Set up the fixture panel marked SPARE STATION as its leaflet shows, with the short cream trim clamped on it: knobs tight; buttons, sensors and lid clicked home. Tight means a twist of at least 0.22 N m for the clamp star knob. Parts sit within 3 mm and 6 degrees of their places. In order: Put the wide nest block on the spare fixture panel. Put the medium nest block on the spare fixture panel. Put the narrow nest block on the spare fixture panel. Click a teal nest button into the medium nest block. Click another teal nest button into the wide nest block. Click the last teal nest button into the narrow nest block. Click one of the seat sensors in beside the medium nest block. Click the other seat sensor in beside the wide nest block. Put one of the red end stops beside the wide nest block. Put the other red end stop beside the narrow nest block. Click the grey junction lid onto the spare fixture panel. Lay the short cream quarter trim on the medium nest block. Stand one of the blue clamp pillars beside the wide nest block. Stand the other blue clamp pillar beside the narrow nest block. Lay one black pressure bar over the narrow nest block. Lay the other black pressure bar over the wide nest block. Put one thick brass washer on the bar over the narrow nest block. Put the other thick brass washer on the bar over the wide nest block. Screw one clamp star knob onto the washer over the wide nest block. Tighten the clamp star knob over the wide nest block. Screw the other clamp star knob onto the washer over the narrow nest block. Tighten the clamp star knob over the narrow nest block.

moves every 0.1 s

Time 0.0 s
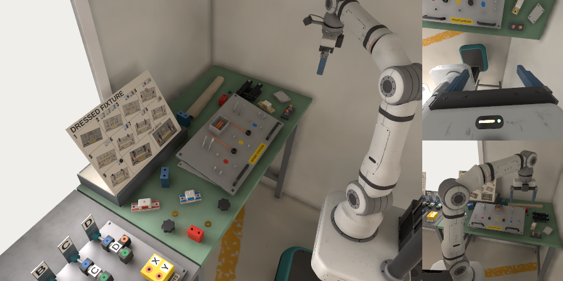C546 R603674516500600500537500593110e625631426

hold
B503500496
B511500486
B522499471
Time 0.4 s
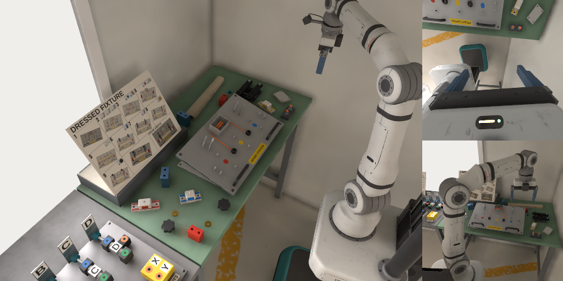C546 R602674518500600500538500593110e623631427

R498501502 B531499455
B539499441
R501500500 B545497428
B548497419
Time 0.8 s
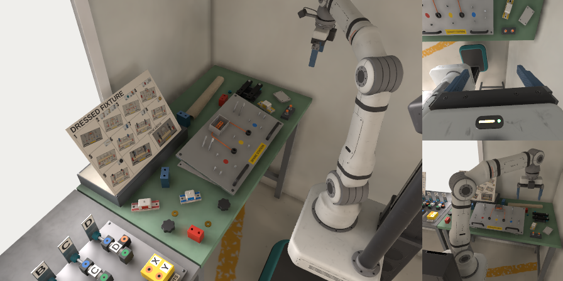C546 R599674530500600500548500588110e612631437

B547497416
R501499498 B544495417
B538494426
B529493442
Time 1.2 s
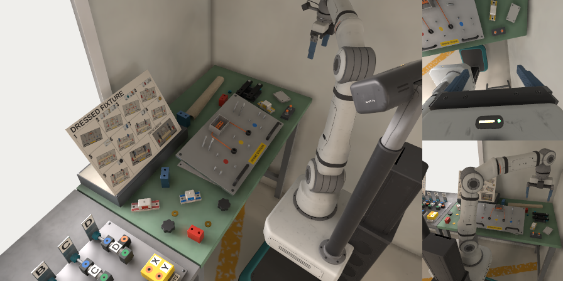C546 R605674542500600500564500577110e600631448

B518492462
B508489488
R499500500
hold
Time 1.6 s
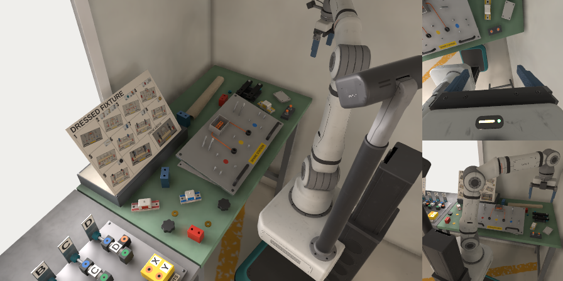C546 R608674543500600500567500574110e597631451

hold
hold
hold
hold
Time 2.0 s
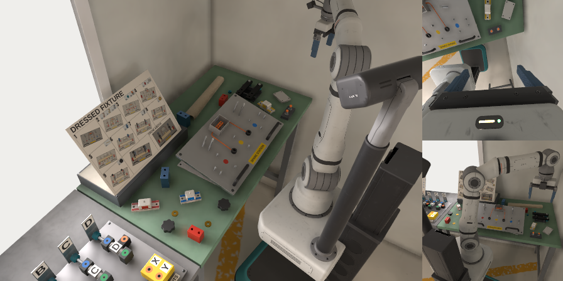C546 R608674543500600500567500574110e597631451

hold
R494500496500499500460 B500500500
R486500490500498500460
R473506480500496500460
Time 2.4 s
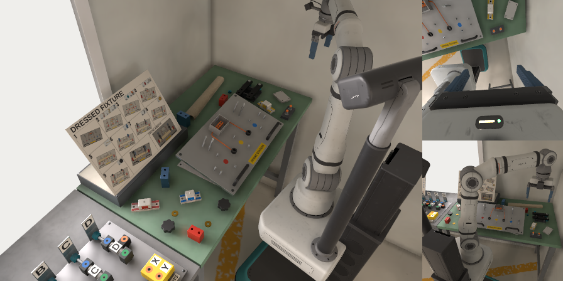C546 R604674539500600500566500575105e597630448

R461514473500494500500
R455519468500493500460
R454521466500493501460
R453523467500493501466
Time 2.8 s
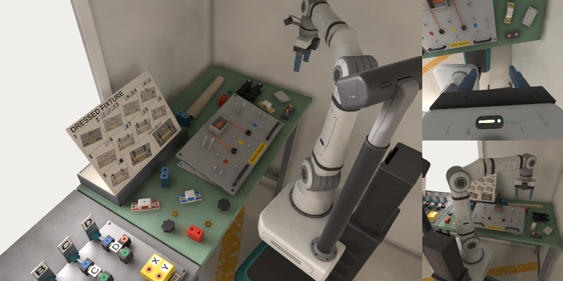C546 R584683526501600500557499582069e595629434

R453523467499492500500
R453523467499492500500
R453524468500493501500
R453525467500493501500
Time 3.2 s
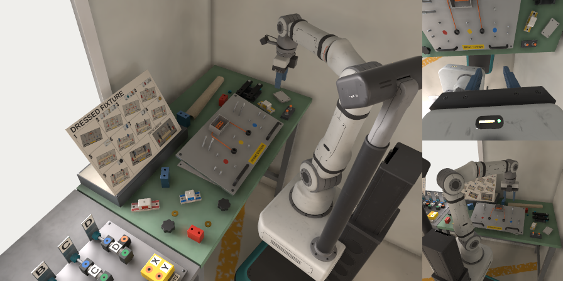C546 R564694512501600501548499588048e598629425

R453524467499493501500
R453524467499493501500
R453524468500493501500
R453524467500492501500
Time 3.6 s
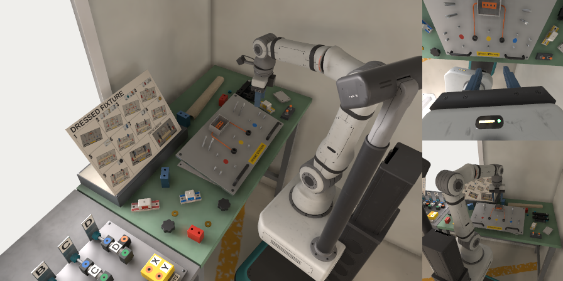C546 R543704497501600501538499593048e601629425

R453524467499492501500
R452524468499493501500
R452525468499493501500
R452525468499493501500
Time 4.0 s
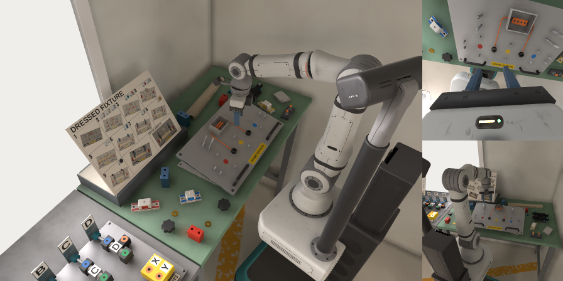C546 R523715483501600500527499596048e597629431

R452524467500493501500
R452524467500493501500
R452524467499492501500
R451524468499492501500
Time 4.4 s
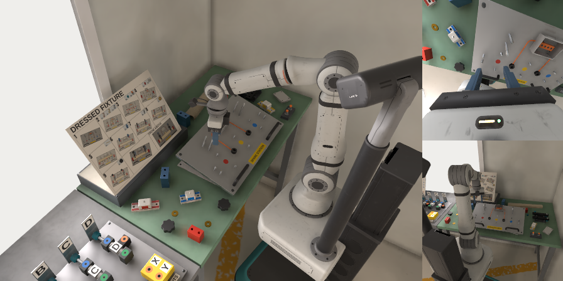C546 R502726468501600500516499599048e585630437

R451525468499493501500
R451524468499493501500
R451524467500493501500
R452525467500493501500
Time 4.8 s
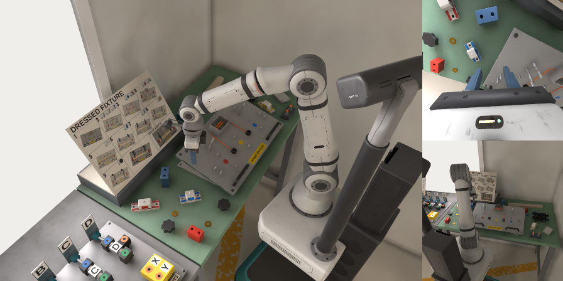C546 R482736454501600501505499600048e566634439

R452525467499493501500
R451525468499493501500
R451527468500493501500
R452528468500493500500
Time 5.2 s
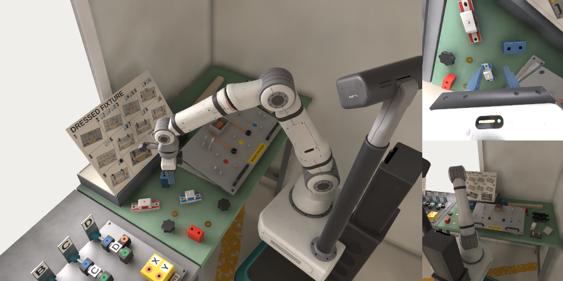C546 R461748439501600501495499600048e545642436

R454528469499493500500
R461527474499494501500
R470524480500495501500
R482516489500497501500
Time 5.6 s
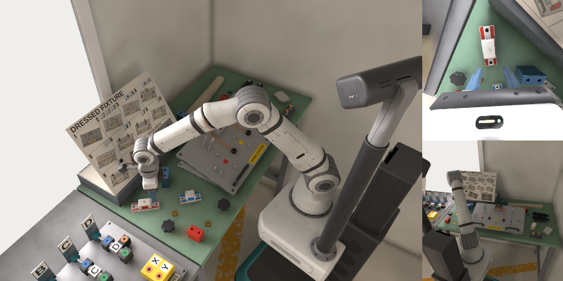C546 R446759429501600500486500599048e529654432

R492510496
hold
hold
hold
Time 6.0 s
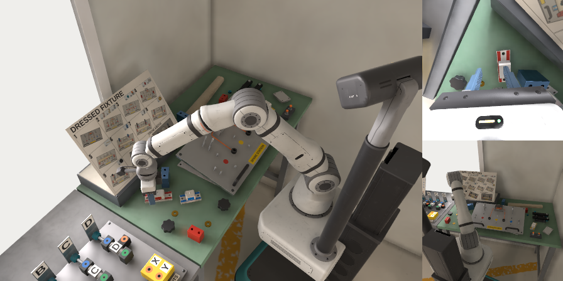C546 R445760428500600500486500599048e527656431

hold
hold
R502493502500499500500
R505487506500498500500
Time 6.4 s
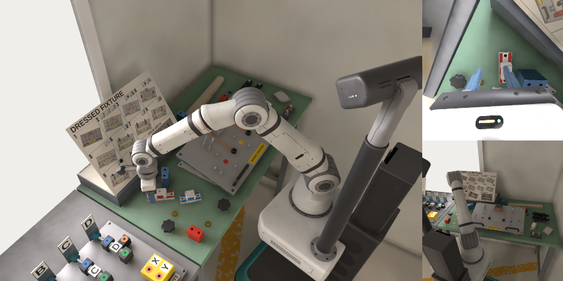C546 R446758429500600500485500599048e528655431

R509493511500497500500
R511504513500496500500
R508509509500497500500
R504508503
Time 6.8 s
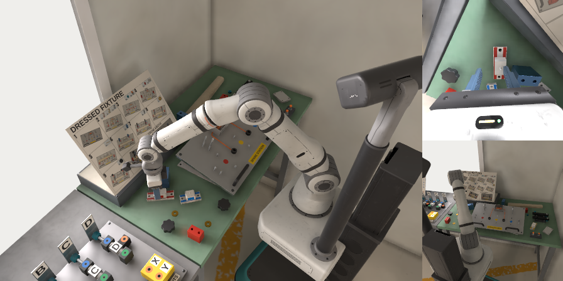C546 R449759433500600500481500598048e530653434

hold
R500502500
hold
hold
hold
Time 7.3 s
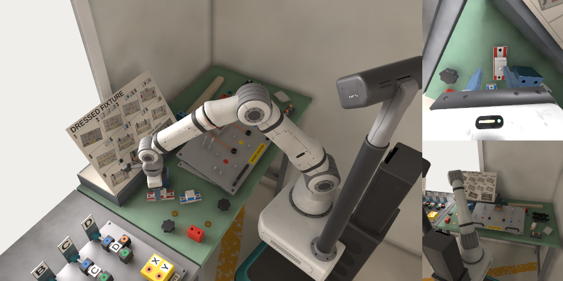C546 R450760433500600500481500598048e530653434

R498492503500501500500
R495486506500502500500
R491493510500505500500
R489504512500506500500
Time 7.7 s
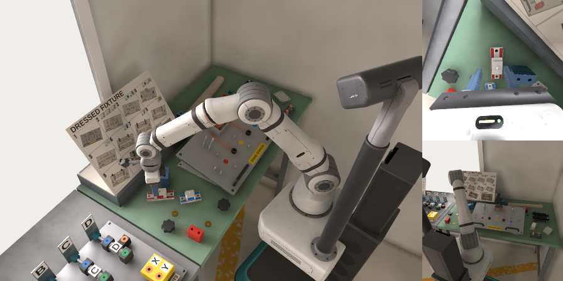C546 R448757436500600500485500599048e530653435

R492509509500504500500
R497507503
R500504500
hold
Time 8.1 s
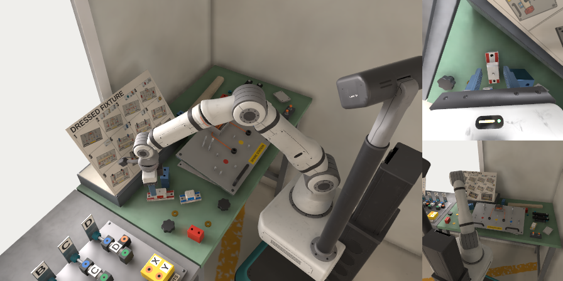C546 R445760438500600500488500599048e527656436

hold
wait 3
R500500500500500500493
hold
hold
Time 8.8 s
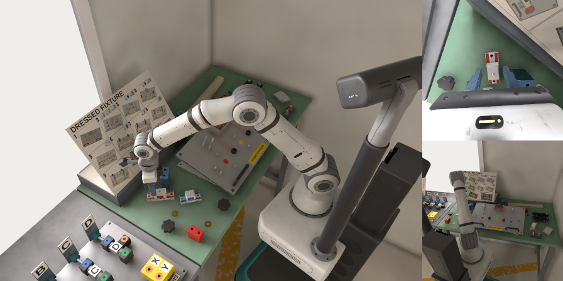C546 R445760438500600500488500599043e527656436

hold
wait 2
R501501500
R504505500
R506512501
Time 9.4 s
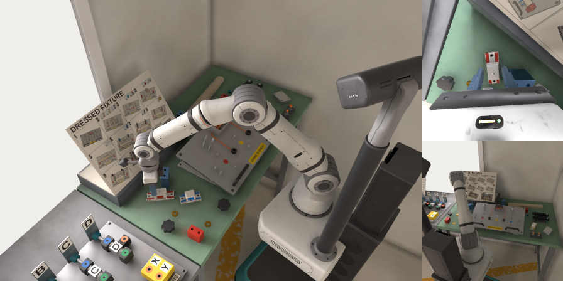C546 R446761438500600500488500599041e527656436

R506519501500501500500
R506520501
R504516500
R502509500
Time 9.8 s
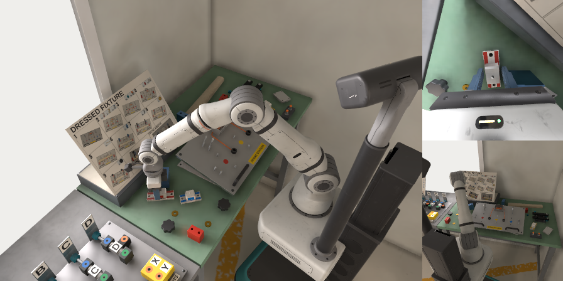C546 R448768439500600500489500599041e526657436

R501504500
hold
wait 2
R500500500500500500473
hold
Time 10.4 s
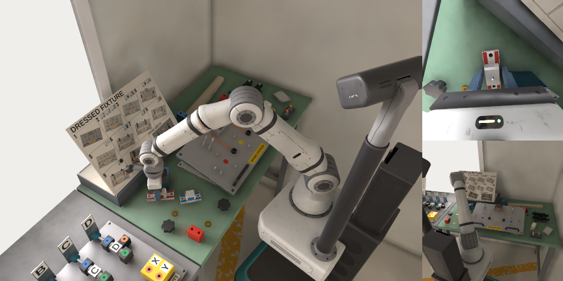C546 R449770439500600500489500599041e525658436

hold
hold
hold
hold
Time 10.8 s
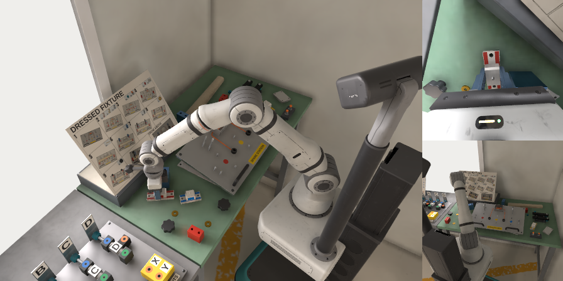C546 R449770439500600500489500599029e525658436

R500495500
R500488500
R504476500
R511463501500502501500
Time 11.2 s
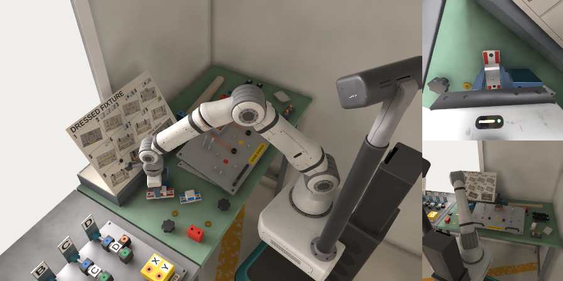C546 R449765439500600500489500599029e528655436

R523457503501506502500
R538462504501509503500
R548472505501511504500
R554482507501513504500
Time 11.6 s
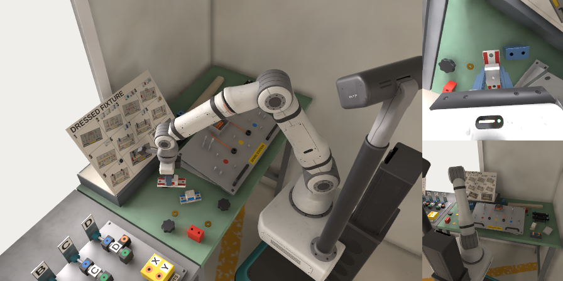C546 R464749440495600501501499600029e547642436

R556489511501513504500
R556491515502514505500
R555491519502514505500
R553491524502514505500
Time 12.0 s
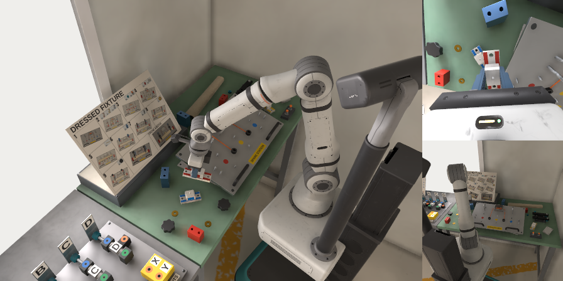C546 R488745447487599505522498597029e571632436

R549492530501514505500
R546492535501514505500
R543495538502514505500
R540501540502514504500
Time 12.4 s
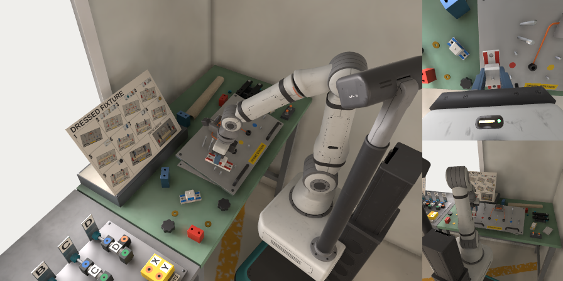C546 R508742461480598510542499591029e592629434

R531510535502511503500
R517519526502507502500
R506521515501504501500
R500515507
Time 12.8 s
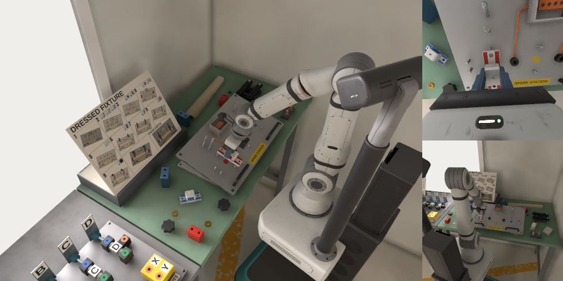C546 R517748473478597514553500585029e593629434

R499507503
R499502501
R499501500
hold
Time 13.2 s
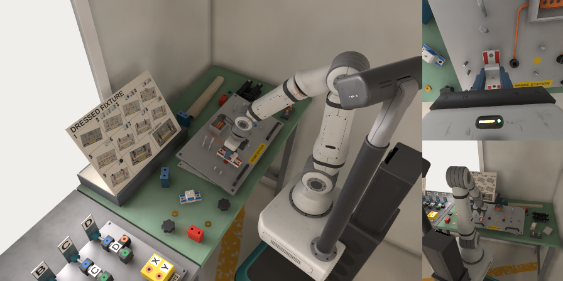C546 R517750473478597514553499585029e591629435

hold
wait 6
R498501500
R497502500
R496502500
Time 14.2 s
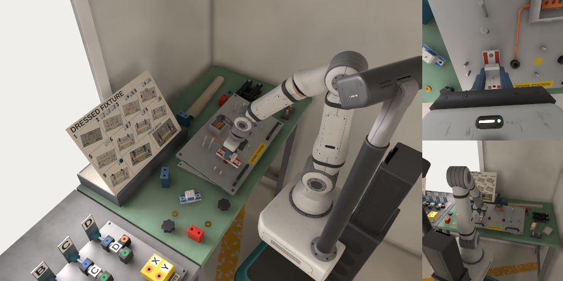C546 R516751473478597514553499585029e590629436

R496502500
R497502501
R497503501500499501500
R498503501
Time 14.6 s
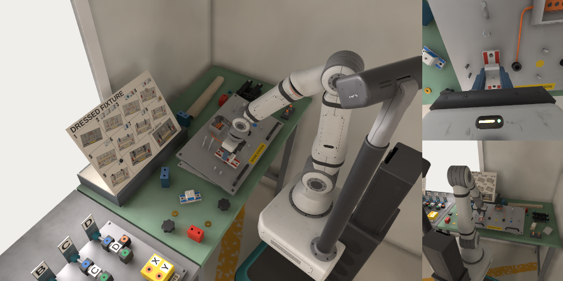C546 R515752473478596514553500585029e587629437

R499504500
R500504500
R499504501
R499504501
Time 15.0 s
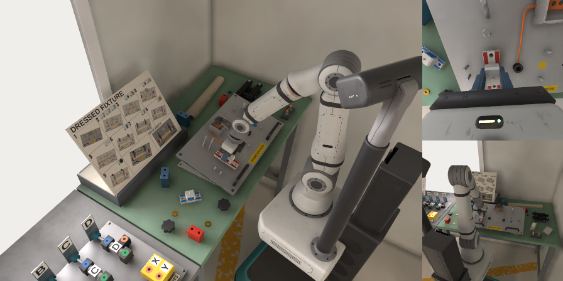C546 R514754474477596514552500585029e586630438

R499504501
R499504501
R499504501
R499504501
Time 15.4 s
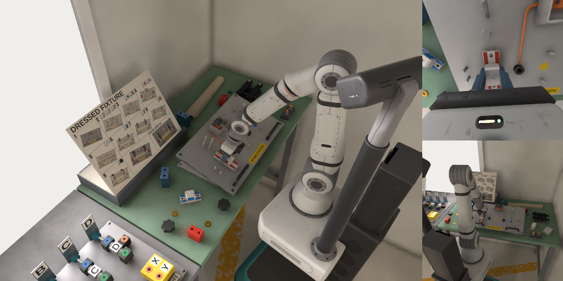C546 R514756474477596514552500585029e583630439

R500503500
hold
R500501500
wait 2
R500500500
hold
R500500500500500500500
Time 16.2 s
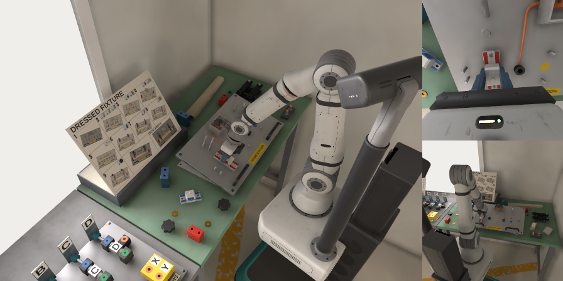C546 R514757474477596514552500585029e583630439

hold
R500500500500500500519
hold
hold
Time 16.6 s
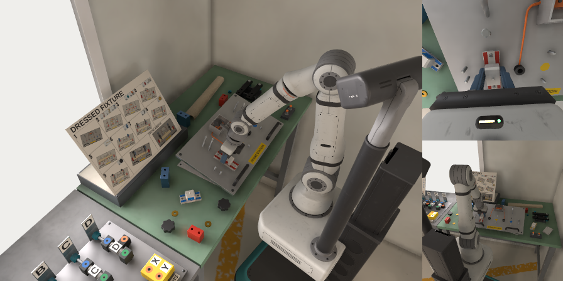C546 R514757474478596514552500585038e583630439

hold
hold
hold
R501497500
R502490499
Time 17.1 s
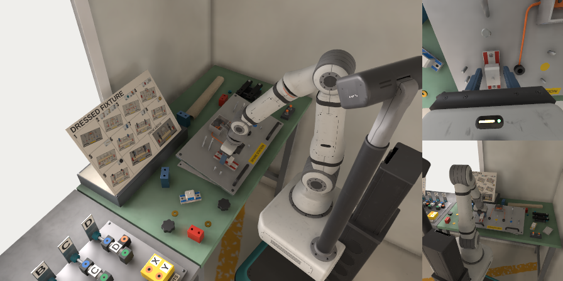C546 R514756474478596514552500585048e583630439

R504484499
R507482501500501500500
R511484509
R518488524499503498500
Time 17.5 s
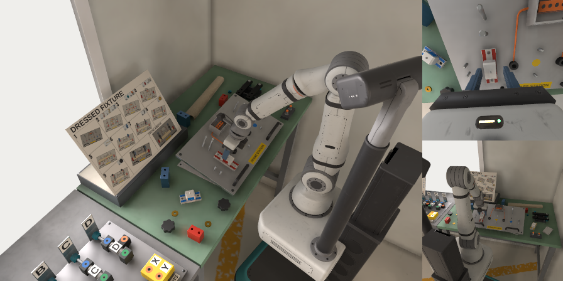C546 R516750474478596514553500585048e591629435

R525491538498504497500
R529494548497505497500
R532495553497505497500
R533496554498505496500
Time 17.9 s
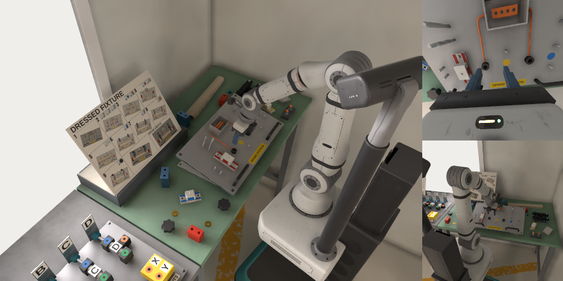C546 R529746495482598511559502581048e591629437

R533497554498505496500
R533498554498506496500
R533498555498506496500
R533498555498505496500
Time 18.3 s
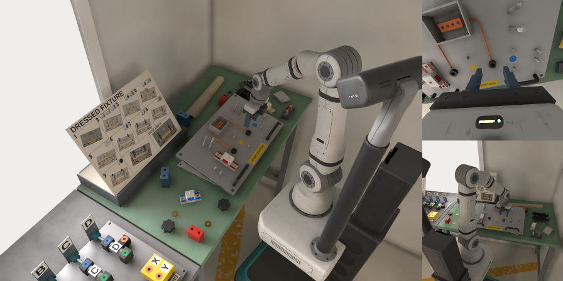C546 R543745518488599508565502576048e587630448

R533499555497505496500
R533500555497505496500
R532502555498506496500
R532504554498506496500
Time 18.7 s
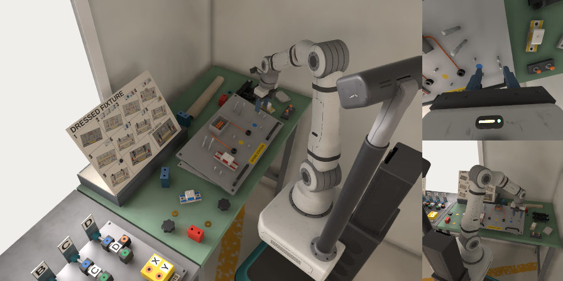C546 R556744539492600505570502571048e585635464

R532508554498505496500
R532515554498505496500
R528522547498505496500
R521530535
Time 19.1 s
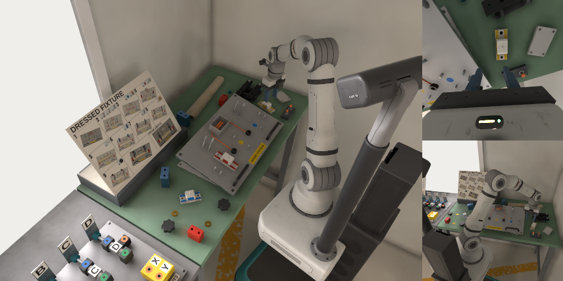C546 R570749562498600501575501566048e586644484

R513530522500502498500
R506521510
R502511503
hold
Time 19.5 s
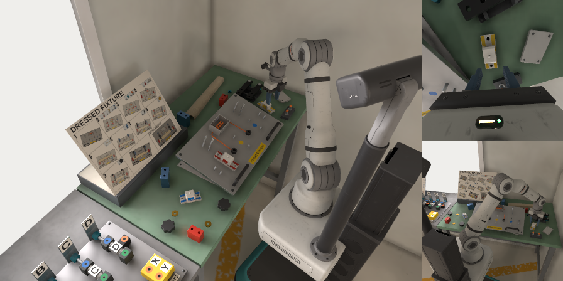C546 R574760570500600500577500564048e587649492

R500502500
hold
hold
hold
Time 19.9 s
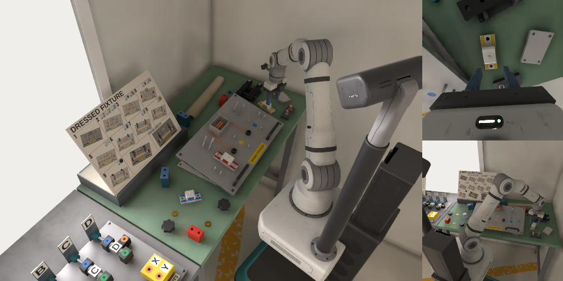C546 R574760570500600500577500564048e586649493

R496503503
R492508506499499500500
R489516509
R489521510
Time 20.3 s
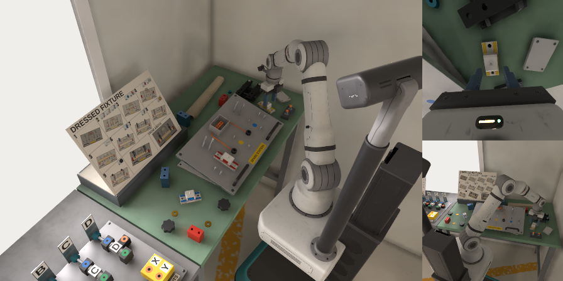C546 R571765573500600499577500564048e585652496

R491519508
R495514505
R498507502
hold
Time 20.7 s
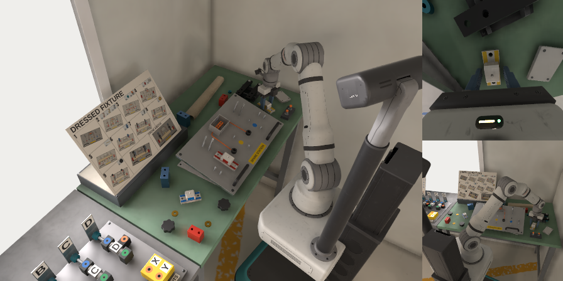C546 R569771574500600500577500564048e583656501

hold
hold
R500500500500500500466
hold
hold
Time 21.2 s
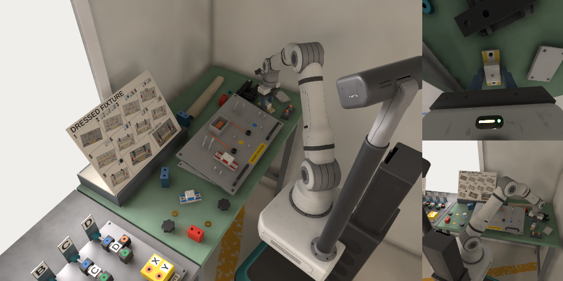C546 R569771574500600500577500564036e583656501

hold
hold
hold
R500498500
R500491500
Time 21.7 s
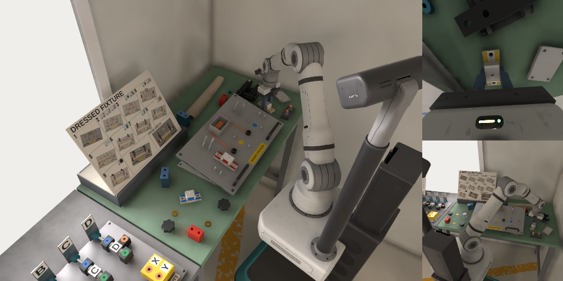C546 R569771574500600500577500564029e583656500

R500481499
R500465496500499500500
R499452491
R497448478501498501500
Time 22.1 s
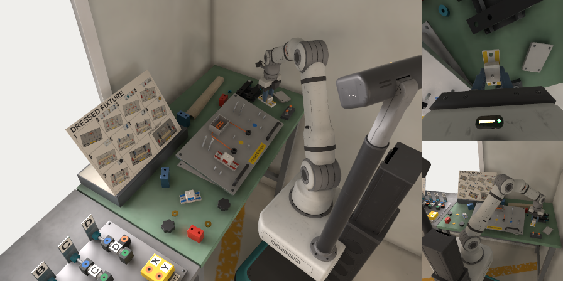C546 R568756573500600500576500565029e584650493

R496454465502496503500
R494469452503495504500
R493485444503494504500
R489496440503494504500
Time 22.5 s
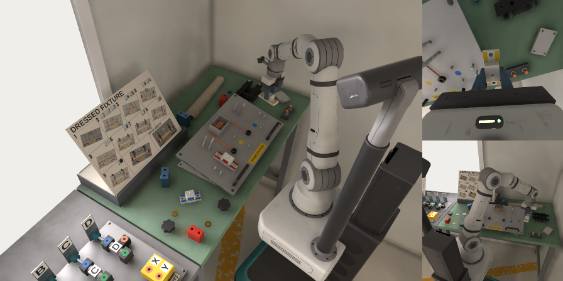C546 R566742553495600504571500570029e587637472

R486501440503494504500
R481503441503493504500
R475503443503493504500
R469502446503493504500
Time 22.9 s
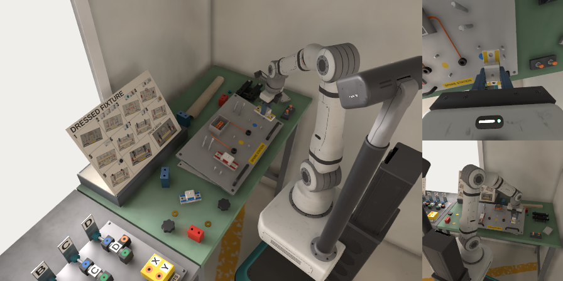C546 R558743528489599509564500577029e589631450

R465503448503493505500
R461504451503493505500
R460506455502494505500
R465512464502495504500
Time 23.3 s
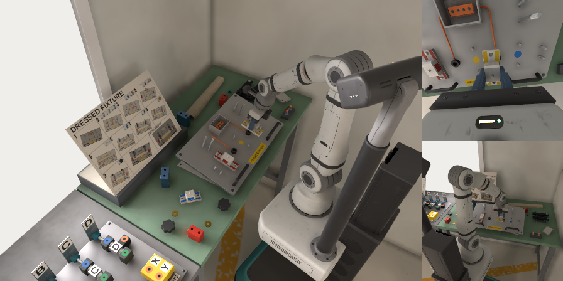C546 R542745506481597513556500583029e592629438

R473516475501496503500
R484514488
R493510498500499501500
R498505501
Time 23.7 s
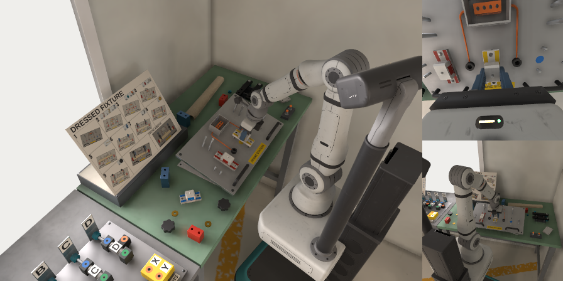C546 R534751499478597513553500585029e590629440

hold
hold
hold
R500500501
hold
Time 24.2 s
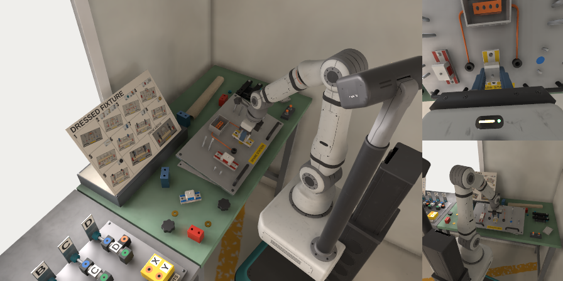C546 R534751500478597513553500585029e589629440

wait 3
R500500500
R500502500
R500503501
R499504501
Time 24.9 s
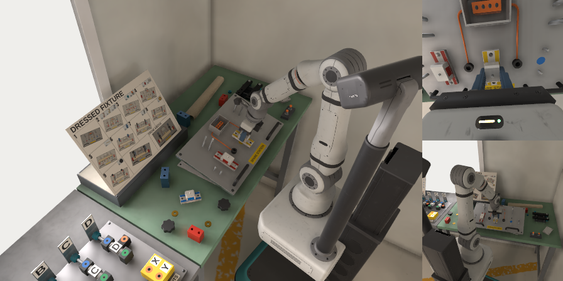C546 R534752500478597513553500585029e589630441

R499504501
R499504501501500500500
R500504501
R500504500
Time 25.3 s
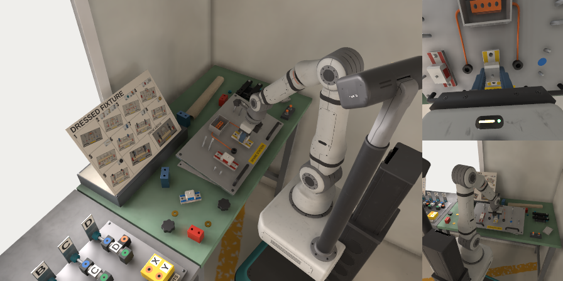C546 R533754500478597514553500585029e588630442

R499504501
R499505501
R499504501
R499504501
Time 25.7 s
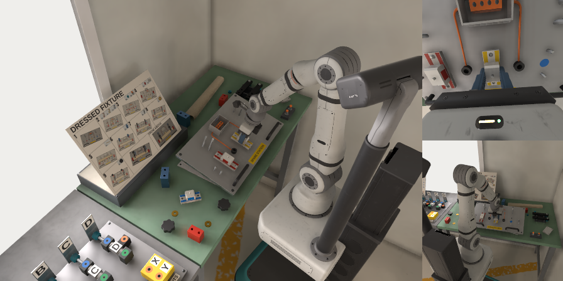C546 R533756501478597514553500585029e586630444

R499504501
R499504501
R500503501
hold
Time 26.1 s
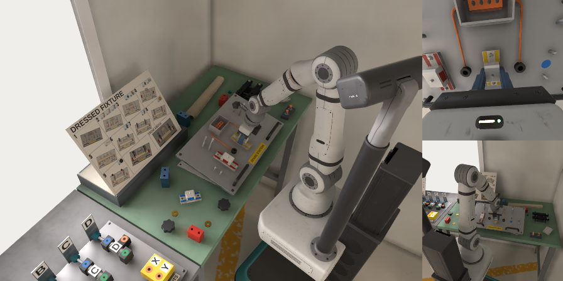C546 R533758501478597514553500585029e585630446

R500501500
hold
hold
R500500500
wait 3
R500500500500500500519
hold
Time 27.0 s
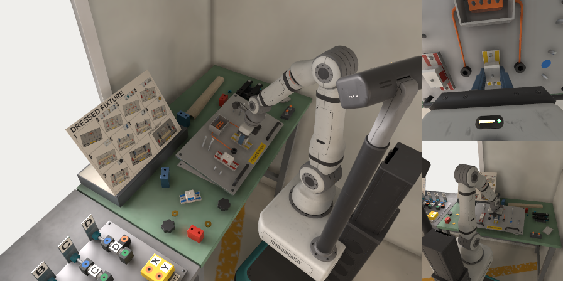C546 R533758501478597514553500585029e585630446

hold
hold
hold
hold
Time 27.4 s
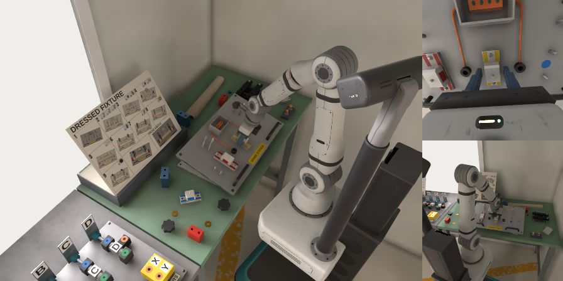C546 R533758501478597514553500585048e585630446

R501497500
R503490499
R503482496
R500478491500498500500
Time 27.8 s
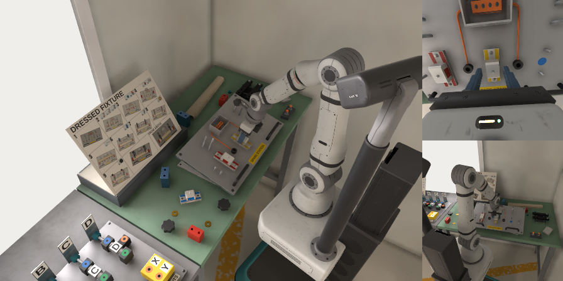C546 R533752500478597514553500585048e588630442

R493477482500495498500
R480479469499489496500
R469482458499485495500
R463486453498483494500
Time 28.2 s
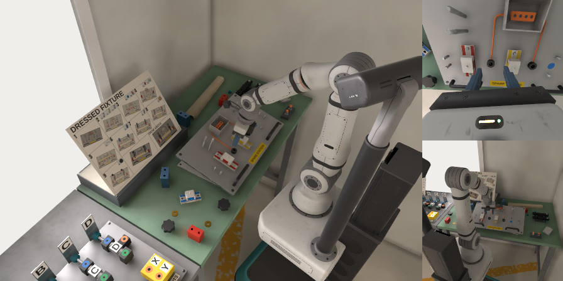C546 R524744485482598510537497593048e593629435

R461491450498481494500
R460498449498481494500
R460505450498481494500
R460512450498481494500
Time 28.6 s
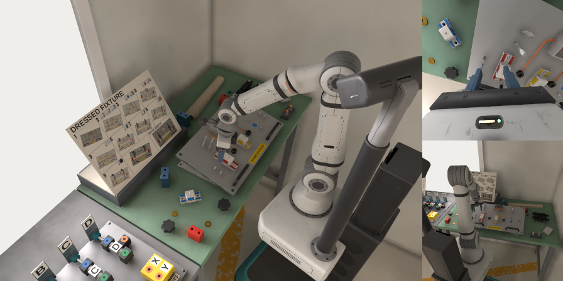C546 R507743463490599504510497599048e586629436

R461518451498482494500
R462523453498482495500
R465527457498484495500
R472528464498487496500
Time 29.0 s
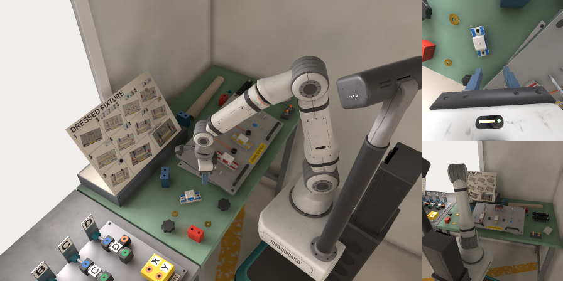C546 R491754444498600501485498599048e566633437

R480525475498491497500
R490517487499495499500
R496510496
hold
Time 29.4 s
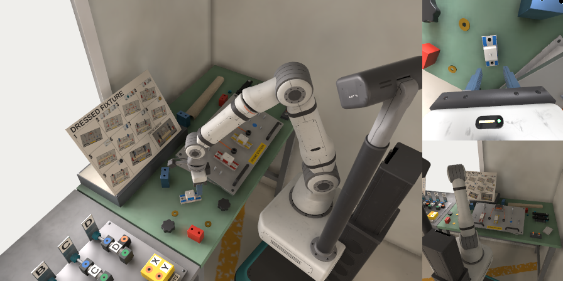C546 R487760439500600501478499598048e556637435

hold
hold
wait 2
R495503498500499500500
R490508497
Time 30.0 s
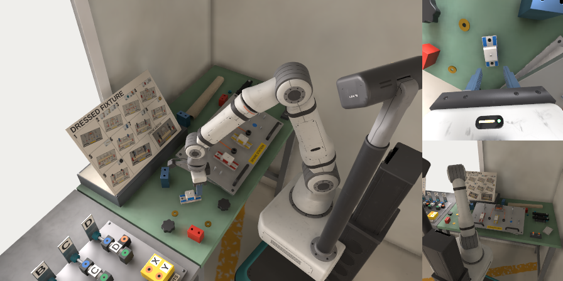C546 R487761439500600500478500598048e555638435

R485515496
R484520496
R487519497
R492514498
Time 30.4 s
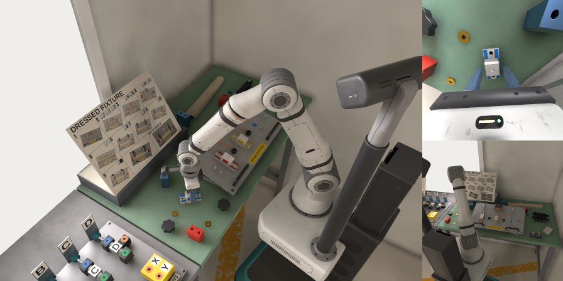C546 R480768437500600500478500597048e546642435

R497507499
R499502500
hold
hold
R500500500499500500466
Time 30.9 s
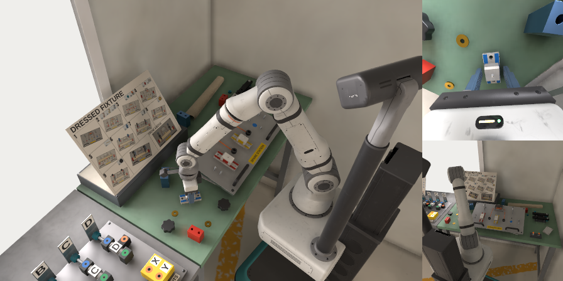C546 R479770437500600500478500597048e544643435

hold
hold
hold
hold
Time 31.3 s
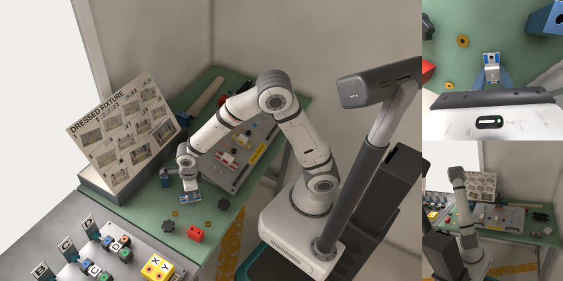C546 R479770437500600499478501597029e544643435

hold
R501498500
R501491500
R501480501
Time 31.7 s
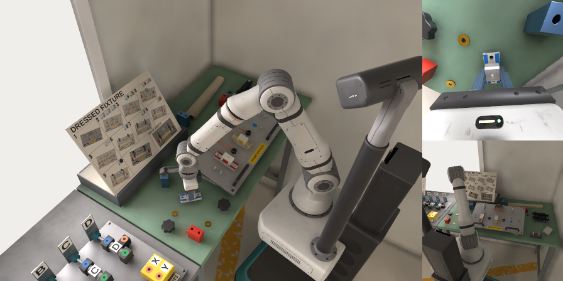C546 R480767437500600499478501597029e545643435

R504464503500501501500
R510452507500502501500
R521450516501505501500
R531456525501507502500
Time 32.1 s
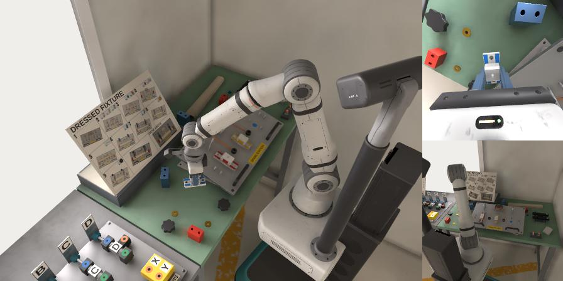C546 R486748442498600500483499599029e560635436

R541470532501510503500
R547484536501512503500
R549495539501512503500
R548501541501512503500
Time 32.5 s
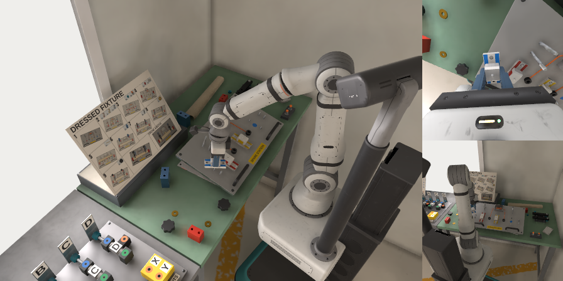C546 R506742458492600501500498600029e582630436

R547503544501512504500
R545503546502513504500
R543503548502513503500
R540503550501513503500
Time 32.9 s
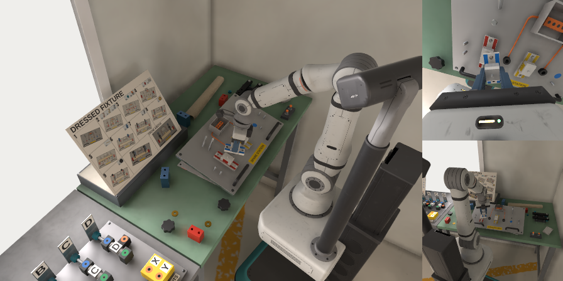C546 R525743478487599504519498598029e595629433

R537503552501513503500
R535502554502512503500
R533502556502512503500
R531503558502513503500
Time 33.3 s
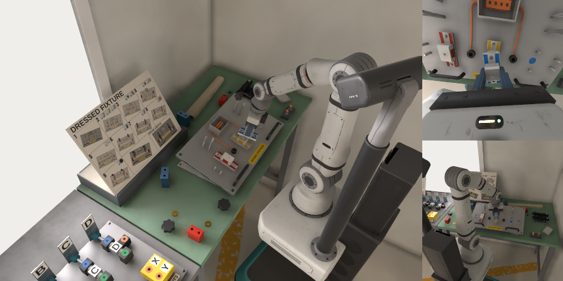C546 R540743502482598508537499593029e594629435

R529505559502513503500
R527507557502512503500
R522512548501510503500
R515516537501507502500
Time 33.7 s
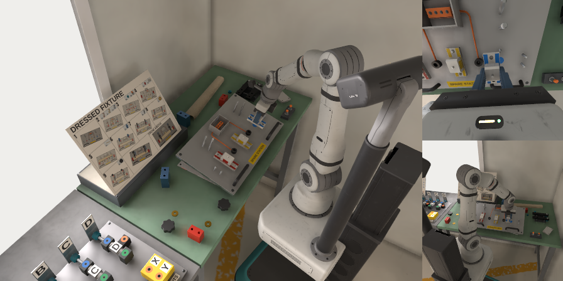C546 R551747524479597512551500586029e590630447

R507515522501504501500
R501511508
R499505502
hold
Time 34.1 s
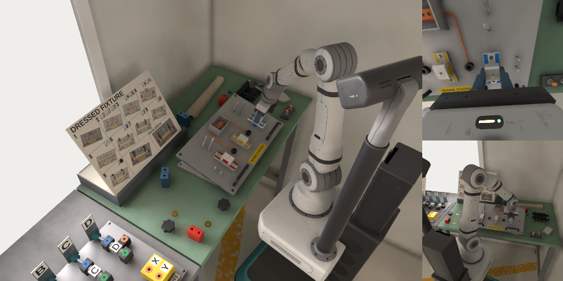C546 R551751527479597514553500585029e588632454

hold
R500500500
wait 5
R500501500
R499502500
R499503500
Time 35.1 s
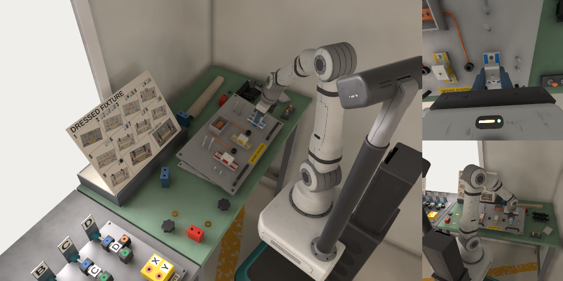C546 R551752527479597514553500585029e588632455

R499503500501500500500
R499504500
R499504500
R499504501
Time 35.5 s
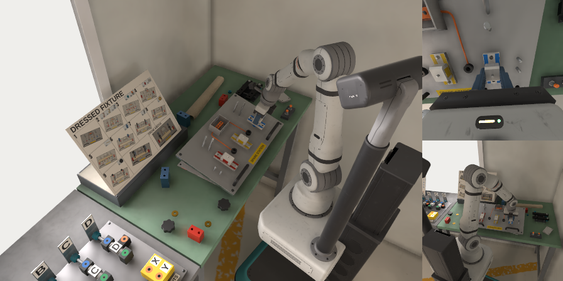C546 R551754528479597514553499585029e587632456

R499504501
R499504501
R499504500
R499504500
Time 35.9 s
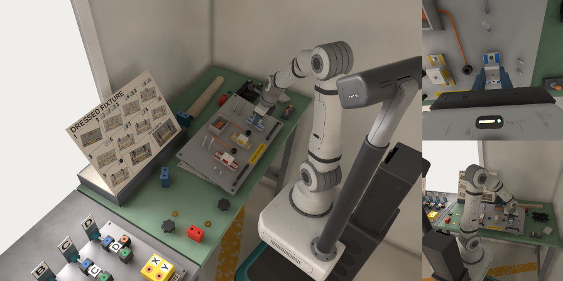C546 R550755528479597514553499585029e586632457

R500504500
R499504501
R499505501
hold
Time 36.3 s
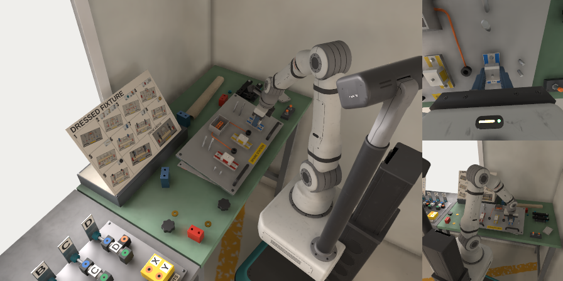C546 R550757528478597514553499585029e585633459

R500500500
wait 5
R500500500500500500517
hold
hold
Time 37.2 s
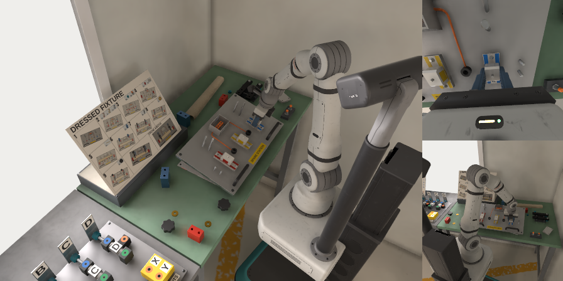C546 R550757528478597514553499585033e586633459

hold
hold
hold
hold
R501494499
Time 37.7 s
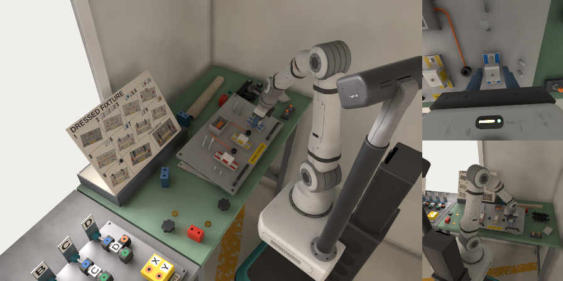C546 R550757528478597514553499585046e586633459

R503486497
R505480500
R505479505499500499500
R504483522498500498500
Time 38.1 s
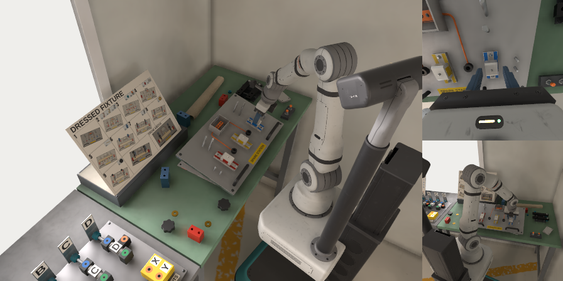C546 R551751528479597514553499585046e588632454

R503489541498500497500
R501495555497500496500
R499498561497500496500
R496499563497500495500
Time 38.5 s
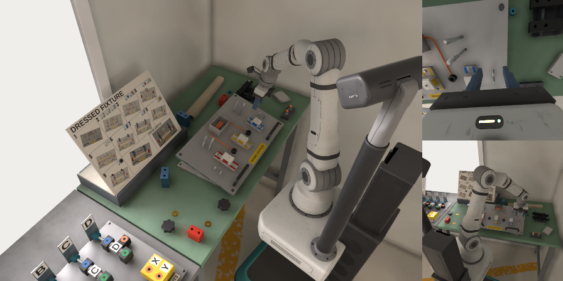C546 R552747547483598510553500585046e584637470

R492499563498500495500
R485499561498500495500
R480498558497500495500
R474499556497500496500
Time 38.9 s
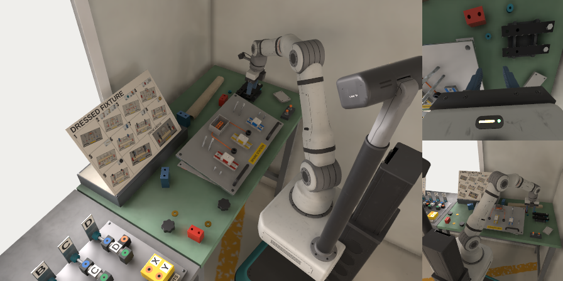C546 R546746577492600505553500585046e577650492

R469501555498500496500
R468508551499500496500
R469517546499500496500
R475526536499500497500
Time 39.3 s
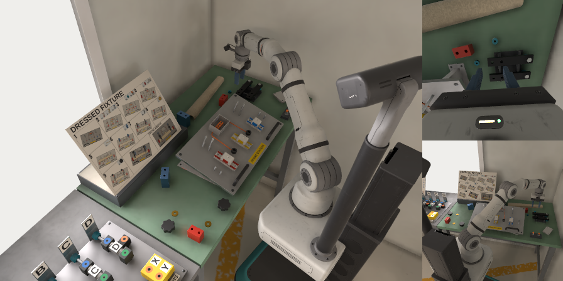C546 R533750599498600501553500585046e567675512

R484535523499500498500
R492532512
R497521505
R499509501
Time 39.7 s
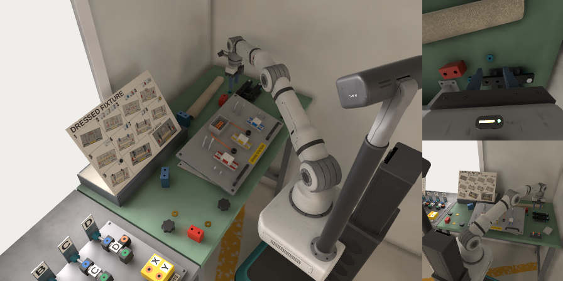C546 R529763605500600500553500585046e562690520

hold
hold
hold
hold
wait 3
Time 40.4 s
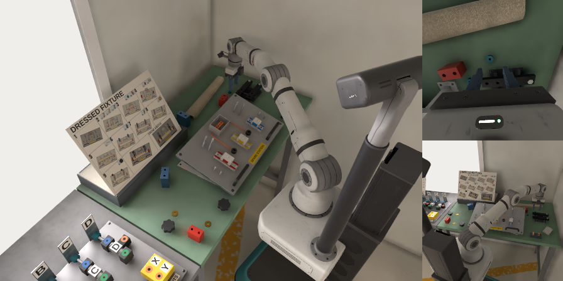C546 R529763605500600500553500585046e562690519

R498504501500501500489
R496509501
R492517501500500500500
R490521501
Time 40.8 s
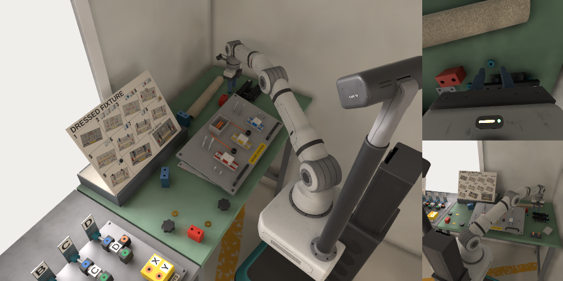C546 R526769606500600500553500585035e561693520

R493518502
R496512502
R498506500
hold
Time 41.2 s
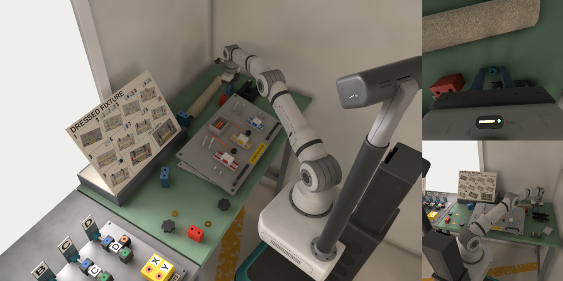C546 R525773606500600500553500585035e560698521

R500499500
hold
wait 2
R500500500500500500472
hold
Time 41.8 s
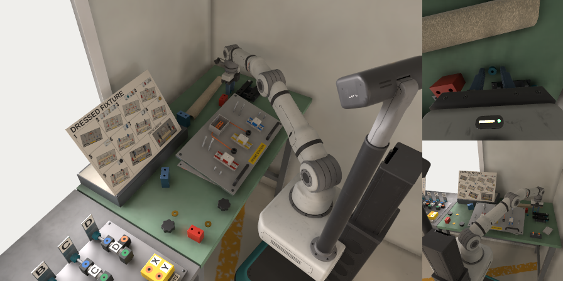C546 R525773606500600500553500585035e560698521

hold
hold
hold
hold
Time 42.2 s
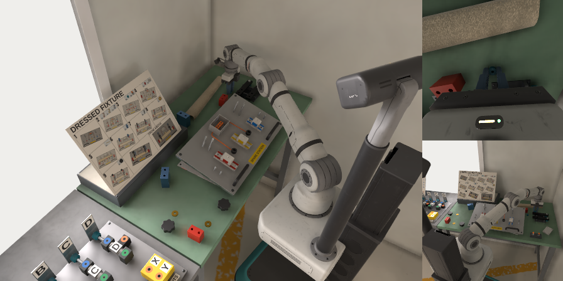C546 R525773606500600500553500585017e560698521

R500495500
R500488500
R501474497
R501459494
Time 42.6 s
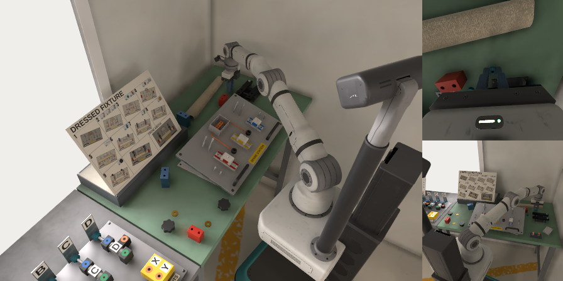C546 R525768606500600500553500585017e560695521

R502448487500500501500
R503446478501500502500
R505450467
R506457458501500502500
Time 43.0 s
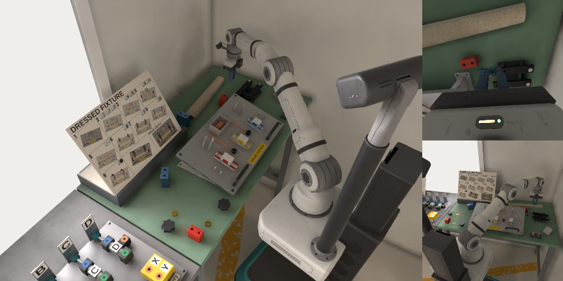C546 R526746597498600502553500585017e563675511

R506465451501500503500
R508472446501500503500
R508478443501500503500
R507483442502500503500
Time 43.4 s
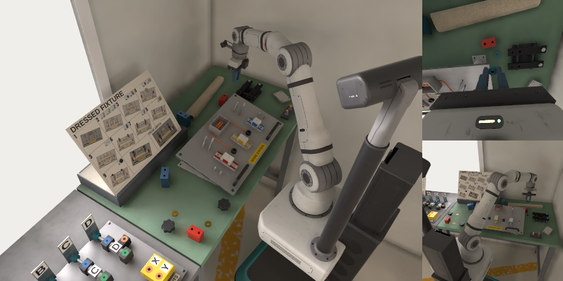C546 R529733574493600505553500585017e570650489

R507486441502500503500
R508489440501500503500
R508492440501500503500
R508495441501500503500
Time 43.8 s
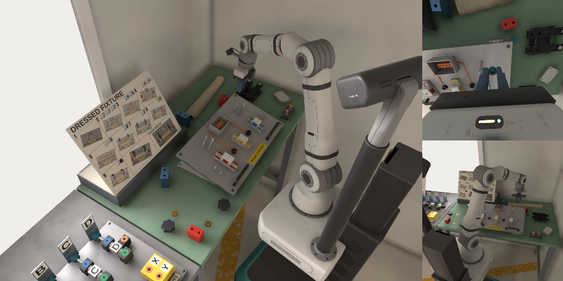C546 R532728549488599508553499585017e579636466

R508497440501500503500
R508500440501500503500
R508505441502500503500
R507509441502500503500
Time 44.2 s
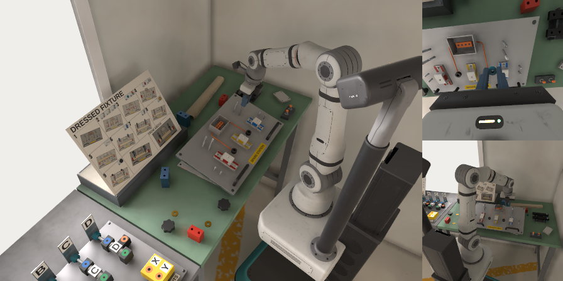C546 R536728522484598511554499584017e589630444

R505517444501500503500
R502528450501500503500
R498536464501499503500
R495539481
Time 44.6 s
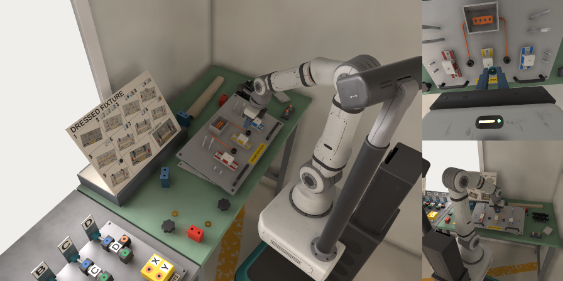C546 R536739501479597514553499585017e596629432

R495533493
R496520499
R498508500
R499502501
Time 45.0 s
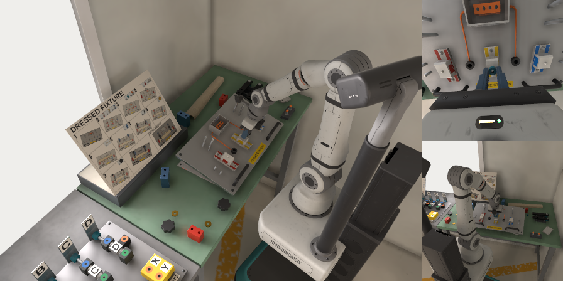C546 R535749499479597514553500585017e591629438

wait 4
R500500500
hold
hold
hold
R500501500
R500502500
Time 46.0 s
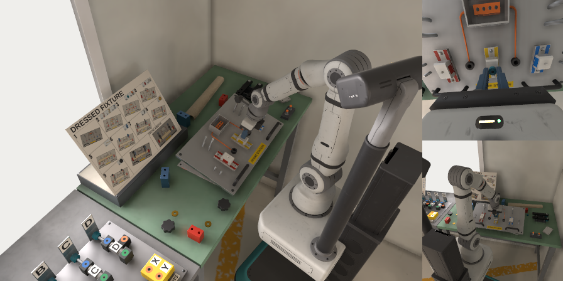C546 R535749500479597514553500585017e591629438

R500504501
R499505501
R499505501
R499505500500501500500
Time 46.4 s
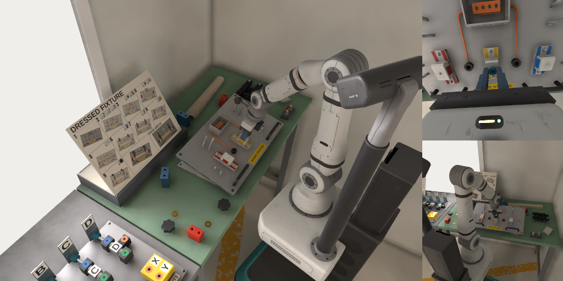C546 R534751500479597514553500585017e590629440

R499505500
R499505501
R499505501
hold
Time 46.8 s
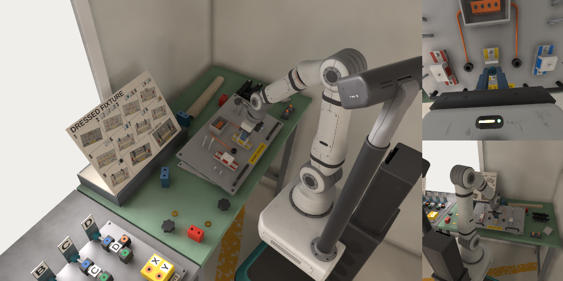C546 R534752500479597514554500584017e589629441

R499504501500500500500
R499501500
R500500500
hold
hold
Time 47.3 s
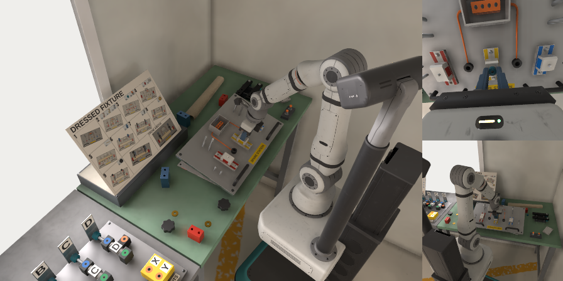C546 R534752500478597514554500584017e589630441

R500500500500500500518
hold
hold
hold
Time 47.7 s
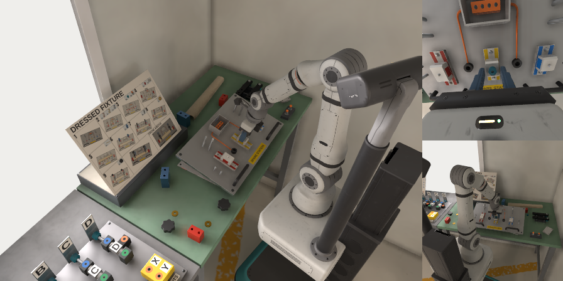C546 R534752500478597514554500584035e589629441

R501496500
R502489499
R500480503
R492471514499500499500
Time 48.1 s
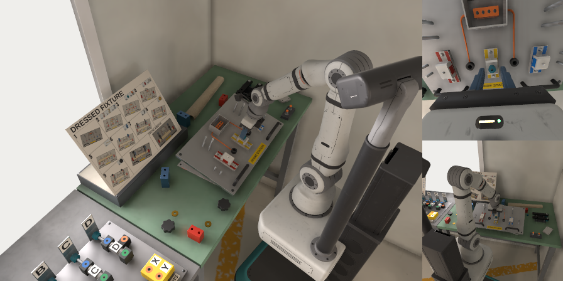C546 R534746501479597514553500584035e592629438

R481468527498500497500
R471474539498500496500
R465482545498500496500
R462487547498500497500
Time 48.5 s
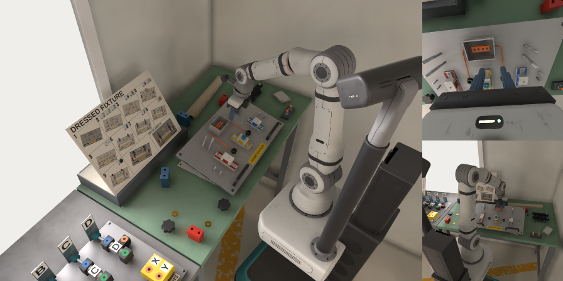C546 R521735518484598511554500584035e584631447

R459491546498500497500
R456495544498500496500
R453499541498500496500
R450503536498500497500
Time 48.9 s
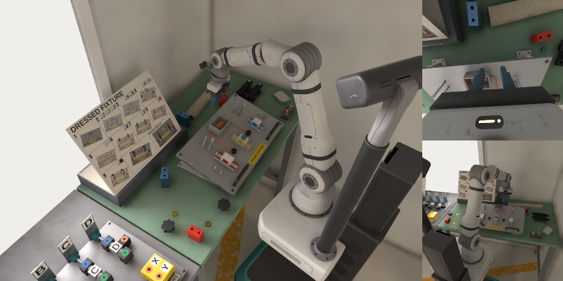C546 R504734535490599507554499584035e567639466

R447507532498500497500
R445511528498500497500
R444515524498500497500
R445518520498500497500
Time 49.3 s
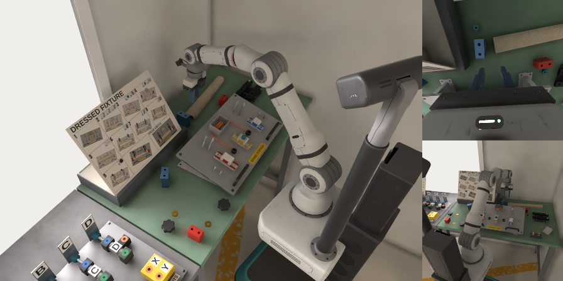C546 R481738547495600503554500584035e548655481

R446524518498500497500
R450532517499500498500
R459539514499500499500
R473541509
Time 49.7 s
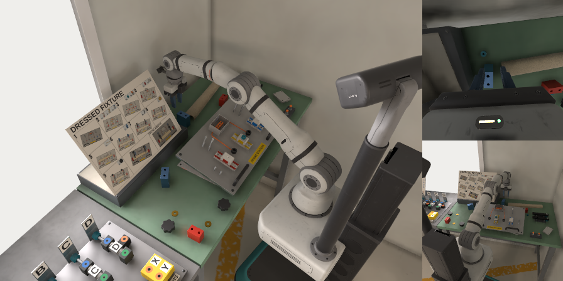C546 R460752554500600500554500584035e529682492

R485536505500500500500
R494523502
R498511501
R500503500
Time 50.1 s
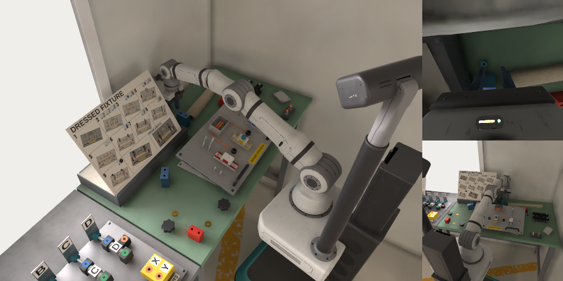C546 R456763555500600500554500584035e526692495

hold
hold
hold
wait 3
R499504498
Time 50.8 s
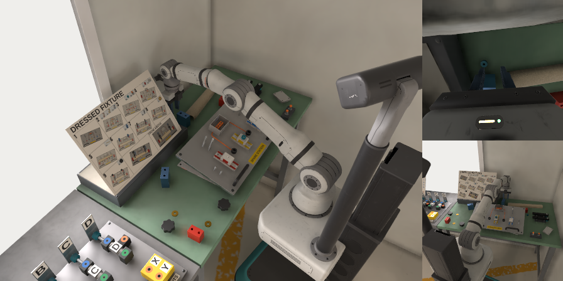C546 R456763555500600500554500584035e526691495

R496509495
R492516490
R490520488
R493518492
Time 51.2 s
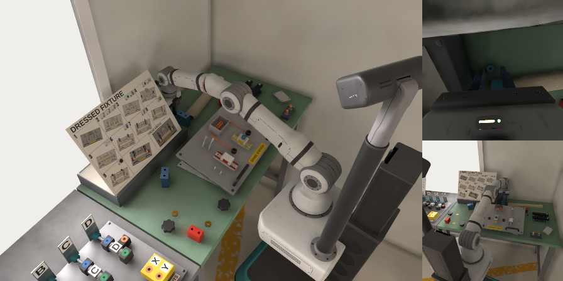C546 R452771551500600500554500584035e524693493

R497513497
hold
R500502499
hold
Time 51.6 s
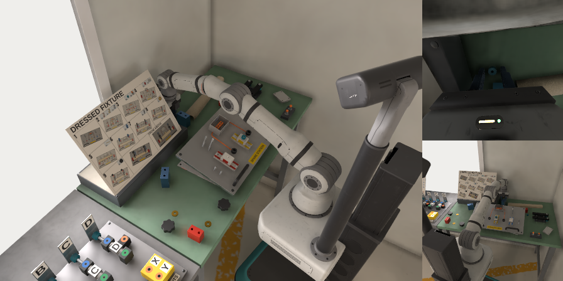C546 R452773551500600500554500584035e523695493

hold
R500499500500499500471
hold
hold
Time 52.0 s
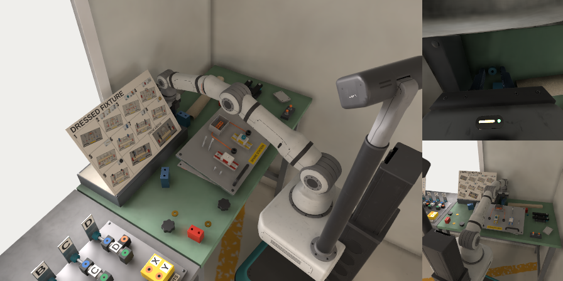C546 R452773551500600500553500585029e523695493

hold
hold
hold
R500499500
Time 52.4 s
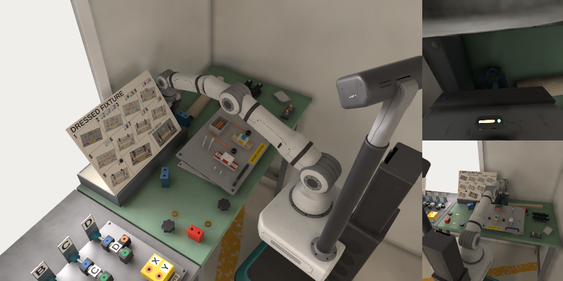C546 R452773551500600500553500585017e523695493

R501491501
R502481502
R504466506
R507455510
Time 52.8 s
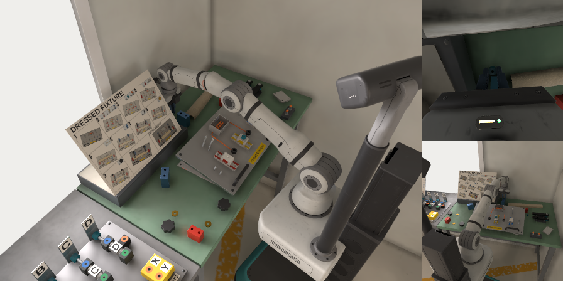C546 R453763553500600500553500585017e524692493

R511448510
R514449506
R522455496501500501500
R530462486502500503500
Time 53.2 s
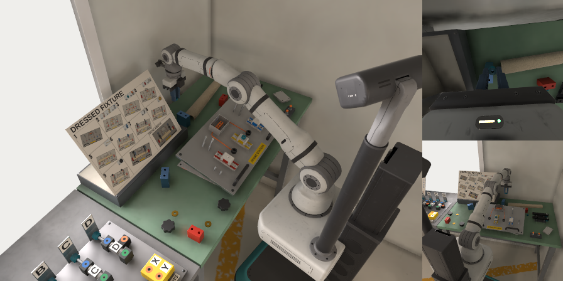C546 R460742554498600501553500585017e530681492

R538469476502500504500
R541478469502500504500
R543485463503500504500
R544488458503500503500
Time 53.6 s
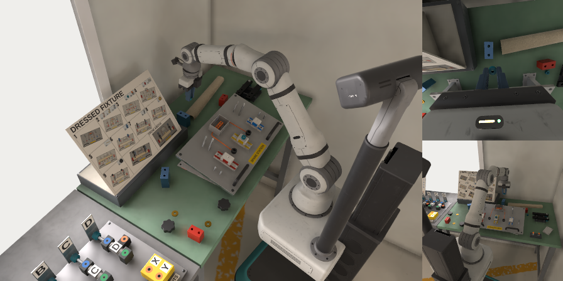C546 R478733540491599506553500585017e548653477

R543491454502500503500
R540495451501500503500
R537497448501500503500
R535499446502500503500
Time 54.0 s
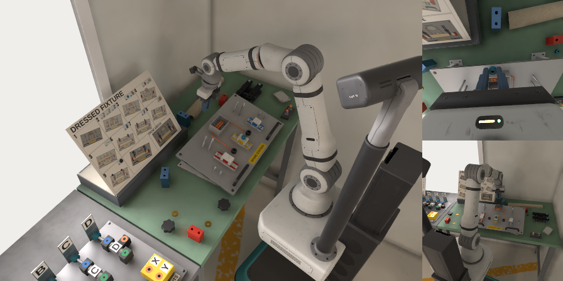C546 R495730518485598510553500585017e567637459

R532501445501500502500
R530503444501500502500
R529505444501500502500
R529507444501500502500
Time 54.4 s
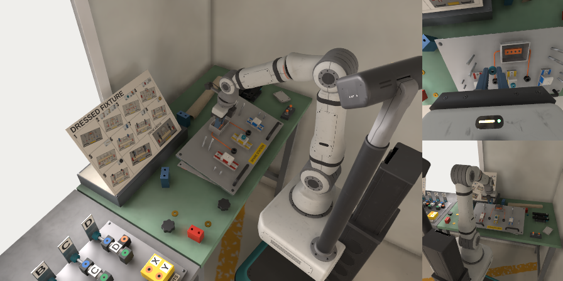C546 R507732497482598512553499585017e584630441

R527513445501500502500
R525519446501500502500
R518527458
R508534474500500501500
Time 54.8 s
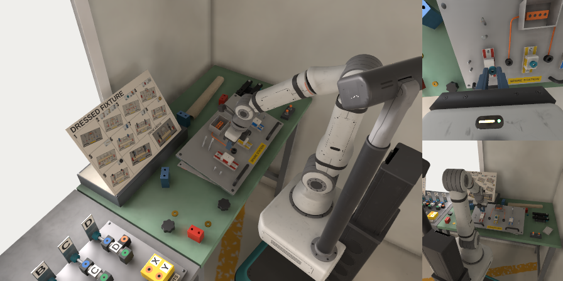C546 R518741473479597515553499585017e598629432

R500531488
R498520496
R499509500
hold
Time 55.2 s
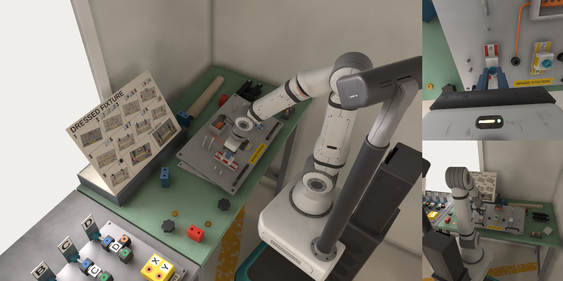C546 R517749472479597514553499585017e592629434

hold
hold
hold
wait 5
R500501501
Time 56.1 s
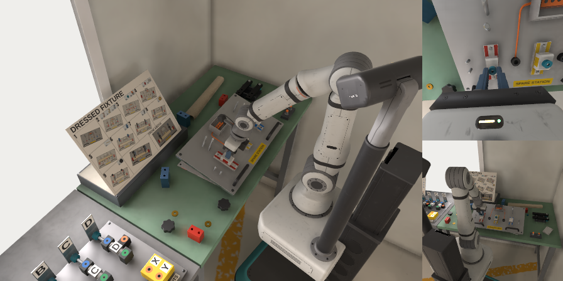C546 R517749472479597514553499585017e592629434

R500503501
R499504501
R499505501
R499505501
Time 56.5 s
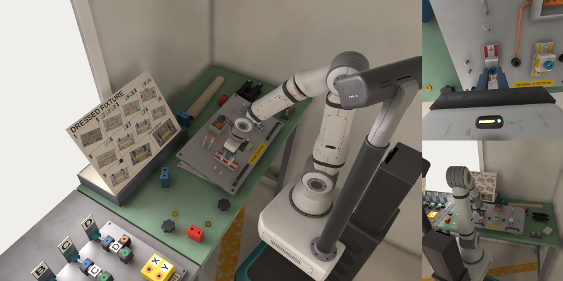C546 R517751472478597514553499585017e591629435

R499505501
R499506501
R499506501
hold
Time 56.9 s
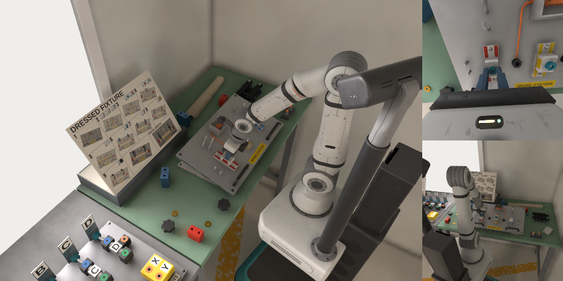C546 R517752472478596514553500585017e589629436

R499505501
R500503501
R500501500
R500500500
hold
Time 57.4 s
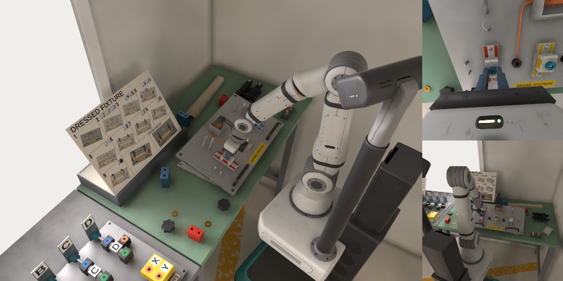C546 R517752472478597514553499585017e589629436

hold
R500500500500500500518
hold
hold
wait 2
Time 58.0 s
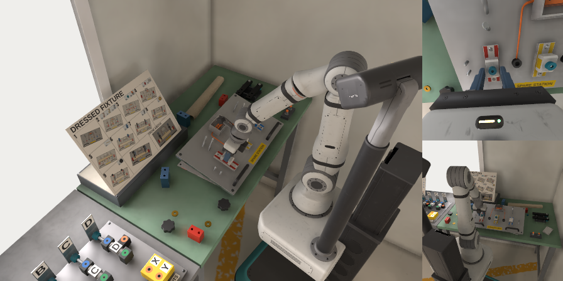C546 R517752472478597514553499585035e589629436

hold
R501496500
R503488499
R506478506499503500500
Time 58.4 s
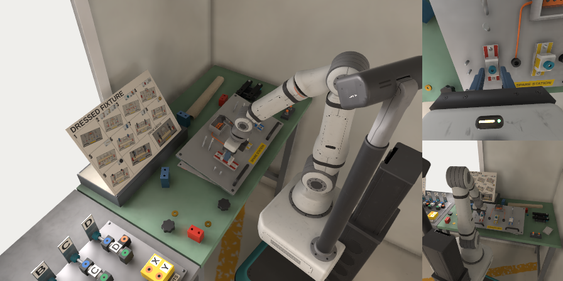C546 R517750472478597514553499585035e592629435

R508468521498510500500
R508465538497516500500
R508469550496520499500
R507476558496523498500
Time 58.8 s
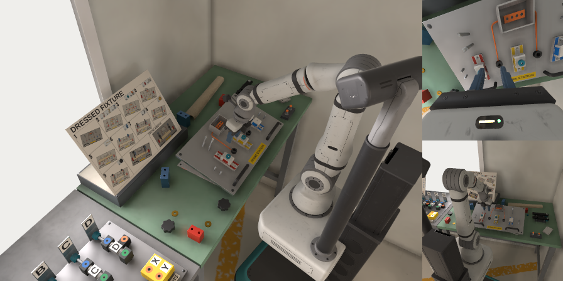C546 R521736486481597514570503571035e596629432

R506481561496525498500
R506484562496526499500
R506487563496526499500
R505490564496525499500
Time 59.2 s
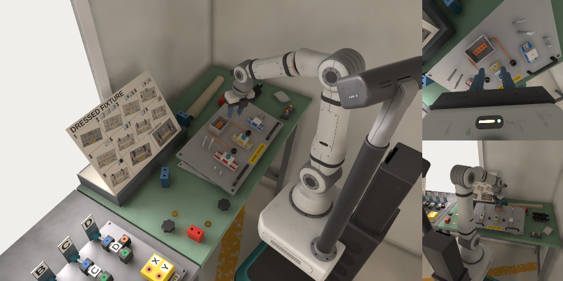C546 R523729510487598513589505545035e587630443

R505493565496525498500
R506497565496526498500
R505500565496526499500
R505504564496526499500
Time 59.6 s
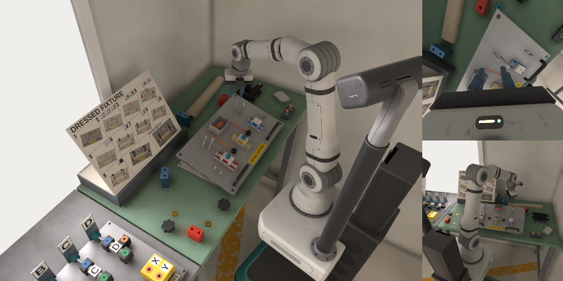C546 R526726541494599509600505503035e577635462

R505507563496526499500
R505513562496525499500
R505521560496524499500
R504532553497521499500
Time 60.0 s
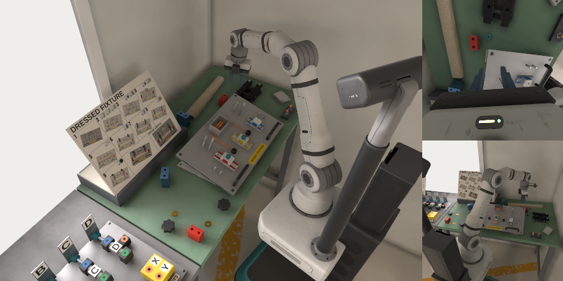C546 R528732568498600503594503465035e570648485

R503545543498517499500
R502551531498512499500
R501551519499507500500
R500541508500504500500
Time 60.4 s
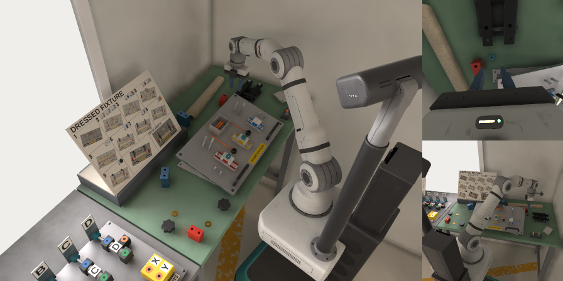C546 R529752582500600499585500448035e566662502

R500525502
R500512500501500500500
hold
hold
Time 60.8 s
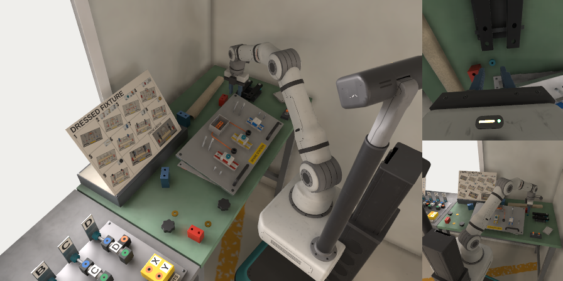C546 R530759582500600500585500447035e565665504

hold
R500500500
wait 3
R500500500500500500493
hold
hold
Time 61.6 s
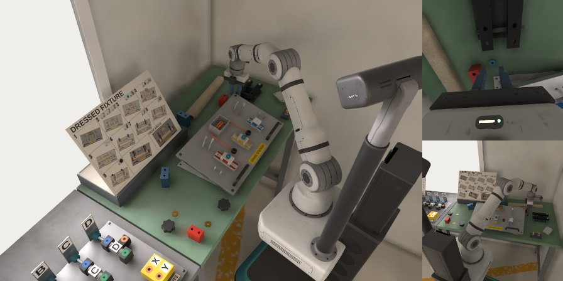C546 R529759583500600500585500447028e565665503

hold
R500502500
R500508500
R500517500
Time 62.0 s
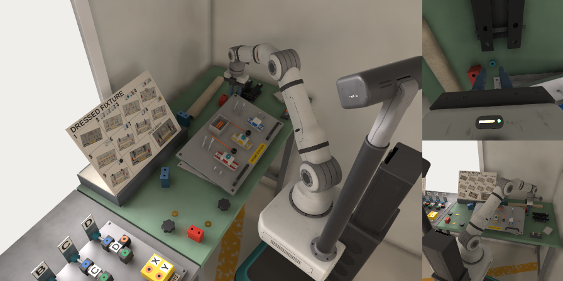C546 R529762583500600500585500447028e565665504

R500527500
R500529499
R500523499
R500513500
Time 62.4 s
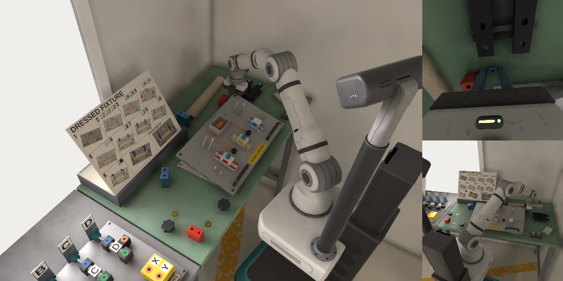C546 R529773582500600500585500447028e563669507

hold
R500501500
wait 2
R500499500500500500478
hold
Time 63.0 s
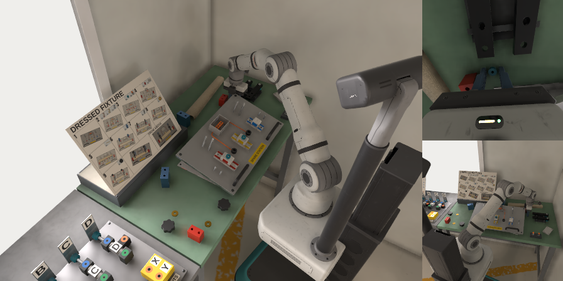C546 R529774582500600500585500447028e563670507

hold
hold
hold
hold
R500497500
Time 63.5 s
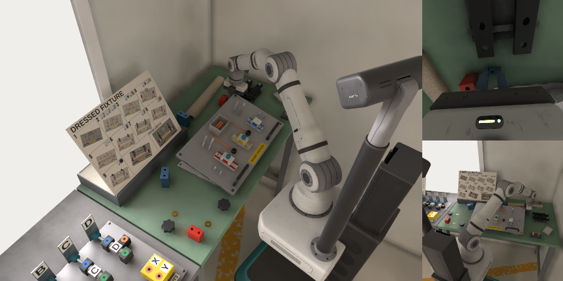C546 R529773582500600500585500447018e563670507

R501489500
R502477500
R505462501
R508453497500497500500
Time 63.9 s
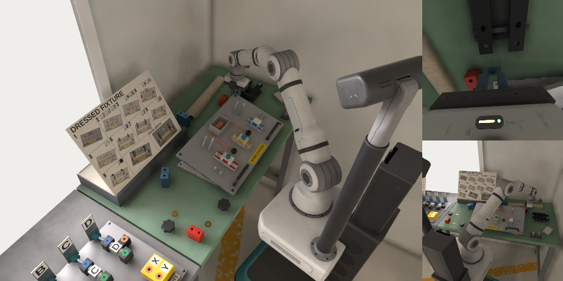C546 R530764583500600500585500447018e565666505

R512450489501491500500
R515455478503483501500
R518463467505474501500
R520474458506467501500
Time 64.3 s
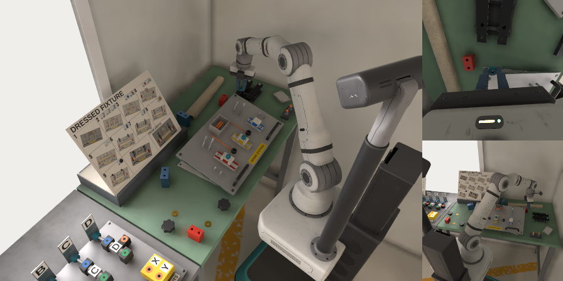C546 R536744574498600505595503470018e571651491

R519483454506464501500
R518489453506464501500
R518493454506464501500
R517496453506464501500
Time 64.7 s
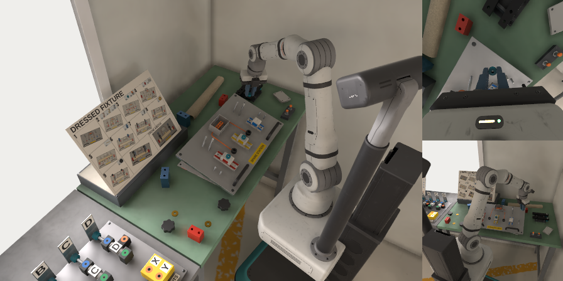C546 R544739556492599511598506517018e581637470

R517498453506464501500
R515502454506464501500
R514507456506464501500
R510515463505469500500
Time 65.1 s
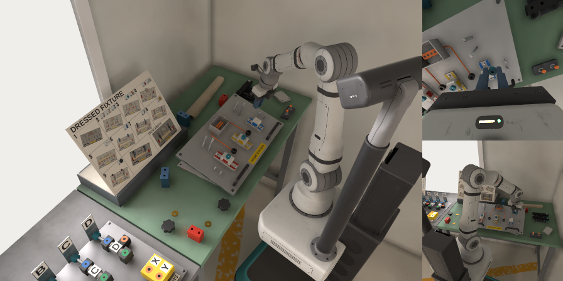C546 R551740534482597515570502571018e589631452

R504523476503479500500
R500524489502488500500
R498518497500494500500
R498509499500498500500
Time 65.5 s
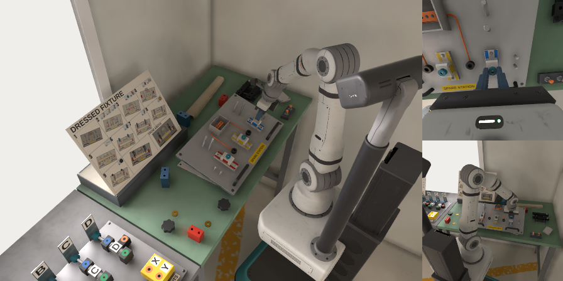C546 R552749527479597513553500585018e589631452

hold
hold
hold
hold
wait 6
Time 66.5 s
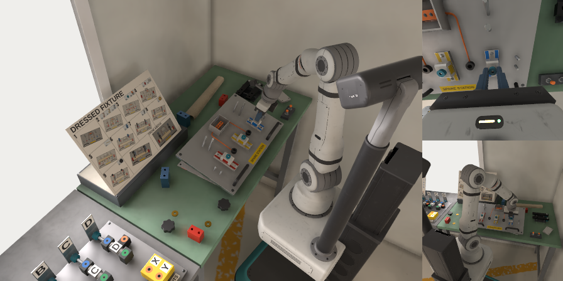C546 R552750527479597513553500585018e588631453

R500502501
R500504501
R500505501
R499505500
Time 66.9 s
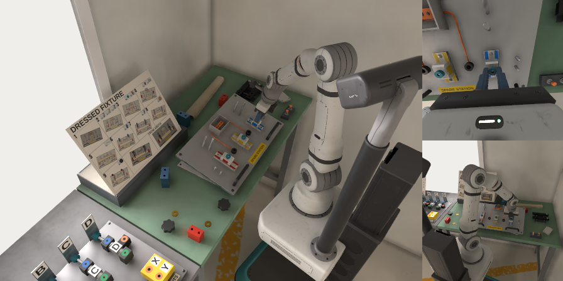C546 R552751527479597513553500585018e588632454

R499505501
R499505501
R499505501
R499506501
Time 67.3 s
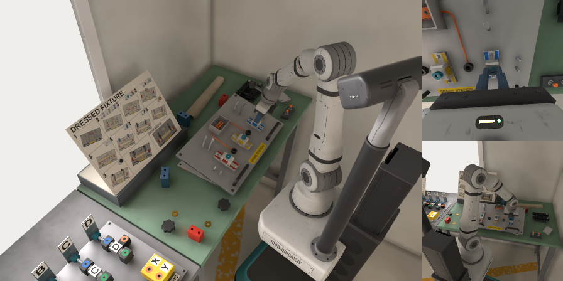C546 R551752528479597514553500585018e587632455

hold
R499505501
R499502500
R500501500
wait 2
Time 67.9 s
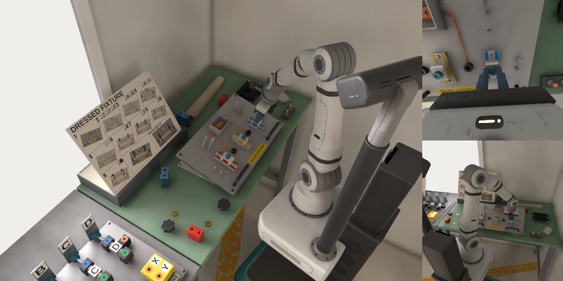C546 R551752528479597514553500585018e587632455

R500500500500501500517
hold
R500500500500500500500
hold
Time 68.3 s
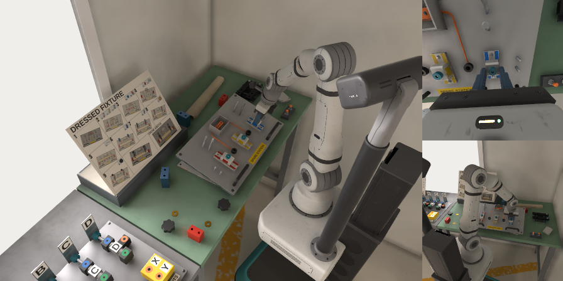C546 R551752528479597514553500585028e587632455

R500500500
hold
R500498500
R502493499
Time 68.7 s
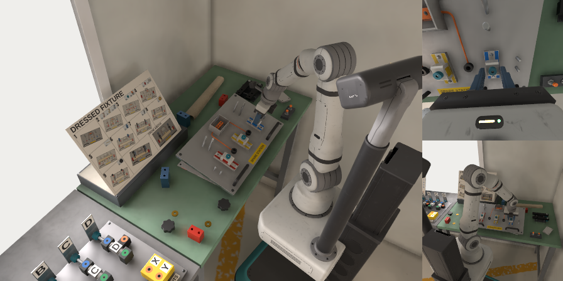C546 R551752528479597514553500585035e587632455

R506490501500498500500
R516491509500492498500
R526494519500486496500
R536499529500480495500
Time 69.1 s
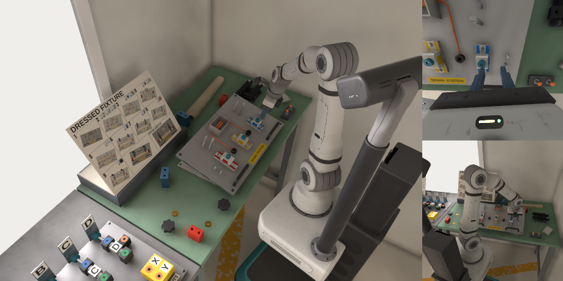C546 R560748533480598511540498592035e589632455

R543503535499475494500
R546505538499473493500
R547506538500473492500
R547507538501474492500
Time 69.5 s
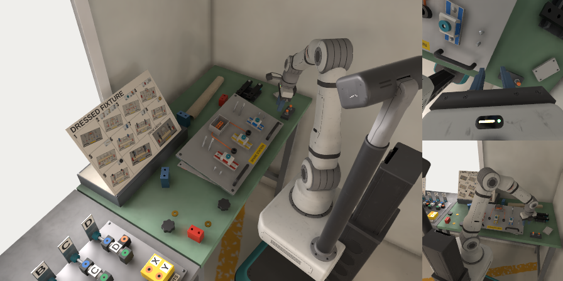C546 R580751549488599503500497600035e592636470

R546509539501474493500
R546511539500473493500
R543512536500475493500
R535513530500480494500
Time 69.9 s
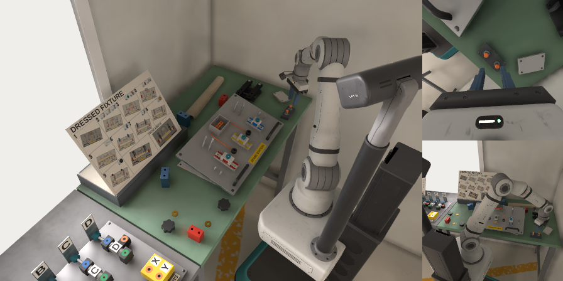C546 R599756565496600499463499593035e597644486

R525513522501485495500
R514511512501492497500
R505507504
hold
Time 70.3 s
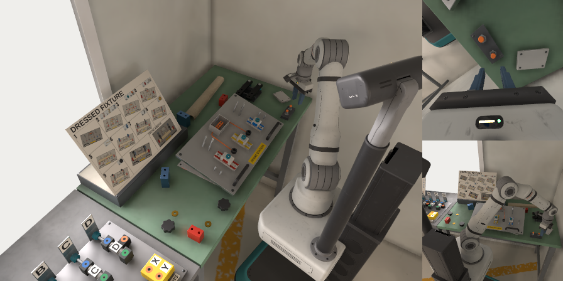C546 R605760570500600500454500589035e600649492

hold
hold
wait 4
R496503499500499500493
R492506498
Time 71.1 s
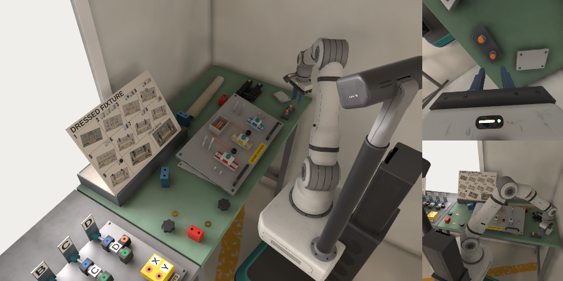C546 R604760570500600500453500588035e599649492

R487513496
R486517494
R489516495
R493512497
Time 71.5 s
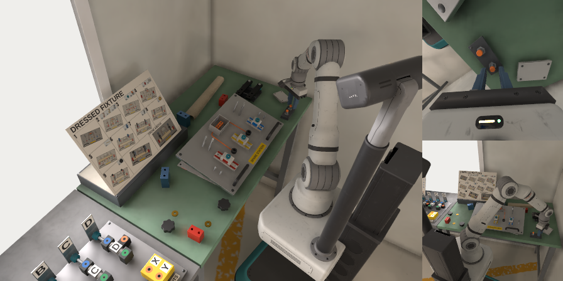C546 R599766568500600500453500588028e597650494

R497506499
hold
R500500500
hold
R500500500500500500472
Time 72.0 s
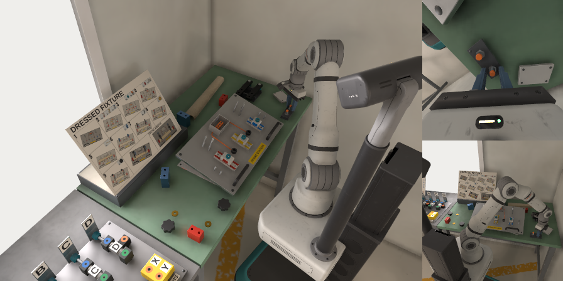C546 R598768567500600500453500588028e597650495

hold
hold
hold
hold
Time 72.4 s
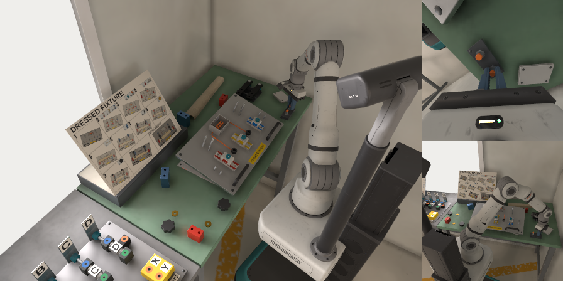C546 R598768567500600500453500588011e597650495

hold
R500498500
R500491500
R499481499500501500500
R494468492500504501500
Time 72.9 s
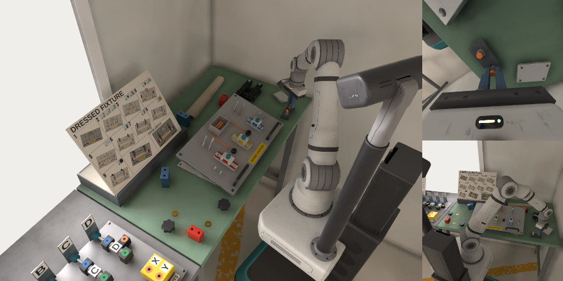C546 R598764567500600500453500589011e597649493

R486458484500508502500
R476457473500513503500
R467462464500518505500
R462468460500521506500
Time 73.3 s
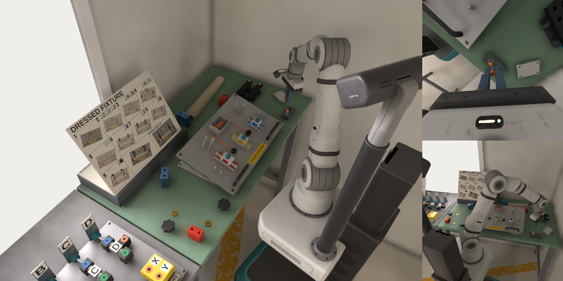C546 R588746557495600502471497596011e594639476

R460473457499523507500
R458480455499524507500
R456487453499525507500
R455495452499525507500
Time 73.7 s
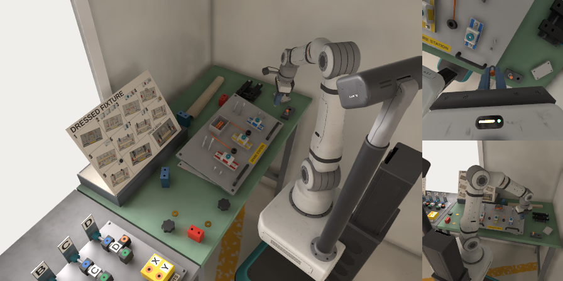C546 R570737537487599505507496600011e591632455

R456502453499525507500
R456510455500525507500
R457518458500523507500
R465527470500518506500
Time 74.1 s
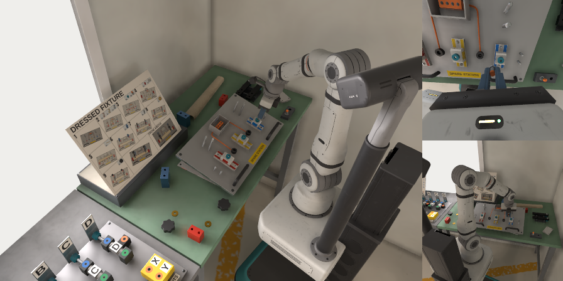C546 R551741518481597512543498590011e592629441

R474532483499512504500
R485526493499506502500
R494516498
R499506500
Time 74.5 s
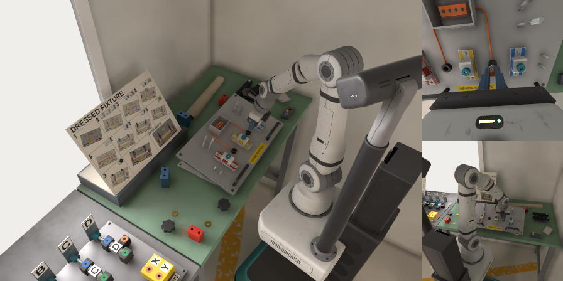C546 R543751513479597513553500585011e588630446

hold
hold
hold
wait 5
R499501500
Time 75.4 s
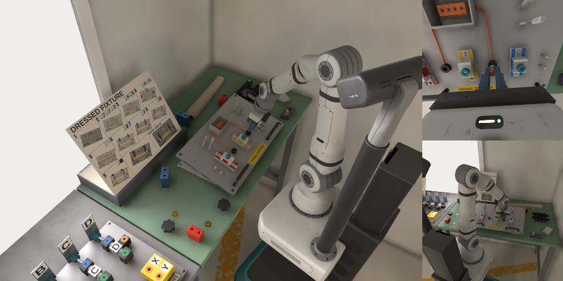C546 R543752513478597513552500585011e588630446

R499503501
R499504501
R499505501
R499505501
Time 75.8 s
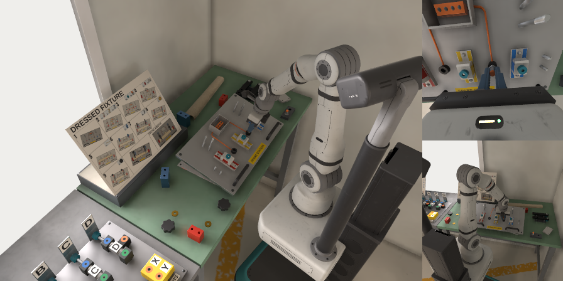C546 R542754514478597513552500585011e587630448

R499505501
R499505500
R499504500
R499504501
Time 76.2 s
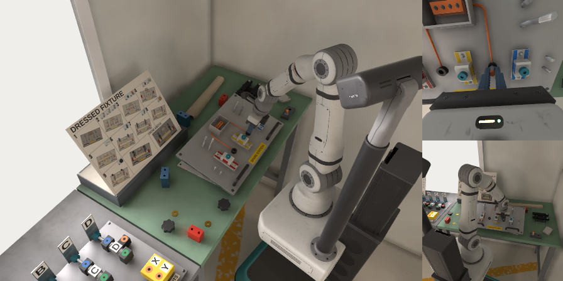C546 R542756514478597513552500585011e586631450

R499505501
R499505501
R499507501
R498508501500500500500
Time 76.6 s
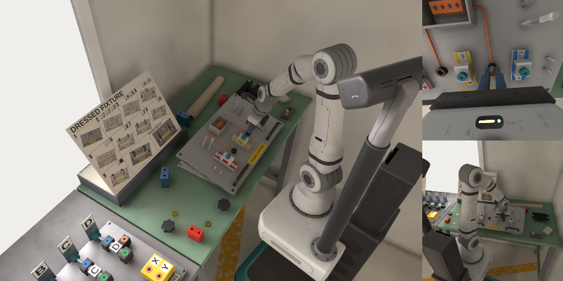C546 R542756514478597514553500585011e586631451

hold
R499506501
R499504501
R500501500
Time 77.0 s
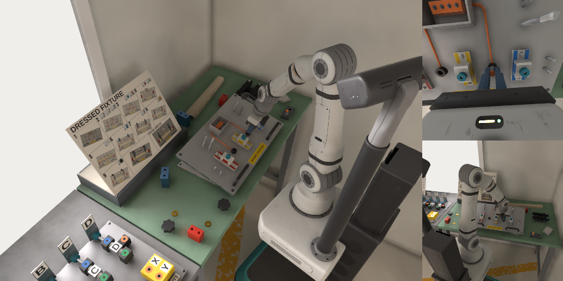C546 R542756514478597514553500585011e586631451

R500500500
hold
hold
R500500500500500500517
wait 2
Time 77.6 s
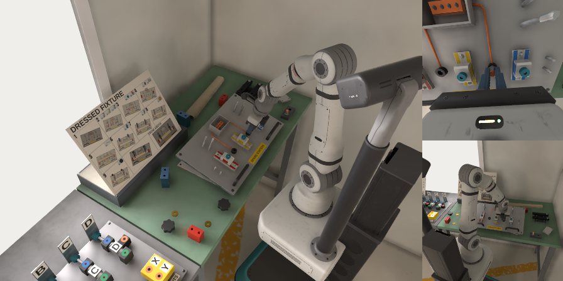C546 R542756514478597514553500585012e586631450

hold
hold
hold
R501496500
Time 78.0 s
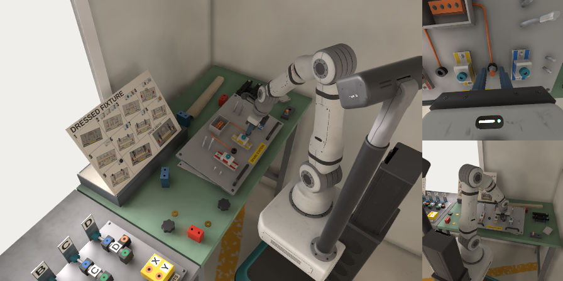C546 R542756514478597514553500585028e586631450

R503489499
R507482499
R515476503499500499500
R526477512498500497500
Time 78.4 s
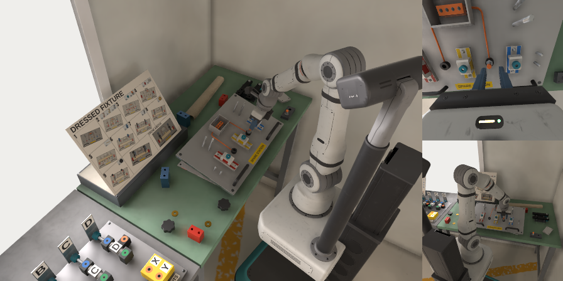C546 R545749514478597513553500585028e590630444

R539486525497500495500
R547497534497500494500
R550505538496500494500
R550510539496500494500
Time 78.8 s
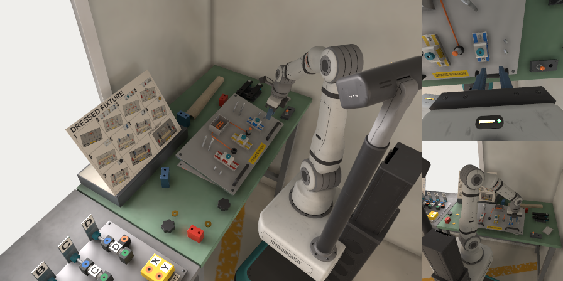C546 R567747529486599508552501585028e591631451

R550512539497500494500
R549514539497501493500
R549515539497501493500
R545517537497500494500
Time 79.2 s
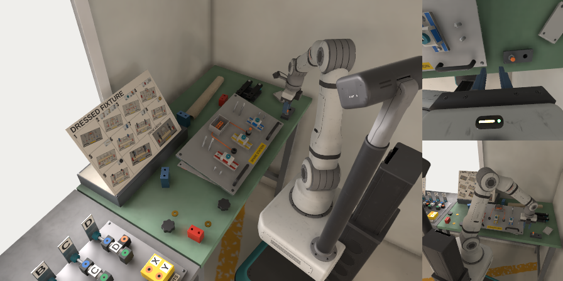C546 R588753546495600503553500585028e594636469

R538519531497500495500
R528518522498500496500
R515513512
R505507504
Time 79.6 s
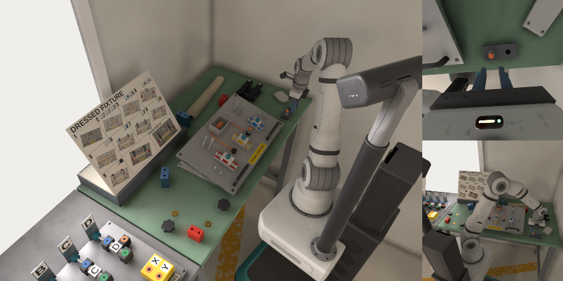C546 R598759554499600500553501585028e597641481

R501503501
R500501501500500499500
hold
hold
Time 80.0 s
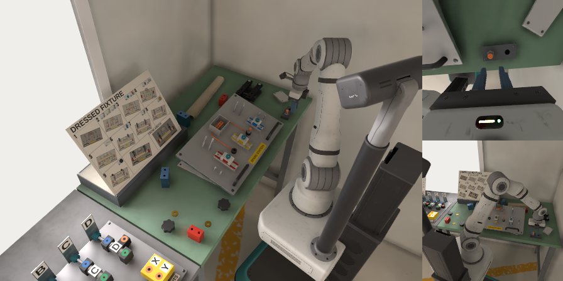C546 R598760554500600500553500585028e597642482

hold
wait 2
R496503501
R492506503
R488513506
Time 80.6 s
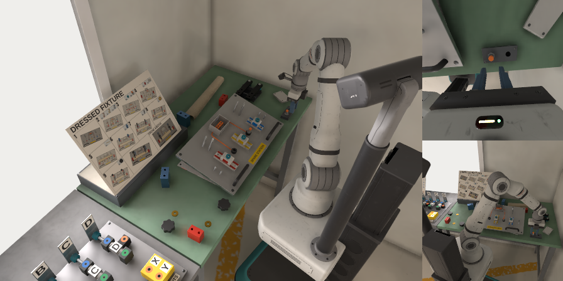C546 R597761555500600500553500585028e596642483

R486518507
R489516506
R493511504
R497506502
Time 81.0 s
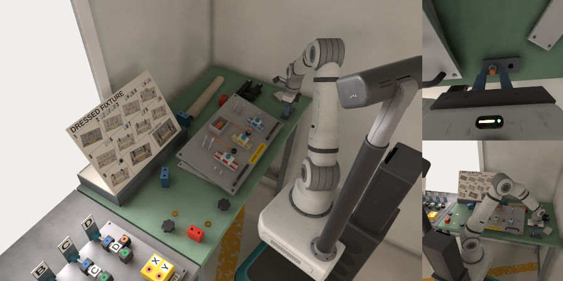C546 R592767557500600500553500585028e594646488

hold
hold
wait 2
R501500500500500500472
hold
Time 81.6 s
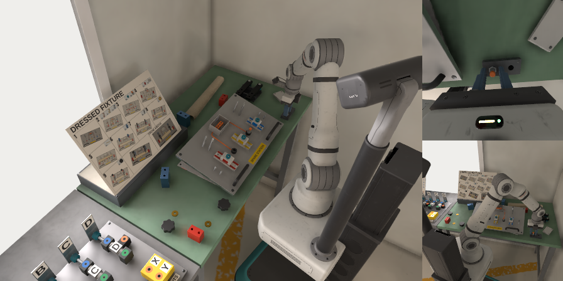C546 R592768558500600500553500585028e594646489

hold
hold
hold
hold
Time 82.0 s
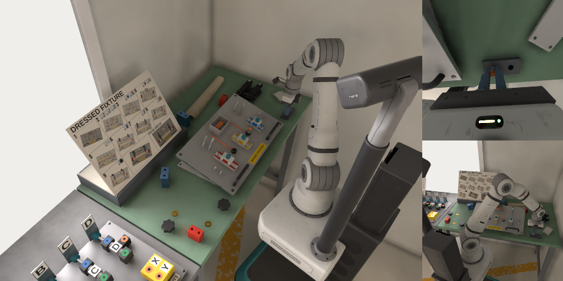C546 R592768558500600500553500585011e594646489

R500498500
R500492500
R499483499
R494471493
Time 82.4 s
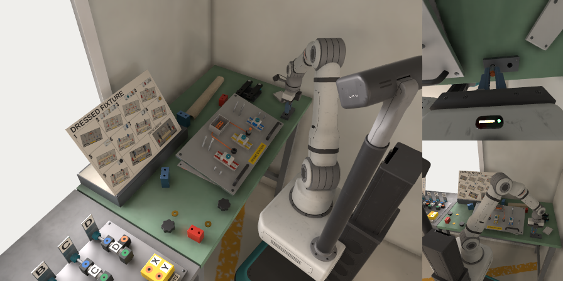C546 R591763557500600500553500585011e594645487

R488462486501500501500
R478462474502500502500
R470466465502500503500
R465471460501500504500
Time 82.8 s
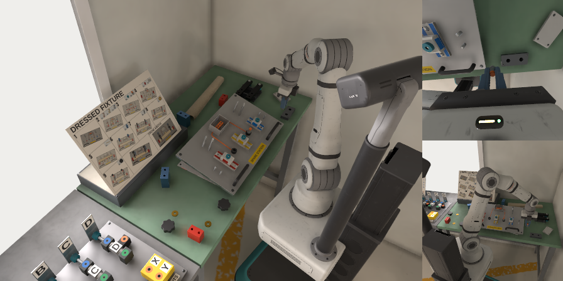C546 R583749547498600503553499585011e592636470

R463475458501500504500
R463480457502500504500
R462483456502500505500
R461487455502500505500
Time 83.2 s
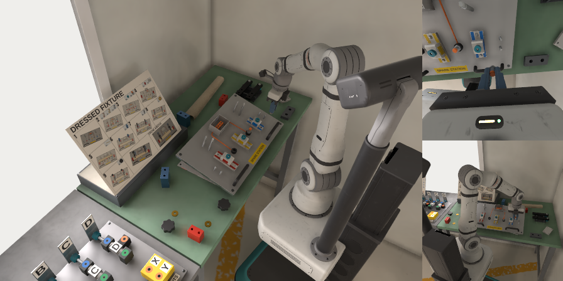C546 R565739527491599507553499585011e591630449

R460490454501499504500
R459495454501499504500
R459499454502500505500
R460503454502500505500
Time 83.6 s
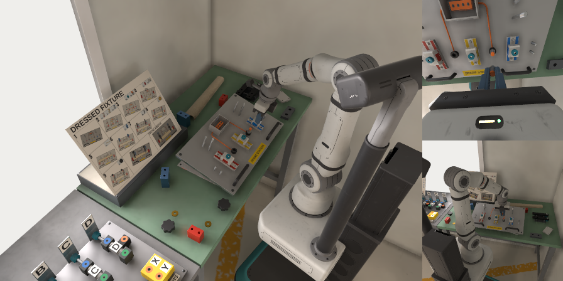C546 R547737506485598510553499585011e595629433

R460507455502500505500
R459513457502500505500
R460518460501499504500
R468525471500499503500
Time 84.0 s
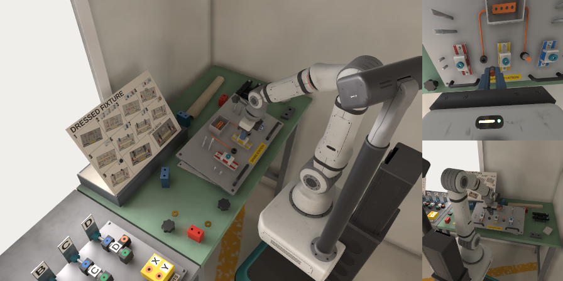C546 R530743488480597513553499585011e598629431

R476529484500500503500
R486523493
R494514498
R499506500
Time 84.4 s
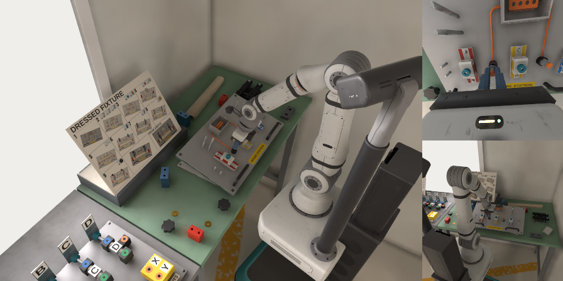C546 R525751486478597513553500585011e591629437

hold
hold
hold
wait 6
R500502501
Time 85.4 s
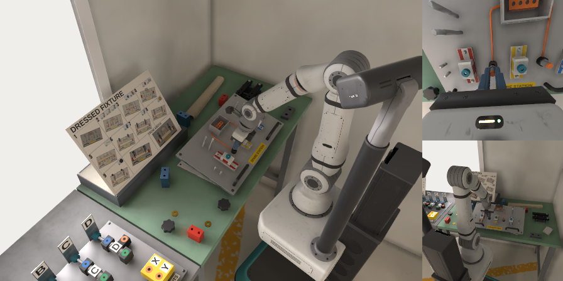C546 R525752486478597513553500585011e590629437

R500503501
R500503500501500500500
R500503500
R500504501
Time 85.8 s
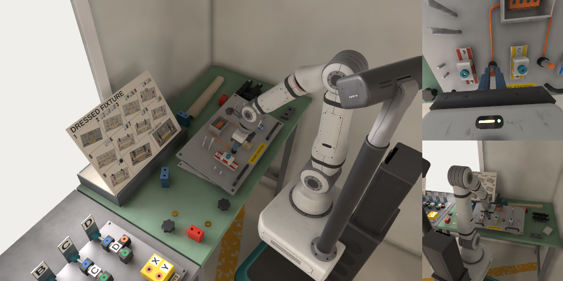C546 R525753486478597514553500585011e589629438

R499505501
R499505501
R499504501
R499504501
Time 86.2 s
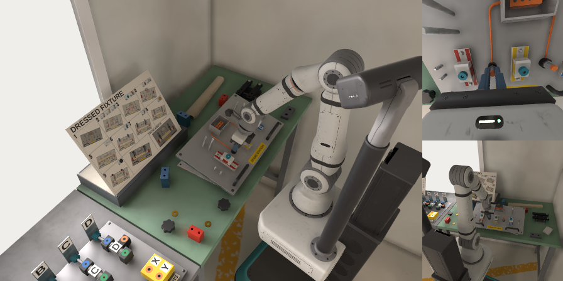C546 R525755486478597514553500585011e587630439

R499505501
R498505501
R499505501
R498507501
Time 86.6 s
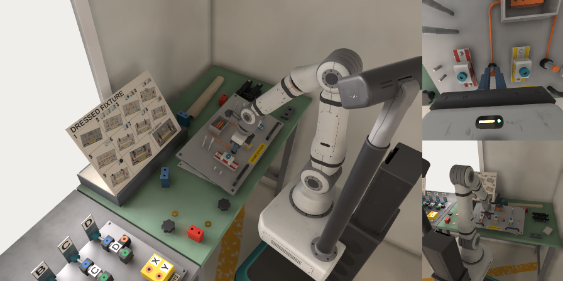C546 R524756486478596514553500585011e586630440

R498508501
hold
R498506501
R499503501
R499501501
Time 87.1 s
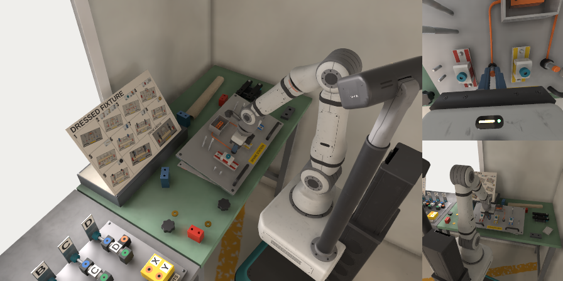C546 R524757486478596514553500585011e586630440

R500500500
R500499500
hold
hold
R500499500500500500537
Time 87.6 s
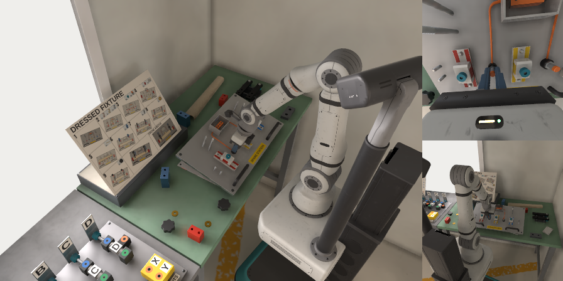C546 R524757486478597514553500585011e586630440

hold
hold
R500500500
hold
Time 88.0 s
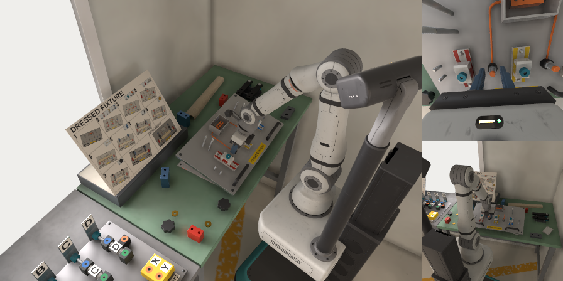C546 R524756486478596514553500585034e586630440

hold
hold
hold
R501497500
R502489499
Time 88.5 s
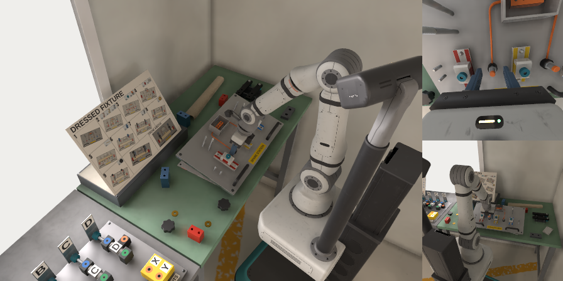C546 R524756487478597514553500585048e587630440

R503482494
R501477483499500499500
R496478470498500498500
R489486455498499497500
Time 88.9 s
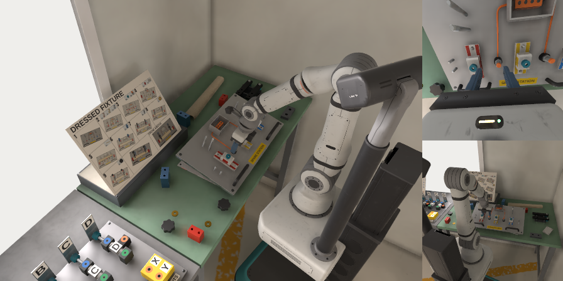C546 R525748481479597513553500585048e596629433

R483494444497499496500
R480500440497499495500
R478504439497499495500
R478507439496499496500
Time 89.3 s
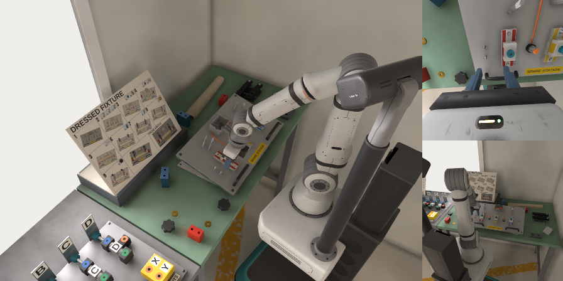C546 R516746454486598510552499585048e595629433

R478508440496500496500
R477509440496500496500
R477510439496499496500
R477510439496499496500
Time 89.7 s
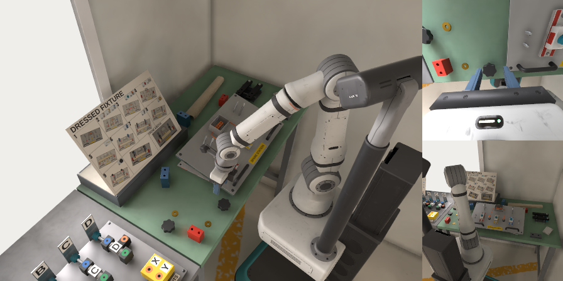C546 R508749432491599507552499586048e582630432

R477511440496499496500
R477513440496499496500
R478514444497500496500
R482515452497500497500
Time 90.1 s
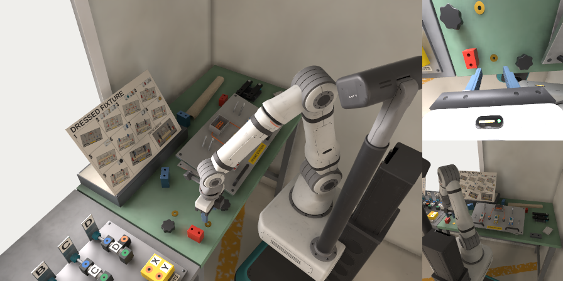C546 R497755403498600503551499586048e565634423

R487514464497500498500
R493511480498500499500
R497507493
R499503498
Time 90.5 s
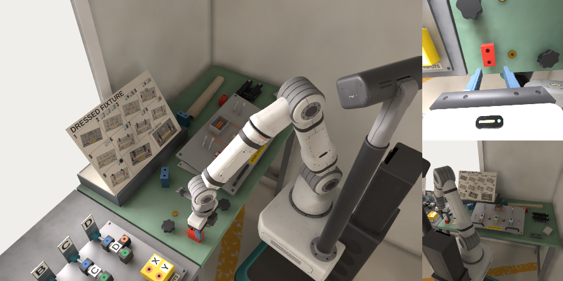C546 R493759393500600501551499586048e558637418

hold
hold
hold
hold
R495503501
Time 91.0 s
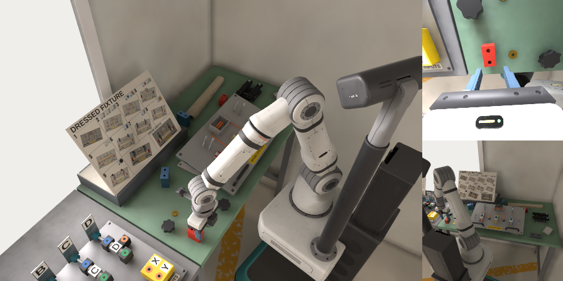C546 R493760393500600500551500586048e558638418

R491507502500499500500
R487514504
R486518505
R488517504
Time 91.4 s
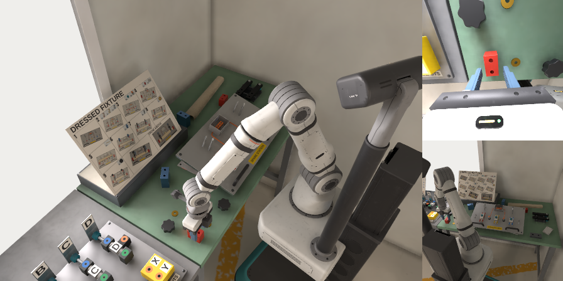C546 R488765394500600500550500587048e551641417

R493512503500500500500
R498506502
hold
R500500500
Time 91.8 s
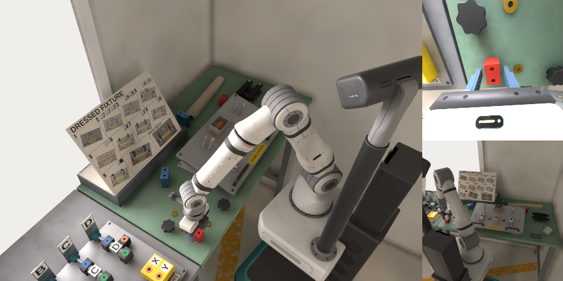C546 R486768395500600500550500587048e548642417

hold
R500500500500500500466
hold
hold
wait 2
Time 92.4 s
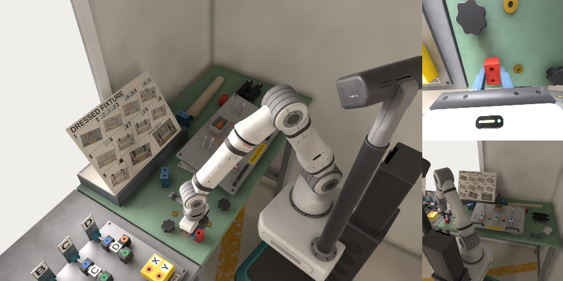C546 R486768395500600500550500587030e548642417

hold
R500498500
R500493501
R501488504
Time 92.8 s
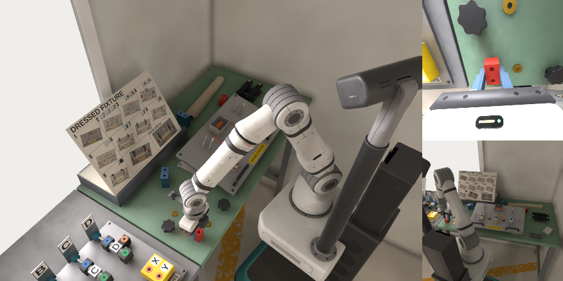C546 R486767396500600500550500587029e549642417

R507483517501500502500
R513479531502501503500
R518478543503501504500
R520479551504501505500
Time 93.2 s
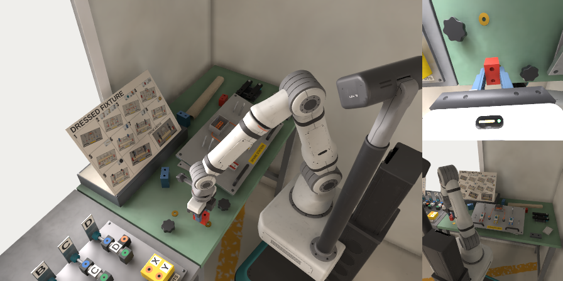C546 R492758410495600503551500586029e559636424

R521480554504501506500
R522480555504501506500
R522482555504501505500
R521483555505501505500
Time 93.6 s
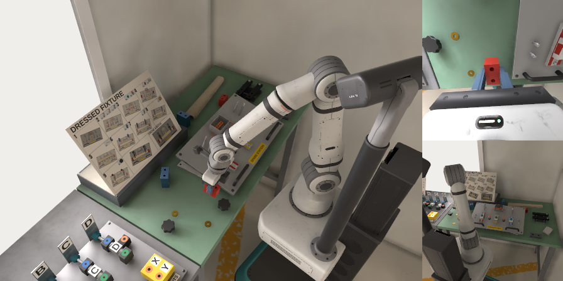C546 R501750434486599508552501586029e578631432

R520484556505501505500
R519487554504501505500
R514495544503501504500
R509503531503501503500
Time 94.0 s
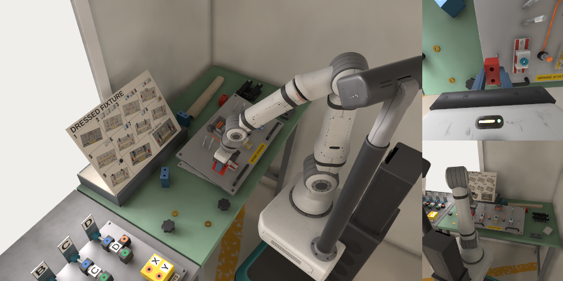C546 R509746455479597512553500585029e591629434

R503507517
R499508506
R498505501
hold
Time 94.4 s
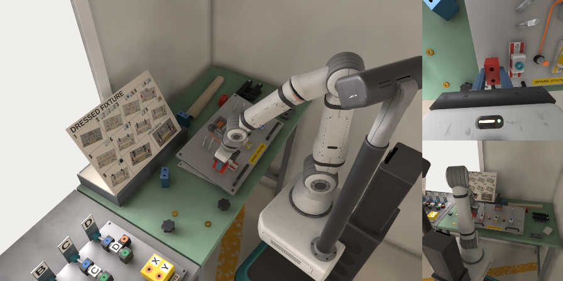C546 R509749458479597514553499585029e589629434

hold
hold
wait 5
R500501500500499501500
R499502500
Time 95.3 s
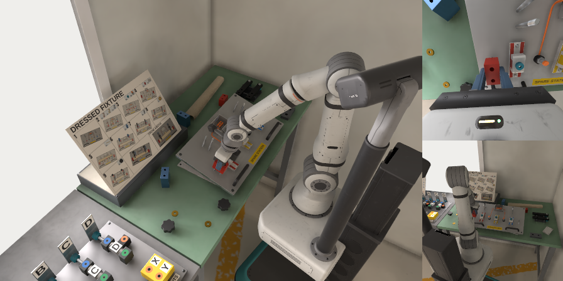C546 R509749458479597514553500585029e589629434

R499503500
R499505500
R499506501
R499505501
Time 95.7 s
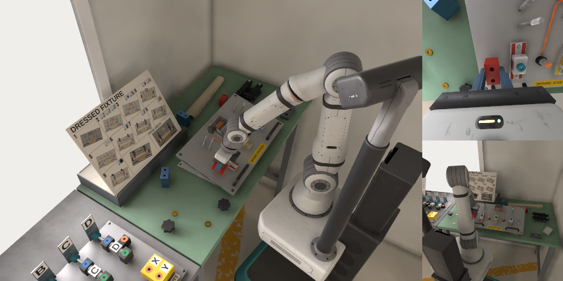C546 R508751458478597514552500585029e587629435

R499505501
R499505501
R499505501
R499505500
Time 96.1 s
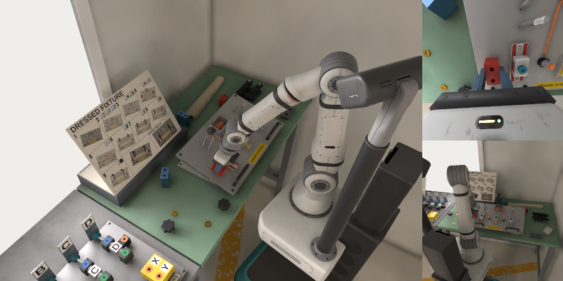C546 R507753458478597514552500585029e584630436

R499505500
R499505501
R499504501
hold
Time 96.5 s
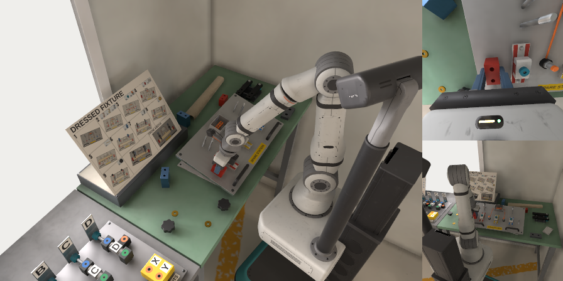C546 R507756459478597514552500585029e582630436

hold
hold
R500500500500500500519
hold
hold
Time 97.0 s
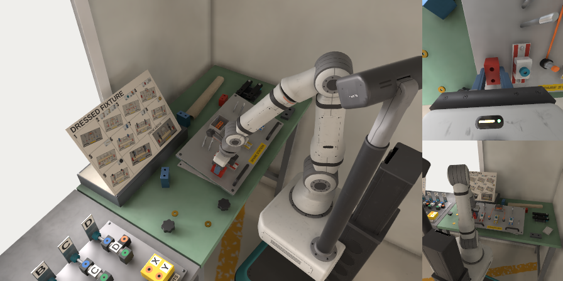C546 R507756458478597514552500585033e582630436

hold
hold
hold
R501496499
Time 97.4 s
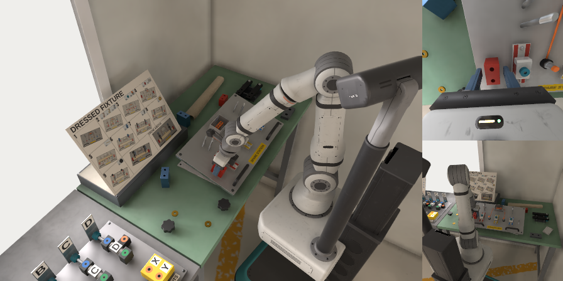C546 R507756458478597514552500585048e582630436

R503488498
R506477499
R508465501500501500500
R509458511499506500500
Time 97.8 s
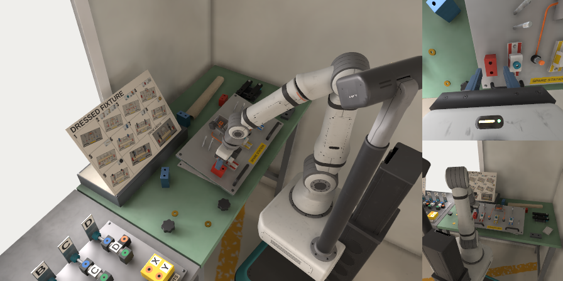C546 R510744459478597514554500584048e592629434

R508456527498511500500
R506463542497515499500
R504472552496519498500
R501480557496520498500
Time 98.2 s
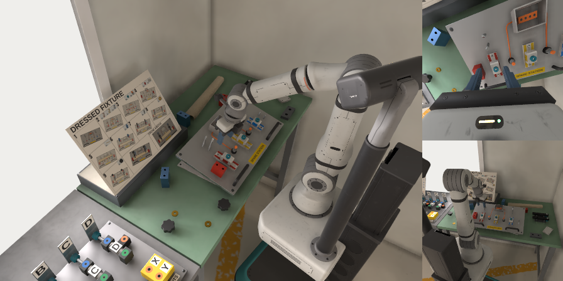C546 R512729478483598513573504569048e598629432

R500485560497520498500
R500490561497521498500
R500493562497521499500
R500495562497521499500
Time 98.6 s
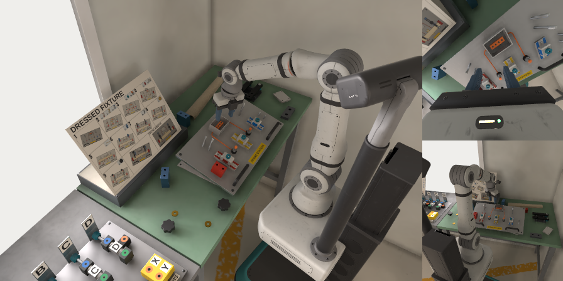C546 R512724504488599512590505543048e587630440

R500497562497521498500
R500500562497521498500
R500502562497522499500
R500505562497522499500
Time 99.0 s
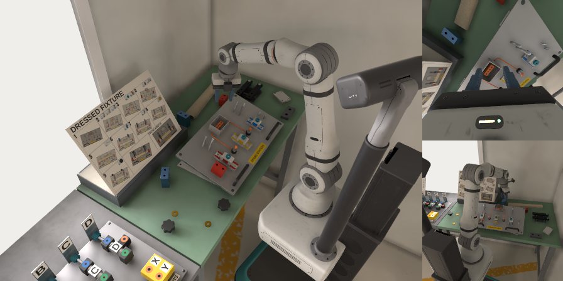C546 R513724530494599509599505512048e575634456

R500507562497521498500
R499511561496520498500
R499514560497520499500
R500519557497520499500
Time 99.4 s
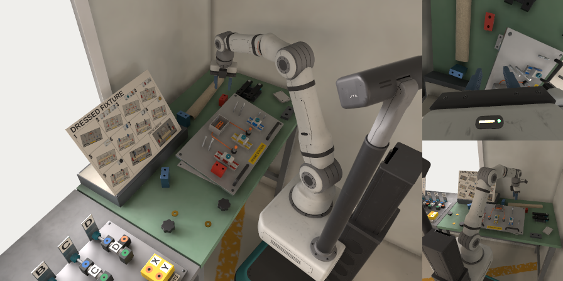C546 R512729556498600504598503482048e565644476

R500527553497519499500
R499538547498516499500
R499547537499512499500
R500550525499508500500
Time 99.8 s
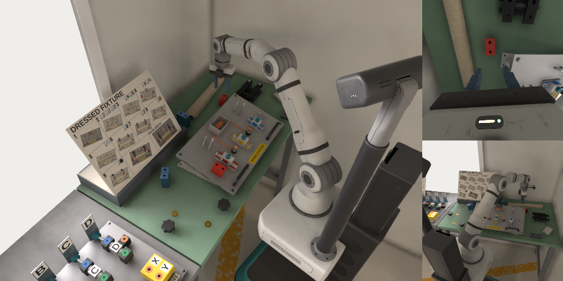C546 R512746575501600500592500461048e559660495

R500547514500505500500
R500536506
R499521501
R500509500
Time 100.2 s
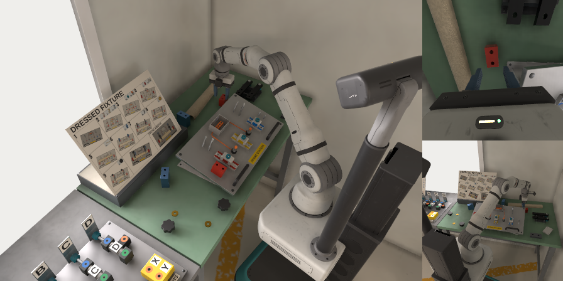C546 R512759577501600500591500458048e556667501

hold
hold
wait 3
R502503503
R504507507
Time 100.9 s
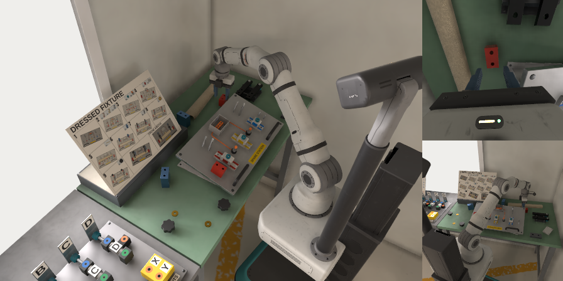C546 R513760578500600501591500458048e556668502

R505514510
R505518511
R505517509
R503512506
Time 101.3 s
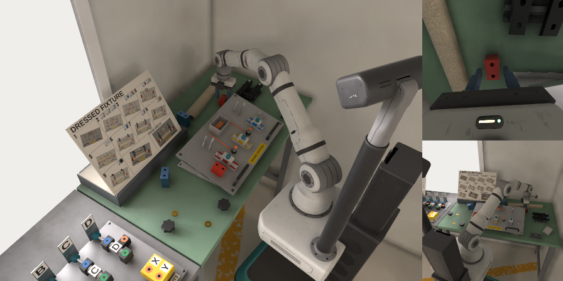C546 R515767582501600500591500458048e556672506

R501506503
hold
hold
hold
R500500499500500500466
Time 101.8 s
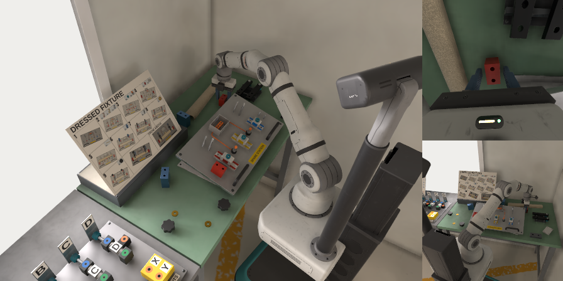C546 R515768583500600500591500458048e556674507

hold
hold
hold
hold
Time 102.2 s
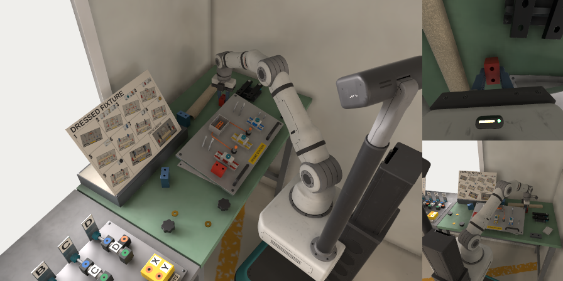C546 R515769583500600500591500458030e556674507

hold
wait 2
R501495500
R501486500
R501472500
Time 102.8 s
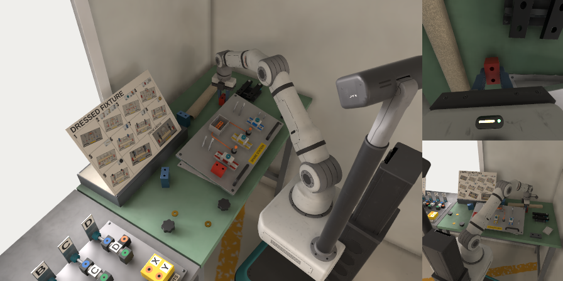C546 R515766583500600500591500458029e556673506

R501456498500499500500
R503445496500497501500
R506440494501495501500
R512441490502491500500
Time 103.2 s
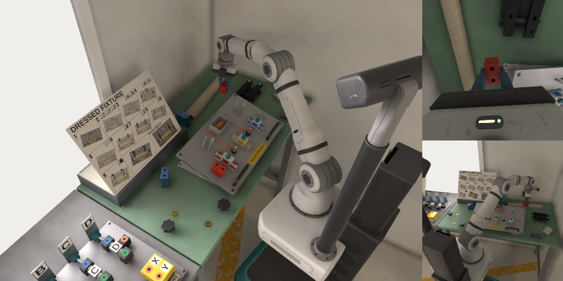C546 R516744581499600501592501462029e560664500

R518444484503485500500
R526455476504477501500
R535471468505470501500
R541487464506465501500
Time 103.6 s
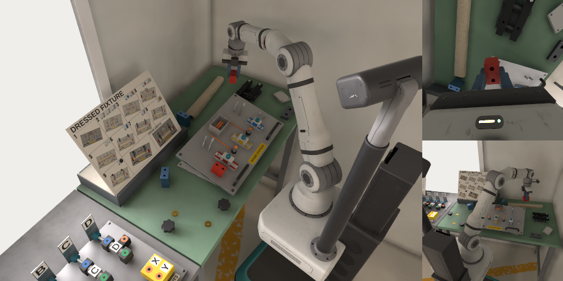C546 R527725572497600507600504494029e570647485

R543500462506463502500
R543510462506463502500
R541519462507464501500
R539526463507465501500
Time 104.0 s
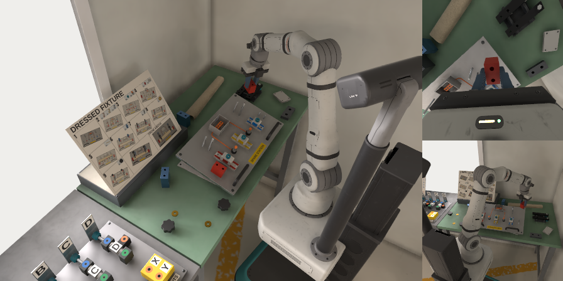C546 R546729555488598513588504548029e583635466

R538531464506465501500
R532534469505470501500
R523535477504476501500
R513529487503484500500
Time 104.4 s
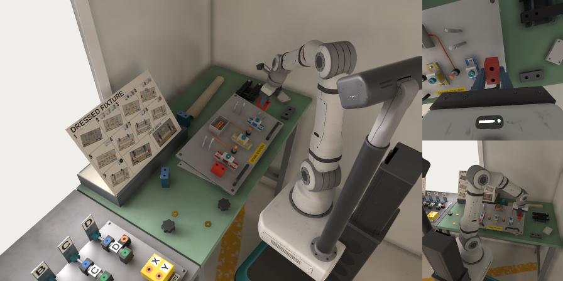C546 R560743542479597514558501581029e589633459

R505519496
R500509499
R499503500
hold
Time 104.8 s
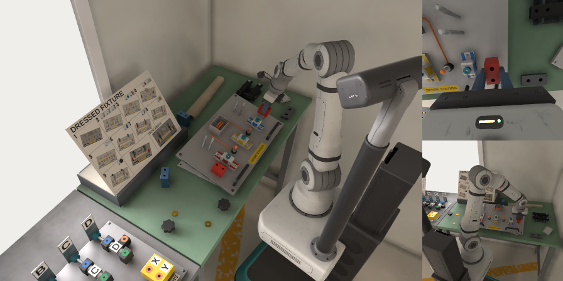C546 R561749541479597514553499585029e589633461

hold
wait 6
R500501500
R500503500500499501500
R500504500
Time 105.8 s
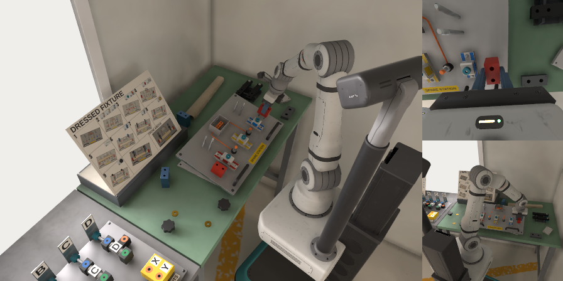C546 R561750541478597514553500585029e589633462

R500505501
R500505501
R499504501
R499503501
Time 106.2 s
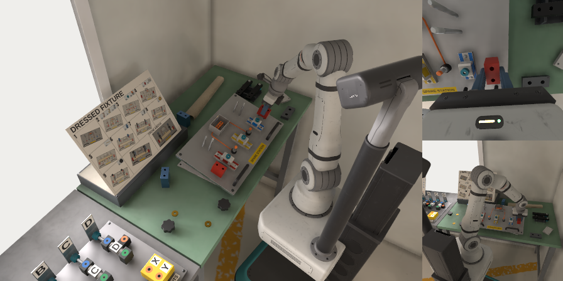C546 R560752541478597514553500585029e589634464

R499504500
R499504500
R499504501
R499504501
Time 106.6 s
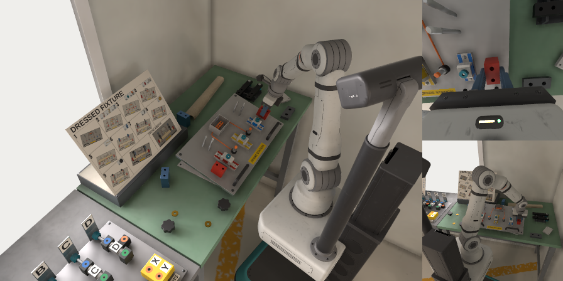C546 R560754542478597514553500585029e588634465

R499505501
R499505500
R499504500
R499503500
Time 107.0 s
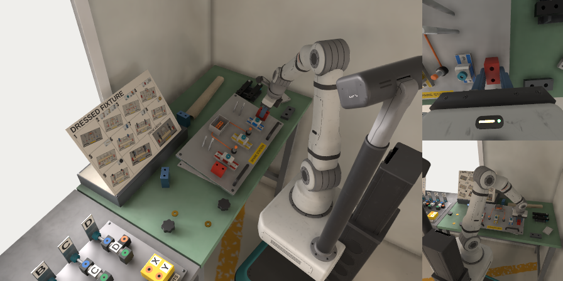C546 R559756542478597514553500585029e588635467

hold
hold
R500501500500500500517
hold
hold
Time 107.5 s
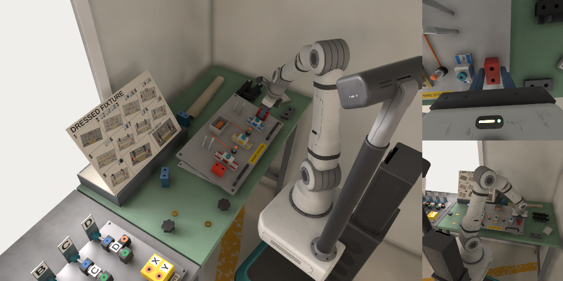C546 R559756542478597514553500585041e588635467

hold
R500499500
hold
R501495499
R503488498
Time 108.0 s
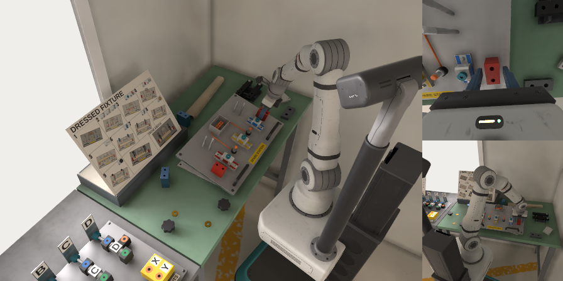C546 R560755542478597514553500585046e588635466

R507481500500498499500
R512476506500495499500
R518480519500488497500
R525490535500479494500
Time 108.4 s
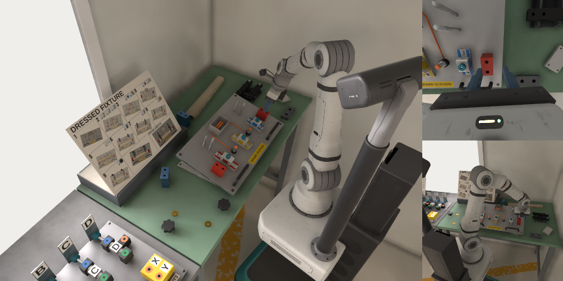C546 R565746545479597512544498590046e590634464

R529502548499474493500
R531510553499472493500
R530514552500472492500
R529516552501472492500
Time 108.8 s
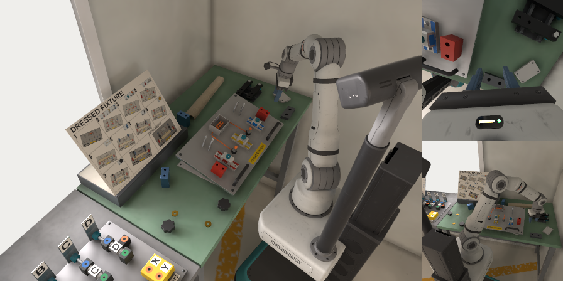C546 R578749567486599503504497600046e592643484

R528518553501472492500
R529520553500473492500
R526520547500476493500
R521520538501480495500
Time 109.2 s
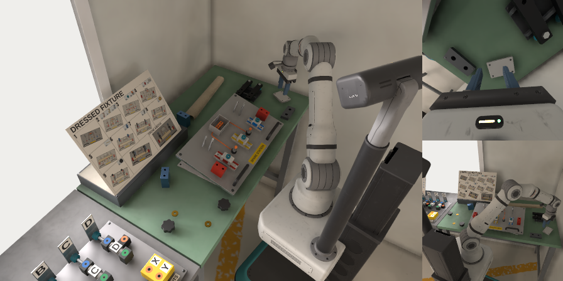C546 R590758589497600499465500594046e594659504

R514517525501487496500
R506512513501494498500
R501506504501498499500
hold
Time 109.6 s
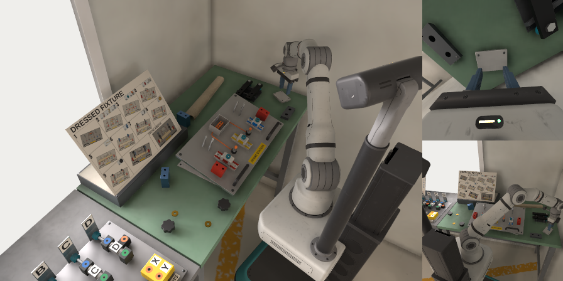C546 R594763596501600501453500589046e595665510

hold
R499501500
hold
hold
hold
R500500500500500500500
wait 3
R500500500500500500540
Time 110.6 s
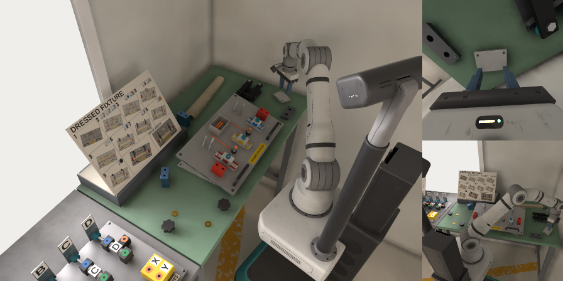C546 R594763596501600501454500589046e595665510

R500500500500500500540
R500500500500500500540
R500499500500500500540
R500499500500500500537
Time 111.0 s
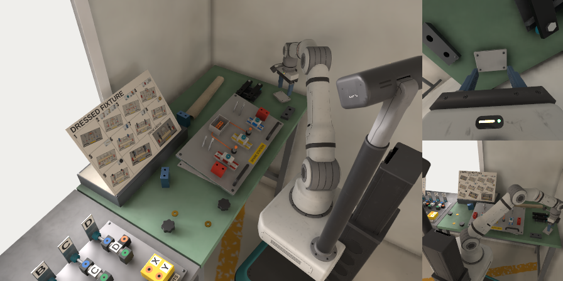C546 R594763596501600501454500589070e595665510

hold
hold
hold
hold
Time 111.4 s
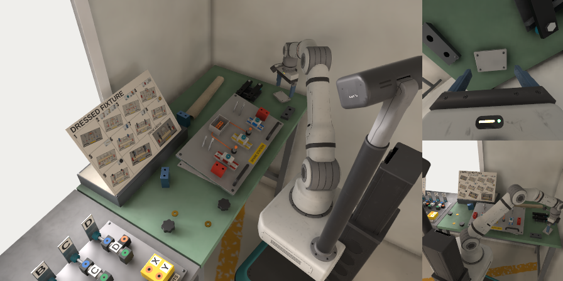C546 R594763596501600501454500589098e595665510

hold
R500501499
R498504498499499501500
R496509497
R495515496
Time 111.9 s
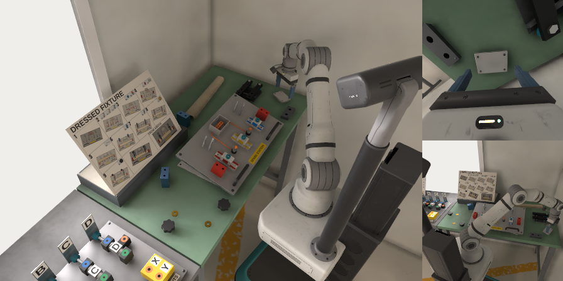C546 R593765595500600500453500588098e595666511

R494518496
R496514498
R498509499
hold
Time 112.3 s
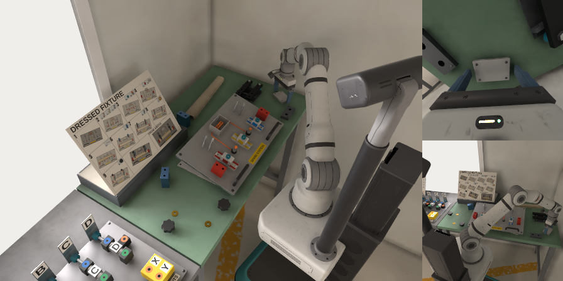C546 R591771594500600500453500588098e594667512

hold
hold
R500500500500500500466
hold
hold
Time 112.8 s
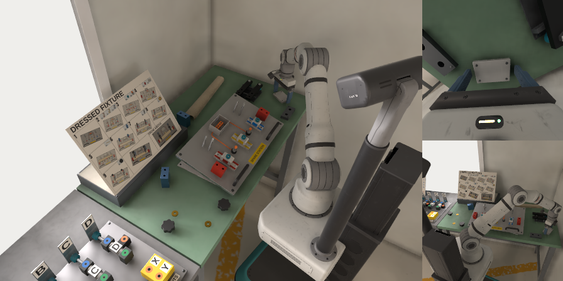C546 R591772594500600500453500588094e594668512

hold
hold
hold
R500497499
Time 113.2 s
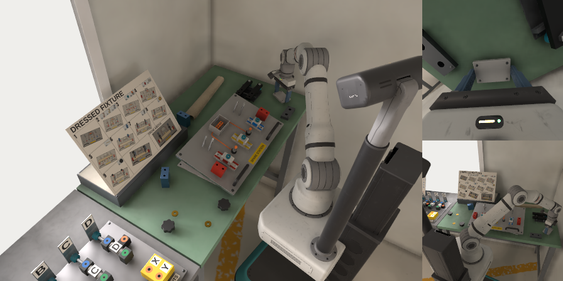C546 R591772594500600500453500588079e594668512

R500490499
R498478498500501500500
R494464493500502500500
R487455486500505501500
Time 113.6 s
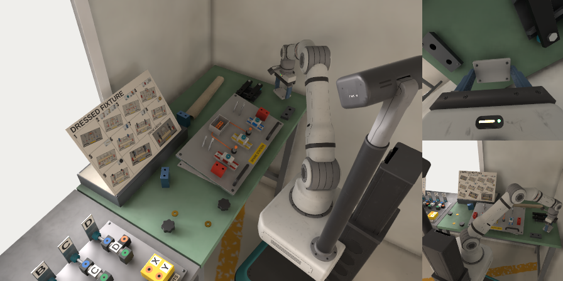C546 R590763593500600500454500589079e593663508

R479454477500508502500
R473457471499510503500
R468463466499512504500
R465468462500514504500
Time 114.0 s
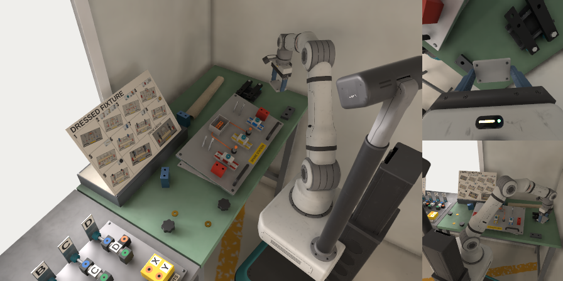C546 R579744581496600501468498595079e590650494

R464472460500514504500
R462474460499514504500
R462477460499515504500
R461480459500515505500
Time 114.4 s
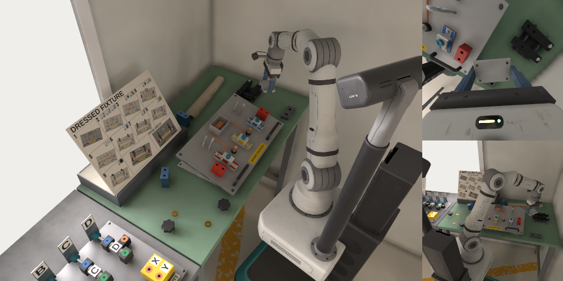C546 R563733564491600502490497599079e586640477

R460482457500515505500
R460483457499515505500
R460486458499516505500
R460489457500516504500
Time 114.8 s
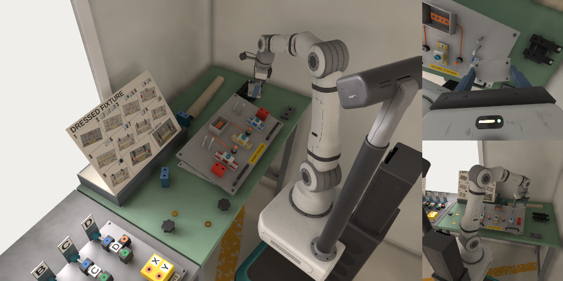C546 R545725545485599506513496599079e585633460

R459492456500516504500
R459496457500516505500
R459501458500515505500
R458508460500515505500
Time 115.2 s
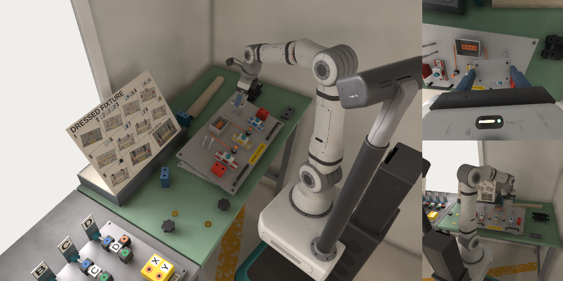C546 R527724526481598511537497593079e586630447

R458519465500514505500
R463528474499511504500
R474534487499507502500
R484532497500503501500
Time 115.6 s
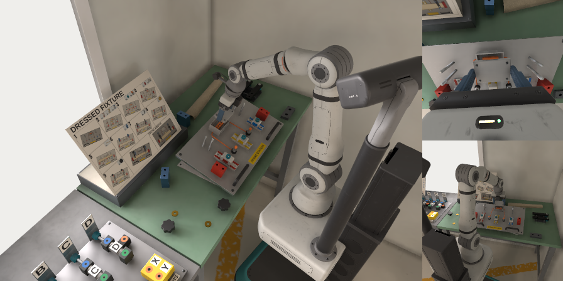C546 R512734515478597514552499585079e581631448

R492522501500501501500
R497510501
R500503501
hold
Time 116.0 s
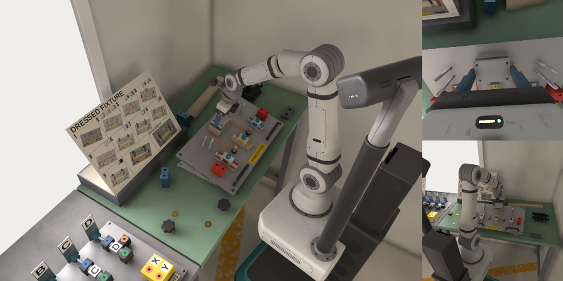C546 R510741515478596514553500585079e578632451

R500500500
hold
R500500500
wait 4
R500500500
R500501500
R500502500
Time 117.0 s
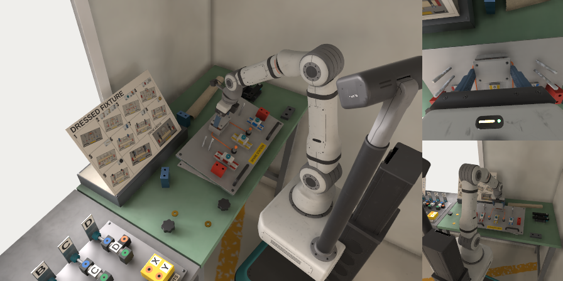C546 R510741515478596514553500585079e578632451

R499503500
R499503500
R499504501
R499504501
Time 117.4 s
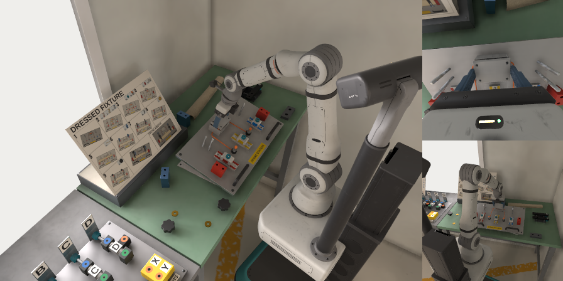C546 R510743515478596514553500585079e577633452

R499505501
R499505500
R499504501
R499506501
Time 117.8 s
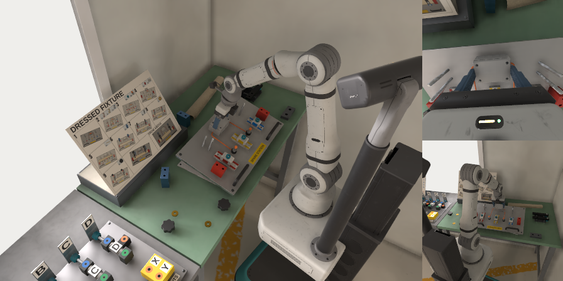C546 R509744515478596514553500585079e576633453

R499507501
R499508502
R499508502
R499507502
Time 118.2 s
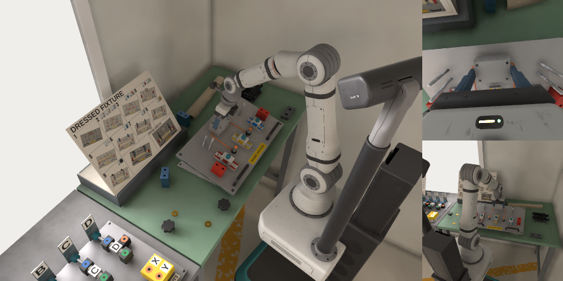C546 R509744515478596514553500585079e575633453

R499505501
R500503501
R500501501
R500500501
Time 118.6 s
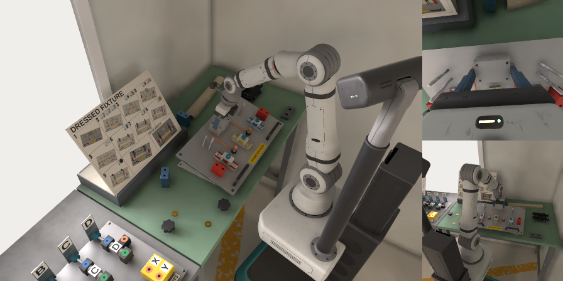C546 R509744515478596514553500585079e576633453

hold
hold
R500500501500500500517
hold
hold
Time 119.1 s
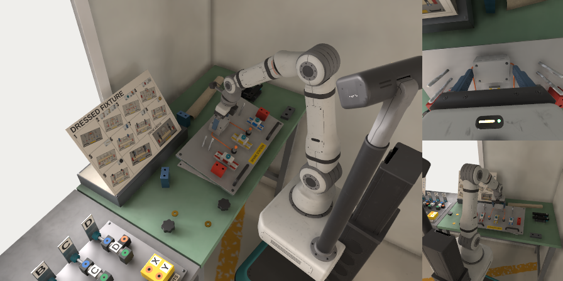C546 R509744516478596514553500585090e576633453

hold
R501497499
R502491499
R501486505499504500500
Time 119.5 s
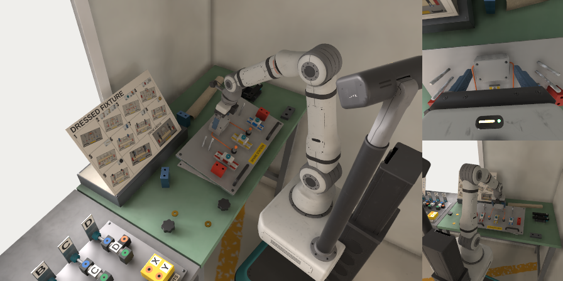C546 R510742515478596514553500585096e577633452

R496484517498512500500
R489486532496521499500
R483489544494529498500
R479493551493534498500
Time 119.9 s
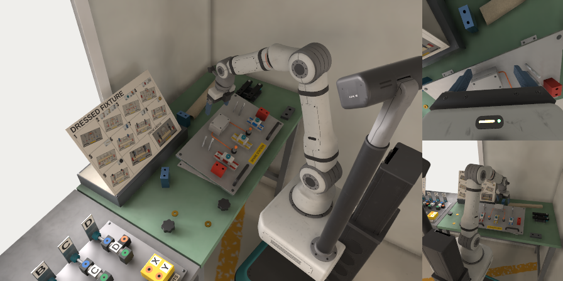C546 R504736531485598514579504561096e572635459

R478498554493535498500
R478504554494535498500
R479511552494535498500
R480518550494534499500
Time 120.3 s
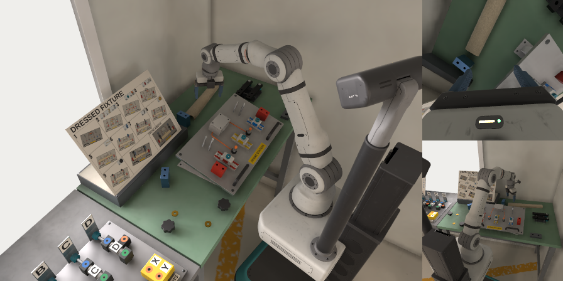C546 R496738551494599510598505518096e557648478

R480524549495532499500
R480529546495530499500
R481534543495528499500
R485536536496523499500
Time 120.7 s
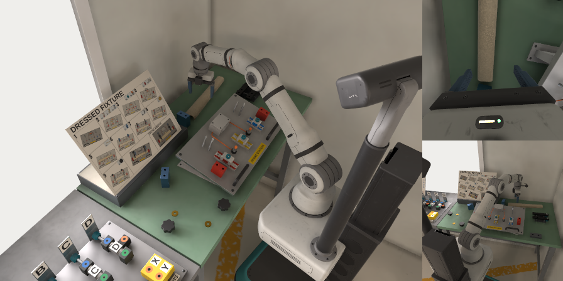C546 R487753573500600502594501467096e545672498

R490535524498516499500
R494528513499509500500
R497516505500504501500
R499507502
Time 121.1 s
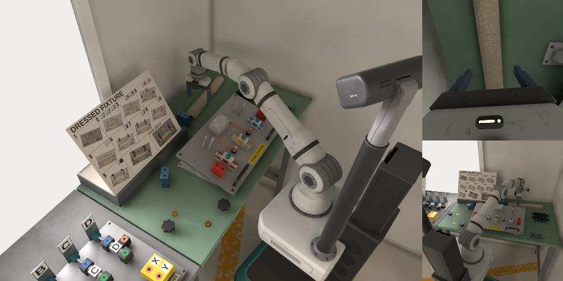C546 R485763578500600500590500456096e541687505

R500502500
hold
hold
hold
hold
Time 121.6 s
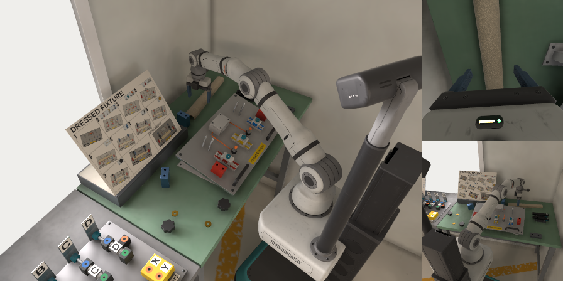C546 R485763578500600500590500456096e541686505

R501503503500500500474
R503508507
R505516511
R506521512
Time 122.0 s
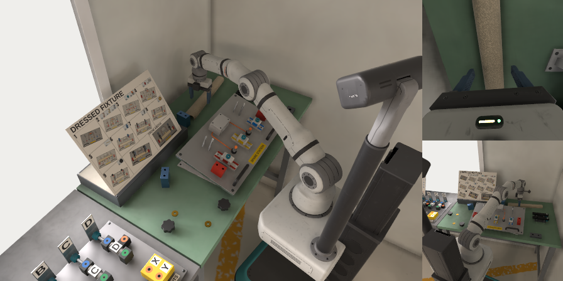C546 R486767581500600500590500456083e541690508

R505519510
R503513506
R501506502
hold
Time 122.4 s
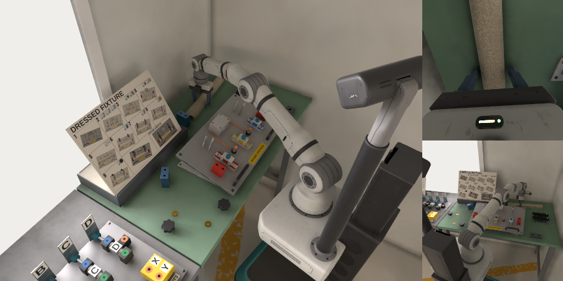C546 R487773584500600500590500456070e541695510

hold
hold
R500499500500500500466
hold
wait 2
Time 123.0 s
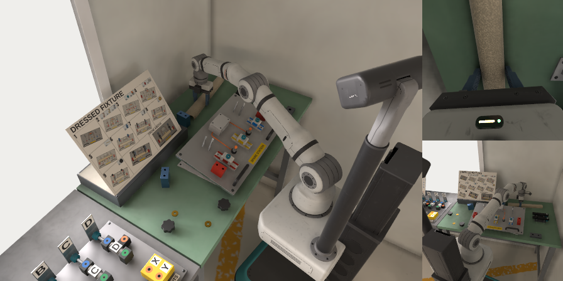C546 R487773584500600500590500456052e541695510

hold
hold
R500496500
R501488500
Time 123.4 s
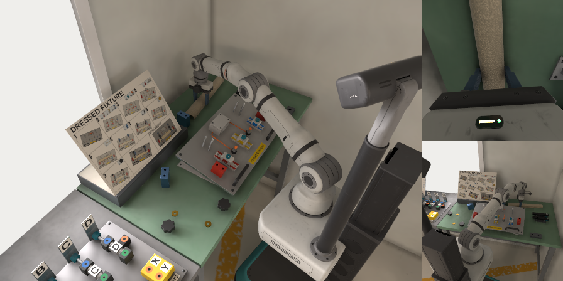C546 R487772584500600500590500456052e541694510

R501474498
R503459495
R505449489
R509446481501500501500
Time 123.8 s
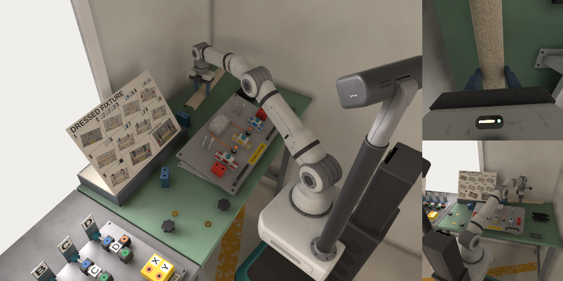C546 R489754581499600500590501456052e543685507

R513449472501501502500
R517455463501501502500
R520464456501501503500
R522471452502502503500
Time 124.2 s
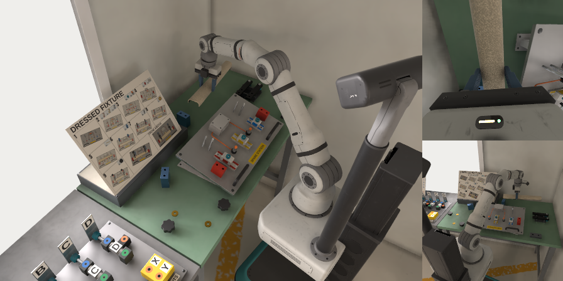C546 R496736564495600503589506454052e552660492

R524477449502502503500
R524481448501501503500
R524485447501501503500
R525487447502502503500
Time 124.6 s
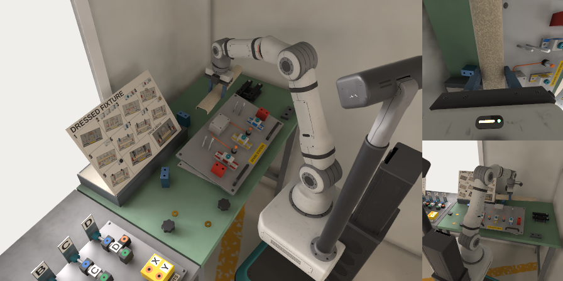C546 R507729541490599506587512453052e566641471

R525490446502502503500
R525493446501501503500
R525497446501501503500
R525500446501502503500
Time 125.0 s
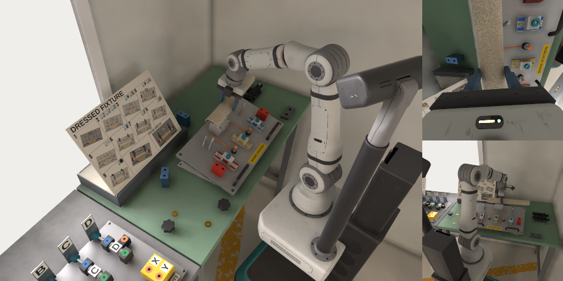C546 R516726521485598509586517451052e581631450

R524503446502502503500
R524508446502501503500
R521517449501501503500
R517527455501501503500
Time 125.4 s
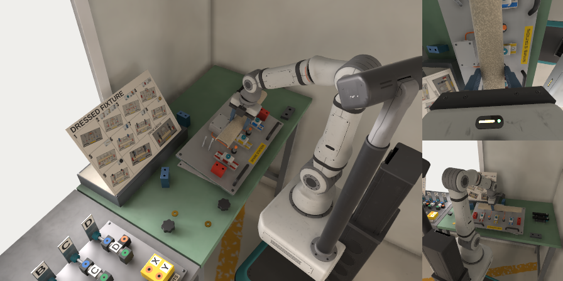C546 R527732495480597513583524450052e596629432

R510535468501501502500
R502538483
R497532495
R497520501
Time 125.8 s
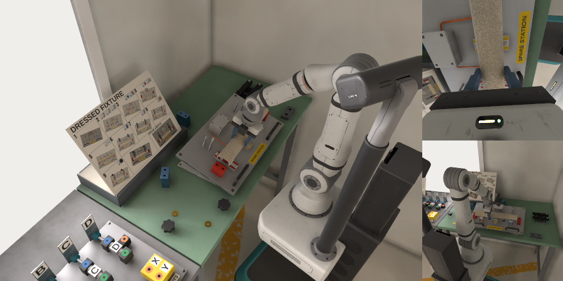C546 R528745488479597514582525449052e595629433

R499509501
R500502500
hold
hold
hold
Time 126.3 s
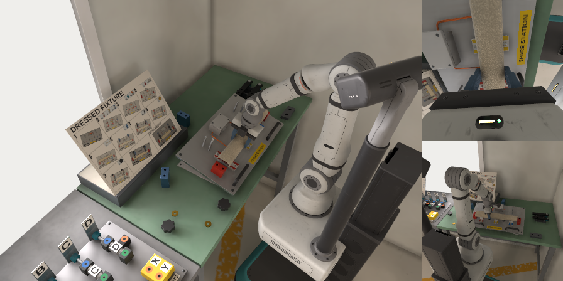C546 R528748488479597514582525449052e593629435

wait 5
R500501500
R498503500500500501500
R498504499
R499504500
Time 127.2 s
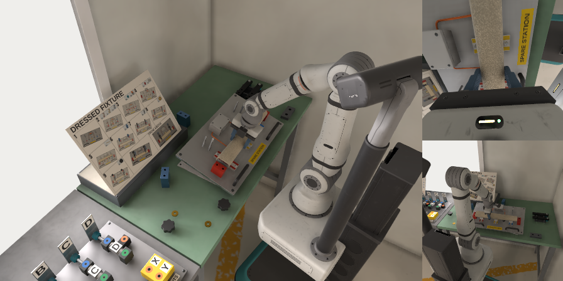C546 R527749488478597514582526449052e593629435

R499504500
R499504501
R500504502
R501503502
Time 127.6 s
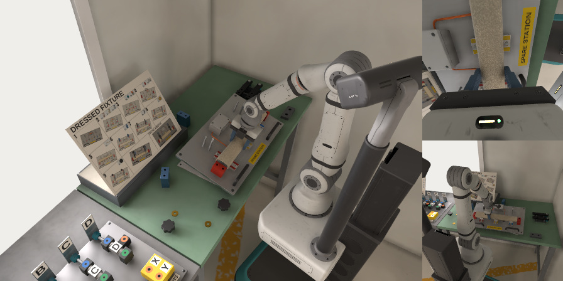C546 R527751489478597514582526449052e591629437

R500504502
R499505501
R499505501
R499505501
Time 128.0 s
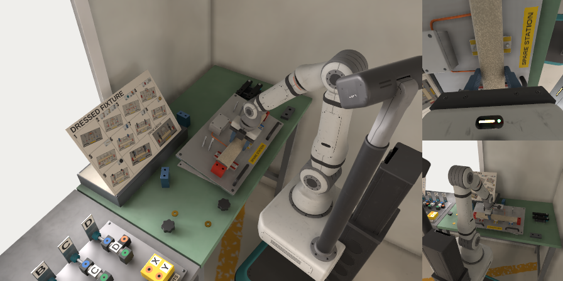C546 R527753489478597514582526449052e589629438

R499505501
R499504501
R499502500
hold
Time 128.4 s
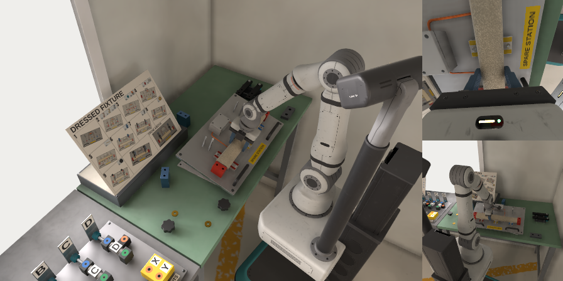C546 R526755490478597514582526449052e588629440

R500501500
hold
hold
R500500500
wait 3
R500500500500500500516
hold
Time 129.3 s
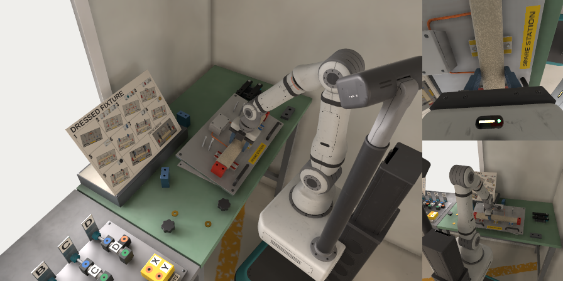C546 R526755490478597514582526449052e588630440

hold
hold
hold
hold
R501497500
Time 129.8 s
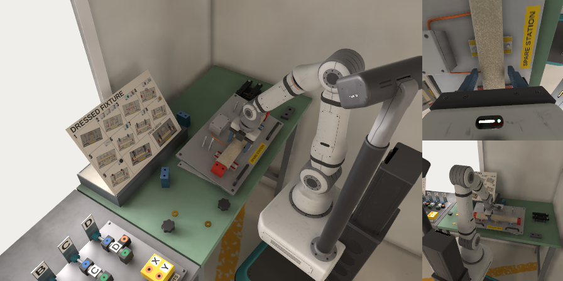C546 R526755490478597514582526449068e588630440

R502490499
R503480496
R504466493
R497457488500497499500
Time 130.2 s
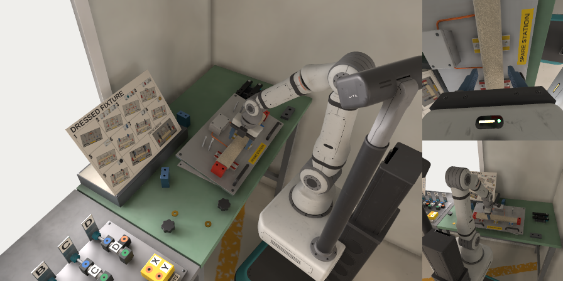C546 R528746488478597514582526449068e595629433

R480458481499494497500
R463466476498491495500
R451479474498489495500
R445491473498488495500
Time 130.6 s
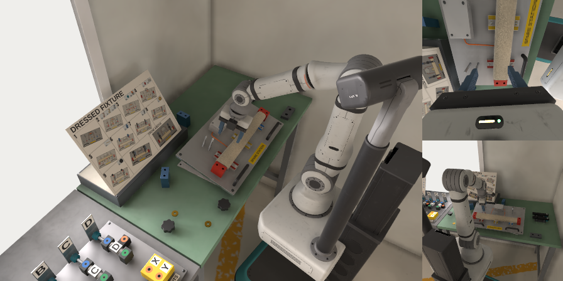C546 R514731478482598510589520459068e596629432

R442499473498488495500
R442506473498487495500
R443512473498488495500
R444517474498488495500
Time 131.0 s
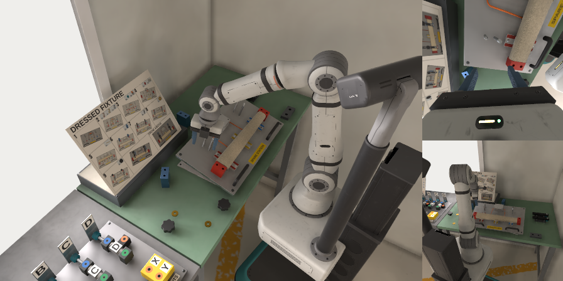C546 R490732467489599506596512476068e576631439

R445522475498488495500
R446526475498489496500
R448530476498489496500
R452532478498490496500
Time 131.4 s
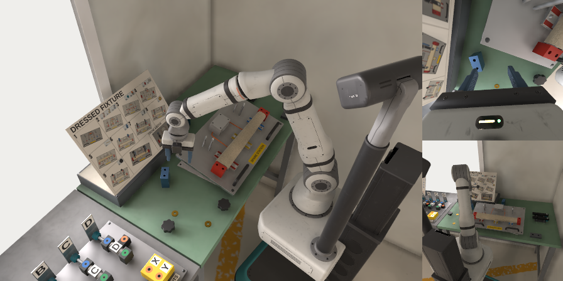C546 R467743456496600502600504492068e550640441

R461531482498492497500
R473526487499494498500
R486518493
R495510498
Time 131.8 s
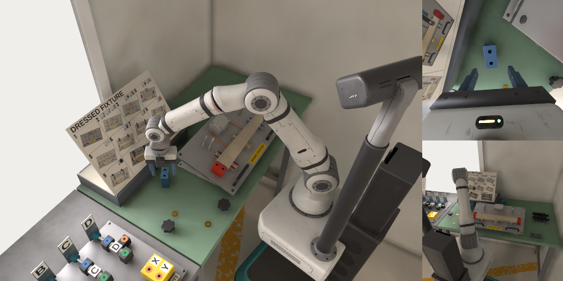C546 R454753450500600501600500501068e536649441

R499504500
hold
hold
hold
hold
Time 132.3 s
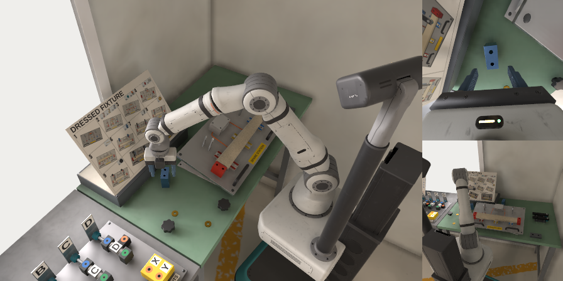C546 R454755450500600500600500501068e535649441

R500504504500499500480
R500510508
R499517511499500500500
R499522511
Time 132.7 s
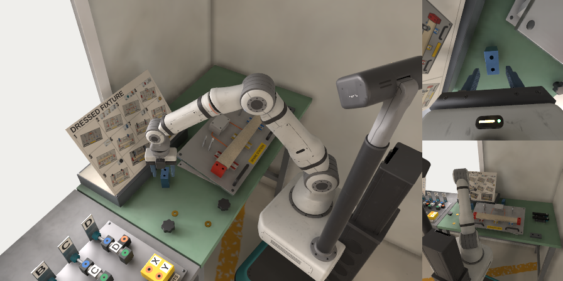C546 R454759453500600500600500502055e533651442

R500521509
R501515506
R501507503
R500502501
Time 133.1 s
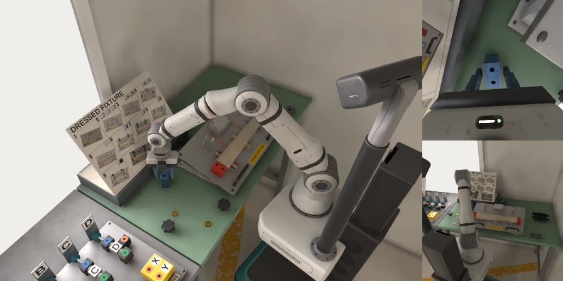C546 R454766456500600499600500502048e530654444

hold
hold
R500499500500500500466
hold
hold
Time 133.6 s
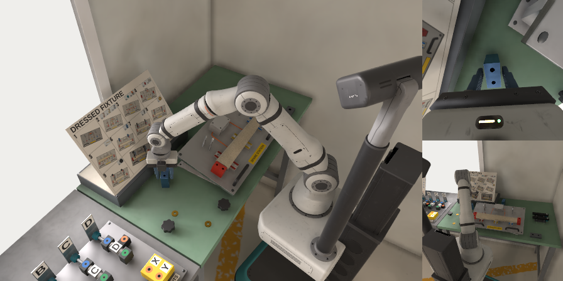C546 R454765456500600500600500502038e530654444

hold
hold
hold
R500499500
R500492500
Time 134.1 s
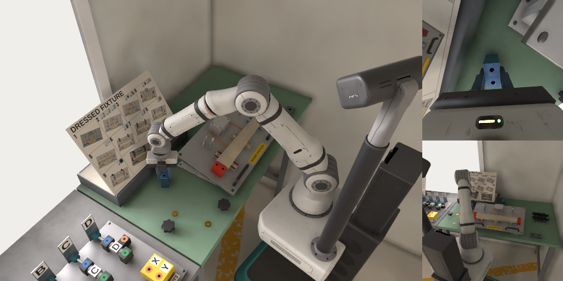C546 R454765456500600500600500502030e530654444

R501482500
R502466500501499500500
R504452502501497500500
R508444504501495501500
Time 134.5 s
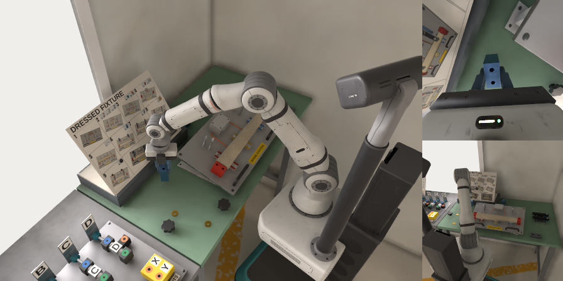C546 R455752456500600500600500504030e536649443

R514443507501493501500
R521446511503488502500
R529451514504483502500
R538460519505478503500
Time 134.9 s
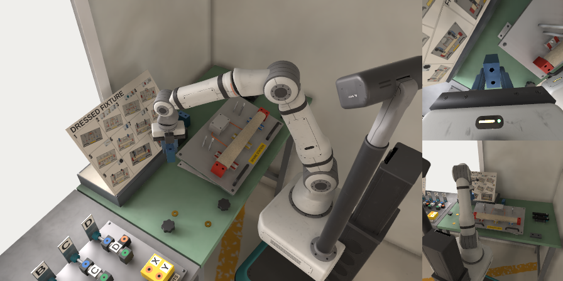C546 R463729461497600504598503521030e552639442

R545470523506474503500
R550482525507472503500
R552490526508470504500
R551495527508469504500
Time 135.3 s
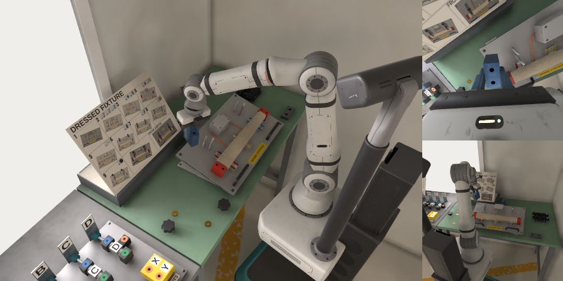C546 R484720472487599510580504560030e576631439

R548498526507471503500
R537505521506478502500
R524510515504485501500
R510511508502492501500
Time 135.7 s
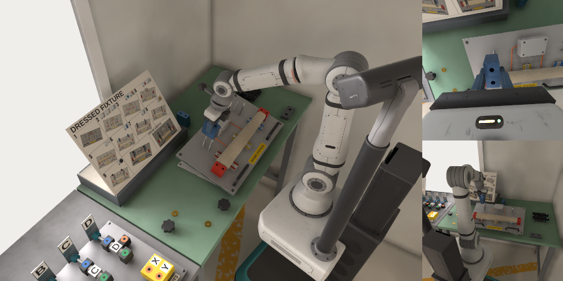C546 R500721480480597513557501582030e590629435

R501508503501497500500
R499504501
hold
hold
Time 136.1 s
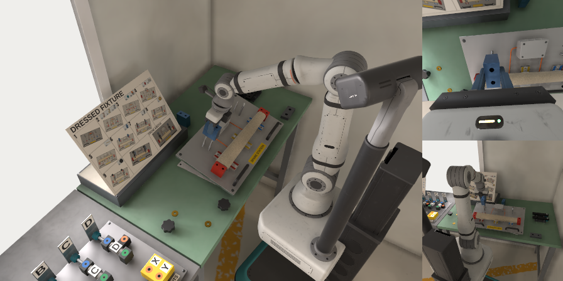C546 R501724482479597513552500585030e589629436

hold
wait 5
R501500500
R501502500500500501500
R500503500
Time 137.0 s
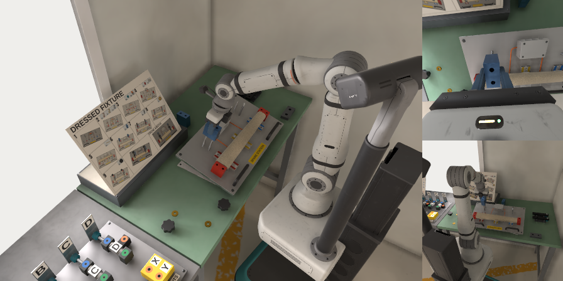C546 R501725482478597513553500585030e590629436

R500504500
R500504500
R500504501
R499504501
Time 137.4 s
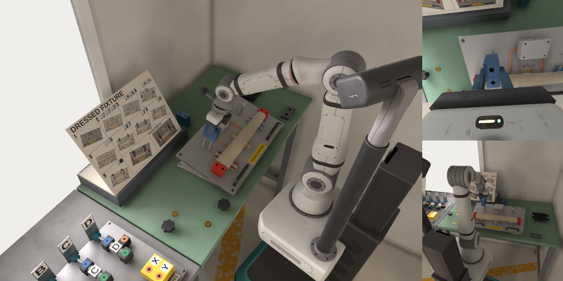C546 R501727482478597513553500585030e589629436

R499504501
R499503500
R500503500
R499503501
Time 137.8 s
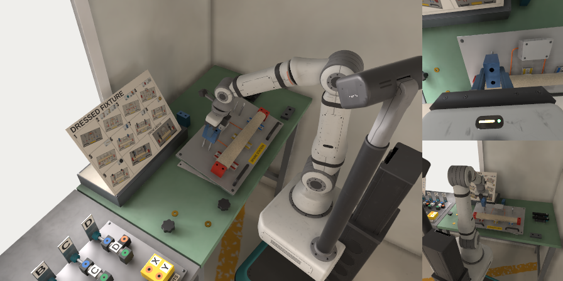C546 R500729483478597513553500585030e587629437

R499504501
hold
R500500500
hold
hold
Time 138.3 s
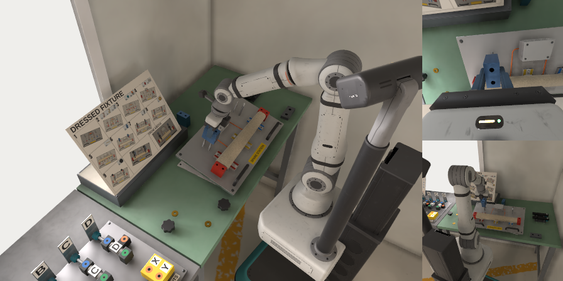C546 R500730483478597513553500585030e586629438

R499505501
R498512501
R496520503
R494525504
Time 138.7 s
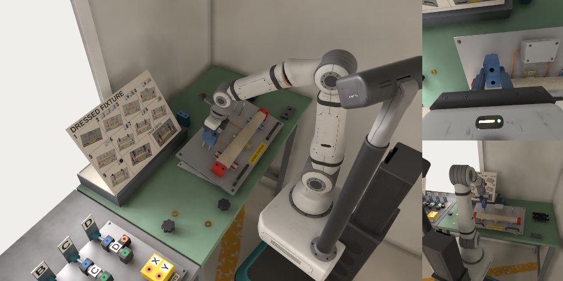C546 R499735483478597513553500585030e583630439

R494527504
R495524504
R497515503
R499507501
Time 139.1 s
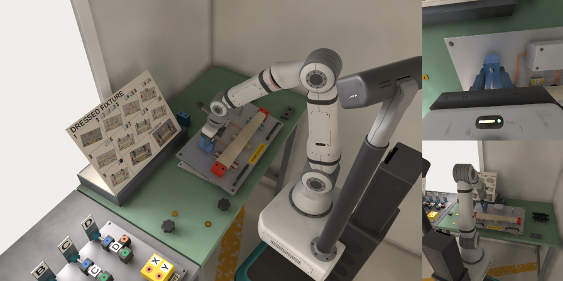C546 R496746485478597513553500585030e575632444

R500502501
hold
hold
R500499500
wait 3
R500500500500500500518
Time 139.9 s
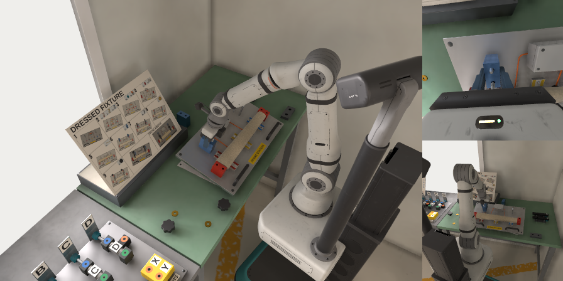C546 R496746485478597513553500585030e575632444

hold
hold
hold
hold
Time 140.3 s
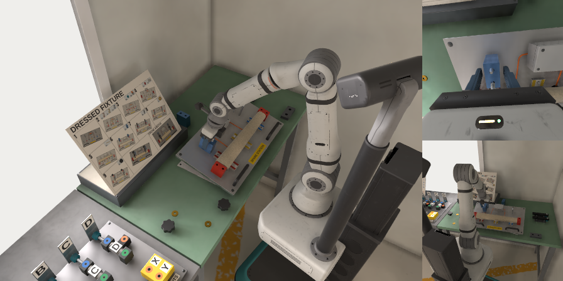C546 R496746485478597513553500585048e574632444

hold
R501497500
R503490499
R504481498
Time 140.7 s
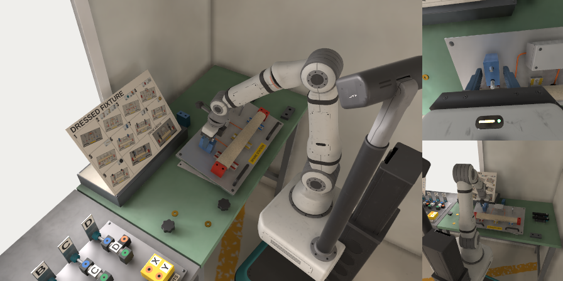C546 R497744485479597513553500585048e576631443

R505470499
R502465506499501499500
R494467523498502497500
R484474539497502495500
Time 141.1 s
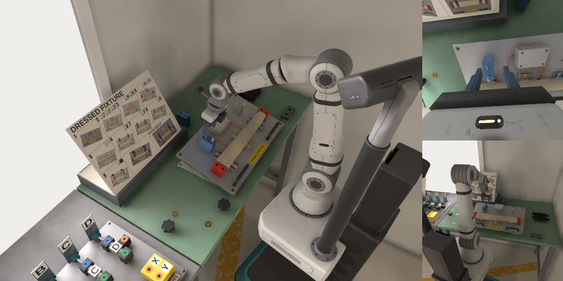C546 R496729491481598512554500584048e581630441

R477485549496502494500
R474496553496503494500
R474506554496503494500
R474515553497502495500
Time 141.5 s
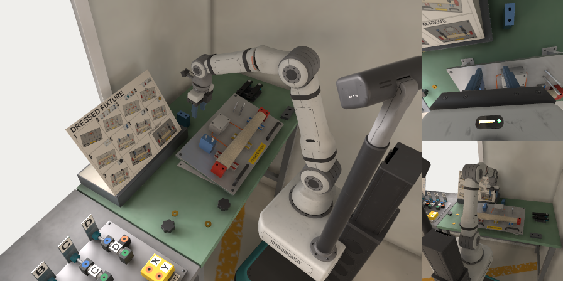C546 R485729514491599505557501582048e564637456

R475522551497502495500
R477529548497503495500
R478536545498502496500
R481539538498502497500
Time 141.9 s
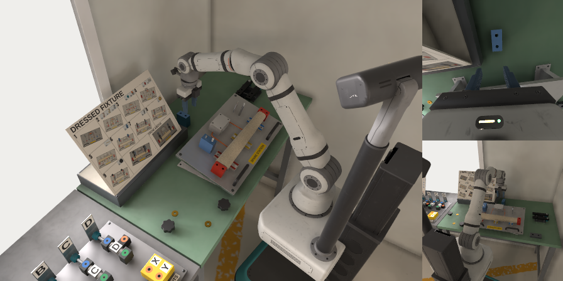C546 R475742534498600501560501580048e546652474

R487539526499501498500
R492533515500501499500
R497520506
R499509502500500500500
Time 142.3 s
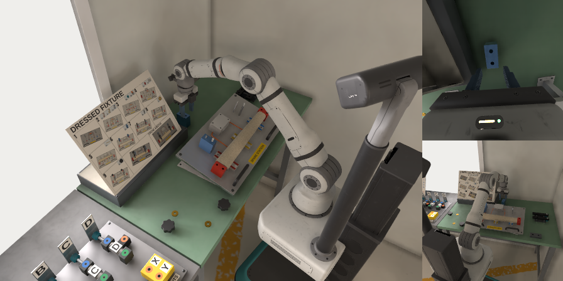C546 R472754540500600500561500579048e539663483

R500503500
hold
hold
hold
hold
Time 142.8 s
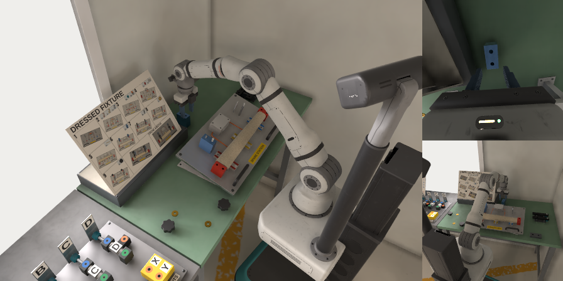C546 R472755540500600500561500579048e538663483

R497504502
R493509505
R490517508
R490522508
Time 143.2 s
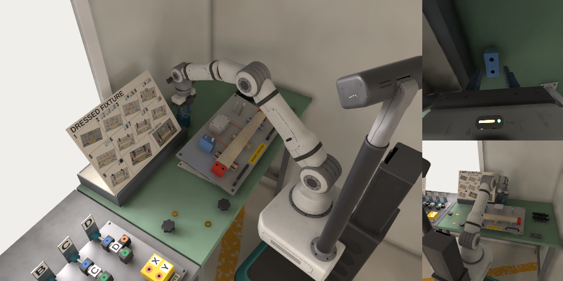C546 R469760543500600499561500579048e536667485

R493521506
R495515503
R498507502
hold
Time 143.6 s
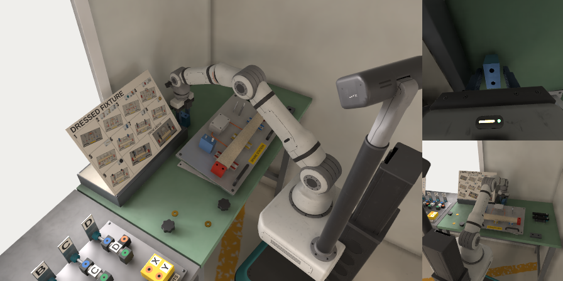C546 R467766544500600499561500579048e533673488

hold
R500499499
hold
hold
R500500500501500500466
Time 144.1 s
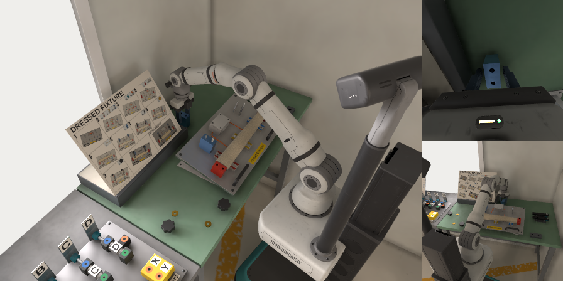C546 R467766544500600500561500579048e533672488

hold
R500499500500500500500
hold
hold
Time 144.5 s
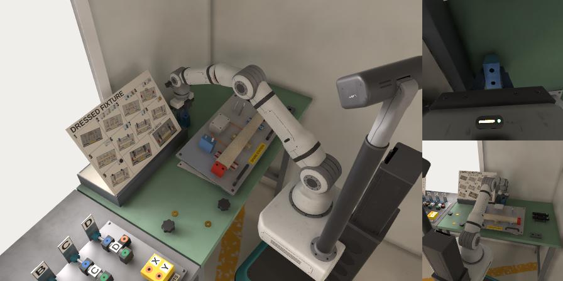C546 R467766544500600500561500579030e533672487

hold
R501496499
R502489499
R510477499501499501500
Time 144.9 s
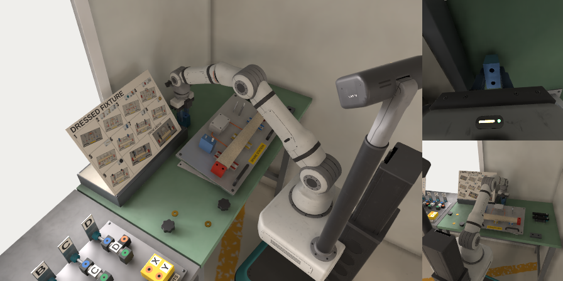C546 R467764544500600500561500579030e534671487

R522466498501499502500
R534457496502499503500
R541454495502499503500
R544455494502498504500
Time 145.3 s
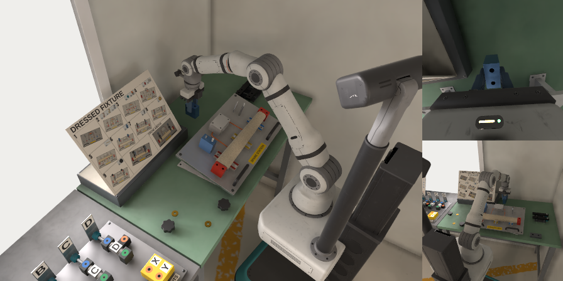C546 R480747543496600503560500580030e546656480

R546458495503498504500
R548461494503498504500
R550463493503498504500
R553468494503498504500
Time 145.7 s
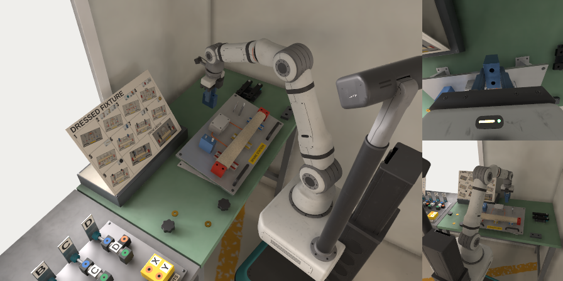C546 R501730540489599507557501582030e565641469

R556473494503498504500
R556479494503498504500
R557484494503498504500
R549492495503498504500
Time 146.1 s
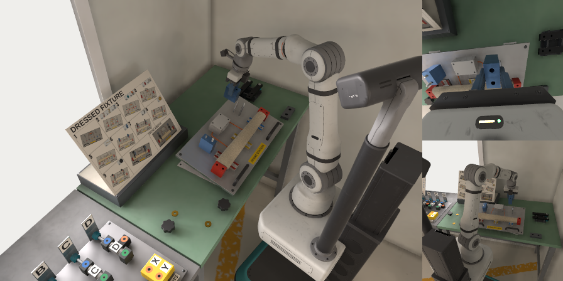C546 R526721538482598511554500584030e582632455

R536502497502499503500
R520509499501499501500
R507510501
R500506501
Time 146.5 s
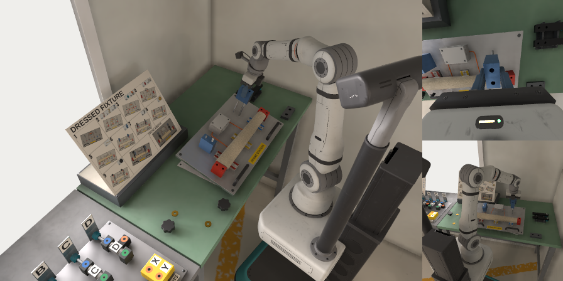C546 R536724537479597513553500585030e586631451

R499503500
hold
hold
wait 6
R500500500501500501500
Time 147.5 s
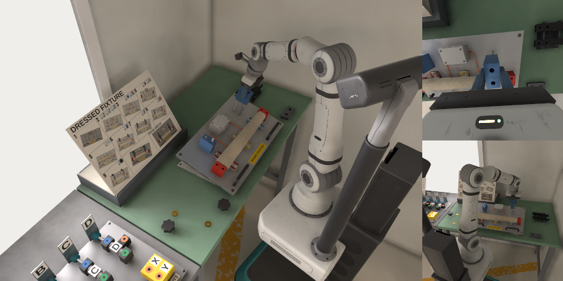C546 R536725537479597513553500585030e586631452

R500501501
R500502501
R499503501
R499504500
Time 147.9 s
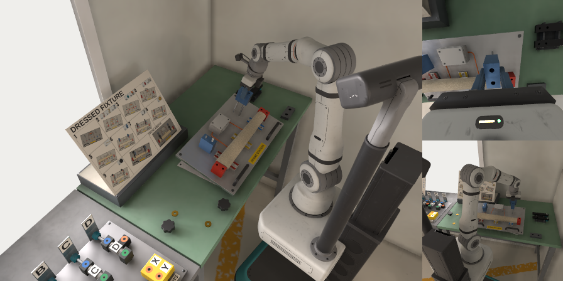C546 R535726537478597514553500585030e586631452

R499504500
R499503501
R499503501
R499503500
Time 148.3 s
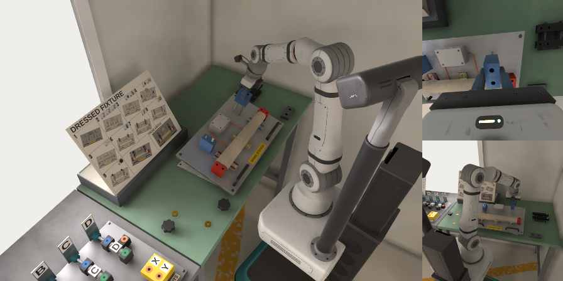C546 R535728538478597514553500585030e585632454

R499504500
R499504500
R499504501
R500502500
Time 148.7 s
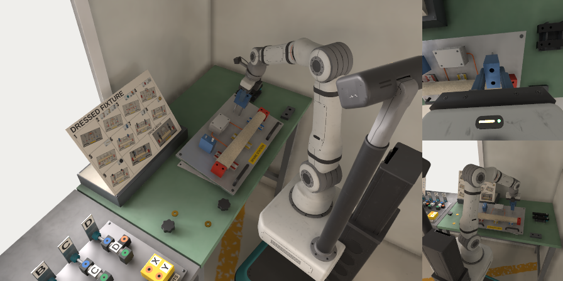C546 R534730538478597514553500585030e585632455

hold
hold
R500499500
hold
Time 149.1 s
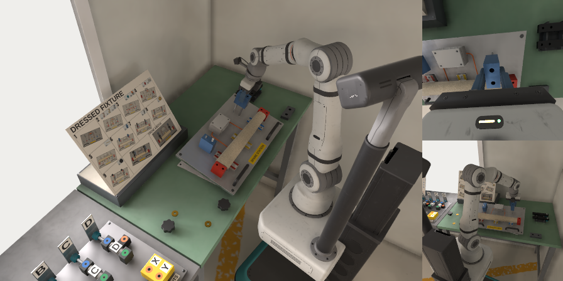C546 R534730538478597514553500585030e585632455

R500502501
R499507501
R497515502
R494523503
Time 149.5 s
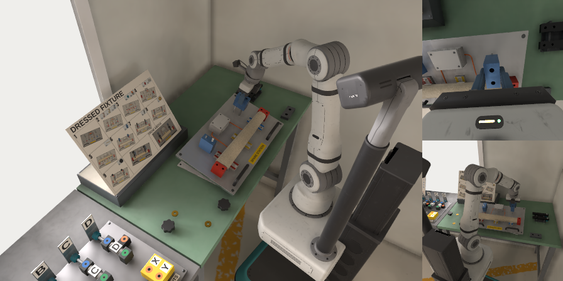C546 R533735539478597514553500585030e583633457

R494527504
R494526504
R496520503
R498512501
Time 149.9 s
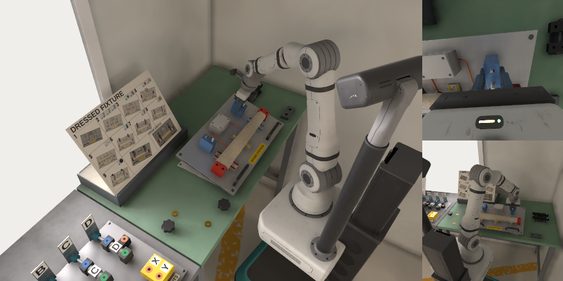C546 R531746540478597514553500585030e580635464

R499504500
R500500500
R500500500
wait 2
R500501500500500500516
hold
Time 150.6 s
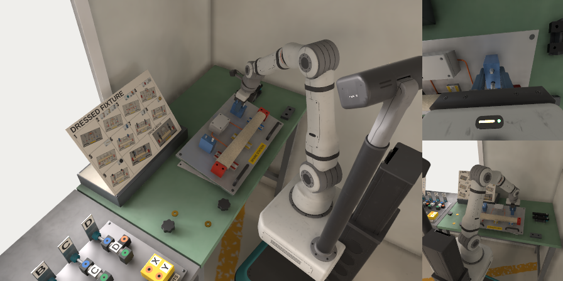C546 R531746540478597514553500585030e579635465

hold
hold
hold
R500499500
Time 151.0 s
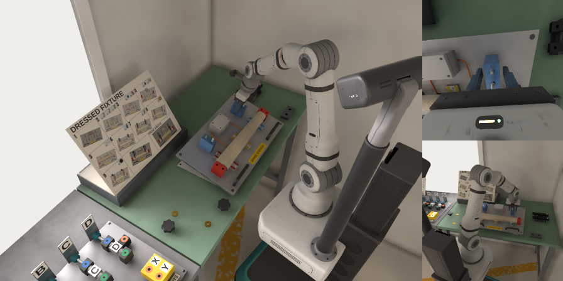C546 R531747540478597514553500585046e579636465

R501495500
R503488498
R505478497
R508467496
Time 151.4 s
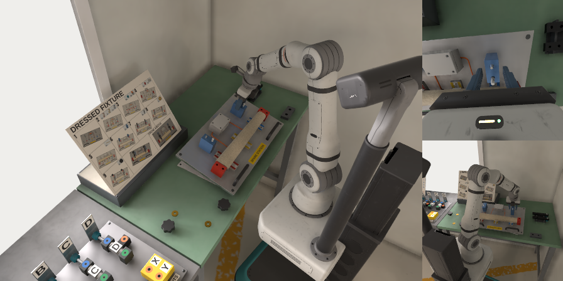C546 R532740540478597514553500585046e581634461

R512461503500494499500
R517459516501485497500
R520469532501476495500
R522485545501469494500
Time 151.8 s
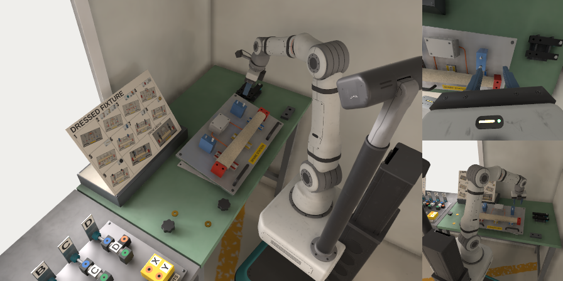C546 R540725549480597509528497596046e584633460

R522501554501465494500
R521512557501463493500
R520520555502464493500
R519525553502466494500
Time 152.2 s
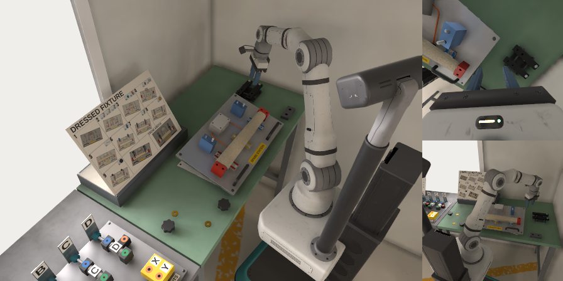C546 R549730573487599501474495596046e581643483

R518530551502467494500
R518535550502468494500
R517538548502470495500
R516540546502471495500
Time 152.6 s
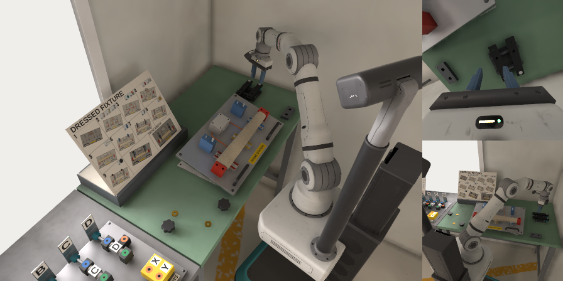C546 R557745594495600498433498574046e580660504

R514539540503474495500
R511536531502480497500
R507527520502488498500
R503517510501494499500
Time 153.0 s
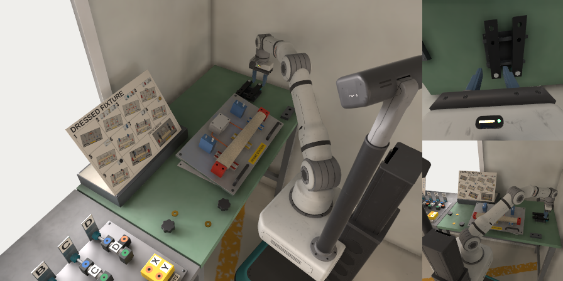C546 R561759606499600499416500554046e579676517

R500507503
hold
hold
hold
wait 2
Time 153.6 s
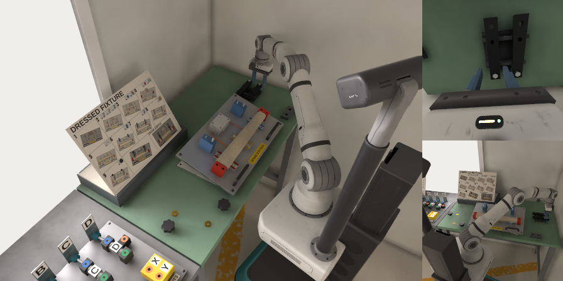C546 R561760606499600499415500553046e579678518

R497503496
R493506493501500499500
R490512490
R489517488
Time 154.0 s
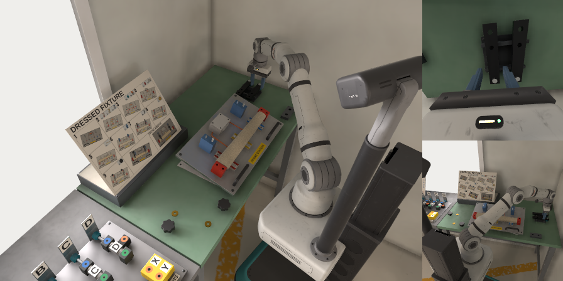C546 R559763603500600500415500553046e578676516

R492517490
R495512493
R498506497
hold
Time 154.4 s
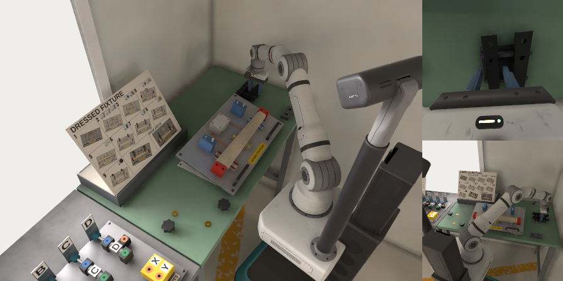C546 R556769600500600500415500553046e576675515

hold
hold
R500500499500500500466
hold
R500499500
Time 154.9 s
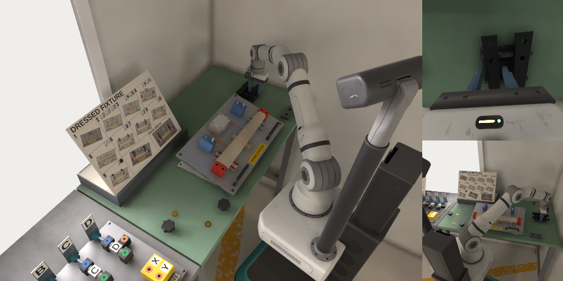C546 R556769600500600500415500553039e576675515

hold
hold
hold
R500496500
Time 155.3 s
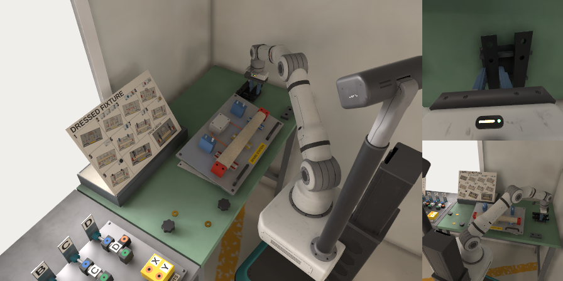C546 R556769600500600500415500553027e576675515

R500488500
R499477495500503501500
R498466485500509502500
R496462472499517503500
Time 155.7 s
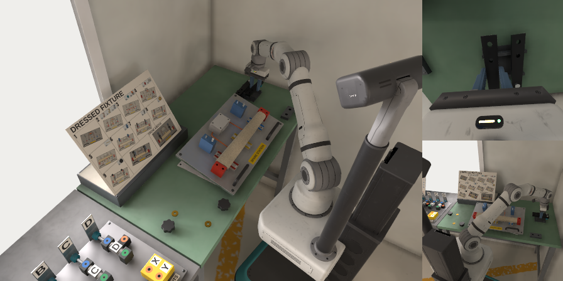C546 R556762599499600500417500556027e577670512

R493463458499526505500
R491469449498532506500
R491472445498535506500
R490476445498536506500
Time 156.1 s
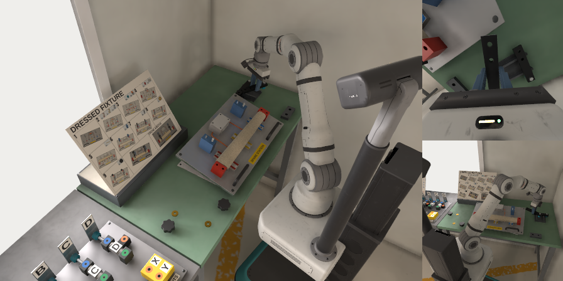C546 R552746577491600501453495588027e580651493

R490478445498536506500
R490479444498536507500
R491480444498536507500
R491483445497536507500
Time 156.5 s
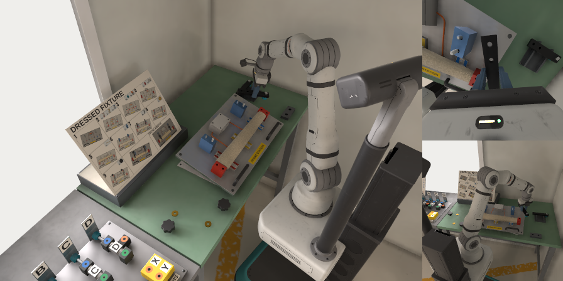C546 R548737553483598507506494600027e584637470

R490485447497535507500
R491491456498530505500
R493498468499522504500
R494505483499513503500
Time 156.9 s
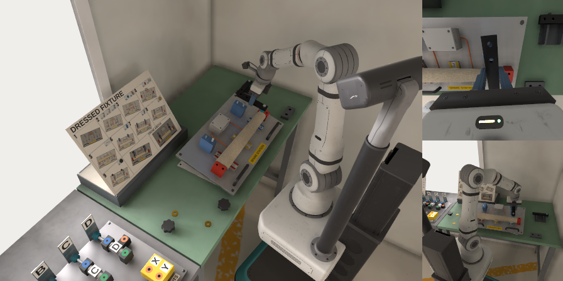C546 R544733534479597513549499587027e588631451

R496507494499506501500
R498506500
hold
hold
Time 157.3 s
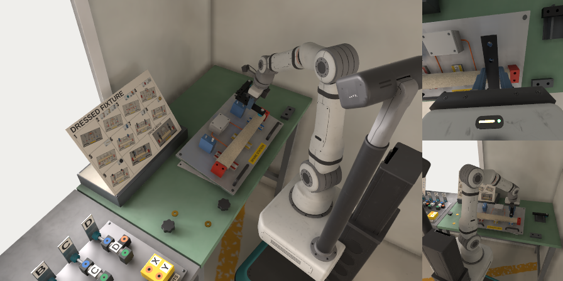C546 R543736533479597514553500585027e588631451

hold
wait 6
R500500500
R500502500
R499504500
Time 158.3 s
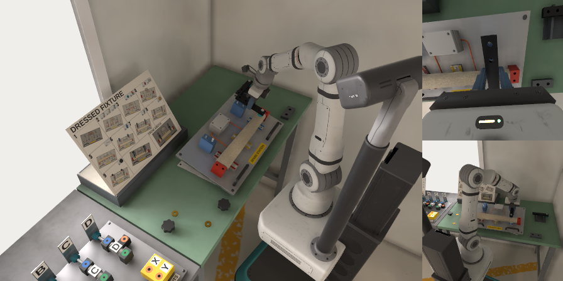C546 R543736533479597514553500585027e587631451

R499504501
R499504501
R499504501
R499504500
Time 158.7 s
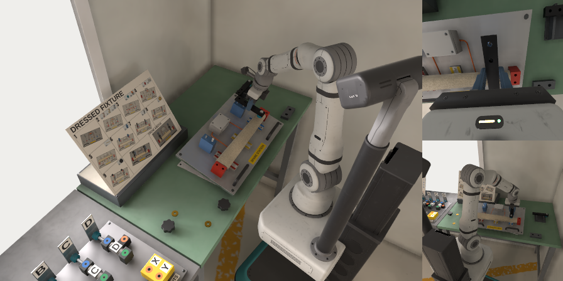C546 R542739533479597514553500585027e587631453

R499504500
R499504500
R499504501
R499504501
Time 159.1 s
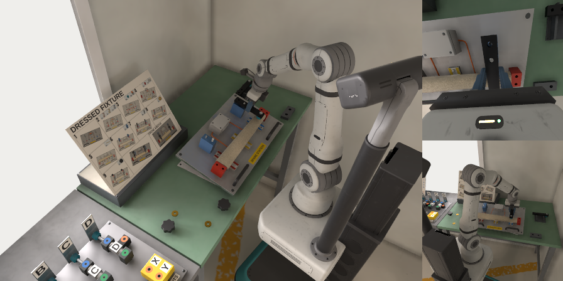C546 R542741533479597514553500585027e586632454

R499505501
R499505500
R499504500
R500503500
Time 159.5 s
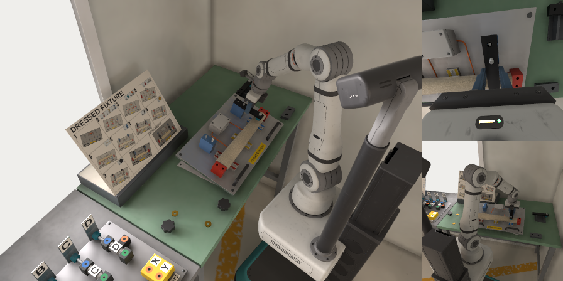C546 R541743534479597514553500585027e585632456

R500501500
hold
hold
R500501500500500499519
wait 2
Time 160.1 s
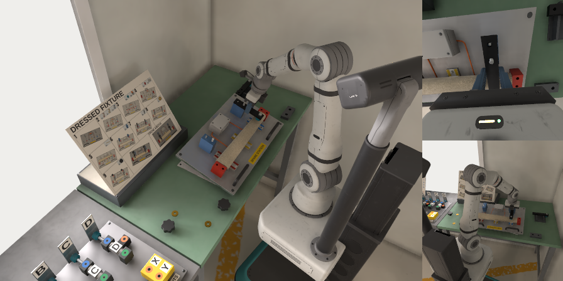C546 R541743534479597514553500585032e585632456

hold
hold
hold
R501496500
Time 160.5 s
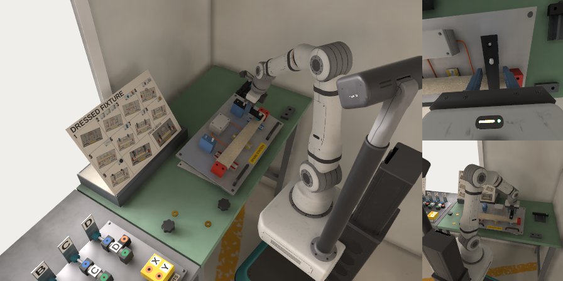C546 R541743534479597514553499585046e585632456

R503488498
R505479500501498500500
R506471505501494500500
R506471520500487498500
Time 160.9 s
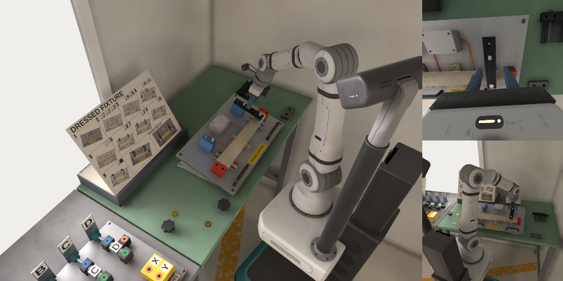C546 R543733535479597513547498588046e587631452

R506479539500477495500
R504490553501470494500
R502498559501468494500
R502505559502467494500
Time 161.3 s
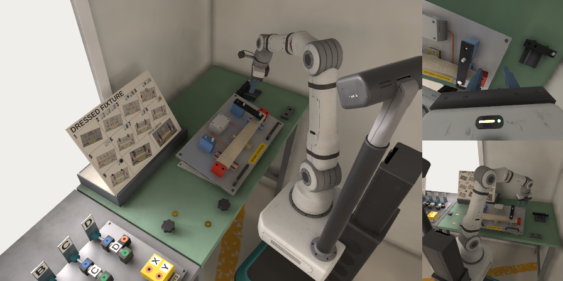C546 R545729558483598505505495600046e583636469

R502511559502467495500
R502516559502468495500
R502521557502469495500
R501526555502470494500
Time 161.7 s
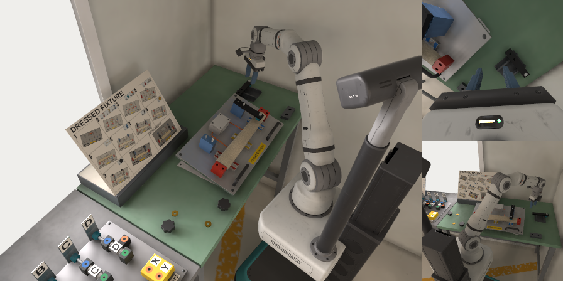C546 R546737583490599500457495590046e578651493

R501529554502471495500
R502532552502472495500
R502534551502473495500
R501534544502476496500
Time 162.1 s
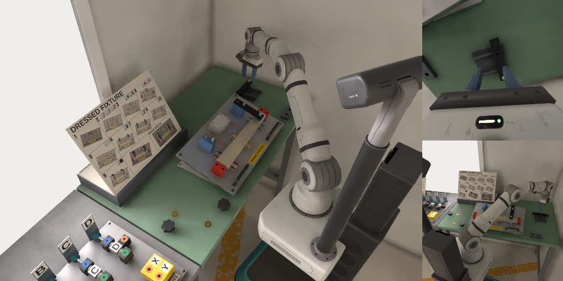C546 R547751605498600499424499565046e573675515

R500532535502482497500
R500524522502489498500
R500514510501495499500
R500506503501498500500
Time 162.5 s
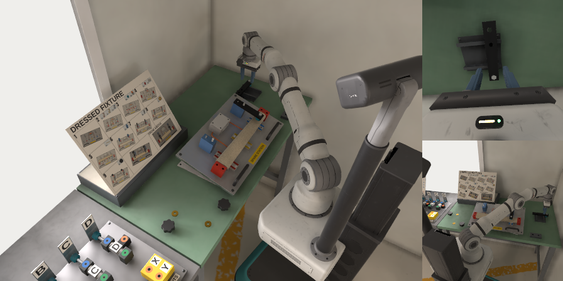C546 R547760613500600500415500553046e571693524

hold
hold
hold
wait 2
R498502497
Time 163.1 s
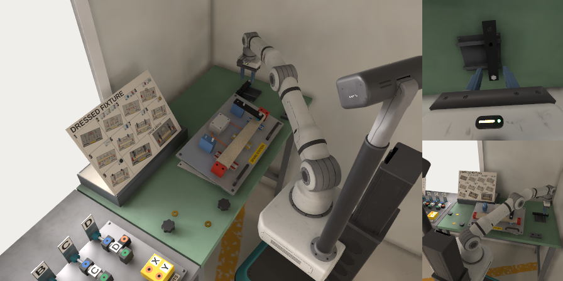C546 R547760613500600500415500552046e571693523

R495507493
R493513490500501500500
R493517489
R495516491
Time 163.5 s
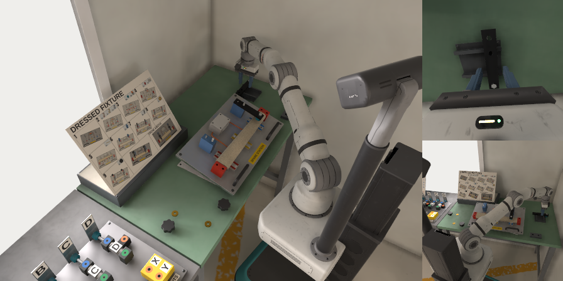C546 R544766610500600500415500553046e570689521

R497511494
R499506497
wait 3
R500500500500500500466
hold
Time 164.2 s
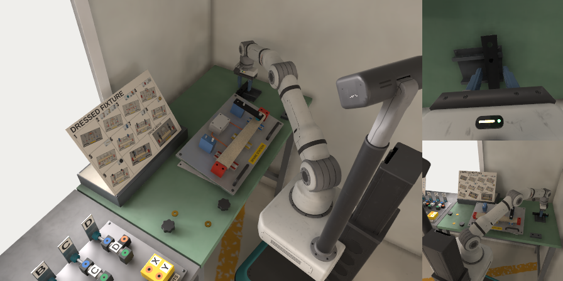C546 R543769608500600500415500553046e570688521

hold
hold
hold
hold
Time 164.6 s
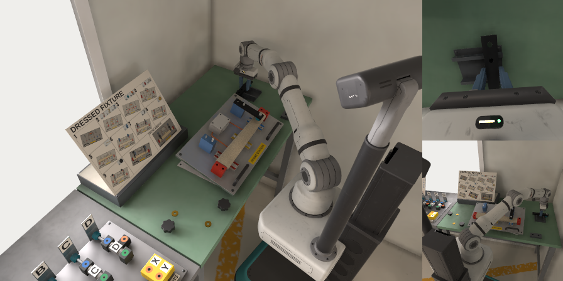C546 R543769608500600500415500553028e570688521

hold
hold
R500495500
R500487500
R500473499
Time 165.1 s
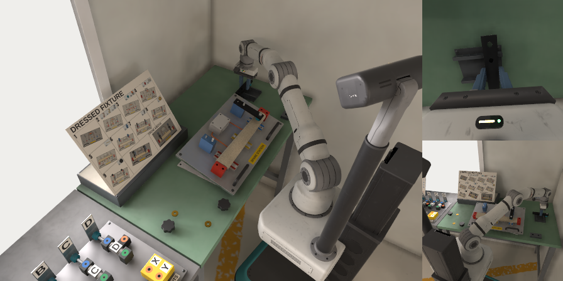C546 R543767608500600500415500553027e570687521

R499457496500501500500
R497447489500504501500
R495444479499507501500
R492447467499511502500
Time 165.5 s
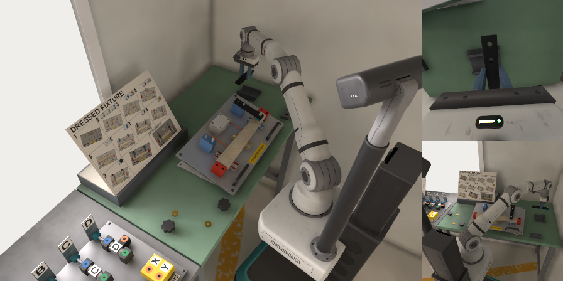C546 R542746603499600500419499558027e571677515

R489455457499514502500
R487465448499517503500
R486475443499519504500
R485481440499520504500
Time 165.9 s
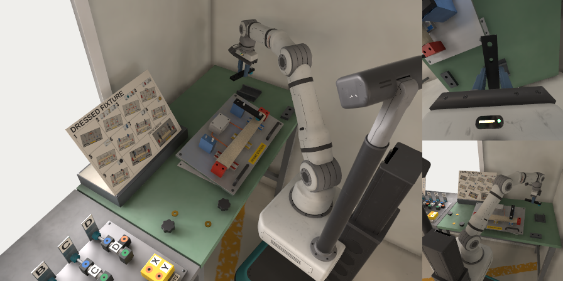C546 R537730582494600500435496576027e572655496

R485485439498520503500
R484488439498520503500
R484491438498521504500
R484492438499521504500
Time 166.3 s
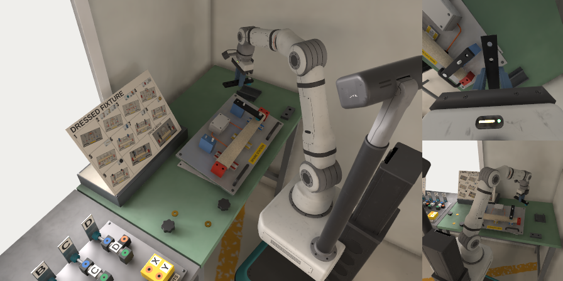C546 R530725556489599501462494592027e576640474

R485494438499521504500
R484496438498521504500
R484498438498521504500
R484501438499521504500
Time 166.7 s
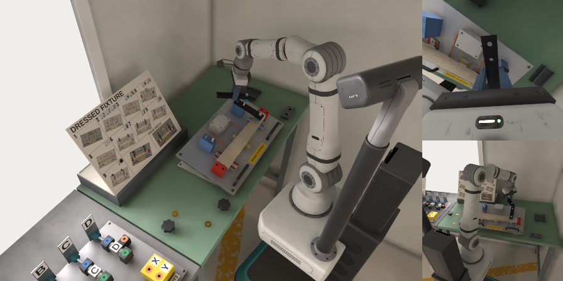C546 R523723529484599505493494600027e581632454

R485503439499521504500
R485504439498520504500
R484506439498520504500
R484509440498521503500
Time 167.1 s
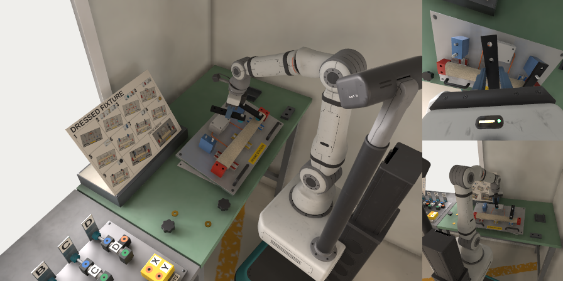C546 R516725502480598509525496597027e590629438

R484511440498521503500
R484514447499518504500
R486517460499514503500
R490517476499509502500
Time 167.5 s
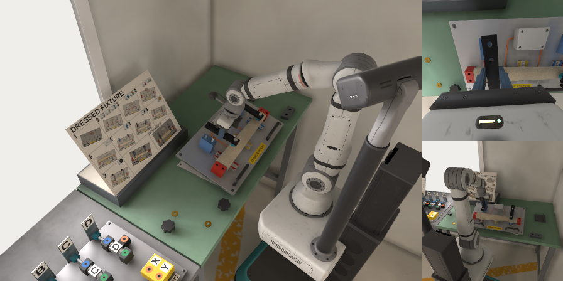C546 R510731480479597514550498587027e594629433

R494513491499504501500
R497508498
hold
hold
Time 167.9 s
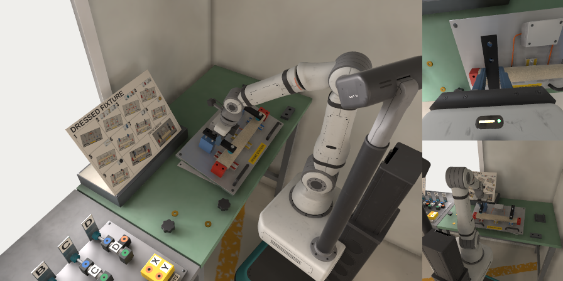C546 R508735477479597514553500585027e592629435

hold
hold
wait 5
R500501500
R501503501
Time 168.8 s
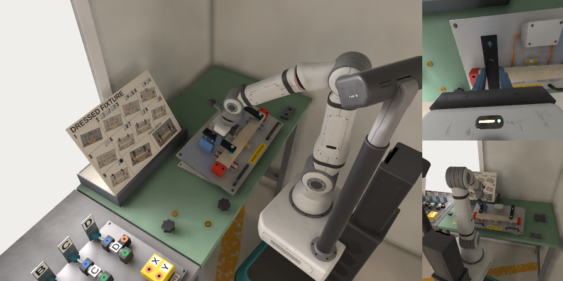C546 R508736477479597514553499585027e592629435

R500504501
R500504501
R499504501
R499504501
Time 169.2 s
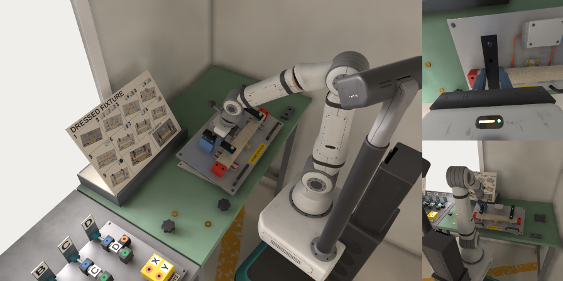C546 R508738478479597514553500585027e590629435

R499505500
R499505500
R499504501
R499504501
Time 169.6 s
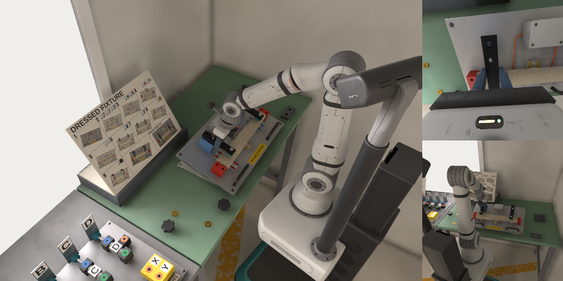C546 R507740478479597514553500585027e589629436

R499504500
R499504500
R499504501
R499504501
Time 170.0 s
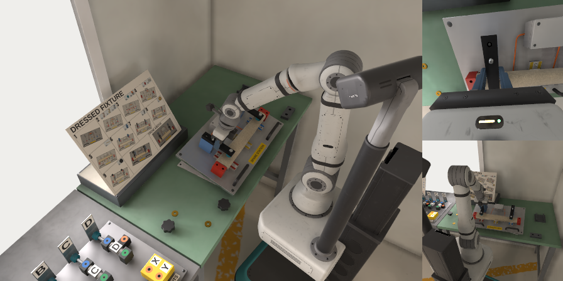C546 R507742478479597514553500585027e587629437

R499503500
R500501500
hold
hold
R500501500500500499517
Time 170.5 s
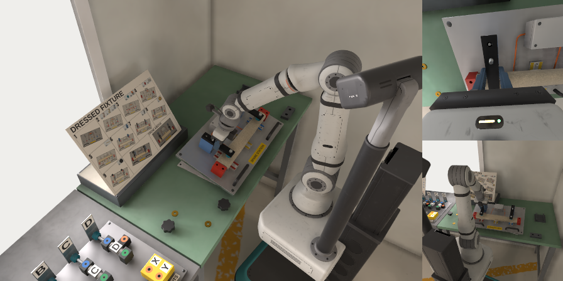C546 R507743478478597514553500585027e586629437

hold
R500501500500500500500
hold
hold
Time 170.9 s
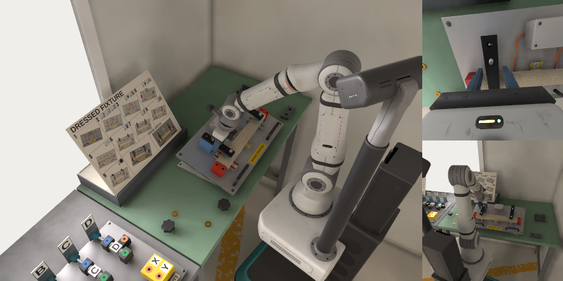C546 R506743478479597514553499585044e586630438

hold
R501496500
R503488499
R504482493
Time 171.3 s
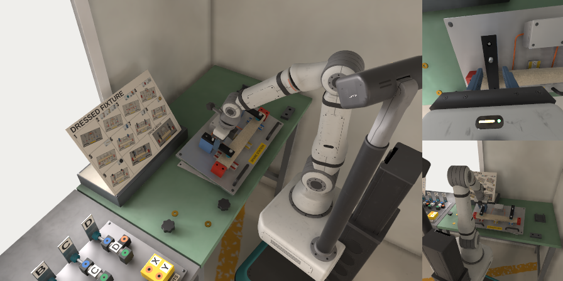C546 R507740478479597514553499585044e588629437

R504478485499500499500
R503484472498500497500
R500497456498500496500
R497509445497500495500
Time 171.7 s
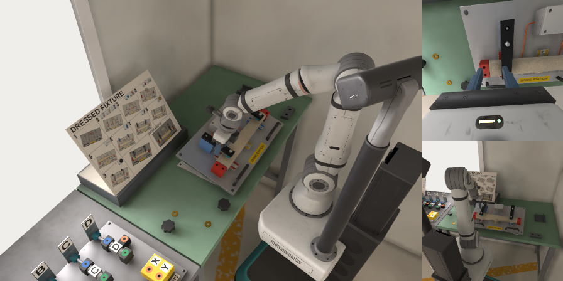C546 R508735463483598512553499585044e594629433

R496516442496500495500
R495520442496500495500
R494523442496500495500
R494524443496500495500
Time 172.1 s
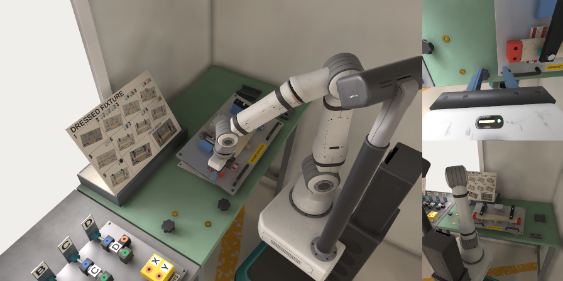C546 R506744438491599508553499585044e588629433

R494525444496500496500
R494526444496500496500
R494527444495500495500
R494527450496500496500
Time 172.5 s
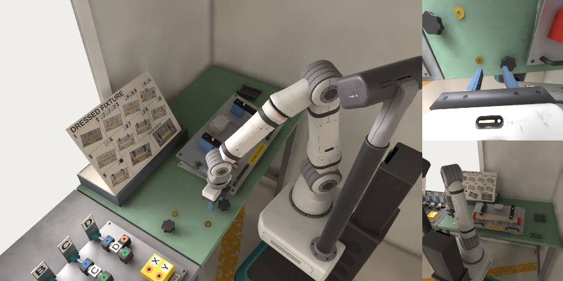C546 R503755414497600503553499585044e573632429

R496525461497500497500
R498520474497500498500
R498513487
R499507496
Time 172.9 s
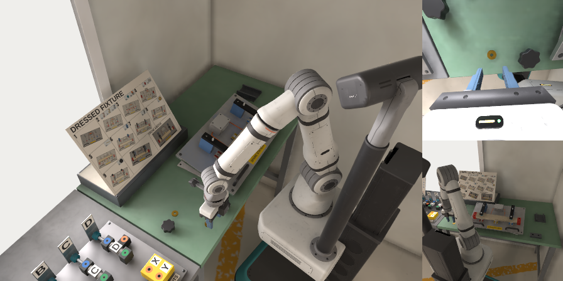C546 R502763404500600500553500585044e563635423

hold
hold
hold
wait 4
R497504502500500500497
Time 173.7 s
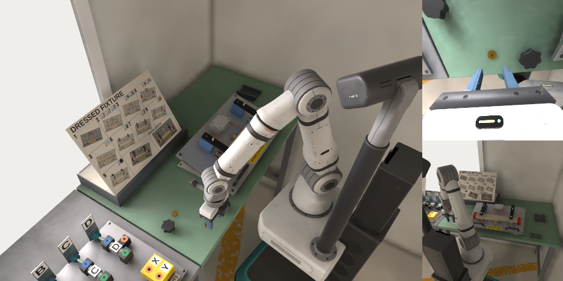C546 R502763404500600500553500585044e562635423

R494510504
R490518506
R488522508
R490519507
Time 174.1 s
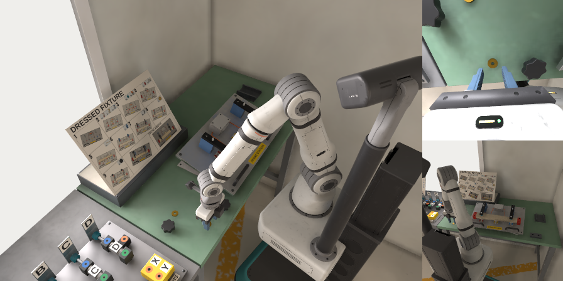C546 R498770407500600500553500584041e555638422

R494513505
R498507502
hold
hold
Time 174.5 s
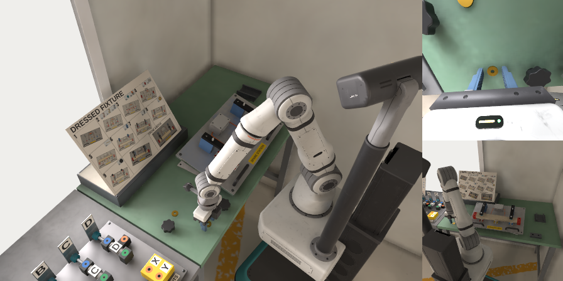C546 R497774408500600500553500585041e551640422

R500500500500500500468
hold
hold
hold
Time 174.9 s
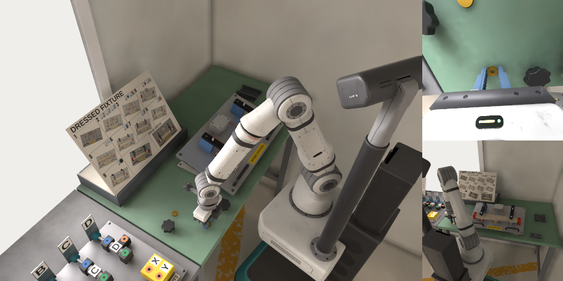C546 R497774408500600500553500585023e551640422

hold
hold
R500495500
R500487500
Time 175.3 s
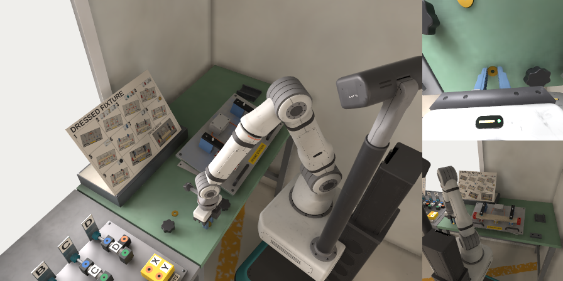C546 R497773408500600500553500585022e552640422

R502473505
R505459514
R509453527501500501500
R513455539502499502500
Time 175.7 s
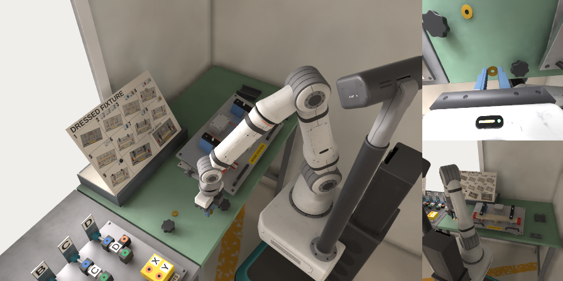C546 R499757414499600500553501585022e566634427

R516462547502499502500
R518469553502500502500
R519474556503500502500
R520477558503500502500
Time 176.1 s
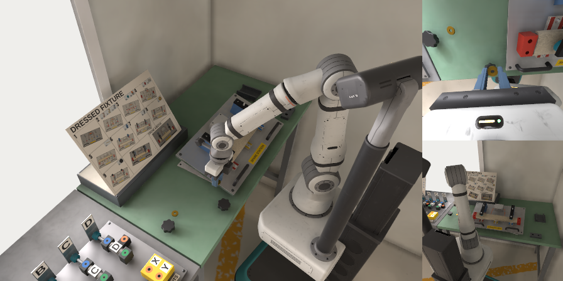C546 R506742437495600502553501585022e585629433

R519479559503500502500
R519481559503500502500
R519483559503500503500
R520485560503500503500
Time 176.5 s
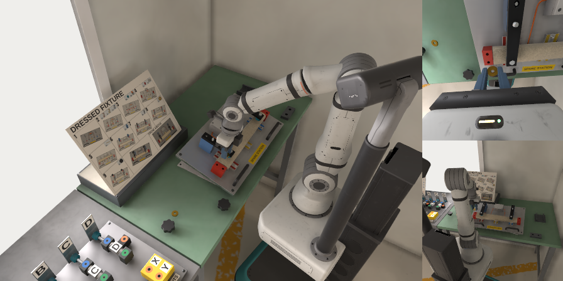C546 R513735459491600504553501585022e597629432

R520487561503500502500
R520489562503500502500
R520491562503500503500
R520493562504500503500
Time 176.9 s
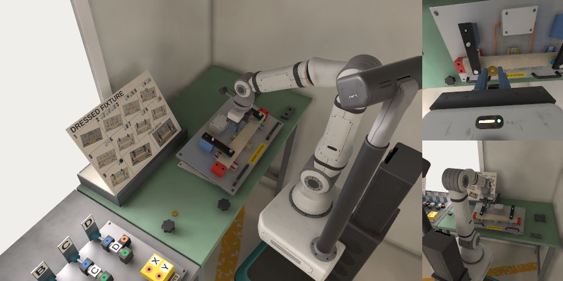C546 R523729488486599507552501585022e597629431

R520495563504501502500
R520498563503501502500
R520500563503500503500
R519502563503500503500
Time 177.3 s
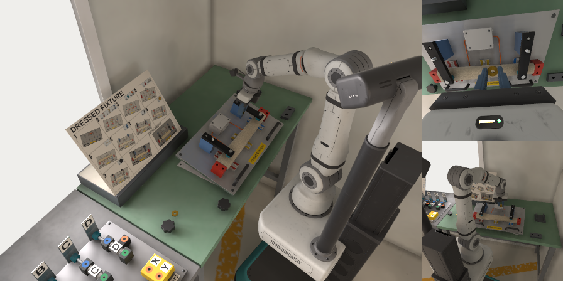C546 R532727515481598511553500585022e591629439

R516506558503500502500
R511512547502500501500
R506514531501500501500
R501513515
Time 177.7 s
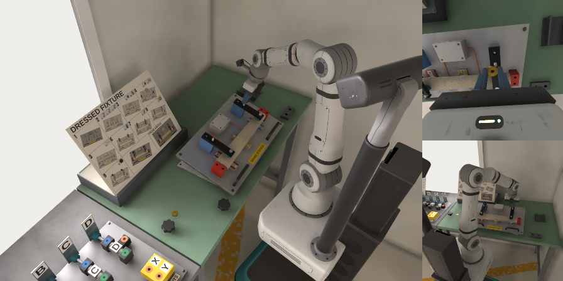C546 R537731535479597513553500585022e586631452

R499509504501500500500
hold
hold
hold
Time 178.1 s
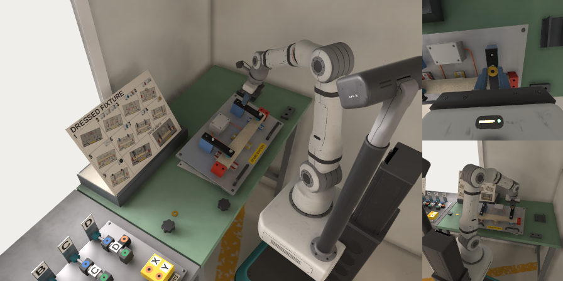C546 R537733536479597514553500585022e585632454

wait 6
R500501501
R499503501
R499504501
R499504500
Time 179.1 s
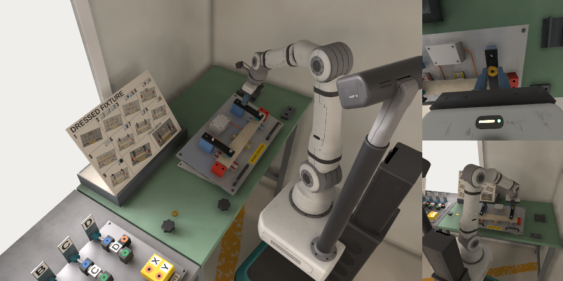C546 R537734537479597514553500585022e585632455

R499504500
R499504501
R499504501
R499504501
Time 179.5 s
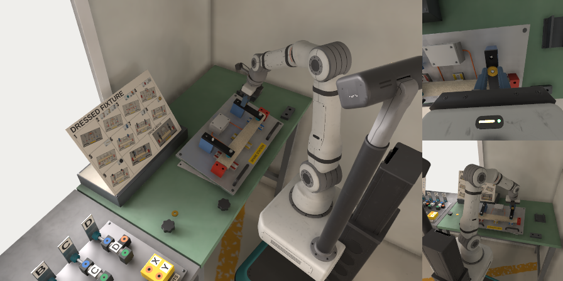C546 R536736537479597514553500585022e584632456

R499504500
R499504500
R499503500
R500502500
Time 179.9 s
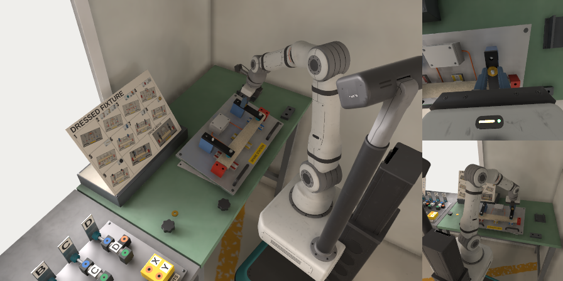C546 R536738537479597514553500585022e584633457

hold
hold
R500500500500500500519
hold
hold
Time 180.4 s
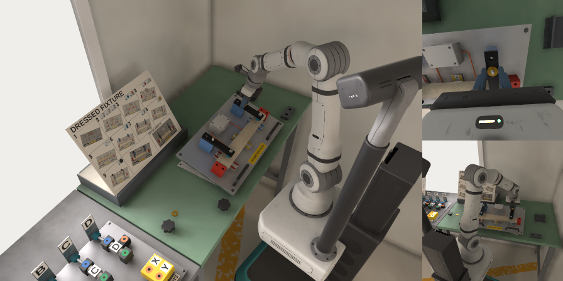C546 R536738537479597514553500585030e584633457

hold
hold
hold
R501495499
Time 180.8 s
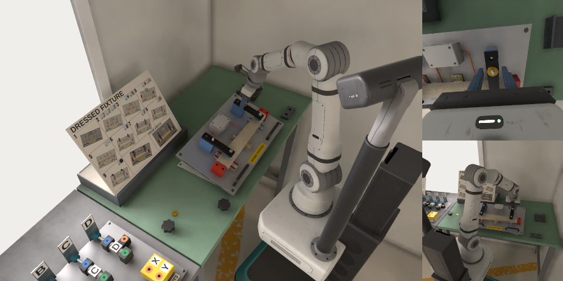C546 R536738537479597514553500585041e584633457

R502487497500501500500
R498480486500503500500
R489475470499505499500
R480476456498507498500
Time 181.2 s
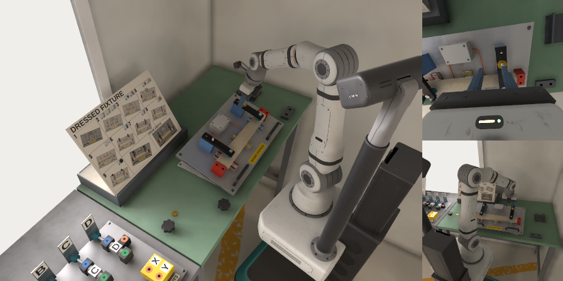C546 R533729528480597514557500582041e586631449

R473484449497509498500
R469491446496511498500
R467496445496511498500
R466499445496511499500
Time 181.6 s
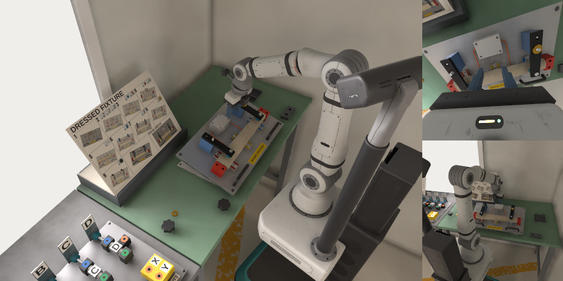C546 R519725504486598513570501572041e590629439

R466502445496511499500
R466504445496510498500
R466505445496510498500
R466508445496511498500
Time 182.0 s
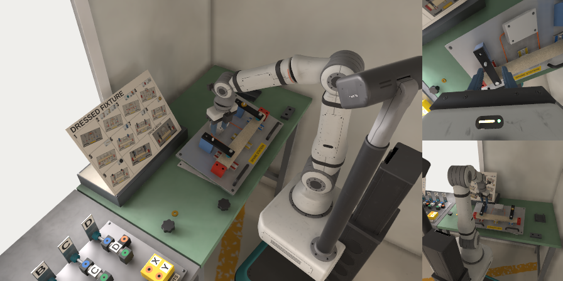C546 R505727481490599511580501559041e588629437

R466510446496511498500
R466512446496510499500
R466514446496510499500
R466516446496510498500
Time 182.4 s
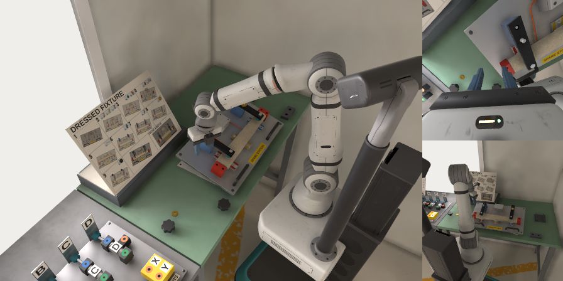C546 R490732457495600507589501546041e577631437

R466518446496510498500
R467521447496510499500
R468523448496510499500
R469529451496510499500
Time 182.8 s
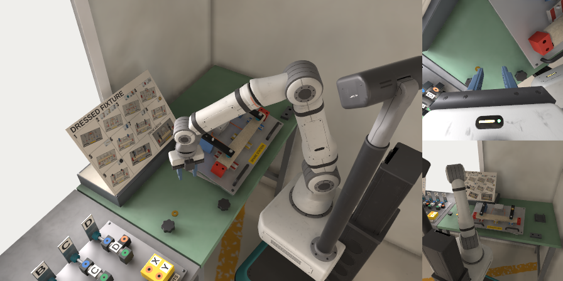C546 R478740437498600504594501533041e561635434

R471537455497509499500
R476542464497507499500
R484544476498505499500
R492536487
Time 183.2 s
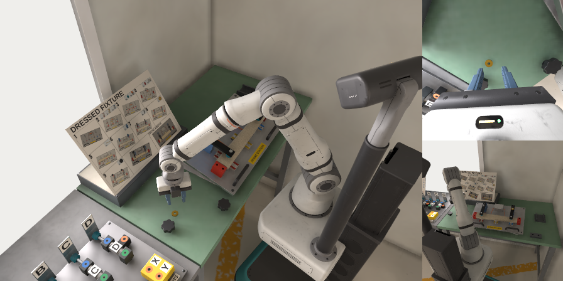C546 R468759421501600501597499522041e544643428

R497522495
R499510499499500501500
R500504500
hold
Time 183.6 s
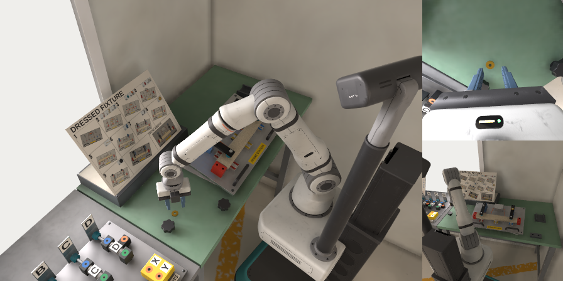C546 R467763420500600500597500522041e540646428

hold
R500500500
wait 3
R499504500
R498510499
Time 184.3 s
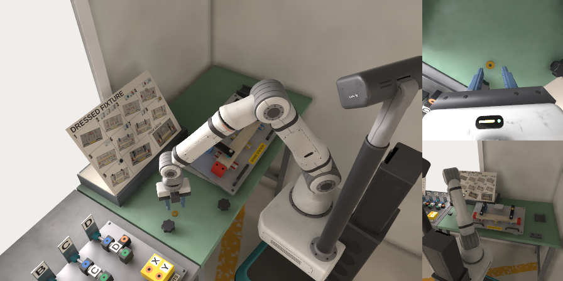C546 R467764420500600500597500522041e540646428

R497518498
R496522497
R497519498
R498513499
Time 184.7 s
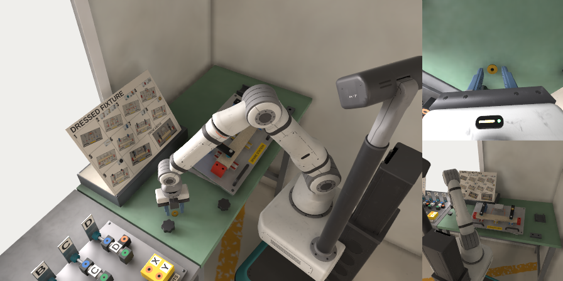C546 R466772419500600500597500522041e534650427

R500506500
hold
hold
R500500500500500500468
hold
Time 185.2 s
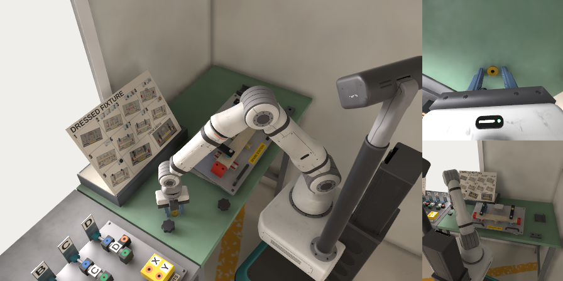C546 R466774419500600500597500522041e533651427

hold
hold
hold
hold
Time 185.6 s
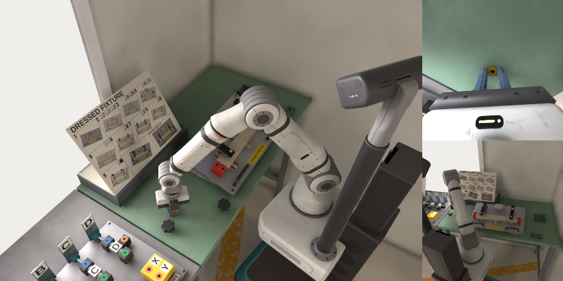C546 R466774419500600500597500522022e533651427

R500496500
R501488501
R505477508501497500500
R512467519502493501500
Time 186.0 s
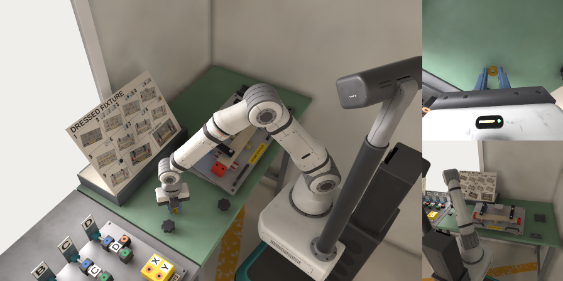C546 R466769420500600501597500524022e537648427

R519463530503489502500
R524463538504486503500
R527466543504485503500
R528469545505484503500
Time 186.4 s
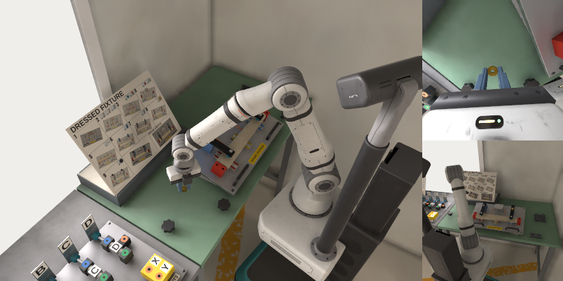C546 R476753436495600505590503543022e554638433

R529471546506483503500
R529472546506483503500
R529473547505483503500
R529474548505483503500
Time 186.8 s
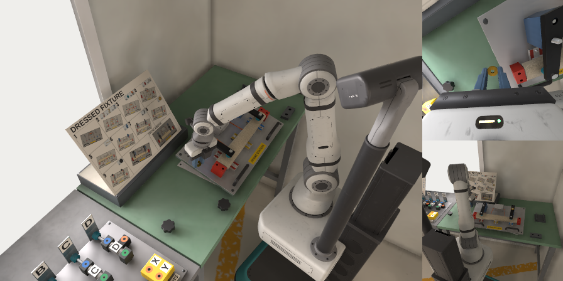C546 R489740456487599510576504565022e573631437

R528476548506483502500
R528478547506483502500
R523484541505485503500
R516493532504489502500
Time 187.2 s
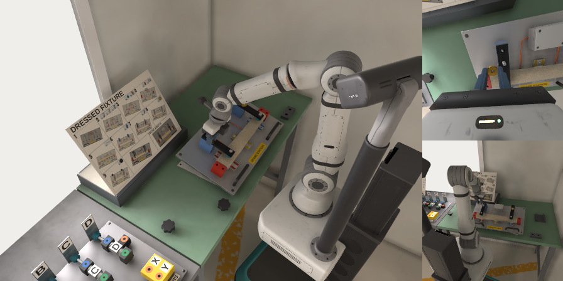C546 R500731476480597513558501582022e588629436

R508501520503494501500
R501507509
R499507503
hold
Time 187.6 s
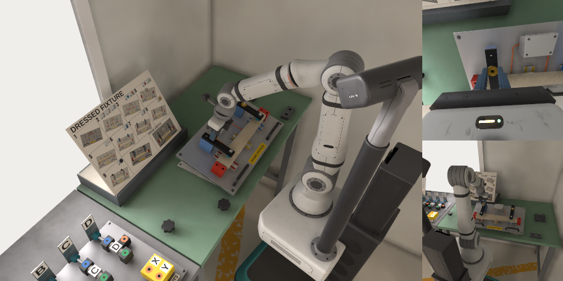C546 R502733481478597514553500585022e587629437

R500500500500499500500
hold
R500500500500500500500
hold
hold
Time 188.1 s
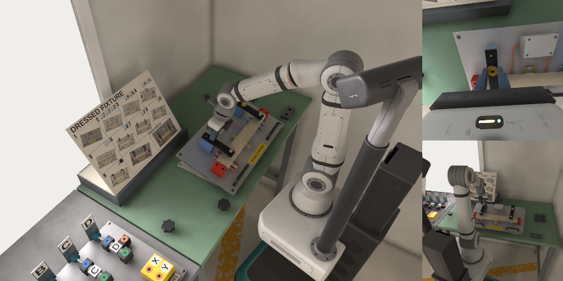C546 R502733481478597514553500585022e587629437

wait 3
R500501500
R500503500
R499504500
R499504500
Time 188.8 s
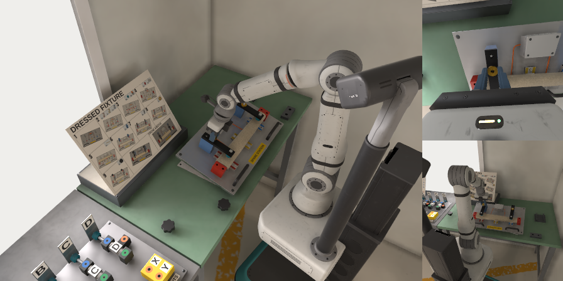C546 R502734481478597514553500585022e587629437

R499504501
R499504501
R499504501
R499504500
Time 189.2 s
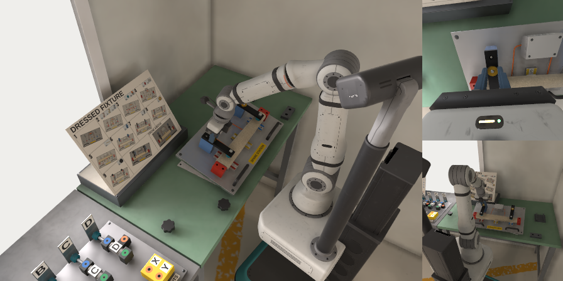C546 R501736482478597514553500585022e585630438

R499504500
R499504501
R499503501
hold
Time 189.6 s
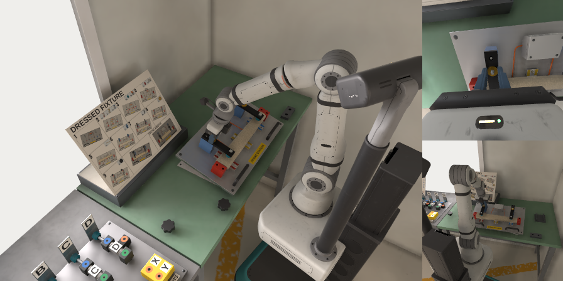C546 R501738482478597514553500585022e584630439

hold
R500501500500500500540
R500501500500500500540
R500501500500500500539
hold
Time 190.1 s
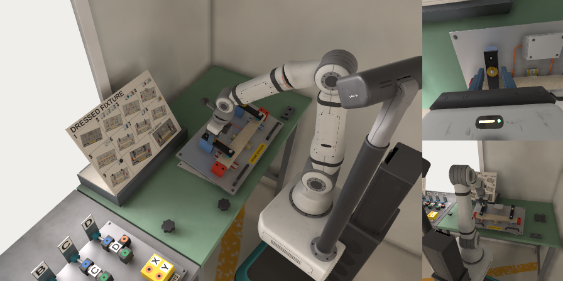C546 R501738482478597514553500585043e584630439

hold
hold
R500499500
hold
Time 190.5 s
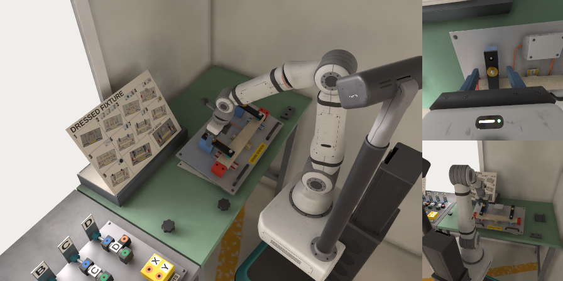C546 R501738482478597514553500585063e584630439

R501496499
R502490497
R499485487500499499500
R493484472499498498500
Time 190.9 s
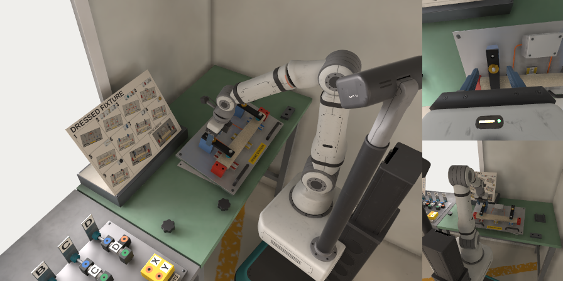C546 R501734479479597514552499585063e586629437

R486489459498496497500
R481497450498495496500
R478504446498495495500
R476508445497495495500
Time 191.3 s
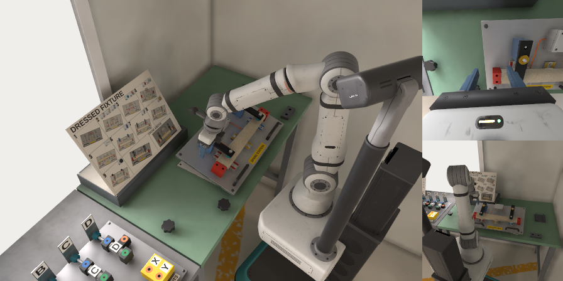C546 R495732462483598511548498588063e584630435

R476510446497494495500
R476511446497494495500
R475513446497495496500
R475515447497495496500
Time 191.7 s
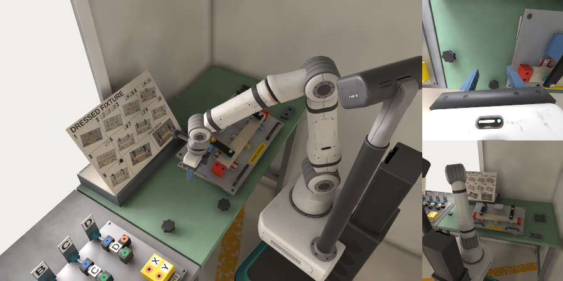C546 R483737435490599507539498592063e570632433

R476517448497495496500
R476520448497495495500
R477525450497495496500
R478532453497495496500
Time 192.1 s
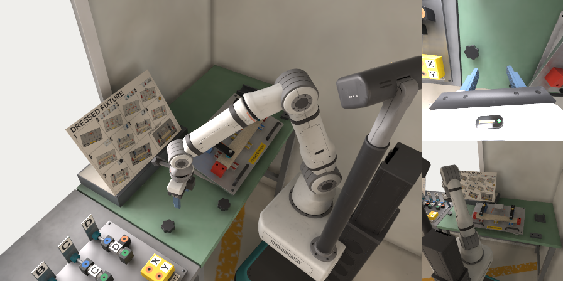C546 R473745413497600503532498595063e554638426

R483535463497496497500
R488536475498497498500
R493529487
R497518494
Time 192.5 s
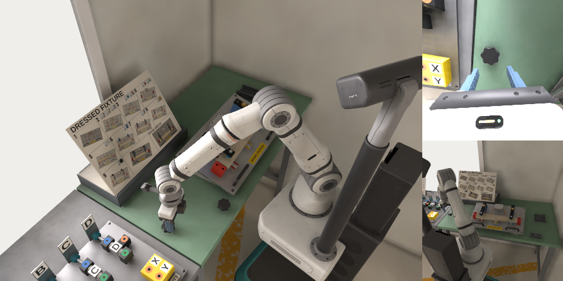C546 R467760401500600501528499596063e541646420

R500509499
hold
hold
hold
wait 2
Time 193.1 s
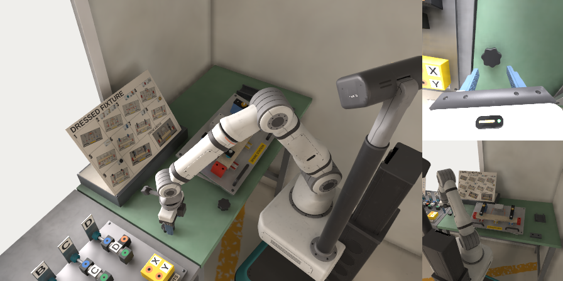C546 R467762401500600500528500596063e540647419

hold
hold
R496502501
R492506502
R489512503
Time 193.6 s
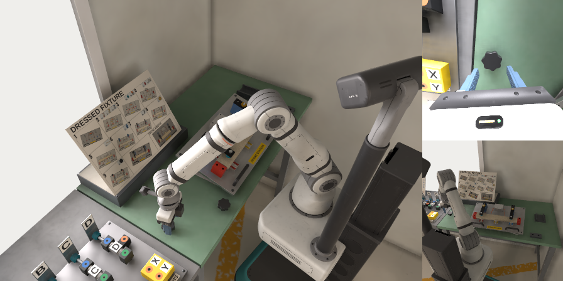C546 R465764402500600500528500596063e538648419

R488516504
R490515503
R494511502
R498505501
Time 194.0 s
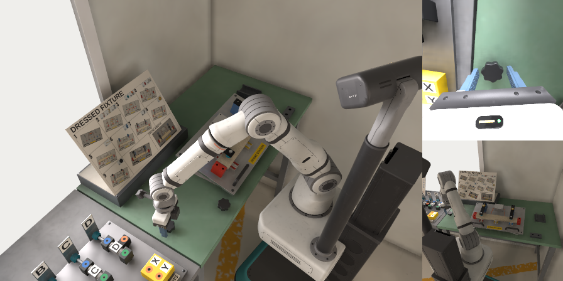C546 R462770403500600500528500596063e533652419

hold
hold
R500500500500500500468
hold
hold
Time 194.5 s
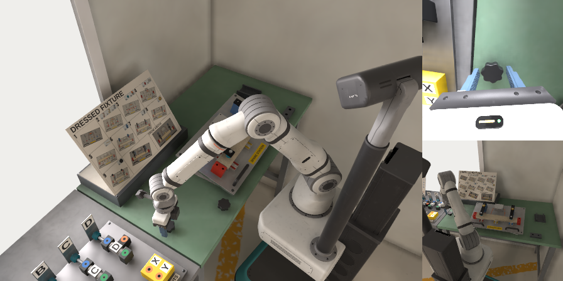C546 R462770403500600500528500596057e533652419

hold
hold
hold
R500498500
R500491500
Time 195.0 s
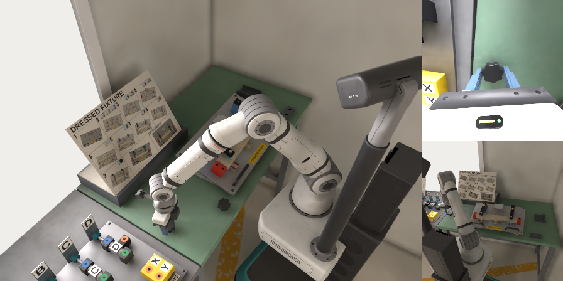C546 R462770403500600500528500596048e533652419

R502483503
R509473515501498501500
R516466528502496502500
R522465539503494503500
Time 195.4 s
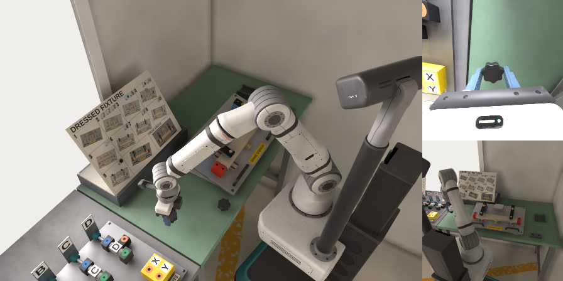C546 R465759409498600501525499597048e541645423

R526469544503493503500
R527472547503493502500
R527473549504492502500
R528475549504492503500
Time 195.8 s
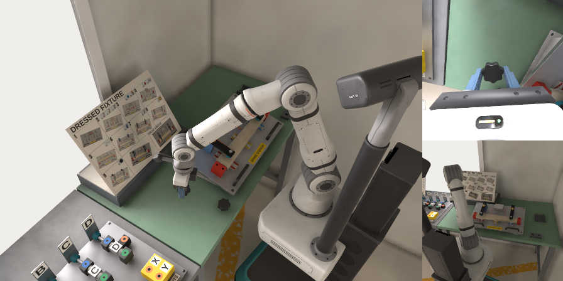C546 R475747427494600505516496599048e559636431

R528477549504492503500
R528477550505492503500
R528478550505492503500
R528478551504493503500
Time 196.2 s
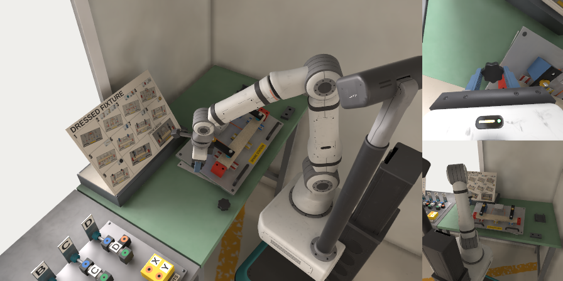C546 R488736451487599510502491600048e577631435

R528479551504493503500
R527481551504492503500
R525485548504492503500
R519492539504494502500
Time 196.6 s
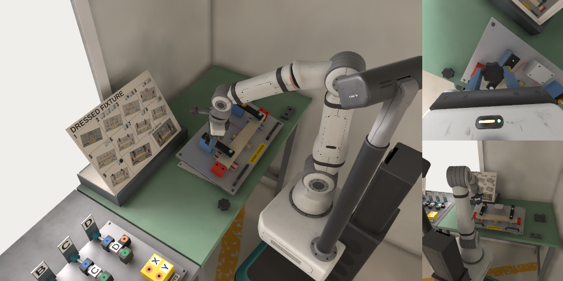C546 R500728473480597512491486599048e590629435

R512499528503496501500
R504505516
R499508506
hold
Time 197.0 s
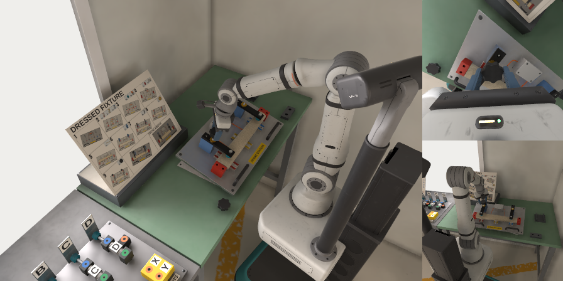C546 R503729481479597514488483598048e590629436

R500501500
hold
hold
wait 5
R499501500
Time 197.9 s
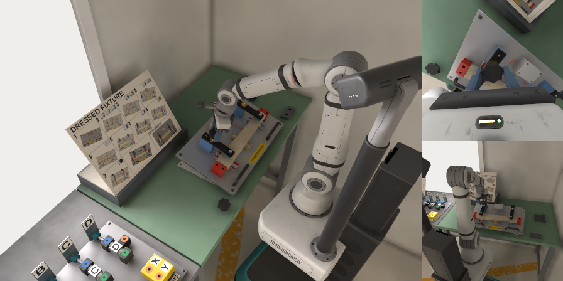C546 R503729481479597514488483598048e590629436

R498503500501498500500
R498504501
R499504501
R500504500
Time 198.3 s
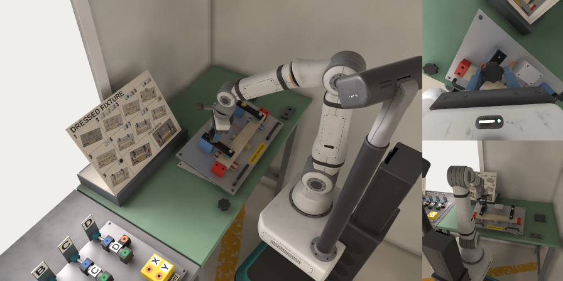C546 R502731481479597515486482597048e589629436

R500504500
R499503500
R500500500
hold
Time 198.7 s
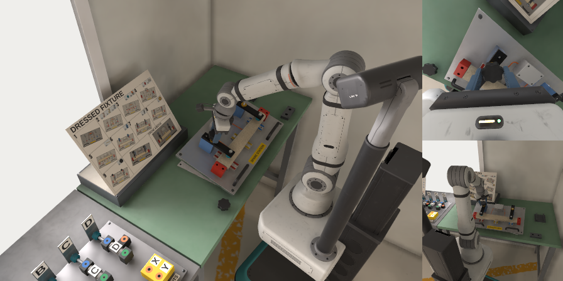C546 R502732481479597515486482597048e588629437

hold
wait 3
R499500500495523504500
R499500500490547507500
R499500500488555508500
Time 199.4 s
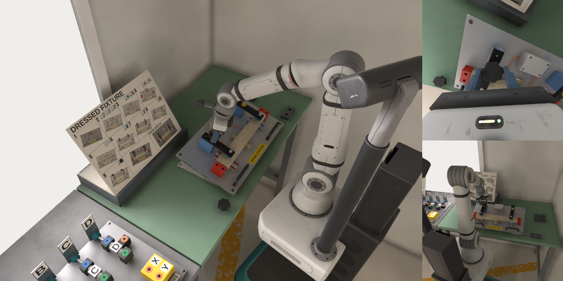C546 R502732481479597514510487599048e588629437

R499500500488556509500
R499500500488556509500
R499500499488556508500
R499500499489556508500
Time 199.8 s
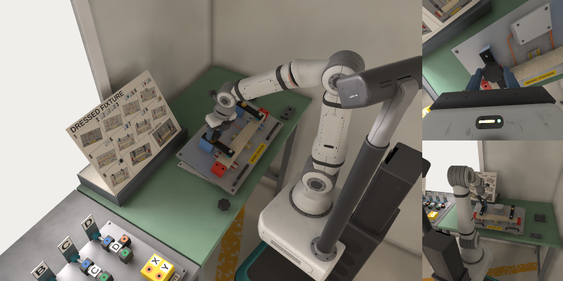C546 R502732481479597514586512549048e588629437

R499500499489556508500
R499500499488556508500
R499500499488556508500
R499500499488556508500
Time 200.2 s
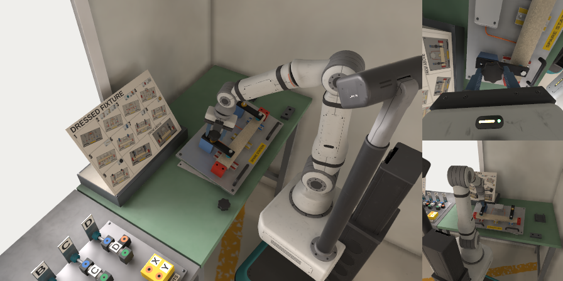C546 R502732481479597514591525466048e588629437

R499500499488556508500
R499500499488556508500
R499500500489556508500
R499500500489556508500
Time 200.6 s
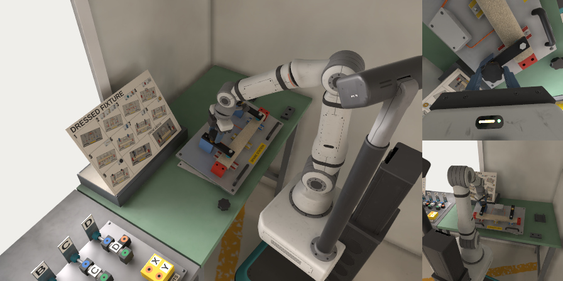C546 R502732481479597514530520407048e588629437

R499500500490552508500
R499500500494533505500
hold
hold
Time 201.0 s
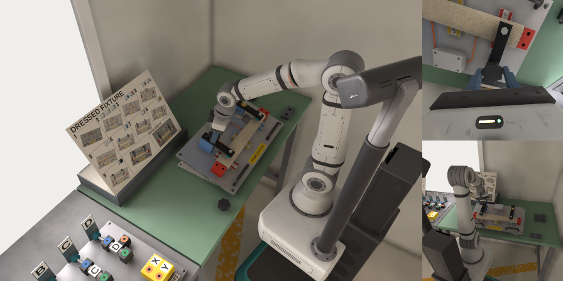C546 R502732481479597513480509402048e588629437

hold
R500500500500500500500
hold
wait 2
R500500500500500500510
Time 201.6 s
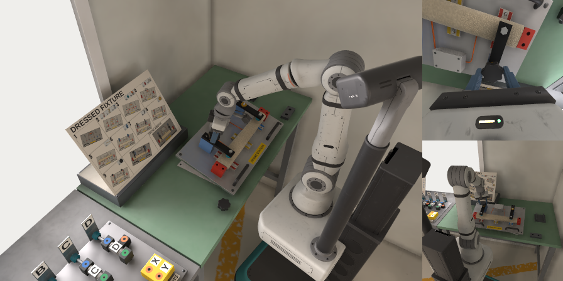C546 R502732481479597513480509402048e588629437

hold
hold
hold
R500500500503491499500
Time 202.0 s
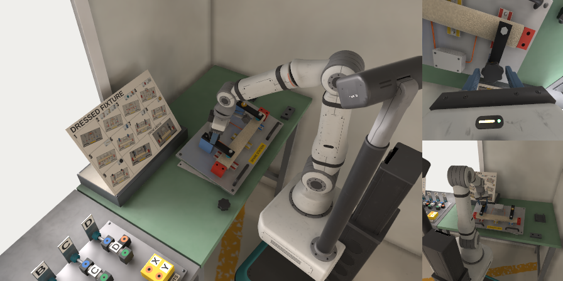C546 R502732481479597513481510402058e588629437

R499500500508468496500
R499499500512450493500
R500499500513444491500
R500500500513443491500
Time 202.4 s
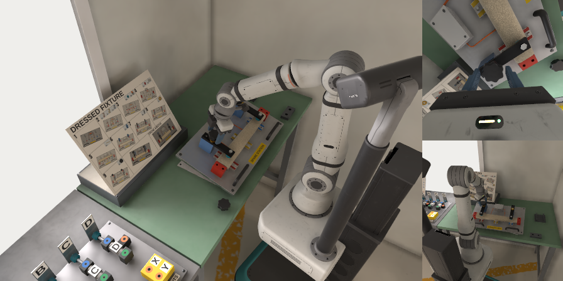C546 R502732481479597515552524418058e588629437

R500500500512442492500
R500500500512442492500
R500500500513443491500
R500500500513443491500
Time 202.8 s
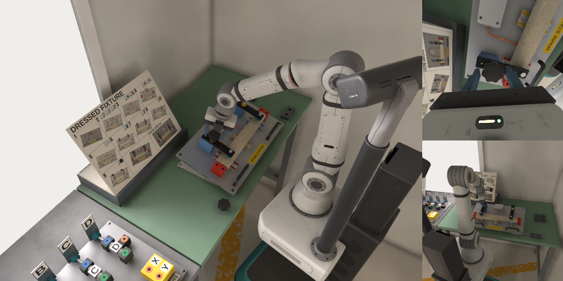C546 R502732481479597515597522492058e588629437

R500500500512443491500
R501500500512443492500
R500500500513442492500
R500499500513442491500
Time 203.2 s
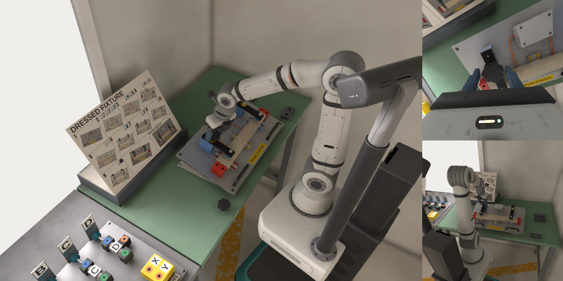C546 R502732481478597515569504572058e588629437

R500500500513443491500
R500500500513443492500
R500500500513442492500
R500500500513443491500
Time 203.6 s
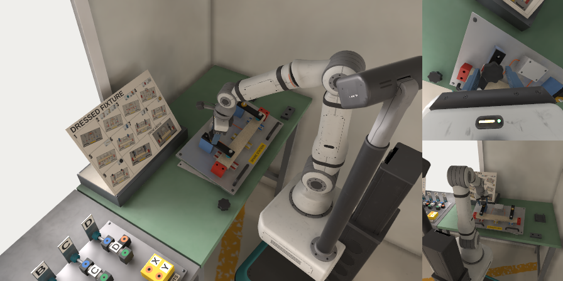C546 R502732481478596515489483598058e588629436

R500500500513443491500
R500500500512443491500
R501499500512443491500
R500500500513442492500
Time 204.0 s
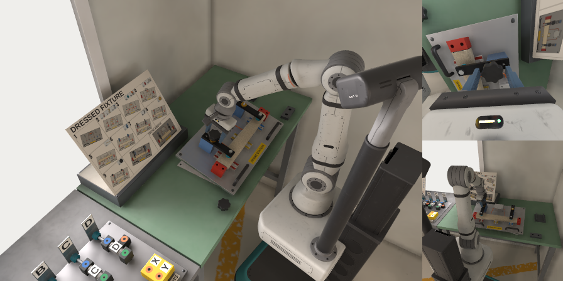C546 R502732481479597514417475550058e588629437

R500500500513442492500
R500500500513443492500
R500500500513443491500
R500499500513442491500
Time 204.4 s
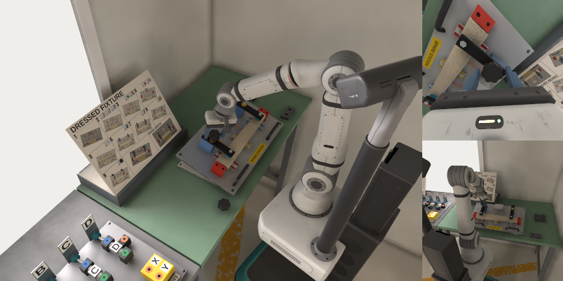C546 R502732481479597515408486464058e588629437

R500499500512442492500
R500500500510452493500
R500500500506474496500
hold
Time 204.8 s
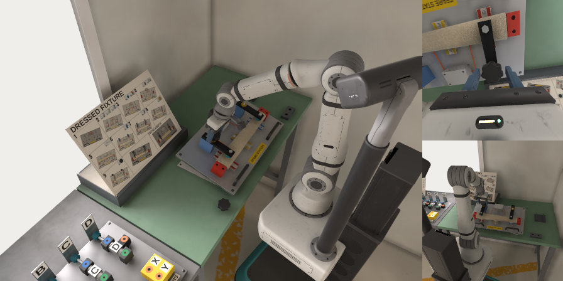C546 R502732481479597514441499420058e588629437

hold
R500500500500500500474
hold
hold
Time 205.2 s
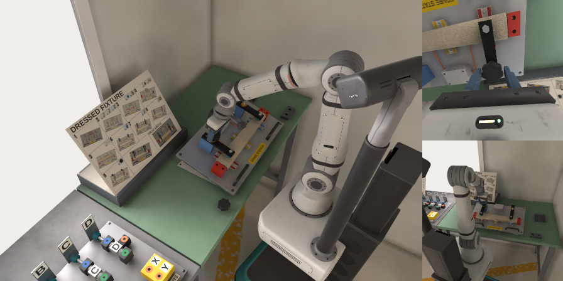C546 R502732481479597514441499419049e588629437

hold
R500500499500502501500
R500500499496518503500
R500500499491539506500
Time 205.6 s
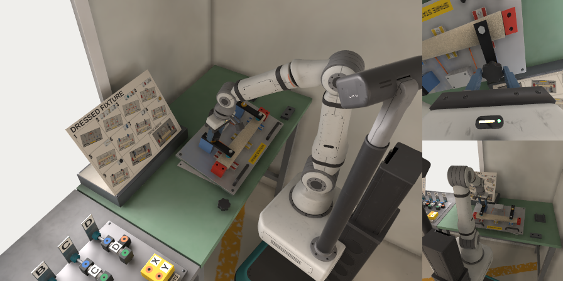C546 R502732481479597514427494432048e588629437

R500500499489551508500
R500500499488554508500
R499500499488554508500
R499500499488554508500
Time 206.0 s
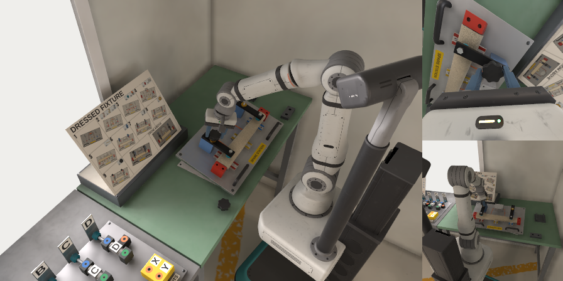C546 R502732481479597514403478507048e588629437

R499500499488554509500
R499500499489555509500
R499500499489555508500
R499500499489554508500
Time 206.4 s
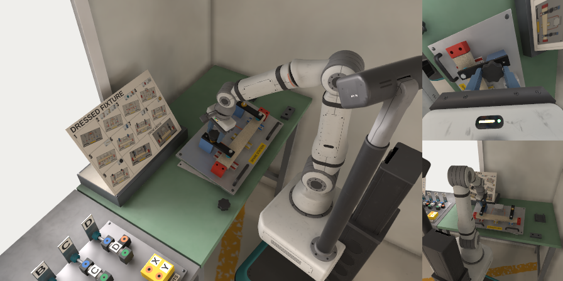C546 R502732481479597514442476578048e588629437

R499500499489554509500
R499499499489554509500
R499499499489554509500
R499499500489554508500
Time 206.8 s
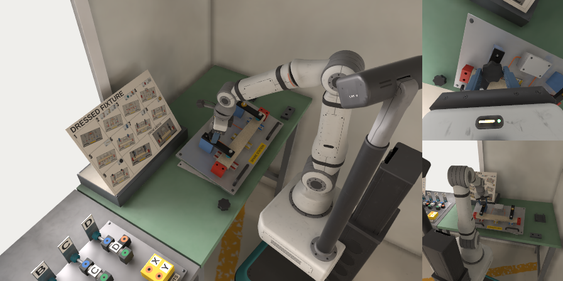C546 R502732481479597513509488599048e588629437

R499499500490555508500
R499499500490555508500
R499499500490554508500
R499499500489554507500
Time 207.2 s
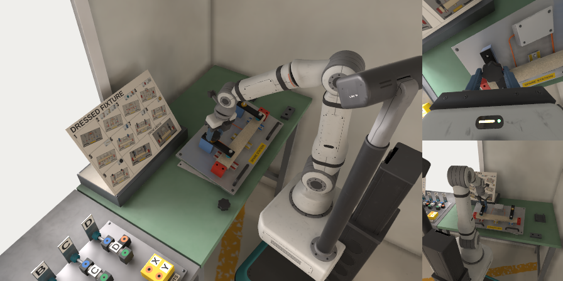C546 R502732481478597514583511554048e588629437

R499500500489555507500
R499500500489555507500
R500500500489554507500
R500500500489554507500
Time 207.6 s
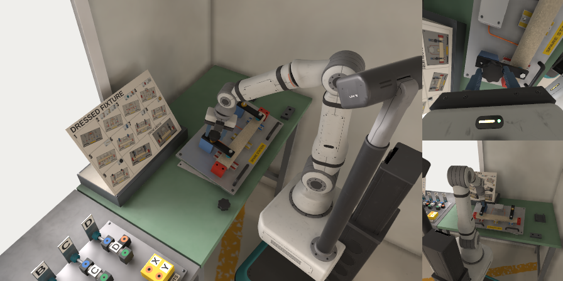C546 R502732481478597514596524484048e588629437

R500500500489554507500
R500500500488554507500
R500500500488554507500
R500500500488554507500
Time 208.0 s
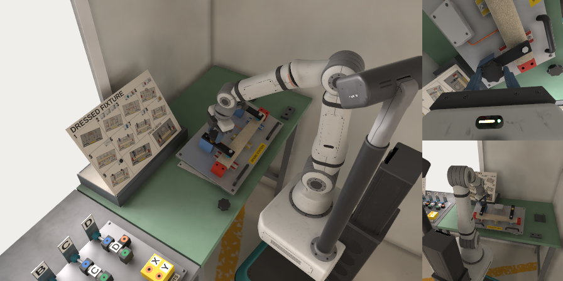C546 R502732481479597514541522412048e588629437

R500500500488553507500
R500500499489552507500
R500500499493536505500
R500500499497514502500
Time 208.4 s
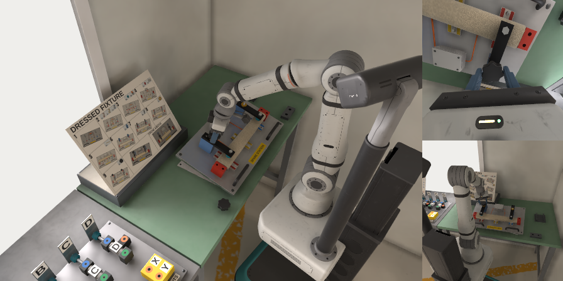C546 R502732481479597514480510402048e588629437

hold
hold
R500500499500500500510
hold
hold
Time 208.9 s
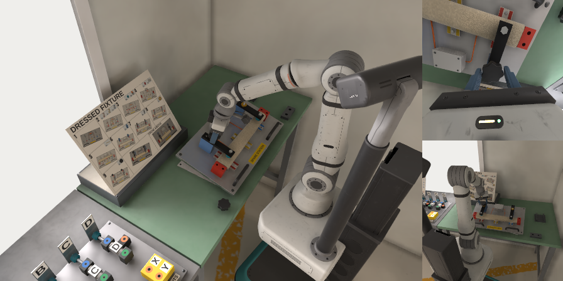C546 R502732481479597514480510403055e588629437

hold
hold
hold
R500500500502491498500
R500500500507469495500
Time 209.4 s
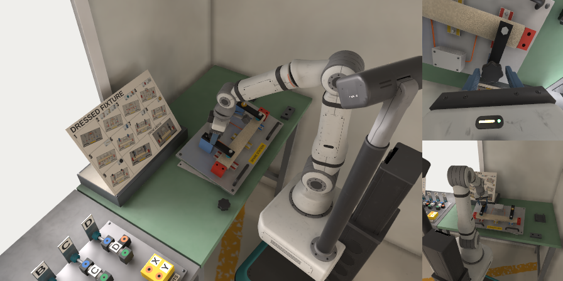C546 R502732481479597514485511402058e588629437

R500500500511450493500
R500499500513443492500
R500499500513443492500
R500500500513443491500
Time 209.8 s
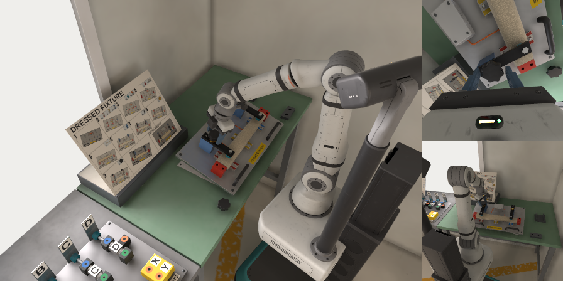C546 R502732481479597515561525425058e588629437

R500500500512443491500
R500500500512443491500
R500500501513443492500
R500500500513442492500
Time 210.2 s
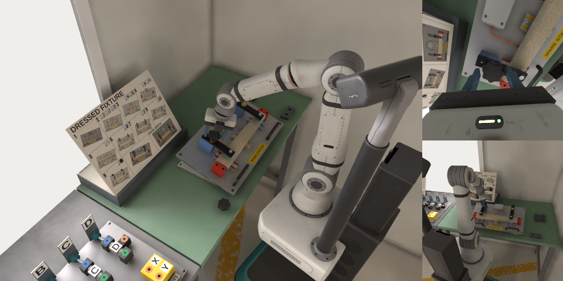C546 R502732481479597515598521503058e588629437

R501500500512442491500
R501500500512443491500
R500500500513443491500
R500500500513442492500
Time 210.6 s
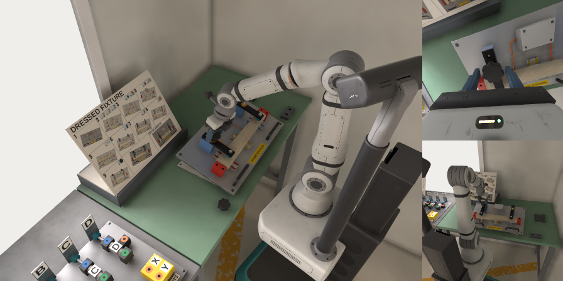C546 R502732481479597515561501579058e588629437

R500500500513442492500
R500500500513443491500
R500499500513443491500
R500500500513443491500
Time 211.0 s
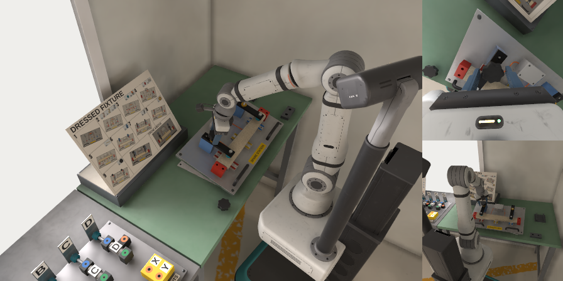C546 R502732481479597515478481596058e588629437

R500500500513443491500
R500500500512442491500
R500500500512442492500
R500500500513443492500
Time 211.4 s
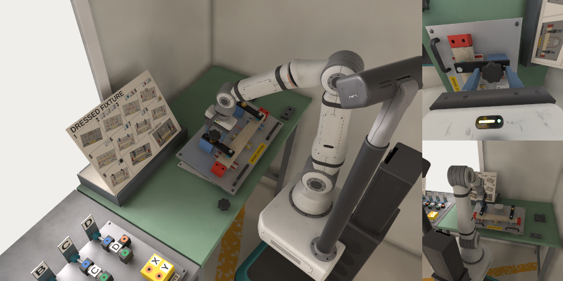C546 R502732481479597514412475540058e588629437

R500499500513443492500
R500499500513443491500
R500500500513443491500
R500500500512442492500
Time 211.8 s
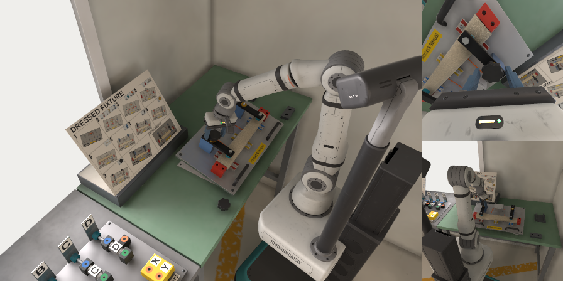C546 R502732481479597515412488454058e588629437

R500500500510451493500
R500500500506474496500
hold
R500500500500499500500
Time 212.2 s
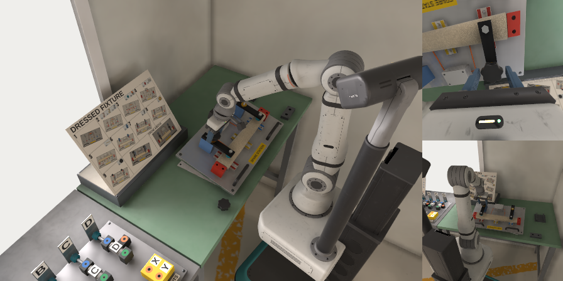C546 R502732481479597515440499420058e588629437

hold
hold
R500499500500501500474
hold
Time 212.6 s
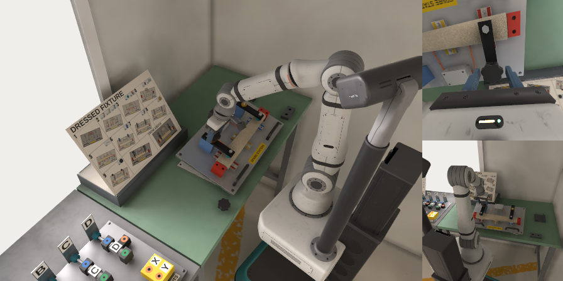C546 R502732481479597514440499420058e588629437

hold
hold
hold
hold
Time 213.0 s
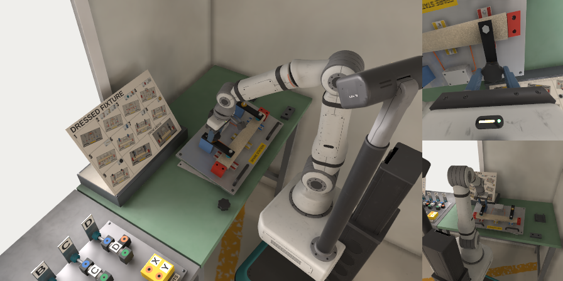C546 R502732481479597514440499420048e588629437

R500500499498508502500
R500500499494529505500
R500500499490546507500
R500500499488552508500
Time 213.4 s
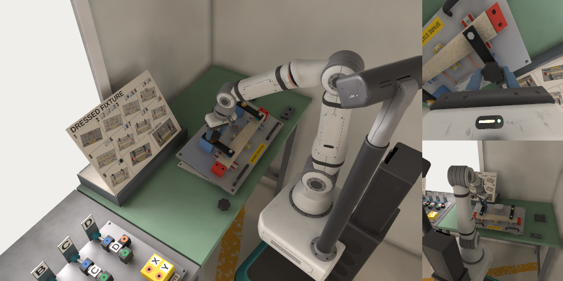C546 R502732481479597514411487457048e588629437

R500500499488554508500
R500500499488554508500
R500500499489554508500
R500500499489554508500
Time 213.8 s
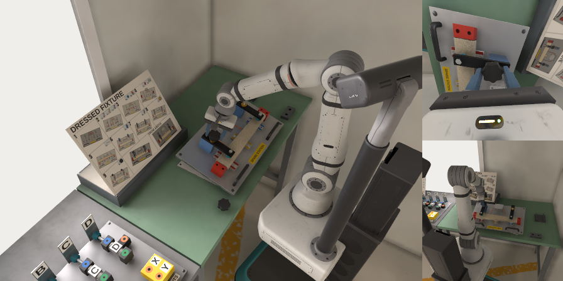C546 R502732481479597514411475537048e588629437

R500500499489554509500
R500500499489554509500
R499500499489554509500
R499500499489554508500
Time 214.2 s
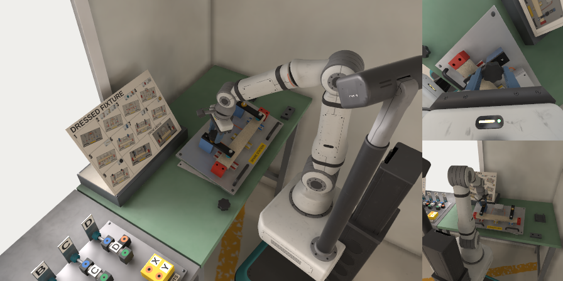C546 R502732481479597513469480593048e588629437

R499500499489554508500
R499500499489554508500
R499500499490555508500
R499500499490555508500
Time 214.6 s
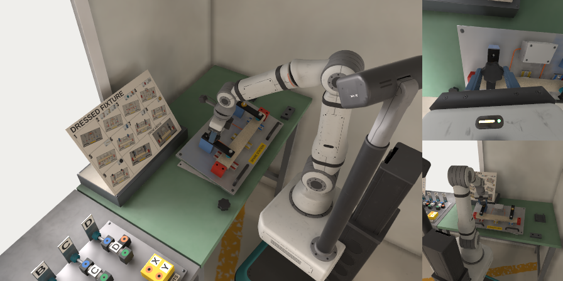C546 R502732481479597514548498588048e588629437

R500500499490554508500
R500500499489554508500
R500500499489554507500
R500500499489554507500
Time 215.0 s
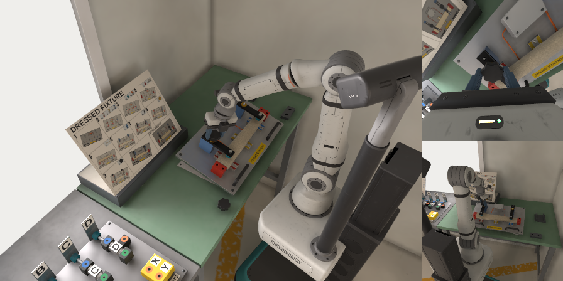C546 R502732481478597514595518525048e588629437

R500500499489554507500
R500500499489554507500
R500500499488554507500
R500500499488554507500
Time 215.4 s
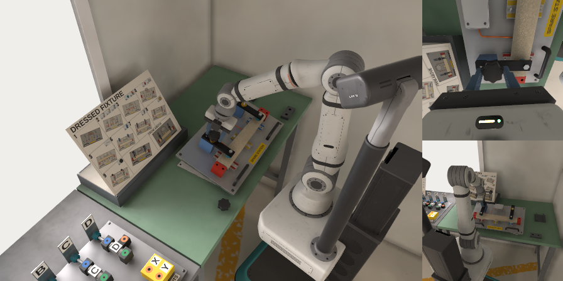C546 R502732481479597514580526446048e588629437

R500500499488554508500
R500500499488554508500
R500500499488554508500
R500500499489554508500
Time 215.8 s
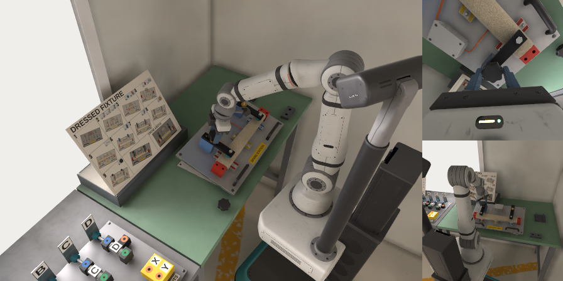C546 R502733481479597514512517402048e588629437

R500500499490546506500
R500500499495525503500
R500500499499508501500
hold
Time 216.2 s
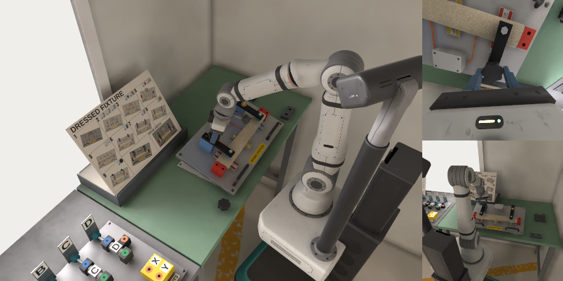C546 R502733481479597514479509403048e588629437

hold
R500500500500500500500
hold
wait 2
R500500499500500500510
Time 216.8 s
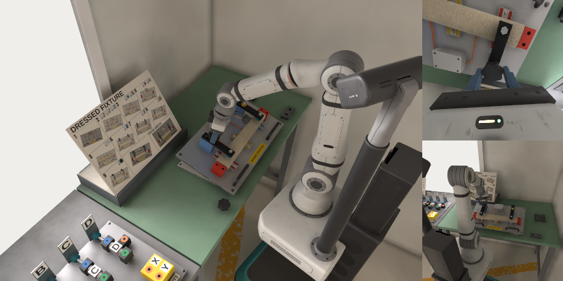C546 R502733481479597514479509403048e588629437

hold
hold
hold
R500500501502494499500
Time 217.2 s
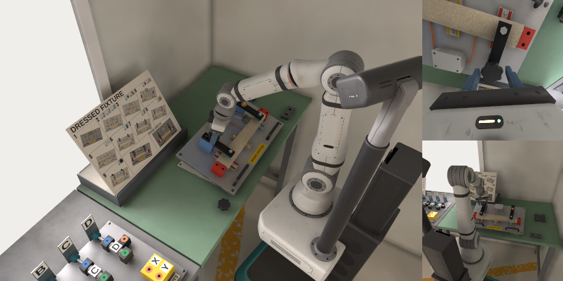C546 R502733481479597514479509403058e588629437

R500500501507473496500
R500500500511453493500
R500500499512445492500
R500500500512443491500
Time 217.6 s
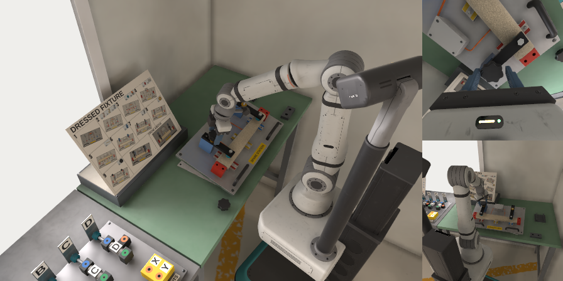C546 R502733481479597515528520406058e588629437

R500500500513442491500
R500500500513442492500
R501499500512443492500
R501500500512443491500
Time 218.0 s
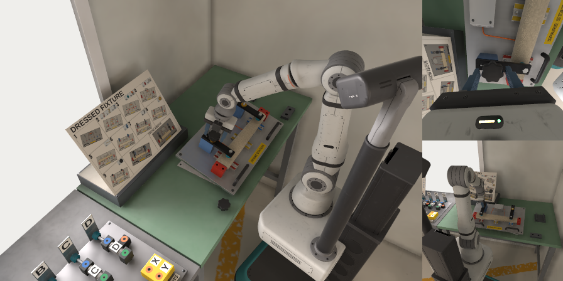C546 R502733481479597515594525476058e588629437

R500500500513443491500
R500500500513442491500
R500500500513442491500
R500500500512443492500
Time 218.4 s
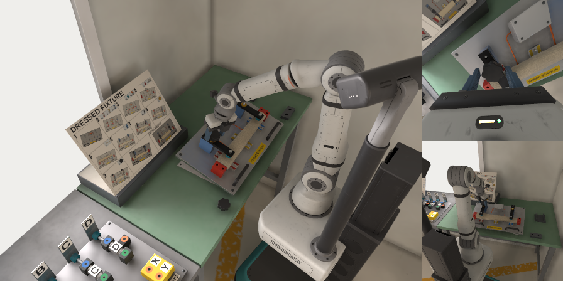C546 R502733481479597515579508561058e588629437

R500500500512443492500
R500499500513443491500
R500500500513443491500
R500500500513442491500
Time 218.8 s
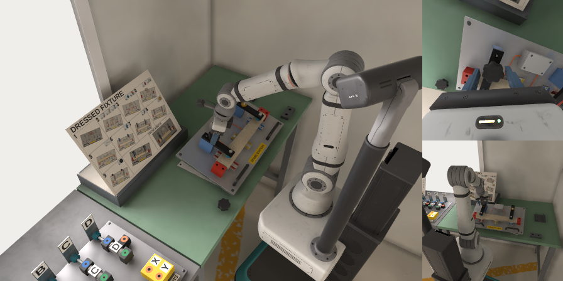C546 R502733481479597514505486599058e588629437

R500500500513442492500
R500500500513443492500
R500500500513443491500
R500500500513443491500
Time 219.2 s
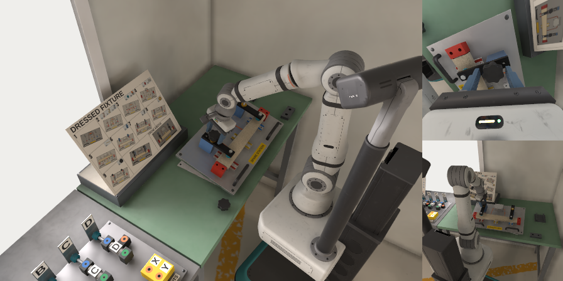C546 R502733481479597515427474563058e588629437

R500500500512443491500
R500499500512442491500
R500499500513442492500
R500500500513443492500
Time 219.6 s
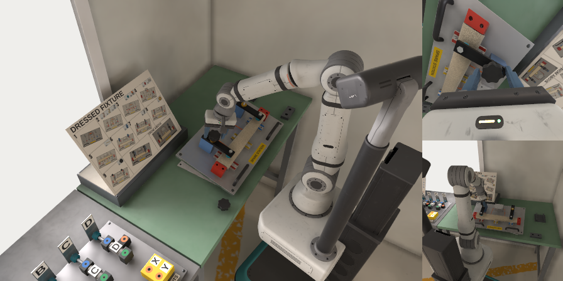C546 R502733481479597514404482479058e588629437

R501500500513443492500
R500500500511448492500
R500500500507469495500
hold
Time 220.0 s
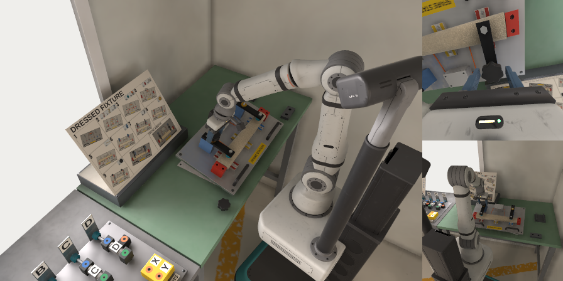C546 R502733481479597515439499421058e587629437

R500500500500499500500
hold
hold
R500500500500500500474
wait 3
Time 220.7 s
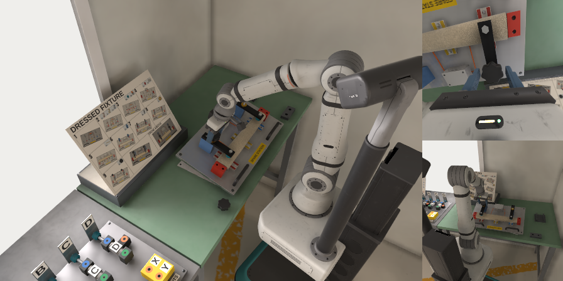C546 R502733481479597515440499420058e587629437

hold
hold
hold
hold
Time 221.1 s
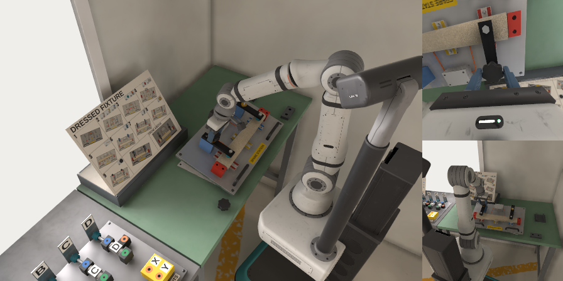C546 R502733481479597515440499420048e587629437

R500499499499505501500
R500499499494526504500
R500499499489547507500
R500499499488556509500
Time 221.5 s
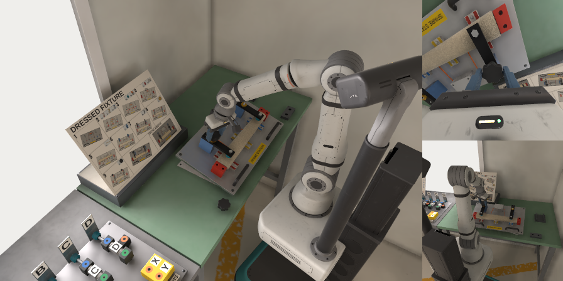C546 R502733481479597514416490447048e587629437

R500499499488558509500
R500499499488558509500
R500499499487558509500
R500499499488558509500
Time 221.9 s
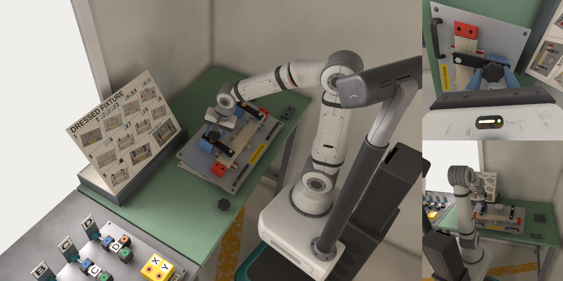C546 R502733481479597514409476533048e587629437

R500499500488557509500
R500499500488557509500
R500499500488558509500
R500500499489558509500
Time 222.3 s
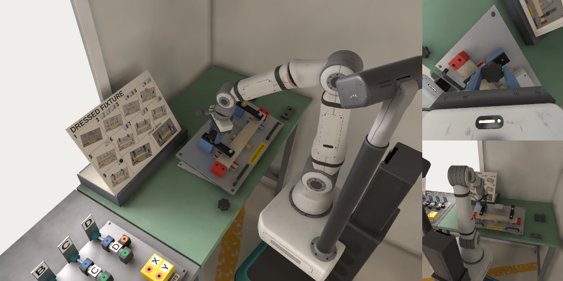C546 R502733481479597513470481594048e587629437

R500500499489558509500
R500499499489558509500
R501499499489558509500
R501500499489557508500
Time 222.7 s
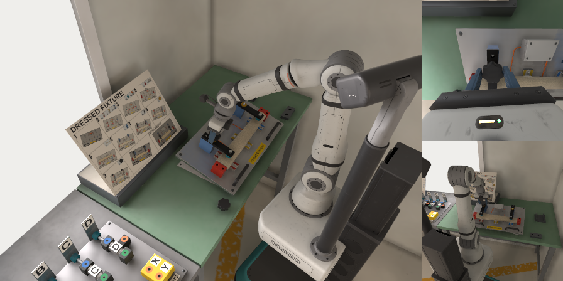C546 R502733481478597514555500584048e588629437

R501500499488557508500
R501500499488558508500
R501500499488558508500
R501500499488557507500
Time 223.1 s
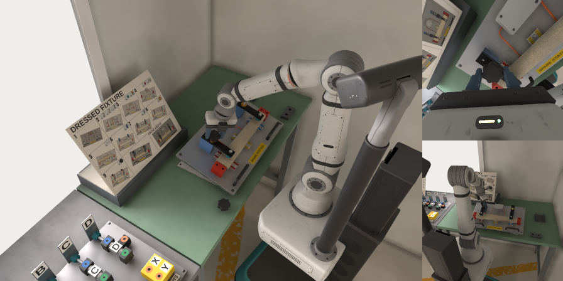C546 R502733481478597514597521511048e588629437

R500500499488557507500
R500500499488558508500
R500500499487558508500
R500500498487557508500
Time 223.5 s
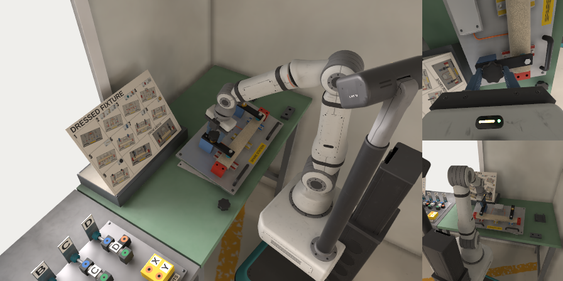C546 R502733481479597514567525430048e587629437

R500500499488557508500
R500500499488557508500
R500500499489552508500
R500499499494531505500
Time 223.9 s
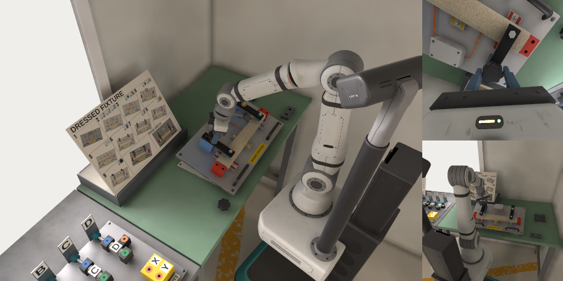C546 R502733481479597514490512401048e587629437

R500499499498511501500
hold
hold
R500500500500500500500
hold
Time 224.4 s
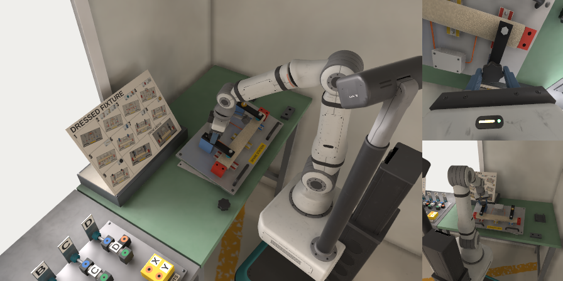C546 R502733481479597514479509403048e587629437

hold
hold
R500500500500500500510
hold
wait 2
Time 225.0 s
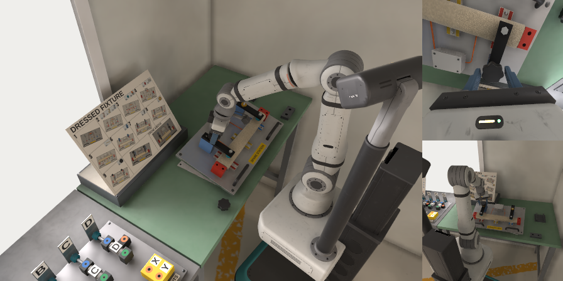C546 R502733481479597514479509403058e587629437

R500500500501497499500
R500499499506477497500
R500499499510455494500
R500499499512445492500
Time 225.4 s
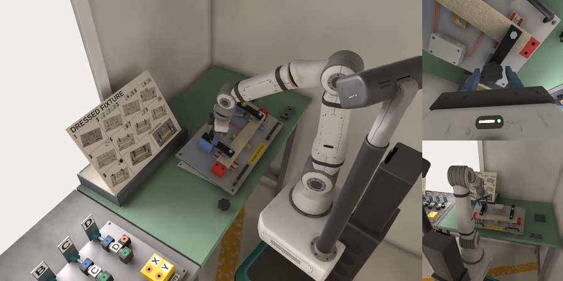C546 R502733481479597514514518403058e588629437

R500500500513443491500
R500500500513442491500
R500500500512442491500
R500500500512443492500
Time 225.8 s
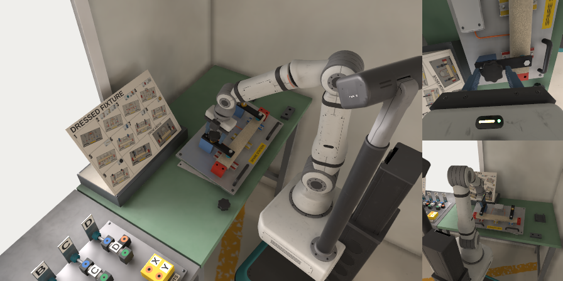C546 R502733481479597515585525453058e587629437

R500500500513443492500
R501500500513443492500
R500500500513443491500
R500500500513443491500
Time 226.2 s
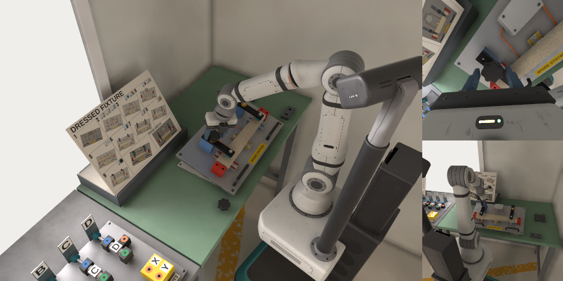C546 R502733481479596515591514538058e588629437

R500500500512442491500
R500500500512442491500
R500500500513443491500
R500500500513443492500
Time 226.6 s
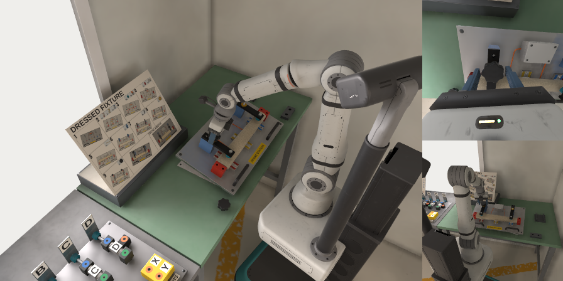C546 R502733481479597515530492595058e587629437

R500499500513442492500
R500499500513442491500
R500500500513443491500
R500500500512443491500
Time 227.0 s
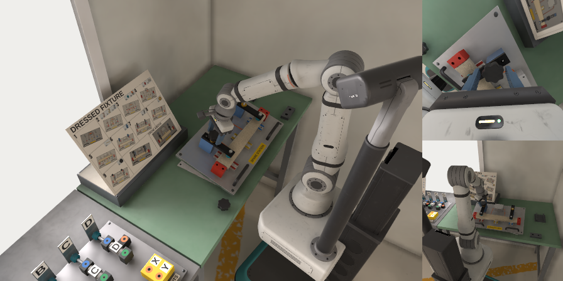C546 R502733481479597515446476580058e588629437

R500500500512443492500
R500500500513443492500
R501500500513442492500
R500500500513442491500
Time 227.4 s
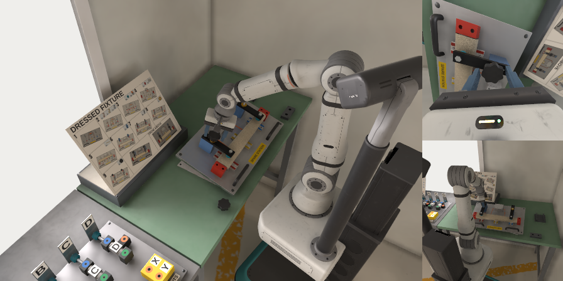C546 R502733481479597514403478505058e588629437

R500500500512445492500
R500500500508465495500
R500499500503487498500
R500499500
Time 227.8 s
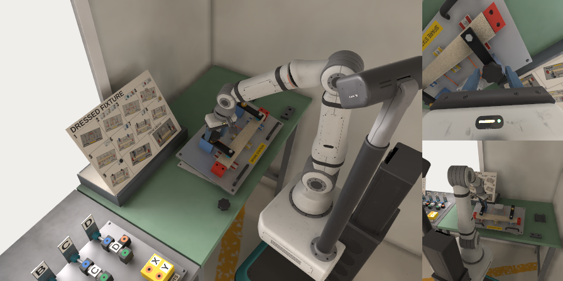C546 R502733481479597514413488452058e587629437

hold
R500500500500500500474
R500500500
hold
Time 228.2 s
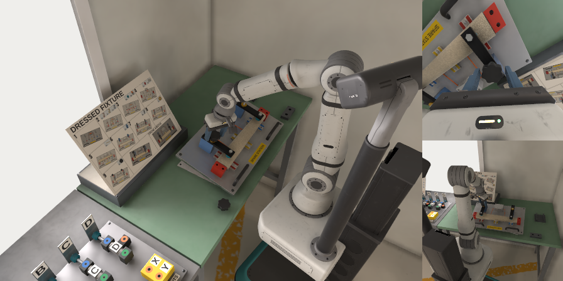C546 R502733481479597514413488452052e587629437

hold
hold
hold
R500500500500503501500
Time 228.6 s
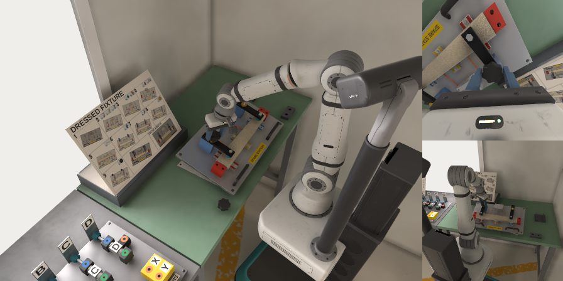C546 R502733481479597514413488452048e587629437

R500500500496519503500
R500500500492537506500
R500500500490546507500
R500500500490548508500
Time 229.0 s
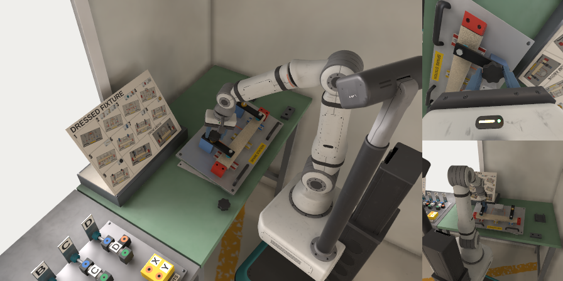C546 R502733481479597514402479497048e587629437

R500500500490549508500
R500500500490549508500
R500500500490549508500
R500500500490549508500
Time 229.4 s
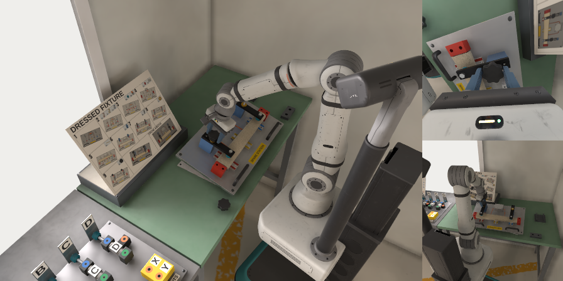C546 R502733481479597513436476573048e587629437

R501500500490549508500
R501500500491549507500
R501500500491548507500
R501500500491549507500
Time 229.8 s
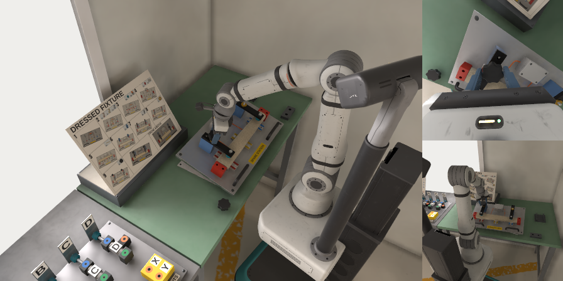C546 R502733481479597513504487599048e587629437

R501500499491549507500
R501500499491549507500
R501500499491549507500
R501500499491549507500
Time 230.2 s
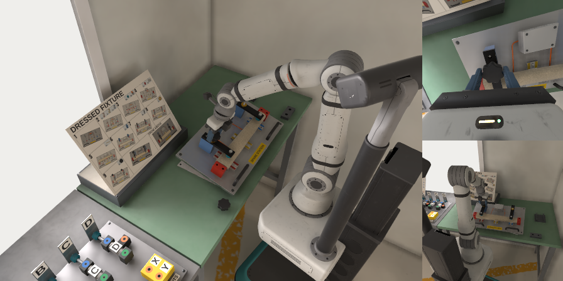C546 R502733481478597514571506570048e587629437

R501500499490549506500
R501500498490549506500
R501500498490549506500
R501500498490547506500
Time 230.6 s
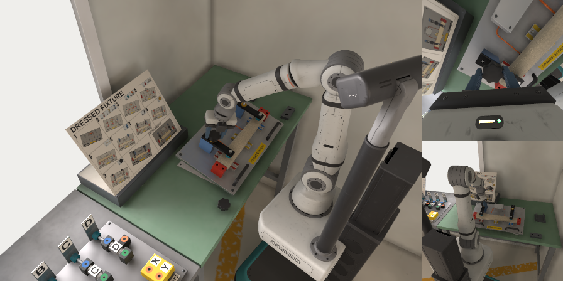C546 R502733481478596515598522503048e588629437

R501499498491540505500
R501499498493531504500
R500499498494526503500
R500499498494525503500
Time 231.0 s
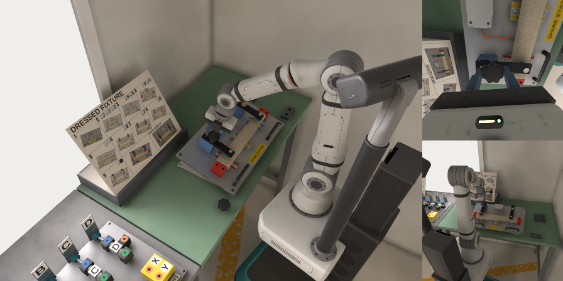C546 R502733481478597515586526457047e588629437

R500499498494526503500
R500499498494526503500
R500499498494525503500
R500499498495525503500
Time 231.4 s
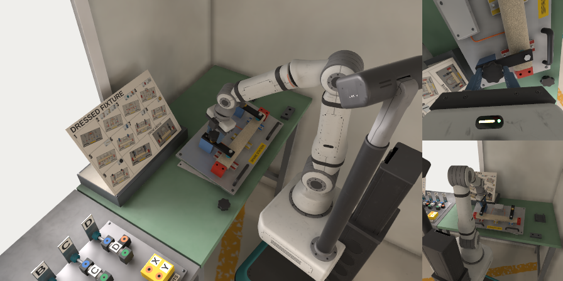C546 R502733481479597515563525426048e587629437

R500499498496520503500
R500499498497513502500
R500499498498510502500
R500500499501497500500
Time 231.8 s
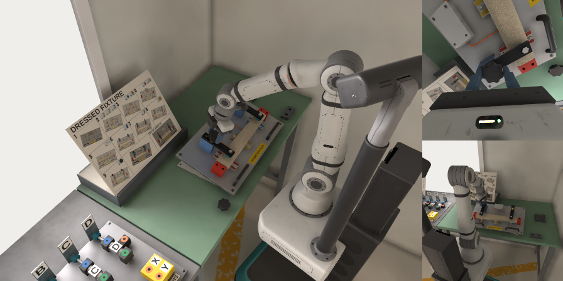C546 R502733481479597515549523416048e587629437

hold
hold
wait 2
R500500499501498500516
hold
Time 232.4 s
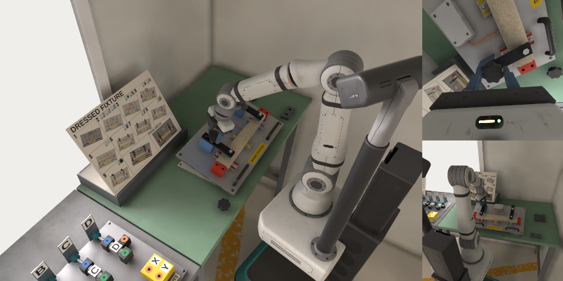C546 R502733481479597515552524418048e587629437

hold
R500499500
R500499501500499500500
hold
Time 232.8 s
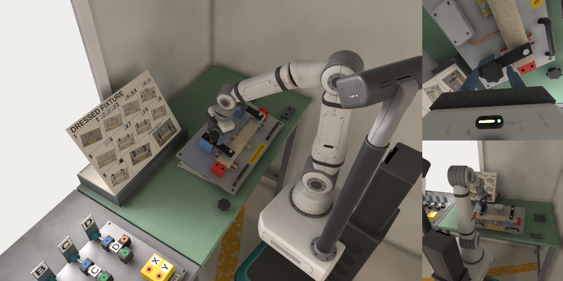C546 R502733481479597515553524419064e587629437

R501496499
R503490498
R504485493500498499500
R505483485500496498500
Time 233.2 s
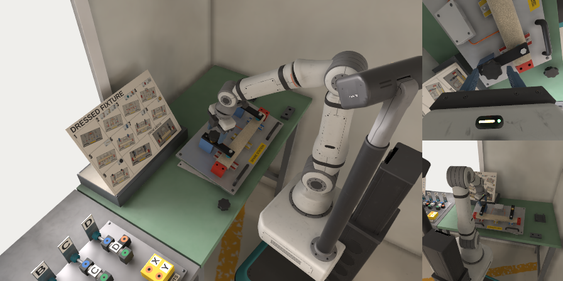C546 R503729480479597515555524420064e590629435

R505486472499492497500
R505493456498486495500
R505501446498482494500
R505508443498481493500
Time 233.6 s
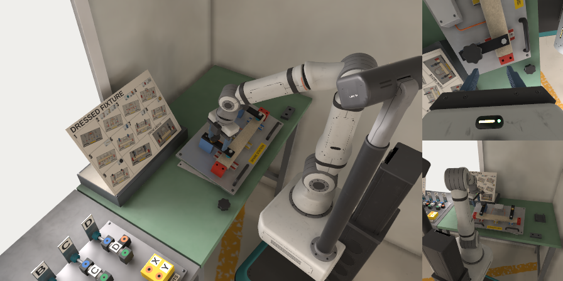C546 R505726463483598510570519431064e597629433

R506516444498482493500
R505524446497482493500
R505531449497483493500
R505536453498484494500
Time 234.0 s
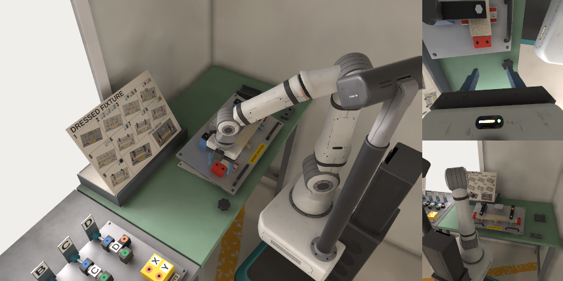C546 R508735439492600504587509452064e593629433

R504540457498486495500
R504543461497487495500
R503543469498489496500
R502539479499493498500
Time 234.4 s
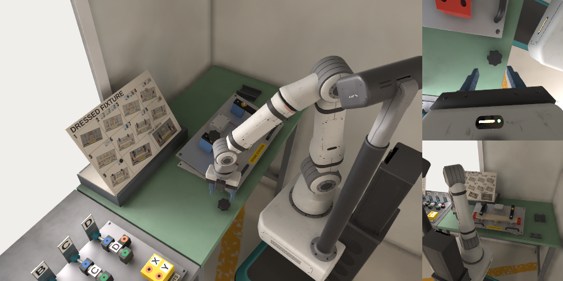C546 R509753422499600501595501470064e578631431

R501529489499497499500
R501516496
R500507499
hold
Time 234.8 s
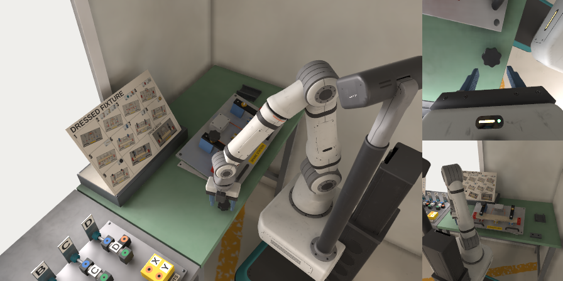C546 R510762419500600501596500472064e570632429

hold
hold
hold
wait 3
R501503504
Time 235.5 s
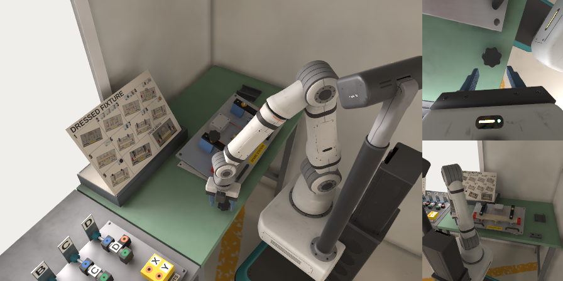C546 R510762420500600501596500472064e570632429

R502507508
R504512511500501500500
R504516512
R503515510500501500500
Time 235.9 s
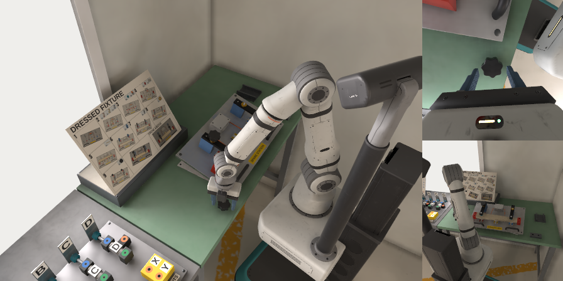C546 R511768424500600500596500471064e567633430

R502510506
R502505503
hold
R500500500
hold
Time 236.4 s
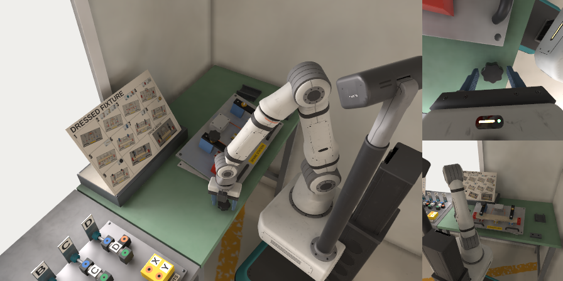C546 R512770425500600500596500471064e565634430

R500500500500500500468
hold
hold
hold
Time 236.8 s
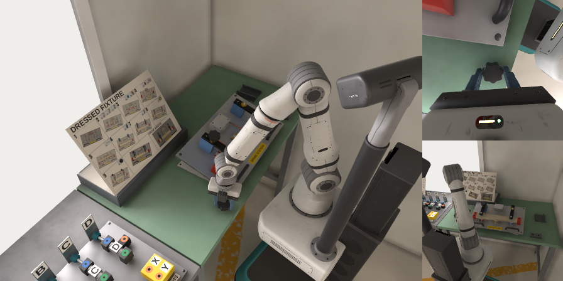C546 R512770425500600500596500471048e564634430

hold
hold
R500498500
R500491500
R500480501
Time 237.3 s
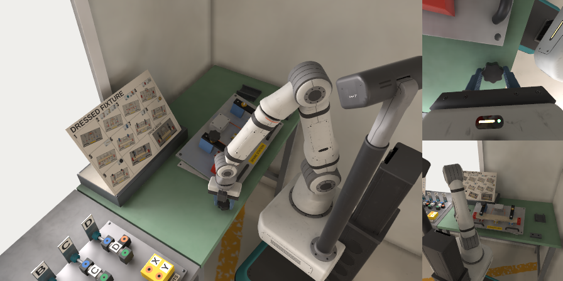C546 R512768425500600500596500471048e566633430

R501464504500498500500
R503450510501495500500
R506444520502489499500
R508446529502484499500
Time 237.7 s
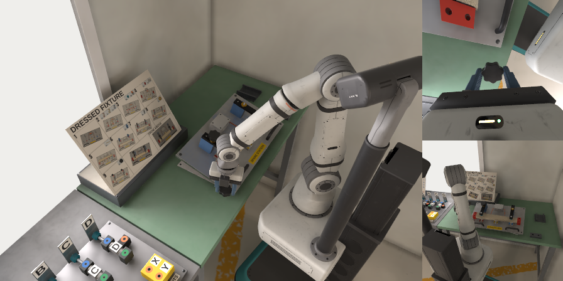C546 R513749430500600501598501479048e585630433

R510453540503479499500
R513461549505474500500
R514469555505471500500
R515475559506470500500
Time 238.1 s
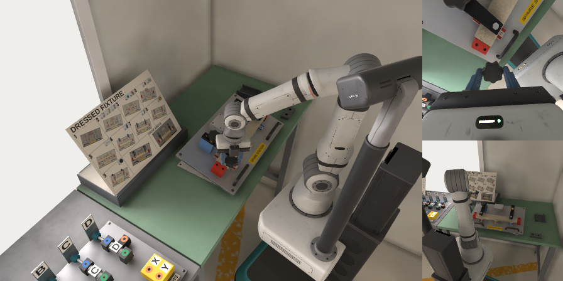C546 R517732447498600505599501510048e601629432

R515480561506469499500
R516483562506467499500
R515486563506467500500
R515489564507467500500
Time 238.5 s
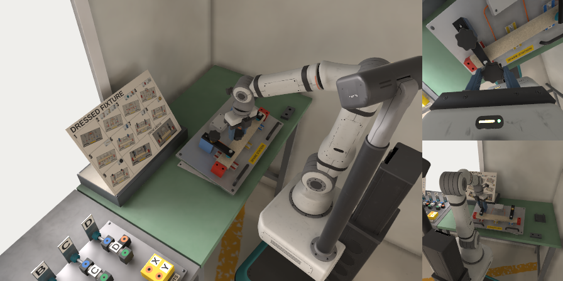C546 R525723477493599511580499560048e604630428

R515493564507467500500
R515496564507466499500
R516499564507466499500
R515502564506467500500
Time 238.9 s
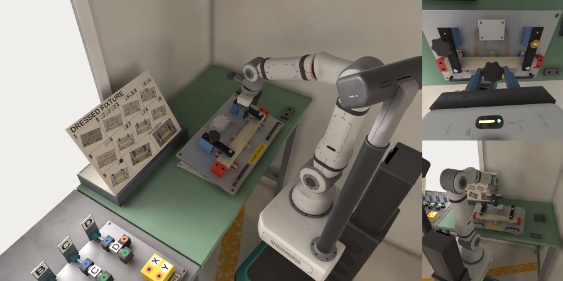C546 R532720504487598515541492591048e598629430

R515506564506467500500
R514509563506468500500
R511514553505473500500
R507517541504479500500
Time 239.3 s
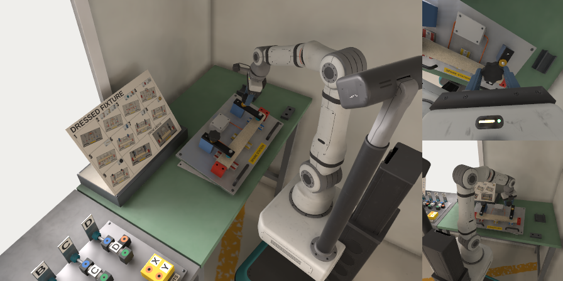C546 R537724529480597513497486599048e589630445

R502516524503488499500
R499512509
R499506502
hold
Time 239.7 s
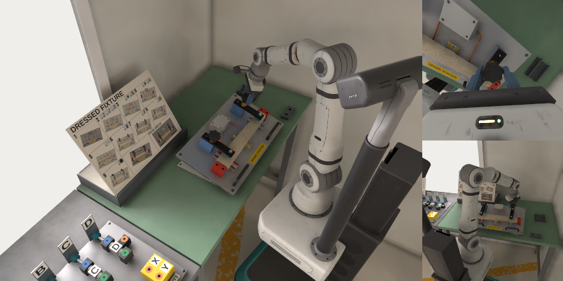C546 R538729536479597514487483598048e586631452

R500501500
hold
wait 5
R500500500
R500501501
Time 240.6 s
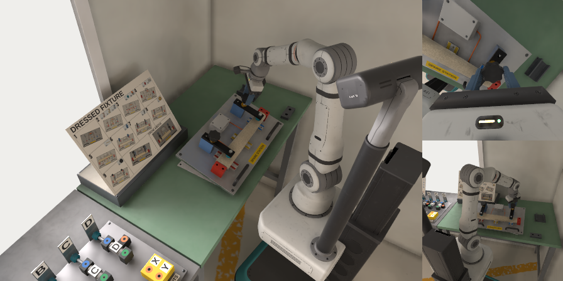C546 R538729536479597514487483598048e586631452

R500503501500499501500
R500503501
R500503501
R499503501
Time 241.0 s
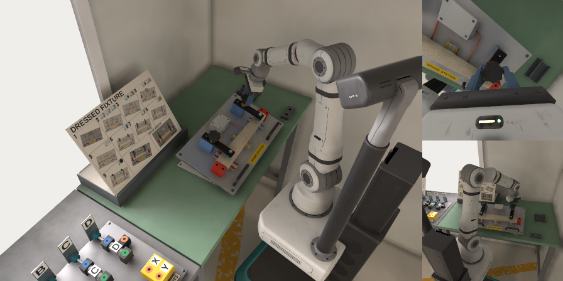C546 R538731536478597513486483598048e586631453

R499503501
R499503500
R500503500
hold
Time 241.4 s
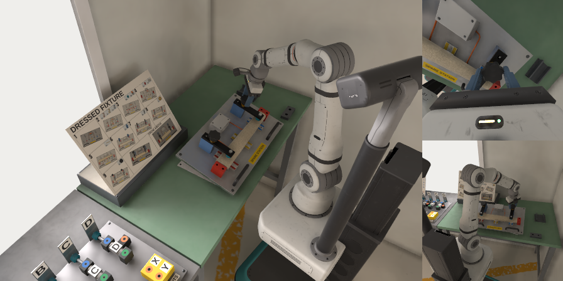C546 R537732536478597513486483598048e586632454

hold
R501501500495523503500
R501501500490546506500
R501501500488555507500
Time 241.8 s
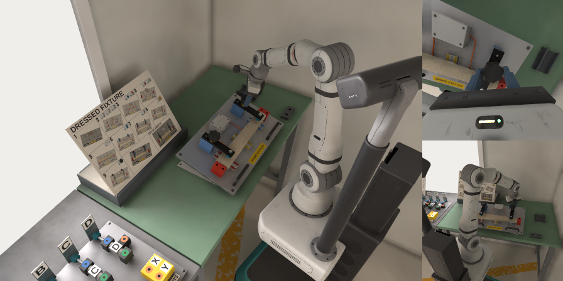C546 R537732536478597514519491598048e586632454

R501501500488556507500
R501501500487556507500
R501501500487556507500
R501501500488556507500
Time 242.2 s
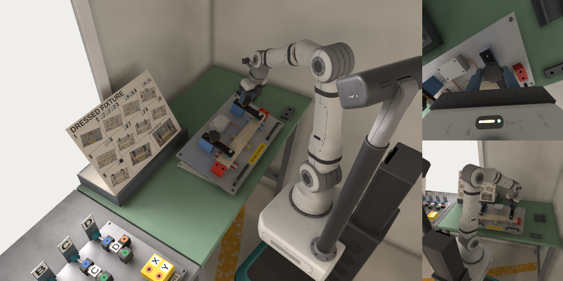C546 R537732536478597514585512551048e586632454

R501501500487556507500
R501501500487556507500
R501501500487556507500
R501501500487556507500
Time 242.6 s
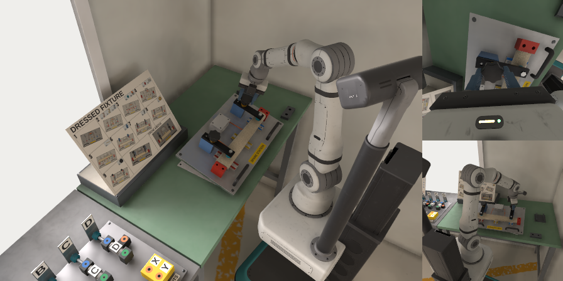C546 R537732536478597514591525468048e586632454

R501501500487556507500
R501501500487556507500
R501501500487556507500
R501501500487556507500
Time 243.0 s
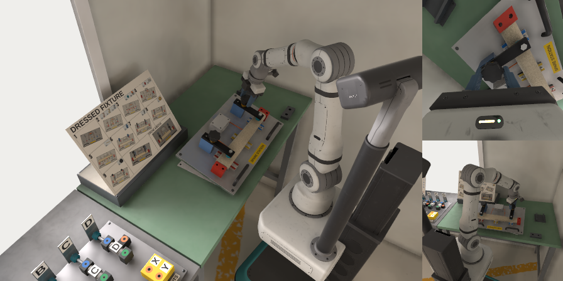C546 R537732536478597514533521408048e586632454

R501501500487556507500
R501501500487556508500
R501501500487556508500
R501501500487556508500
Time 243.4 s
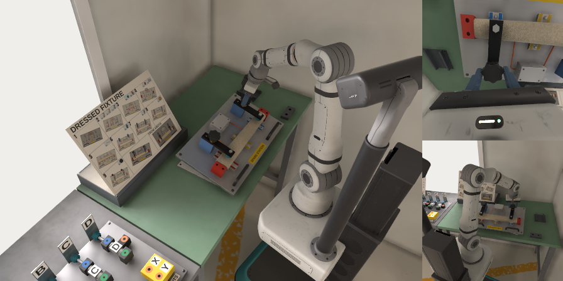C546 R537732536478597514451502413048e586632454

R501501500488552507500
R501501500492533504500
hold
R501501500499502500500
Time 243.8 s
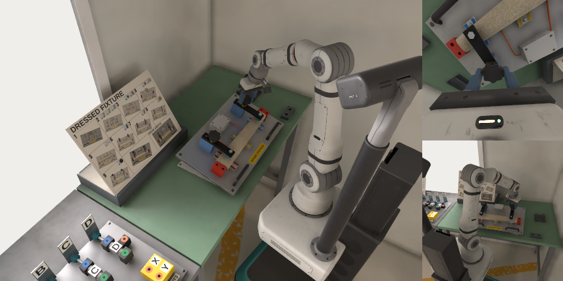C546 R537732536479597514416489447048e585632454

hold
R500500500500500500500
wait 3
R500500500500500500510
hold
hold
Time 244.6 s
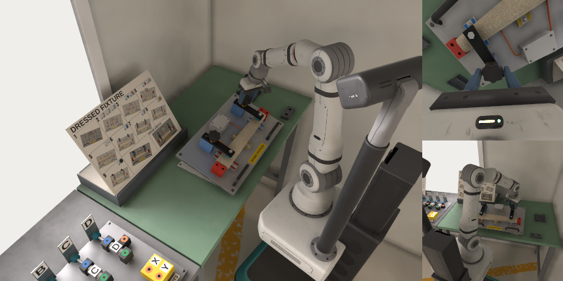C546 R537732536479597514416489447055e585632454

hold
R500500500500498500500
R501500500504481497500
R501500500509458494500
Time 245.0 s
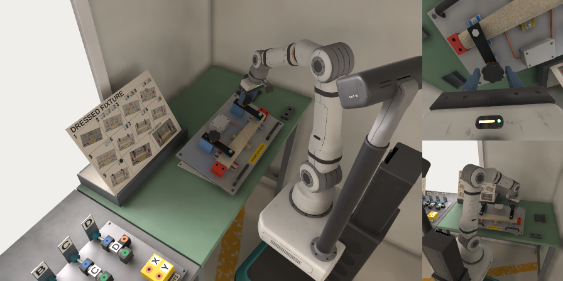C546 R537732537479597514428494431058e585632454

R501500499512446492500
R501501500513443492500
R500500500513442492500
R500500500513443492500
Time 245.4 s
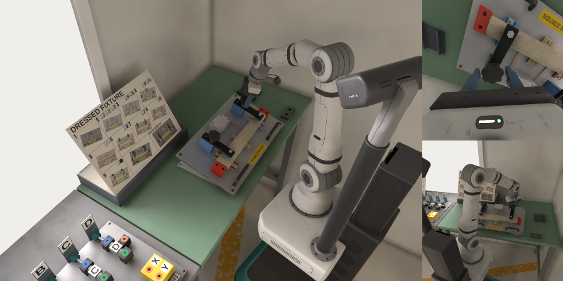C546 R537733536479597514506515401058e585632454

R500500500513443492500
R500500500512442492500
R500499500512442492500
R500500500513443492500
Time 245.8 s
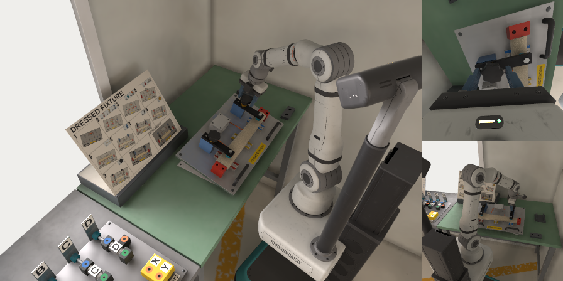C546 R537733536479597513580525446058e585632454

R500500500513443492500
R500500500513443492500
R500500500513443492500
R500500500513442492500
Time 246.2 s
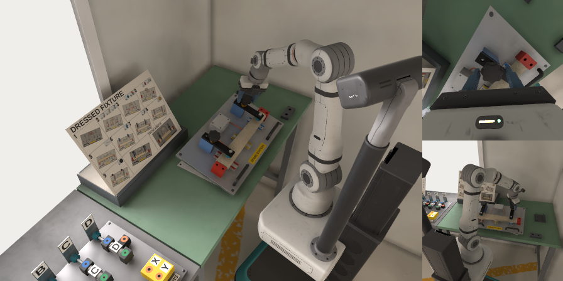C546 R537733536478597514594517531058e586632454

R500499500513442492500
R500500500513443492500
R500500500513443492500
R500500500513443491500
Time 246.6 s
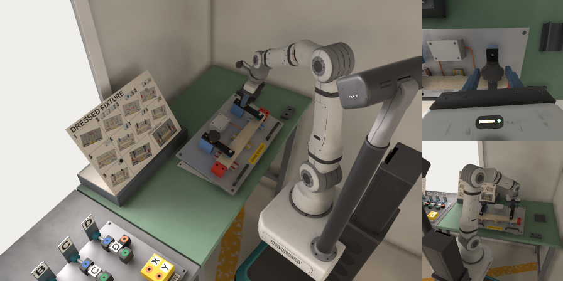C546 R537733536478597514537495593058e586632454

R500500500513443491500
R500500500513442492500
R500499500513442492500
R500499500513443492500
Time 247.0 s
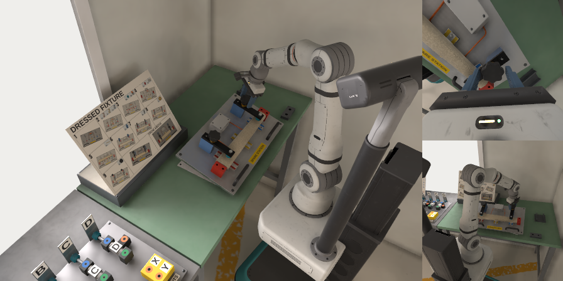C546 R537733536479597514452477585058e585632454

R500500500513443492500
R500500500513443492500
R501500500513442492500
R500500500512444492500
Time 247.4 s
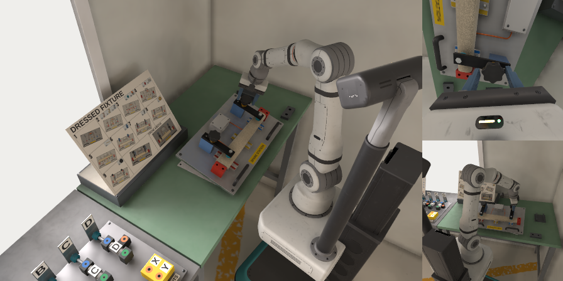C546 R537733536478597513404477513058e586632454

R500500500508462495500
R500500500503485498500
hold
hold
R500500500500500500474
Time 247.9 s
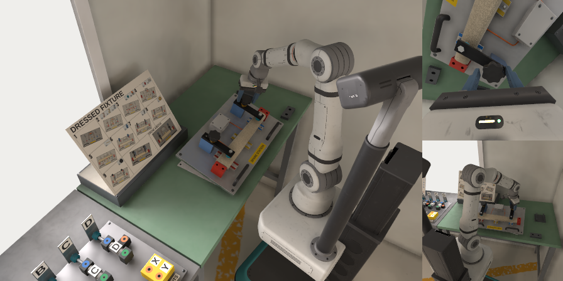C546 R537733536479597513403480489058e585632454

hold
hold
hold
hold
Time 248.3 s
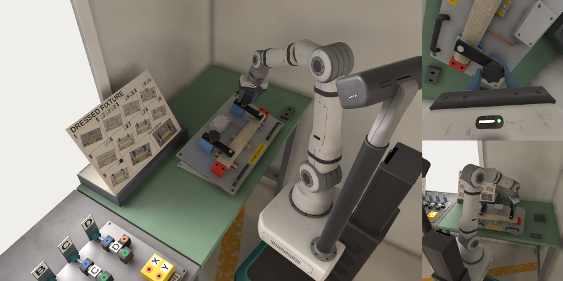C546 R537733536478597513403480489048e585632454

hold
R501500500500502500500
R501500500496518503500
R501500500491539505500
R501500500489551507500
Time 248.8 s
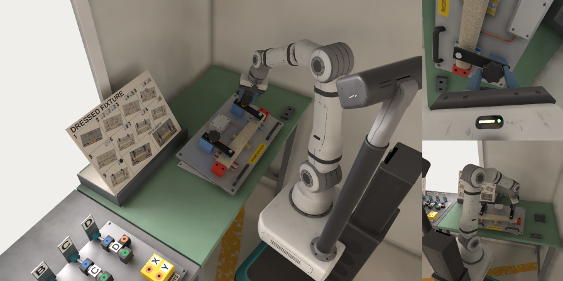C546 R537733536478597513405476518048e585632454

R501500500488554507500
R501500500488553507500
R501500500489553507500
R501500500488554507500
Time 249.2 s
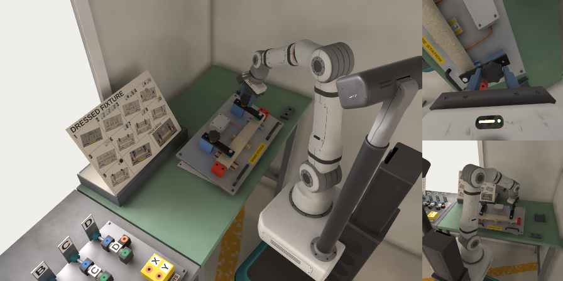C546 R537733536478597513451477584048e586632454

R501500500488554507500
R501500500488553507500
R501500500488553507500
R501500500488553507500
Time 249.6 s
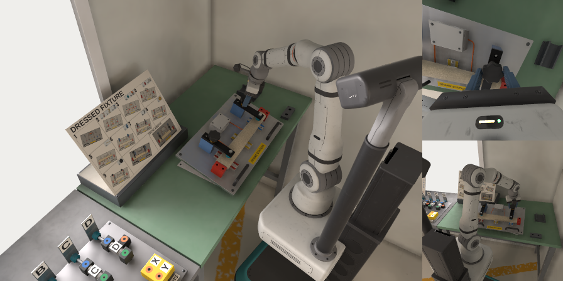C546 R537733536478597514530493595048e586632454

R501500500488553507500
R501500500488554507500
R501500500488554507500
R501500500487553507500
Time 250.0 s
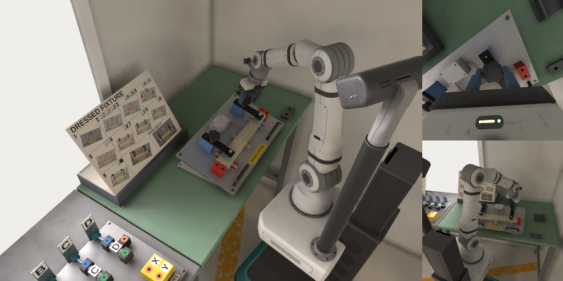C546 R537733536478597514589514543048e586632454

R502500500487553507500
R502500500488553507500
R502500500488553507500
R502500500487553507500
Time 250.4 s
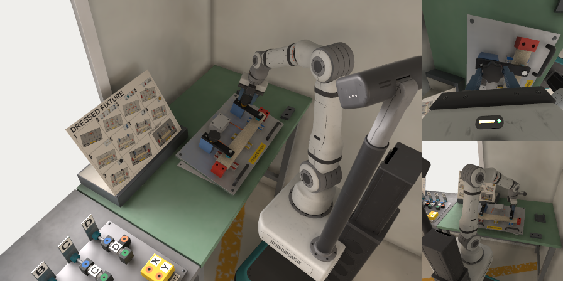C546 R537733536478597514589526463048e586632454

R502500500487553507500
R502500500487553507500
R502500500487553507500
R502500500487553507500
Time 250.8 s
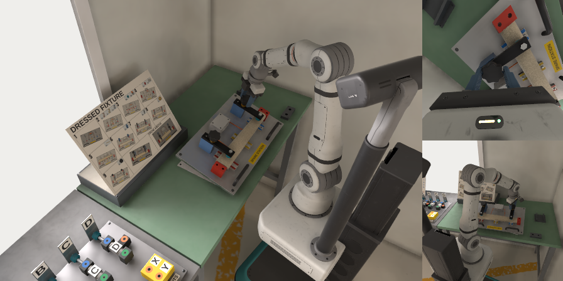C546 R537733536478597514531520407048e585632454

R502500500487554507500
R502500500487554507500
R502500500488553507500
R502500500488553507500
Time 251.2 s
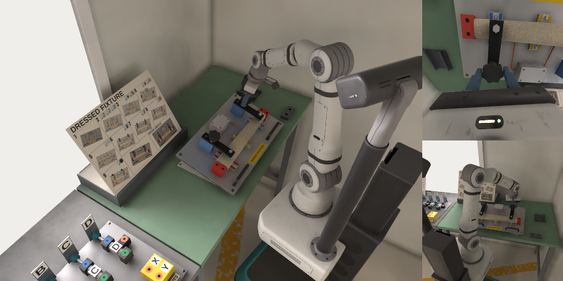C546 R537733536479597514452502412048e585632454

R502500500488552507500
R501500499492535505500
R501500499497514502500
hold
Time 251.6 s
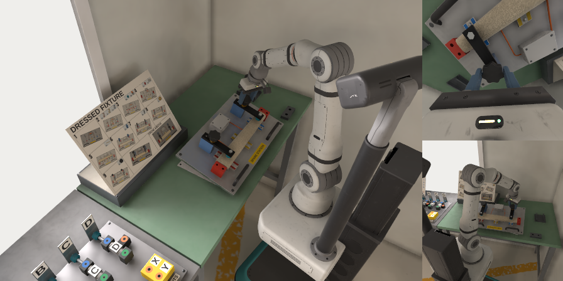C546 R537733536479597514415489448048e585632454

hold
R501500500500499500510
hold
R501500500
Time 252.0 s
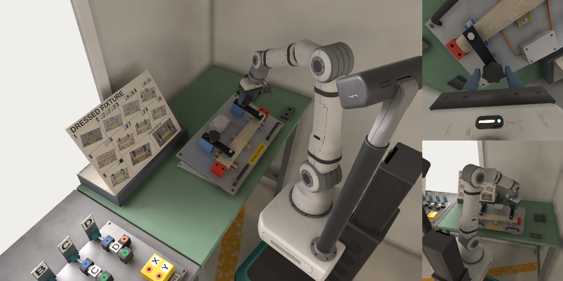C546 R537733536478597513415488448058e585632454

hold
R500500500500498500500
R500500500504481497500
R500500500510458494500
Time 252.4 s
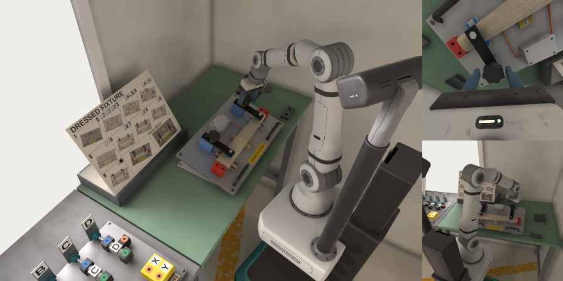C546 R537733536479597513422491438058e585632454

R500500500512445492500
R500499500513443492500
R500500500513443492500
R500500499513442492500
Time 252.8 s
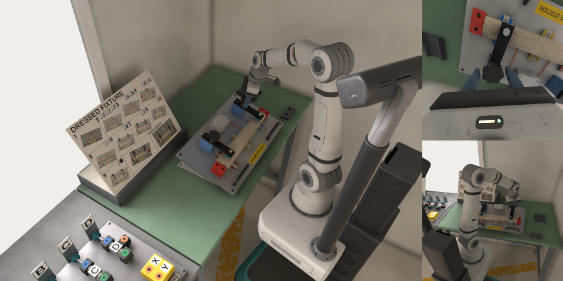C546 R537733536479597514494513401058e585632454

R500500500513442492500
R500500500513443492500
R500499500512443492500
R500499500512443492500
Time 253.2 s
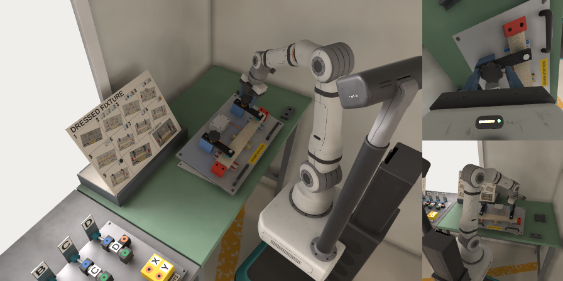C546 R537733536479597514573525436058e585632454

R500500501513443492500
R500500500513442492500
R500500500513442492500
R500500500513443492500
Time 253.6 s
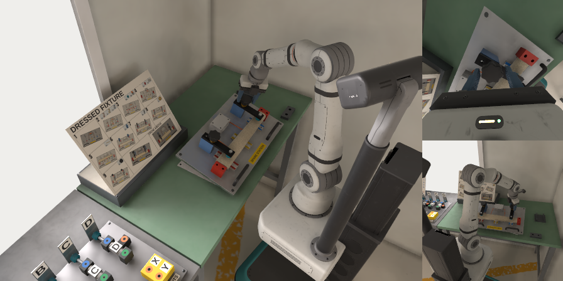C546 R537733536478597514596519520058e585632454

R500500500513443492500
R500500500513442492500
R500500500513442492500
R500500500513443492500
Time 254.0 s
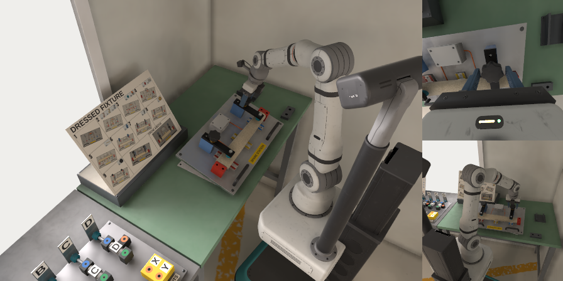C546 R537733536478597514556501583058e585632454

R500499500513443492500
R500499500513443492500
R501500500513443492500
R501500500513442492500
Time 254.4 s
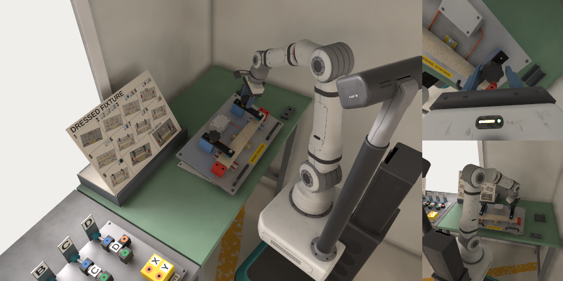C546 R537733536478597513463479590058e585632454

R500500500513442492500
R500500500513444492500
R500500499509462495500
R500500499504485498500
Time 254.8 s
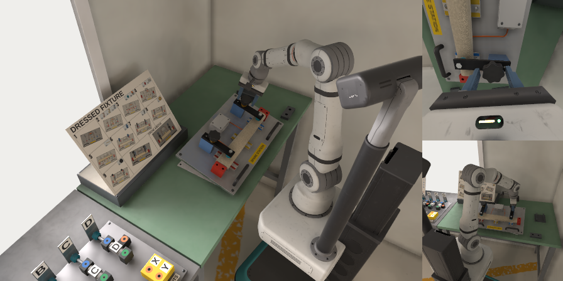C546 R537733536478597513410475535058e585632454

hold
hold
R500500500500501500474
hold
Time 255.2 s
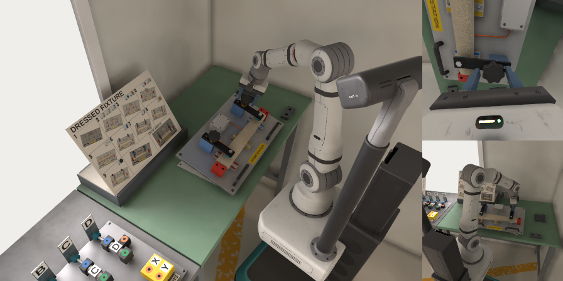C546 R537733536479597514409475534057e585632454

R500499500500500500500
hold
hold
hold
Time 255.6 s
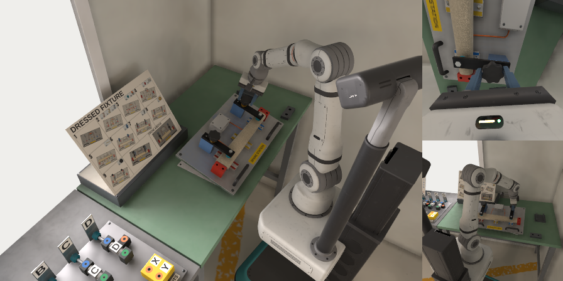C546 R537733536478597514409475533048e585632454

R501500500498508501500
R501500500493529504500
R501500500489546507500
R501500500488552507500
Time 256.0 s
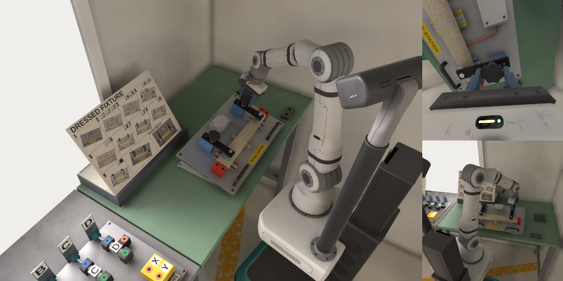C546 R537733536478597514437475574048e585632454

R501500500488553508500
R501500500488554508500
R502500500488554508500
R502500500488554507500
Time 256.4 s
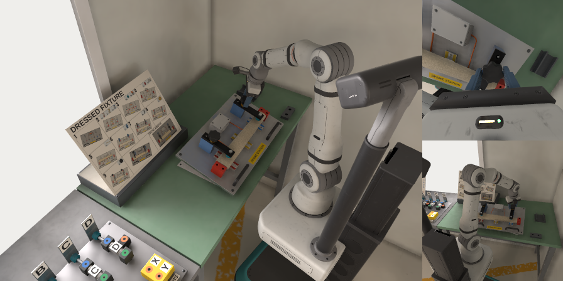C546 R537733536478597514513489599048e585632454

R502500500488553507500
R502500500488553507500
R502500500488554507500
R502500500488554507500
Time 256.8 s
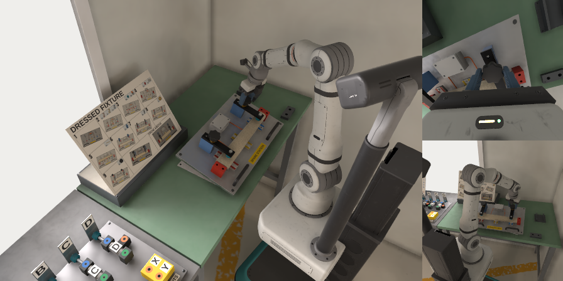C546 R537733536478597514580510559048e585632454

R502500500488554507500
R502500500488553507500
R502500500488553507500
R502500500488554507500
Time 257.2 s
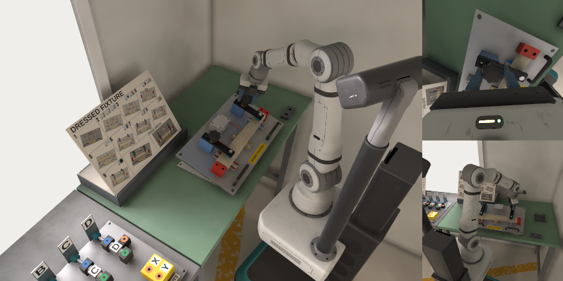C546 R537733536478597514595524482048e585632454

R502500500488554507500
R502500500488553507500
R502500500488553507500
R502500499488554507500
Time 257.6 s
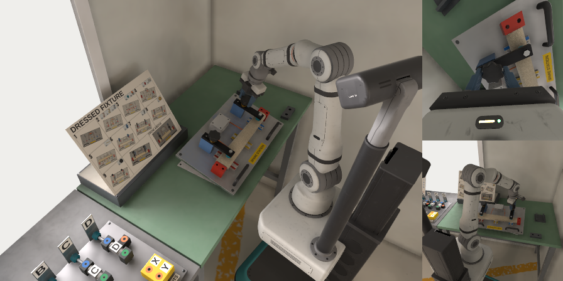C546 R537733537478597514549523416048e585632454

R502500499488554507500
R502500499488553507500
R502500499487553507500
R502500499487554507500
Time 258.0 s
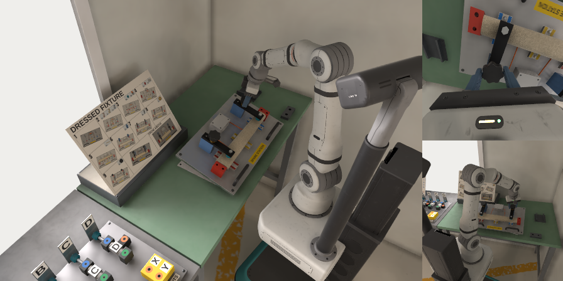C546 R537733537478597514470507405048e585632454

R502500499487554507500
R502500499487553507500
R502500499489545506500
R502500499494525503500
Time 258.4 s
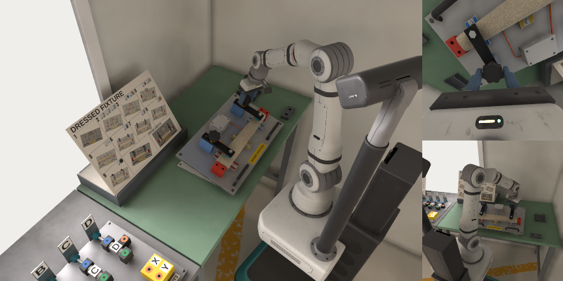C546 R537733537478597514416489446048e585632454

hold
hold
R501500500500500500500
hold
hold
hold
R500500500
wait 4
R500500500500500500510
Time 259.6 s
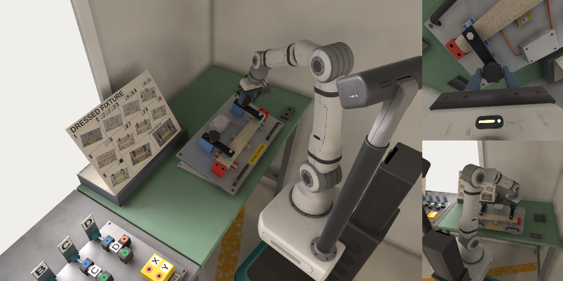C546 R537733537478597514415488449048e585632454

hold
hold
hold
hold
hold
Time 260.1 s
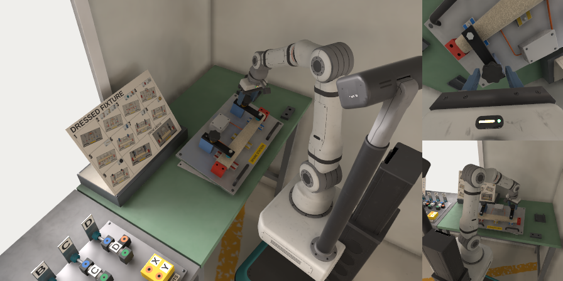C546 R537733537478597514415488449058e585632454

R501500500502489498500
R501500499507466495500
R501500499511449493500
R501500500513443492500
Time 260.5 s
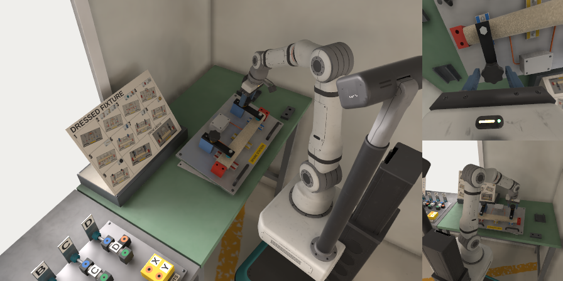C546 R537733536479597513445499416058e585632454

R501500500513443492500
R500499500513443492500
R500499500513442492500
R500500500513442492500
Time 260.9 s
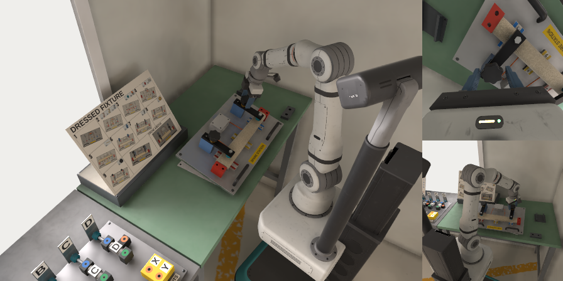C546 R537733536479597514529520406058e585632454

R500500500512443492500
R500500500512443492500
R500500500513442492500
R500500500513442492500
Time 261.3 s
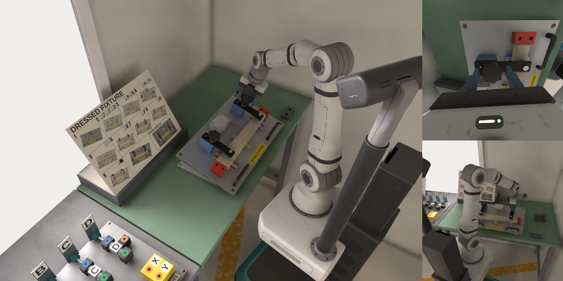C546 R537733536479597513591525467058e585632454

R500500500513443492500
R500500500513443492500
R500500500513443492500
R500499500513443492500
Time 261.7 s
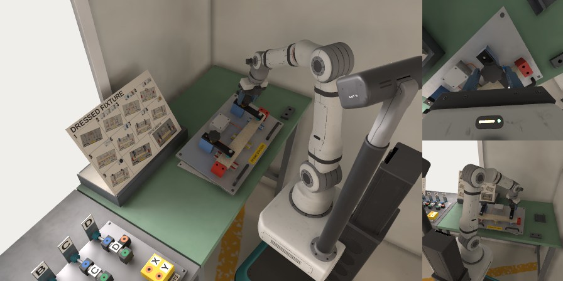C546 R537733536478597514585512552058e585632454

R500500500513442492500
R500500500513442492500
R500500500513443492500
R500499500513443492500
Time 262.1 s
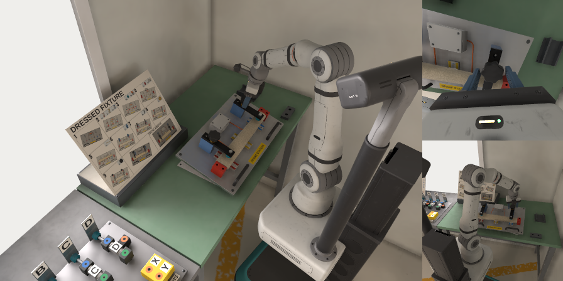C546 R537733536478597513515490598058e585632454

R500500500513443492500
R500500500513443492500
R500500500513442492500
R500500500513442492500
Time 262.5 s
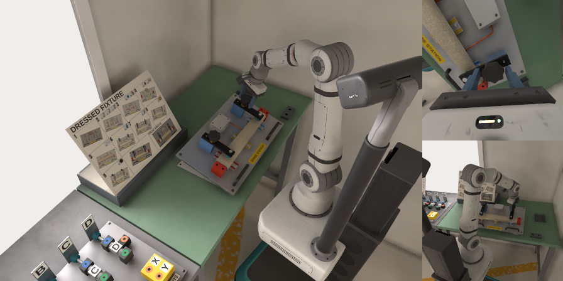C546 R537733536478597513433475571058e585632454

R501500500511454493500
R501500500506476497500
hold
hold
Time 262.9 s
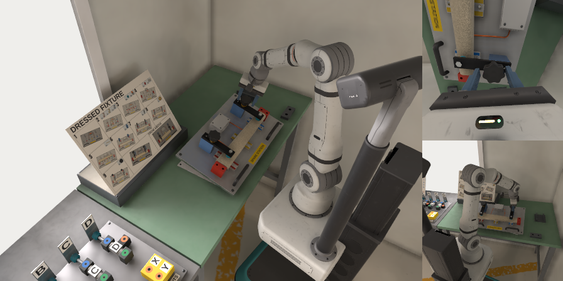C546 R537733536478597513409475533058e585632454

hold
R500499500500500500474
hold
hold
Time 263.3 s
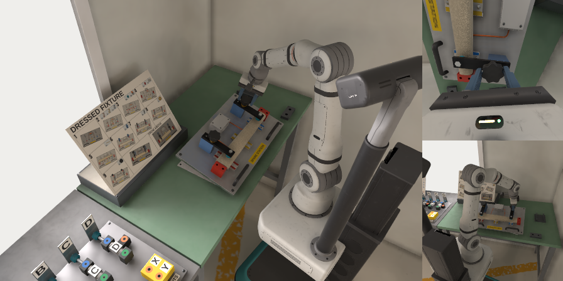C546 R537733537478597514409475533048e585632454

hold
hold
hold
R501500499497511501500
R501500499493532504500
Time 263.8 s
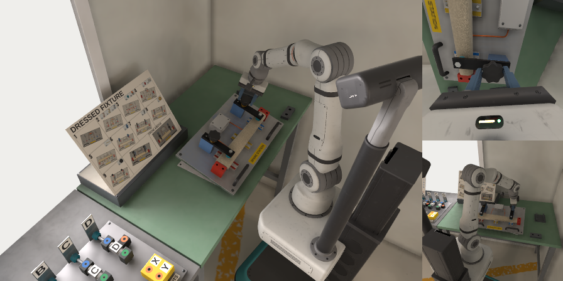C546 R537733537478597514412474539047e585632454

R501501499489547506500
R501500499488552507500
R501500499488553507500
R501500499488554507500
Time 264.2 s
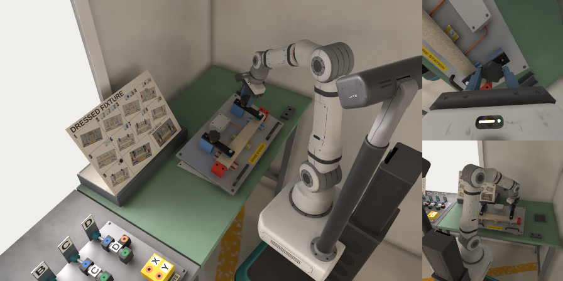C546 R537733537478597514466479592047e585632454

R501500499488553507500
R501500500488553507500
R501500500488553507500
R501500500488553507500
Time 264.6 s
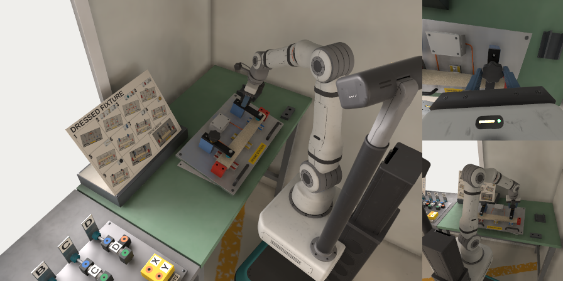C546 R537733536478597514535494593047e585632454

R501500500488553507500
R501500500488553507500
R502500500488553507500
R502501500488553507500
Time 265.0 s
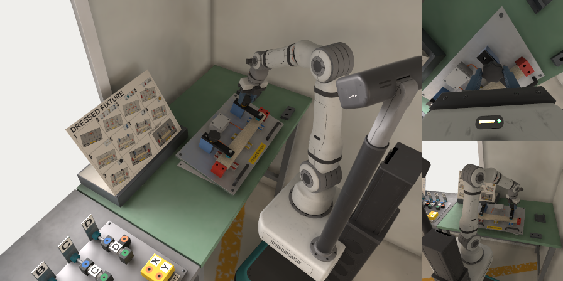C546 R537733536478597514594517529047e585632454

R502501500488553507500
R502501500488553507500
R502501500488553507500
R502501500488554507500
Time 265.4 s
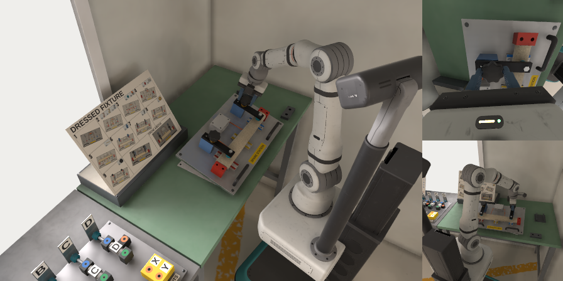C546 R537733536479597514583525450047e585632454

R503501500488554507500
R503501500488553507500
R503501500488553507500
R503501500488553507500
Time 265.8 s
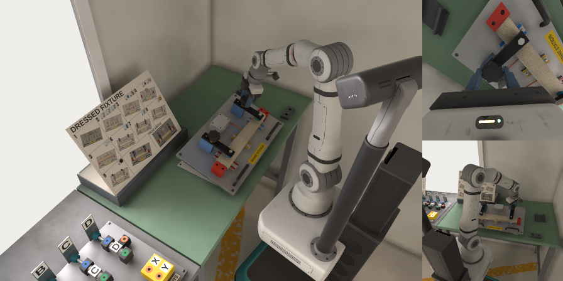C546 R537733537479597514517517403047e585632454

R503501499488553507500
R503501499488553507500
R503501499488553507500
R503501499488553507500
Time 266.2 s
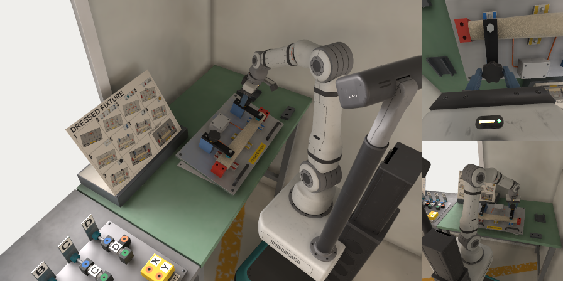C546 R537733537478597513441498419047e585632454

R502501499490543506500
R502501499495522503500
hold
R502501499500501500500
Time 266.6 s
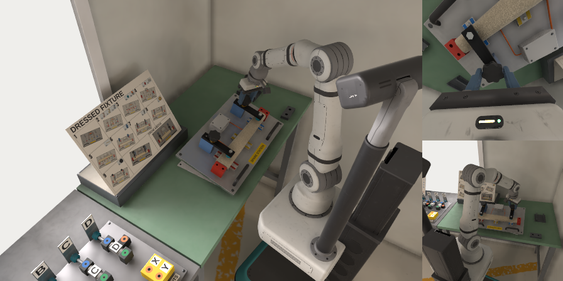C546 R537733537478597513415488449047e585632454

hold
hold
R501500500500500500500
hold
hold
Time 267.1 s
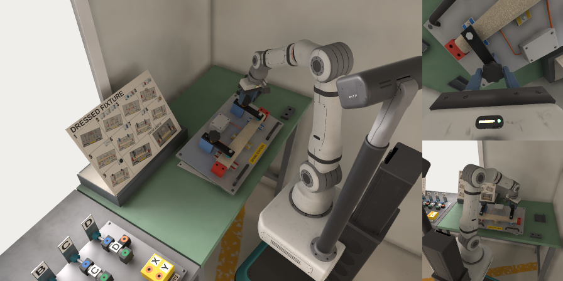C546 R537733537478597513414488450047e585632455

hold
R500500500500500500500
hold
hold
hold
R500500500500500500510
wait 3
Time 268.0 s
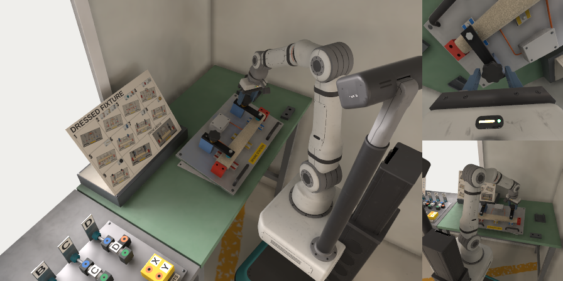C546 R537733537478597513414488450058e585632455

R501500500501495499500
R501500499506474496500
R502500499510454493500
R501500499512445492500
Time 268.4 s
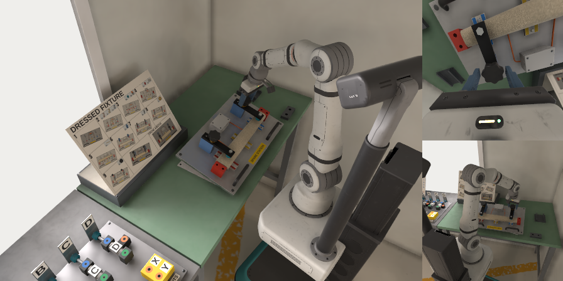C546 R537733536479597513437497422057e585632454

R500500500513443492500
R500500500513442492500
R500500500513442492500
R500500500513442492500
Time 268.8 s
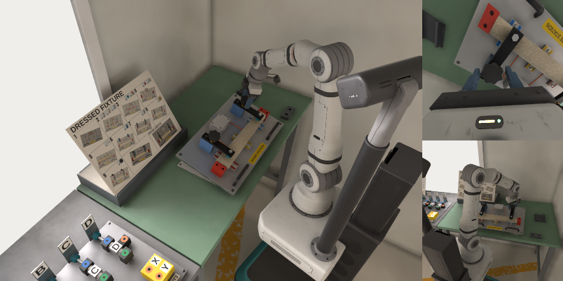C546 R537734536479597514520518404057e585632454

R500500500512443492500
R500500500512443492500
R500500500513443492500
R500500500513442492500
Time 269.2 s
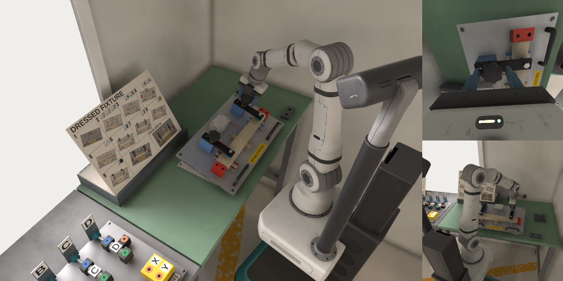C546 R537734537479597514587525457057e585632454

R500499500513442492500
R500500500513443492500
R501500500513443492500
R500500500513443492500
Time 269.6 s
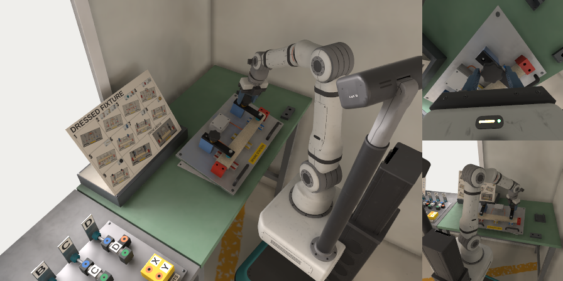C546 R537734536478597514589514544057e585632454

R500500500513443492500
R500500499513442491500
R500500499513442491500
R500500500513443492500
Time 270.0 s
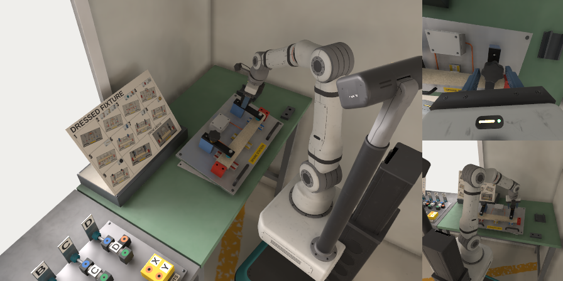C546 R537734536478597514524491597057e585632454

R500500501513443492500
R501499500513443492500
R500499500513442492500
R500500500513442492500
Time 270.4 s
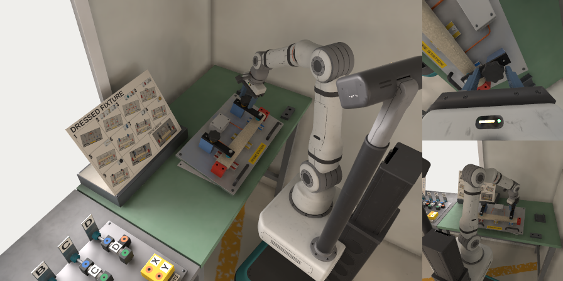C546 R537733536478597514441476577057e585632454

R500500500512447492500
R500500500508467495500
hold
R500500500500498500500
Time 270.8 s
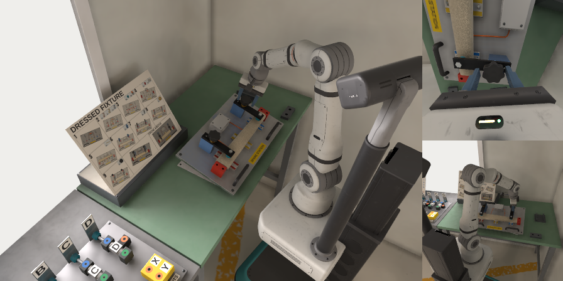C546 R537734536478597514410475534057e585632454

hold
hold
R500500500500501500474
hold
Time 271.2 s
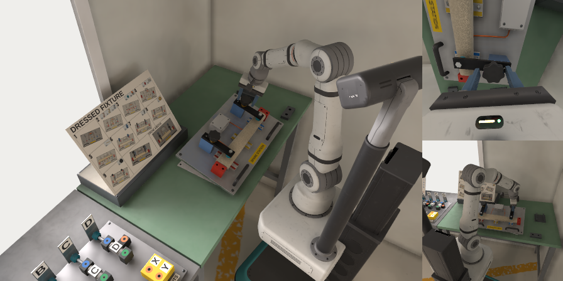C546 R537734536478597513410475535057e585632454

hold
hold
hold
hold
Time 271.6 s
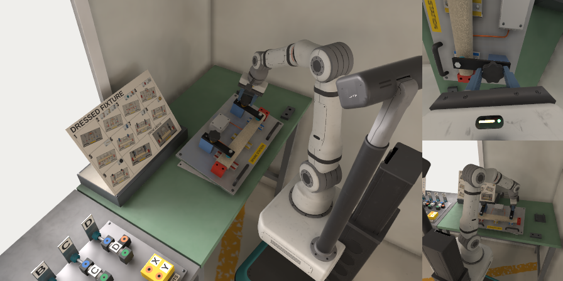C546 R537734537478597514410475535047e585632454

R502500499499503500500
R502500499495520503500
R502500499491538505500
R502500499489547506500
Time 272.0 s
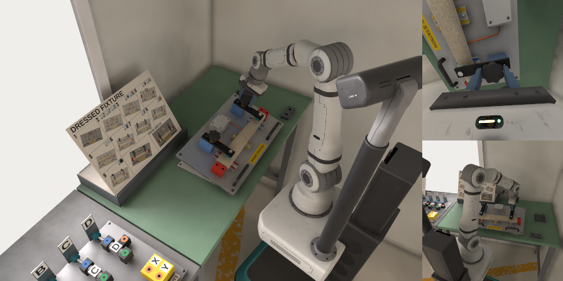C546 R537734537478597514431475568047e585632454

R502500499489549507500
R502500499489549507500
R502500499489548507500
R502500500489548507500
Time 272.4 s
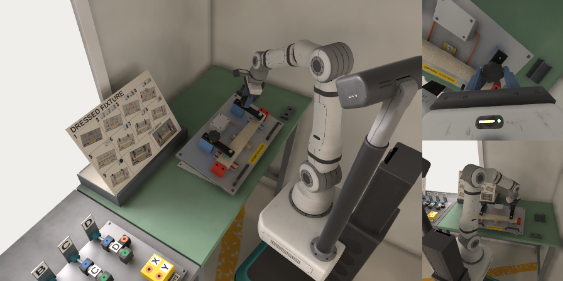C546 R537734536478597514496485599047e585632454

R502500500489549507500
R502500500489549507500
R502500500489549506500
R502500500489549506500
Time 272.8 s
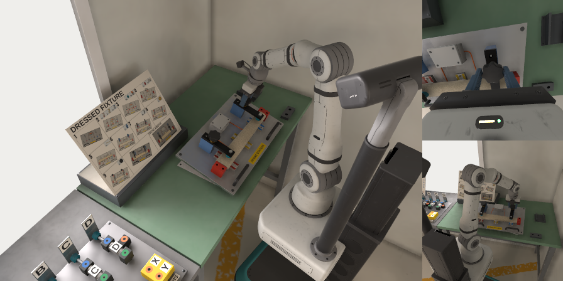C546 R537734536478597514564504577047e585632454

R502499500489549506500
R502499500489549506500
R502499500489549506500
R503499500489549506500
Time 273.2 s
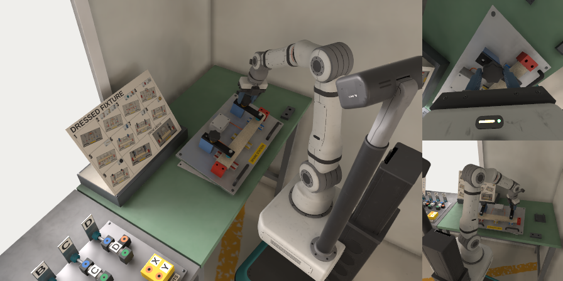C546 R537734536478597514597520513047e585632454

R503499500489549506500
R503499500489549506500
R503499500489549506500
R503499499489549506500
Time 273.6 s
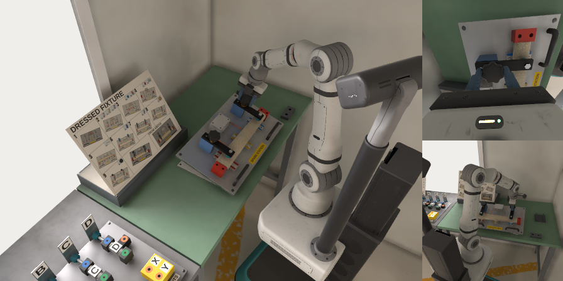C546 R537734537478597514578526442047e585632454

R503499499489547506500
R503499499491539505500
R503499499492531504500
R503499499493528503500
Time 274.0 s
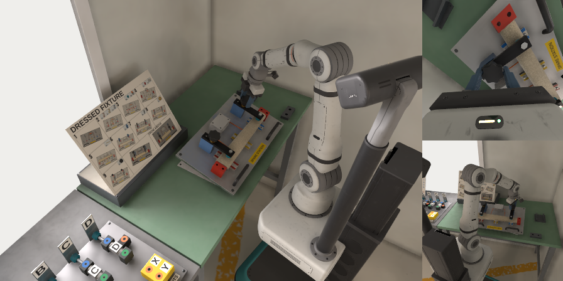C546 R537734537478597514534521408047e585632454

R503499499494527503500
R503499499494526503500
R503499499493526503500
R503499499493527503500
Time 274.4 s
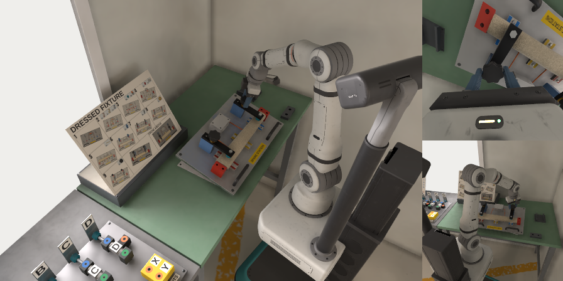C546 R537734537479597514495513401047e585632454

R503499499494526503500
R503499499495520502500
R503499499496514502500
R503499499497511501500
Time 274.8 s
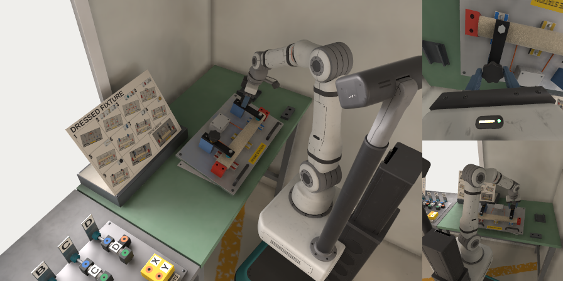C546 R537734537479597514471507405047e585632454

R501499500500500500500
hold
hold
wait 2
R501499500500499500522
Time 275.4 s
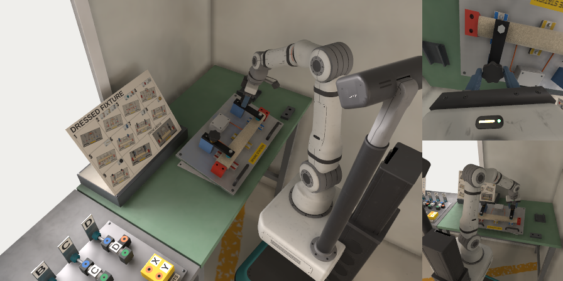C546 R537734537478597514471507404047e585632455

hold
hold
R501500500500499500500
R500500500
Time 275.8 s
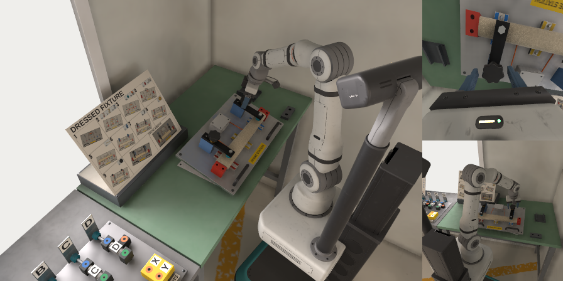C546 R537734537478597514472507404070e585632454

hold
hold
R501494499
R503487498
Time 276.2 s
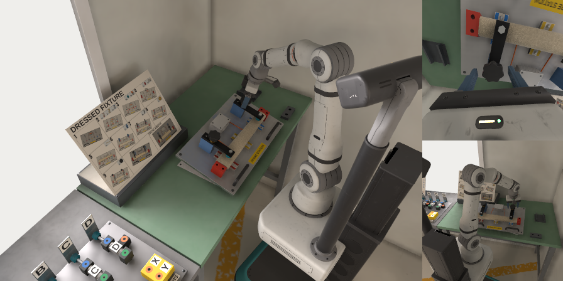C546 R537732537478597514472507404069e585632454

R506475496
R508463494
R509458493
R509460494
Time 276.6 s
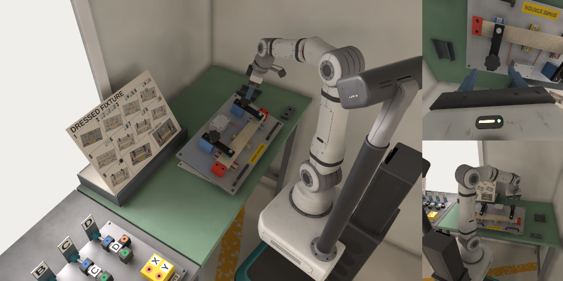C546 R540718534478597514472508404069e589630446

R507470496
R504483498
R501493499
hold
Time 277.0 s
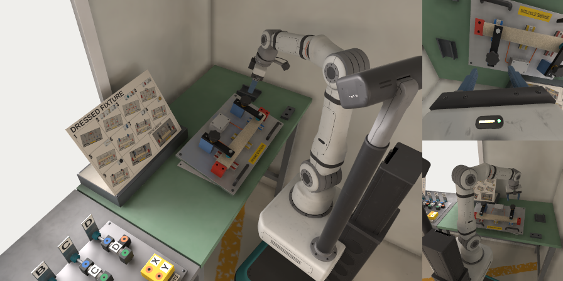C546 R542710533478597514472507404069e591629442

hold
hold
hold
hold
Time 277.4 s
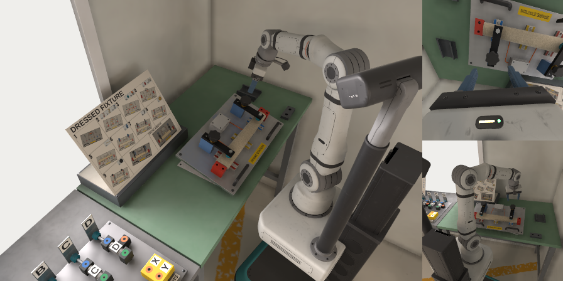C546 R542710533478597514472507404069e591629442

hold
hold
hold
hold
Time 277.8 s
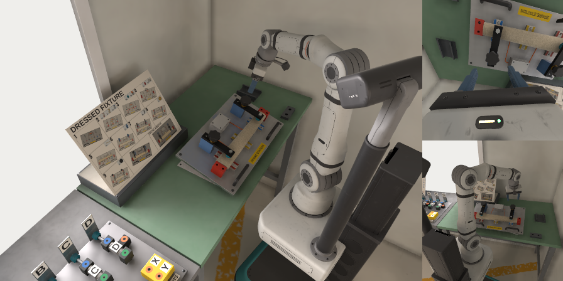C546 R542710533478597514472507404069e591629442

done
